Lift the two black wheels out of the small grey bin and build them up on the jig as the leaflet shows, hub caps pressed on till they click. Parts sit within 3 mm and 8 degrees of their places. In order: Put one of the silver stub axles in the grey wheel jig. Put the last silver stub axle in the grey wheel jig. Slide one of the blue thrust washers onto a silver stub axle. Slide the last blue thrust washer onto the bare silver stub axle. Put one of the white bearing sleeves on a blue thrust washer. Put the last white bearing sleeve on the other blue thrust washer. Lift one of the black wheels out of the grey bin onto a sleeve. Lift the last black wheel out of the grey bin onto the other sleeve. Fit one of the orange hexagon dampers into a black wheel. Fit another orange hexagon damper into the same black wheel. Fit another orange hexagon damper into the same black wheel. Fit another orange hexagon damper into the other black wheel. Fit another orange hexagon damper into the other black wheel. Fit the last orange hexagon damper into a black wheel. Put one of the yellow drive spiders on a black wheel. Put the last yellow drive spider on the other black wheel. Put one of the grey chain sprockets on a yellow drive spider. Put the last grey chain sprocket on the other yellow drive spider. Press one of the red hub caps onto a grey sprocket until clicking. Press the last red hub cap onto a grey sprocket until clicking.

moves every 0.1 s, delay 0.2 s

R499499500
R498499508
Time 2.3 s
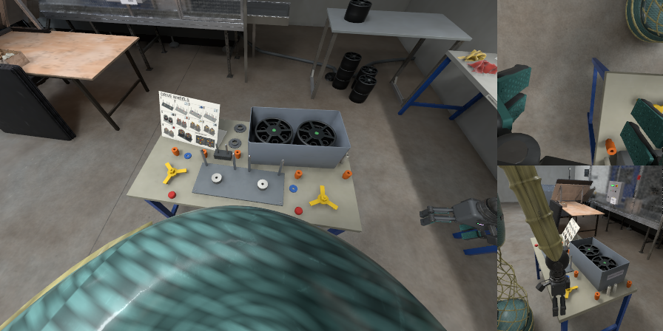C556 R668658288500600500408500539112e645488252 E522557

R496498521
R494497536
R492496548
R491495553
R491495555
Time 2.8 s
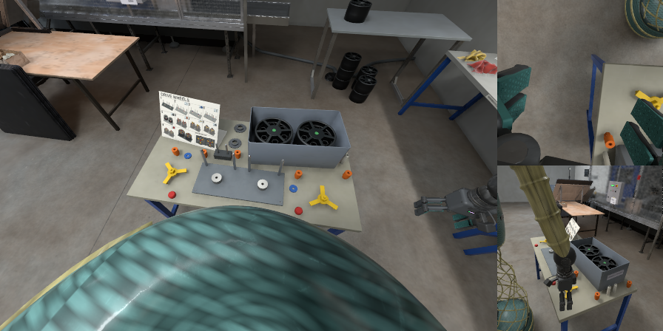C556 R666657302500600500408500539112e642489260 E522557

R492495555
R492495555
R491496554e494511524
R491496554
R491495553
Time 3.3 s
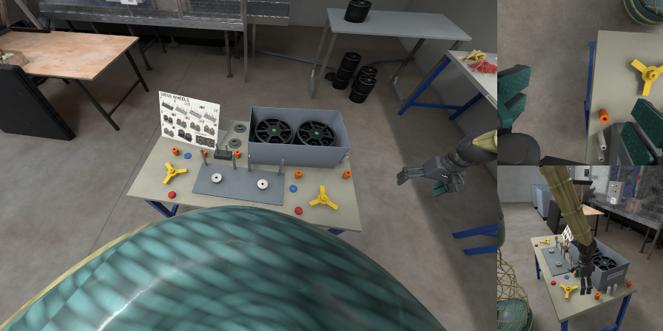C557 R663654331500600499408501539112e637494276 E522557

R491495552
R492496545
R494497535
R497498520
R499498508
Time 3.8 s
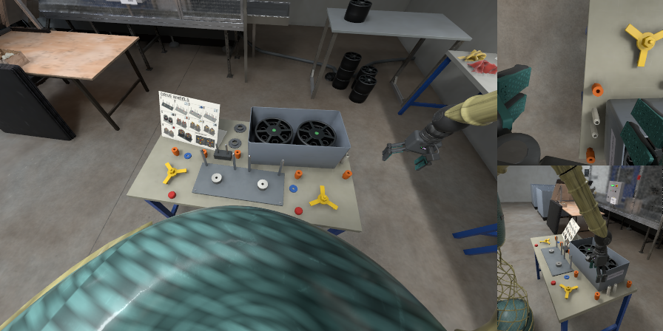C557 R660652357501600499408501539112e633500289 E522557

hold
hold
hold
B501500505
B503500517
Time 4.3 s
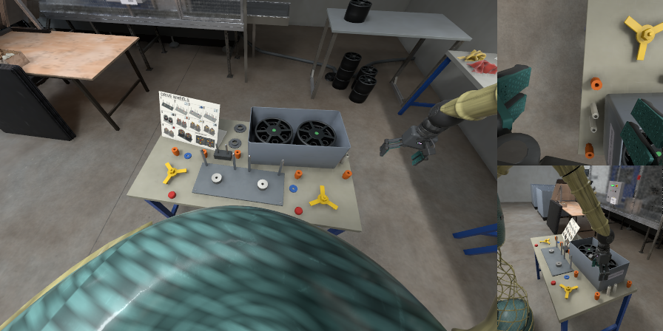C557 R659652359501600500408501539112e632501290 E522557

B505500533
R498501503 B508500548
R497501504 B510501559
R497500503 B511501567
B511501569
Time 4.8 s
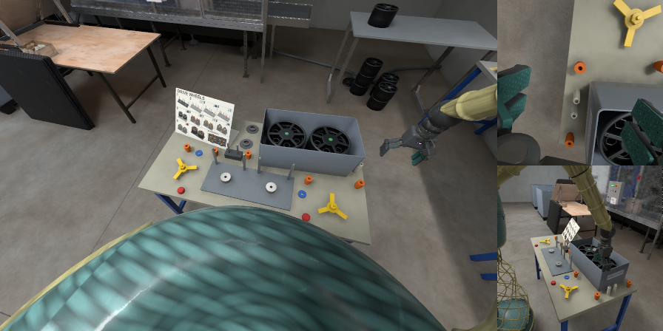C556 R659652359500600500408500539112e632501290 E522557

B510501566
B509501558
B508501548
B506500532
R501499498 B503500516
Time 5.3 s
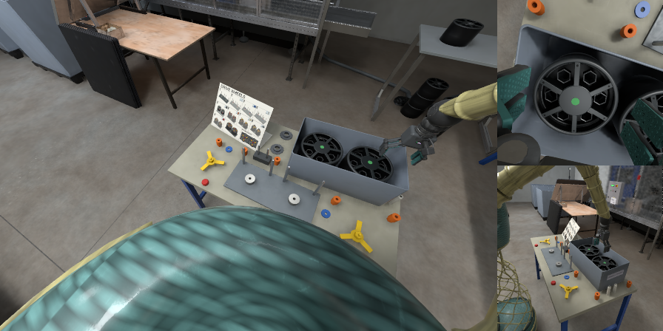C557 R659652359501600500408501539112e632501290 E522557

R502499496
hold
hold
hold
hold
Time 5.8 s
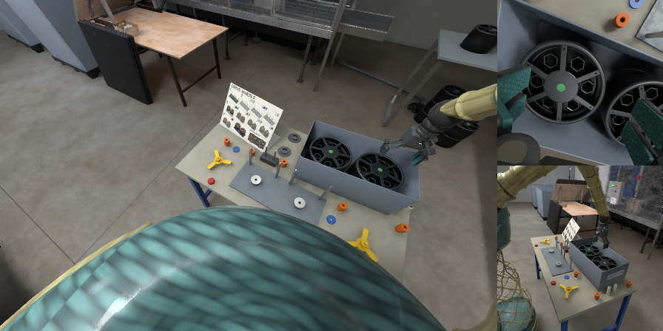C556 R659652359501600500408501539112e632501290 E522557

hold
hold
R500499499e499501498
Re499502496
Re498503495
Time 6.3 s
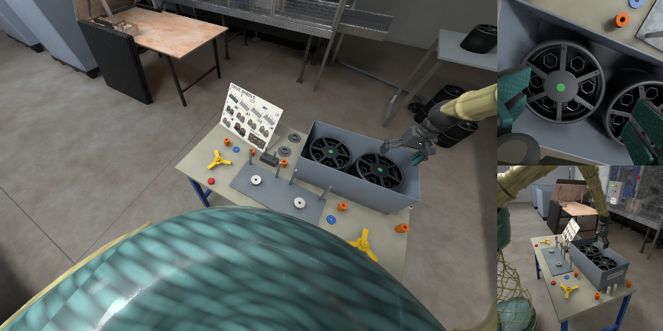C556 R660651359501600500408500539112e632500289 E522557

Re498503495
R499498500e498504494
Re498505494
Re497507493
Re497507493
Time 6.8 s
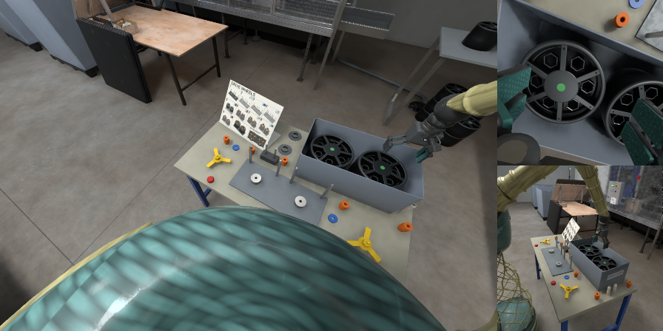C556 R659645359501600500408500539112e631496287 E522557

R500499500e497508492
Re497508492
Re497509491
Re496509491
R499499500e496510491
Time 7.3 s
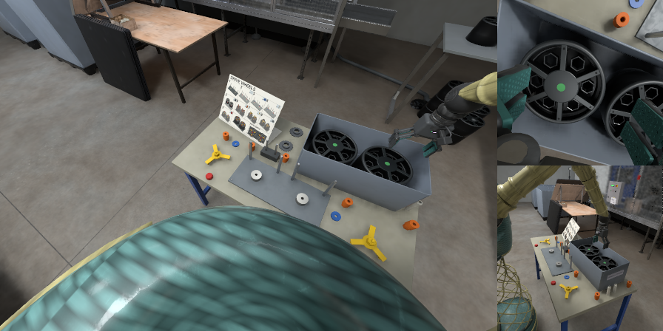C557 R660635359501600500408500539112e629491282 E522557

Re496510491
Re496510491
Re496511491
Re496511491
Re496512491
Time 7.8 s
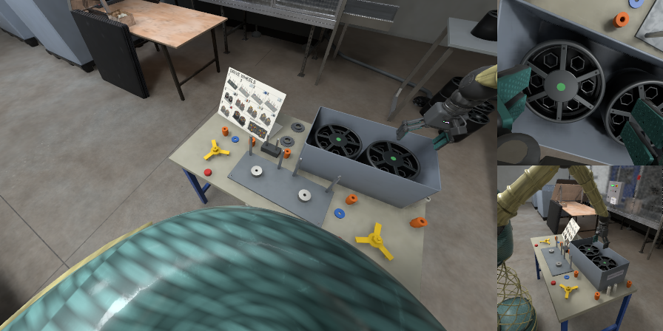C556 R659624359501600500408501539112e627485277 E522557

Re496512491
Re496512491
Re496512492
Re496513492
Re496513492
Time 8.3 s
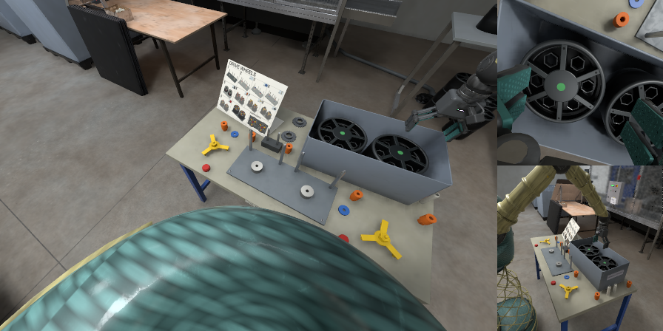C556 R659612359501600500408501539112e625480272 E522557

Re496513492
Re496513492
Re496514492
R500500500e497513493
Re498511495
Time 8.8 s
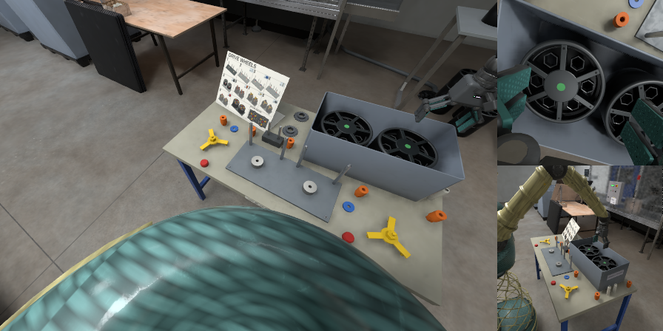C557 R659601359501600500408500539112e623475268 E522557

Re498508496
Re498507497
hold
Re499504499
hold
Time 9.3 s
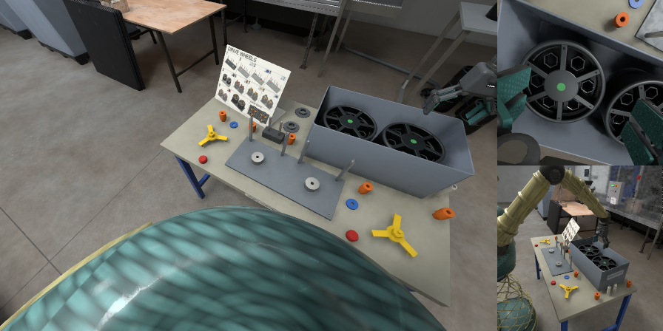C557 R660595359501600500408500539112e622473265 E522557

R499501500
hold
hold
hold
E490495
E465482
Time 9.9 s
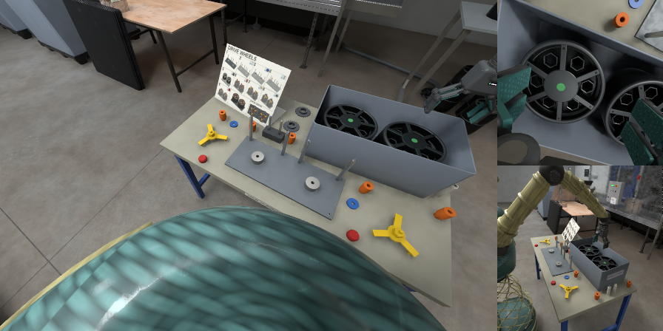C557 R659594359501600500408501539112e621473265 E522557

R500500500 E435467
E414456
E414456
E437467
hold
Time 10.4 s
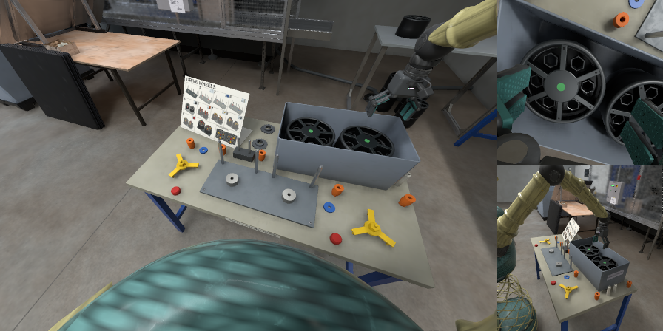C547 R613597400501600500400500509112e606476299 E505548

hold
hold
hold
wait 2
R489493499500500500460
R477487499500500500460
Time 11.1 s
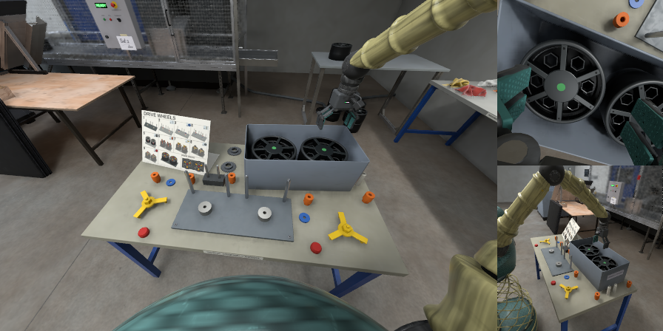C544 R592599412500600500400500497112e596477311 E498544

R461489499500500500460
R449496498500500500460
R444503498500500500466e470497506
R444506498e470499507
R445508498e469500509
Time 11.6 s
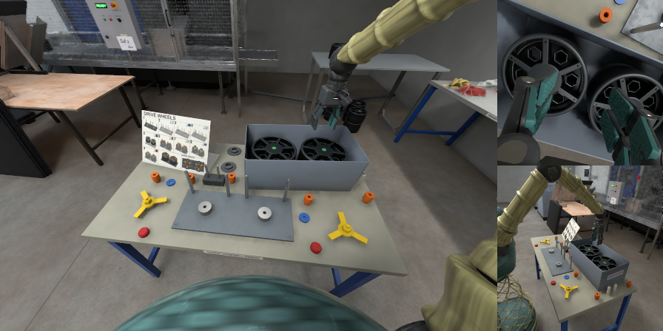C544 R574595411501600500400501497045e584474312 E498544

R444509497e468500510
R444511497
R445512498
R445512498
R446512498
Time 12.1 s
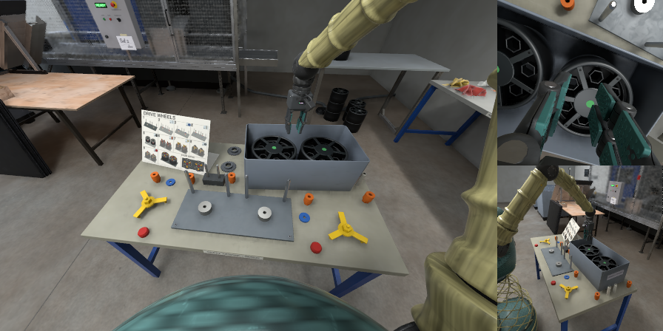C544 R544600411501600500400501497034e566474317 E498544

R445512497
R445513497
R446514498e469511511
R446514498499499501500e470512511
R446514498e467513509
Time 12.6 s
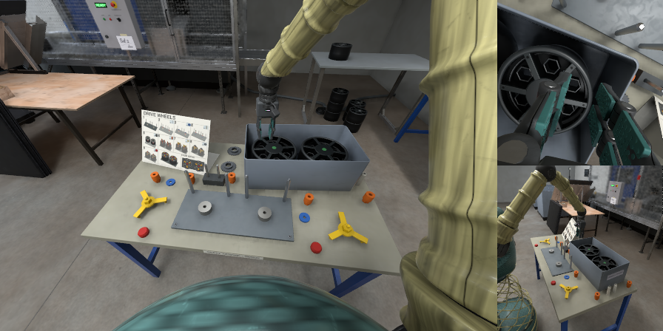C544 R515606410501600500400501497034e546478322 E498544

R446515498e465514508
R446515497e465514507
R446516497e465516507
R446517498e465518507
R447518498e465519506
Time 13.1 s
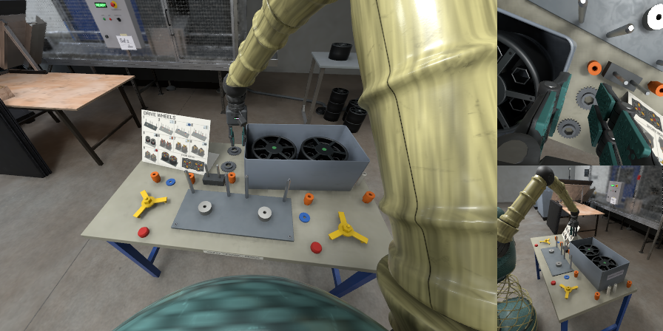C544 R482615410501600500400501496034e527485327 E498544

R448519498e473522510
R449521497e486527518
R454525498e492529521
R461528499e494530522
R475527499e495525517
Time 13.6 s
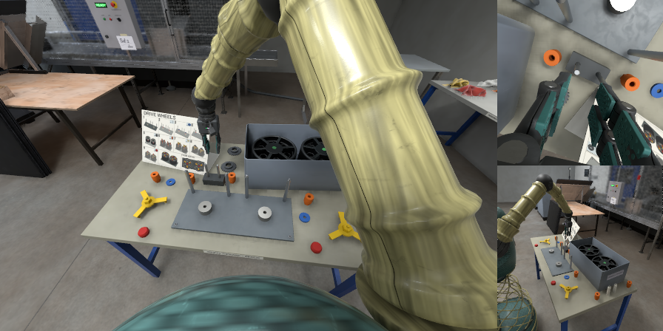C544 R457625409501600500400501496034e514499334 E498544

R489524499e496517510
R498513499
R501504500
hold
hold
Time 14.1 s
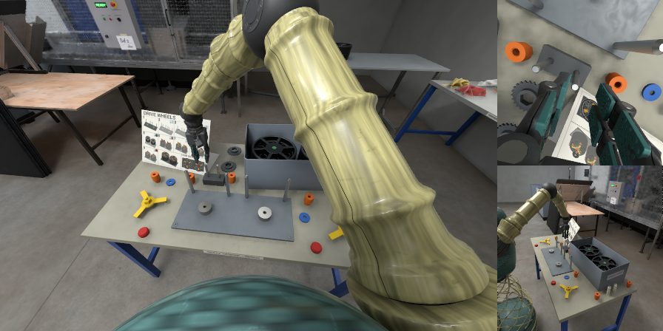C544 R448636409500600500400500496034e512507339 E498544

R504508500500501500500
R507516501
R505523501
R502526501e503517512
R500528500e507520515
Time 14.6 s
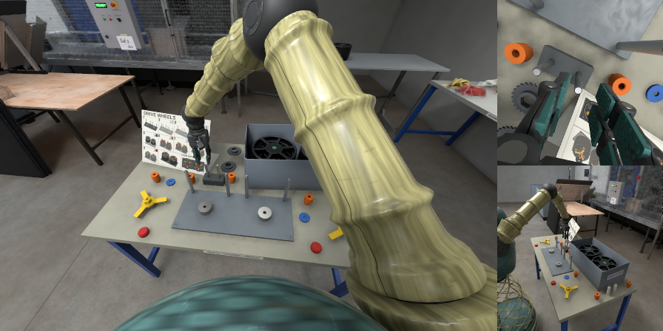C544 R450641410500600500400500497034e512510341 E498544

R501527500e504519512
R500524499e498515507
R499520498
R499511499
hold
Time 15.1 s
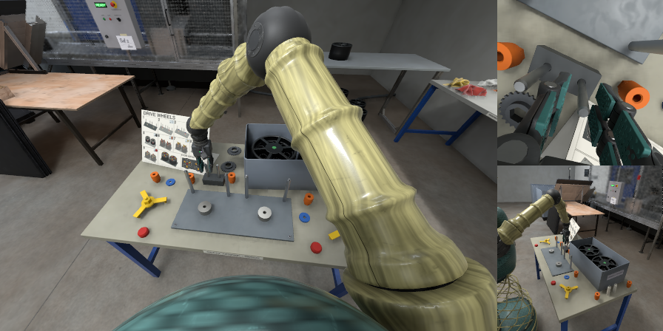C544 R450655410500600500400500497034e513519346 E498544

hold
hold
hold
hold
R500500500500500500466
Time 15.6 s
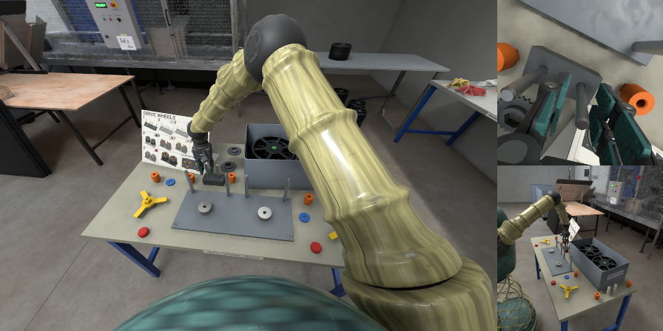C544 R450657409500600500400500497034e512519346 E498544

hold
hold
hold
hold
hold
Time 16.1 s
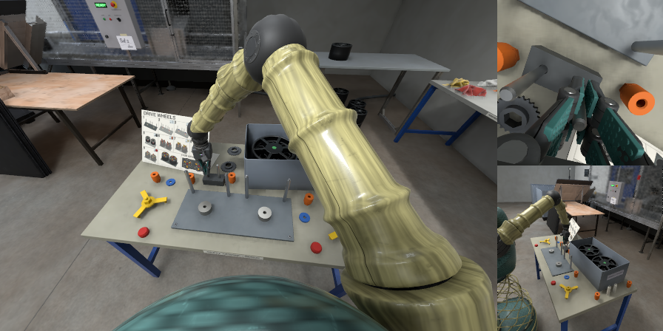C544 R450657409500600500400500497004e512519346 E498544

R500495500
R500487500
R500479500
R500473500
R500473500
R500479500
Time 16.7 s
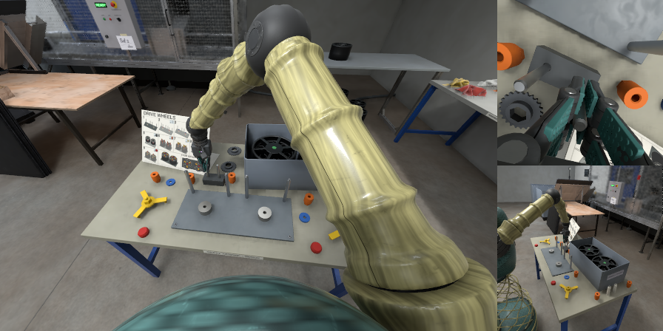C544 R450649409500600500400500497004e514514344 E498544

R500487500
hold
hold
hold
R500487495
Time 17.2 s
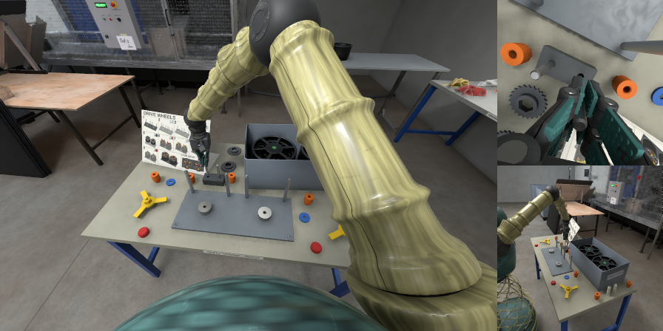C544 R450643409500600500400500497004e515511343 E498544

R501475487
R502471471e508469482
R503476456e507465477
R503484448e503465474
R503490445e500469474
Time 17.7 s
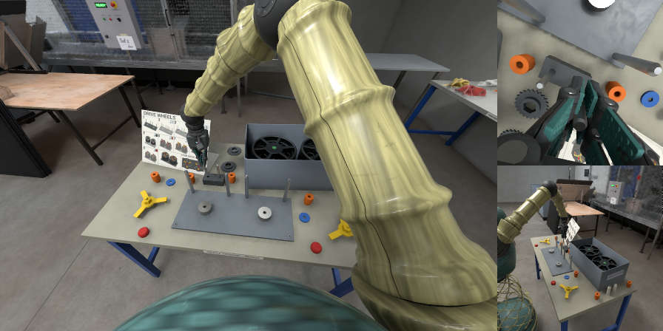C544 R451633398500600501400500497004e517499335 E498544

R503497443e497473474
R504503445e495479476
R503513451e490488483
R503522461e488497491
R502527477e492508505
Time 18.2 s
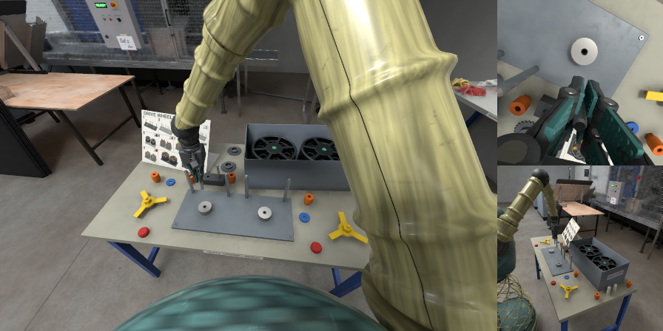C544 R452633370500600501400500497004e514486322 E498544

R500525491e498515514
R500515499e501511512
Re501504504
R500499499
hold
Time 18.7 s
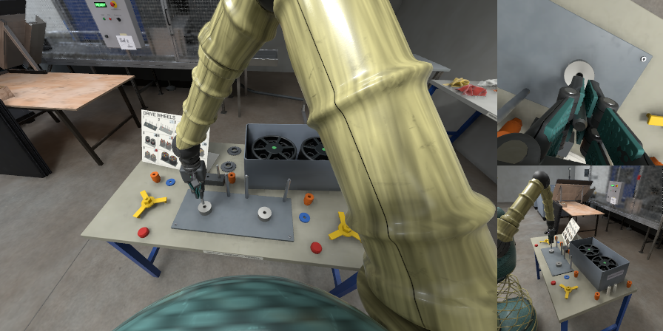C544 R452643364500600500400500497004e512490325 E498544

R500501500
R500508500
R501515499
R501516499
R500513500
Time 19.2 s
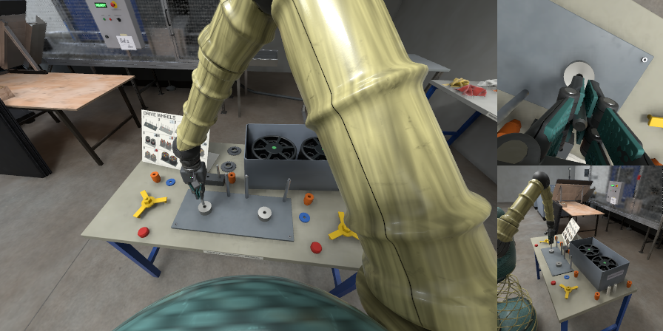C544 R453647363500600500400500497004e511492326 E498544

R500512500e498509507
R500513499e503511512
R499514499500500500500e502512511
R500513500e497510507
R500509499e497506503
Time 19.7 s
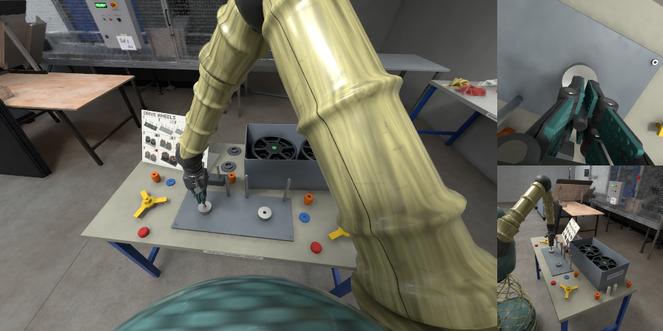C544 R452654363500600500400500497004e509497330 E498544

Re499501501
hold
hold
R500502500500500500528
hold
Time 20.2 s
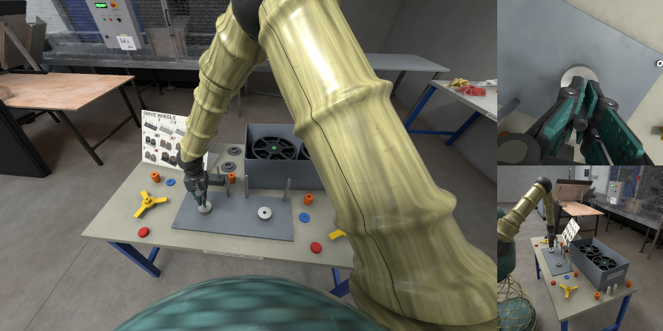C544 R453655364500600500400500497004e509498331 E498544

hold
hold
R500497500
R500487500
R500474500
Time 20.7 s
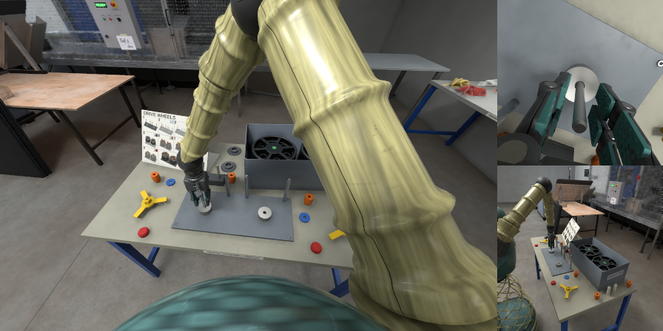C544 R453655363500600500400501497034e508498331 E498544

R500461500e521478490
R501454501
R503455510
R505461520
R508471534
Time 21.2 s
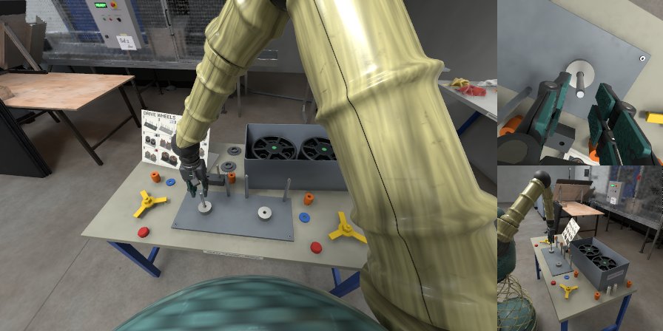C544 R453634366500600501400500497034e518487325 E498544

R511481544e525507516
R513489550
R514494551
R513499550
R512504549e511523522
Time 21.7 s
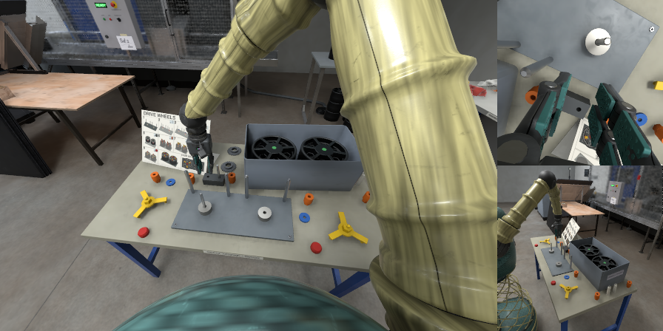C544 R460626390500600500400500497034e530490332 E498544

R511514544
R510523535
R505526519
R501523506
R500514500
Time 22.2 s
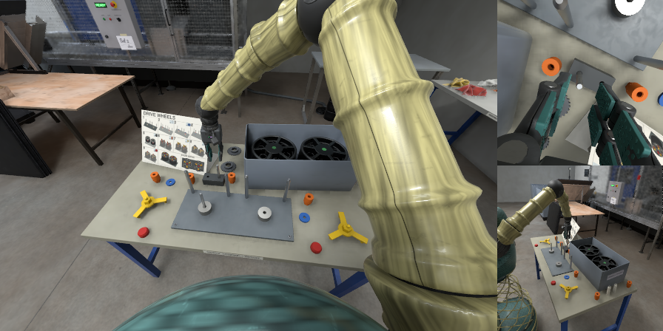C544 R465634407501600499400501497034e533503343 E498544

hold
hold
R499500499
hold
hold
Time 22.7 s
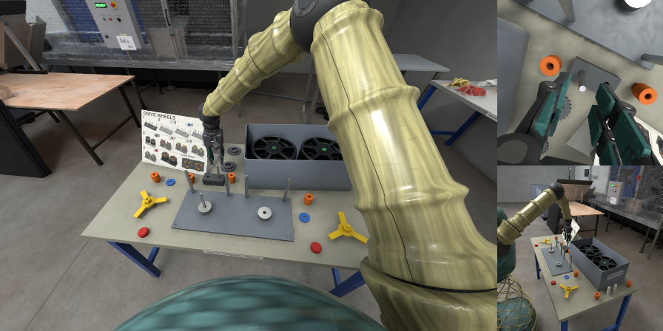C544 R465637408501600500400501497034e532505344 E498544

hold
R499500500
hold
hold
hold
R499512499
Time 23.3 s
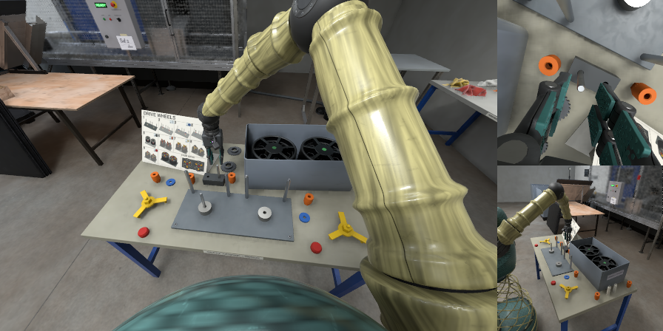C544 R465638408501600500400501497034e532505344 E498544

R499524498
R499533498e495519510
R499533499
R500530499
R500525499
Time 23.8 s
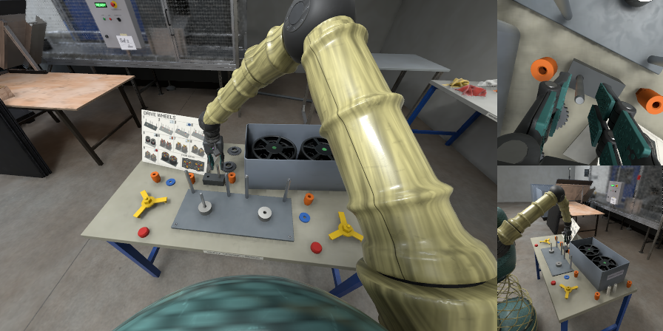C544 R464651407501600500400501497034e529512347 E498544

R500515499
hold
hold
hold
hold
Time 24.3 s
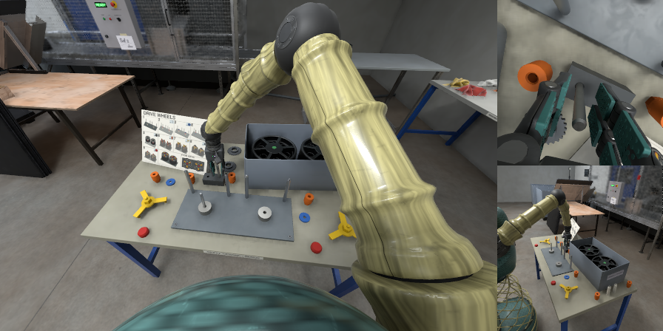C544 R464657407501600500400501497034e527516349 E498544

hold
R500500500500500500466
hold
hold
hold
hold
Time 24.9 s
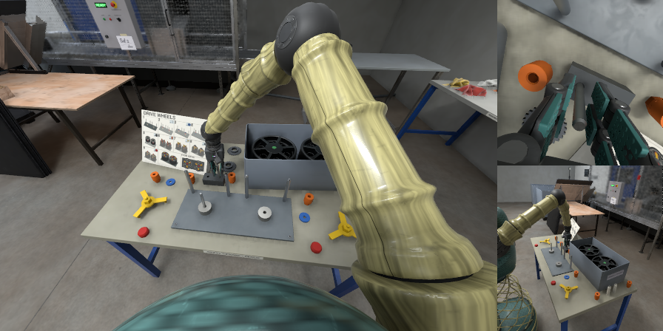C544 R464657407501600500400501497005e527516349 E498544

hold
R500495500
R500487500
R500479500
R500473499
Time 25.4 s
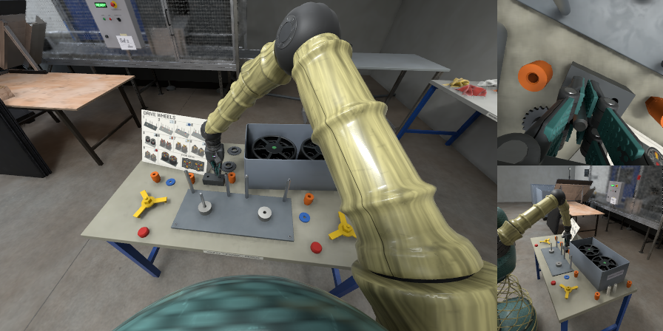C544 R464655407501600500400501497004e527514348 E498544

R499474500
R499479500e508490496
R500487500e507495499
Re503497499
R500498500
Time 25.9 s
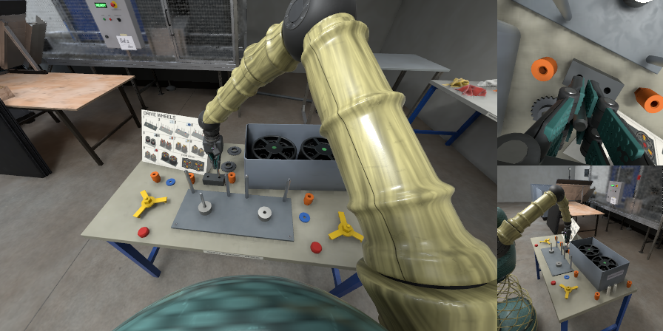C544 R464644407501600501400501497004e531508346 E498544

hold
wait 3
R500499500
hold
hold
R502487499
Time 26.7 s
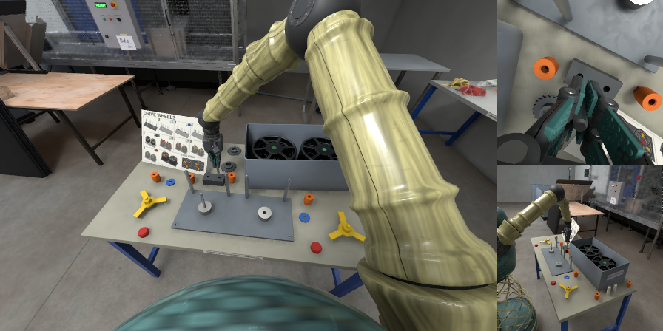C544 R464643407501600500400501497004e531508345 E498544

R504473496
R510461490
R517459483
R525461478e529466479
R530466473
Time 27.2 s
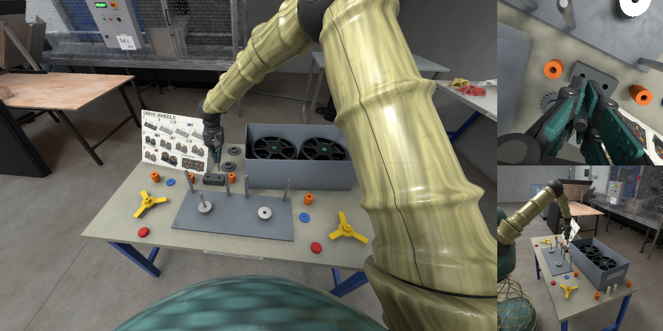C544 R468629403500600501400500497004e536497339 E498544

R533472470
R534476467
R537479466
R539482466e534475473
R539486465e534478473
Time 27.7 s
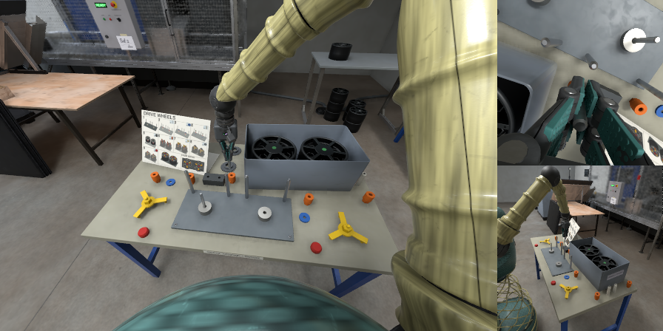C544 R488613385500600501400500497004e553480324 E498544

R539490464e531480473
R539496463e529483474
R539502464e526486477
R537513466e519491483
R534524470e510496491
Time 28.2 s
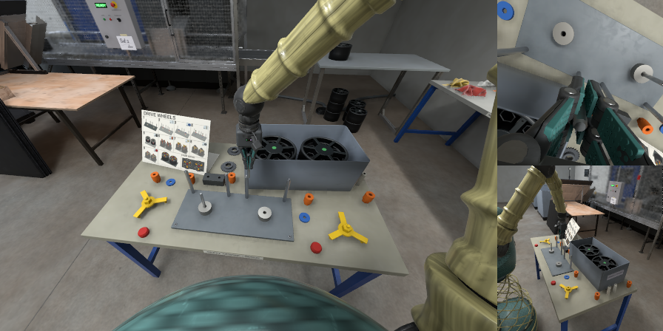C544 R506611367500600501400500497004e569469310 E498544

R526536476e498503504
R519543482500500499500e486508515
R512548488e475513523
R506548493e470517527
R502539497
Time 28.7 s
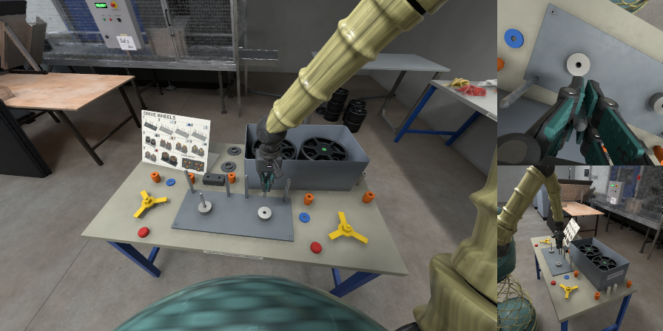C544 R518630355500600500400500497004e566471314 E498544

R501527499
R501513499
R500504499
R499499500
hold
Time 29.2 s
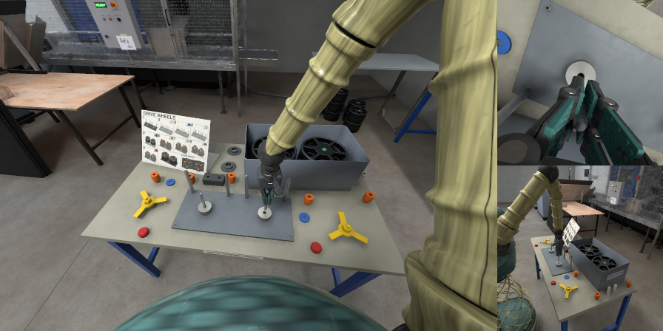C544 R519643354500600500400500497004e557477321 E498544

hold
hold
R499508499
R499516498
R500517499
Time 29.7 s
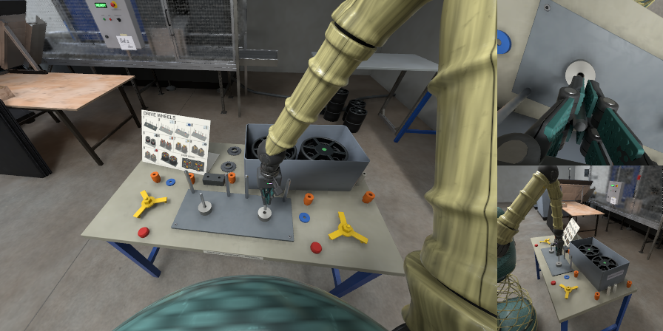C544 R519645354500600500400500497004e555478323 E498544

R500512500
R500511500
R500513499
R499515500
R499514500
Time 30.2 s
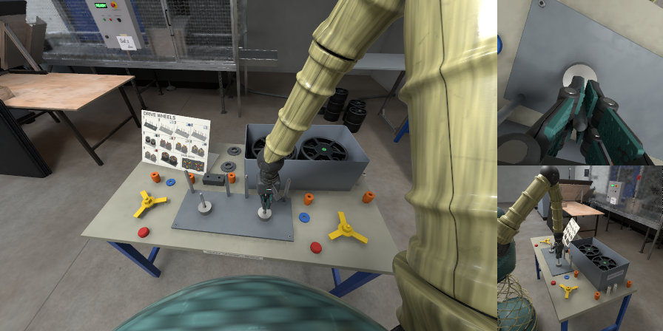C544 R519653354500600500400500497004e549482327 E498544

R500508499
R500502499
hold
hold
R500502500500500500540
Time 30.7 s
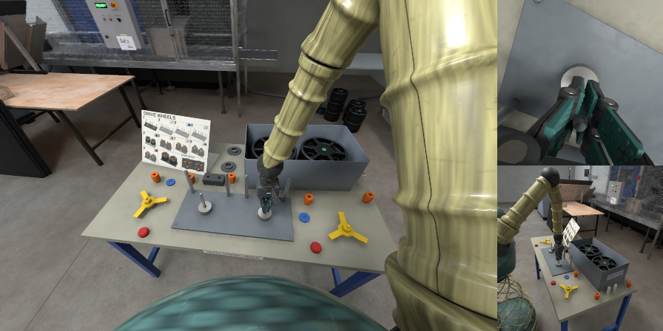C544 R519656354500600501400501497004e545484329 E498544

R500502500500500500540
R499502500500500500540
R499500500500500500539
hold
hold
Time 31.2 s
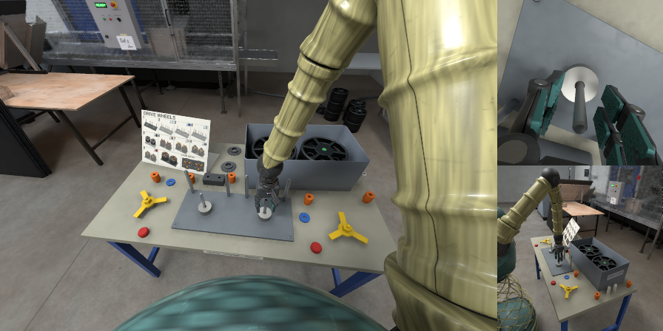C544 R519656354501600501400501497060e545485329 E498544

hold
hold
R500492500
R501479500e524488489
R504464500500497500500e539480480
R510453500500493500500
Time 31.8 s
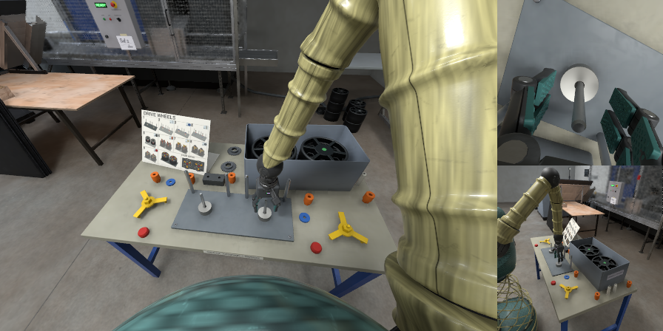C544 R519654354501600501400501497068e549482327 E498544

R519456499499486500500
R530468499499477500500
R540487500499470500500
R546505500500465500500e564514497
R548519498500464500500e558522504
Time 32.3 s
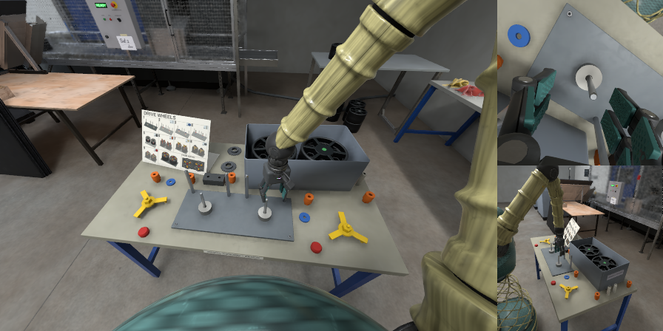C544 R529634354500600501404500471068e580475315 E498544

R547527498500464499500e551526507
R546533498500465499500e543528509
R543537499500467499500
R537542499500471499500
R528546499500478499500e508530524
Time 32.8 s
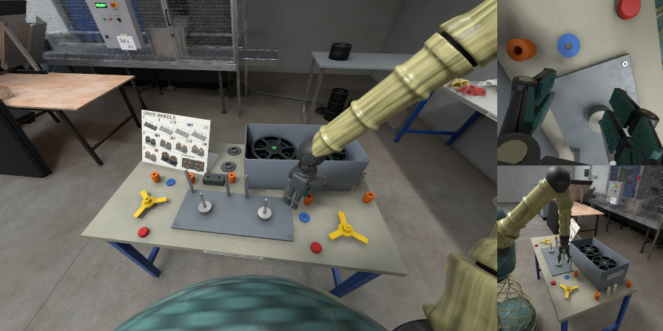C544 R553646353500600500442500418068e607489318 E498544

R518545499500486499500e497527527
R509536499500493500500e488521525
R502523499e487513518
R499509499e492505509
Re497501503
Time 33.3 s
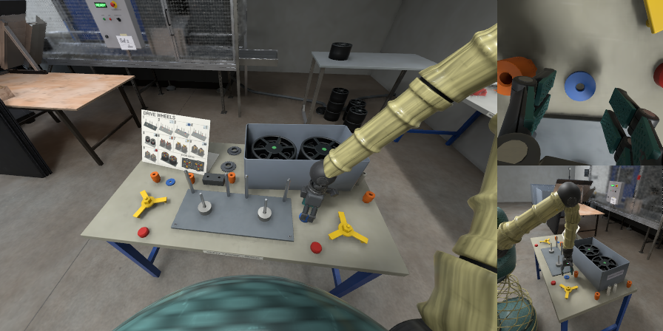C544 R564668352500600499469499405068e607502329 E498544

hold
hold
R499507500
R498514500501500499500e490509511
R498516500e491511512
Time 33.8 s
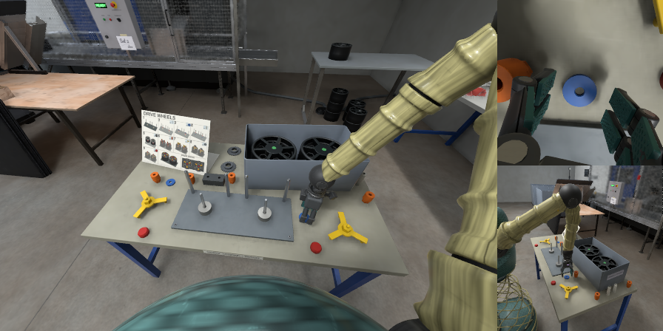C544 R564670352500600500469500405068e606503331 E498544

R499513499e495510510
R500507499e498505506
Re499502502
hold
hold
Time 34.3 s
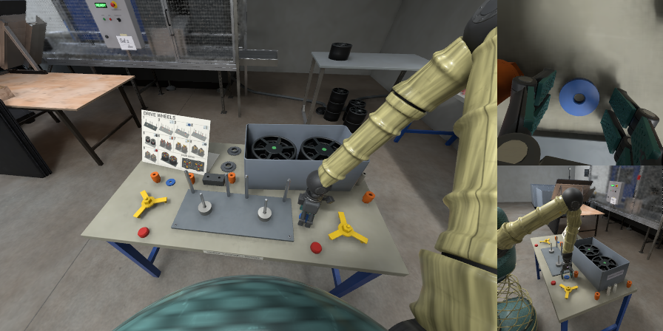C544 R564676352501600501469501405068e603507336 E498544

R500500500500500500460
R500500500500500500460
R500500500500500500460
R500499500500500500460
R500499500500500500490
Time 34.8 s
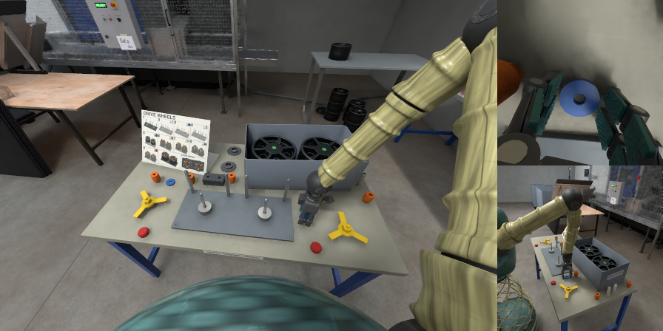C544 R564676352501600501469501405044e603507336 E498544

R499500500500500500490
R499498499500500500490
R500489500
R500479500
R500476499
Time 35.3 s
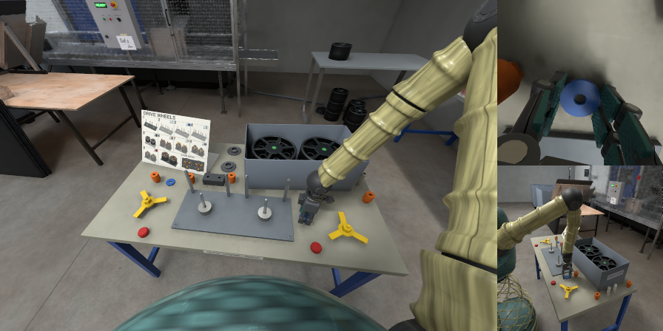C544 R564674352501600501469501405044e603505334 E498544

R500479499
R500488500
hold
hold
hold
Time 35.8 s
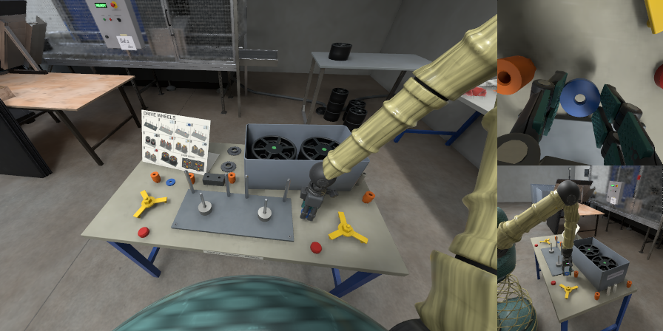C544 R564666352501600501469501405044e605499328 E498544

hold
R494488501
R487475501e505486485
R476464500e503481482
R467461500e497480483
R461461502e491481486
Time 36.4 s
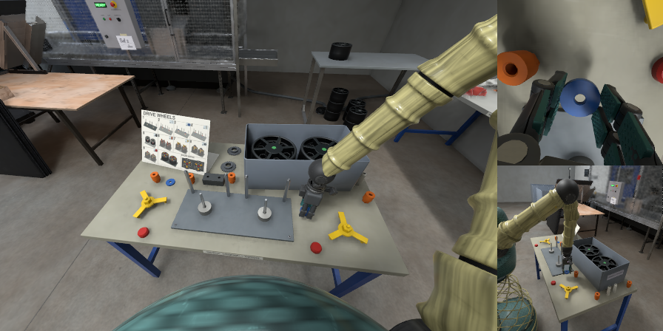C544 R560659352501600501469501405044e606493323 E498544

R458463502e489484489
R457465501e487485492
R456466501e486487494
R455469501e483489497
R455474502e480491500
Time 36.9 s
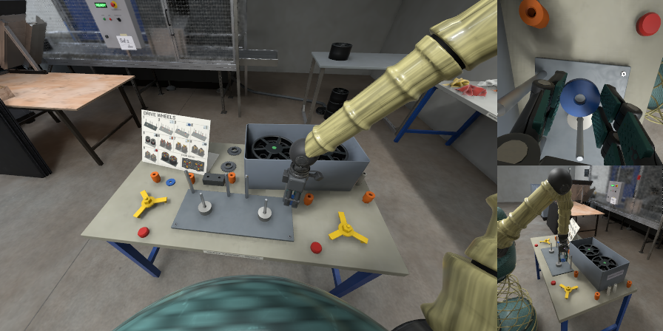C544 R539639353501600501469502405044e598484318 E498544

R461487501
R471501501
R484514501
R494520500
R499515499
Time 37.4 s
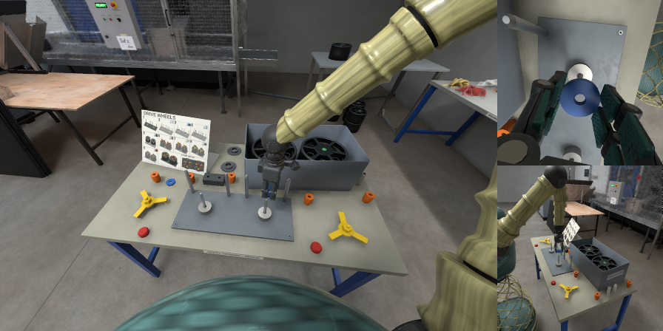C544 R520631354501600501469501405044e586482321 E498544

R499505500
hold
hold
R501508500
R503515499e497508509
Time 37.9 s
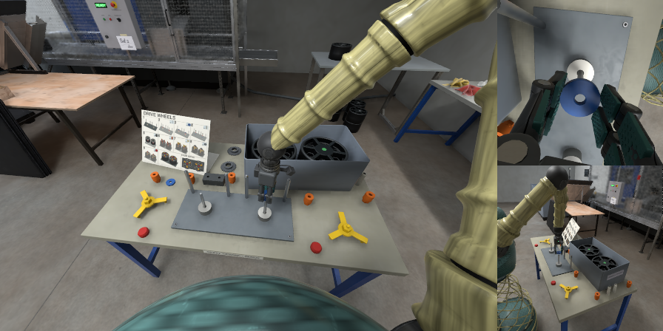C544 R519636354501600501469501405044e583483324 E498544

R502516499e496508510
R501514500e492506508
R500518499e487507510
R499524499e482510514
R499529500e476511516
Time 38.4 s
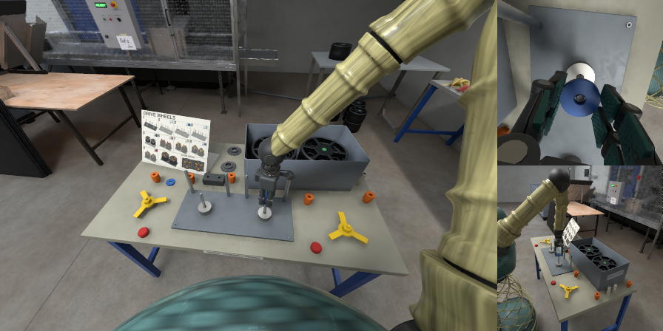C544 R520644354501600501469501405044e579487329 E498544

R500532501e473514518
R500532500
R499529500
R499523500
R500517499
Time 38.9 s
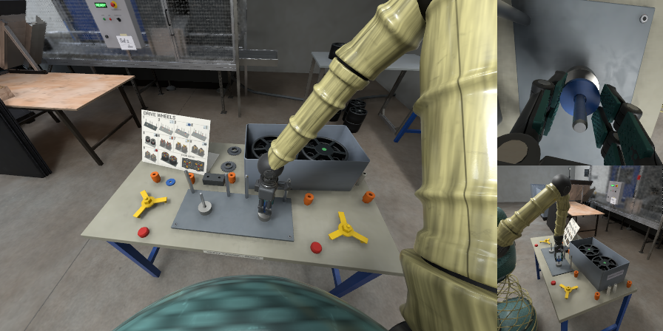C544 R520661354501600501469501405044e565495338 E498544

R500509499
hold
hold
R501500500500500500524
hold
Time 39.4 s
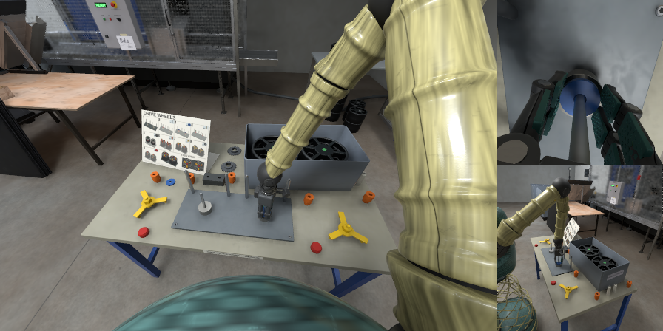C544 R519666354501600501469501405044e560497340 E498544

hold
hold
hold
hold
R499493500
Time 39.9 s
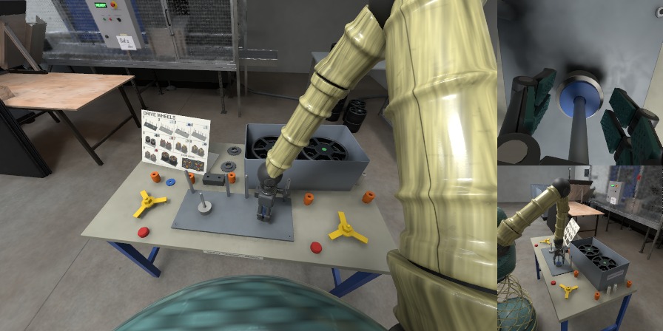C544 R520666354501600501469501405068e560497340 E498544

R499481500
R499466500e534484484
R497455501
R491450504
R483450507
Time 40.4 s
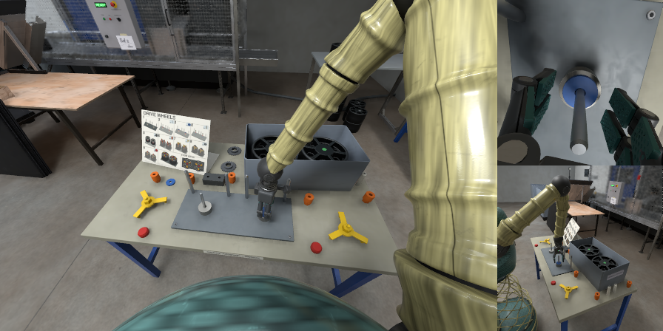C544 R519656354501600501469501405068e572490333 E498544

R475454511e520490485
R468460514e509495493
R462468516e494499501
R455476519499500501500e482502507
R451484520e474506511
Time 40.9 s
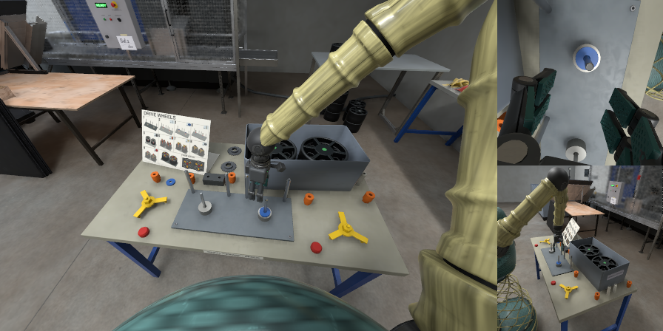C544 R507631359501600502469502405068e578484326 E498544

R450490520e469509514
R450495520e466512516
R450499521e464514517
R450501521e463516516
R450502521e463517515
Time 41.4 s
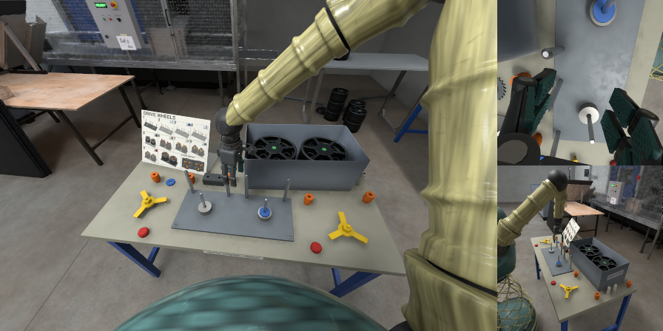C544 R482625371501600500468501405068e561489334 E498544

R450502520e462519514
R450502521
R451503521
R451503521
R451503521500500501500e463525510
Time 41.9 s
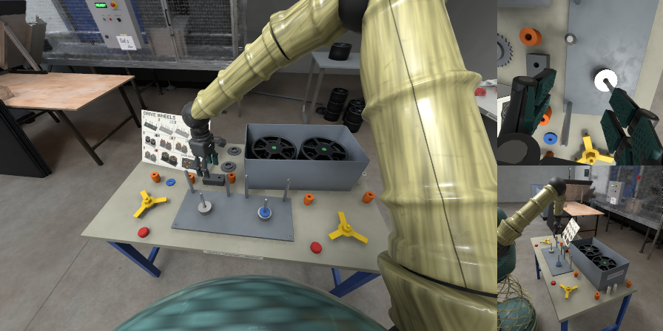C544 R455626382501600500469501405068e540500341 E498544

R451503520e464527510
R451506521e462529508
R451509521e460530506
R452514520e459535506
R454518520e459537504
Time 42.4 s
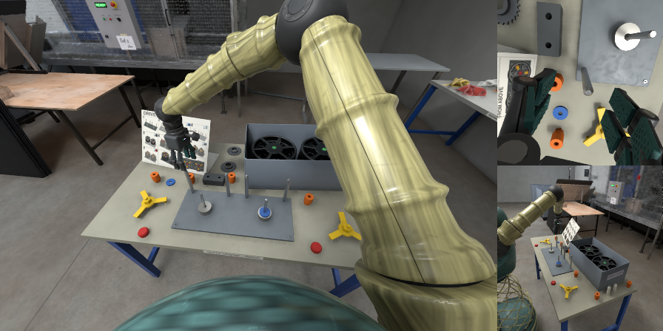C544 R429628394501600500469500405068e519515346 E498544

R457526518e460542503
R461532517e464546503
R468539514e473553507
R474544512e482560510
R482549509e487557508
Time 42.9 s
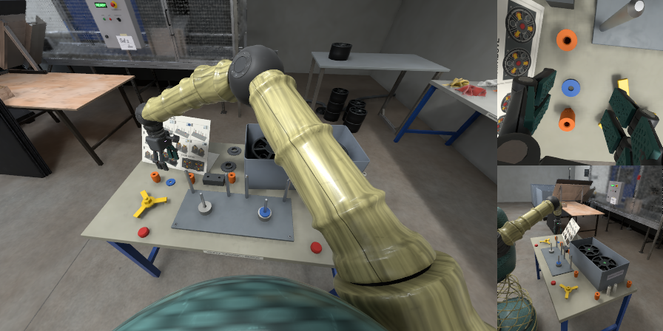C544 R405643405501600500469500405068e500540349 E498544

R489551506e487548504
R494545503e492537502
R498536501e498531503
R501523501e504522504
Re503510503
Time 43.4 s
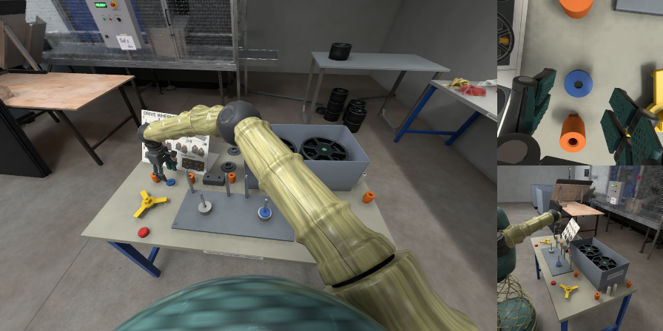C544 R398666408501600500469500405068e494564352 E498544

R501501500
hold
hold
R499508500
R498514500
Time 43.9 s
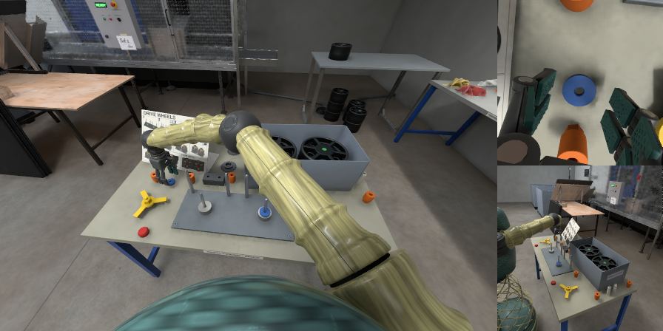C544 R399668408500600501469501405068e495567353 E498544

R498516500
R500513501500501500500
R501508499
R500502500
hold
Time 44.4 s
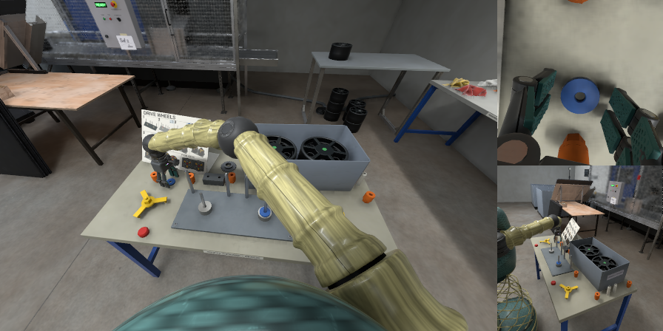C544 R398675408501600500468501405068e493572352 E498544

hold
R500500500500500500460
R500500500500500500460
R500500500500500500460
R500499500500500500460
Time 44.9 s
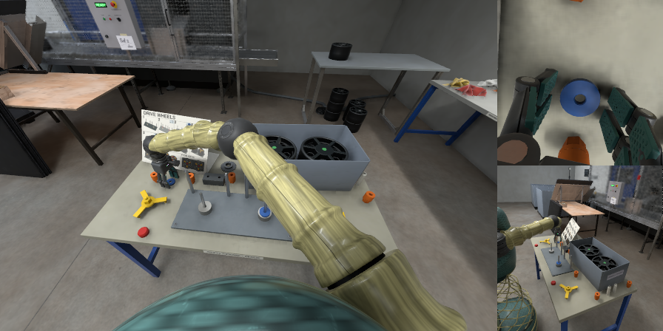C544 R398675408500600501468501405045e493572352 E498544

R500498500500500500490
R500489500500500500490
R500479500500500500490
R501476500
R501480499
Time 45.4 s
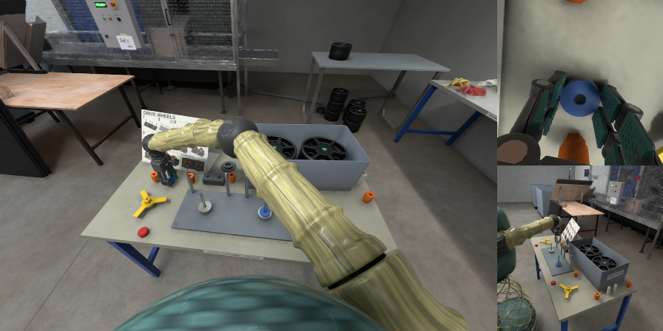C544 R398670408500600501468501405045e494568352 E498544

R500488500
hold
hold
hold
R501487499
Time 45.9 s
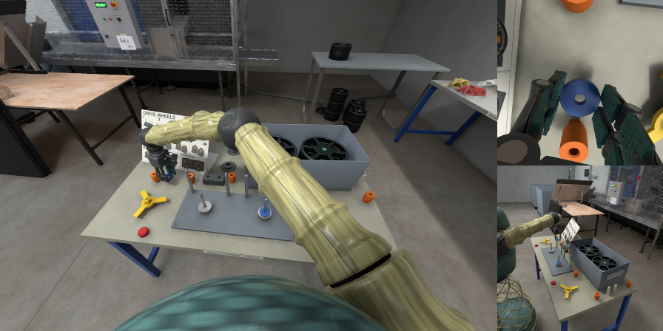C544 R398665408501600500468501405045e494564352 E498544

R502473498500499500500e509482502
R507459495500497500500e516471504
R511454491500495500500
R518454487499493500500
R523457481499490500500
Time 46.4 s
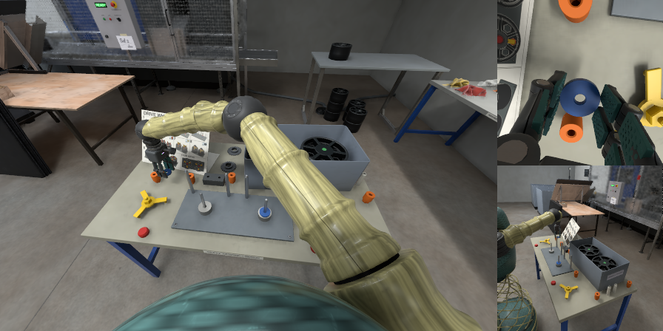C544 R401650406500600502472502404045e500552353 E498544

R529462477499488500500e539461505
R533467474499486500500
R536473472499486500500
R538477471499485499500
R539482469499484499500e543475500
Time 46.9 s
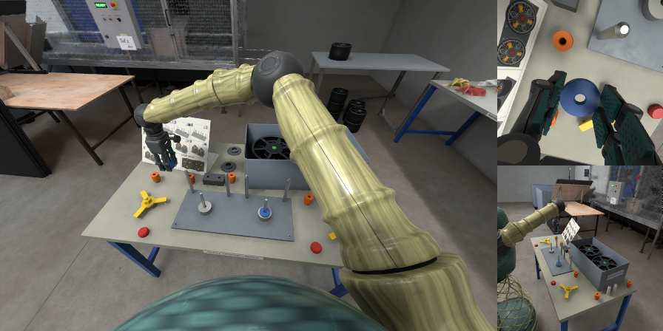C544 R416632393499600501494501400045e521530354 E498544

R540485468499483499500e544479500
R541488468499483499500e544481499
R541490468499483499500e543483497
R542497467499483499500e541487497
R540503468499484500500e538492498
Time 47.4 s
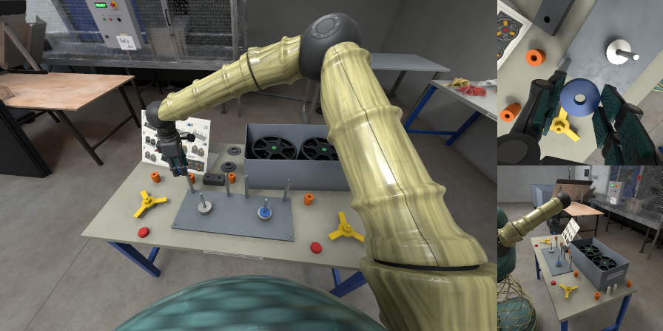C544 R437624376500600502524502403045e544518353 E498544

R534515473499486500500e529499501
R525525480499490499500e517508504
R513529489499495499500
R504525496
R501514499500499500500
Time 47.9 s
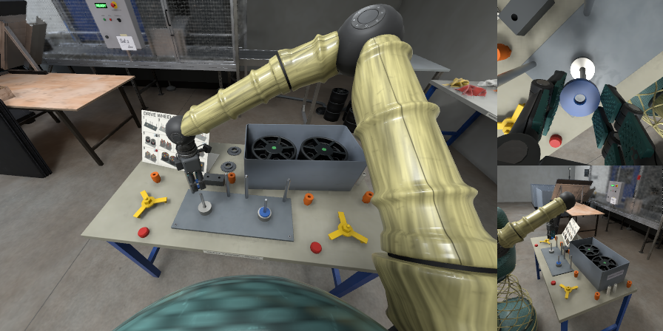C544 R452632363500600501544500410045e557518353 E498544

hold
hold
hold
R499508501
R499516501
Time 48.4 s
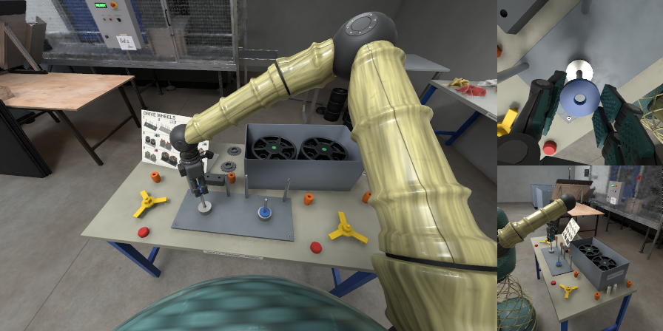C544 R453636363500600501545500411045e556519354 E498544

R499518500
R500515500e498511505
R501517500
R501523500
R500529499
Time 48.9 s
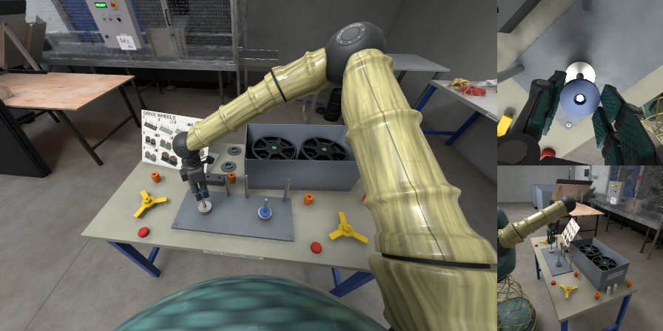C544 R453645364500600501545500411045e554524356 E498544

R499532499e491518507
R500532500
R500530500
R500524500
R500517499e497512504
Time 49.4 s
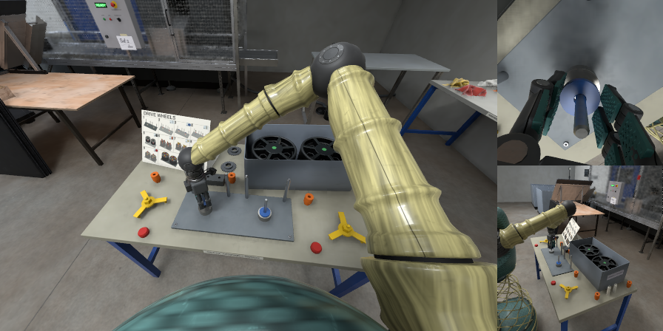C544 R453661363500600500545500411045e548533359 E498544

R501509500e499507502
hold
R500500500
hold
R500500500500500500515
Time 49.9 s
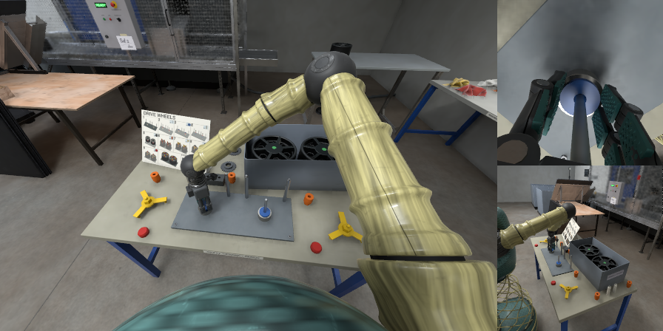C544 R453666363500600500545500411045e547536361 E498544

R500500500500500500509
hold
hold
R500497500
R500486500
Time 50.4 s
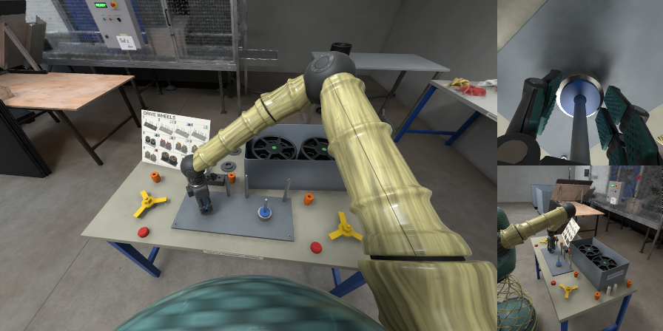C544 R453666363500600500545500411054e547536360 E498544

R501472500
R503458501e517478493
R506449502e523475491
R513448504e528472489
R520449506499500500500e534473487
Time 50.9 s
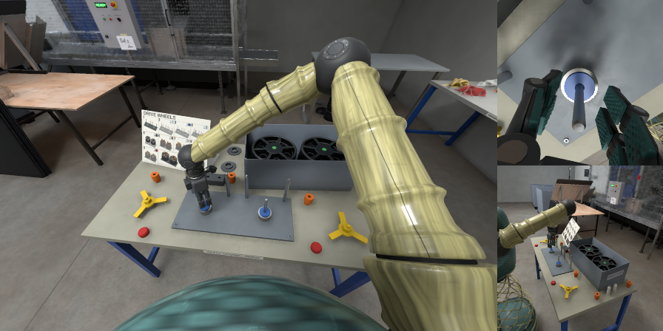C544 R454649364500600501545501411054e554526357 E498544

R528454508499500501500e541478487
R536459510e547481486
R543467512e550487486
R547474514499500500500e552492486
R550481515499500501500e553496485
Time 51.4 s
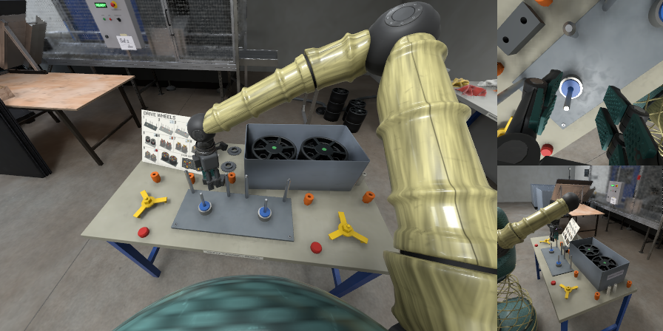C544 R470626368498600501545501411054e576515350 E498544

R552486515499500501500e553500484
R554491515499500501500e552504483
R554494515e550506483
R554496515499500500500e548508482
R553496515499500500500e546509480
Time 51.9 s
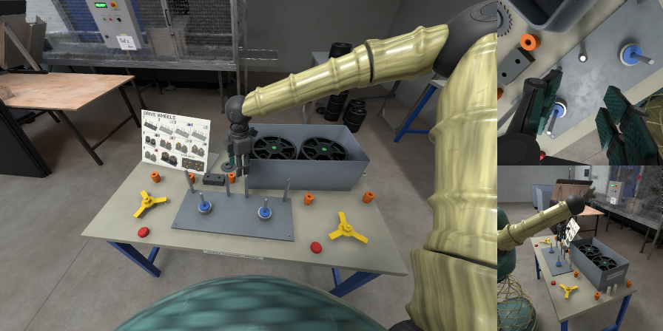C544 R498619375496600499545501411054e605515340 E498544

R554497516499500500500e544510479
R554496516499500501500e542511478
R554496515e542511476
R554496514e539512476
R553496515500500500500
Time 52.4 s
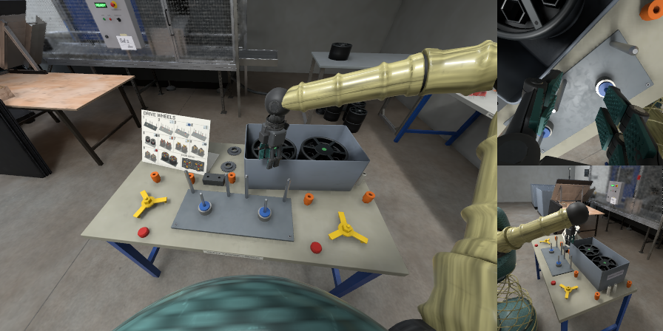C544 R530617384494600497545500411054e629521328 E498544

R553497515499500501500
R553497515e531512476
R554496515500500501500e529514477
R553496515e527514477
R553496515500500500500e523513479
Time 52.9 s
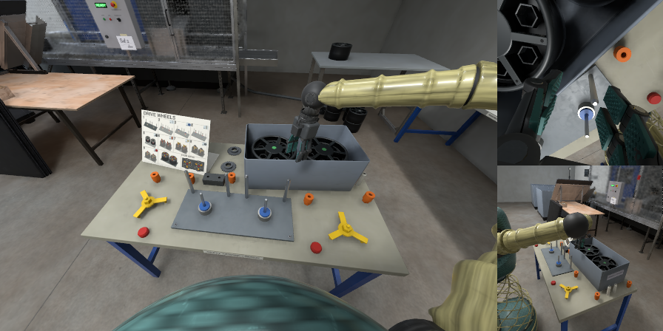C544 R556615391491600496545501411054e647528315 E498544

R552497515499500500500e520513481
R553497515499501501500e519512481
R553497514e517512483
R553497514500500500500e514511485
R552498515e512510487
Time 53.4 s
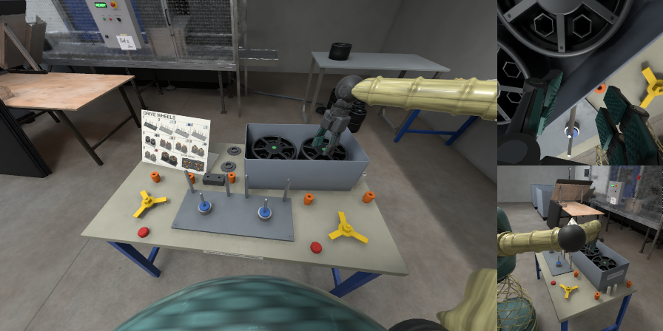C544 R585614398489599495544501410054e658536304 E498544

R553498515499500500500e510510489
R553498515499500501500
R553499515
R552500515500500500500
R551500515500500500500e504508498
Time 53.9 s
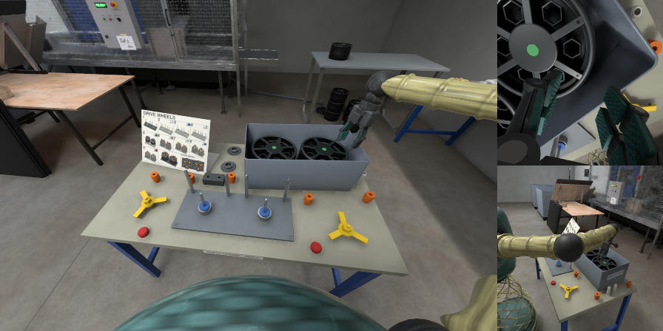C544 R617613407487599494545500411054e663541298 E498544

R552502515500500501500e503509500
R553504515e501508502
R551507514500500500500e498506506
R544510513500500500500e497507509
R530515510e498509507
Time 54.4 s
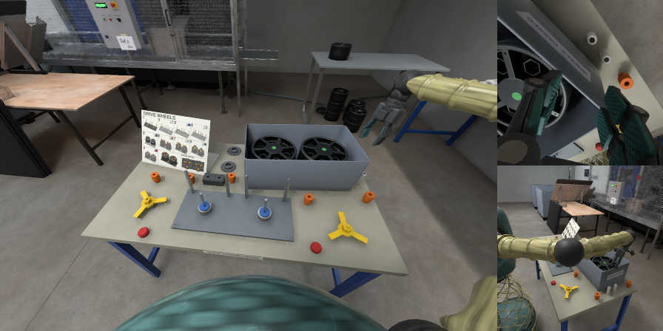C544 R643615413485599493545501411054e664545299 E498544

R516523505
R506534502
R500544501
R499551500
R499551500e499517508
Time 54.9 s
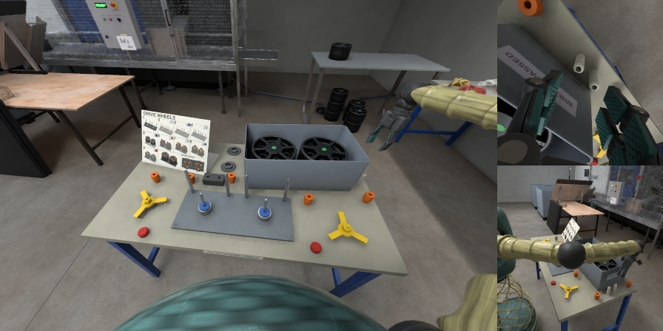C544 R652633416485599492545500411054e663551303 E498544

R499542500e500518506
R499530499e500512504
R499514499
hold
hold
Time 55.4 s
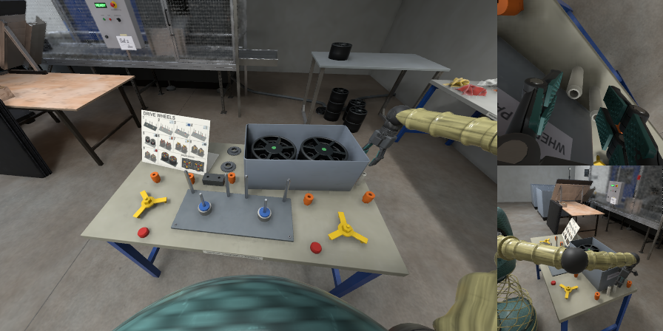C544 R652650416485599493545500411054e662557306 E498544

hold
hold
hold
R499499500
hold
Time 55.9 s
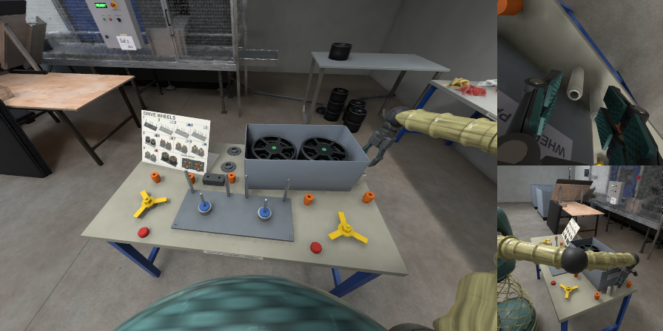C544 R652650416485599493545500411054e663557306 E498544

hold
R499499500
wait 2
R497508501500500500503
R496517502
R497523501
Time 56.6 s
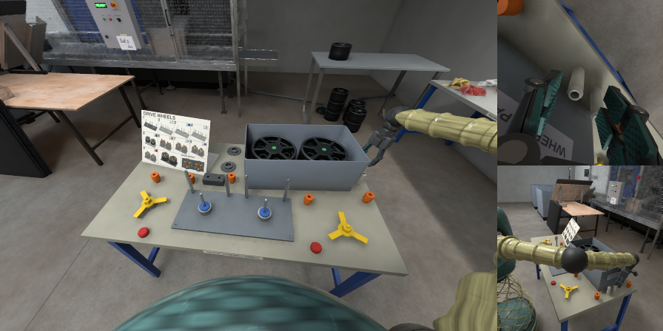C544 R652651416485599493545501411055e662558307 E498544

R499524500500500500496
R499522499
R499518500
R499510500
hold
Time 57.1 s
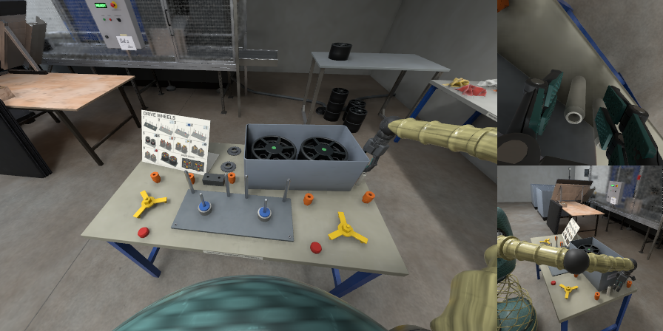C544 R651663417485599492545500411053e661562310 E498544

hold
hold
R499499500500500500460
R499499500500500500460
R499499500500500500460
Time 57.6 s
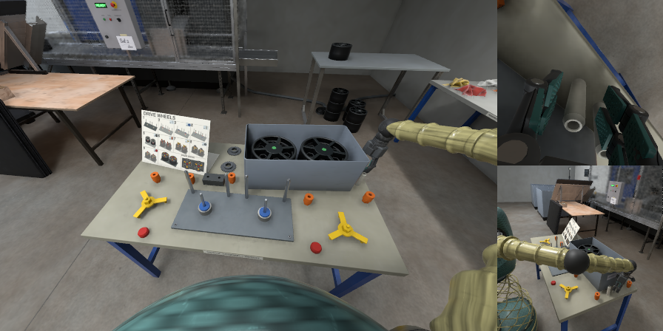C544 R651664417484599493545500411053e661562310 E498544

R499499499500500499461
hold
R500499500500500500500
R500497500
R499487500e503500495
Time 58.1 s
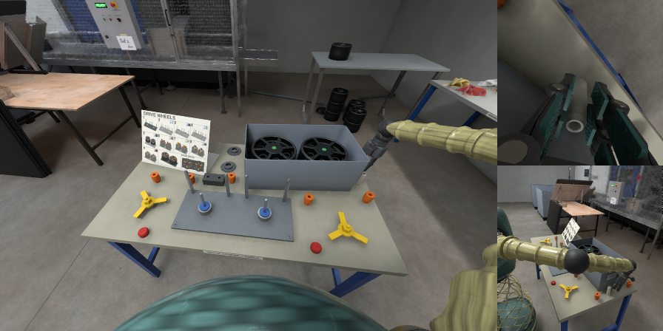C544 R651664417485599493545500411023e661562310 E498544

R499476500e504495492
R499472499
R499474499
R499485500
hold
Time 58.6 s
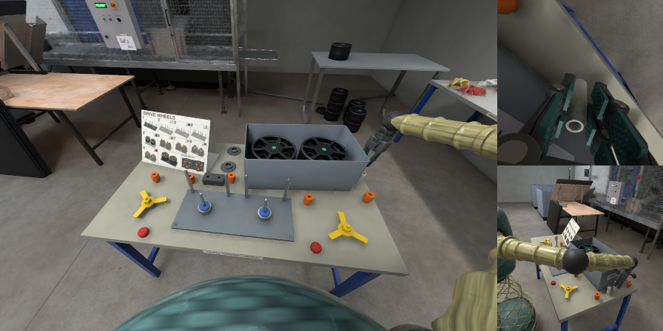C544 R651653417485599493545500411023e662558307 E498544

hold
hold
R499485499
R499469499
R499454500
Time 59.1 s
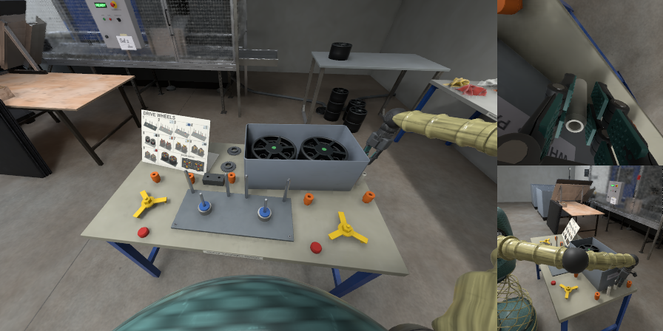C544 R651649417485599493545500410023e662557307 E498544

R499447500e502485492
R499443500
R499443499
R499444500
R498447500
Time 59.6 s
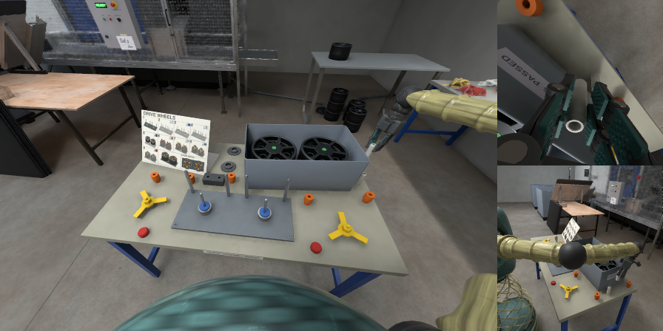C544 R651624417485599493545501410023e663548302 E498544

R494457498e498487497
R487468494e501492495
R474479487e504494490
R460485481e506494486
R451491476e507497486
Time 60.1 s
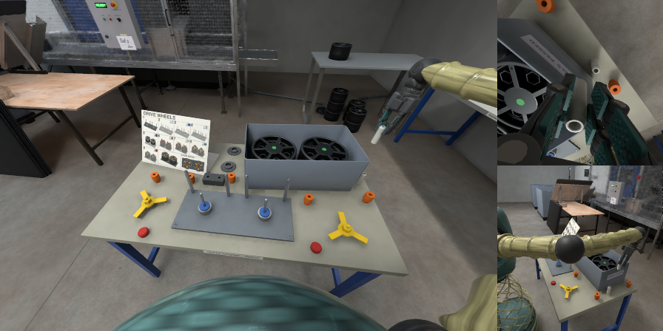C544 R646603414485599493544500410023e663541299 E498544

R448495475
R448499475
R449501475
R449502475e502499495
R448503474e501500498
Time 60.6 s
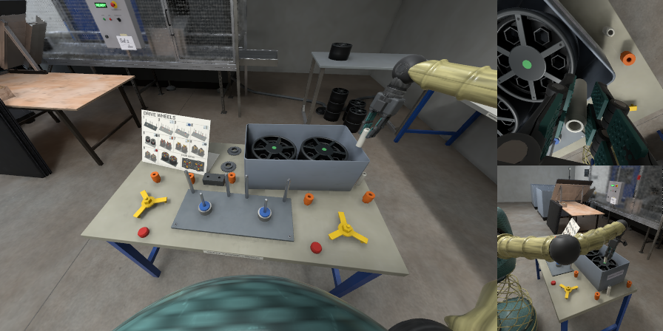C544 R619601402486599493545500410023e666539292 E498544

R448503475e500498499
R448504475e497495503
R448505475e495494505
R449505475499500501500e494493507
R448506475e492493510
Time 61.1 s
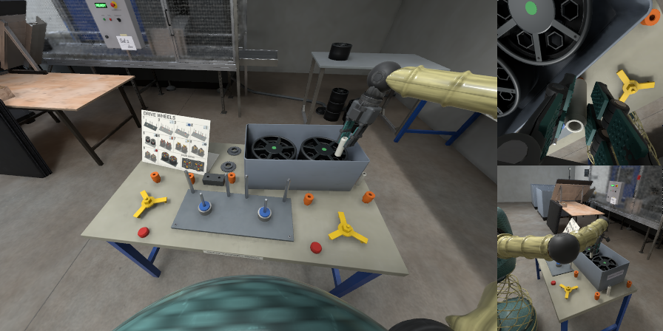C544 R592603389486599493544500410023e665537293 E498544

R448506475e490491512
R448507475e489490513
R448507475e486489516
R448508474e484489518
R448508475e481488520
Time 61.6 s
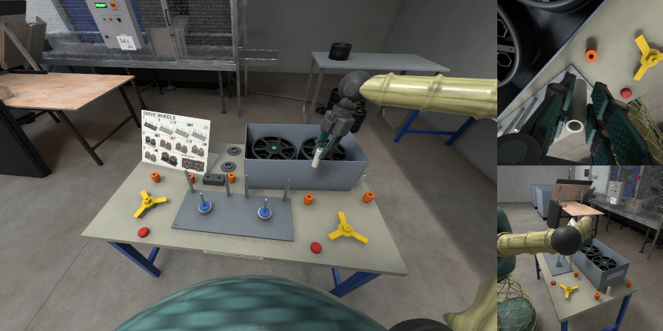C544 R565606376485599493545500410023e659532299 E498544

R448509475e479487522
R449511475e475487524
R449513475e473488526
R450515476e471490527
R455520478e471492527
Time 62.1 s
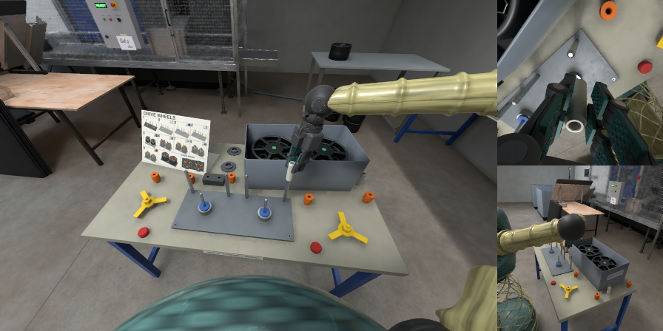C544 R538612363485599493545500411023e647524311 E498544

R462524482e473497526
R477525489e482503520
R491523496e492507512
R498514499
R499505499
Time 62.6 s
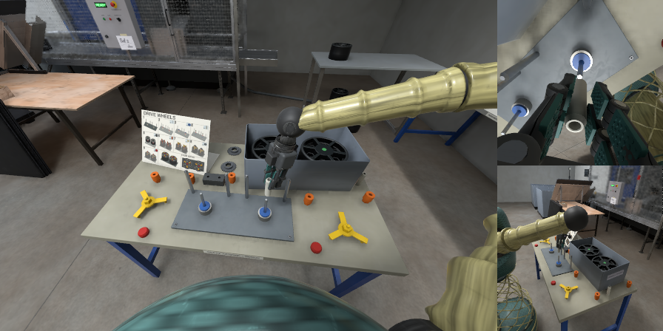C544 R522623356485599493545500411023e636523323 E498544

hold
hold
R499508500
R500516501
R500517501
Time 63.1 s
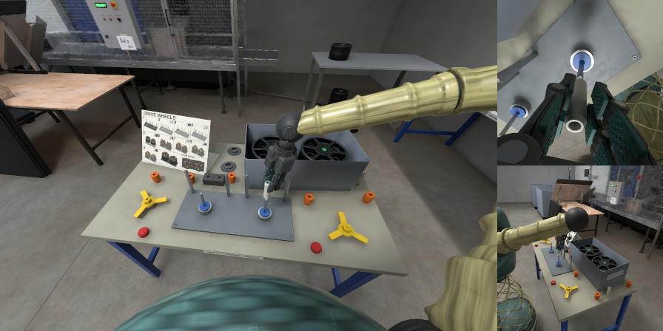C544 R522626356484598493545500411023e635523324 E498544

R500513500
R500516499e500509505
R500521499e499511507
R500527500e498511509
R499529500e495512511
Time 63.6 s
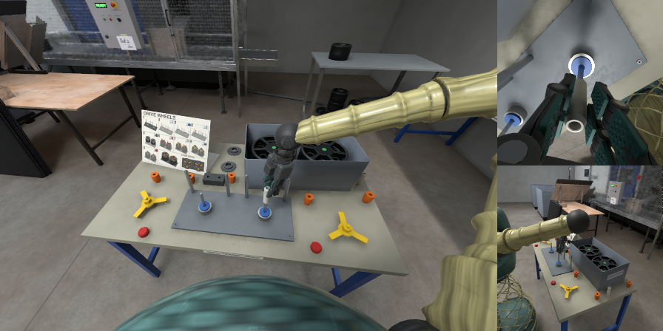C544 R522635356484598493545500411023e634527327 E498544

R499529500501500500500e495513511
R500527500
R500522500
R500516500
R500508499
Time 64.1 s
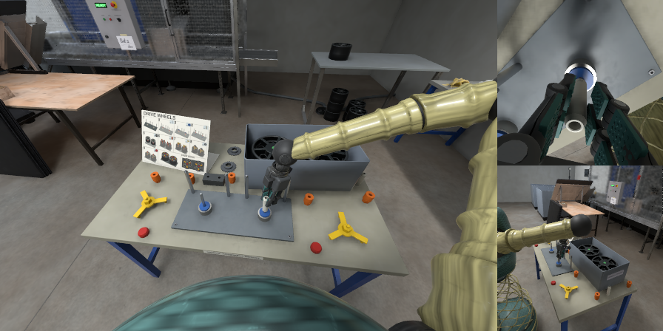C544 R522650356484598493545501411023e631534333 E498544

hold
R499502500
hold
R499502500500500500523
hold
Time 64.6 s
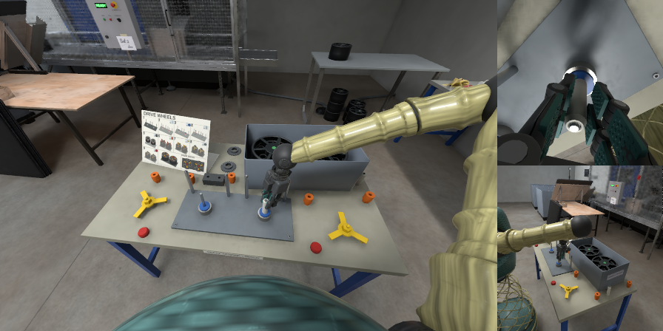C544 R522652356484598493545501411023e631535334 E498544

hold
hold
R500496500
R500485500
R500473500e507490490
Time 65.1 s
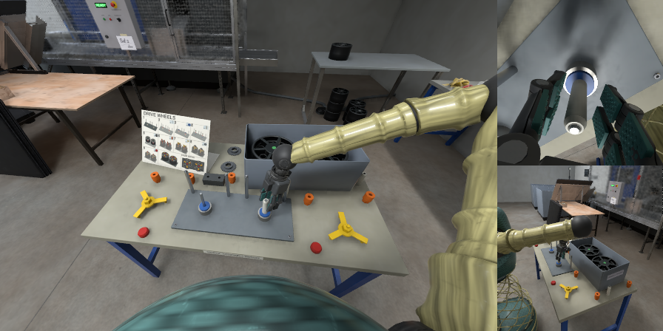C544 R522651356484598493545501411046e631535333 E498544

R501463500e511486485
R505458502500501500500e513484481
R519461506500502500500e521488474
R533467511499504500500e530495468
R543474515499505500500e535503465
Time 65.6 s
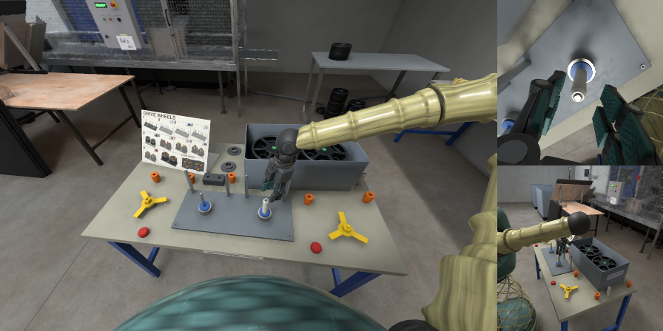C544 R526634357484598494543502410046e638528324 E498544

R547480517500506499500e535507465
R549485517500506499500e532510466
R551487518500506499500e531512466
R552489518500506499500e528513467
R552491518499506499500e524515471
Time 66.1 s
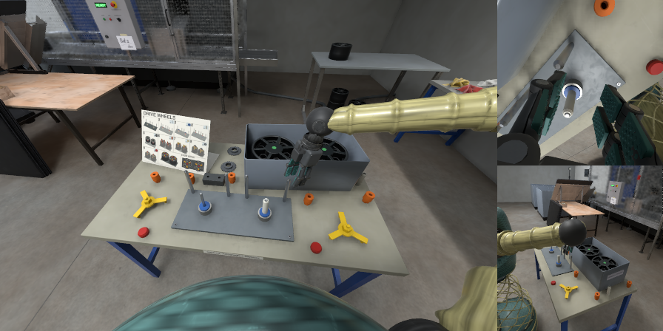C544 R550623365483598495534501406046e656532305 E498544

R552492518499507499500
R552493518500507499500
R552494517500506499500
R551495517500506499500
R551495519500506499500e513514481
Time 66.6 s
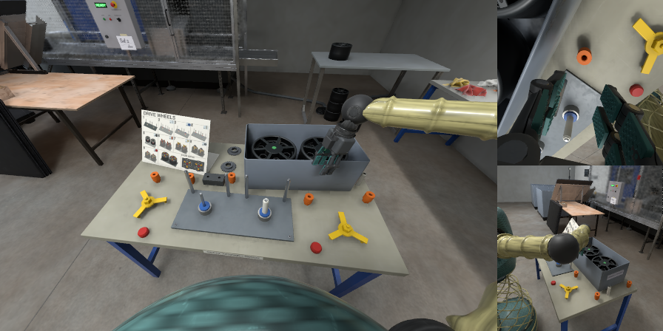C544 R578618374482598497522501403046e667539289 E498544

R552496518500507499500e512515482
R553497518500507499500e510513484
R553497518500506498500e507510488
R552497518500506498500e506509490
R551498518500507499500
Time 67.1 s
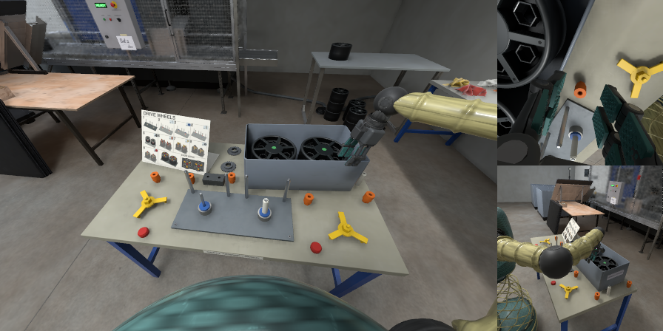C544 R609616384482598499510501401046e673546280 E498544

R552500518500507499500
R552501518500506499500
R551504518500506499500
R548509517500506499500
R538515513500505499500
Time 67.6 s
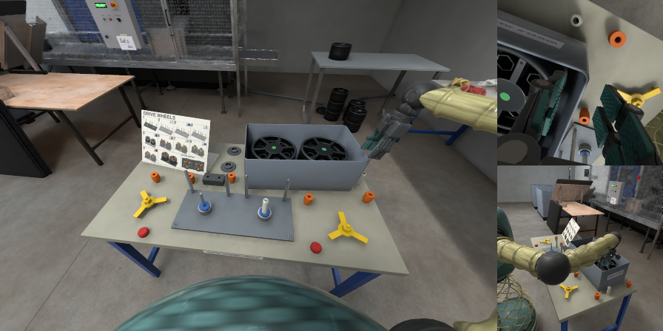C544 R636617394482598500498500400046e675549277 E498544

R526522509501504498500e501508502
R513534504e501511504
R504543501e500510505
R499549500e499510508
R499550500e499510508
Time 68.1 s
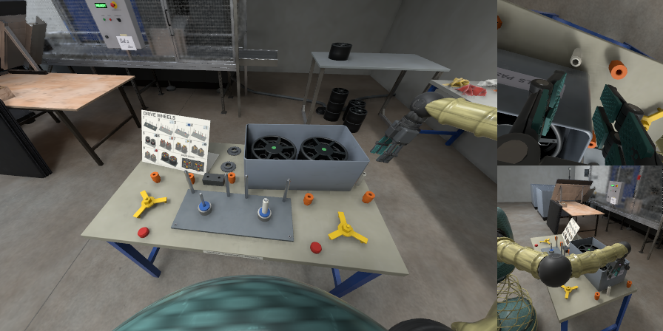C544 R646631397483599501494500400046e674553280 E498544

R499541499500500500500e499508506
R500530499
R500515500
R499504500
hold
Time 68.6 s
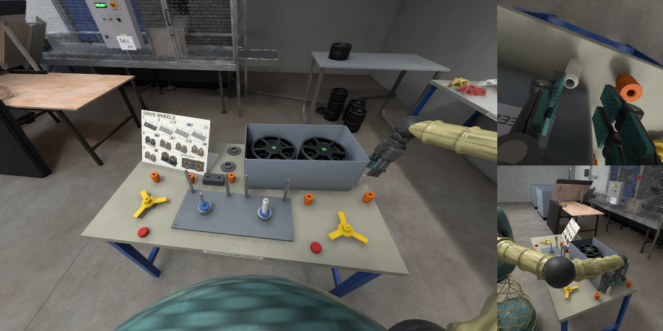C544 R646650397483599501494500400046e674556283 E498544

R498499500
R499500501
R506504506
R511510511
R508519510
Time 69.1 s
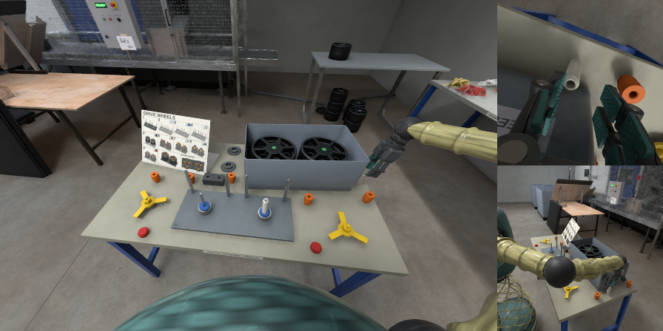C544 R647650398483599501494500400046e674556285 E498544

R502525504
R500526500
R499523499
R499514500501500500500
hold
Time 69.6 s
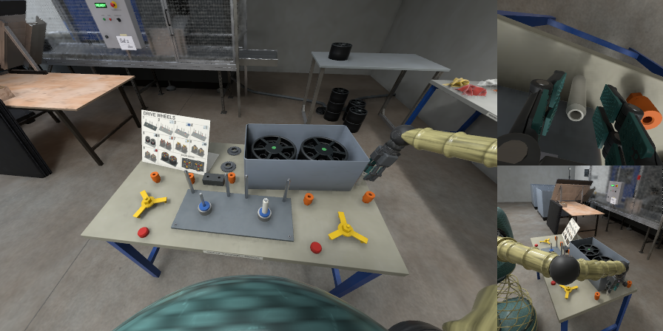C544 R649663400483599501494500400046e671558291 E498544

hold
hold
hold
hold
R499499499500500500460
R499499499500500500460
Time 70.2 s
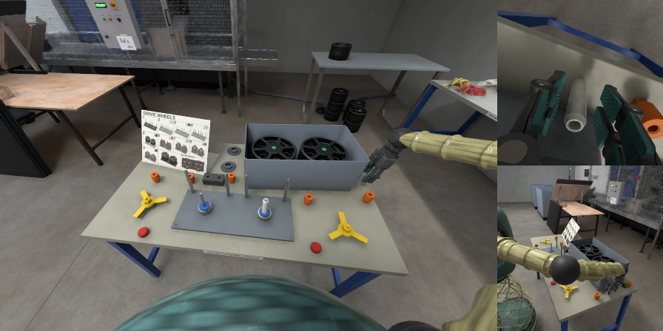C544 R649664400483599501494500400046e671558291 E498544

R499499500500500500460
R499500500500500500468
hold
hold
R500493500
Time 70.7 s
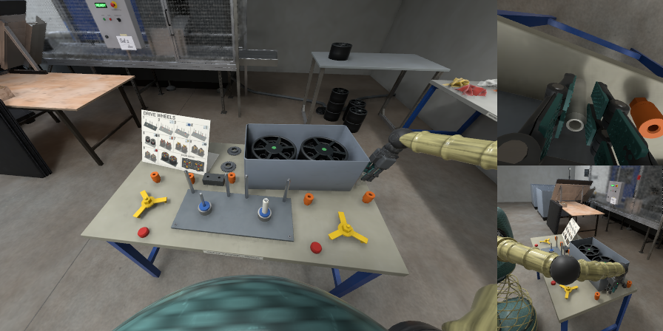C544 R649664400483599501494500400023e671558291 E498544

R500481500e503499493
R499473500
R499472499
R499479500
R499490500
hold
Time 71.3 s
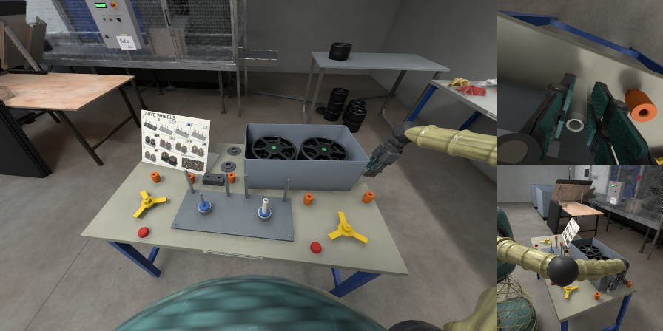C544 R649653400483599502494501400023e672556287 E498544

hold
R499486499
R499471499
R499456499
R498448499e502491491
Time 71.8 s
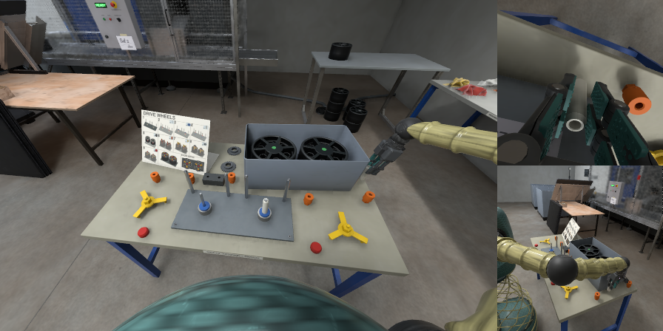C544 R649649400483599502494501400023e673555285 E498544

R498444500e502492491
R498444500
R498444500
R497448500
R495458499
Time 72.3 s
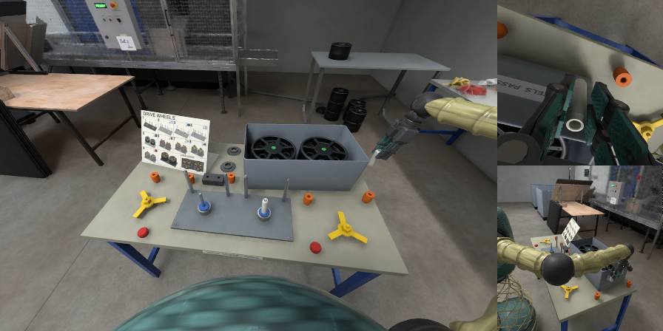C544 R648621400483599502494501400023e672549281 E498544

R491469498
R477478495
R462485492e499496500
R451490490e498495502
R448494489e497494503
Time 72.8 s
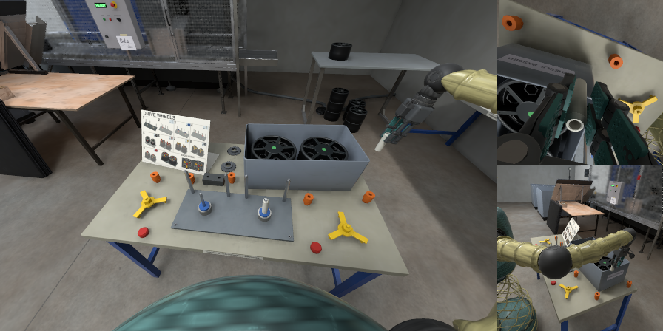C544 R640602398484599502494501400023e673544280 E498544

R446496489e496492505
R445498489e495491507
R445499489e493490510
R444501489e491489512
R445501489e490488513
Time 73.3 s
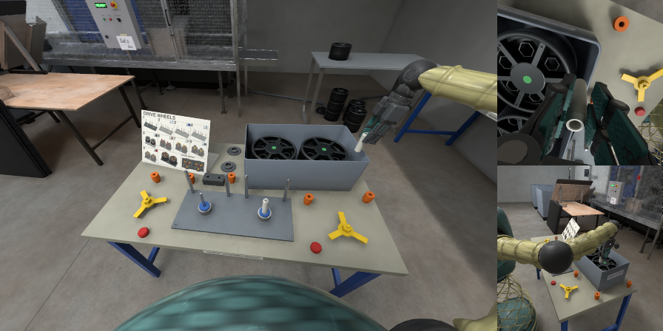C544 R614601393484599502494501400023e670539283 E498544

R445501488e489487515
R445502488e487486517
R444502489e484484519
R445502489e482484521
R445503489e481484522
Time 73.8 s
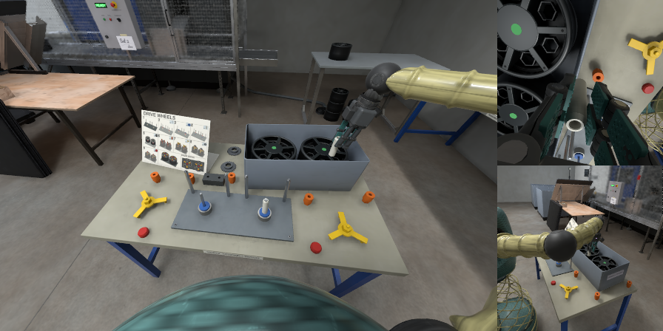C544 R585602388484599502494501400023e663531292 E498544

R445503489e479483523
R444503489e476483525
R444503489e473483526
R444504489e471484527
R445504489e469484527
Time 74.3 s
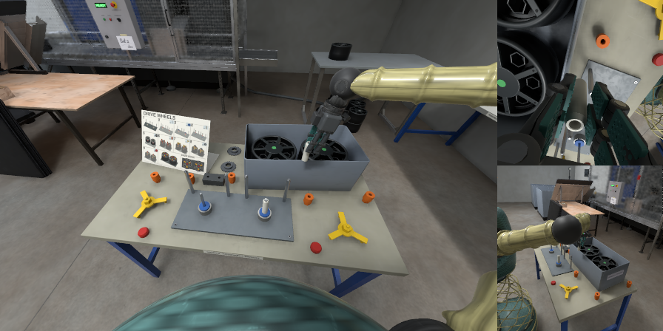C544 R553604382484599502494501400023e651522305 E498544

R445504488e466484527
R444505488e464485527
R444504489e462486527
R445505489e460487527
R445506489e458488526
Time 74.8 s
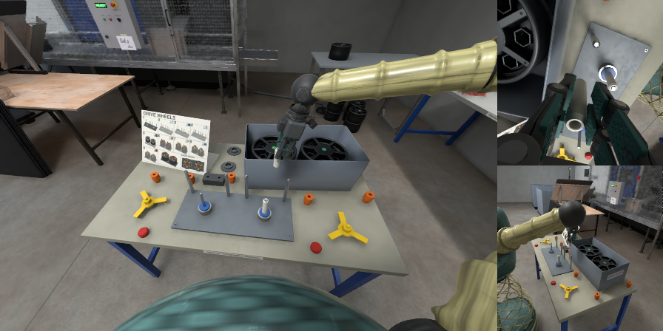C544 R524606376484599502494501400023e633513319 E498544

R445506489e456489525
R445506489e454491524
R445506488e453492523
R445507488e451494522
R445508489500500501500e450495520
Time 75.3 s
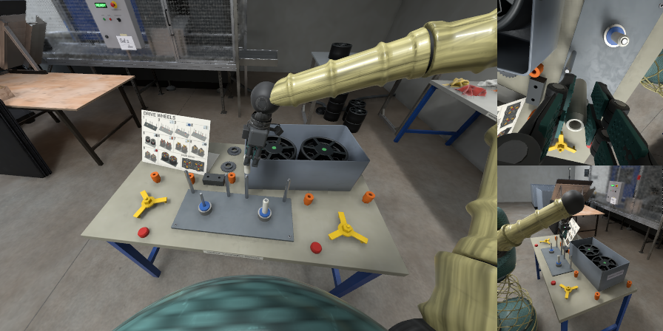C544 R498609371484599502494501400023e609506333 E498544

R445509489e448497519
R446511489e448499517
R447513490e448501515
R452517490e452504514
R461520492e459507513
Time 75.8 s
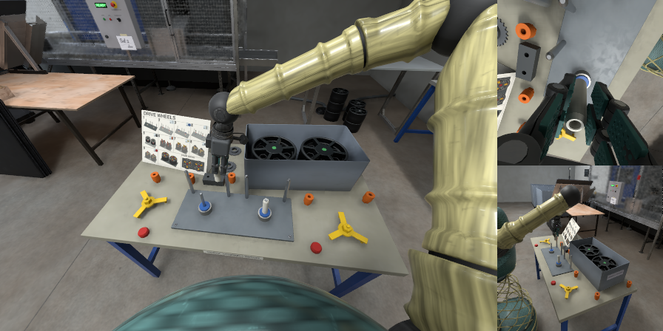C544 R467615365484599502494501400023e581504342 E498544

R477521496
R491520499500500501500
R498513500
hold
hold
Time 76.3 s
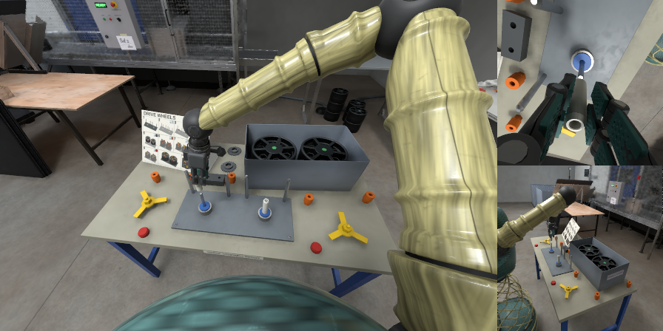C544 R456625363483599501494500400023e568508347 E498544

hold
hold
hold
R501500500
hold
hold
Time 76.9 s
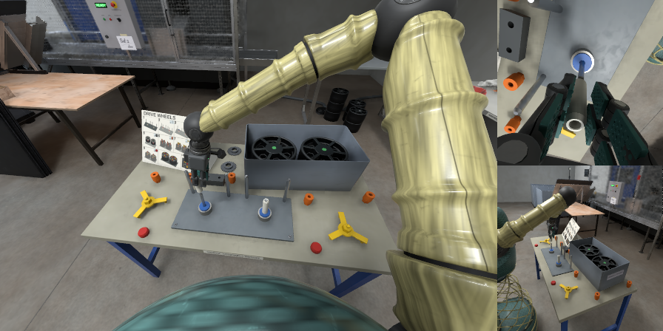C544 R456625363483599502494501400023e568508347 E498544

hold
R500508499
R500515498
R500516499
R500513500e497507504
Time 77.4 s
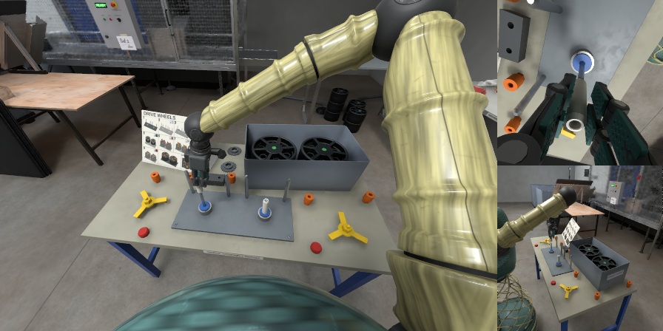C544 R456627363483599502494501400023e567509348 E498544

R500516499e496509505
R500521499e493510506
R499527500e491511507
R499529500e490512508
R500529500e490514508
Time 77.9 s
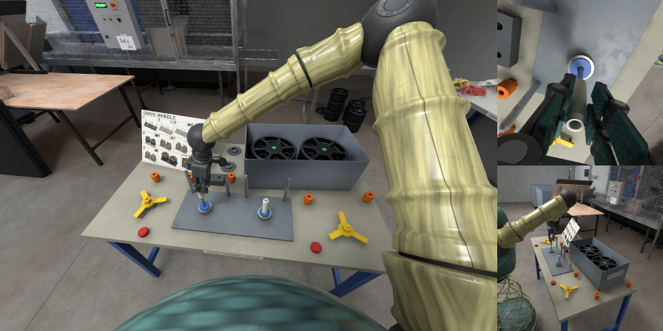C544 R456638363483599501494500400023e563514351 E498544

R500527500
R501522500
R500516499
R500509499
hold
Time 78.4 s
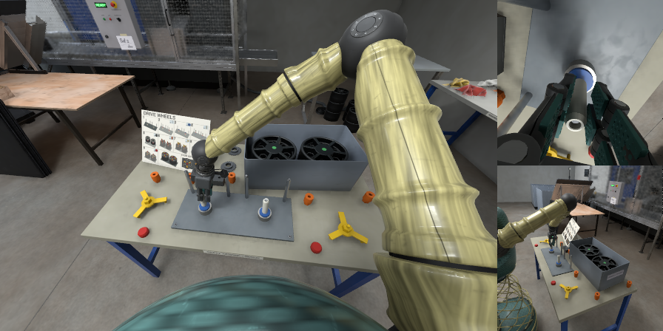C544 R456651363483599501494500400023e559520354 E498544

hold
R500502500500500499540
R500502500500500499540
R500502500500500500540
R500500500500500500540
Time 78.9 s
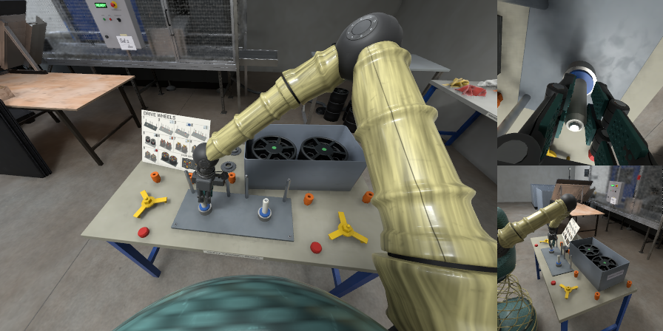C544 R456652363483598502494501400031e558520354 E498544

R500499500500500500540
R500499500500500500529
hold
hold
R500495499500499499500
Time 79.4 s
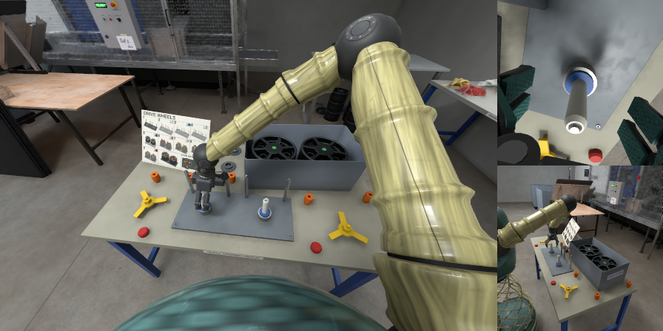C544 R457652363483598501494500400106e559520354 E498544

R499487499500498498500
R499478500501493494500e498492496
R499471501501486487500e489490495
R499466501501481482500e477485492
R498462501502477479500e467478488
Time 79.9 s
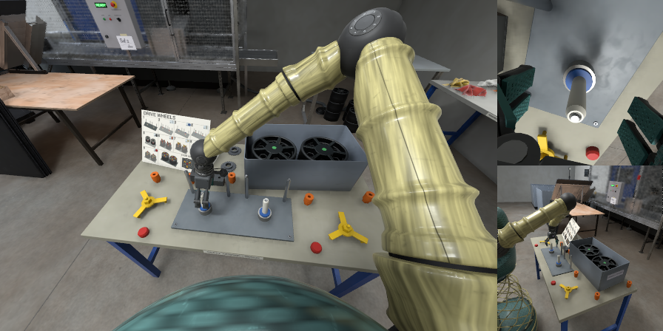C544 R456645363489599501502502400106e557516353 E498544

R498460500505475478500e461473483
R498460501507475478500e459470478
R498460502509475479500e460468474
R497460503511475480500e462467471
R497462503513476481500e465468468
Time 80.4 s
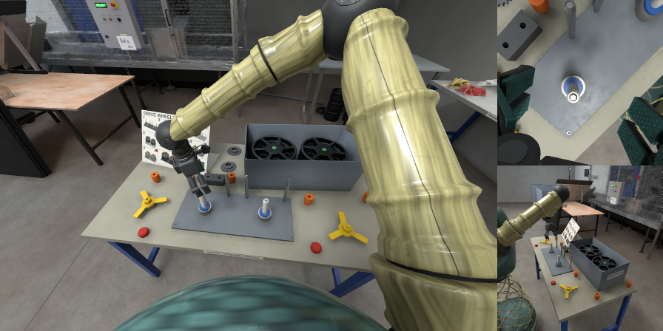C544 R456625364524596512543501410106e539502343 E498544

R498465502515477483500e469469467
R498473502513480486500e475475471
R498484502510485490500e481483479
R500494502507490494500e487491487
hold
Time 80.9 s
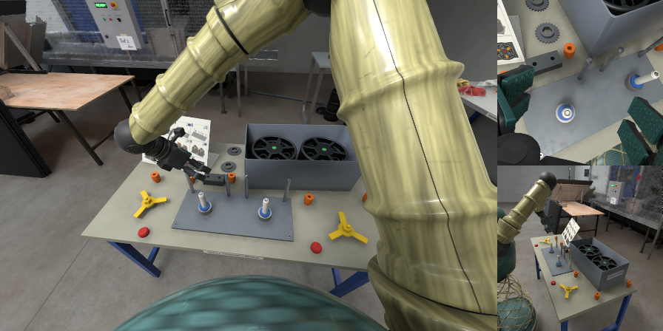C544 R454607365540579548577500436106e525488329 E498544

hold
hold
R506492505500502500500
R515484512500505500500
R528486522500508500500e523496503
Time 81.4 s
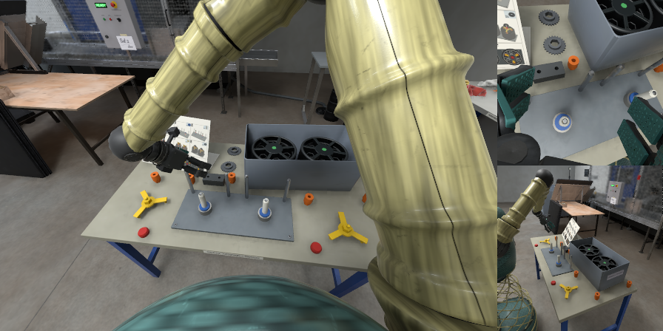C544 R455606366539576551579500439106e525486327 E498544

R538494530500510500500e527501508
R542501535500512500500e527504510
R543504535500512499500e524506510
R542506533500512499500e522507511
R542507533501512500500e522508511
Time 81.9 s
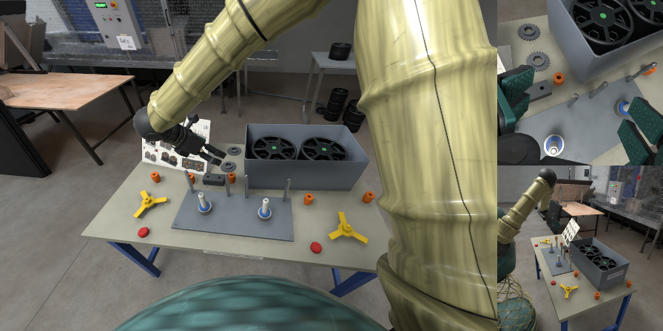C544 R472602380548576544568500426106e538487330 E498544

R542509533501512500500e521510512
R542510533500512499500e520512512
R542510534500512499500e519513512
R542511533501511500500e519513512
R542511533501511500500e519514512
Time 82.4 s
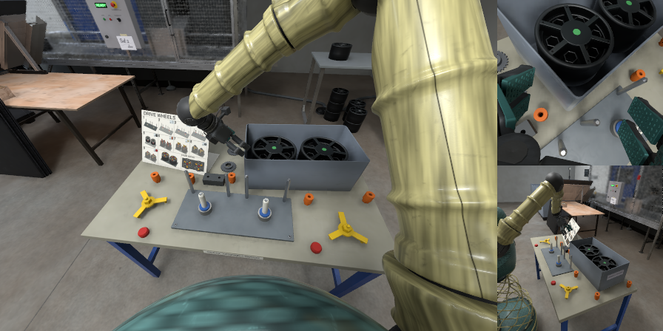C544 R498607399557576530547499412106e550493337 E498544

R542512533500512500500e517516513
R541514533500512500500e515519513
R540515533501511500500e515520513
R540517532501511499500e514522514
R540519531501511499500e512523515
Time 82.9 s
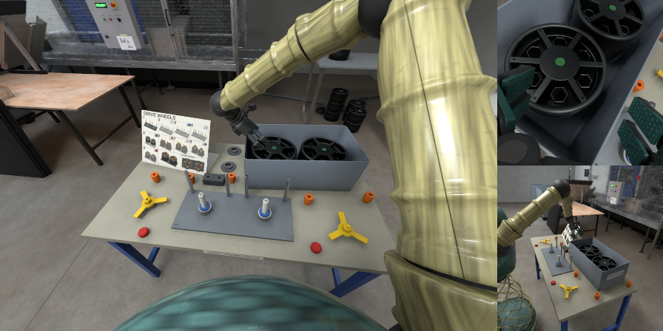C544 R521614417562576517527500404106e560502344 E498544

R536525528501510500500e509525515
R529528524500508500500e507526514
R518528515500505500500e503523512
R507523506e499515508
R501513500e498507504
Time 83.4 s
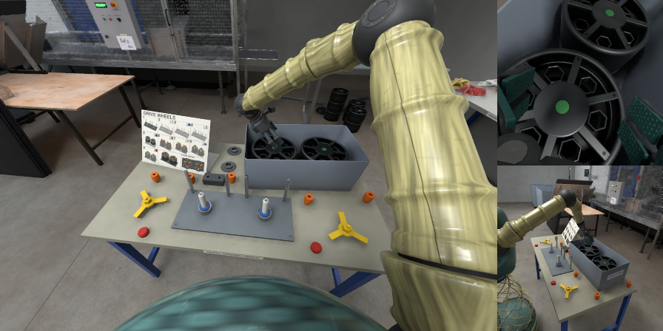C544 R538626430564576506511499401106e564515352 E498544

R499504499
hold
hold
R499507503501501500500
R498514506501503500500
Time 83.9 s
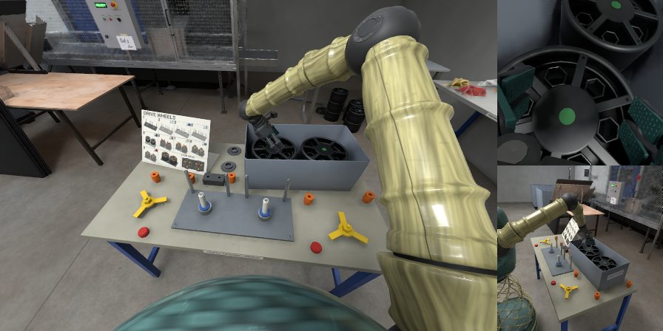C544 R539631430564576507510500401106e564517353 E498544

R499519505
R499519502
R500511499e501508504
hold
hold
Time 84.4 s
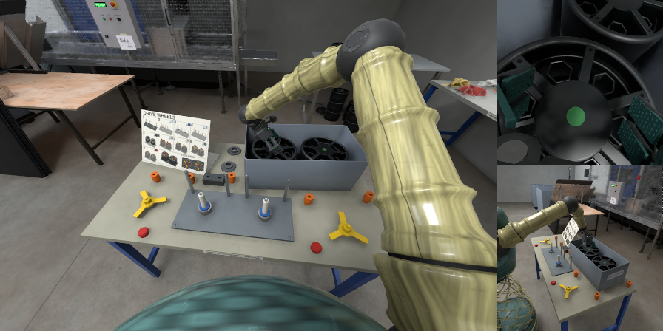C544 R538639432565576505508501400106e562523355 E498544

hold
R499500500500500500460
R499500500500500500460
R500500500500500500460
R500500500500500500460
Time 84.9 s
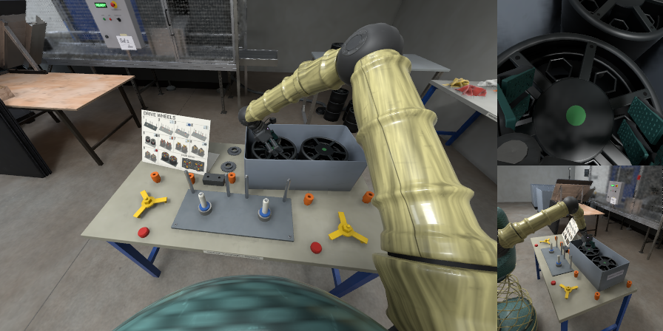C544 R538639432565576506508501400103e562523356 E498544

R500500500500500500490
R500500500500500500490
R500494500500500500490
R500484500
R500475500
R499473499
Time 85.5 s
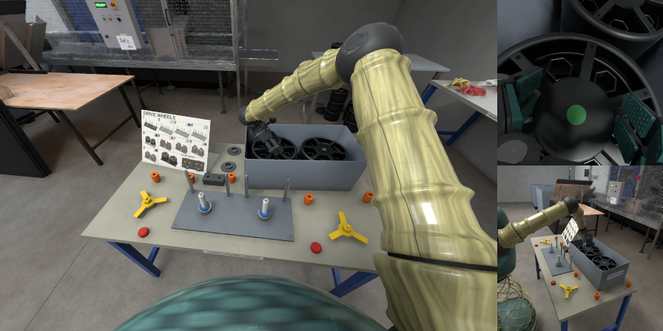C544 R539637432565576505508500400093e562522354 E498544

R498478499
R499488500e504496498
Re504501500
hold
hold
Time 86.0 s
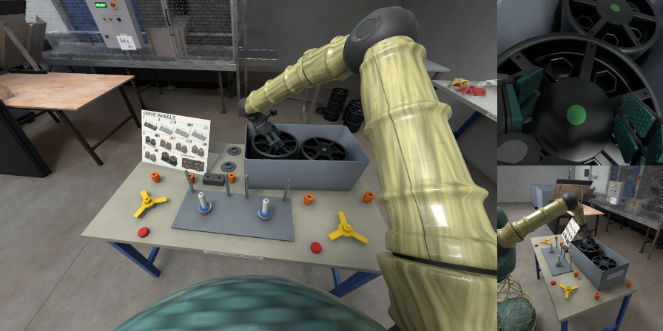C544 R538629432565576506508501400093e564518353 E498544

hold
hold
R499497499
hold
hold
R499498499
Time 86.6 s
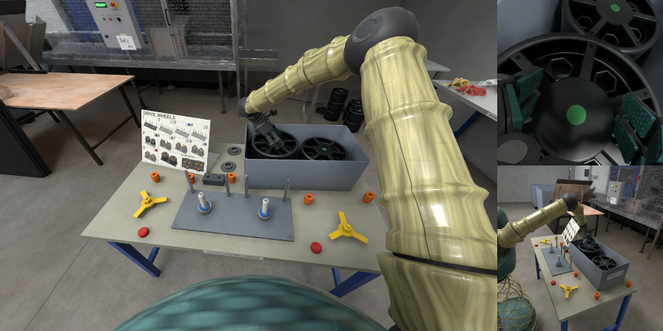C544 R538629432565576506508501400093e564517353 E498544

hold
R499496499
R499484499
R499469499
R499454499
R499446499e507475485
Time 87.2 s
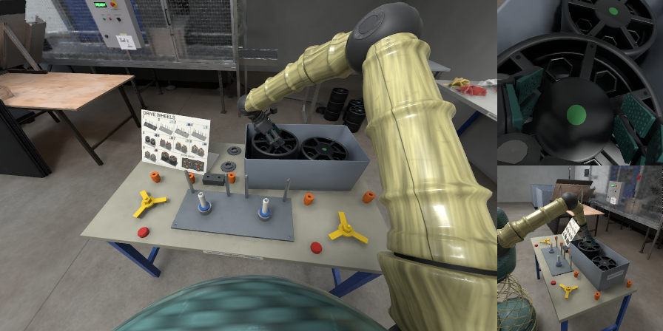C544 R538623432565576506508501400093e564514350 E498544

R499442500e508475484
R500443500500500500500e506475484
R499443500e503476483
R498445499e502478484
R494454496500499500500
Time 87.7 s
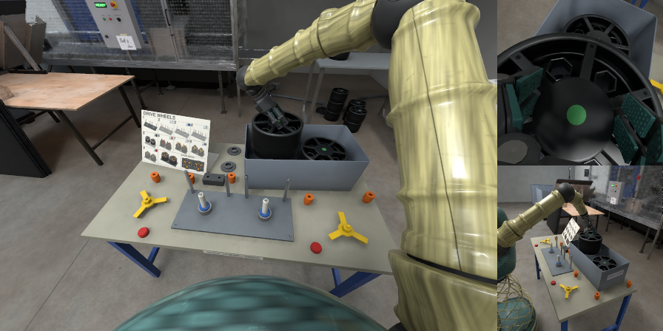C544 R538594432564576505508500400093e567501342 E498544

R489463491500497500500
R476474481501493500500
R464481471501490500500e493480484
R457487465500488499500e491482485
R456492464499488500500e488484486
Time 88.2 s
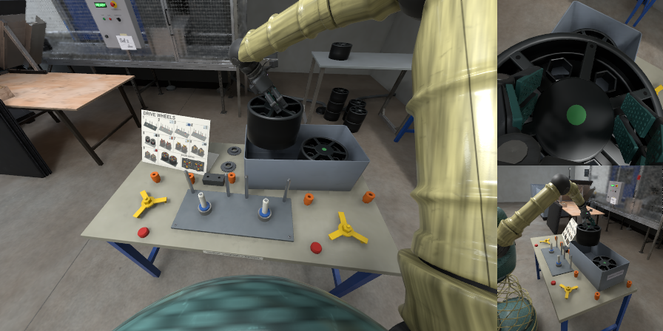C544 R526576422564576514520501402093e565490334 E498544

R456497465499488500500e486485487
R456498465500488500500e486487488
R456499464500488500500e485488489
R456499463499488500500e483489489
R456500464499488500500e482491490
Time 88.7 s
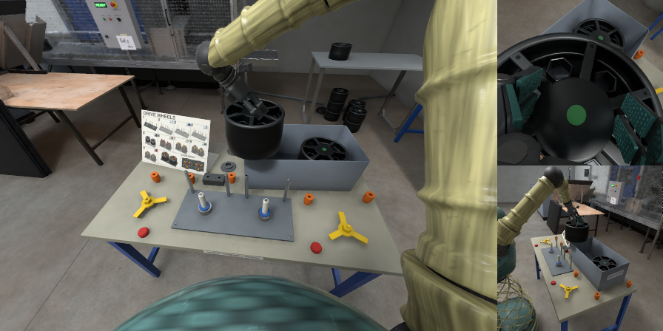C544 R505576406560575527540501408093e558482327 E498544

R456502465500488501500e481492491
R457503465500488501500e480493491
R457503464499488500500e478494492
R456504463499488500500e476496493
R456506464500488500500e475497493
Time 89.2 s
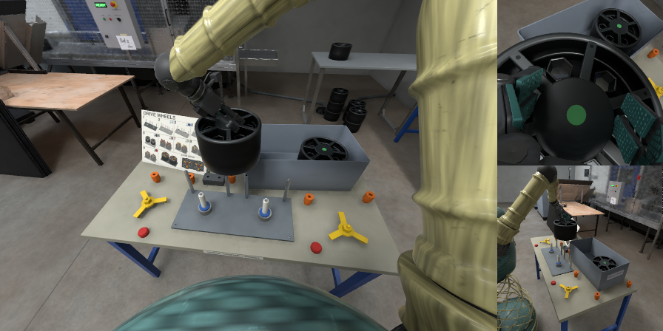C544 R482578387552576540560500420093e547477322 E498544

R457508465500488500500e474499494
R458511466499488500500e473500495
R462516469499490501500e473503498
R468522474500491501500e474506501
R481524484e480509504
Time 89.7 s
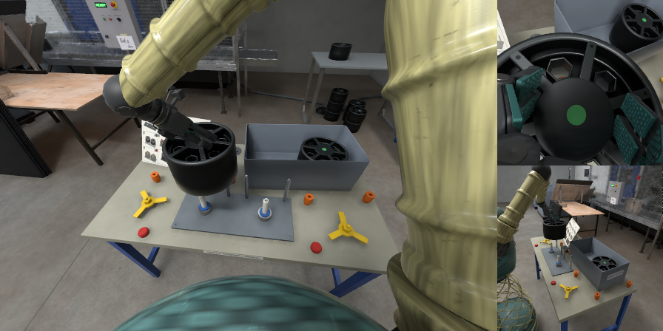C544 R457585368542576550577500436093e533477319 E498544

R492522493499498500500
R499513499
R501504500
hold
R499498498
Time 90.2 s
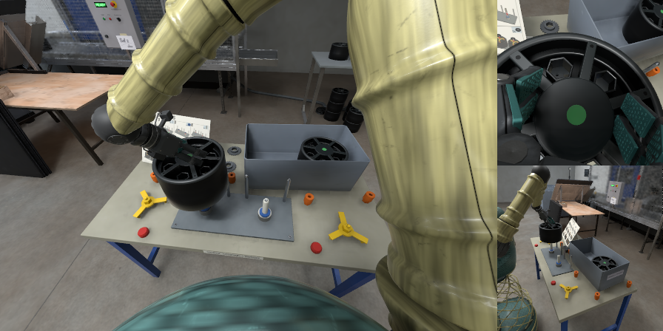C544 R454593365540576551579500439093e526480320 E498544

R499498499
R500498500
R501498500
R501498500
hold
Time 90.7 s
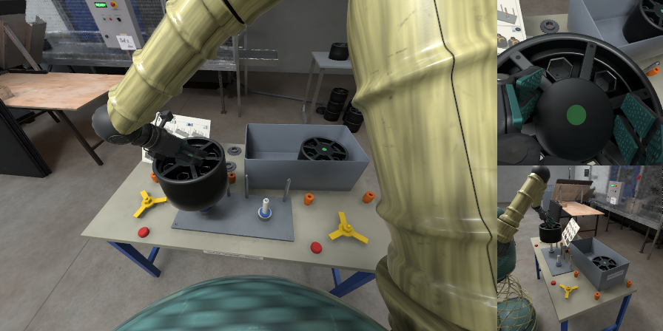C544 R454593366540576551579500439093e527480321 E498544

hold
hold
R500507499
R500516498
R500521499e492509507
R499520499e492510509
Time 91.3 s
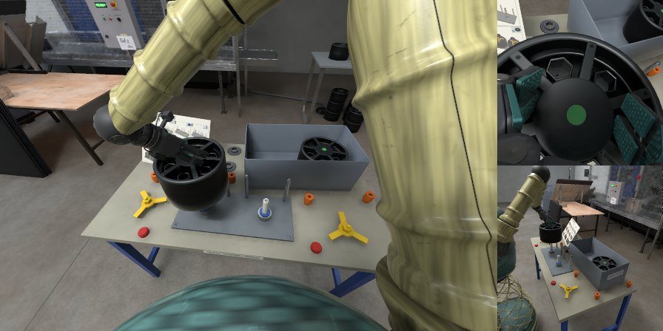C544 R454597366540576551579500439093e525481321 E498544

R500522499e491511508
R500522499e490511507
R499518499e492509506
R500513499e494506504
R500513499e495507504
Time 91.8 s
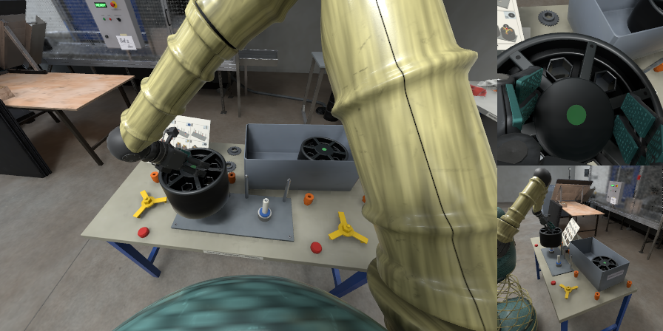C544 R454609366540576552579500439093e520487326 E498544

R500515499e493508505
R499521499e490511506
R500526499e488514508
R500529499e487516509
R500527499e487515508
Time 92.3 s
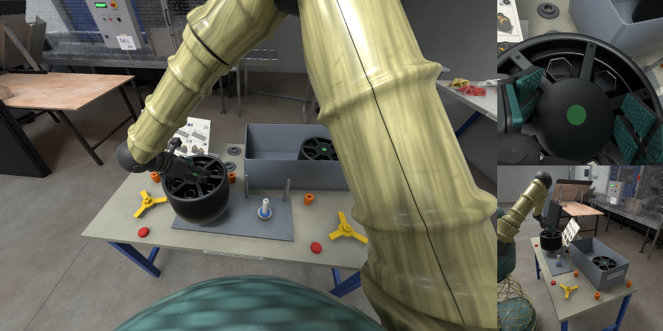C544 R454621366540576551579500439093e515493329 E498544

R500523499e491515508
R500515499e500516512
R500508499e503512510
Re502504504
hold
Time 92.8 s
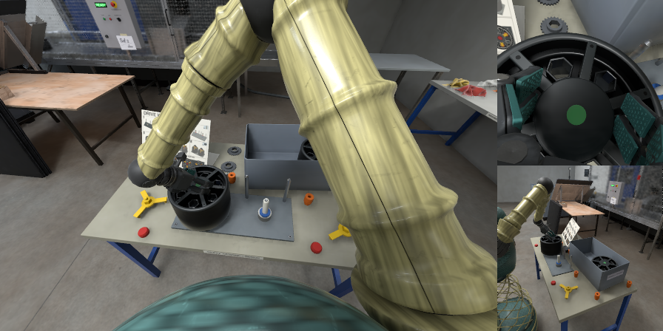C544 R454631366540576552579500439093e512500334 E498544

hold
R500503500500500500514
R500503500500500501512
R500503500
hold
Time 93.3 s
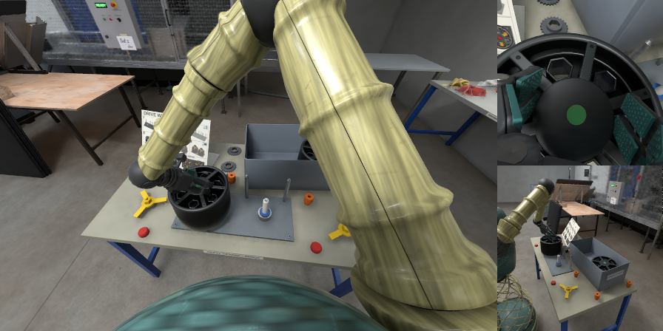C544 R454632366540576552579500439099e512501334 E498544

R500497499
R500487499
R501475499e512486494
R508466499500503500500e519481493
R518463498500507500500e523479491
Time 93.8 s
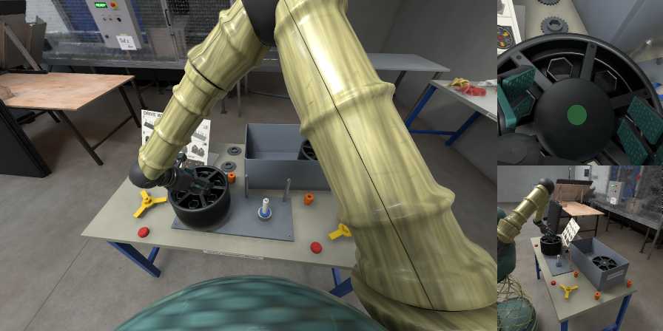C544 R454629366539576552579501439106e514497333 E498544

R528467496500512500500e526479491
R537472494500517499500e528482492
R542478494500519499500e528485494
R543483494499519499500e527486495
R542485494499519499500e526488495
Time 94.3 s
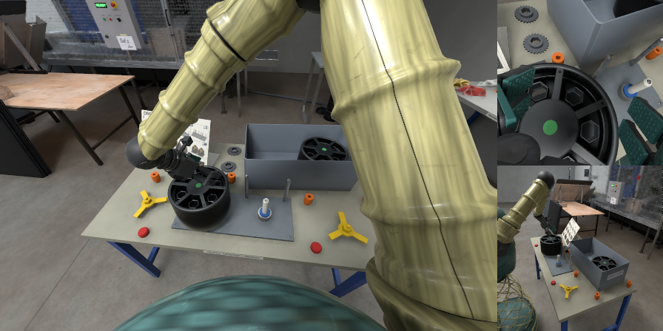C544 R467611363549576543566501424106e529487328 E498544

R541487493500519499500e527489495
R542488493500519499500e528491495
R542489494500519499500e528491495
R542490493500519500500e529492495
R542491494500519499500e530492495
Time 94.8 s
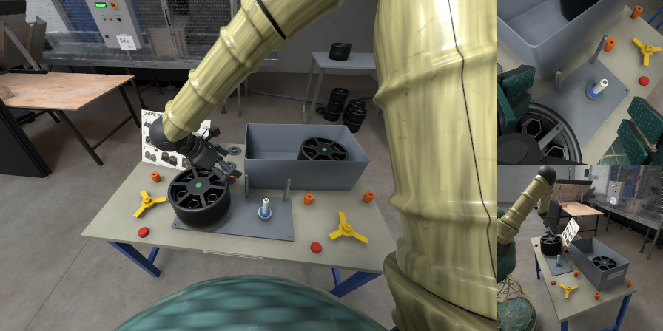C544 R490604359560576524537501407106e544481325 E498544

R542493494500519499500e530494495
R542496493499518499500e529496496
R540500493499518500500e528498497
R537505494500517500500e525500499
R528512496500513499500e515505503
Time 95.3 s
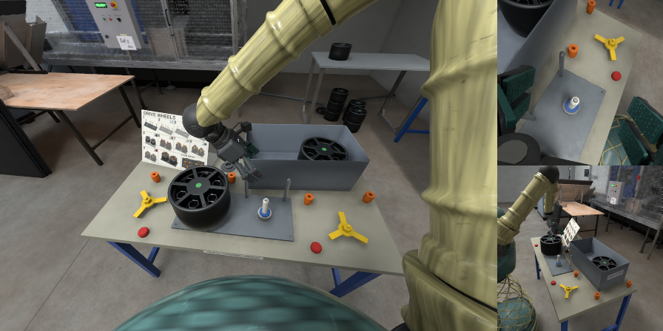C544 R514601355564577501500501400106e561478323 E498544

R517516498500508499500e506507507
R506511499
hold
R500500499500500500500
R500500500
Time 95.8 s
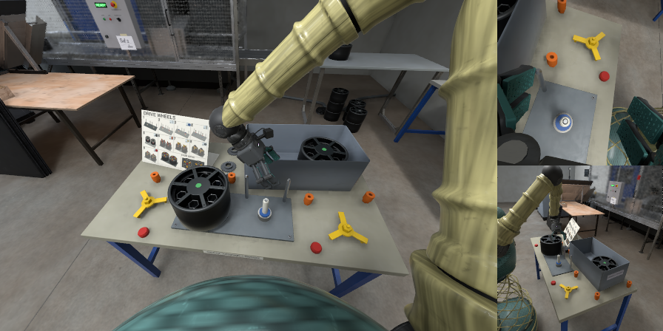C544 R522606353564576493487501401106e565480324 E498544

hold
hold
R499500500
R498500500
hold
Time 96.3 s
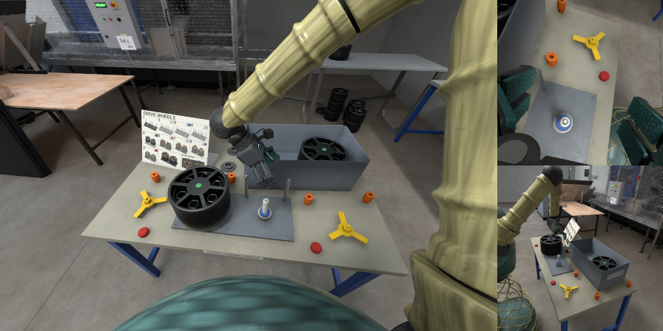C544 R522606354564576492487501401106e565480324 E498544

hold
R500500499
hold
R504495503
R510487509500501500500
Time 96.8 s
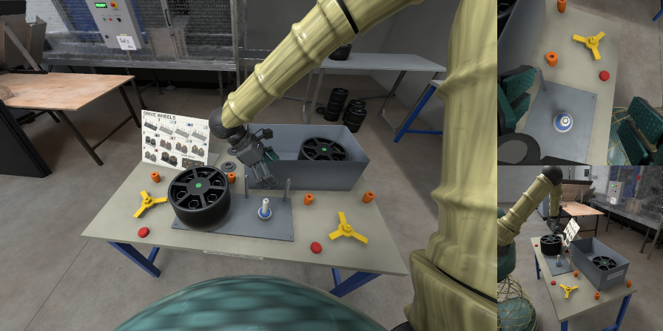C544 R522607353564576492487501401106e564480324 E498544

R520485518500502500500
R532490529500502500500e527503498
R539497536500502500500e530508503
R541502538500503500500e528511505
R541505537500503499500e524512506
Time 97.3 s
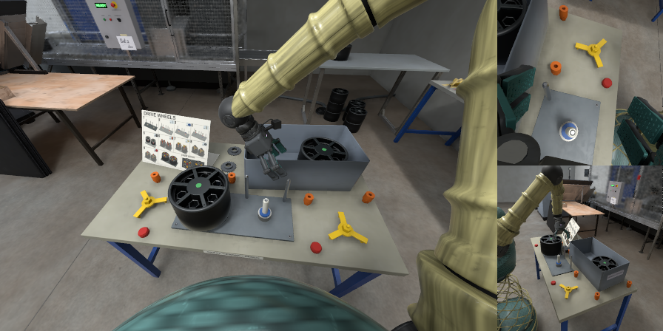C544 R533601363564577491485501401106e576480323 E498544

R540507536501502499500e521513507
R541509537501502499500e520514508
R541510538501502500500e518515508
R540511537500502500500e517516509
R540511537501503499500e516517510
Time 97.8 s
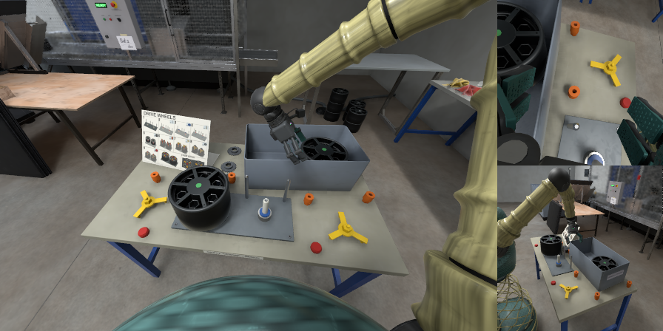C544 R555605383563577487479500402106e588488327 E498544

R540511537501503499500e515518511
R540513536501502500500e513519511
R540514536501502500500e512520511
R539515536501502499500e510522513
R539516537501502499500e509523514
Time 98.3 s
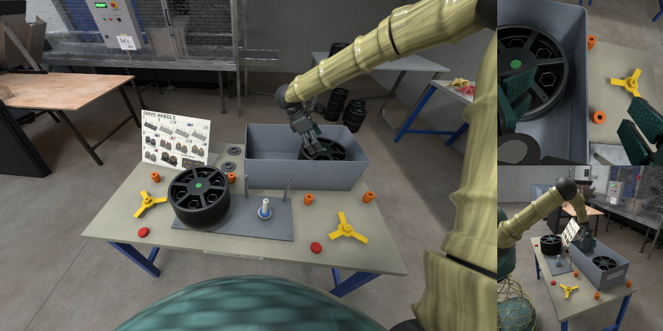C544 R579612404562577483473500404106e596498332 E498544

R538518536501502500500e508525515
R536522533501502500500e506527516
R532527530e504529517
R524529523501501499500e502528516
R512527512
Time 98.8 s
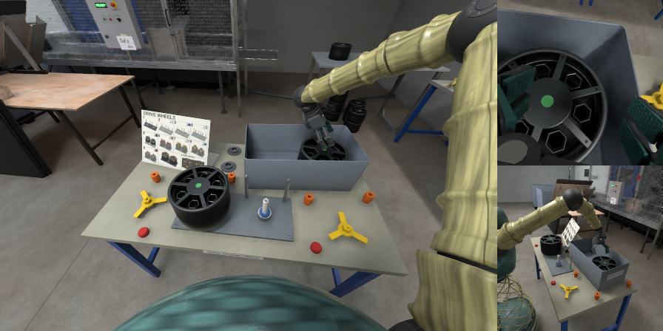C544 R597621420561577480469500405106e600513341 E498544

R503520503
R499509500501499500500
hold
hold
hold
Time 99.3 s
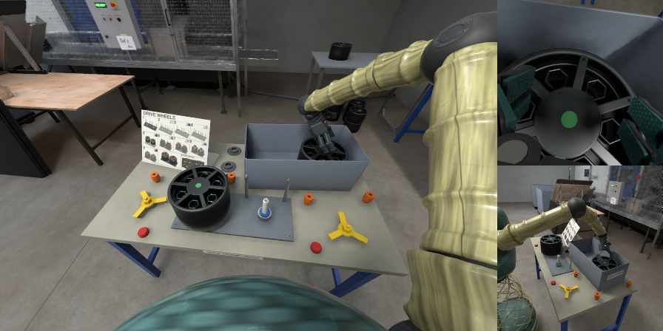C544 R603631425561576480469501405106e600519344 E498544

R499507502
R498515504
R499519503
R499518501
R499511500500500500500
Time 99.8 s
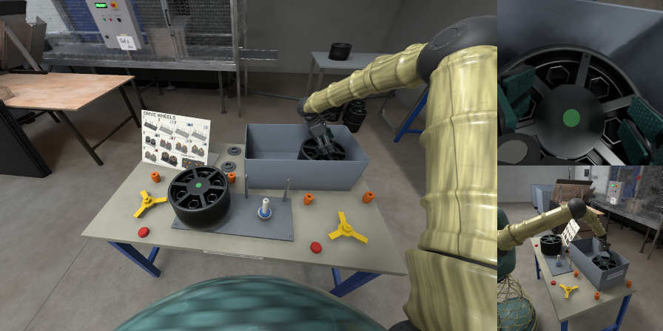C544 R602635426561576480469501405106e599522347 E498544

hold
hold
R500499499
hold
hold
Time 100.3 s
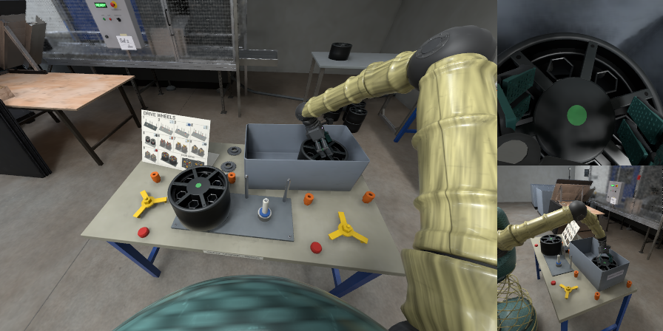C544 R602639426562576480469501405106e598523348 E498544

hold
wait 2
R500499500500500500460
R500499500500500500460
R500499499500500500460
R500500499500500500490
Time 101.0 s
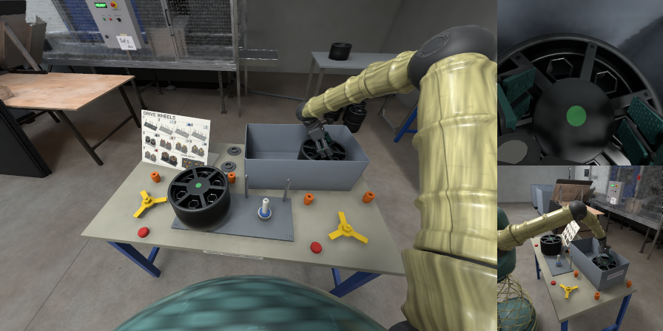C544 R602639426561576480469501405094e598523347 E498544

R500494500500500500490e504499498
R500484500500500500490e505493495
R499475500e502487493
R498473499e501486492
R498478499e501490494
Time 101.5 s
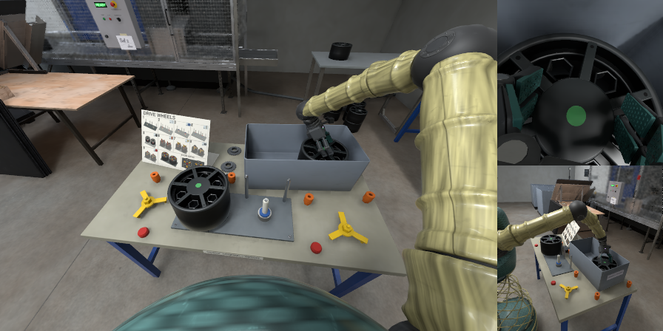C544 R602636426561576480469500405093e599521345 E498544

R499488500
hold
hold
hold
hold
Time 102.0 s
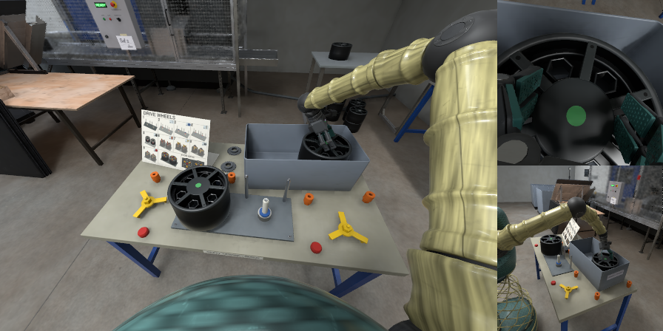C544 R602629426561576480469501405093e599518344 E498544

hold
R498497499
hold
hold
hold
hold
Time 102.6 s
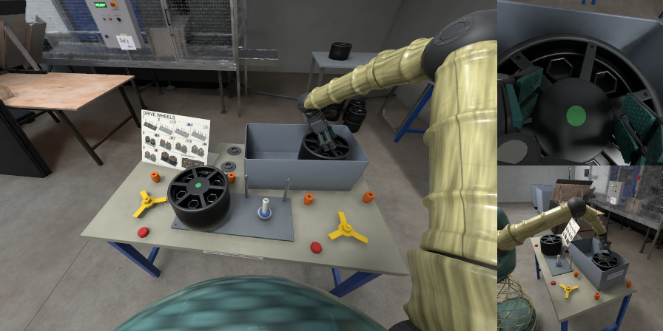C544 R602629426561576480469501405093e599518344 E498544

R499484500
R499468500
R498452499e503477486
R498445498e504476484
R499442500e503475483
R500442500e500476484
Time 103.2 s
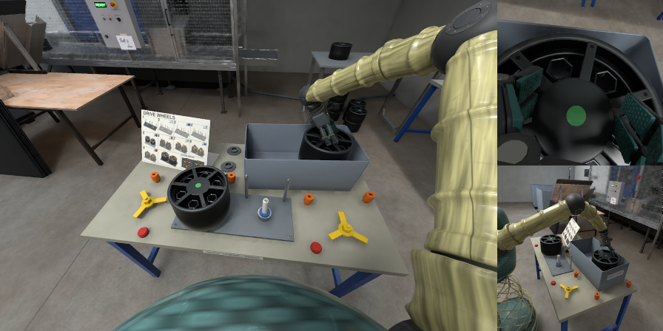C544 R602615426561576480469501405093e600509339 E498544

R499443500e499477484
R498446499e498479485
R494454496e497481486
R488464490500499500500
R476474478500498500500
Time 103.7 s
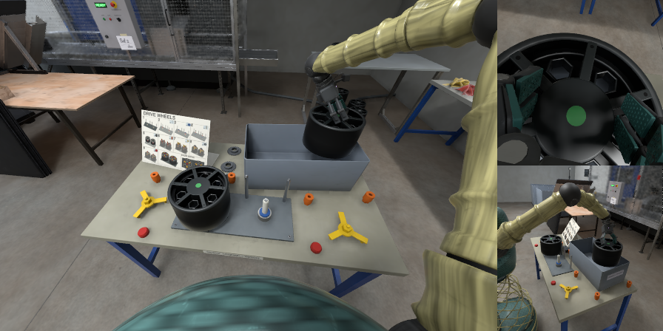C544 R602587426561577480468501405093e600498330 E498544

R465480468500498500500
R459486463500498500500e495478482
R457491462500497500500e495481484
R458496462500497500500e493483485
R458498461499498500500e490484487
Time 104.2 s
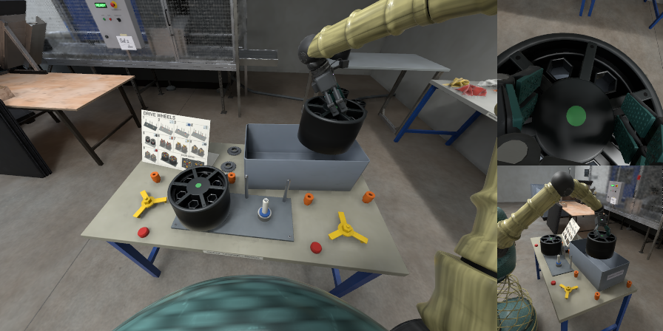C544 R586576412562577483472501404093e598486321 E498544

R457498461499498500500e488485488
R457499462500497500500e487485489
R457501462500497501500e486487490
R458502462499498501500e485487492
R458502461499498500500e482488493
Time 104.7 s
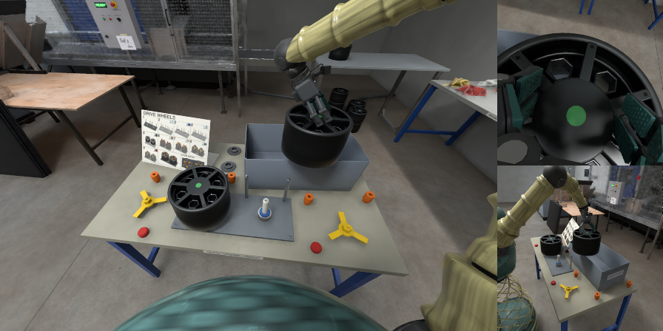C544 R564576392564576487478502402093e591478314 E498544

R457503461499497500500e481489493
R457504461500497501500e479490494
R458505462500498501500e478491496
R459508462500498500500e475493498
R459512463499497500500
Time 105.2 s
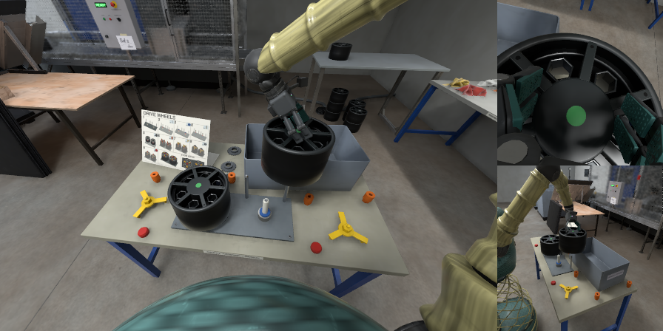C544 R539579370564576490483502401093e580472311 E498544

R462517466
R469521471500498501500
R481524483e482506512
R492523493
R498514499
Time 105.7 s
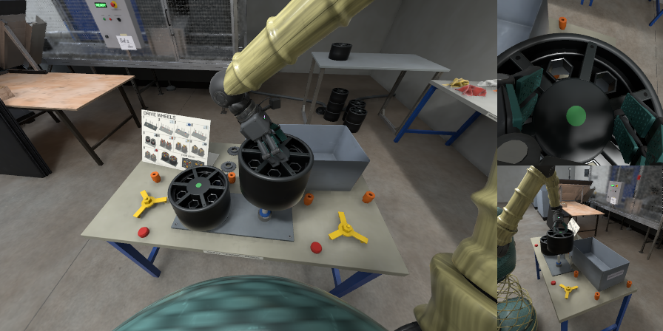C544 R523588355564576493488502401093e567471313 E498544

hold
R498498499
R498498499
R500499500
hold
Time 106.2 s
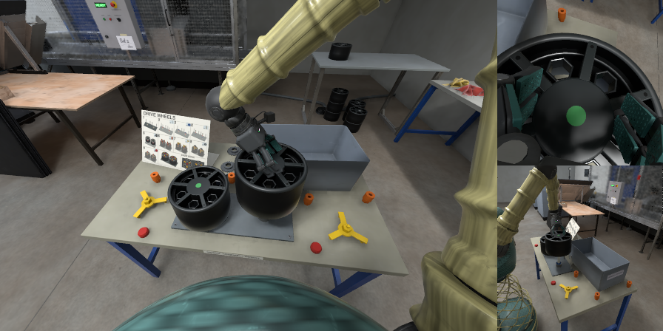C544 R522593354564577493487501401093e566472315 E498544

R500499499
R501499500
hold
R500499500
hold
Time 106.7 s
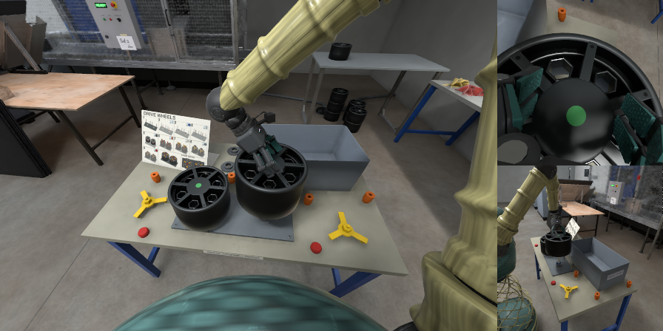C544 R523594354564577493488501401093e566472315 E498544

hold
R498507500
R498516500500500499500
R498520500e491510513
R499520499
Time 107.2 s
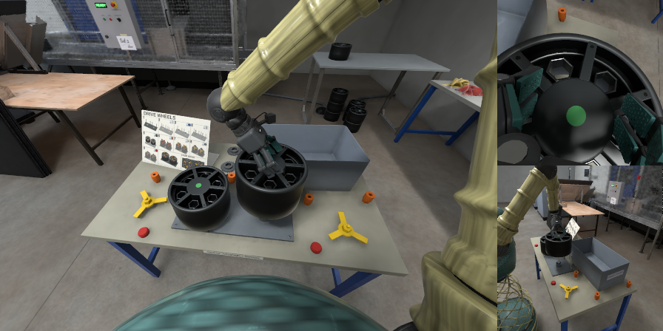C544 R522596354564577493487501401093e564474317 E498544

R500522499
R500522499
R498518499
R498513499
R500512499e499509509
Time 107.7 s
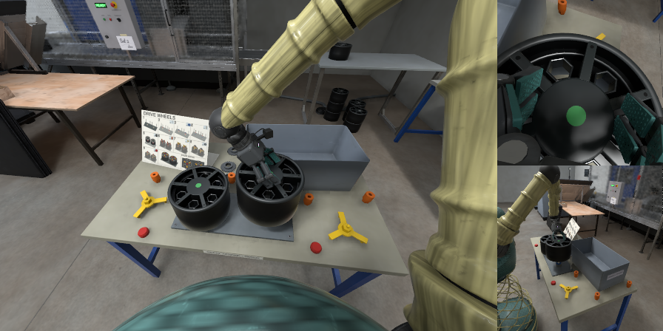C544 R522609354565576493487501401093e559479324 E498544

R500515500
R500522500
R499527500
R499528499
R499526499e491518516
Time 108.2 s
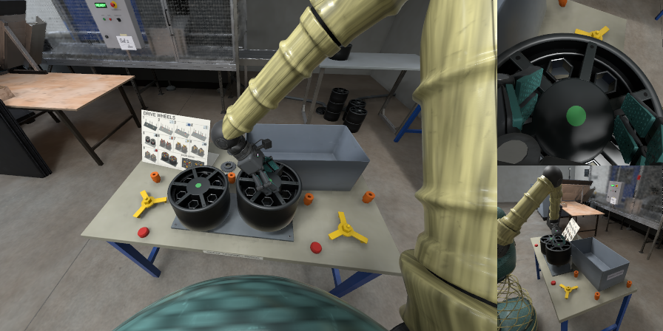C544 R522619354565576493487501401093e555485330 E498544

R499523499
R500517500
R499508500
R499501499
hold
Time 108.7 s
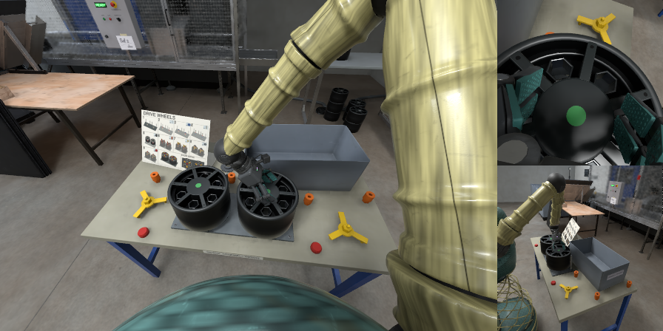C544 R523631354565576493488501401093e552491336 E498544

hold
R499503500499500500514
R500503499500500500510
hold
hold
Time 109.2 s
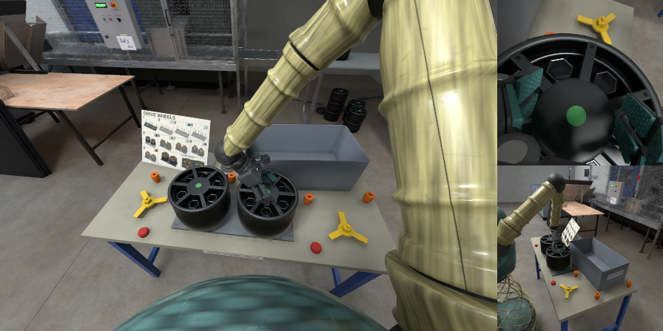C544 R522631354565576493488501401093e551491336 E498544

hold
hold
R499497500
R499485500
R501474500
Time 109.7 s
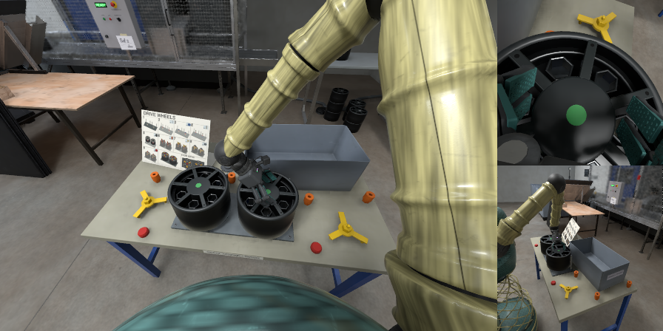C544 R522632354565576493488501401104e551491336 E498544

R508469501500500501500e522483484
R517471502500500502500
R532477505500501505500
R545481507500501507500e560487478
R552485508501500507500e567492477
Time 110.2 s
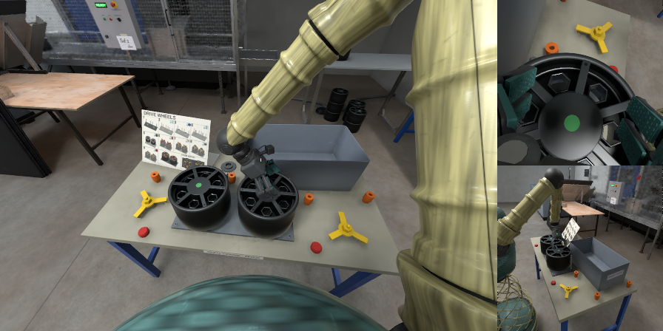C544 R527619355563578493488501401104e565482327 E498544

R555489508501500507500e567496475
R555491508501500507500e567499472
R555492508501500508500e566503470
R556493508501500508500e566507467
R555495508501500507500e562511466
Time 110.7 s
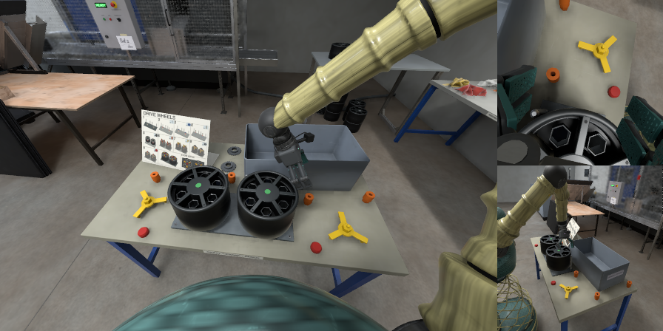C544 R556613358550586494487500401104e602481312 E498544

R555496508502500507500e560515464
R555495508502500507500e558517462
R556495508501500507500e555521462
R556497508501500507500e552524462
R556499509501500507500e548527462
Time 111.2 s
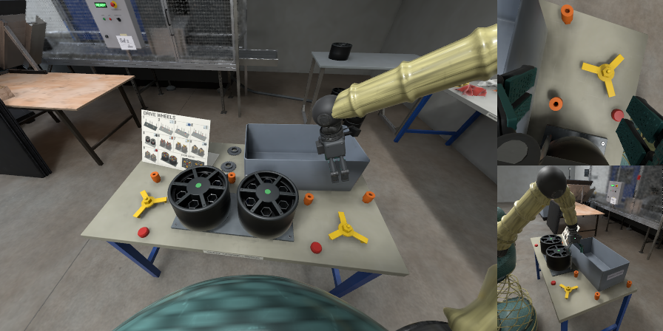C544 R585610362536593496487500401104e635490292 E498544

R556500508501500507500e545530463
R556502508501500507500e541532465
R555505508502500507500e536533468
R555509508501500507500e532535471
R554512508501500506500e529536475
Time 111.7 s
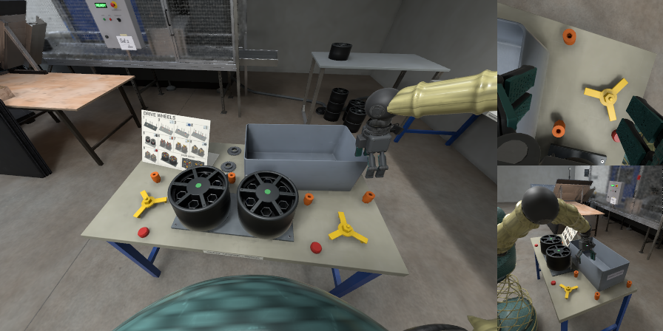C544 R615611366522598497487500401104e659507272 E498544

R552518508501500506500e525537480
R550523507501500506500e522536483
R546530506501501505500e518535489
R542535506501501505500e515534493
R535542505501500504500e512533499
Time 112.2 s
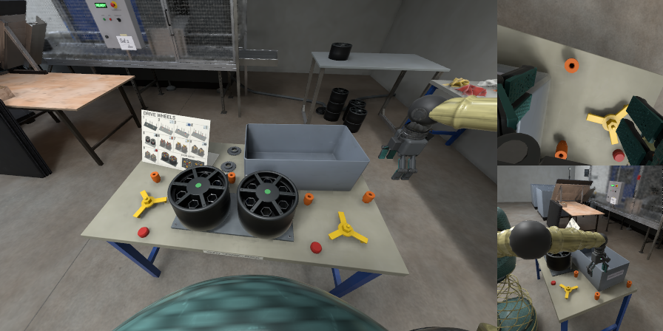C544 R642621370508600499488500401104e673528261 E498544

R528546504501500503500e510530502
R520550502e507527506
R513550502501500501500e504523510
R506542501e502516510
R501529501e501510508
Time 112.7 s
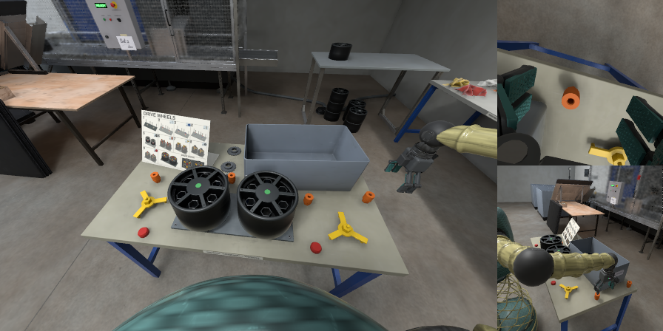C544 R657646371501600500488500401104e677544263 E498544

R499514500
hold
hold
R496497501
hold
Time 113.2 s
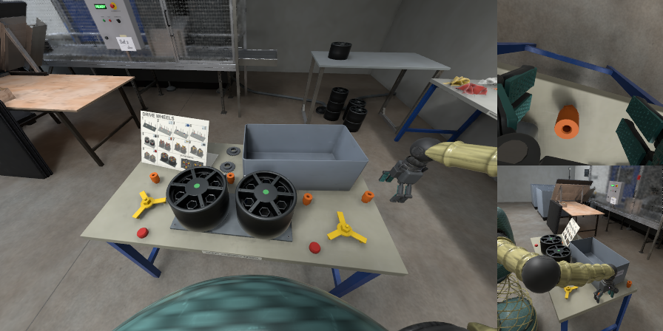C544 R657658371500600500488500401104e675546265 E498544

hold
hold
R500500499
R495502500500500500460
R487505501500500500460
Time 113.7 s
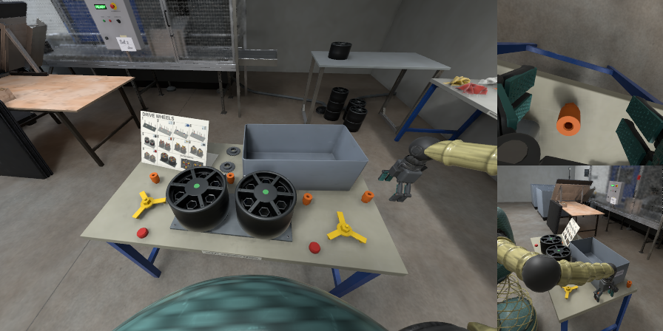C544 R656657372501600500488501401104e675546266 E498544

R479507502500500500460e497499510
R475508502500500500468e496499513
R476508502
R481510502
R485512502
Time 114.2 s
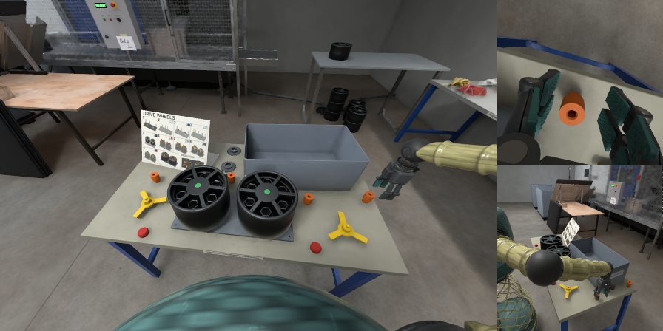C544 R649659373501600500488501401060e675543272 E498544

R489511502
R492508501
hold
R497499500
hold
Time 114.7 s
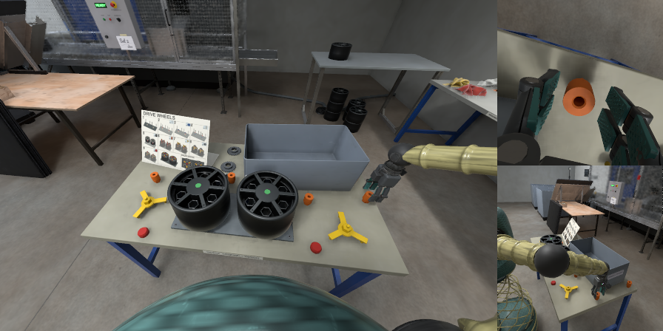C544 R643665374501600500488500401060e673542277 E498544

hold
R500499499
R500499499500500500460
R500499500500500500460
R500499500500500500460
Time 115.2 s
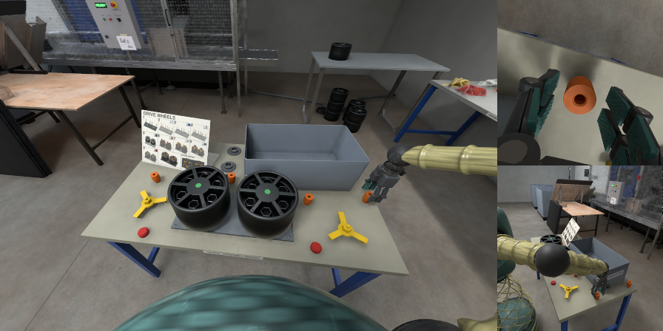C544 R643664373500600501488501401055e673542277 E498544

R499499500500500500465
R499498500
R499489500e502500494
R500479500e503498489
R500475499e502495489
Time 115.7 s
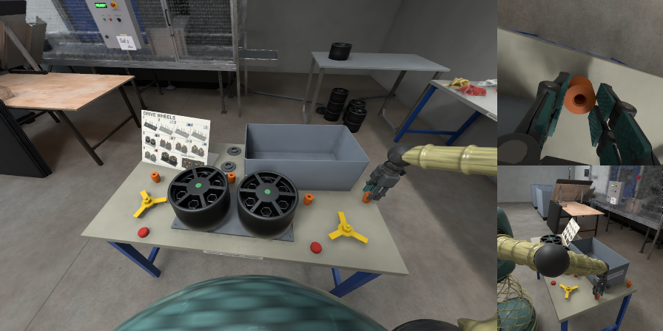C544 R643664374500600500488500401035e673542276 E498544

R499478499e501495492
R499487500e500497497
Re500499500
hold
hold
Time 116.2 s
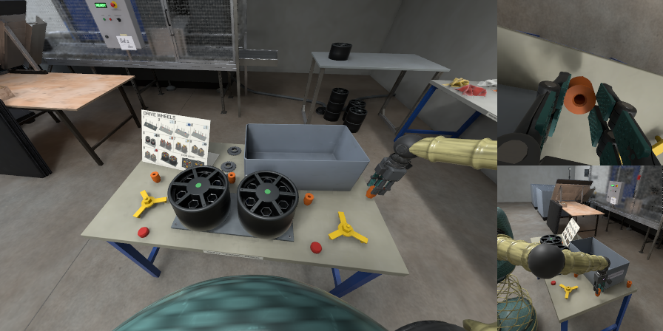C544 R643654374500600501488501401035e674540272 E498544

hold
hold
R498498499
R497498500
hold
hold
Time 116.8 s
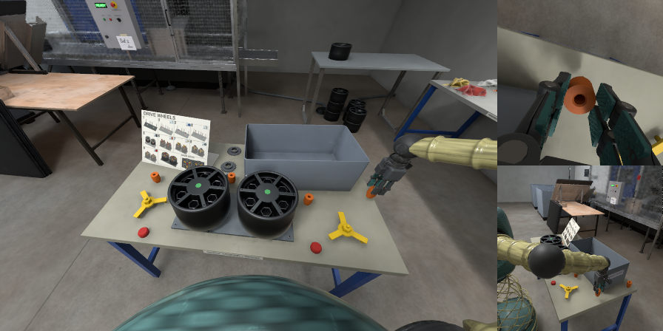C544 R642654374500600501488501401035e674540272 E498544

hold
R497486498
R491472497
R480462494e498487491
R469460491e497484491
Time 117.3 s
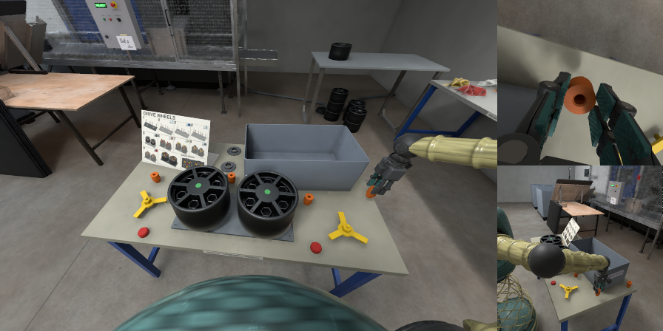C544 R640649373500600501488501401035e674538270 E498544

R460463488e495482495
R454467487499499500500e493480499
R451471486e491479503
R451475486499499500500e490479505
R451478485e488478508
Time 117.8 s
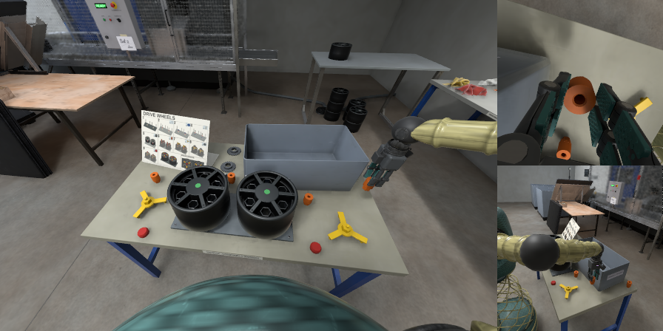C544 R623632368501600501488501401035e670528268 E498544

R450480485500499501500e486478510
R448481485500499501500e484476512
R447482484e482476514
R447483484499499501500e480475516
R447484484499499501500e478475518
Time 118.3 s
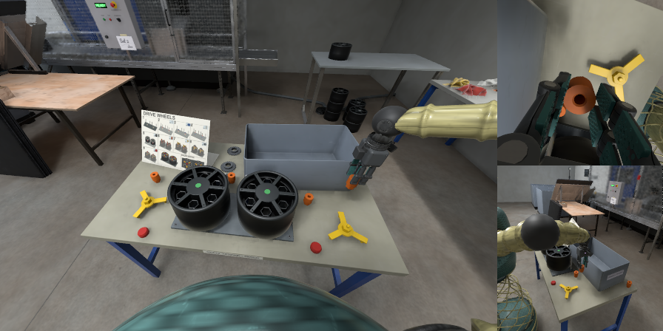C544 R594620360501600501490501401035e663514274 E498544

R447485485500499501500e476475519
R446486485500499501500e473475520
R446487484e470474521
R446487484499499501500e468475521
R446487483e466476521
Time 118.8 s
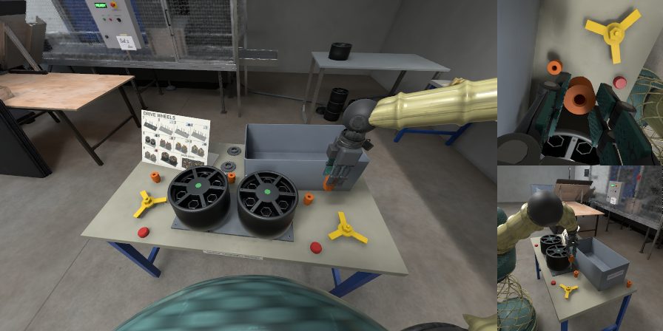C544 R569612352501600501491501400035e648500284 E498544

R446488484500499501500e465477521
R446489484500499501500e462477521
R445491483e459478521
R445494483499499501500e457480521
R446496483e455482521
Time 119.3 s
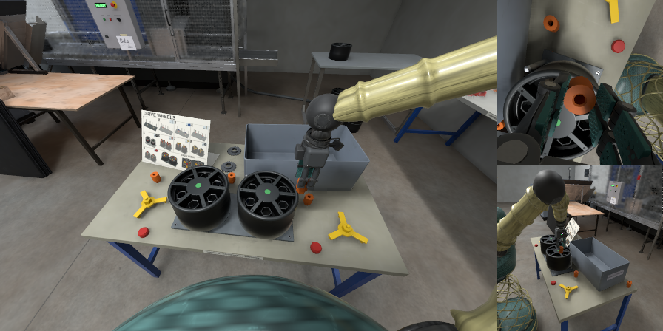C544 R538606343502600501492501400035e628486296 E498544

R452503485500499501500e458487522
R461509488500499501500e463492521
R476516493e474498519
R490520498e485503515
R498514500e494504509
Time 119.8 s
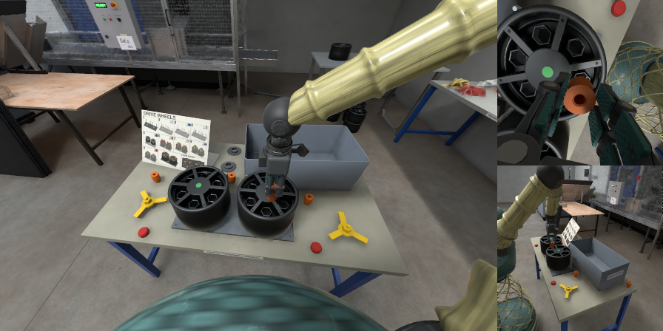C544 R517607337502600501494501400035e606479306 E498544

R499505500e498502503
hold
R499499499500499500500
hold
hold
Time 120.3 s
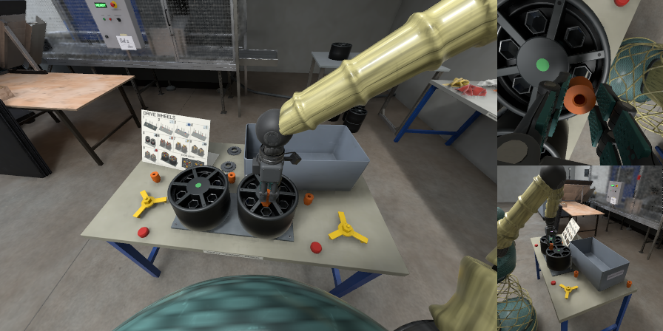C544 R516612337501600501494501400035e605480309 E498544

hold
hold
R500500500
hold
hold
hold
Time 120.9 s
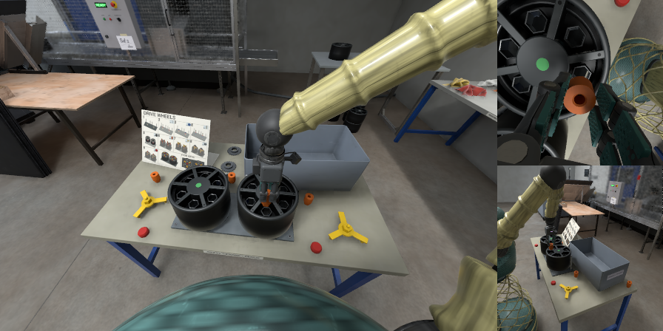C544 R516612337501600500494500400035e605480309 E498544

R501508498500501500500
R503516497
R502521498500501500500
R501522499
R500519500
R500514500
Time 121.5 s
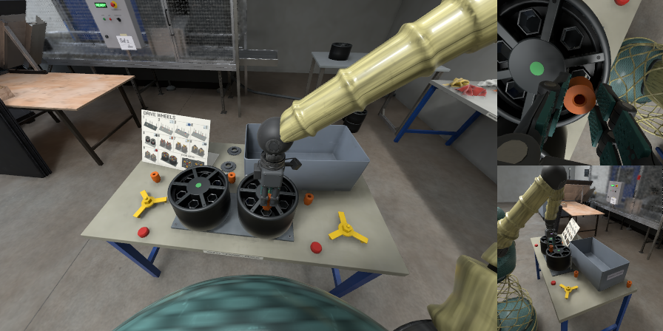C544 R517620336501600500493500400035e601481313 E498544

R500511500e495504508
R500511499e496504508
R499511500e494504508
R499511500
hold
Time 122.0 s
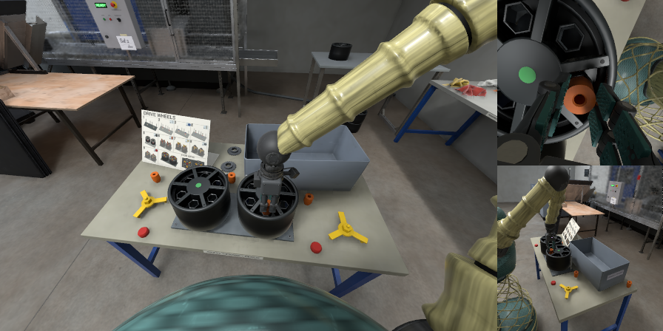C544 R517627336501600500493500400035e597483317 E498544

R500503500
hold
R500503500
R500503500500500500525
hold
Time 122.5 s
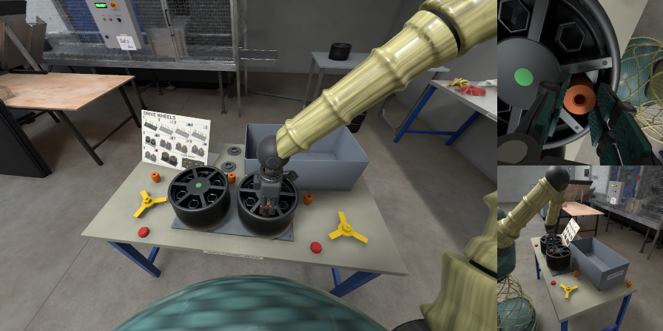C544 R517628336501600501493501400035e596483318 E498544

hold
hold
R500497500
R500486500
R501474501
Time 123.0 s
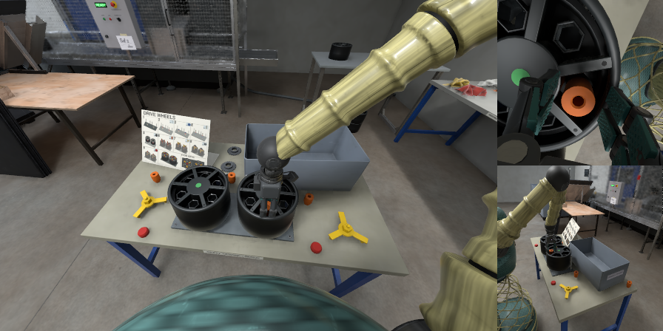C544 R517629336501600501493501400060e596483318 E498544

R510468505
R521472510e540502477
R535484518e547511481
R545497523e547517484
R549506525
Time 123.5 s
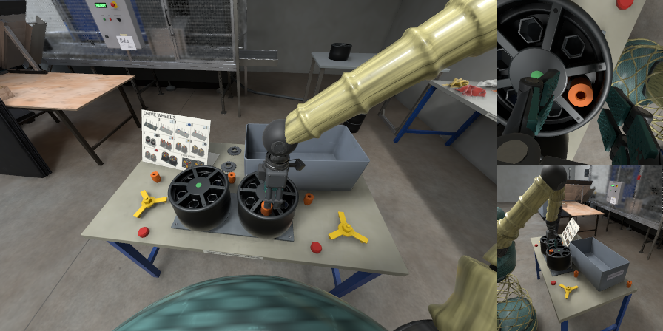C544 R523616339500600501493501400060e613483307 E498544

R549511525
R549515524e534521490
R548518524e532523492
R548521523e528522493
R546522523e525521494
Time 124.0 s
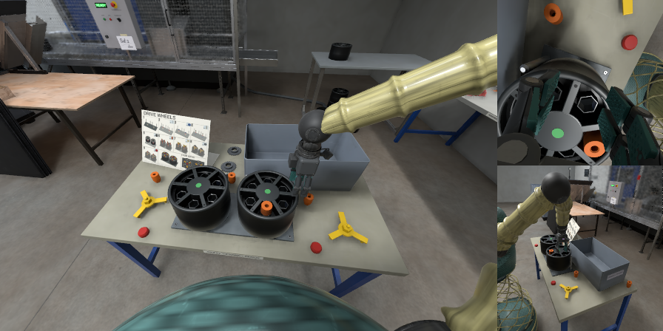C544 R549621352500600500493500400060e634495300 E498544

R545524522e522522496
R544527522e520523499
R542532521e516523503
R539537519e512523507
R532542516e507523512
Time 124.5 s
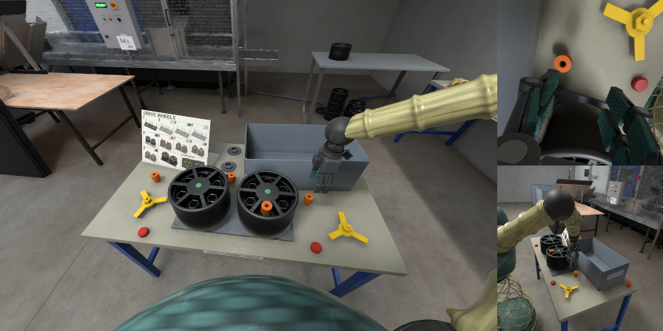C544 R573634364500600500493500400060e647508299 E498544

R524544512e503522516
R515539507e500518516
R506529503e498513514
R501516500
hold
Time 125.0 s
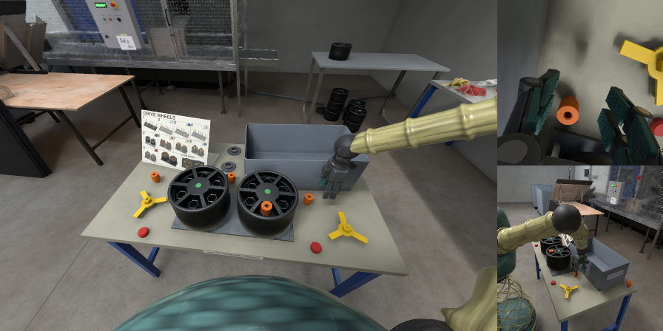C544 R587654370500600500493500400060e648519305 E498544

R500500500
R499500500
R497500501
R489502501
R481504501
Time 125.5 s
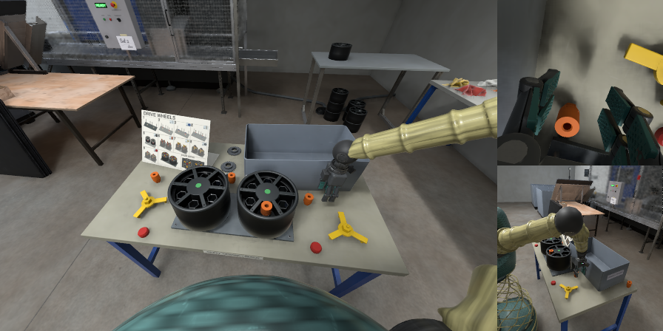C544 R587657370501600500493500400060e648519307 E498544

R476505501
R475505501e484500518
R478507501e486503517
R482510501
R486511501
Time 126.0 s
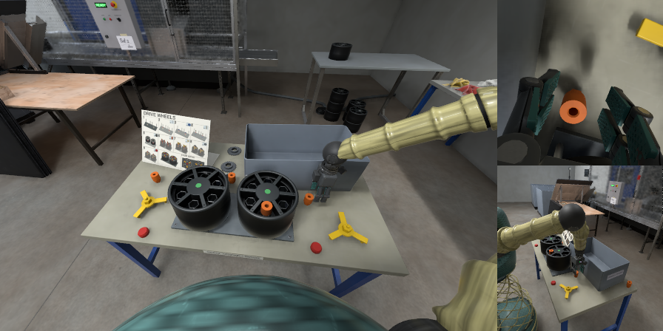C544 R577659371501600500493500400060e640518316 E498544

R489511500
R494506501
R498502500
hold
hold
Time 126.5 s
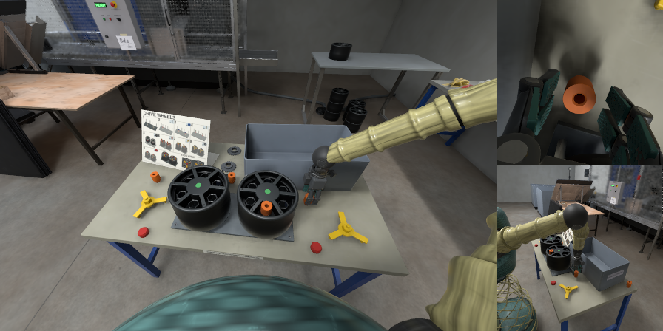C544 R571664372501600500493500400060e635519321 E498544

R499499500
R500499500
hold
R501499500
hold
hold
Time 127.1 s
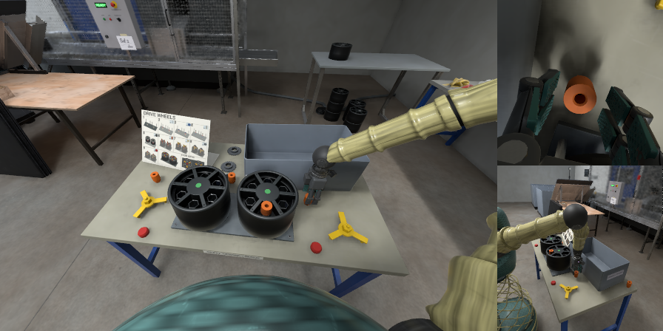C544 R571664372501600500493501400060e636519321 E498544

hold
R499500500500500500460
R499500500500500500460
R500499500500500500460
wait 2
R499500500500500500460
R499500500500500500461
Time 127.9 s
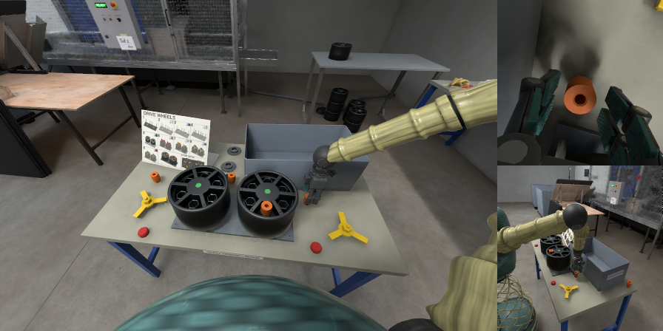C544 R571664372500600500493500400034e636519321 E498544

hold
R500495500
R500484500e505494491
R500477499e507491487
R499476499e506490487
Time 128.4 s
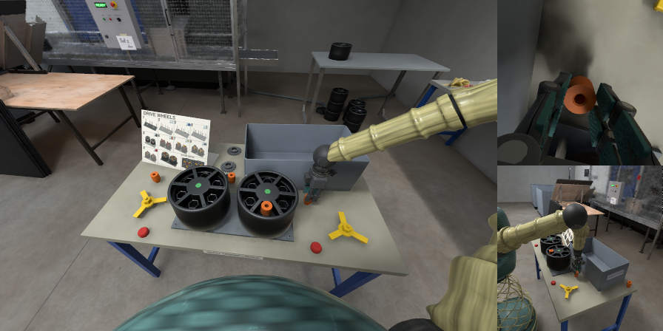C544 R571661372500600500493500400034e637518319 E498544

R499483500
R499491501
R500498500
hold
hold
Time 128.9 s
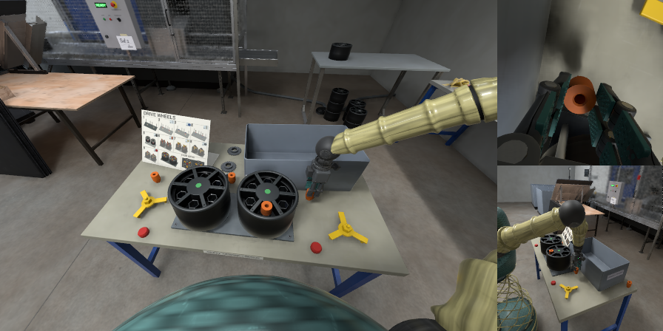C544 R571654372500600500493500400034e638515315 E498544

hold
hold
R499500500
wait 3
R499486499
R499472499
R496457499e507484479
R492450499500499500500e506483477
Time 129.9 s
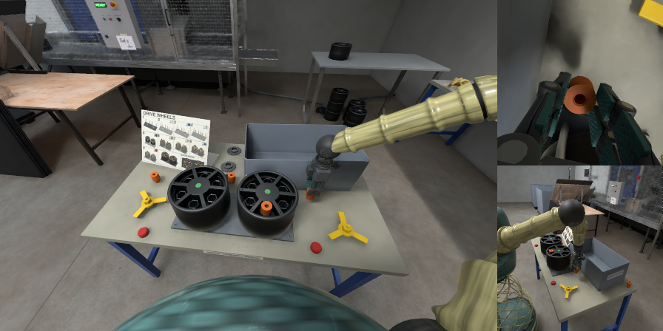C544 R571648371500600501493501400034e639512312 E498544

R487447499499497500500e502480479
R482448498499496500500e497480483
R474451497499495500500e491480490
R467456496500493499500e486480497
R459465495500491500500e479482505
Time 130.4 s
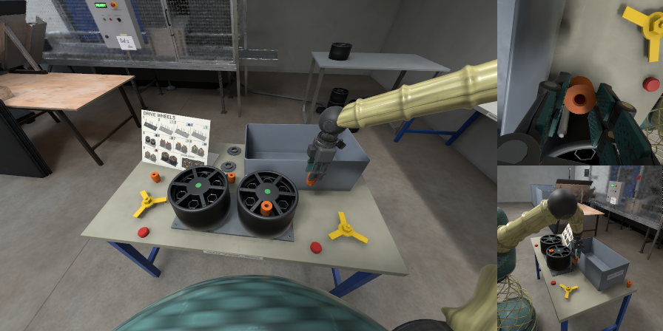C544 R562619371500600501500501400034e639502302 E498544

R452474495499490500500e474484512
R449481494499490500500e470486517
R447484494500489501500e468487518
R446487494500488501500e467489519
R445488493500489501500e465492520
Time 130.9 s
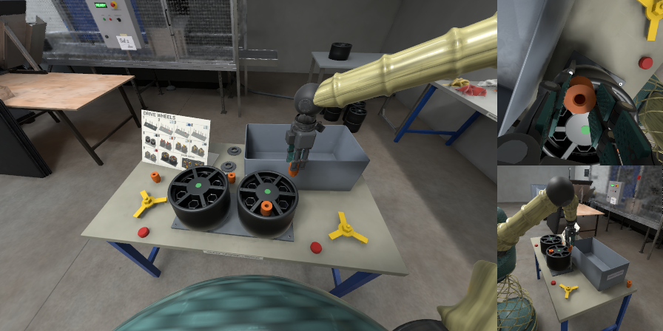C544 R539608368501600501517500401034e624493308 E498544

R445491494500489501500e463493521
R446496494500488501500e462495522
R452505495500490501500e464500523
R461514495500492501500
R477521497
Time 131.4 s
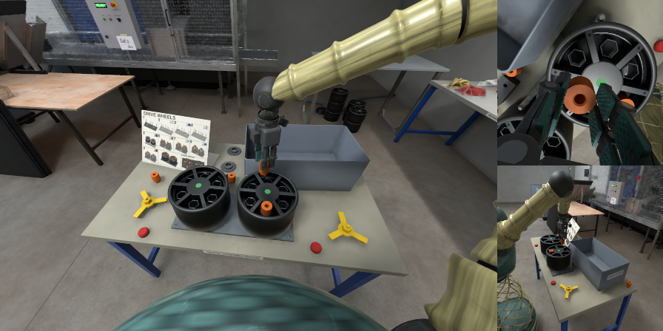C544 R511605366502600501537500407034e604489320 E498544

R492522499500498501500
R499515500
hold
hold
hold
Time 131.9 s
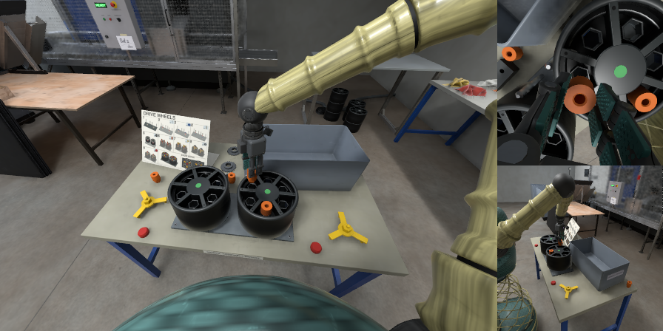C544 R505613365501600501541500409034e597491326 E498544

R500511500500501500500
R502522501500502500500
R501524501e496511511
R500520501e497510510
R500516500e496507508
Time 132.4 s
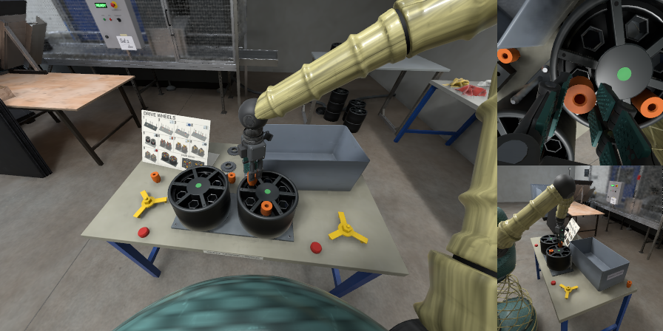C544 R505620365501600501539500408034e596493329 E498544

R500514499e496505506
R500513499e496504505
R500513500e496504505
R500508500e498503504
Re499501501
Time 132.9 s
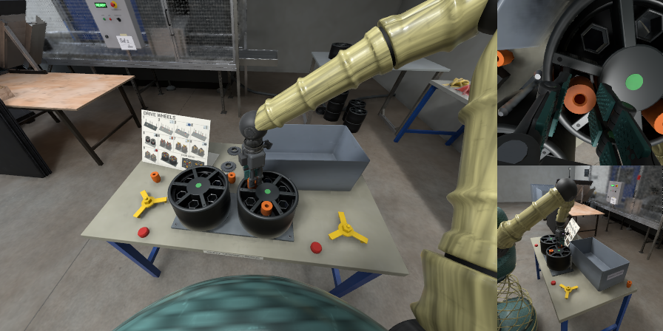C544 R505628365500600501539501408034e593496332 E498544

hold
hold
R500502500499500500526
hold
hold
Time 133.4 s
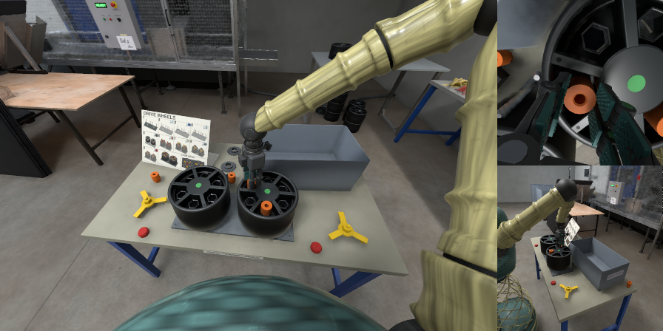C544 R505628365501600500539500408038e593497333 E498544

hold
R500497499
R500488500
R502477501500501500500
R510474505501504500500
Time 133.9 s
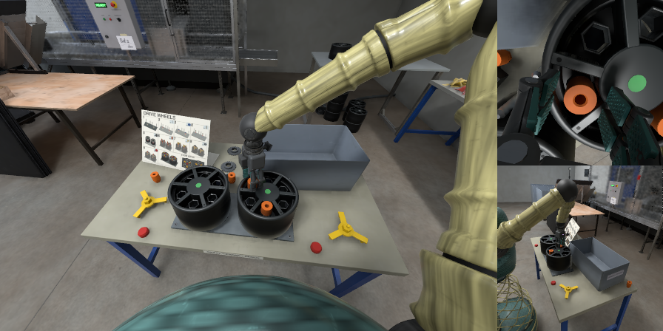C544 R506625365500600500539500408060e594496332 E498544

R522476511500508500500
R535482518500513500500e531498483
R545488523500516500500
R549492525500518500500
R549493525500519499500e529503484
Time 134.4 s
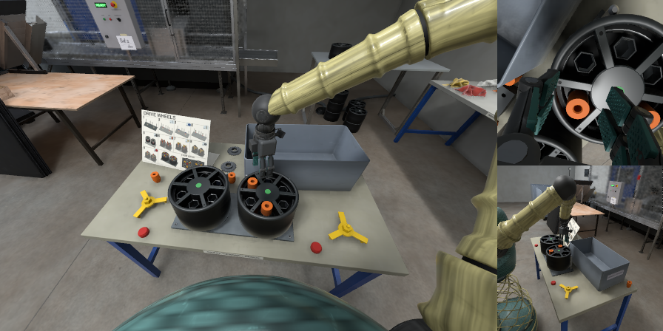C544 R520616372500600501522501403060e607493323 E498544

R550495525500519499500
R551497526500519499500
R551498526500519499500
R550498526500519499500e521506488
R550499525501518499500e520508490
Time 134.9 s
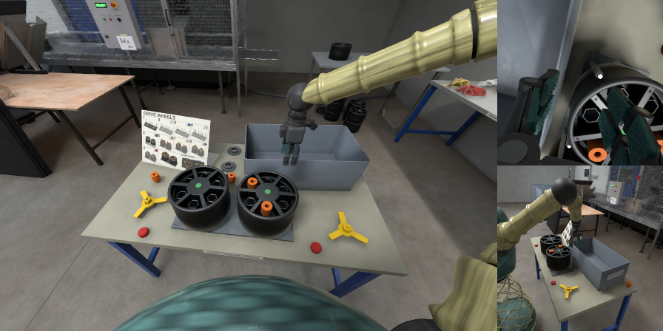C544 R547613385500600500487500401060e621495314 E498544

R551499526501518499500e517507491
R551500526500519499500e514506493
R549500525500519499500e512507495
R549500525501519499500e511507496
R549500525501518499500e509507498
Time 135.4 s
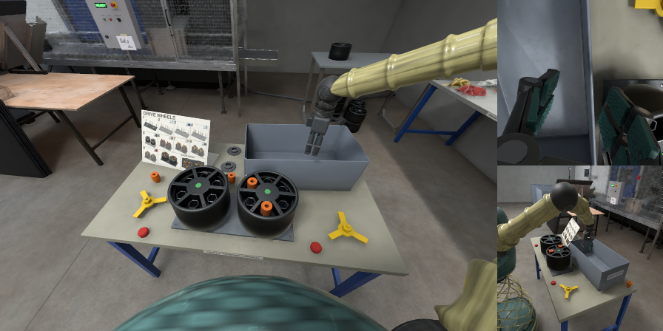C544 R577613400500600500451500413060e631500309 E498544

R550500526500518499500e508508500
R550501526500519499500e507509502
R549501525501519499500e505509503
R549501525501518499500e504510504
R549500525500518500500
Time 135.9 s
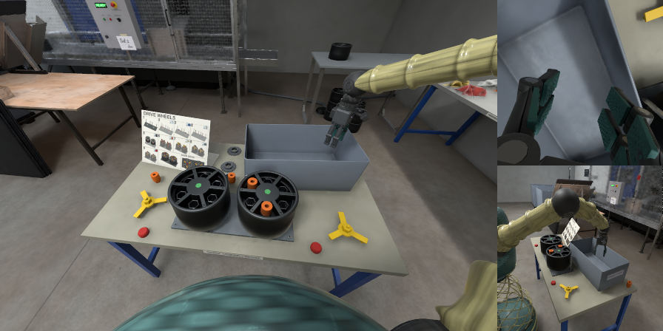C544 R601614412500600500426500432060e636505309 E498544

R549500526500519500500
R550501525501519499500
R550501525501518499500e501515512
R549501525500518499500e501519514
R549502525500519499500
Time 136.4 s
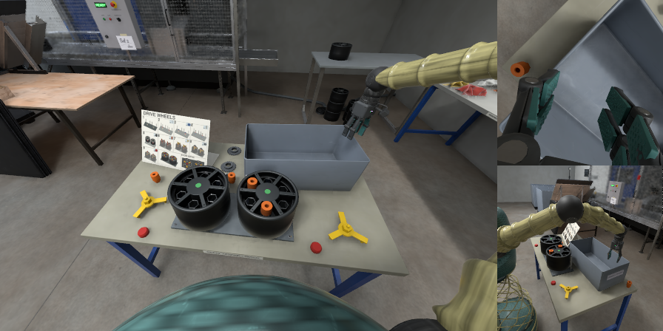C544 R629614425500600500408500461060e637512314 E498544

R547505525501518499500
R542511523501516499500
R532527517501512499500
R521543511501508499500
R510553505501504499500e502529514
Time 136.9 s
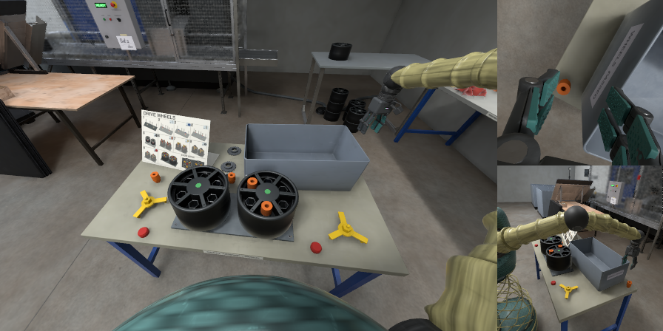C544 R652620437500600500400500491060e635525325 E498544

R502556501e504529511
R498555500
R497553500
R498544499
R498531499
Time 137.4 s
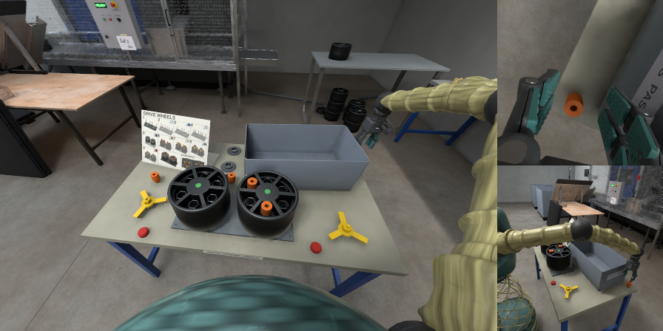C544 R655651438501600500400501494060e636540331 E498544

R498515499
hold
R499500499500500500500
hold
R498500502
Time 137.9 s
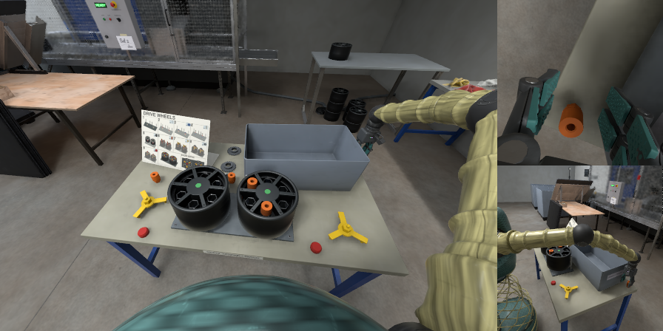C544 R655657438501600500400501494060e635544333 E498544

R497503510
R496506518
R495510522
R497511520
R498512515
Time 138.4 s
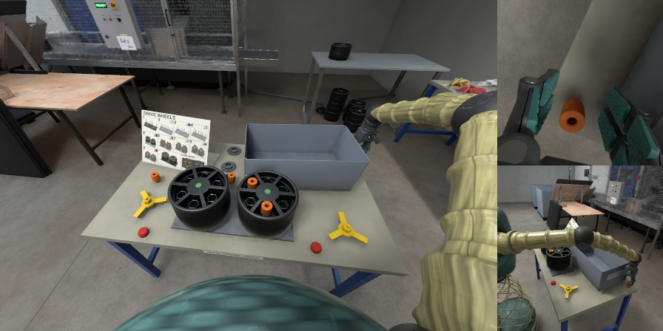C544 R654660445501600500400501494060e631551339 E498544

R498511511
R498507506
hold
R499498500
hold
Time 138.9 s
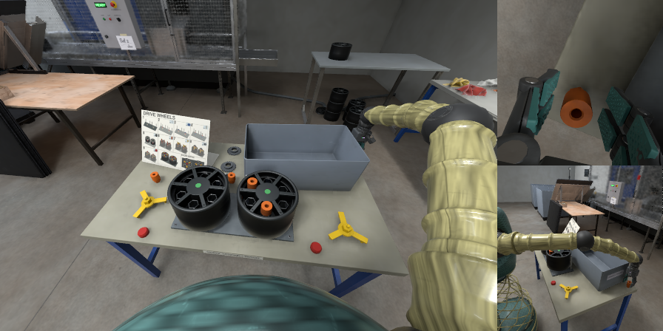C544 R654664450501600500400501494060e626558343 E498544

R499499500
R500500499
R501499499500500500460
R500498499500500500460
R499499500500500500460
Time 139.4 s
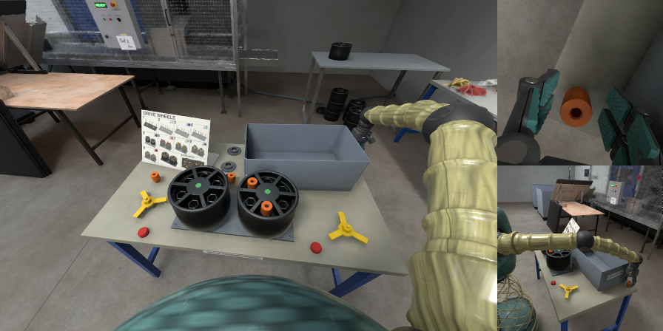C544 R654664450501600500400501494058e626558343 E498544

R499500500500500500460
hold
hold
R500494500
R500484500
R499476500
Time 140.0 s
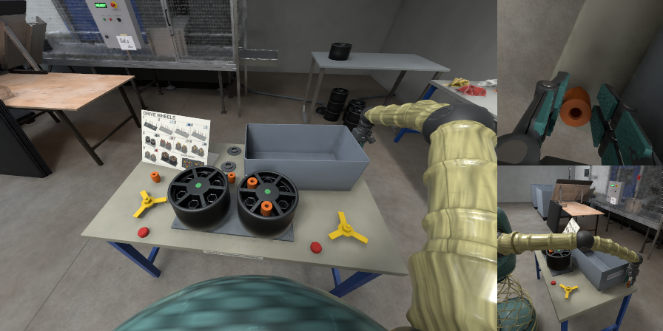C544 R654664450501600500400501494038e626558343 E498544

R499474499e504487495
R499481500
R500492500
hold
R499499500
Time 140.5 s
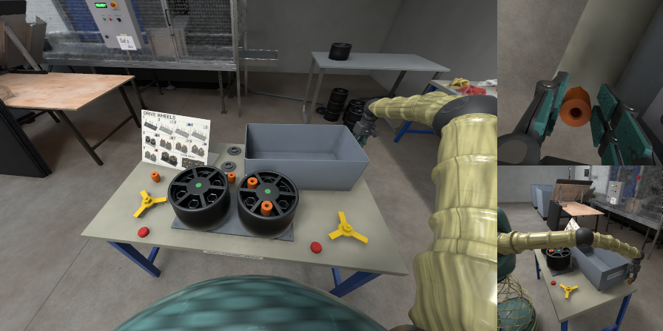C544 R654654450501600500400501494038e628552342 E498544

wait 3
R499499500
hold
hold
R499485499
R499470500
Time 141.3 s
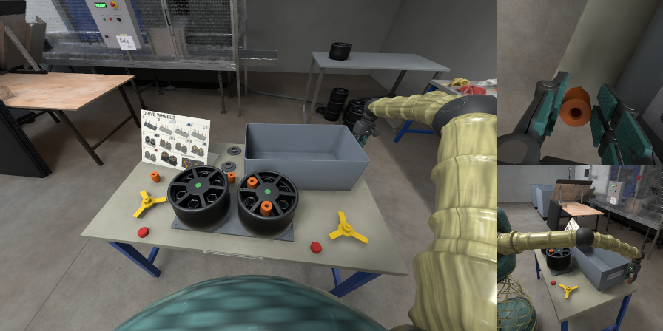C544 R654654450500600500400500494038e627552341 E498544

R499455500
R499448499
R499444500
R498444499e500476492
R496445498e500475490
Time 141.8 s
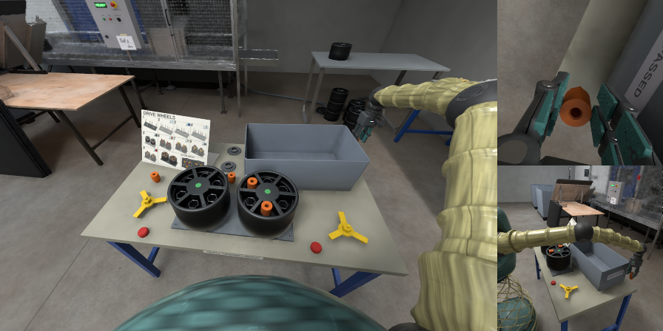C544 R654635450501600501400501494038e628540338 E498544

R492447494e501472488
R481454486500498500500
R471464477500497500500
R463476470499497500500
R459486466499497500500
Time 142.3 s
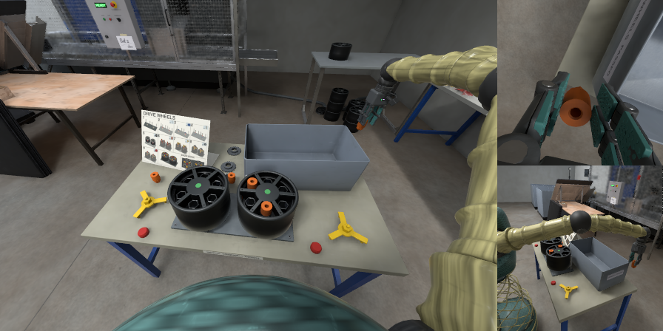C544 R648609446501600501400501493038e629522328 E498544

R458493465499497500500
R458496465499497501500e506475474
R457497465499496501500e506479476
R457497465499496501500e503479478
R456497465499497500500e499478480
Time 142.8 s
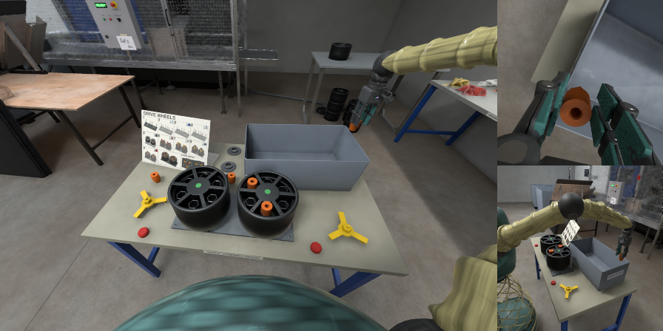C544 R624603426501600501401501486038e632505314 E498544

R456497465499497500500
R456497465499496500500
R457498465499496501500
R457498465499497501500e496484485
R457498465499497501500e495485486
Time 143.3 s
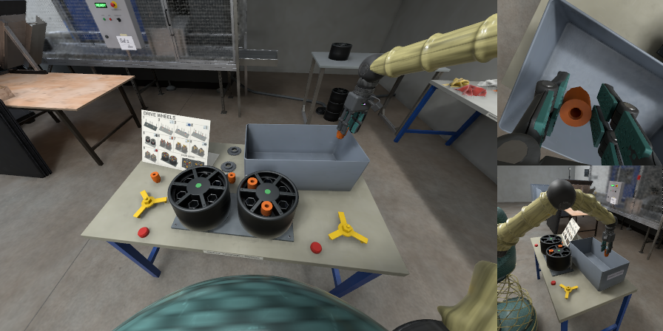C544 R603602410501600501402502480038e630493304 E498544

R456498465500496500500e492484488
R456498465499496500500e490484489
R456498465499497501500e489485491
R457499465499497501500e488485492
R457500465500496500500e486485493
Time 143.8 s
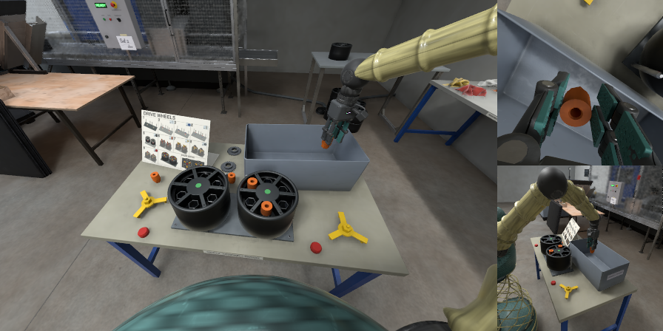C544 R578600390501600500404501474038e625484297 E498544

R456501465500496500500
R456502465499497501500
R457503466499497501500e482488498
R457505466499496501500e481489500
R458508466499496501500e478489503
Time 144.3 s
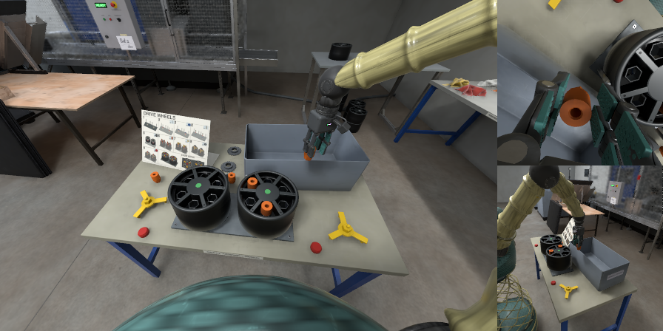C544 R557601373501600501405501468038e615476294 E498544

R461512469500497501500e477491506
R468517475500498500500e478495511
R481521485e484500514
R493522495e490504514
R499514500e497504509
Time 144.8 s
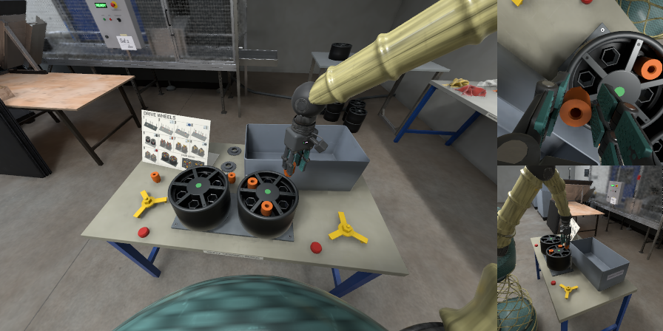C544 R538607358502600501407502463038e603472298 E498544

R499504500500500501500e500502503
hold
hold
hold
hold
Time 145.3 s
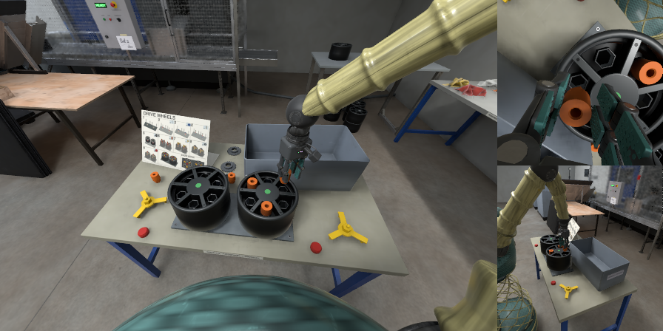C544 R537612357501600500407501463038e602473300 E498544

R501500500
R501501500
hold
hold
hold
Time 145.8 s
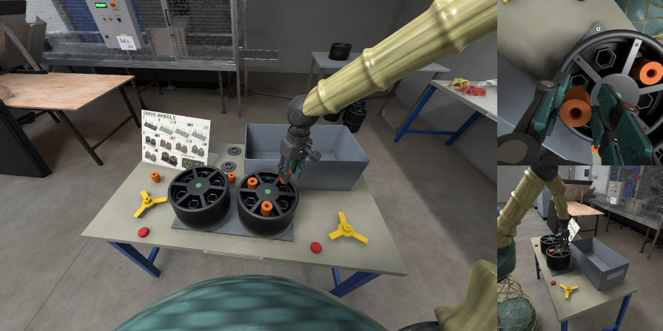C544 R537613358501600500407501463038e602473300 E498544

R499505498502499499500
R499511497503498499500
R498518498
R499523499
R500521500
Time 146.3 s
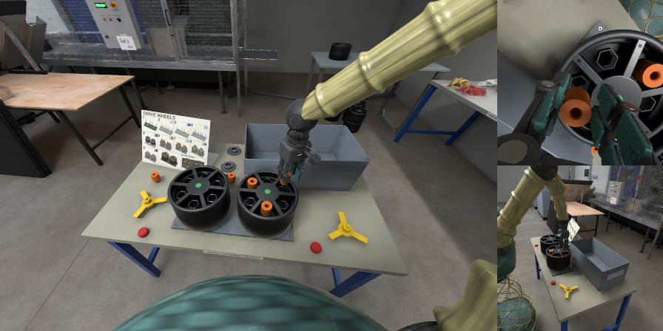C544 R537616357502600503408503461038e598472303 E498544

R500516499
R500512499501500500500e495504508
R500511499e495504508
R499513500
R499512500
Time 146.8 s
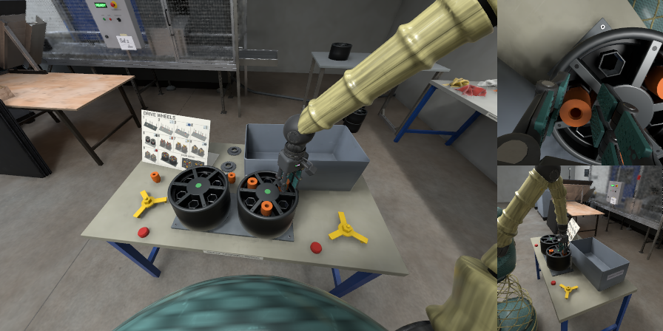C544 R537625357502600503408503461038e593474309 E498544

R499507500
hold
hold
hold
hold
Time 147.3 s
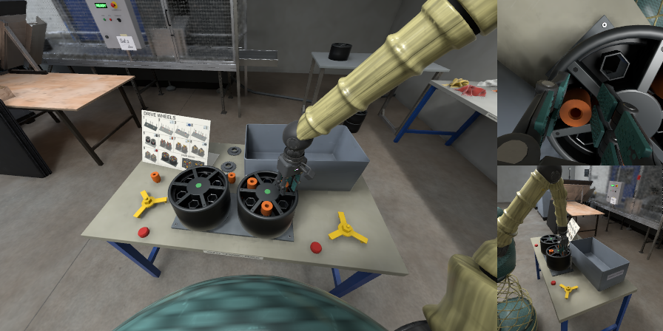C544 R537629357501600504408503461038e591475311 E498544

R499503500499500500522
R500503500
hold
hold
R500497499
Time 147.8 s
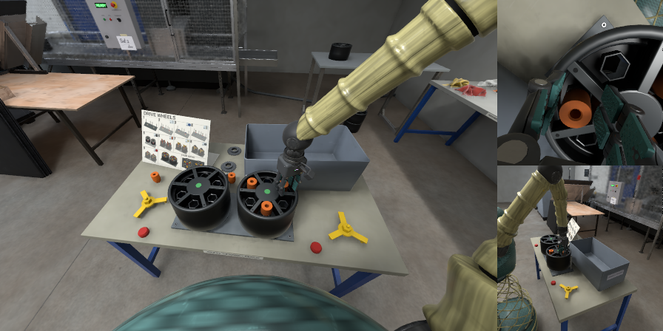C544 R537630357501600503408502461060e591476311 E498544

R500487500
R498475501
R490470504501497500500
R480473509500493500500e507499495
R467480517499488500500e499507511
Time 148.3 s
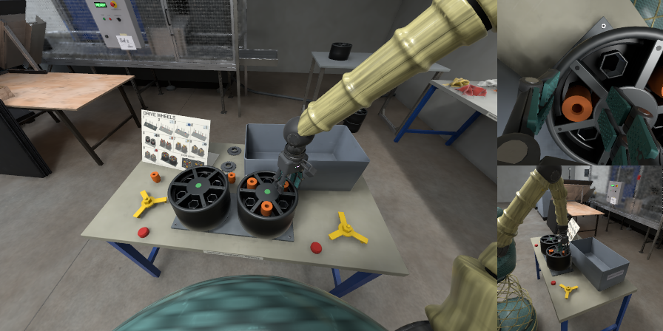C544 R536623357501600503408502461060e594473306 E498544

R457487523499484500500e489512522
R451493525499482500500e481515529
R450496525499482501500e478517531
R450498525500482501500e476517531
R450499525500482501500e475519531
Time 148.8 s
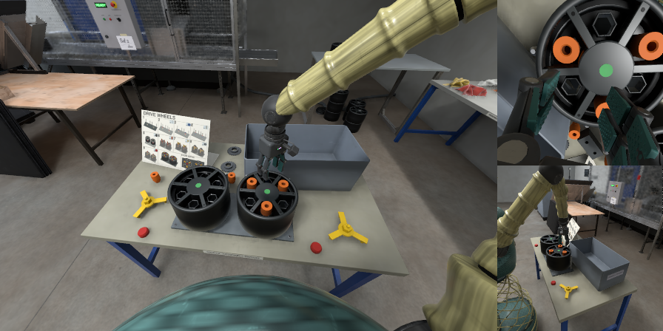C544 R517614368501600502421502438060e588479317 E498544

R451501525500482501500e473521530
R451501525500482501500e472522529
R449502525500482501500e470523528
R449503525500482501500e468525527
R450504525500482500500e468526526
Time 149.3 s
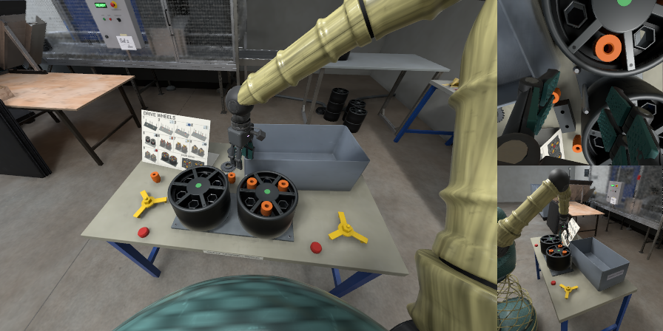C544 R490614382501600501446501416060e573490333 E498544

R452504525500482500500
R452506525500482501500
R452509525500482501500
R453513525501483501500e463533520
R454518524501484501500e463535519
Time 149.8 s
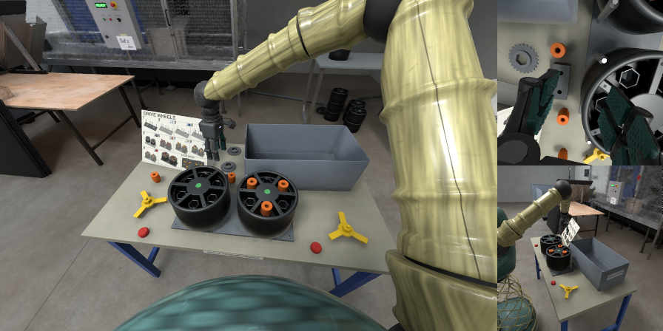C544 R464616396501600500478500403060e554505346 E498544

R460526521501485500500e465536517
R467534517501488500500
R480544510501493501500
R493550504
R500553501e492529510
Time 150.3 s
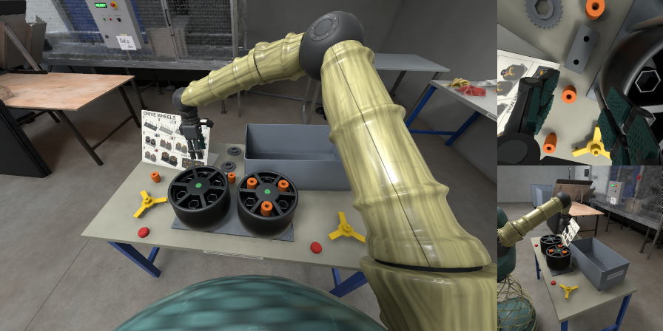C544 R443629407501600499504499400060e537524355 E498544

R501552500501500500500e493530510
R500544499
R500531499
R502515500
hold
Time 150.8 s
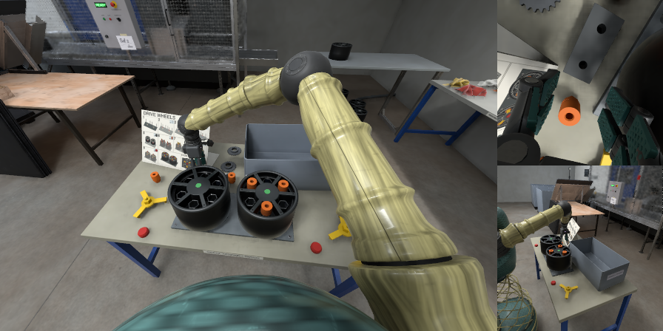C544 R442655408501600500505500400060e532537359 E498544

hold
hold
hold
hold
R500500499
hold
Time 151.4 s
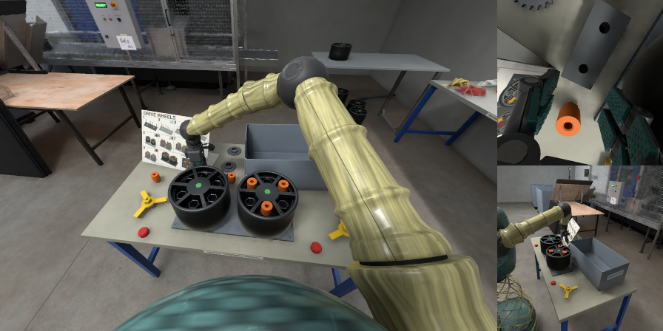C544 R443657408501600500505500400060e532538359 E498544

R500499499
hold
hold
hold
R491502500
R481504499
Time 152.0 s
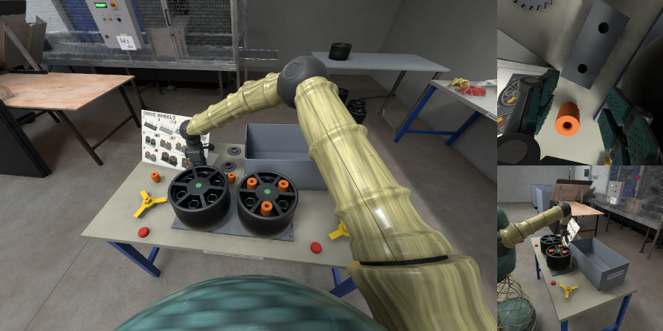C544 R443657408501600500505500400060e532538359 E498544

R475506498
R475506499
R478508499e483514499
R483510499
R487511499
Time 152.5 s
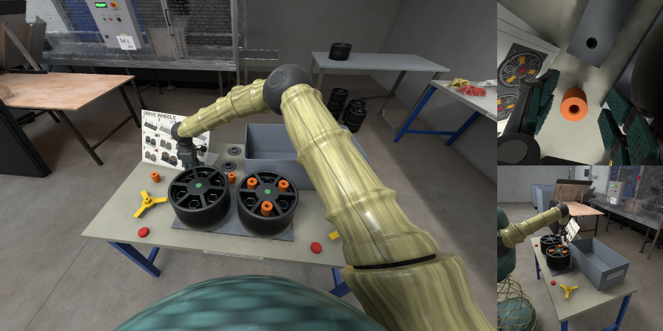C544 R430661407501600500505500400060e522543359 E498544

R490510499
R494506498
hold
R500499501
hold
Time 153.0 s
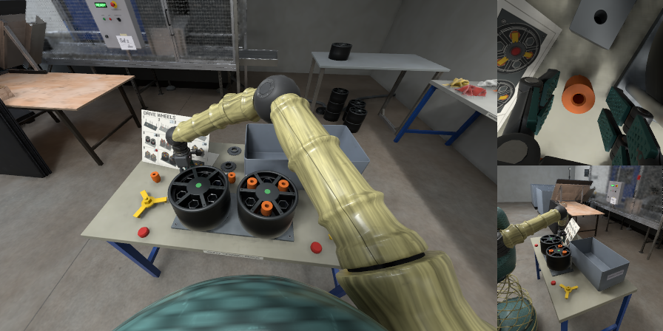C544 R427664407501600500505500400060e518547358 E498544

R500500500500500500460
R500500500500500500460
R501500500500500500460
R501500500500500500463
R500498500
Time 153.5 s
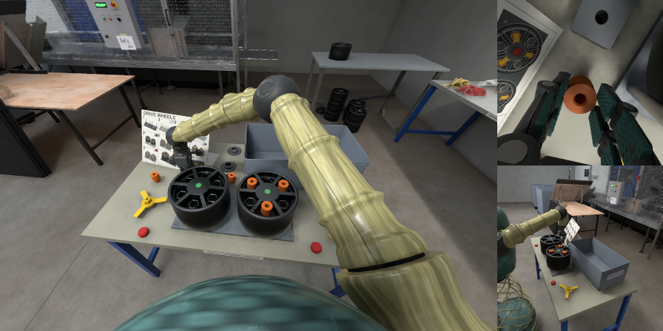C544 R427664407501600500505500400035e518547359 E498544

R500489500
R500479500
R500476500
R500479499
R500488500
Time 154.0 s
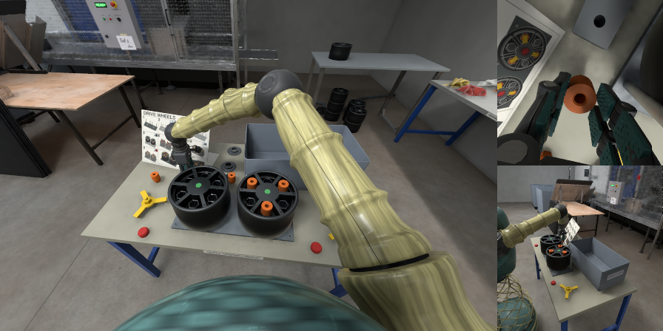C544 R427657407501600501505501400035e519542358 E498544

R500496500
hold
hold
R500485500e506494500
R500470499
R501455498
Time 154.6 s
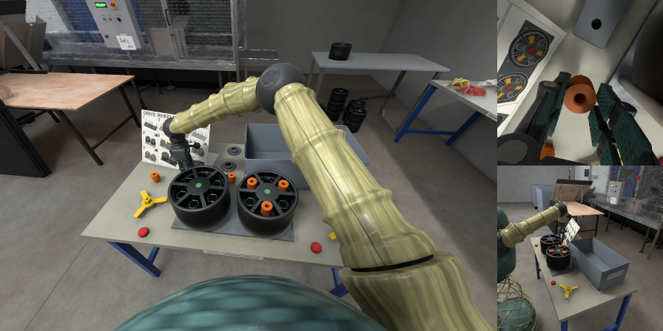C544 R427652407501600500505500400035e520540357 E498544

R502448496500501500500
R503444493e513468491
R504445489499502500500
R507450483499503500500
R510456474499504500500
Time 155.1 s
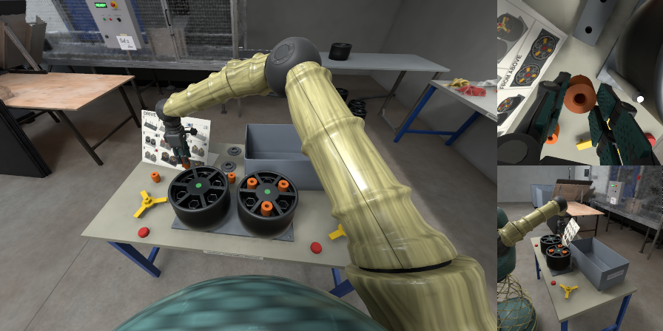C544 R428628405500600501504501400035e526523353 E498544

R514469463500505499500e520464485
R517479455499507499500e522465484
R519485451499508500500e521466482
R520484449499508500500e521466480
R520485448499508499500e519467478
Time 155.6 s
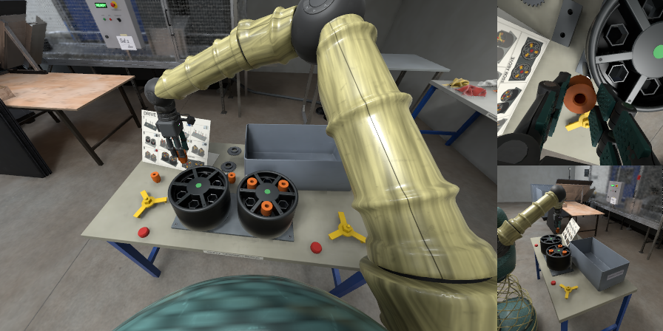C544 R435610384500600501492501400035e537503343 E498544

R520486448499508499500e517468477
R520490447499509499500e515470476
R520494448499509499500
R518503454499507499500
R515512462499506500500
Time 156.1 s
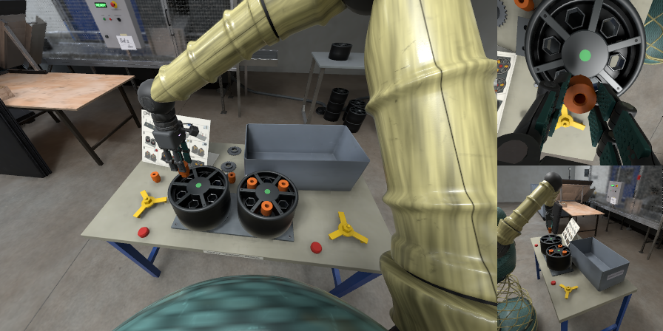C544 R446604356501600501477502403035e545485330 E498544

R509520478
R503522492e494506506
R500516498
hold
R500500499500500500500
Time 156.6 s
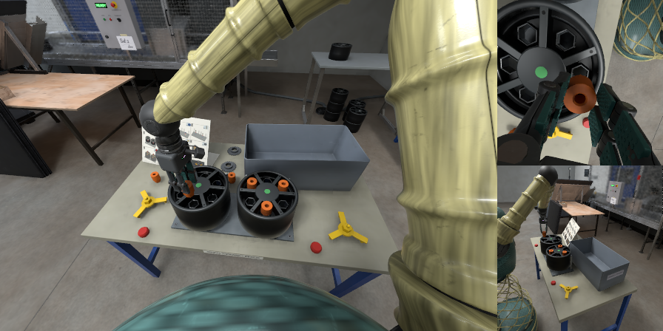C544 R450612346501600500472501404035e544483328 E498544

hold
R500502501
R500511501500501500500
R501521500
R501524500
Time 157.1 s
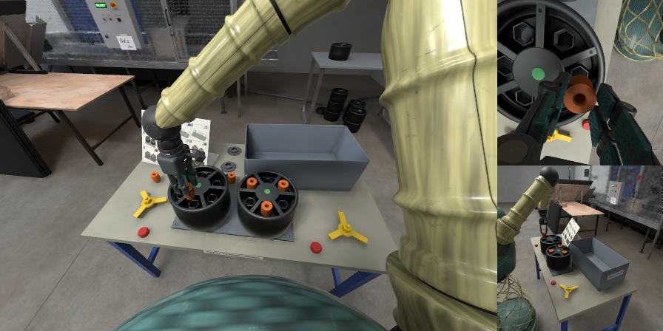C544 R450613346501600500472500404035e543484328 E498544

R500522500
R500518500
R500514499e494507506
R500513499
R500513500
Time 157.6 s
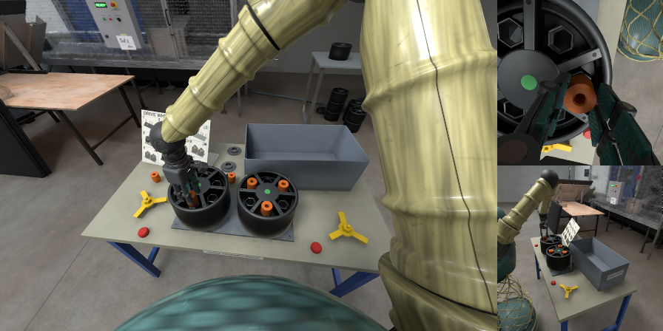C544 R450624346501600500471500404035e537488331 E498544

R500508500
R500502500
hold
hold
R500502500500500499525
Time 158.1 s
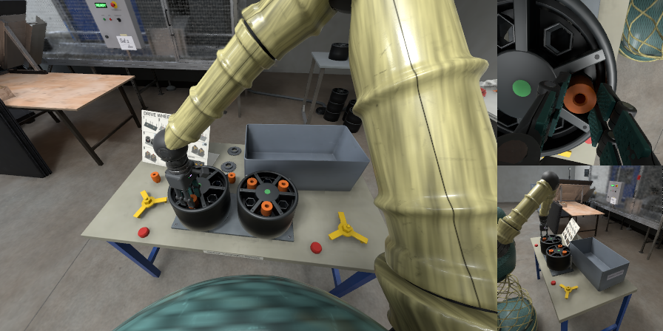C544 R450629346500600500471500404035e536490333 E498544

hold
hold
hold
hold
R500499500
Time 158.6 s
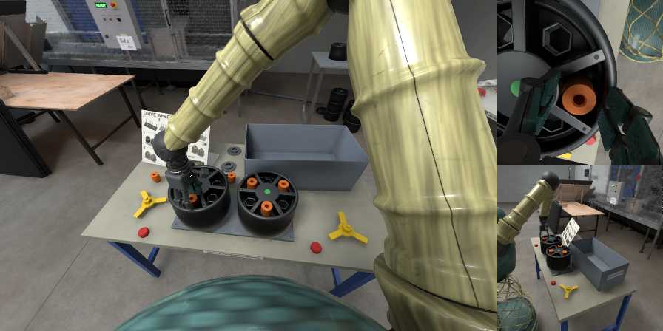C544 R450629346501600500471500404060e535490333 E498544

R500492500
R500480500
R503472506500496501500
R507471517500489501500
R513477531500481500500e537512515
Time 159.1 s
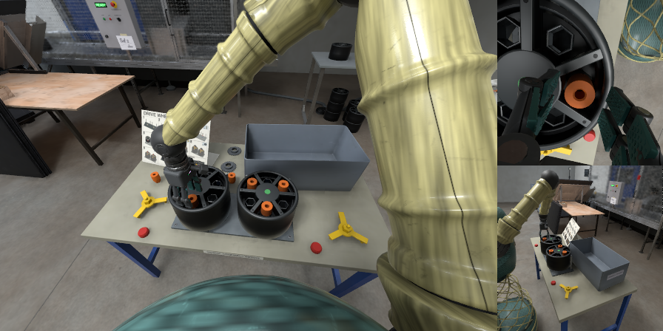C544 R451622347501600500473501404060e540487331 E498544

R518486543499473500500
R520493551500468500500
R521498553500467500500
R521501551500467500500e531533522
R521503551501467500500e529534521
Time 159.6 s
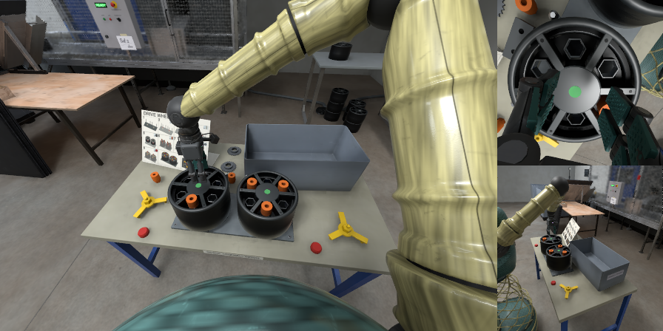C544 R461615371501600500528499404060e560498341 E498544

R522504553501467500500e526533518
R522505553501467500500e522532516
R521507551501467501500e518532515
R520509551501467501500e515531514
R521512551501467500500e511532513
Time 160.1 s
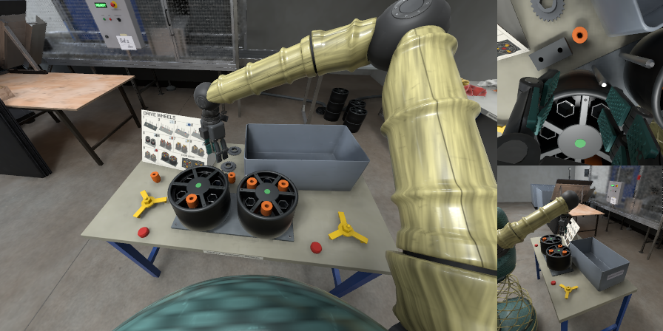C544 R472617396501600500575499434060e573516351 E498544

R520515549501468500500e508533513
R517520544501471500500
R514526536501477500500
R509535523501485500500
R503543509e498527509
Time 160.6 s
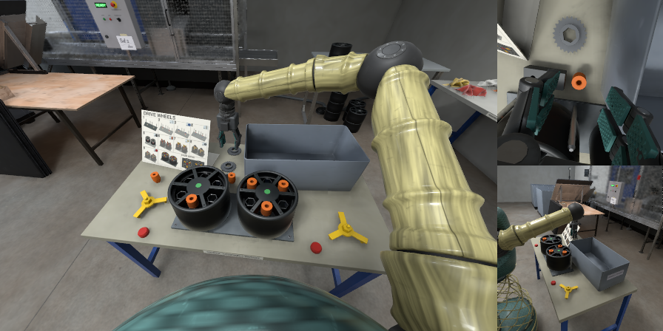C544 R482626420501600500598499482060e577534358 E498544

R500550501501499500500
R499553499
R499547499e494524507
R499537499e496520505
R499523499e497513503
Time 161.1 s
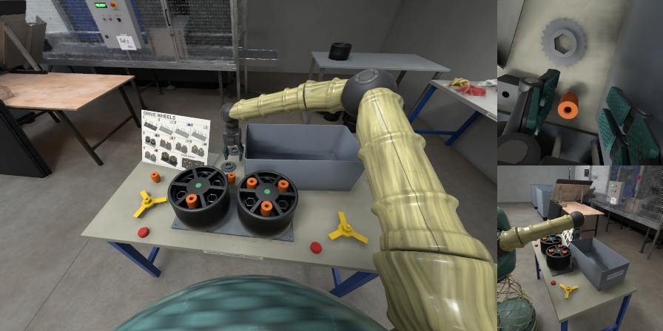C544 R483651423501600500599499488060e575548362 E498544

R499509499
hold
hold
R500500500
R499501495
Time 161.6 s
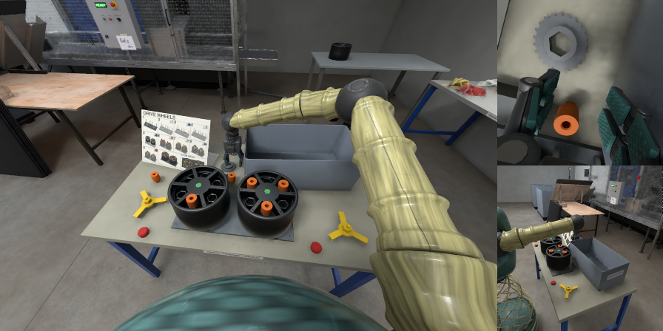C544 R483657423501600500599499488060e574551363 E498544

R497502486
R496503479
R495504476
R496506477e504498499
R497509480
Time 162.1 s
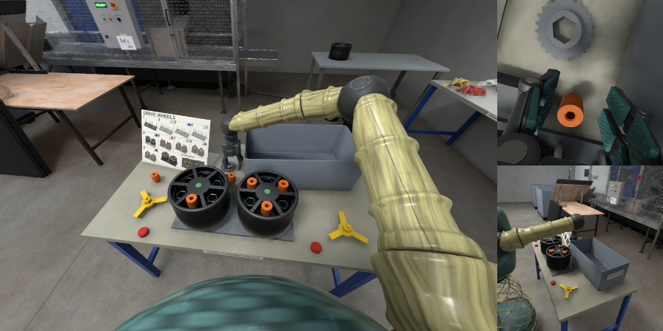C544 R482658415501600501599500488060e574548362 E498544

R498511484
R498511488
R498508492
hold
R500501499
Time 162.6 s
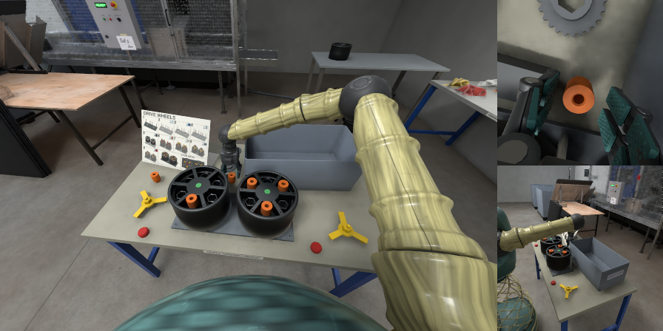C544 R480664407501600501599499488060e575549362 E498544

hold
hold
R500500500500499500460
R500500500500499500460
R500500500500500500460
R500499500500500500461
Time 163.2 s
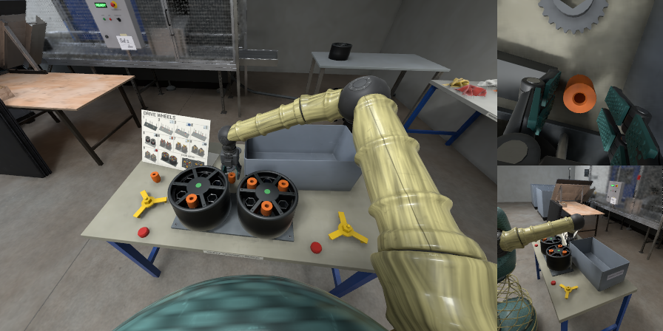C544 R480664407501600500599500489039e575549362 E498544

hold
hold
R500494500
R500484500
R499477500e505490497
R499476500
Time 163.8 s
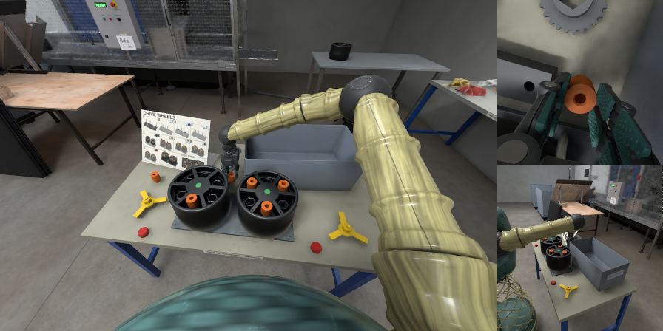C544 R480660407500600500599500489034e575547362 E498544

R500483500
R501492500
hold
hold
R499486500
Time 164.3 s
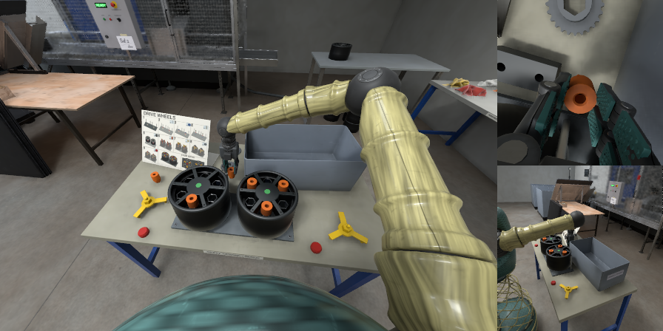C544 R480654407500600500599500489034e577544361 E498544

R499471499e505486495
R499456497e508478492
R499449494e508473490
R497445491e506471489
R495447486e506472488
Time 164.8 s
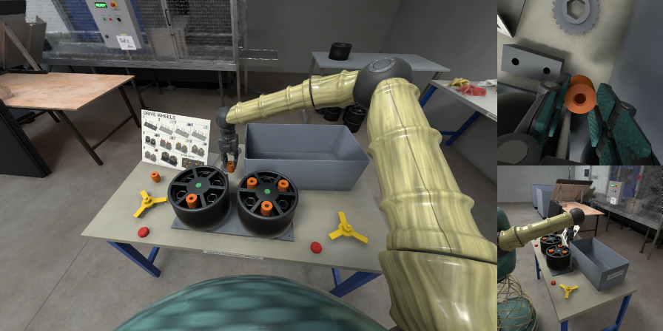C544 R480637406500600501599500489034e579535358 E498544

R493449479499499500500e505471487
R492451473e504471487
R490458465500498499500e503473487
R488466459
R486474453499498500500
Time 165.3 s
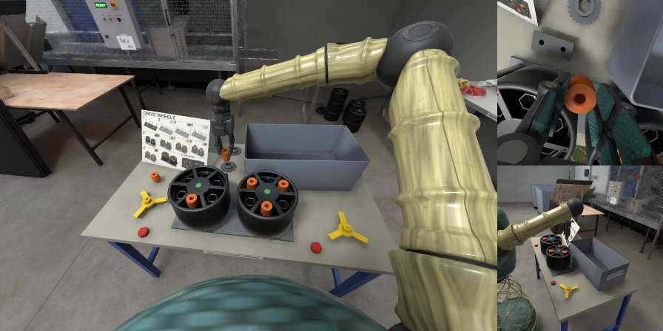C544 R476611394500600501600500490034e582519351 E498544

R486482452499498500500e497482491
R488496458499498500500
R491510468
R494520482
R497523493
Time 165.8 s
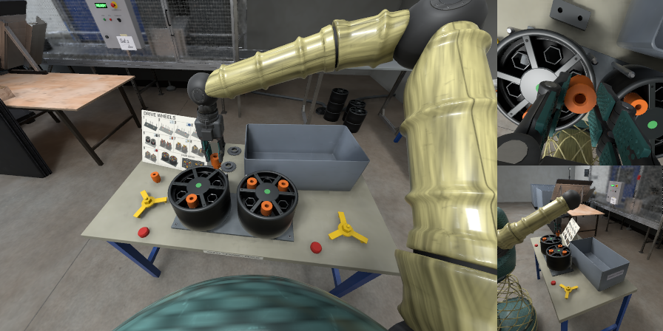C544 R470607371500600501600500493034e580511347 E498544

R500516498e498510506
hold
hold
hold
R498512500
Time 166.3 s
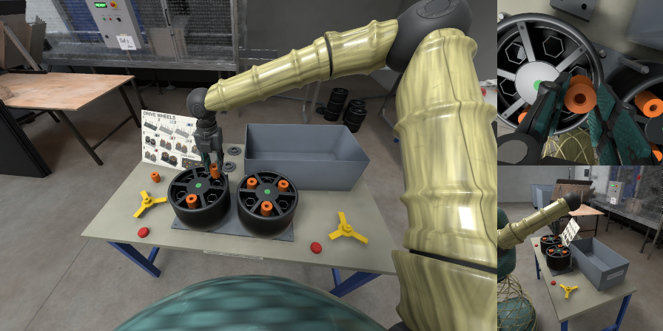C544 R469612370500600500600500493034e579514348 E498544

R497523500
R498526499
R499522500
R500517499e498509505
R500514499e499510505
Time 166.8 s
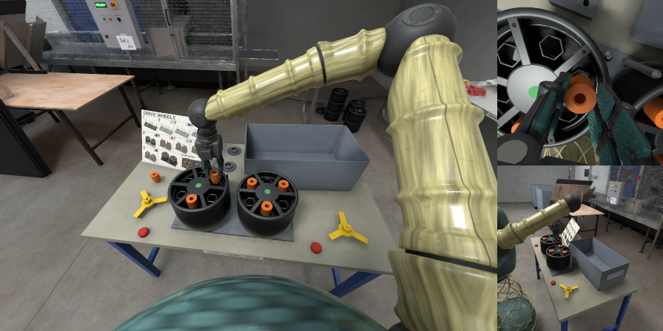C544 R469623370500600500600500493034e576517351 E498544

R500514500
R500514500
R500508500
R500503500
hold
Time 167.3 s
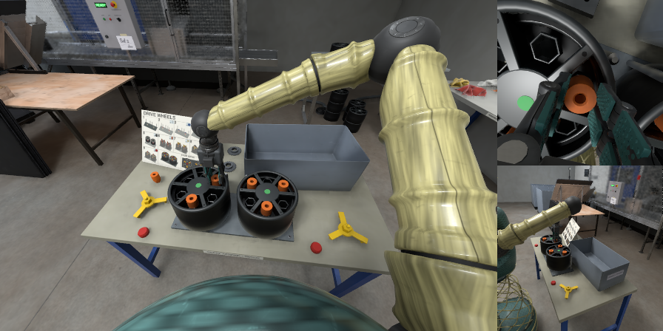C544 R469629370500600500600500493034e575521353 E498544

hold
R499502499500500500526
hold
hold
hold
R500499500
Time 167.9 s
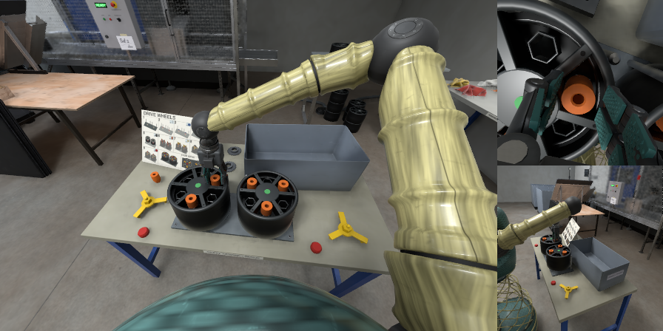C544 R469629370500600500600500493060e575521353 E498544

hold
R500495500
R500487500
R500477500
R500471500e506489493
R500472500e506490494
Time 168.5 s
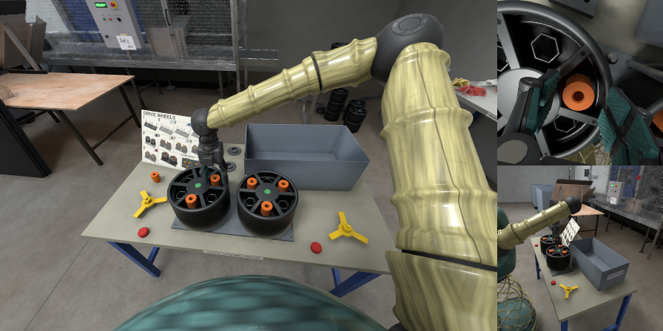C544 R469624370500600500600500493060e576518351 E498544

R500478500e504492495
R500486500
hold
hold
hold
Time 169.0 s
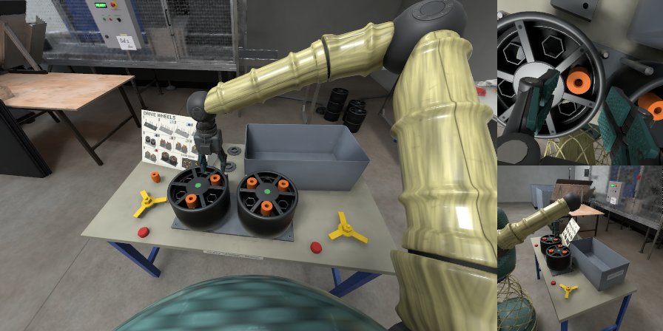C544 R469614370500600500600500493060e578514349 E498544

hold
B500500502
B500500512
B500500529
R497500500 B500500544
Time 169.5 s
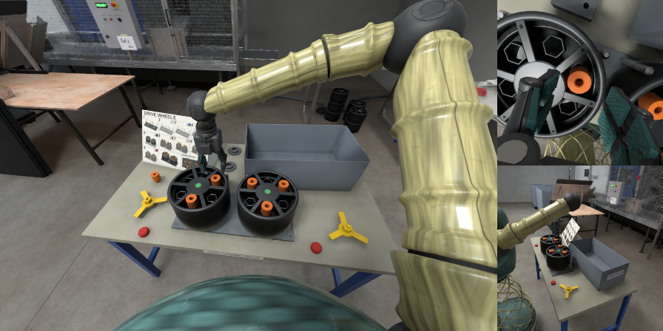C544 R469614370500600500600500493060e578514349 E498544

R497500500500499499500 B500500552
B500500550
R500499499 B500500538
B500500519
R502499500
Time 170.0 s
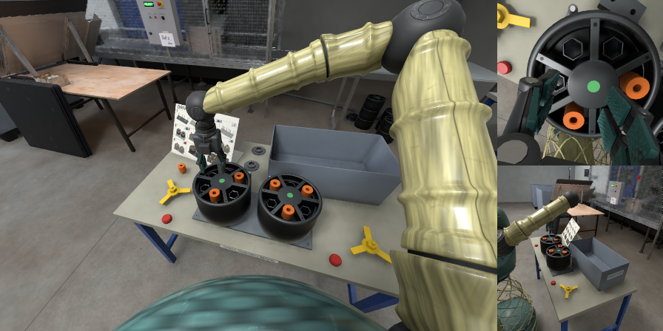C544 R468614370501600500600499494060e578514349 E498544

hold
R501500500
hold
hold
hold
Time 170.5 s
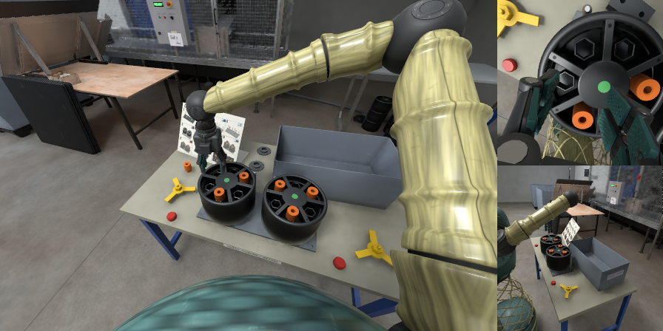C544 R469614370501600500600499494060e578514349 E498544

R497493505500502500500
R492488512500505500500
R486494524500509500500
R480505534500512500500e477509509
R477514539500514500500e471515512
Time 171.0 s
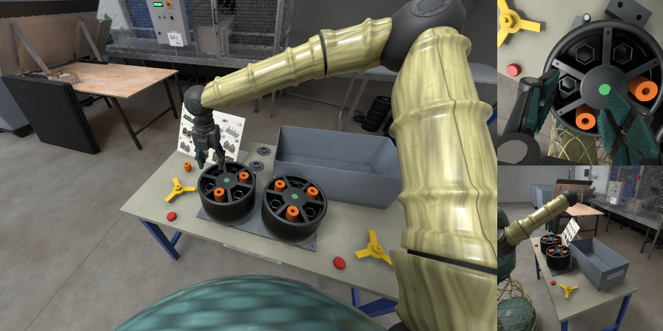C544 R466611376501600500599499487060e574513350 E498544

R476519540500515500500e469517512
R477521540501515500500e468520512
R477522540501514500500
R477524539501514500500
R477525539501515500500
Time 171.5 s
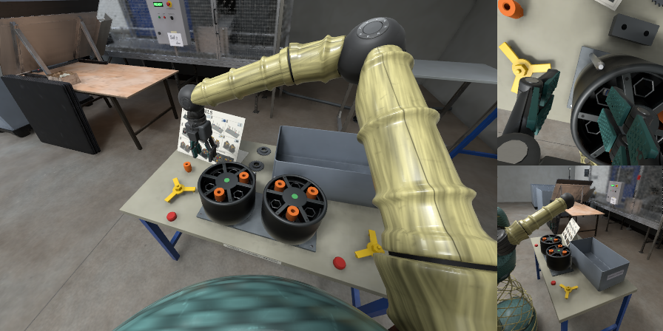C544 R454620397501600499592499461060e558524356 E498544

R477526539502515501500e467527509
R478526538502514501500e469529508
R479528538501514500500e465532507
R478528537501514500500e463533505
R478530536501513500500e463537503
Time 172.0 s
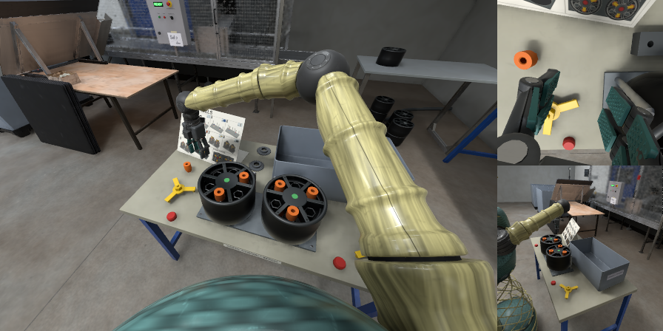C544 R441636420501600499577499436060e539539361 E498544

R480531535502513500500
R482533532502512500500
R484533528501511500500
R489531519501507500500
R494525511502504501500
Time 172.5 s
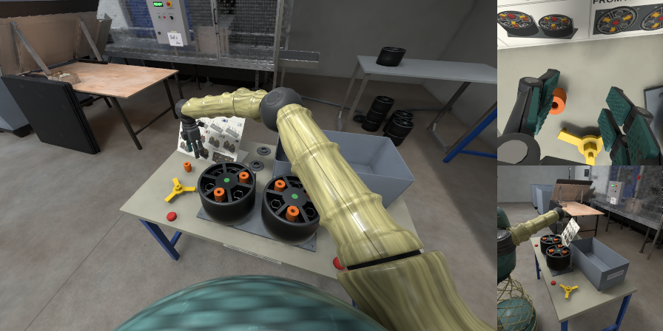C544 R432650436501600499562499422060e518560361 E498544

R498513504
hold
hold
hold
R492502495
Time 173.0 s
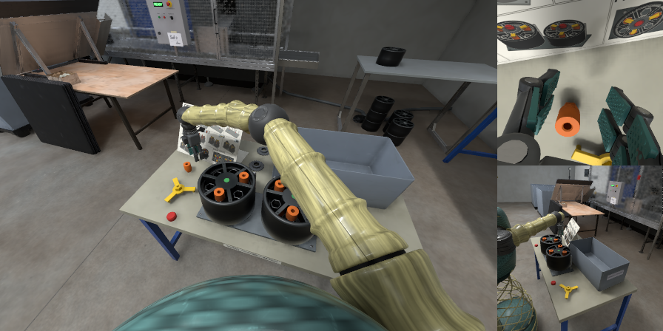C544 R430657439500600500559500420060e515566360 E498544

R485504489500500499500
R479505485e487505495
R479505485
R483508487
R486510489
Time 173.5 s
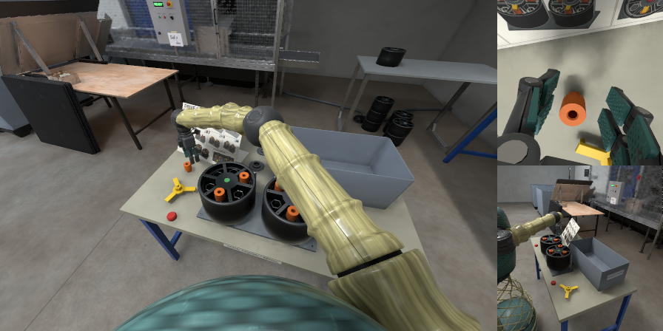C544 R423659434501600500560500420060e510567359 E498544

R490511492
R492510494
R496506497
hold
hold
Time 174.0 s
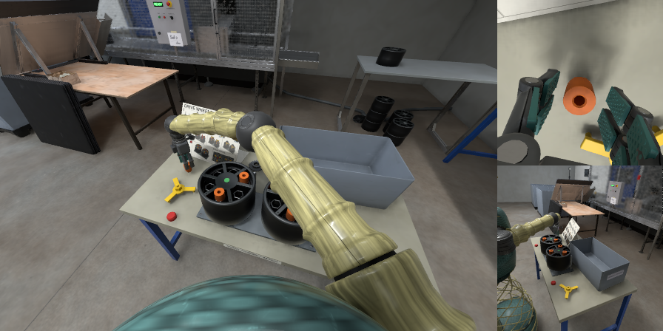C544 R417664430501600500560500420060e505570357 E498544

R500499499500500500460
R500500499500500500460
R500500500500500500460
R500500500500500500463
R500498500
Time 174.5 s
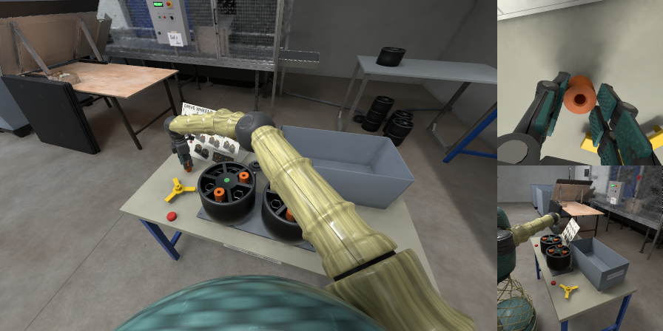C544 R417664430501600501560500420036e505570357 E498544

R500490500
R500480500
R500475500
R500478500
R500487500
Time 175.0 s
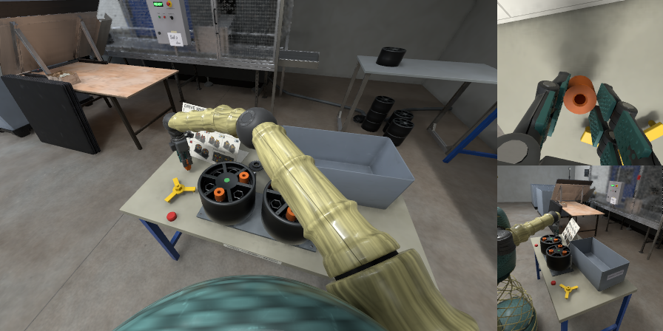C544 R417656430501600501559500420036e506565357 E498544

hold
hold
hold
R503487496500499500500e509492503
R508473492500498500500
R517462485500497500500
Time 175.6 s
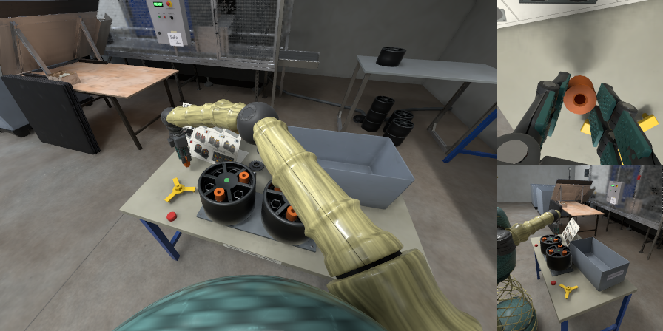C544 R418653429501600501560500420036e508562357 E498544

R525460478500495500500
R530461474499494500500
R533462472498494500500e545459501
R534464470498494500500e546462498
R535466469499493500500e545462495
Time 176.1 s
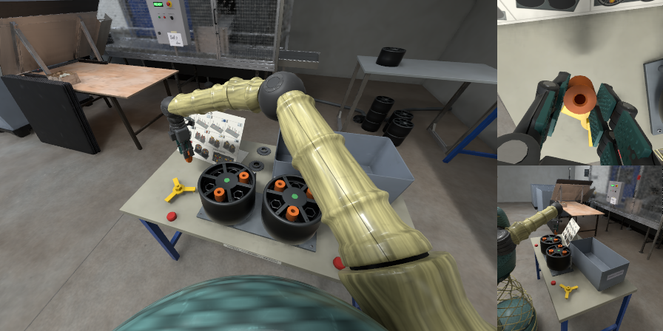C544 R429635419501600502566501425036e528539359 E498544

R535467468499493499500e544465493
R535468468499493499500
R536470468499493499500
R537472468499493499500
R537473467499493500500e544477487
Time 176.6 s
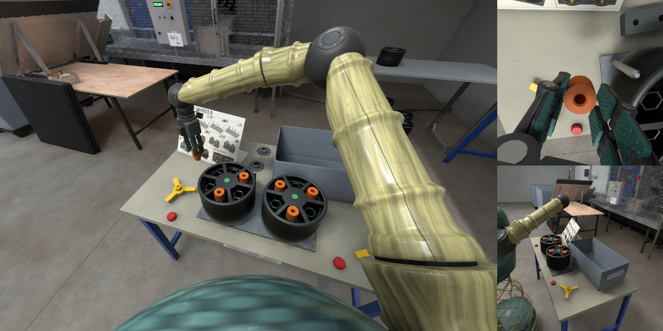C544 R447618402501600502575501434036e552519354 E498544

R537477468499493500500e544482487
R533488472499494499500e536487489
R525501478498495499500
R514513487
R506520495
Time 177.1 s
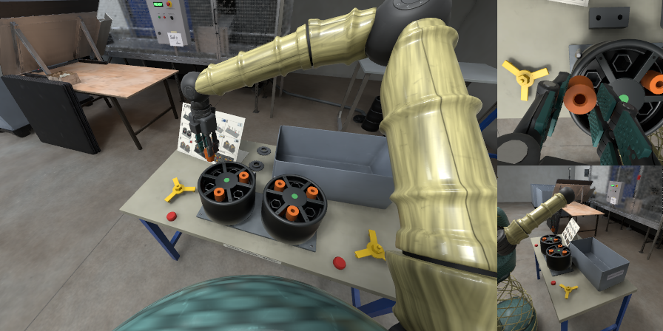C544 R466607384501600502583500444036e572510348 E498544

R501515499500499500500
hold
hold
hold
R500511500
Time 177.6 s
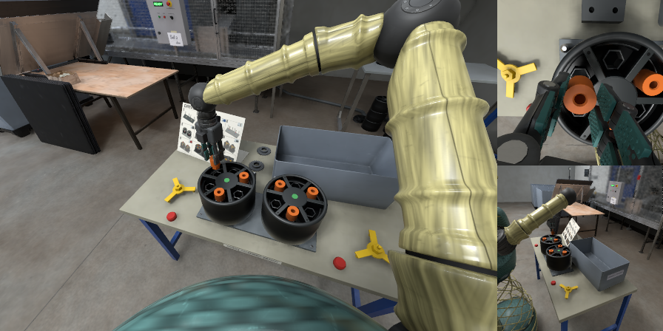C544 R468613383501600501584500445036e573511348 E498544

R500522499499501500500
R500525499e498514508
R500521500
R500517499
R500513499
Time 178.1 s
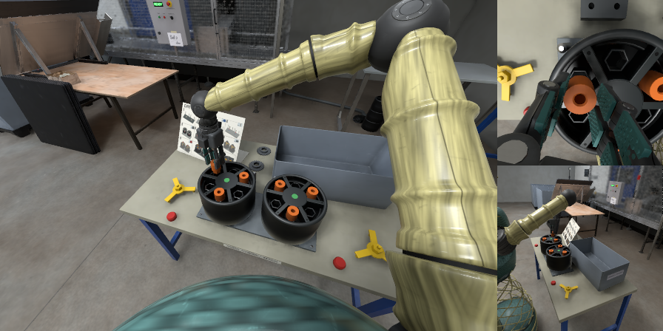C544 R468621383501600500583499444036e572516351 E498544

R499513499
R500513500
R500508500
hold
R500502499
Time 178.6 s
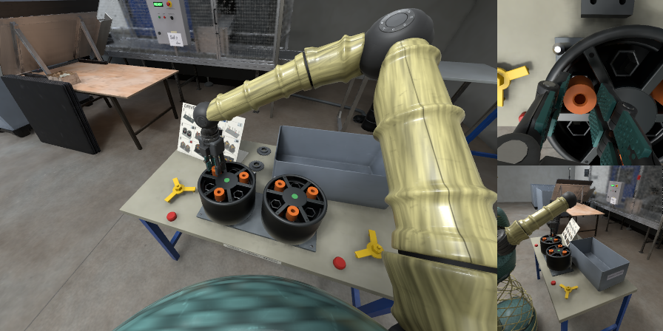C544 R468629383501600500583499444036e570518352 E498544

hold
R500502499500500500516
hold
hold
hold
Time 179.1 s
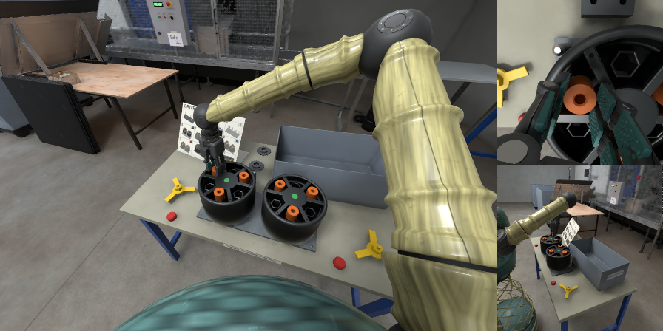C544 R468629383501600500583499444046e570518353 E498544

R500497500
R500487500
R499475500e507492495
R494467501
R487468502
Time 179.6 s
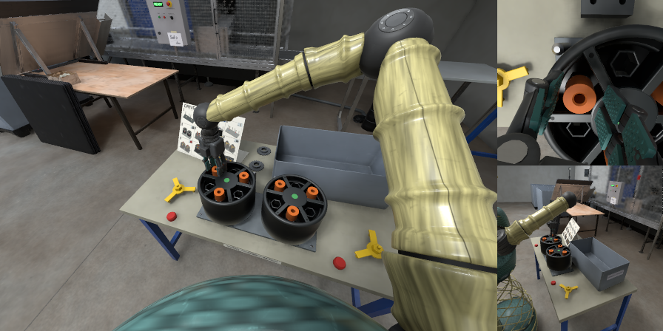C544 R468626383501600500583499444052e571516351 E498544

R473480504500499500500
R461497505499498500500e466507507
R453511507e458516511
R452519508500499500500e455520511
R453524507501499500500
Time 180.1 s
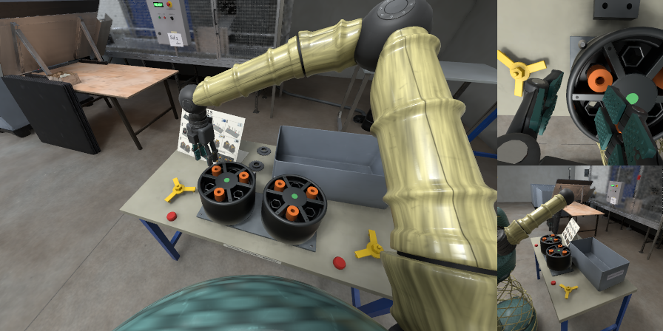C544 R455616385501600499584499446052e558516353 E498544

R455527506501498501500
R456530506
R458532507501499501500e458529506
R461535506501499500500e460532505
R464539505e462533503
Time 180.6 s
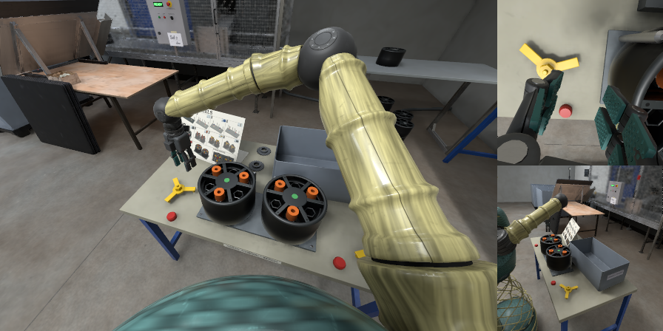C544 R431630389501600499585499448052e534530357 E498544

R471542504501499501500e468532502
R478543503e475531502
R489537502e485524502
R497528501e493516502
R500515500
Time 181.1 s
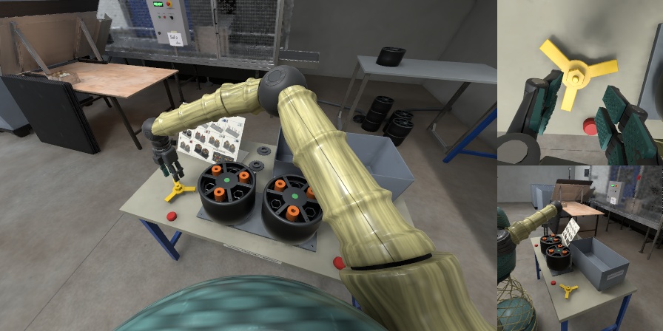C544 R415651391501600499586499449052e518546358 E498544

hold
hold
hold
R501508500
R501516501
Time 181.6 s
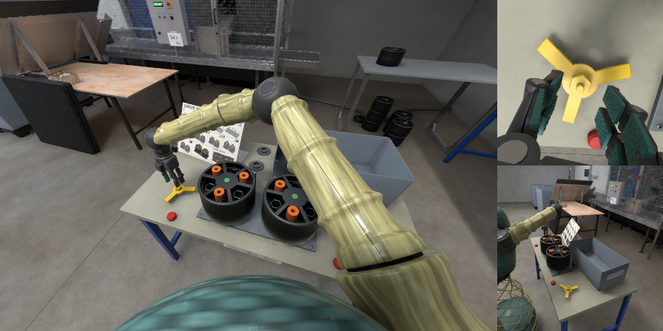C544 R415656392501600500586500449052e517548359 E498544

R500521500500499500500
R500522500
R500519500e497514502
R500516500e498513502
R500509500
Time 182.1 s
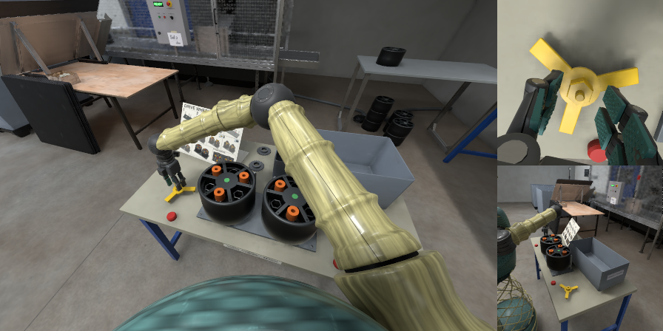C544 R415665392501600500587499450052e516554359 E498544

hold
hold
hold
hold
R500500500500500500460
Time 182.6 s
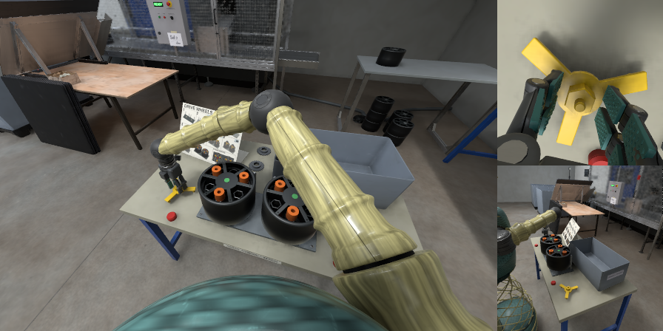C544 R415669392500600500587500450052e515556359 E498544

R500500500500500500460
R500500500500500500460
R500500500500500500466
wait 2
R500494500
R500484500
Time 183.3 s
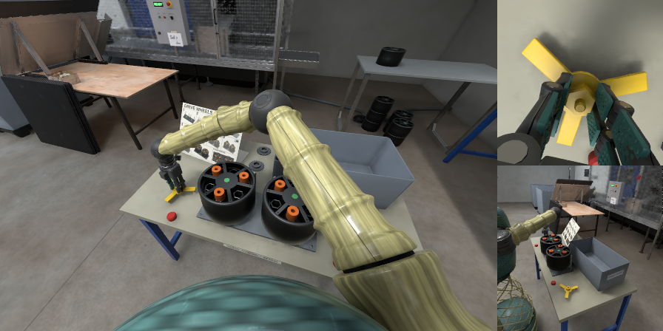C544 R415669392501600500587500450031e515556359 E498544

R500476500
R500475500
R500483500
R500492500
hold
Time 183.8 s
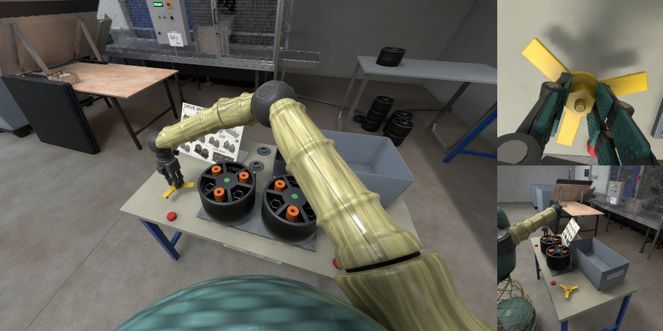C544 R415659392500600501587500450031e517549359 E498544

hold
R501487499e504494500
R502474499e507486499
R504460499e510478498
R507453498500499500500e514473497
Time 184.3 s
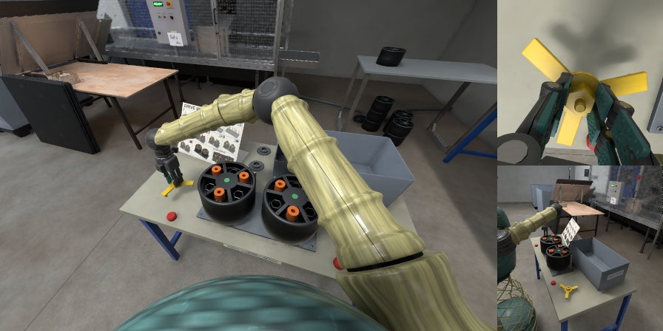C544 R415653392500600500587500450031e519546358 E498544

R512450496e519469496
R517452495500498499500e522468495
R523453493499498499500e527468495
R527456491499497500500e532470495
R532461490499497500500e537473495
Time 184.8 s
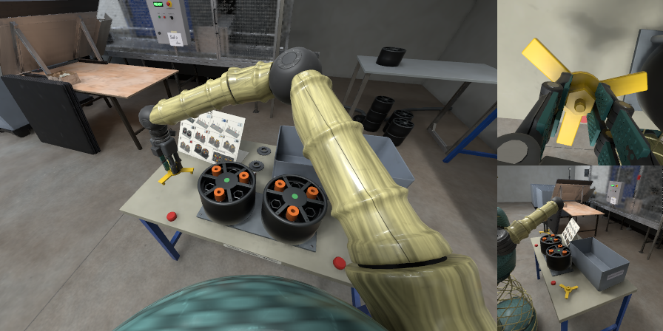C544 R423628389501600501588500452031e529530356 E498544

R537464489500497499500e540473494
R541469488500496499500
R543473486499496500500
R545477485499496500500
R546480485499496499500e547485491
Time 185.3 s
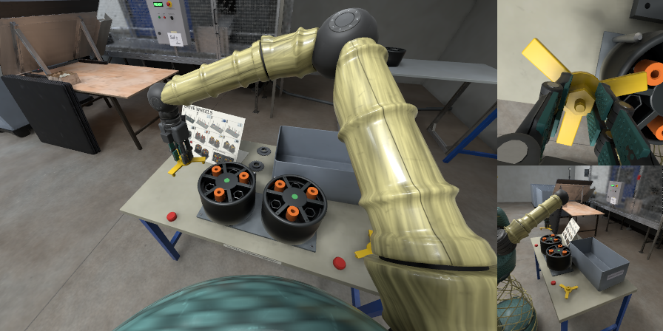C544 R442611383500600501591500458031e551515352 E498544

R547484485499496499500e548489490
R548487485499496499500e548491489
R550491485499495499500e549492487
R548498485499495499500e546496488
R539511488500497499500e536502493
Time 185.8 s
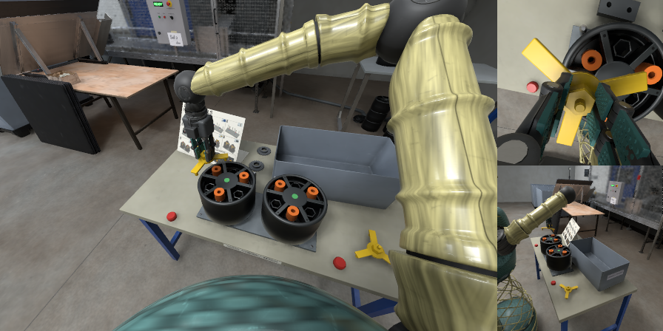C544 R467602374500600501594500465031e577508346 E498544

R528522491500498499500
R514527495
R504524499
R500514500
hold
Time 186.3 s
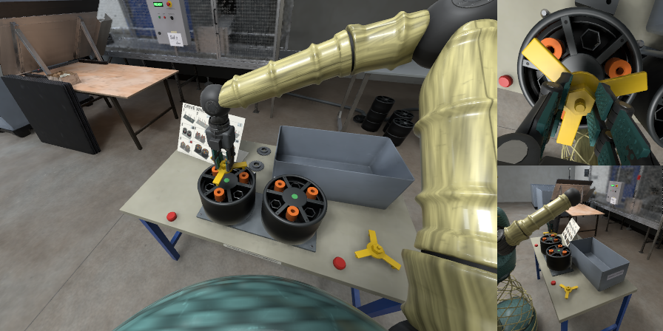C544 R480612370501600500595499469031e587511345 E498544

hold
hold
R500507500499500501500
R500514500
R500515500499500501500e501510505
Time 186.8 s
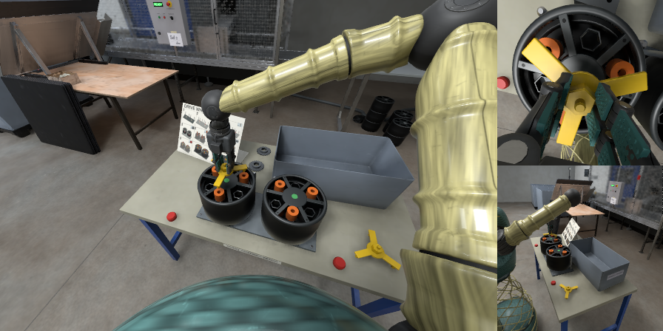C544 R480614370501600500595500469031e587512345 E498544

R500511499e501509504
R500510499
R500510500
R500511500
R500511499500499500500
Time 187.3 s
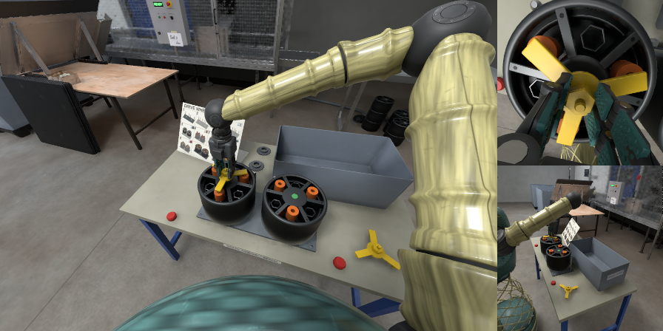C544 R480621370500600499595500469031e587516348 E498544

R500506499
hold
hold
R500502500500500500521
hold
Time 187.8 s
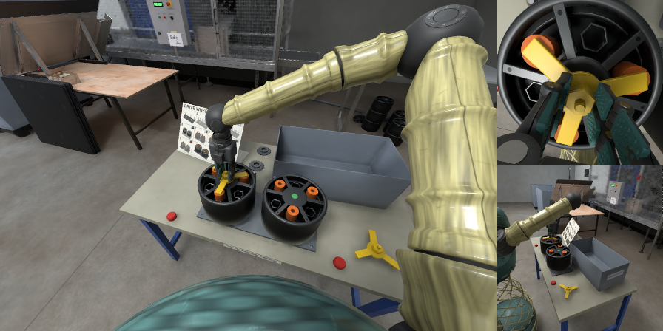C544 R480624369500600499595500470031e586517348 E498544

hold
hold
R500497500
R500486500
R500474500e507490493
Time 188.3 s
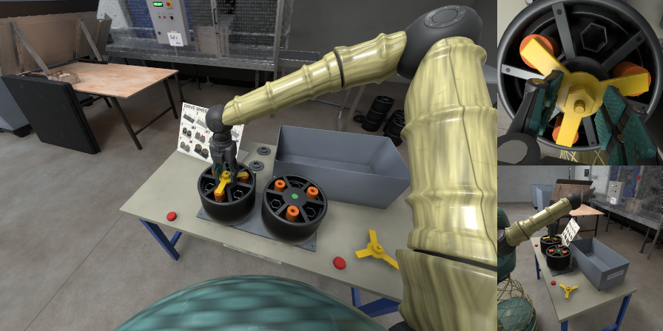C544 R480624369500600499595500470052e586517348 E498544

R503468500e510489491
R508471499500501500500e514488489
R524478499500505500500e526490485
R539486498500508500500e538493482
R551492496500510500500e546496478
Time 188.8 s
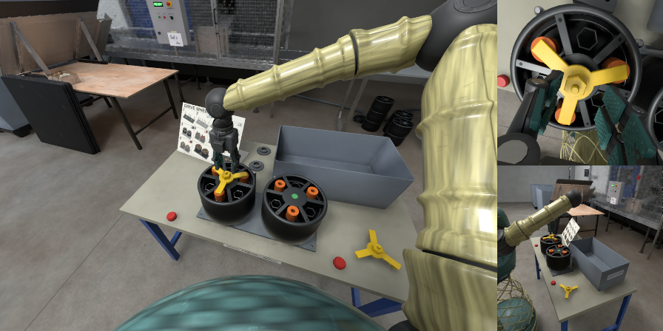C544 R485610369500600500594500467052e594511343 E498544

R554497495500511499500e548498476
R555500493500511499500e548501474
R555502492499511499500e548503472
R555504490500511499500e547506470
R555505489500510499500e547508468
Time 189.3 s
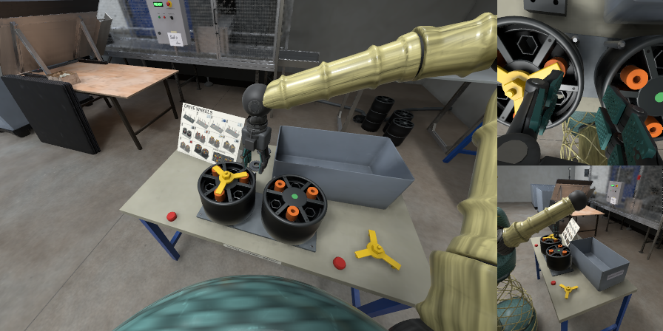C544 R516609365499600500585501447052e620511329 E498544

R554505488500510499500e547509466
R554506487500511499500e545512465
R554506485499511499500e545516462
R554506483499511499500e543519460
R553507482500511499500e543523457
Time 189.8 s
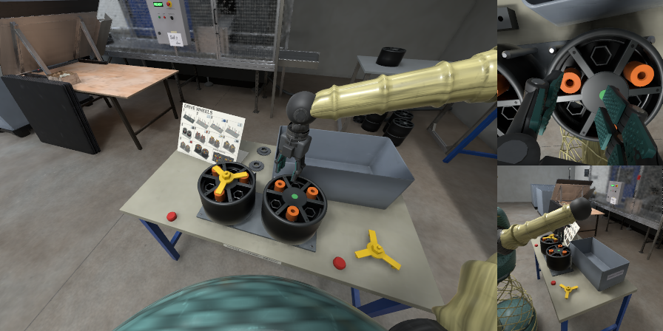C544 R545612357499600500573501431052e645517309 E498544

R552507481500511499500e542526455
R551508479500511498500e541532453
R551509478500511498500
R550511478499510499500
R548511477499510499500
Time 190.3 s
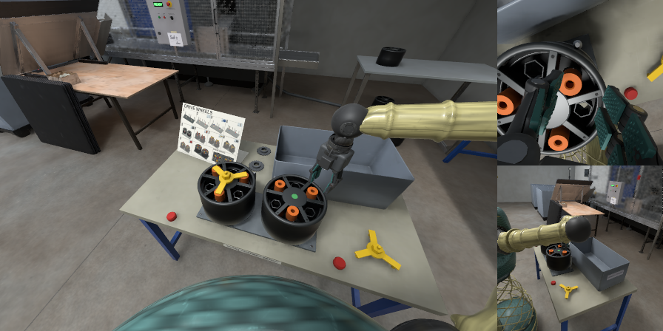C544 R569616347499600501559501419052e668534283 E498544

R543511477500510498500
R540511478500509498500
R538512479499508498500
R536514479499508499500
R535515478499508499500e506568456
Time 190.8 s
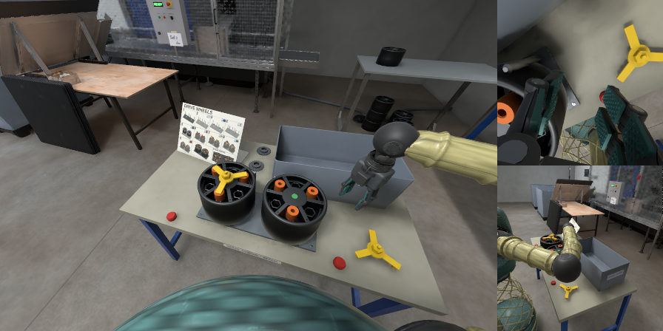C544 R592622335499600501544501410052e683566256 E498544

R535518476499508499500e501561452
R537521474499509498500e497555447
R537526474500509498500
R536532474500509498500
R530539477499507498500
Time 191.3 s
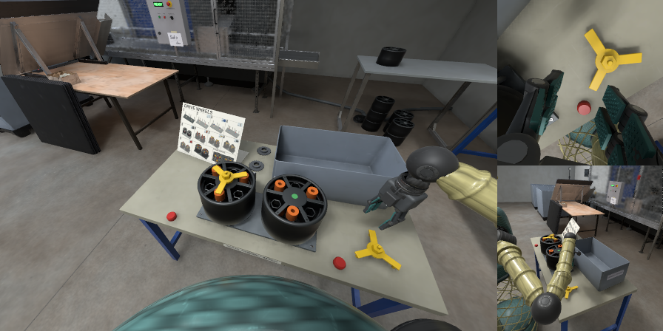C544 R611633323499600501530501405052e682600228 E498544

R523544483499506499500
R514542489
R507534495e498495484
R502521499e503486494
R500509500
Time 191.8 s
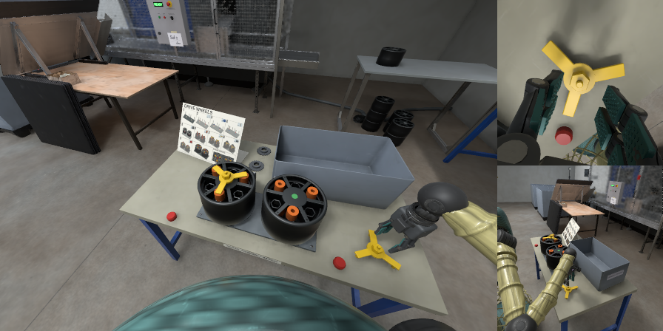C544 R621654315499600500522500402052e676612209 E498544

hold
hold
hold
hold
R499499500
R498499501
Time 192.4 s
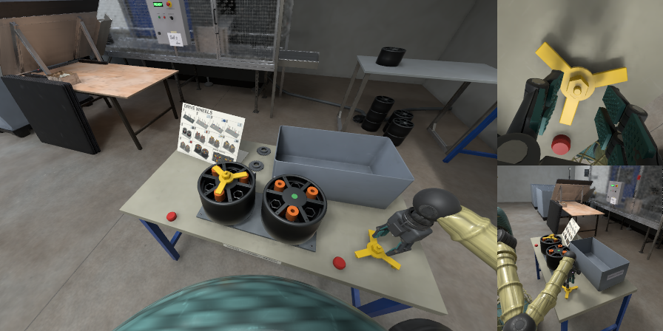C544 R621656315500600500522500402052e676610208 E498544

hold
hold
hold
R499507500500501499500
R497515500
R498520500
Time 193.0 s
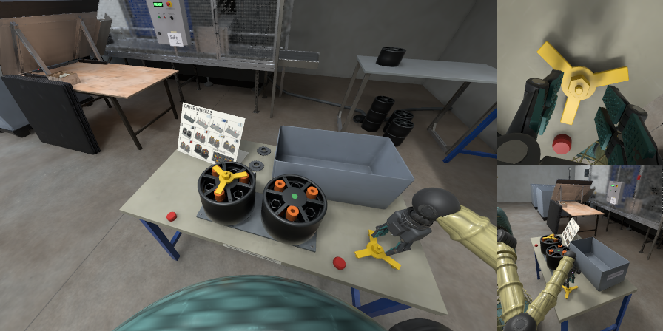C544 R621657315500600500521500402052e677610209 E498544

R499522500e499502498
R500520500
R499515500
R499508500
hold
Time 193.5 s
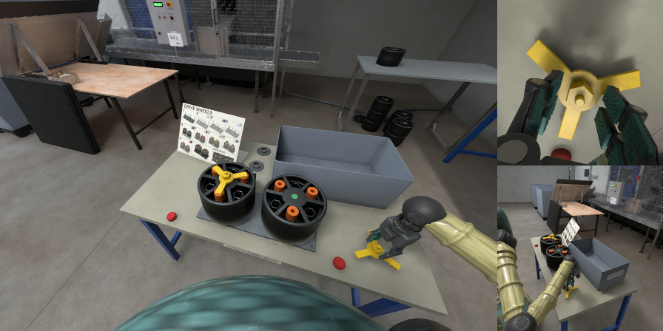C544 R620667315501600500521500402052e677609209 E498544

hold
hold
hold
R500500500500500500460
R500500500500500500460
R500499500500500500460
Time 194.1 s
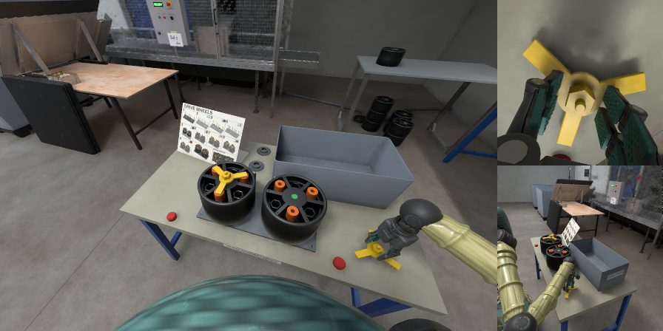C544 R620669315501600500521500402051e677609209 E498544

R499499500500500500469
hold
hold
R500494500
R500483500
R499477500e500503500
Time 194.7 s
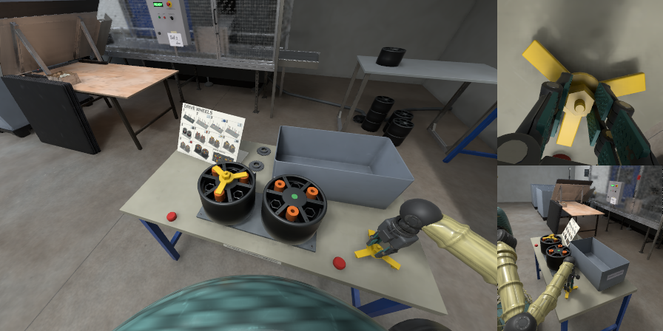C544 R620669315501600500521500402031e677609209 E498544

R499477500
R499483500
hold
R499498500
hold
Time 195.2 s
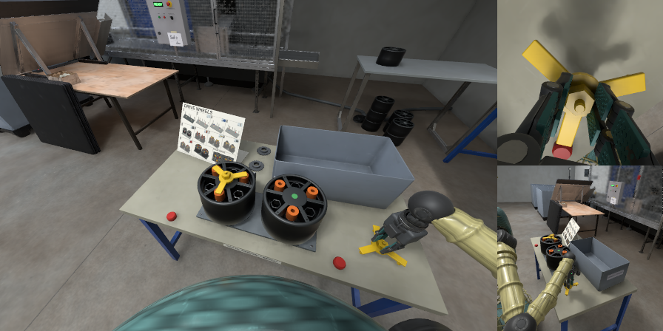C544 R620658315501600500521500402031e677609209 E498544

hold
R498486501501501500500
R496471502
R490458504500503500500e505493517
R484452507499506500500e508486530
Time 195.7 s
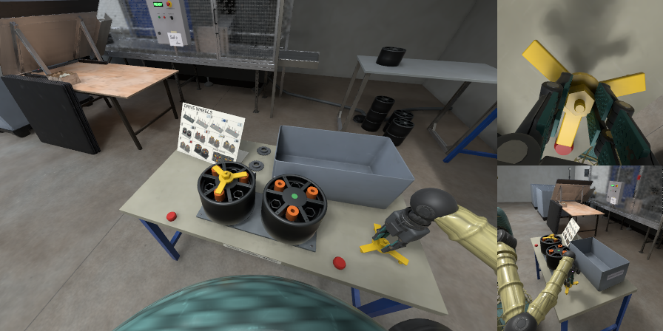C544 R620653315501600501520501402031e677609210 E498544

R477452510499509500500
R470454513500511500500
R464458515500513500500
R460462517499515500500
R458467518499517500500
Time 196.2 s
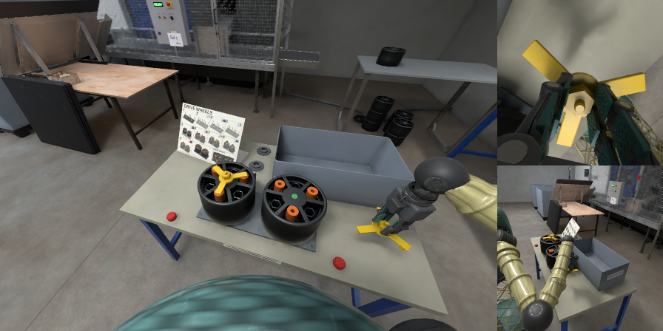C544 R605627322501600501500501400031e683594231 E498544

R456470519500517501500
R453472519501518501500
R452475520500518501500
R450477521500519501500
R450479521500519501500
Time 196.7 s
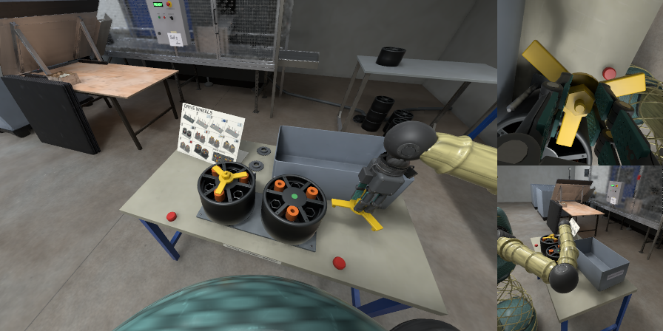C544 R584613331502600500471501404031e681560262 E498544

R450481520500519501500
R450484520501519501500
R450488521501519501500e463456547
R451493520500519501500e462464545
R458505518500516501500e465474540
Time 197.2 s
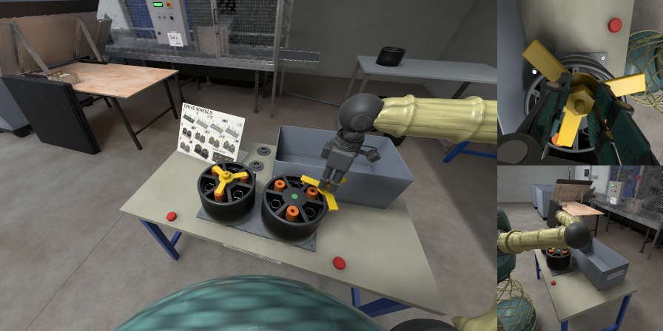C544 R558604342502600500440501420031e664530290 E498544

R467516514501513501500e472485533
R482523508501508501500
R493524503
R499517500
R499505500
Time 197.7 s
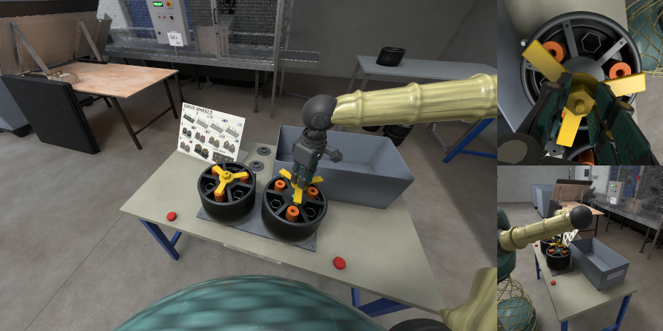C544 R544612348501600500426501433031e651523306 E498544

R500500500
hold
R500500500
hold
hold
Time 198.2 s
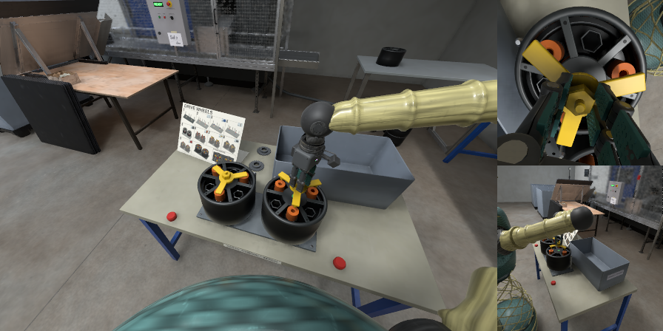C544 R544613348500600500426501433031e651523306 E498544

hold
R500500499
hold
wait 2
R498507500499499500500
R497514500
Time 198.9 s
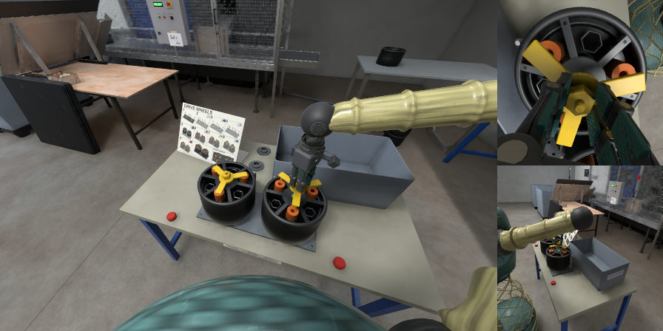C544 R544613348501600500426501433031e651523306 E498544

R498515500e498507507
R499511500e500507505
R500509499
R499510499
R499511499500501500500
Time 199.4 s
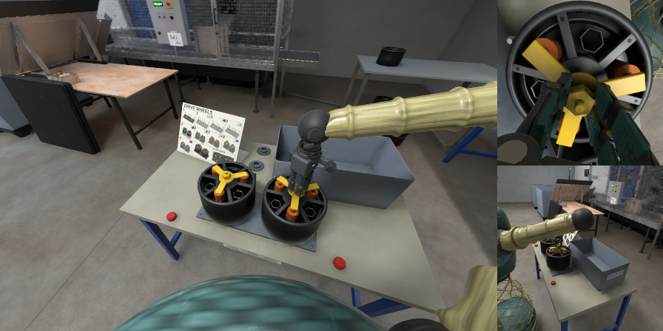C544 R544620348501600499426500432031e650526309 E498544

R499510500
R499506500500501500500
hold
hold
R500502500500500500540
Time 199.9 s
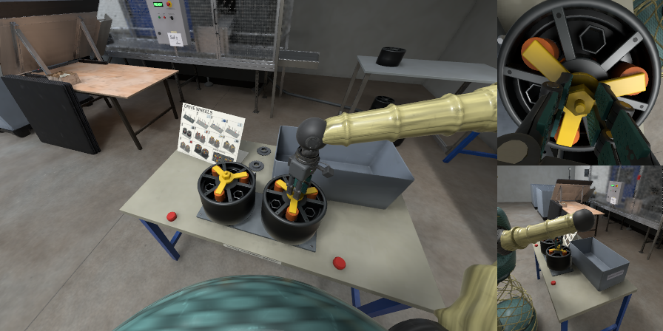C544 R543624348500600500426500433031e650527311 E498544

R500502499500500500540
R500502499500500500540
R499501500500500500529
hold
hold
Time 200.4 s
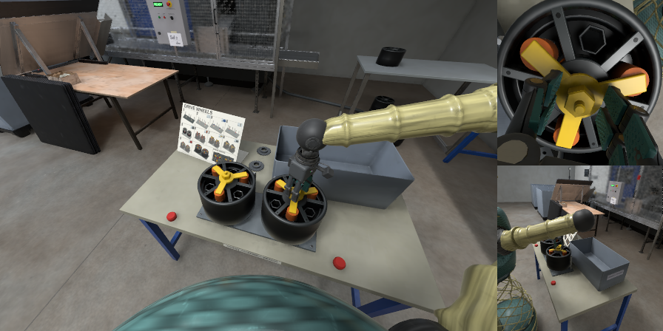C544 R544624348500600499426500433071e650527310 E498544

R500497500
R500487501
R499475505500499500500e500493494
R496470520500496500500e495492500
R494473535500493500500e487492509
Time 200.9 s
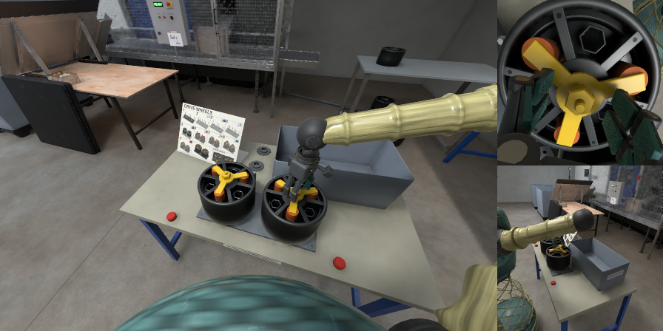C544 R543621348500600500426500433072e650525309 E498544

R492481547500490500500e483493516
R492488552500489500500e480497521
R492493554500489500500e478500524
R492496554501489500500e478502524
R492499555501489500500e477504525
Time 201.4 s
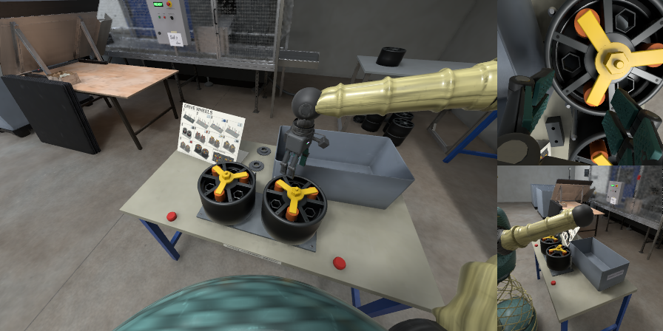C544 R541610370500600499437499422072e641523317 E498544

R492501555501489500500e475505526
R492502555501489500500e475507526
R492502555501489500500e475509525
R492504554502489500500e474510525
R492505554502489500500e473512525
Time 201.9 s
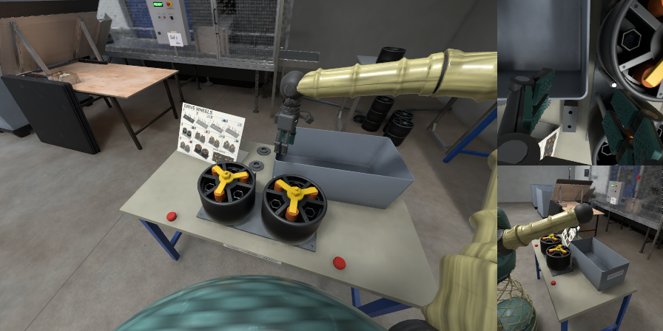C544 R537609400501600498454499411072e628526332 E498544

R492507554501489501500e471513525
R492510554501489501500e469515525
R492513554502489500500e468518525
R492516552502489500500e467521525
R492521550502490500500e466522524
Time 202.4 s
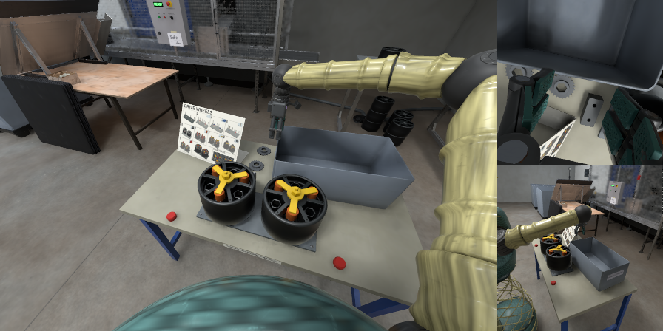C544 R533613432500600499476499403072e612534346 E498544

R493525549502491500500e465525523
R494530546502491500500e466530522
R494536542501491500500e465533520
R495541537501492500500e465534518
R495546532502494500500e468535515
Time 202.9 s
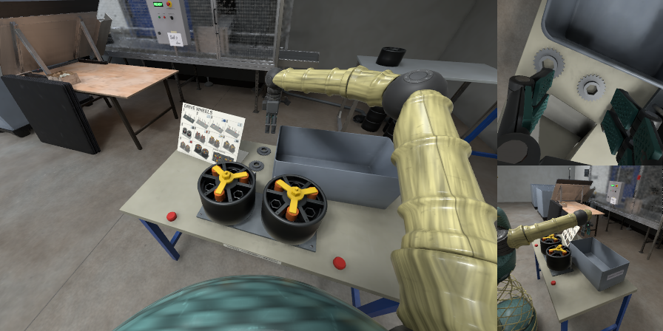C544 R530625455500600499492499400071e593549358 E498544

R496550525502495500500e473537512
R497552519502496499500e476538510
R499553513502498499500e482536507
R499552508502499500500
R500543503501499500500
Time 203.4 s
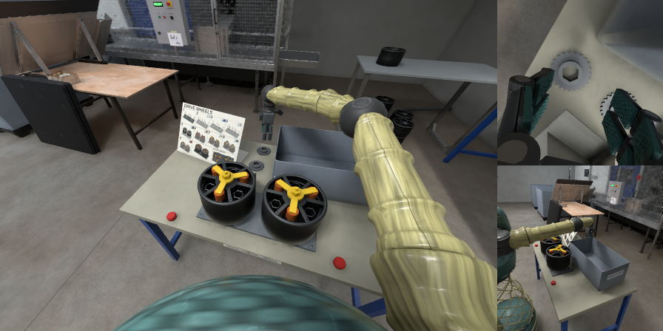C544 R528650469501600499502499400072e577569365 E498544

R500531501
R500516500
hold
hold
hold
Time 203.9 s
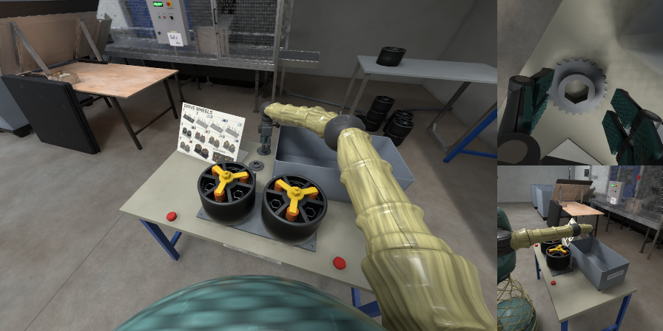C544 R528667471501600500504499400072e574577365 E498544

R498506502
R497512503501500500500
R497515502
R500513501
R500508500
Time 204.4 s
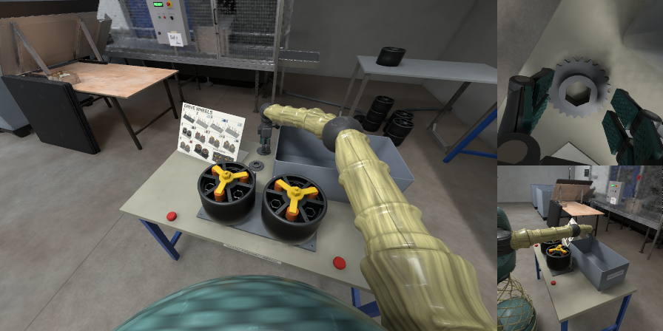C544 R528670472501600500504500400072e572580366 E498544

R500503500
hold
hold
hold
hold
R499499499
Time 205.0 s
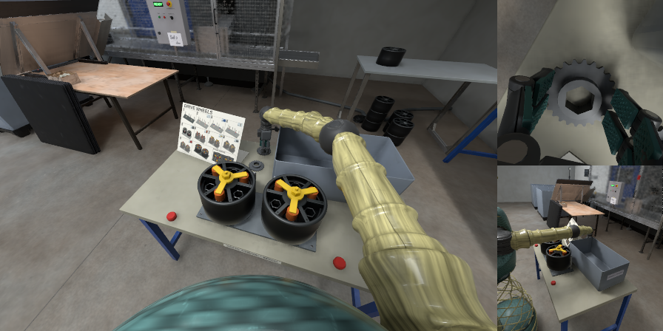C544 R528673472501600501504501400072e571581366 E498544

hold
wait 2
R500500500500500500460
R500499500500500500460
R500499500500500500460
R500500500500500500460
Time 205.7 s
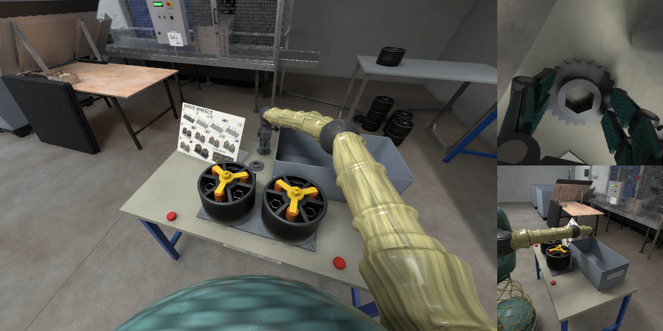C544 R527673472501600501504501400051e571581366 E498544

R500499500500500500490
R499489500500500500490
R499479500500500500490e505491500
R500475500
R500479499
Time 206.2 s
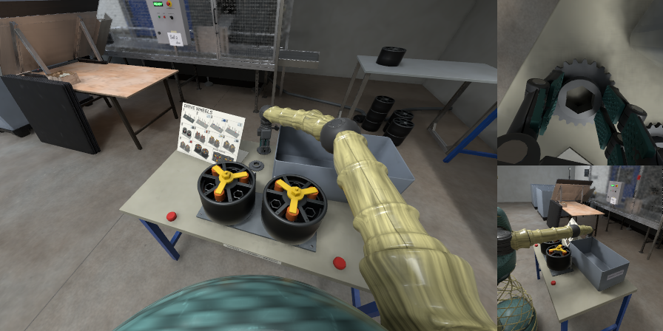C544 R527669472501600501504501400051e572578365 E498544

R500487500
hold
hold
hold
R500486499
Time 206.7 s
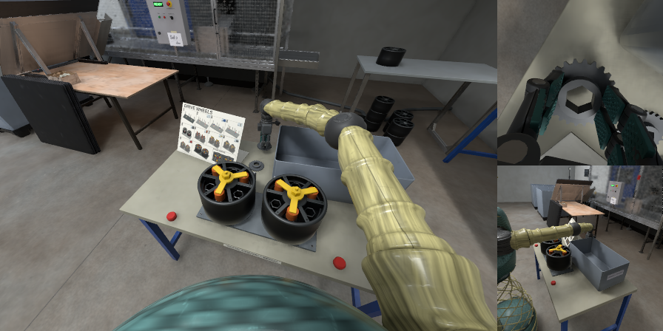C544 R527663472500600501504501400051e574575365 E498544

R499472498
R500457496
R500451493e514472496
R502446490e518470495
R503447486e520467492
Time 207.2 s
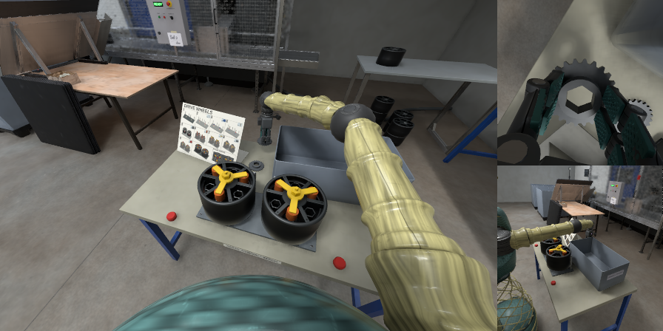C544 R527647470501600501504501400051e578565364 E498544

R503448481e522464490
R503451475e526466488
R504455470e529467485
R505459465e531469483
R506463460e533471481
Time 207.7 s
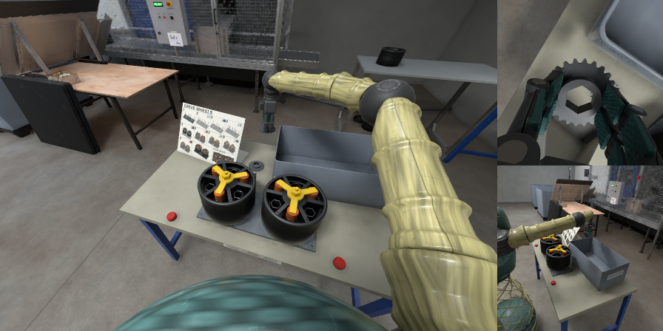C544 R529621459501600502503502400051e592547358 E498544

R506467457e534474479
R506473453e534477478
R507477451e534480477
R507482449e534483476
R507484448499499499500e532485476
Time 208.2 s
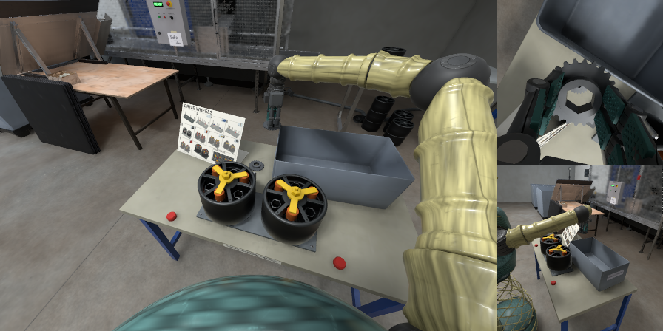C544 R532604433500600502503502400051e610532346 E498544

R507486448e531487476
R507487447e530489475
R508488447e529491475
R508489447e528493475
R507489447e526492475
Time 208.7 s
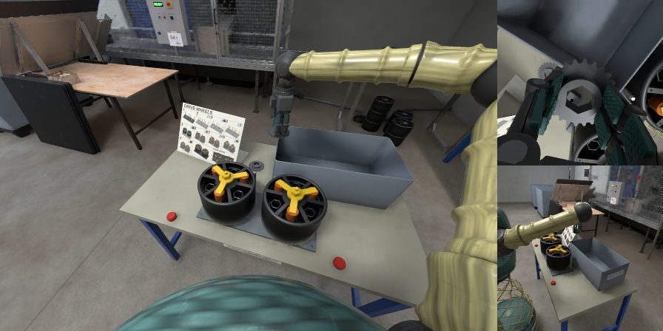C544 R536599407501600502504502400051e627526332 E498544

R507490447e526494474
R507491447e524496475
R507493446e524498475
R507496446e523499475
R507500446e522501476
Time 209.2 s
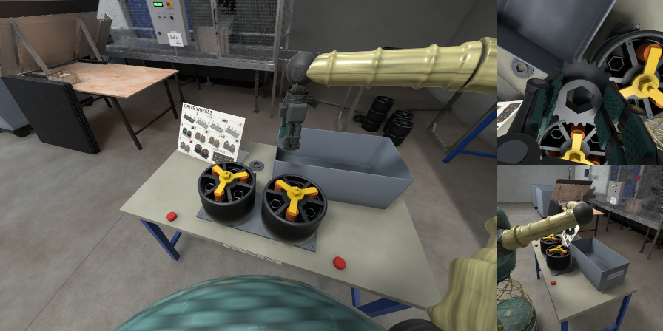C544 R539594379501600502504502400051e641523318 E498544

R508505447e521504477
R507511450e519506480
R506522458e516510486
R504531468e511513494
R502532482e505513501
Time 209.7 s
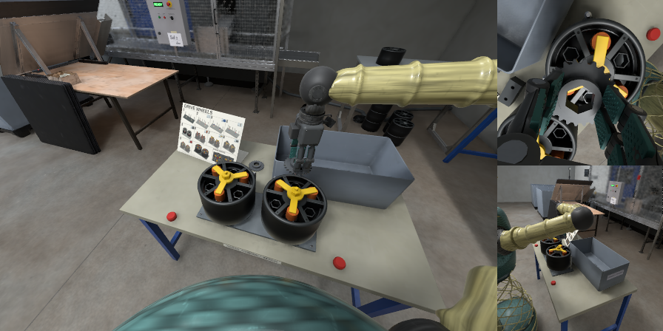C544 R543601351500600502504502400051e652525307 E498544

R500527493e501510505
R499515499e500506504
hold
R500500500
hold
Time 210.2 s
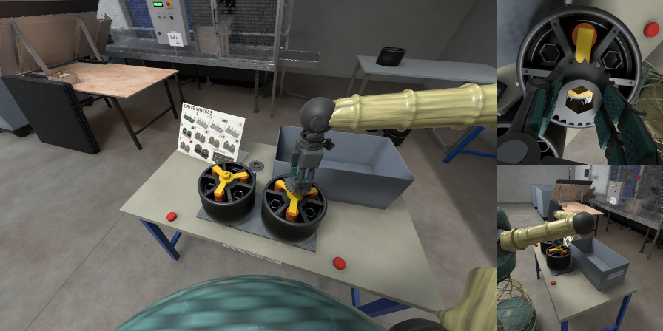C544 R543610348500600501504501400051e653530307 E498544

hold
hold
R500508500
R500517501500499500500
R500519501
R500515501
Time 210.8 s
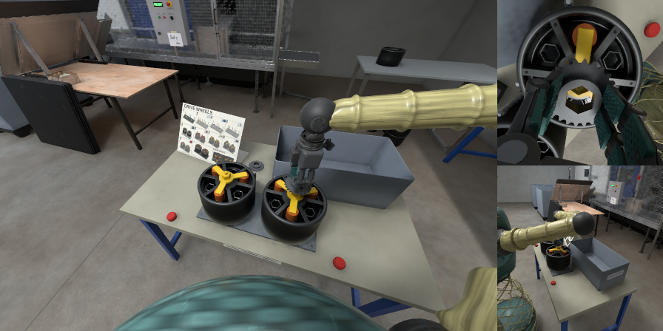C544 R543613348501600501504501400051e653531309 E498544

R500512499
R499511499e500507504
R499511500
R499511500
R499507499
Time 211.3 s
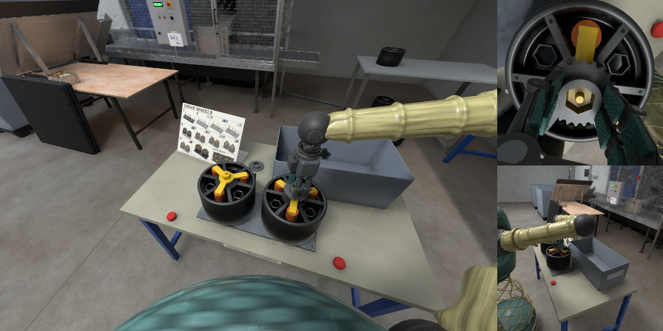C544 R543620348500600501505501400051e653534311 E498544

R499502499
hold
hold
R499502500500500500521
hold
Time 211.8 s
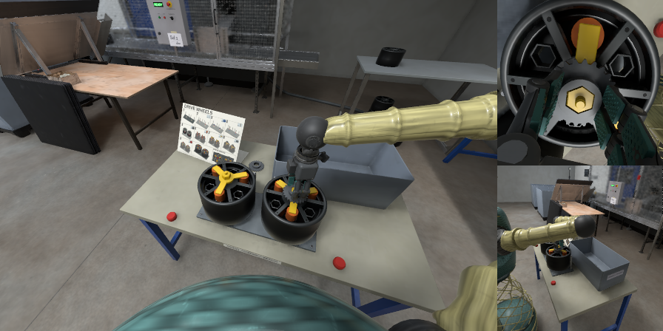C544 R543622348500600501505501400051e653534311 E498544

hold
hold
R500492499
R500480500
R497471506
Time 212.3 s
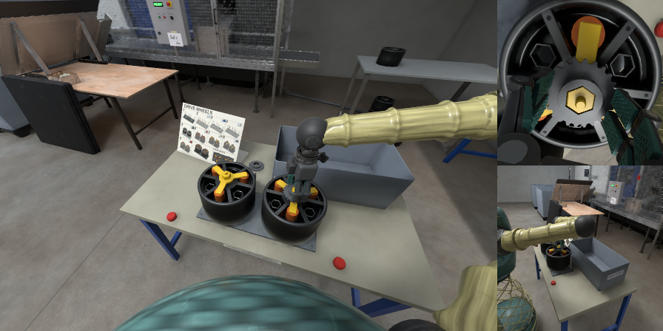C544 R543623348500600501505501400072e652534311 E498544

R493470516e493489502
R488477530e486491512
R485488542499500500500e478492522
R483497550e473494528
R481503551e472498529
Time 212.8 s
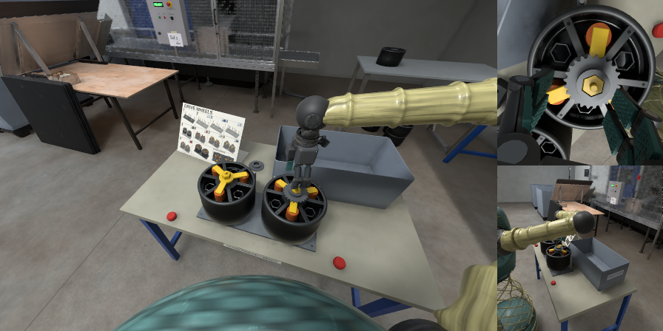C544 R540609357500600501505501400072e647528315 E498544

R481507551e471501529
R482509550e472503528
R483512550e471505528
R483513550e471507527
R482514550e470510527
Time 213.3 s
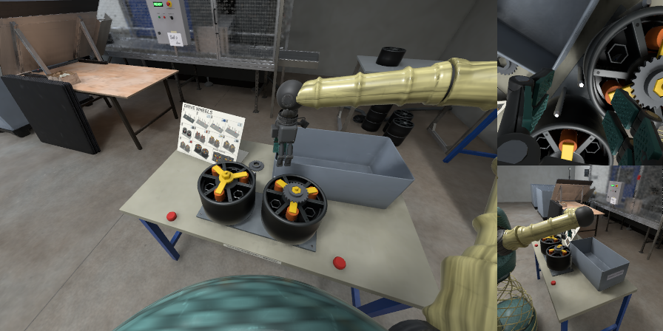C544 R531612384501600499505499400072e631528330 E498544

R482514550e469511526
R483515549e468511525
R483516549e468513524
R483520547e468516523
R484527544e468521523
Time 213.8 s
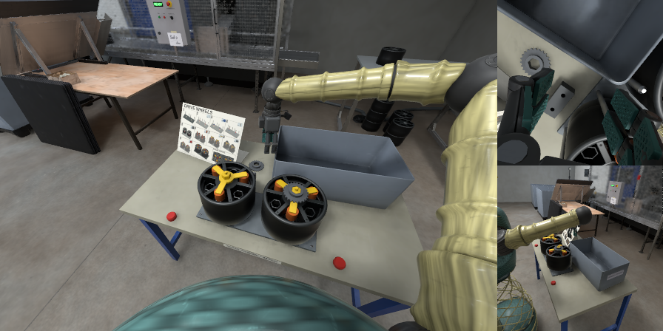C544 R522619411501600499505499400072e614534345 E498544

R487535537e472523520
R490543531e476527518
R493548523e480527515
R495552516e485529512
R497553510e489530510
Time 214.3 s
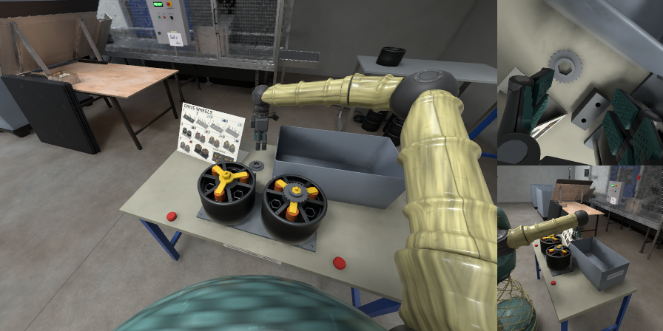C544 R515639433501600499505499400072e599547356 E498544

R498553506e491529508
R499546503e493524506
R500537500e496520504
R500523499
R500510499
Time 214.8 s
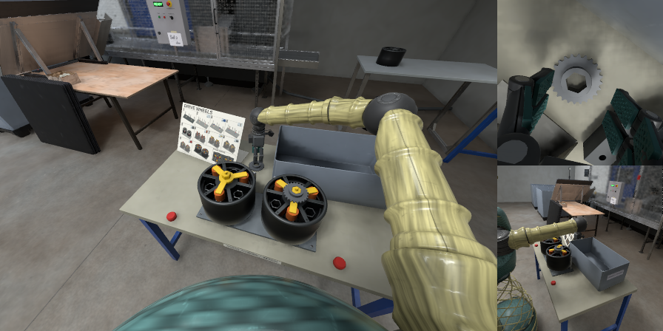C544 R514662436501600500505500400072e594561360 E498544

hold
hold
hold
R499507502
R498513504
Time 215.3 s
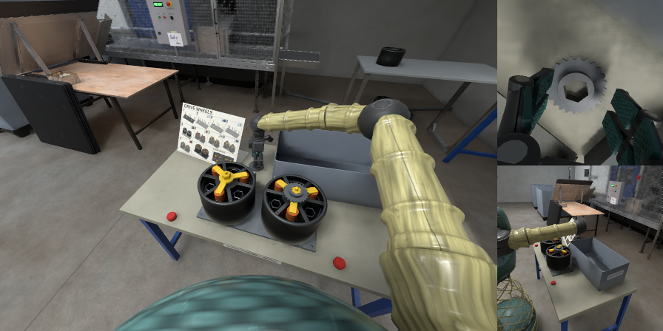C544 R514666436501600501505500400072e594563360 E498544

R498516503
R500514502
R500509500
hold
hold
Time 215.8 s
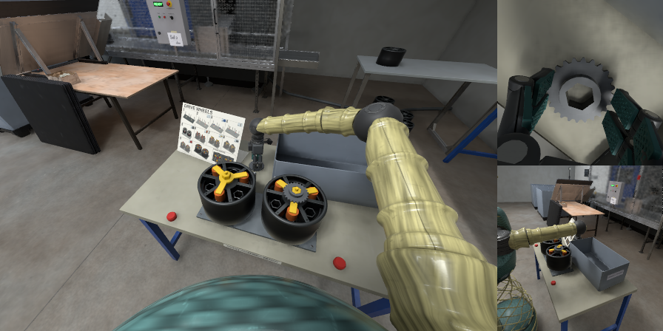C544 R514673438501600500505500400072e591566361 E498544

hold
R500500500500500500460
R500500500500500500460
R500500499500500500460
R500499499500500500460
R500500500500500500490
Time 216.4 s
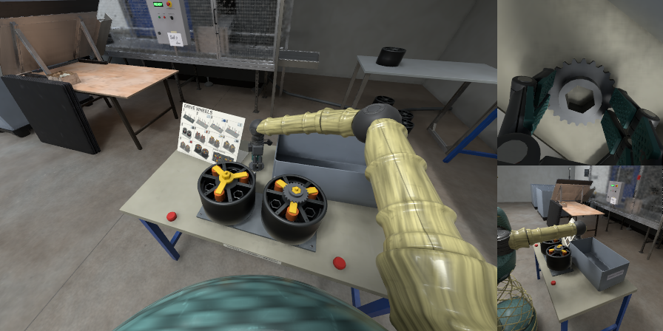C544 R514673438501600500505500400050e591566361 E498544

R500499500500500500490
R500494500500500500490
R500483500e505494498
R499476500
R499476500
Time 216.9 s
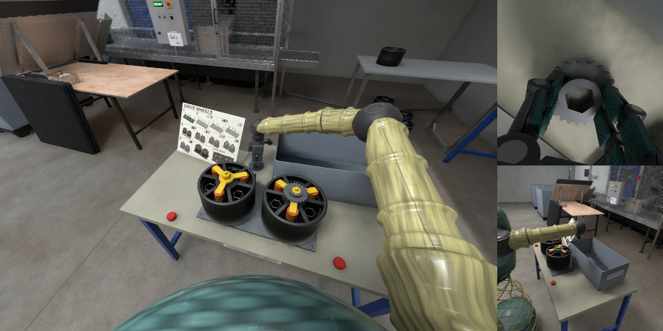C544 R514670437501600501505500400050e592565361 E498544

R500483500
R500492500
hold
hold
hold
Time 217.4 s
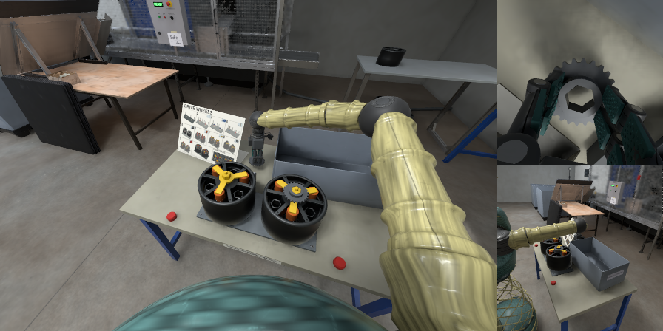C544 R514663437501600500505500400050e593561360 E498544

R499487498
R498473496500501500500e506486496
R495461490e508479494
R491456482500502500500e508474493
R488455476500503500500e507470492
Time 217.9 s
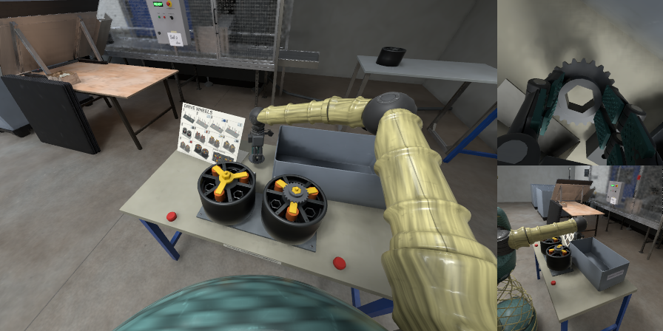C544 R513654435501600501504501400050e595555359 E498544

R486457471499503500500e507471491
R484461468499504500500e504473492
R482463466499504500500e503474492
R481466463499504500500e501475492
R481468461499505499500e501475491
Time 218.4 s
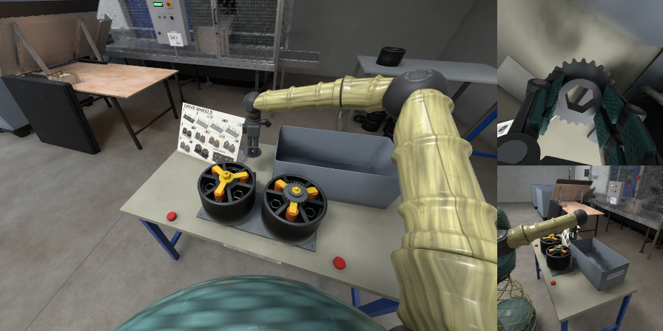C544 R504630418500600501497501400050e599540354 E498544

R481470460499505499500e499476492
R480471460499505500500e498477492
R479472459499505500500e496477492
R479473459499504500500e494478492
R478473458499504500500e493478492
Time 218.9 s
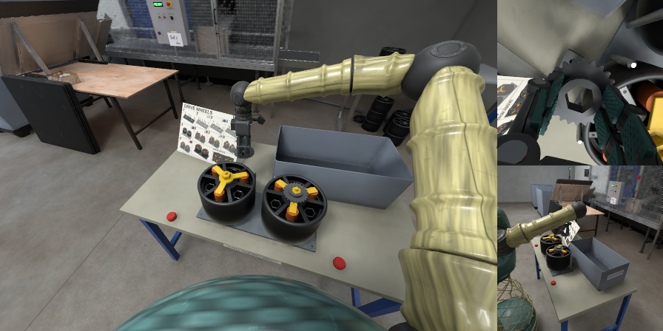C544 R495616399501600501488501401050e598527349 E498544

R478475457499505500500e492479493
R478478457499506500500e490479493
R479483458499505500500e489480494
R482493464499504500500e489487497
R486503472499503500500e490494500
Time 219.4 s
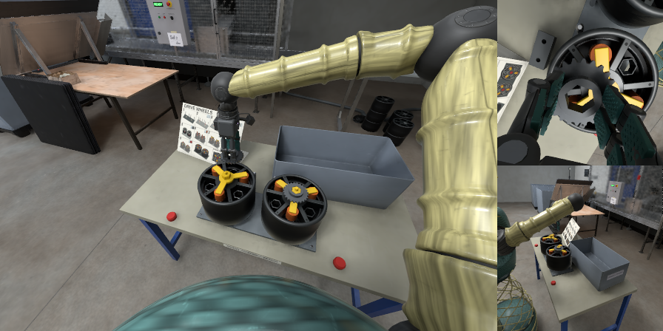C544 R483604377501600501479501402050e594515345 E498544

R492513484499502500500e492502503
R497518495e495506505
R499513499e498506504
hold
R500500499
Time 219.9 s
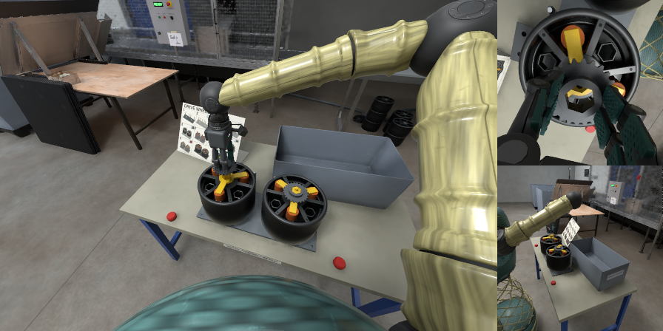C544 R479609369501600500476500403050e590515346 E498544

hold
hold
hold
R499509500
R499518500500501500500
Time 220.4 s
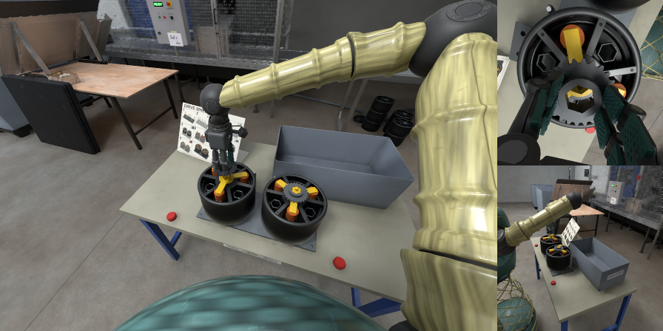C544 R479609369501600500476501403050e590515346 E498544

R500520500
R500515500e500508505
R500512500
R500511500
R500512500
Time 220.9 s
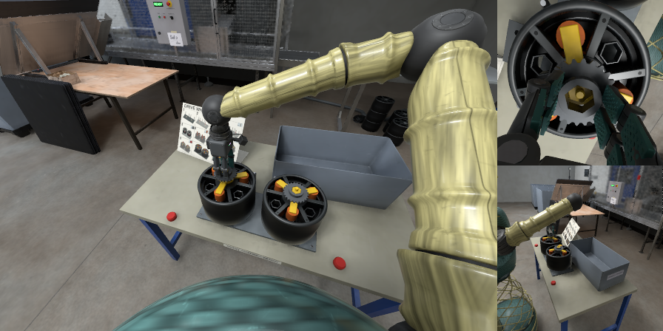C544 R479618369501600500476500403050e589519349 E498544

R500511500
R500507500
hold
R500502500
hold
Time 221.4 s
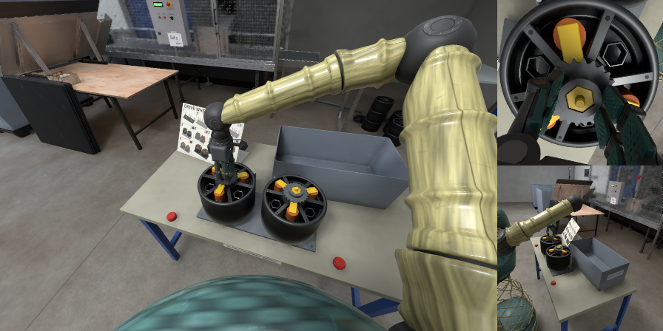C544 R479622370501600500476500403050e588520350 E498544

R500502500500500500515
R500502500500500500514
hold
hold
R500497499
R500486499e504496497
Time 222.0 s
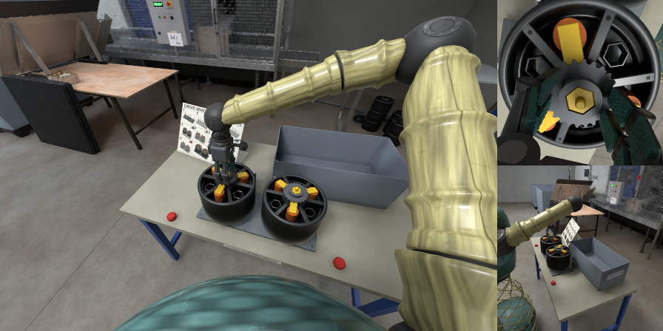C544 R479623369501600500476500403064e588520350 E498544

R498475500e504492494
R489474498e495489496
R478481495e482490500
R463494492e467495506
R452506489e454501510
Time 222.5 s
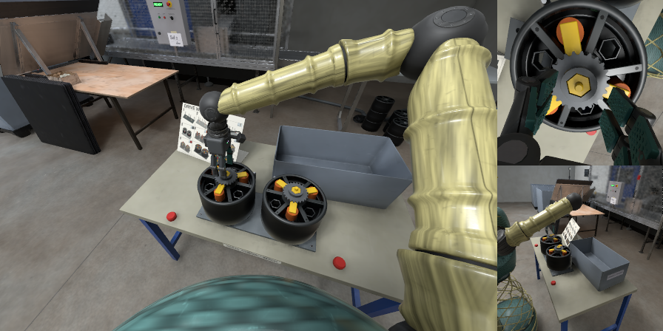C544 R475613369500600500476501403064e585516348 E498544

R448513488e449504511
R448517488e448508511
R449521488e449511510
R451524489e449512507
R452527489e450516506
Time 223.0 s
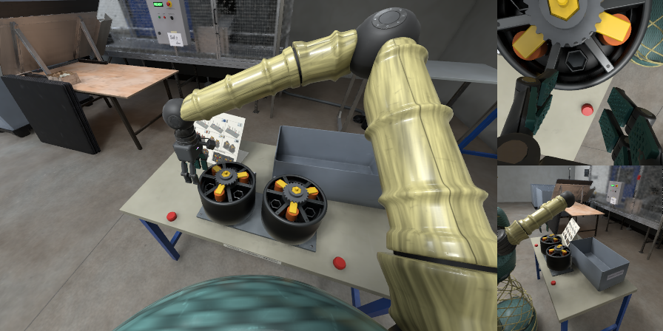C544 R448619363501600500476500403064e559519354 E498544

R454530489e451520505
R457535490e454524505
R462539491e457525504
R467544492e461527503
R473548494e467530503
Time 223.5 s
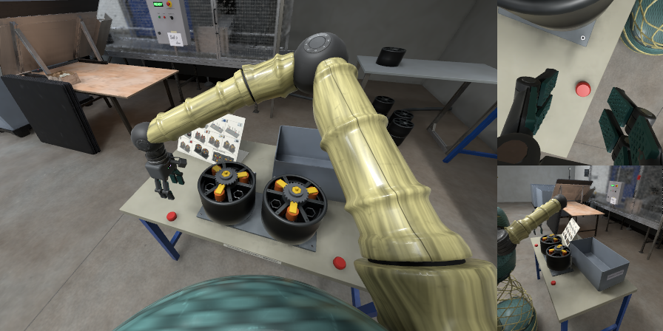C544 R425637358502600500476500403064e533530357 E498544

R482552495e473531503
R488551497e478530503
R495542499e486525503
R498531500e492518502
R501517500
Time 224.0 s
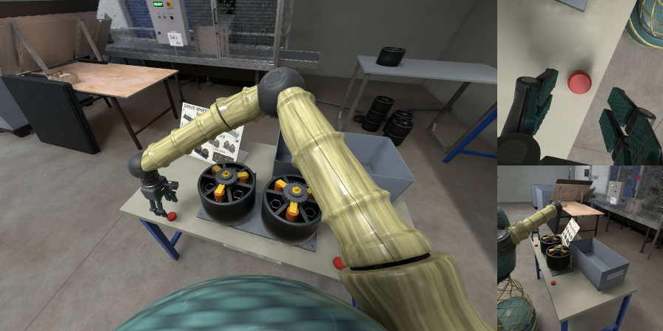C544 R415663356501600500476500403064e519546358 E498544

hold
hold
hold
hold
hold
hold
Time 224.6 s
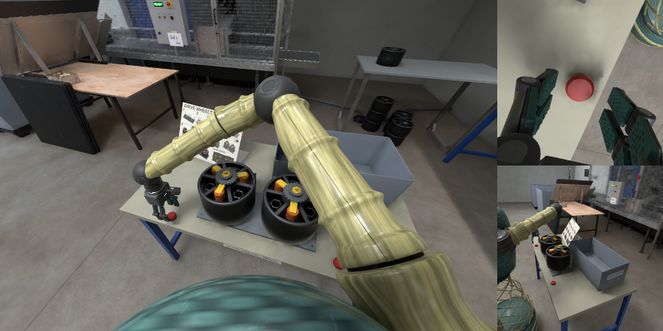C544 R415666356501600501476501403064e518547359 E498544

hold
R501501500
hold
R500500500
hold
R499504500
R500513499
R500519499
R499520500e496515502
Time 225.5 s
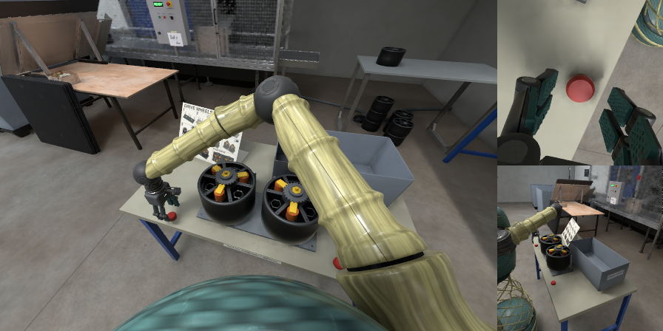C544 R415667356501600501476501403064e517549359 E498544

R500514500
hold
R500501500
hold
hold
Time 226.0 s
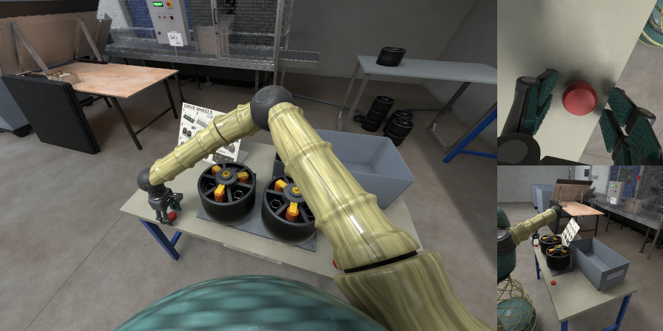C544 R415675356501600500476501403064e516553359 E498544

R500500500500500500460
R500499500500500500460
R500499500500500500460
R500500500500500500461
hold
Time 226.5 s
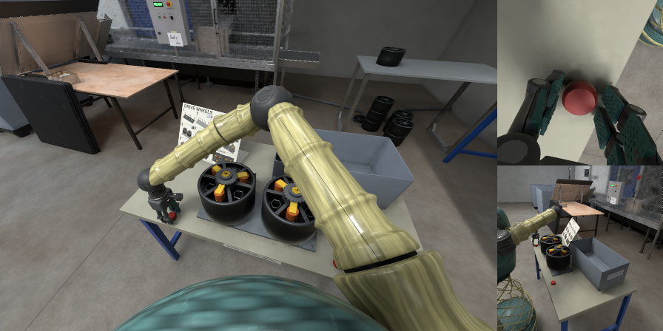C544 R415675356501600500476501403038e516553359 E498544

hold
R500494500
R500484500
R500477500
R501476500e506487499
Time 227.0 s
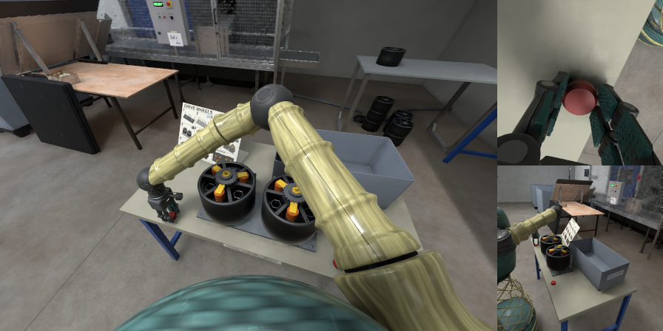C544 R415672356501600500476501403038e516551359 E498544

R500483500e506493500
R500493500
hold
hold
R501486500500498500500
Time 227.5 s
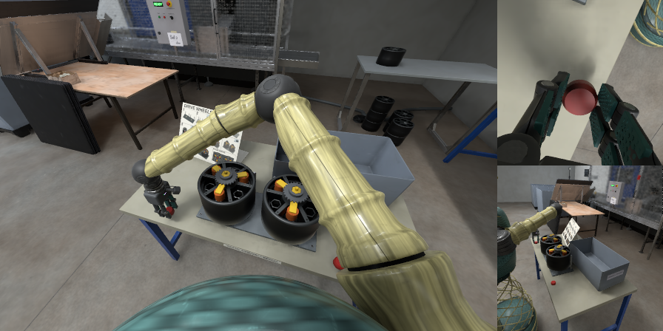C544 R416664356501600500476501403038e518547358 E498544

R504471501500497500500
R511458502500493500500e521477500
R518453503500487500500e530477501
R526451506500482500500e537476501
R531454507499479500500e541479501
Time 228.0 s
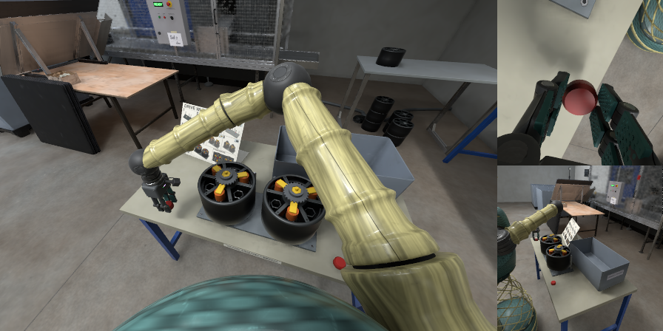C544 R420649357500600501487501401038e527538358 E498544

R534456508499477500500e544483501
R536459509500474499500e545485500
R539460510500472499500e546486498
R541463509499472499500e548490497
R542464510499471500500e550493496
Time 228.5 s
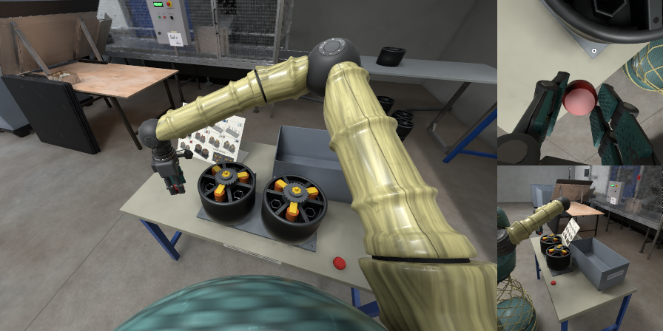C544 R438626361500600501531501405038e550528358 E498544

R543465510500469500500e550494495
R544467510500469499500e550497494
R546469511500468499500e550499492
R547473511499467499500e550502491
R547478511500467500500e549507491
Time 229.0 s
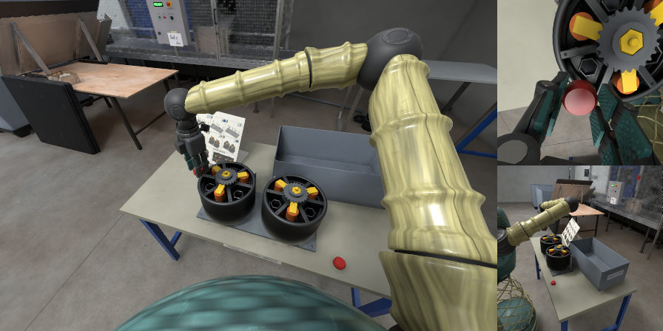C544 R461607366500600501577501436038e578525354 E498544

R539493509500472500500
R530508507500479499500
R516520504500488499500
R505524502e504514504
R500516500
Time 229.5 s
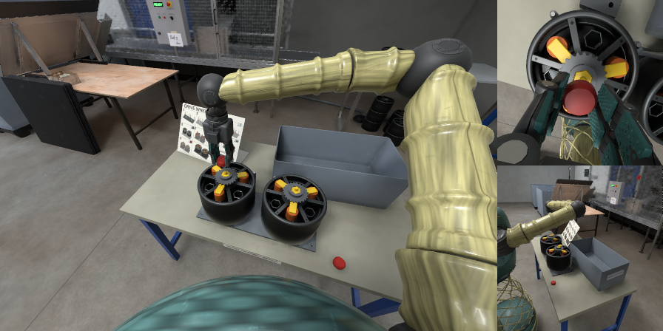C544 R480607369500600501597500476038e596530351 E498544

hold
R500500499500500500500
hold
R500502501
R500508501
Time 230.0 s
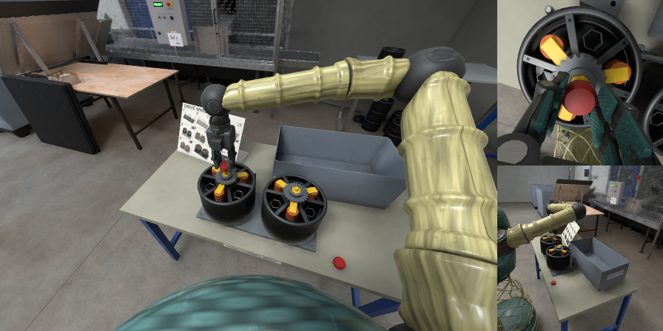C544 R480610369500600501597500476038e596532352 E498544

R499515501
R499517501
R500514501e500509503
R500512499
R501511499
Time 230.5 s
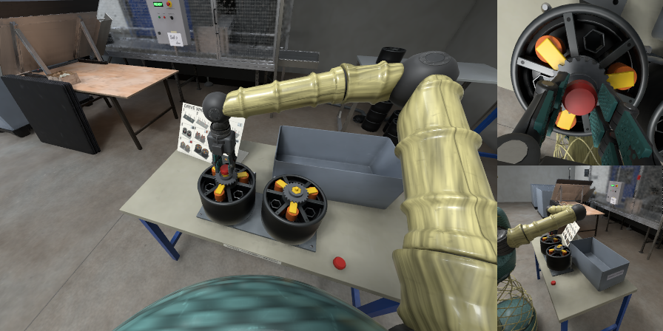C544 R480616370500600500597500476038e595535353 E498544

R500507500
hold
R500500501
R500496501
R500495500
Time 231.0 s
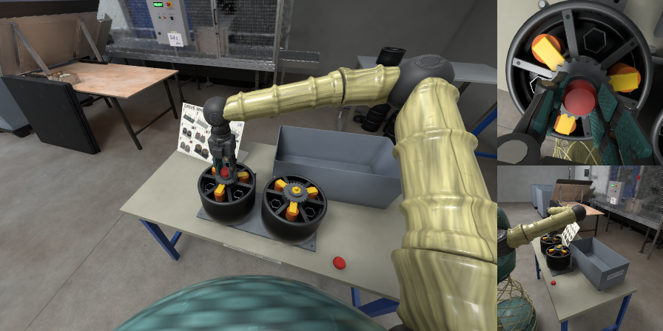C544 R480618370501600501597499476038e595536354 E498544

hold
hold
hold
R499502500
R500504499
R500503499
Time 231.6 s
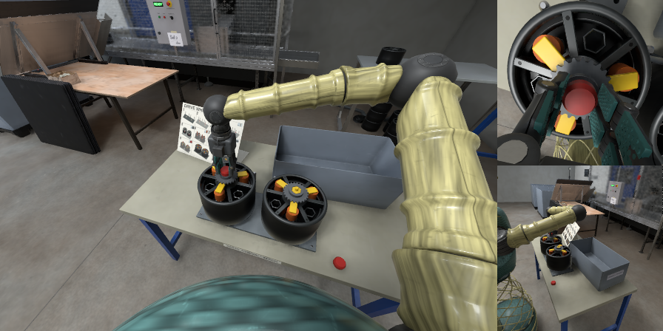C544 R480617370500600500597500476038e595535353 E498544

hold
hold
R500501500500500500526
hold
hold
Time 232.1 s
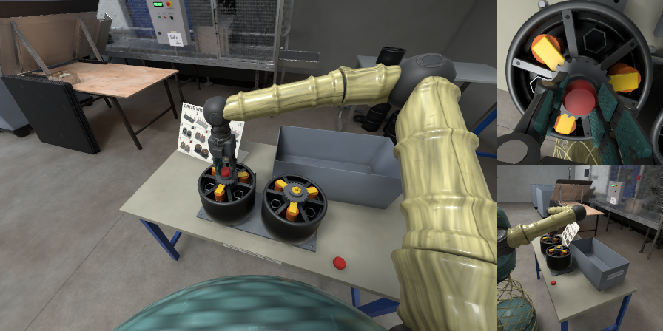C544 R480618370501600501597499476046e595535354 E498544

hold
hold
hold
R499495500e503501500
R499487500e503498499
R500478500e504491496
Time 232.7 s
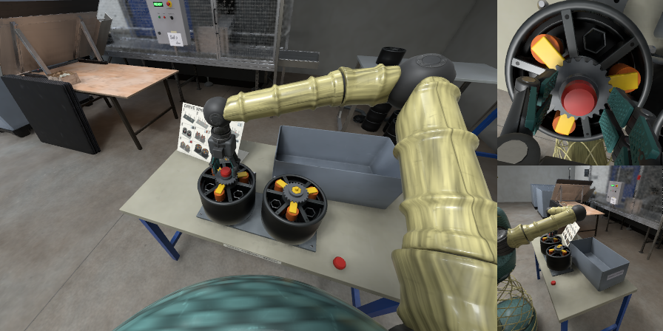C544 R480618370501600501597500476064e595536354 E498544

R500472500e503486494
R500471499e502486494
R499477500
R499486500499500500500
hold
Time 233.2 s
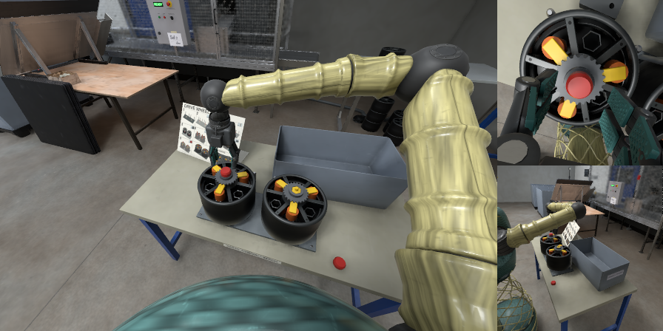C544 R480605370500600501597500476064e596530351 E498544

hold
hold
B500500497
B500500487
B500500472
R502499500 B500500457
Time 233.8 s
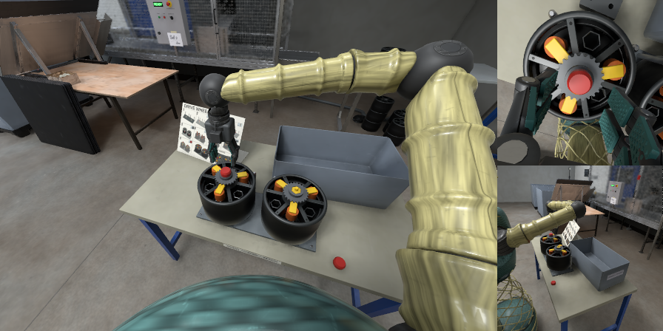C544 R479604370501600500597500476064e597529350 E498544

R503499500 B500500445
B500500435
R501500499 B500500430
B500500427
B500500427
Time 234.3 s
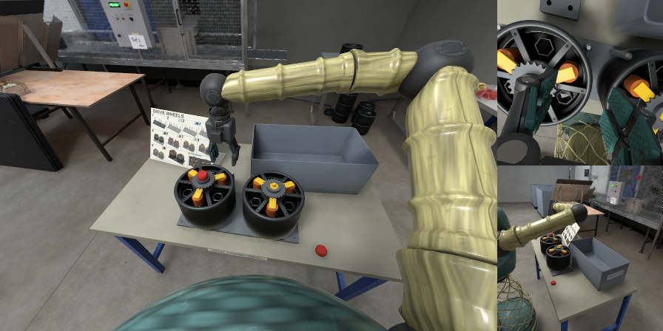C544 R480603370500600500597500476064e600529348 E498544

B500500431
B500500439
B500500449
B500500462
R498500500 B500500477
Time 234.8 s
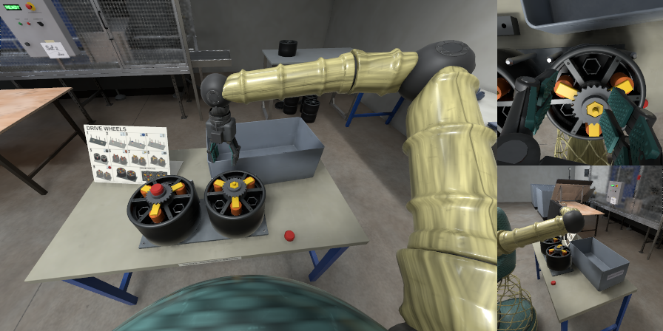C544 R480604370500600500597500476064e599530349 E498544

R497500500
R497500500
hold
hold
hold
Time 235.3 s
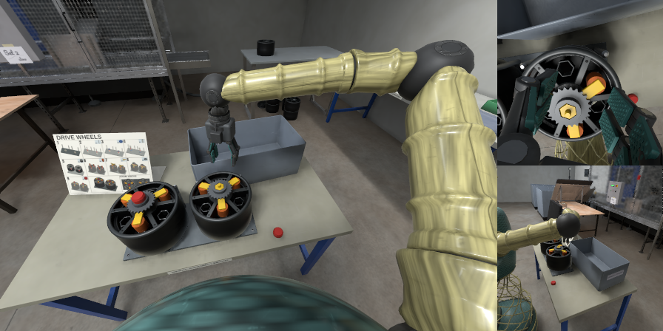C544 R480604370500600500597500476064e596529351 E498544

hold
R504493497
R512488492
R524495484
R533507478e534506488
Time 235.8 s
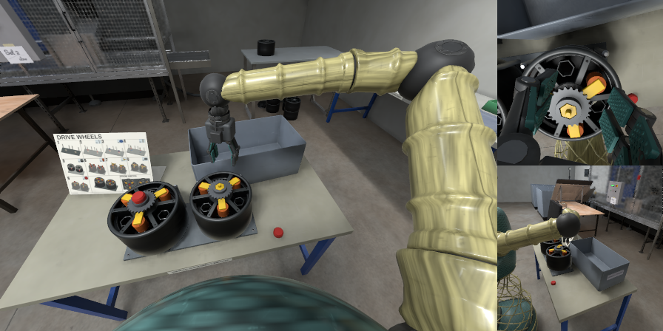C544 R481602369500600500597500476064e599528349 E498544

R538517476
R540524476
R539527475e538512484
R538527475e536515484
R538528476500500499500e536518484
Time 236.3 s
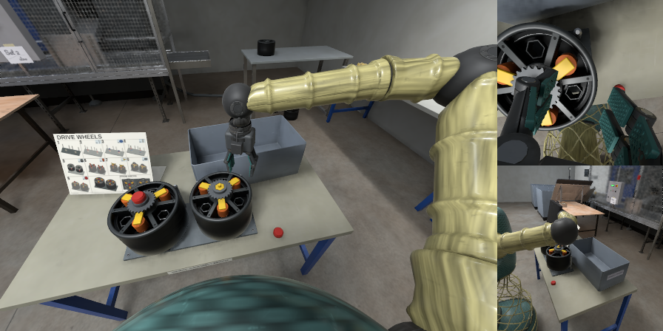C544 R499609357500600500597500476064e618532341 E498544

R537530477e535519483
R536533477e534519482
R534535478e531521483
R529539481e525524487
R525544484e521526490
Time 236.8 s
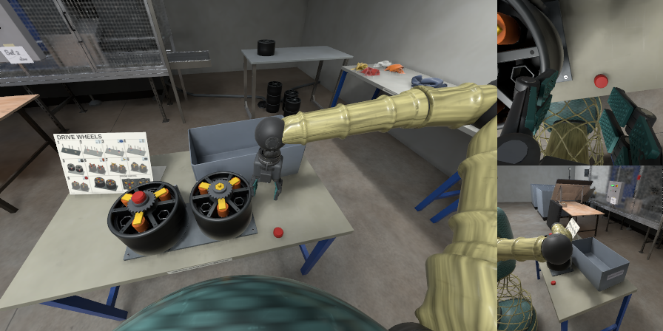C544 R519625344500600501597500476064e637543332 E498544

R520547487e514527494
R516548490e511527497
R511550492e504527502
R507549495e500528505
R503539498e497522506
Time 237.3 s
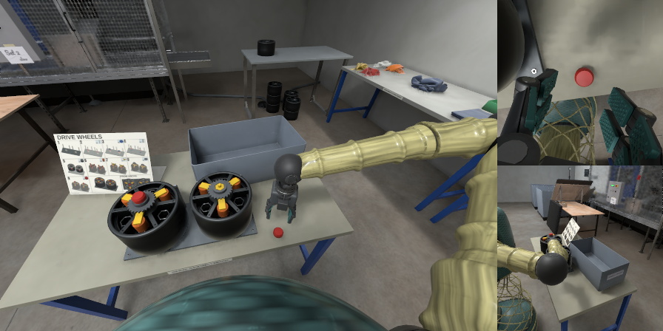C544 R531650336500600500597500476064e644557329 E498544

R501528499501500500500e496516505
R499514499e498508503
Re499504501
hold
hold
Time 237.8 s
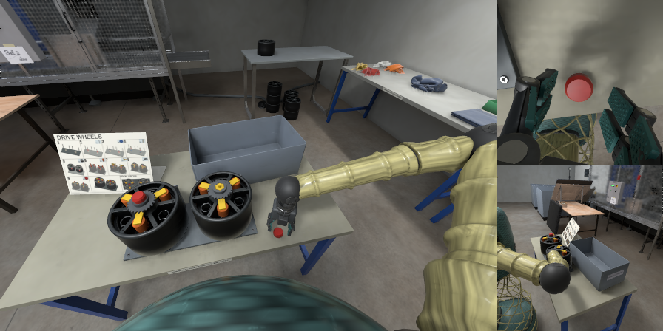C544 R532666335500600501597500476064e643565331 E498544

R499509500
R499518499
R499521499
R499518500e498514503
R500510499e499508501
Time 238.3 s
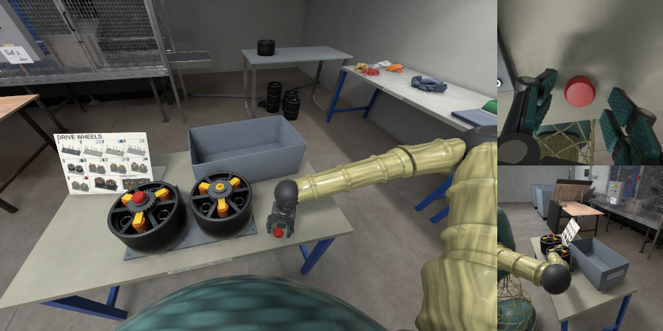C544 R532672335500600501597500476064e642568333 E498544

R500503499e499504500
hold
hold
R500500500500500500460
R500500500500500500460
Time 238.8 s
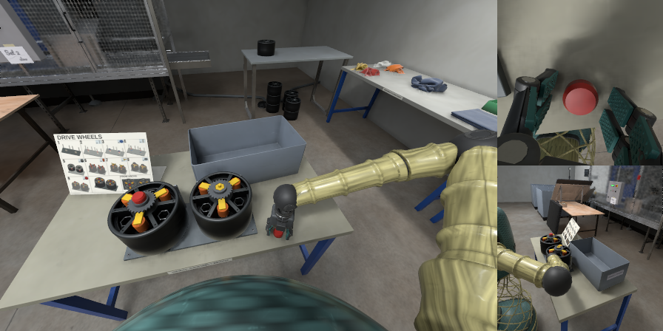C544 R532675335500600501597500476064e641570333 E498544

R500500500500500500460
R500500500500500500461
R499498500
R499489500
R500480500
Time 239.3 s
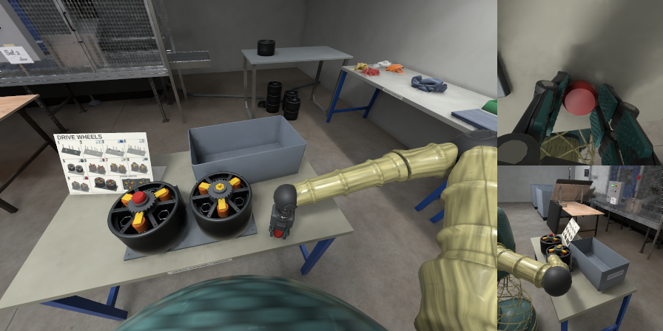C544 R531674335500600501597500476039e641570333 E498544

R500476500
R499479499e504489496
R499488500
R500496500
hold
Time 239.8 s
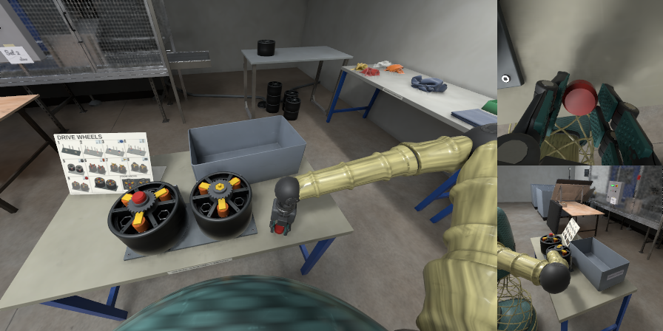C544 R532665335500600501597500476039e643564331 E498544

hold
R499487500
R498473501500501500500
R494459501500502500500e502479495
R490453502500502500500e498476497
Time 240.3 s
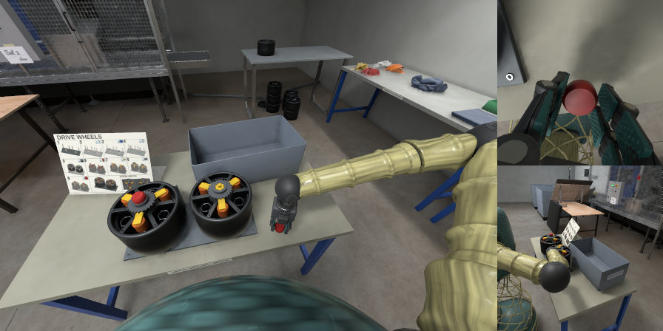C544 R531659335500600501597500476038e643560330 E498544

R486450505499504500500e493472500
R480451507499505500500e487471505
R474453508499507499500e477472512
R469457509500508499500e473472515
R464462511500509500500e468473517
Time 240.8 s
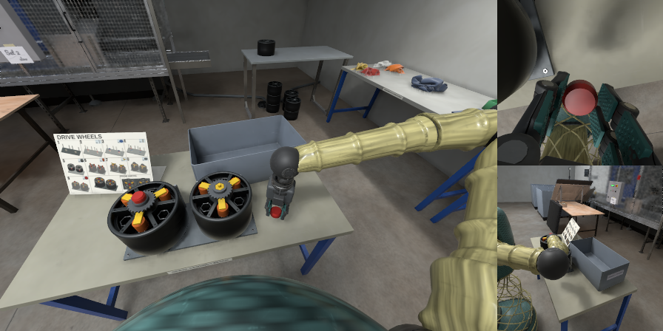C544 R521631338501600501594500466038e638546332 E498544

R461466513500510501500e464477518
R458468513500511500500e462477519
R457470513500511500500e460479518
R456471513500511500500
R455472514500512501500
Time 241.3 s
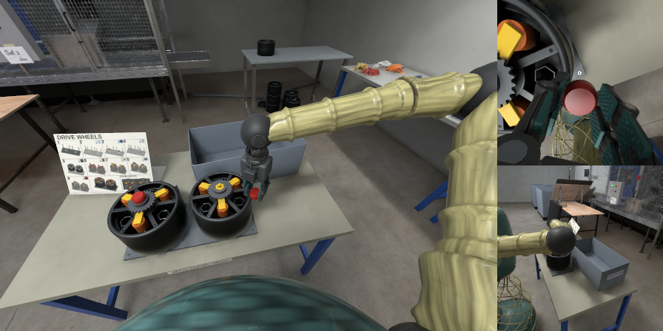C544 R502615345501600501587500451038e619533341 E498544

R455475514500512501500e459483513
R456480514500511501500e459489513
R463492512500510500500e464492511
R472504508500508500500e472497509
R484514504e484505508
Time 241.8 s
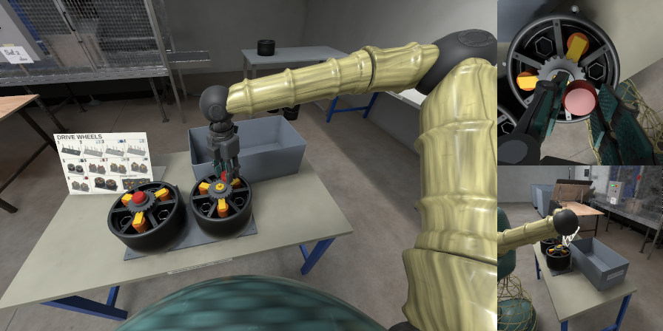C544 R480604352501600500575499433038e597524348 E498544

R495519502501501501500
R500514501
hold
hold
hold
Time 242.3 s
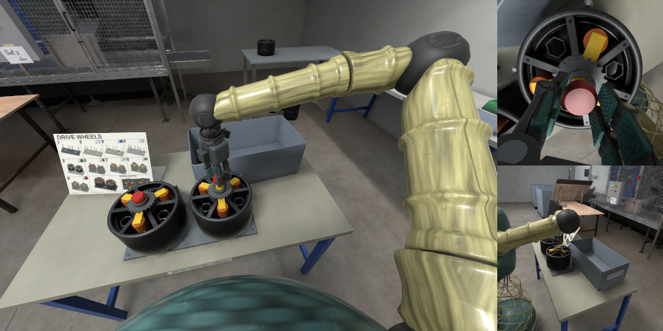C544 R475610354500600501572500431038e592526351 E498544

R500508500
R500516500
R499517500e498510505
R500514500
R501513499
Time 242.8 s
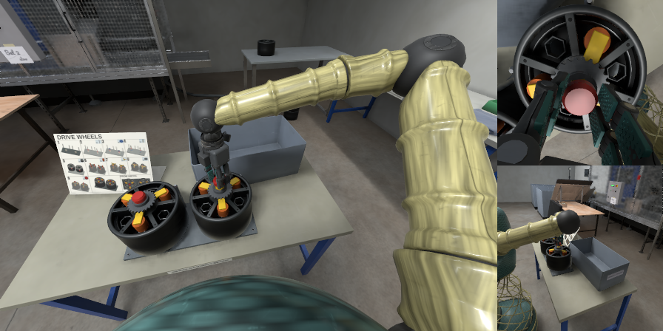C544 R475616354500600501572500431038e591528352 E498544

R501511499
R500507500
R499504500
R499500500
R500496500
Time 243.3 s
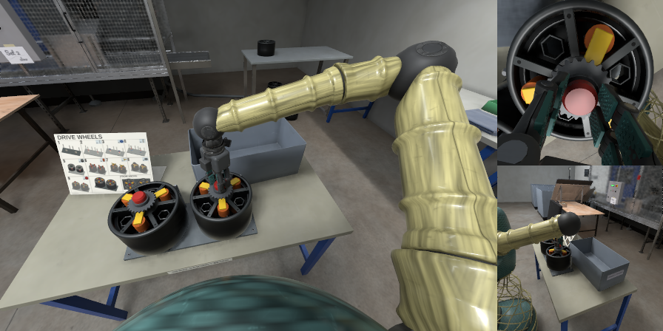C544 R475619354500600501572500431038e591530353 E498544

R500495500
hold
hold
hold
hold
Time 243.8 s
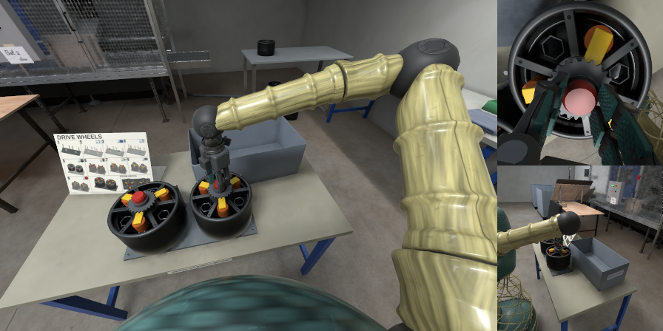C544 R475617354500600501572500431038e591529353 E498544

R500502500
R500504500e500506502
R500503500500499500500
R500501500
hold
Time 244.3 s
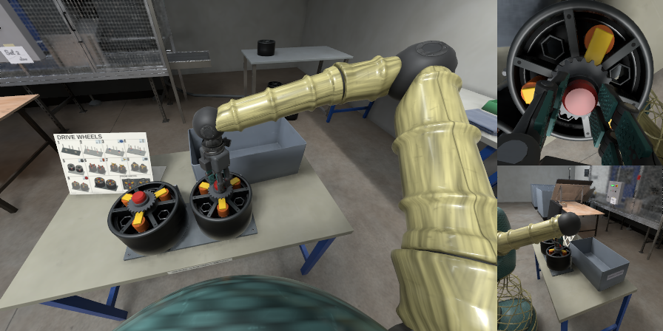C544 R475618354500600501573500431038e591530353 E498544

hold
R500501500500500500540
R500501500500500500540
R500501500500500500540
R500499500500500500540
R500499500500500500534
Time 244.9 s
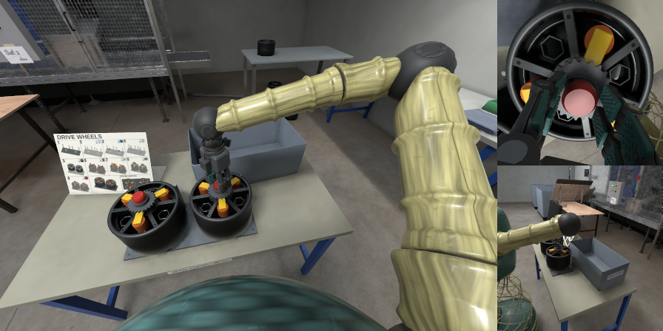C544 R475619354500600501573500431067e591530353 E498544

hold
hold
hold
R499493499
R499479499
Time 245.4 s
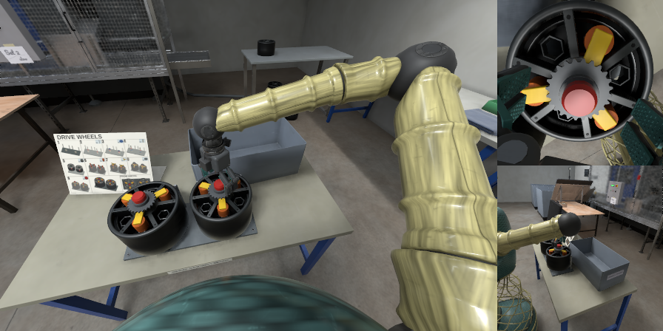C544 R476618354500600501573500431112e591530353 E498544

R496465502500501500500e501484493
R490455506500503500500e496481493
R484450509500505500500e489478493
R480449511500506500500e484477494
R477450512500506500500e480478495
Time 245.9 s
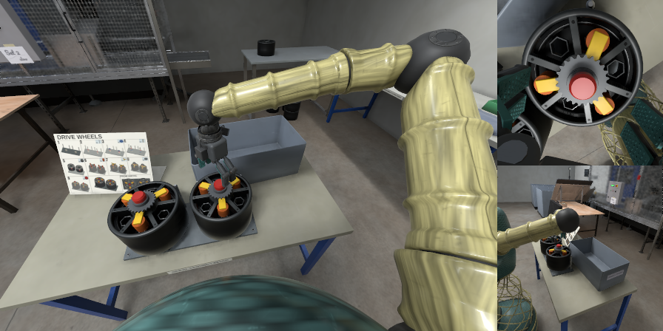C544 R473602356500600501570501429112e589521350 E498544

R476451514500506500500e477479495
R475452514500507500500e475479494
R474452515500508500500e473480494
R473456514500507500500e472481494
R474464514500507500500e472485495
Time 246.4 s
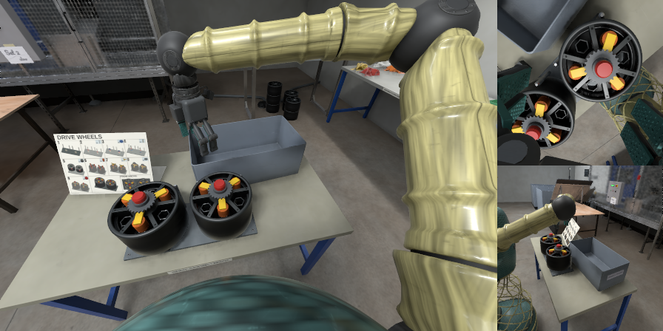C544 R459573364500600501560500420112e577510347 E498544

R479479512500506500500
R487498508500504500500
R493508505
hold
hold
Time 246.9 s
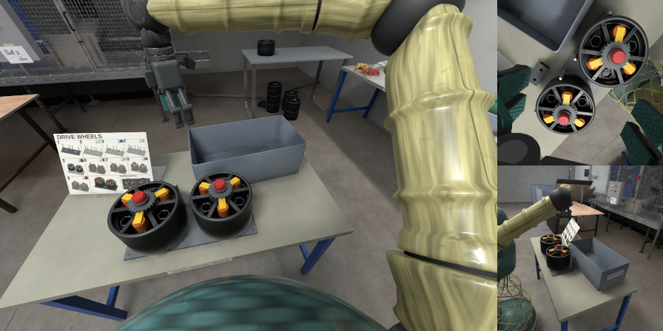C544 R450564369501600500553500415112e567506346 E498544

hold
hold
hold
hold
hold
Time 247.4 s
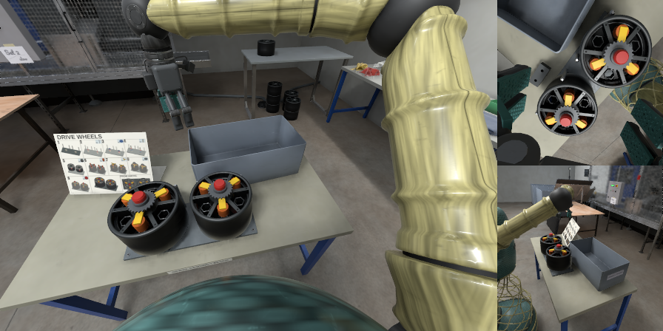C544 R450565369500600500553500415112e567506346 E498544

hold
hold
hold
hold
hold
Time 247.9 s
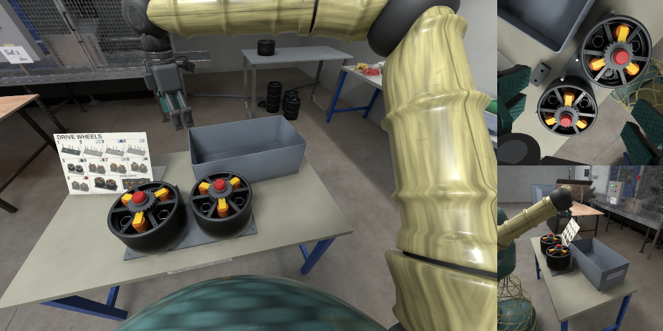C544 R450565369500600500553500415112e567506346 E498544

hold
hold
hold
hold
hold
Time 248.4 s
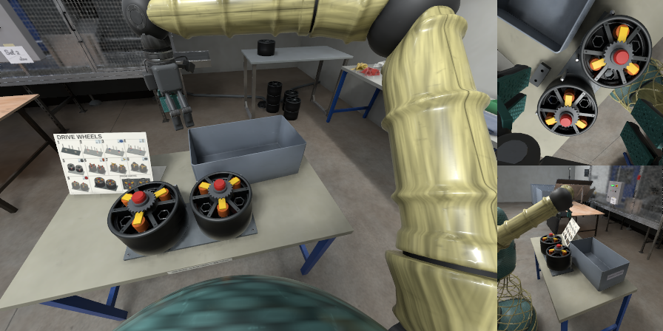C544 R450565369500600500553500415112e567506346 E498544

done
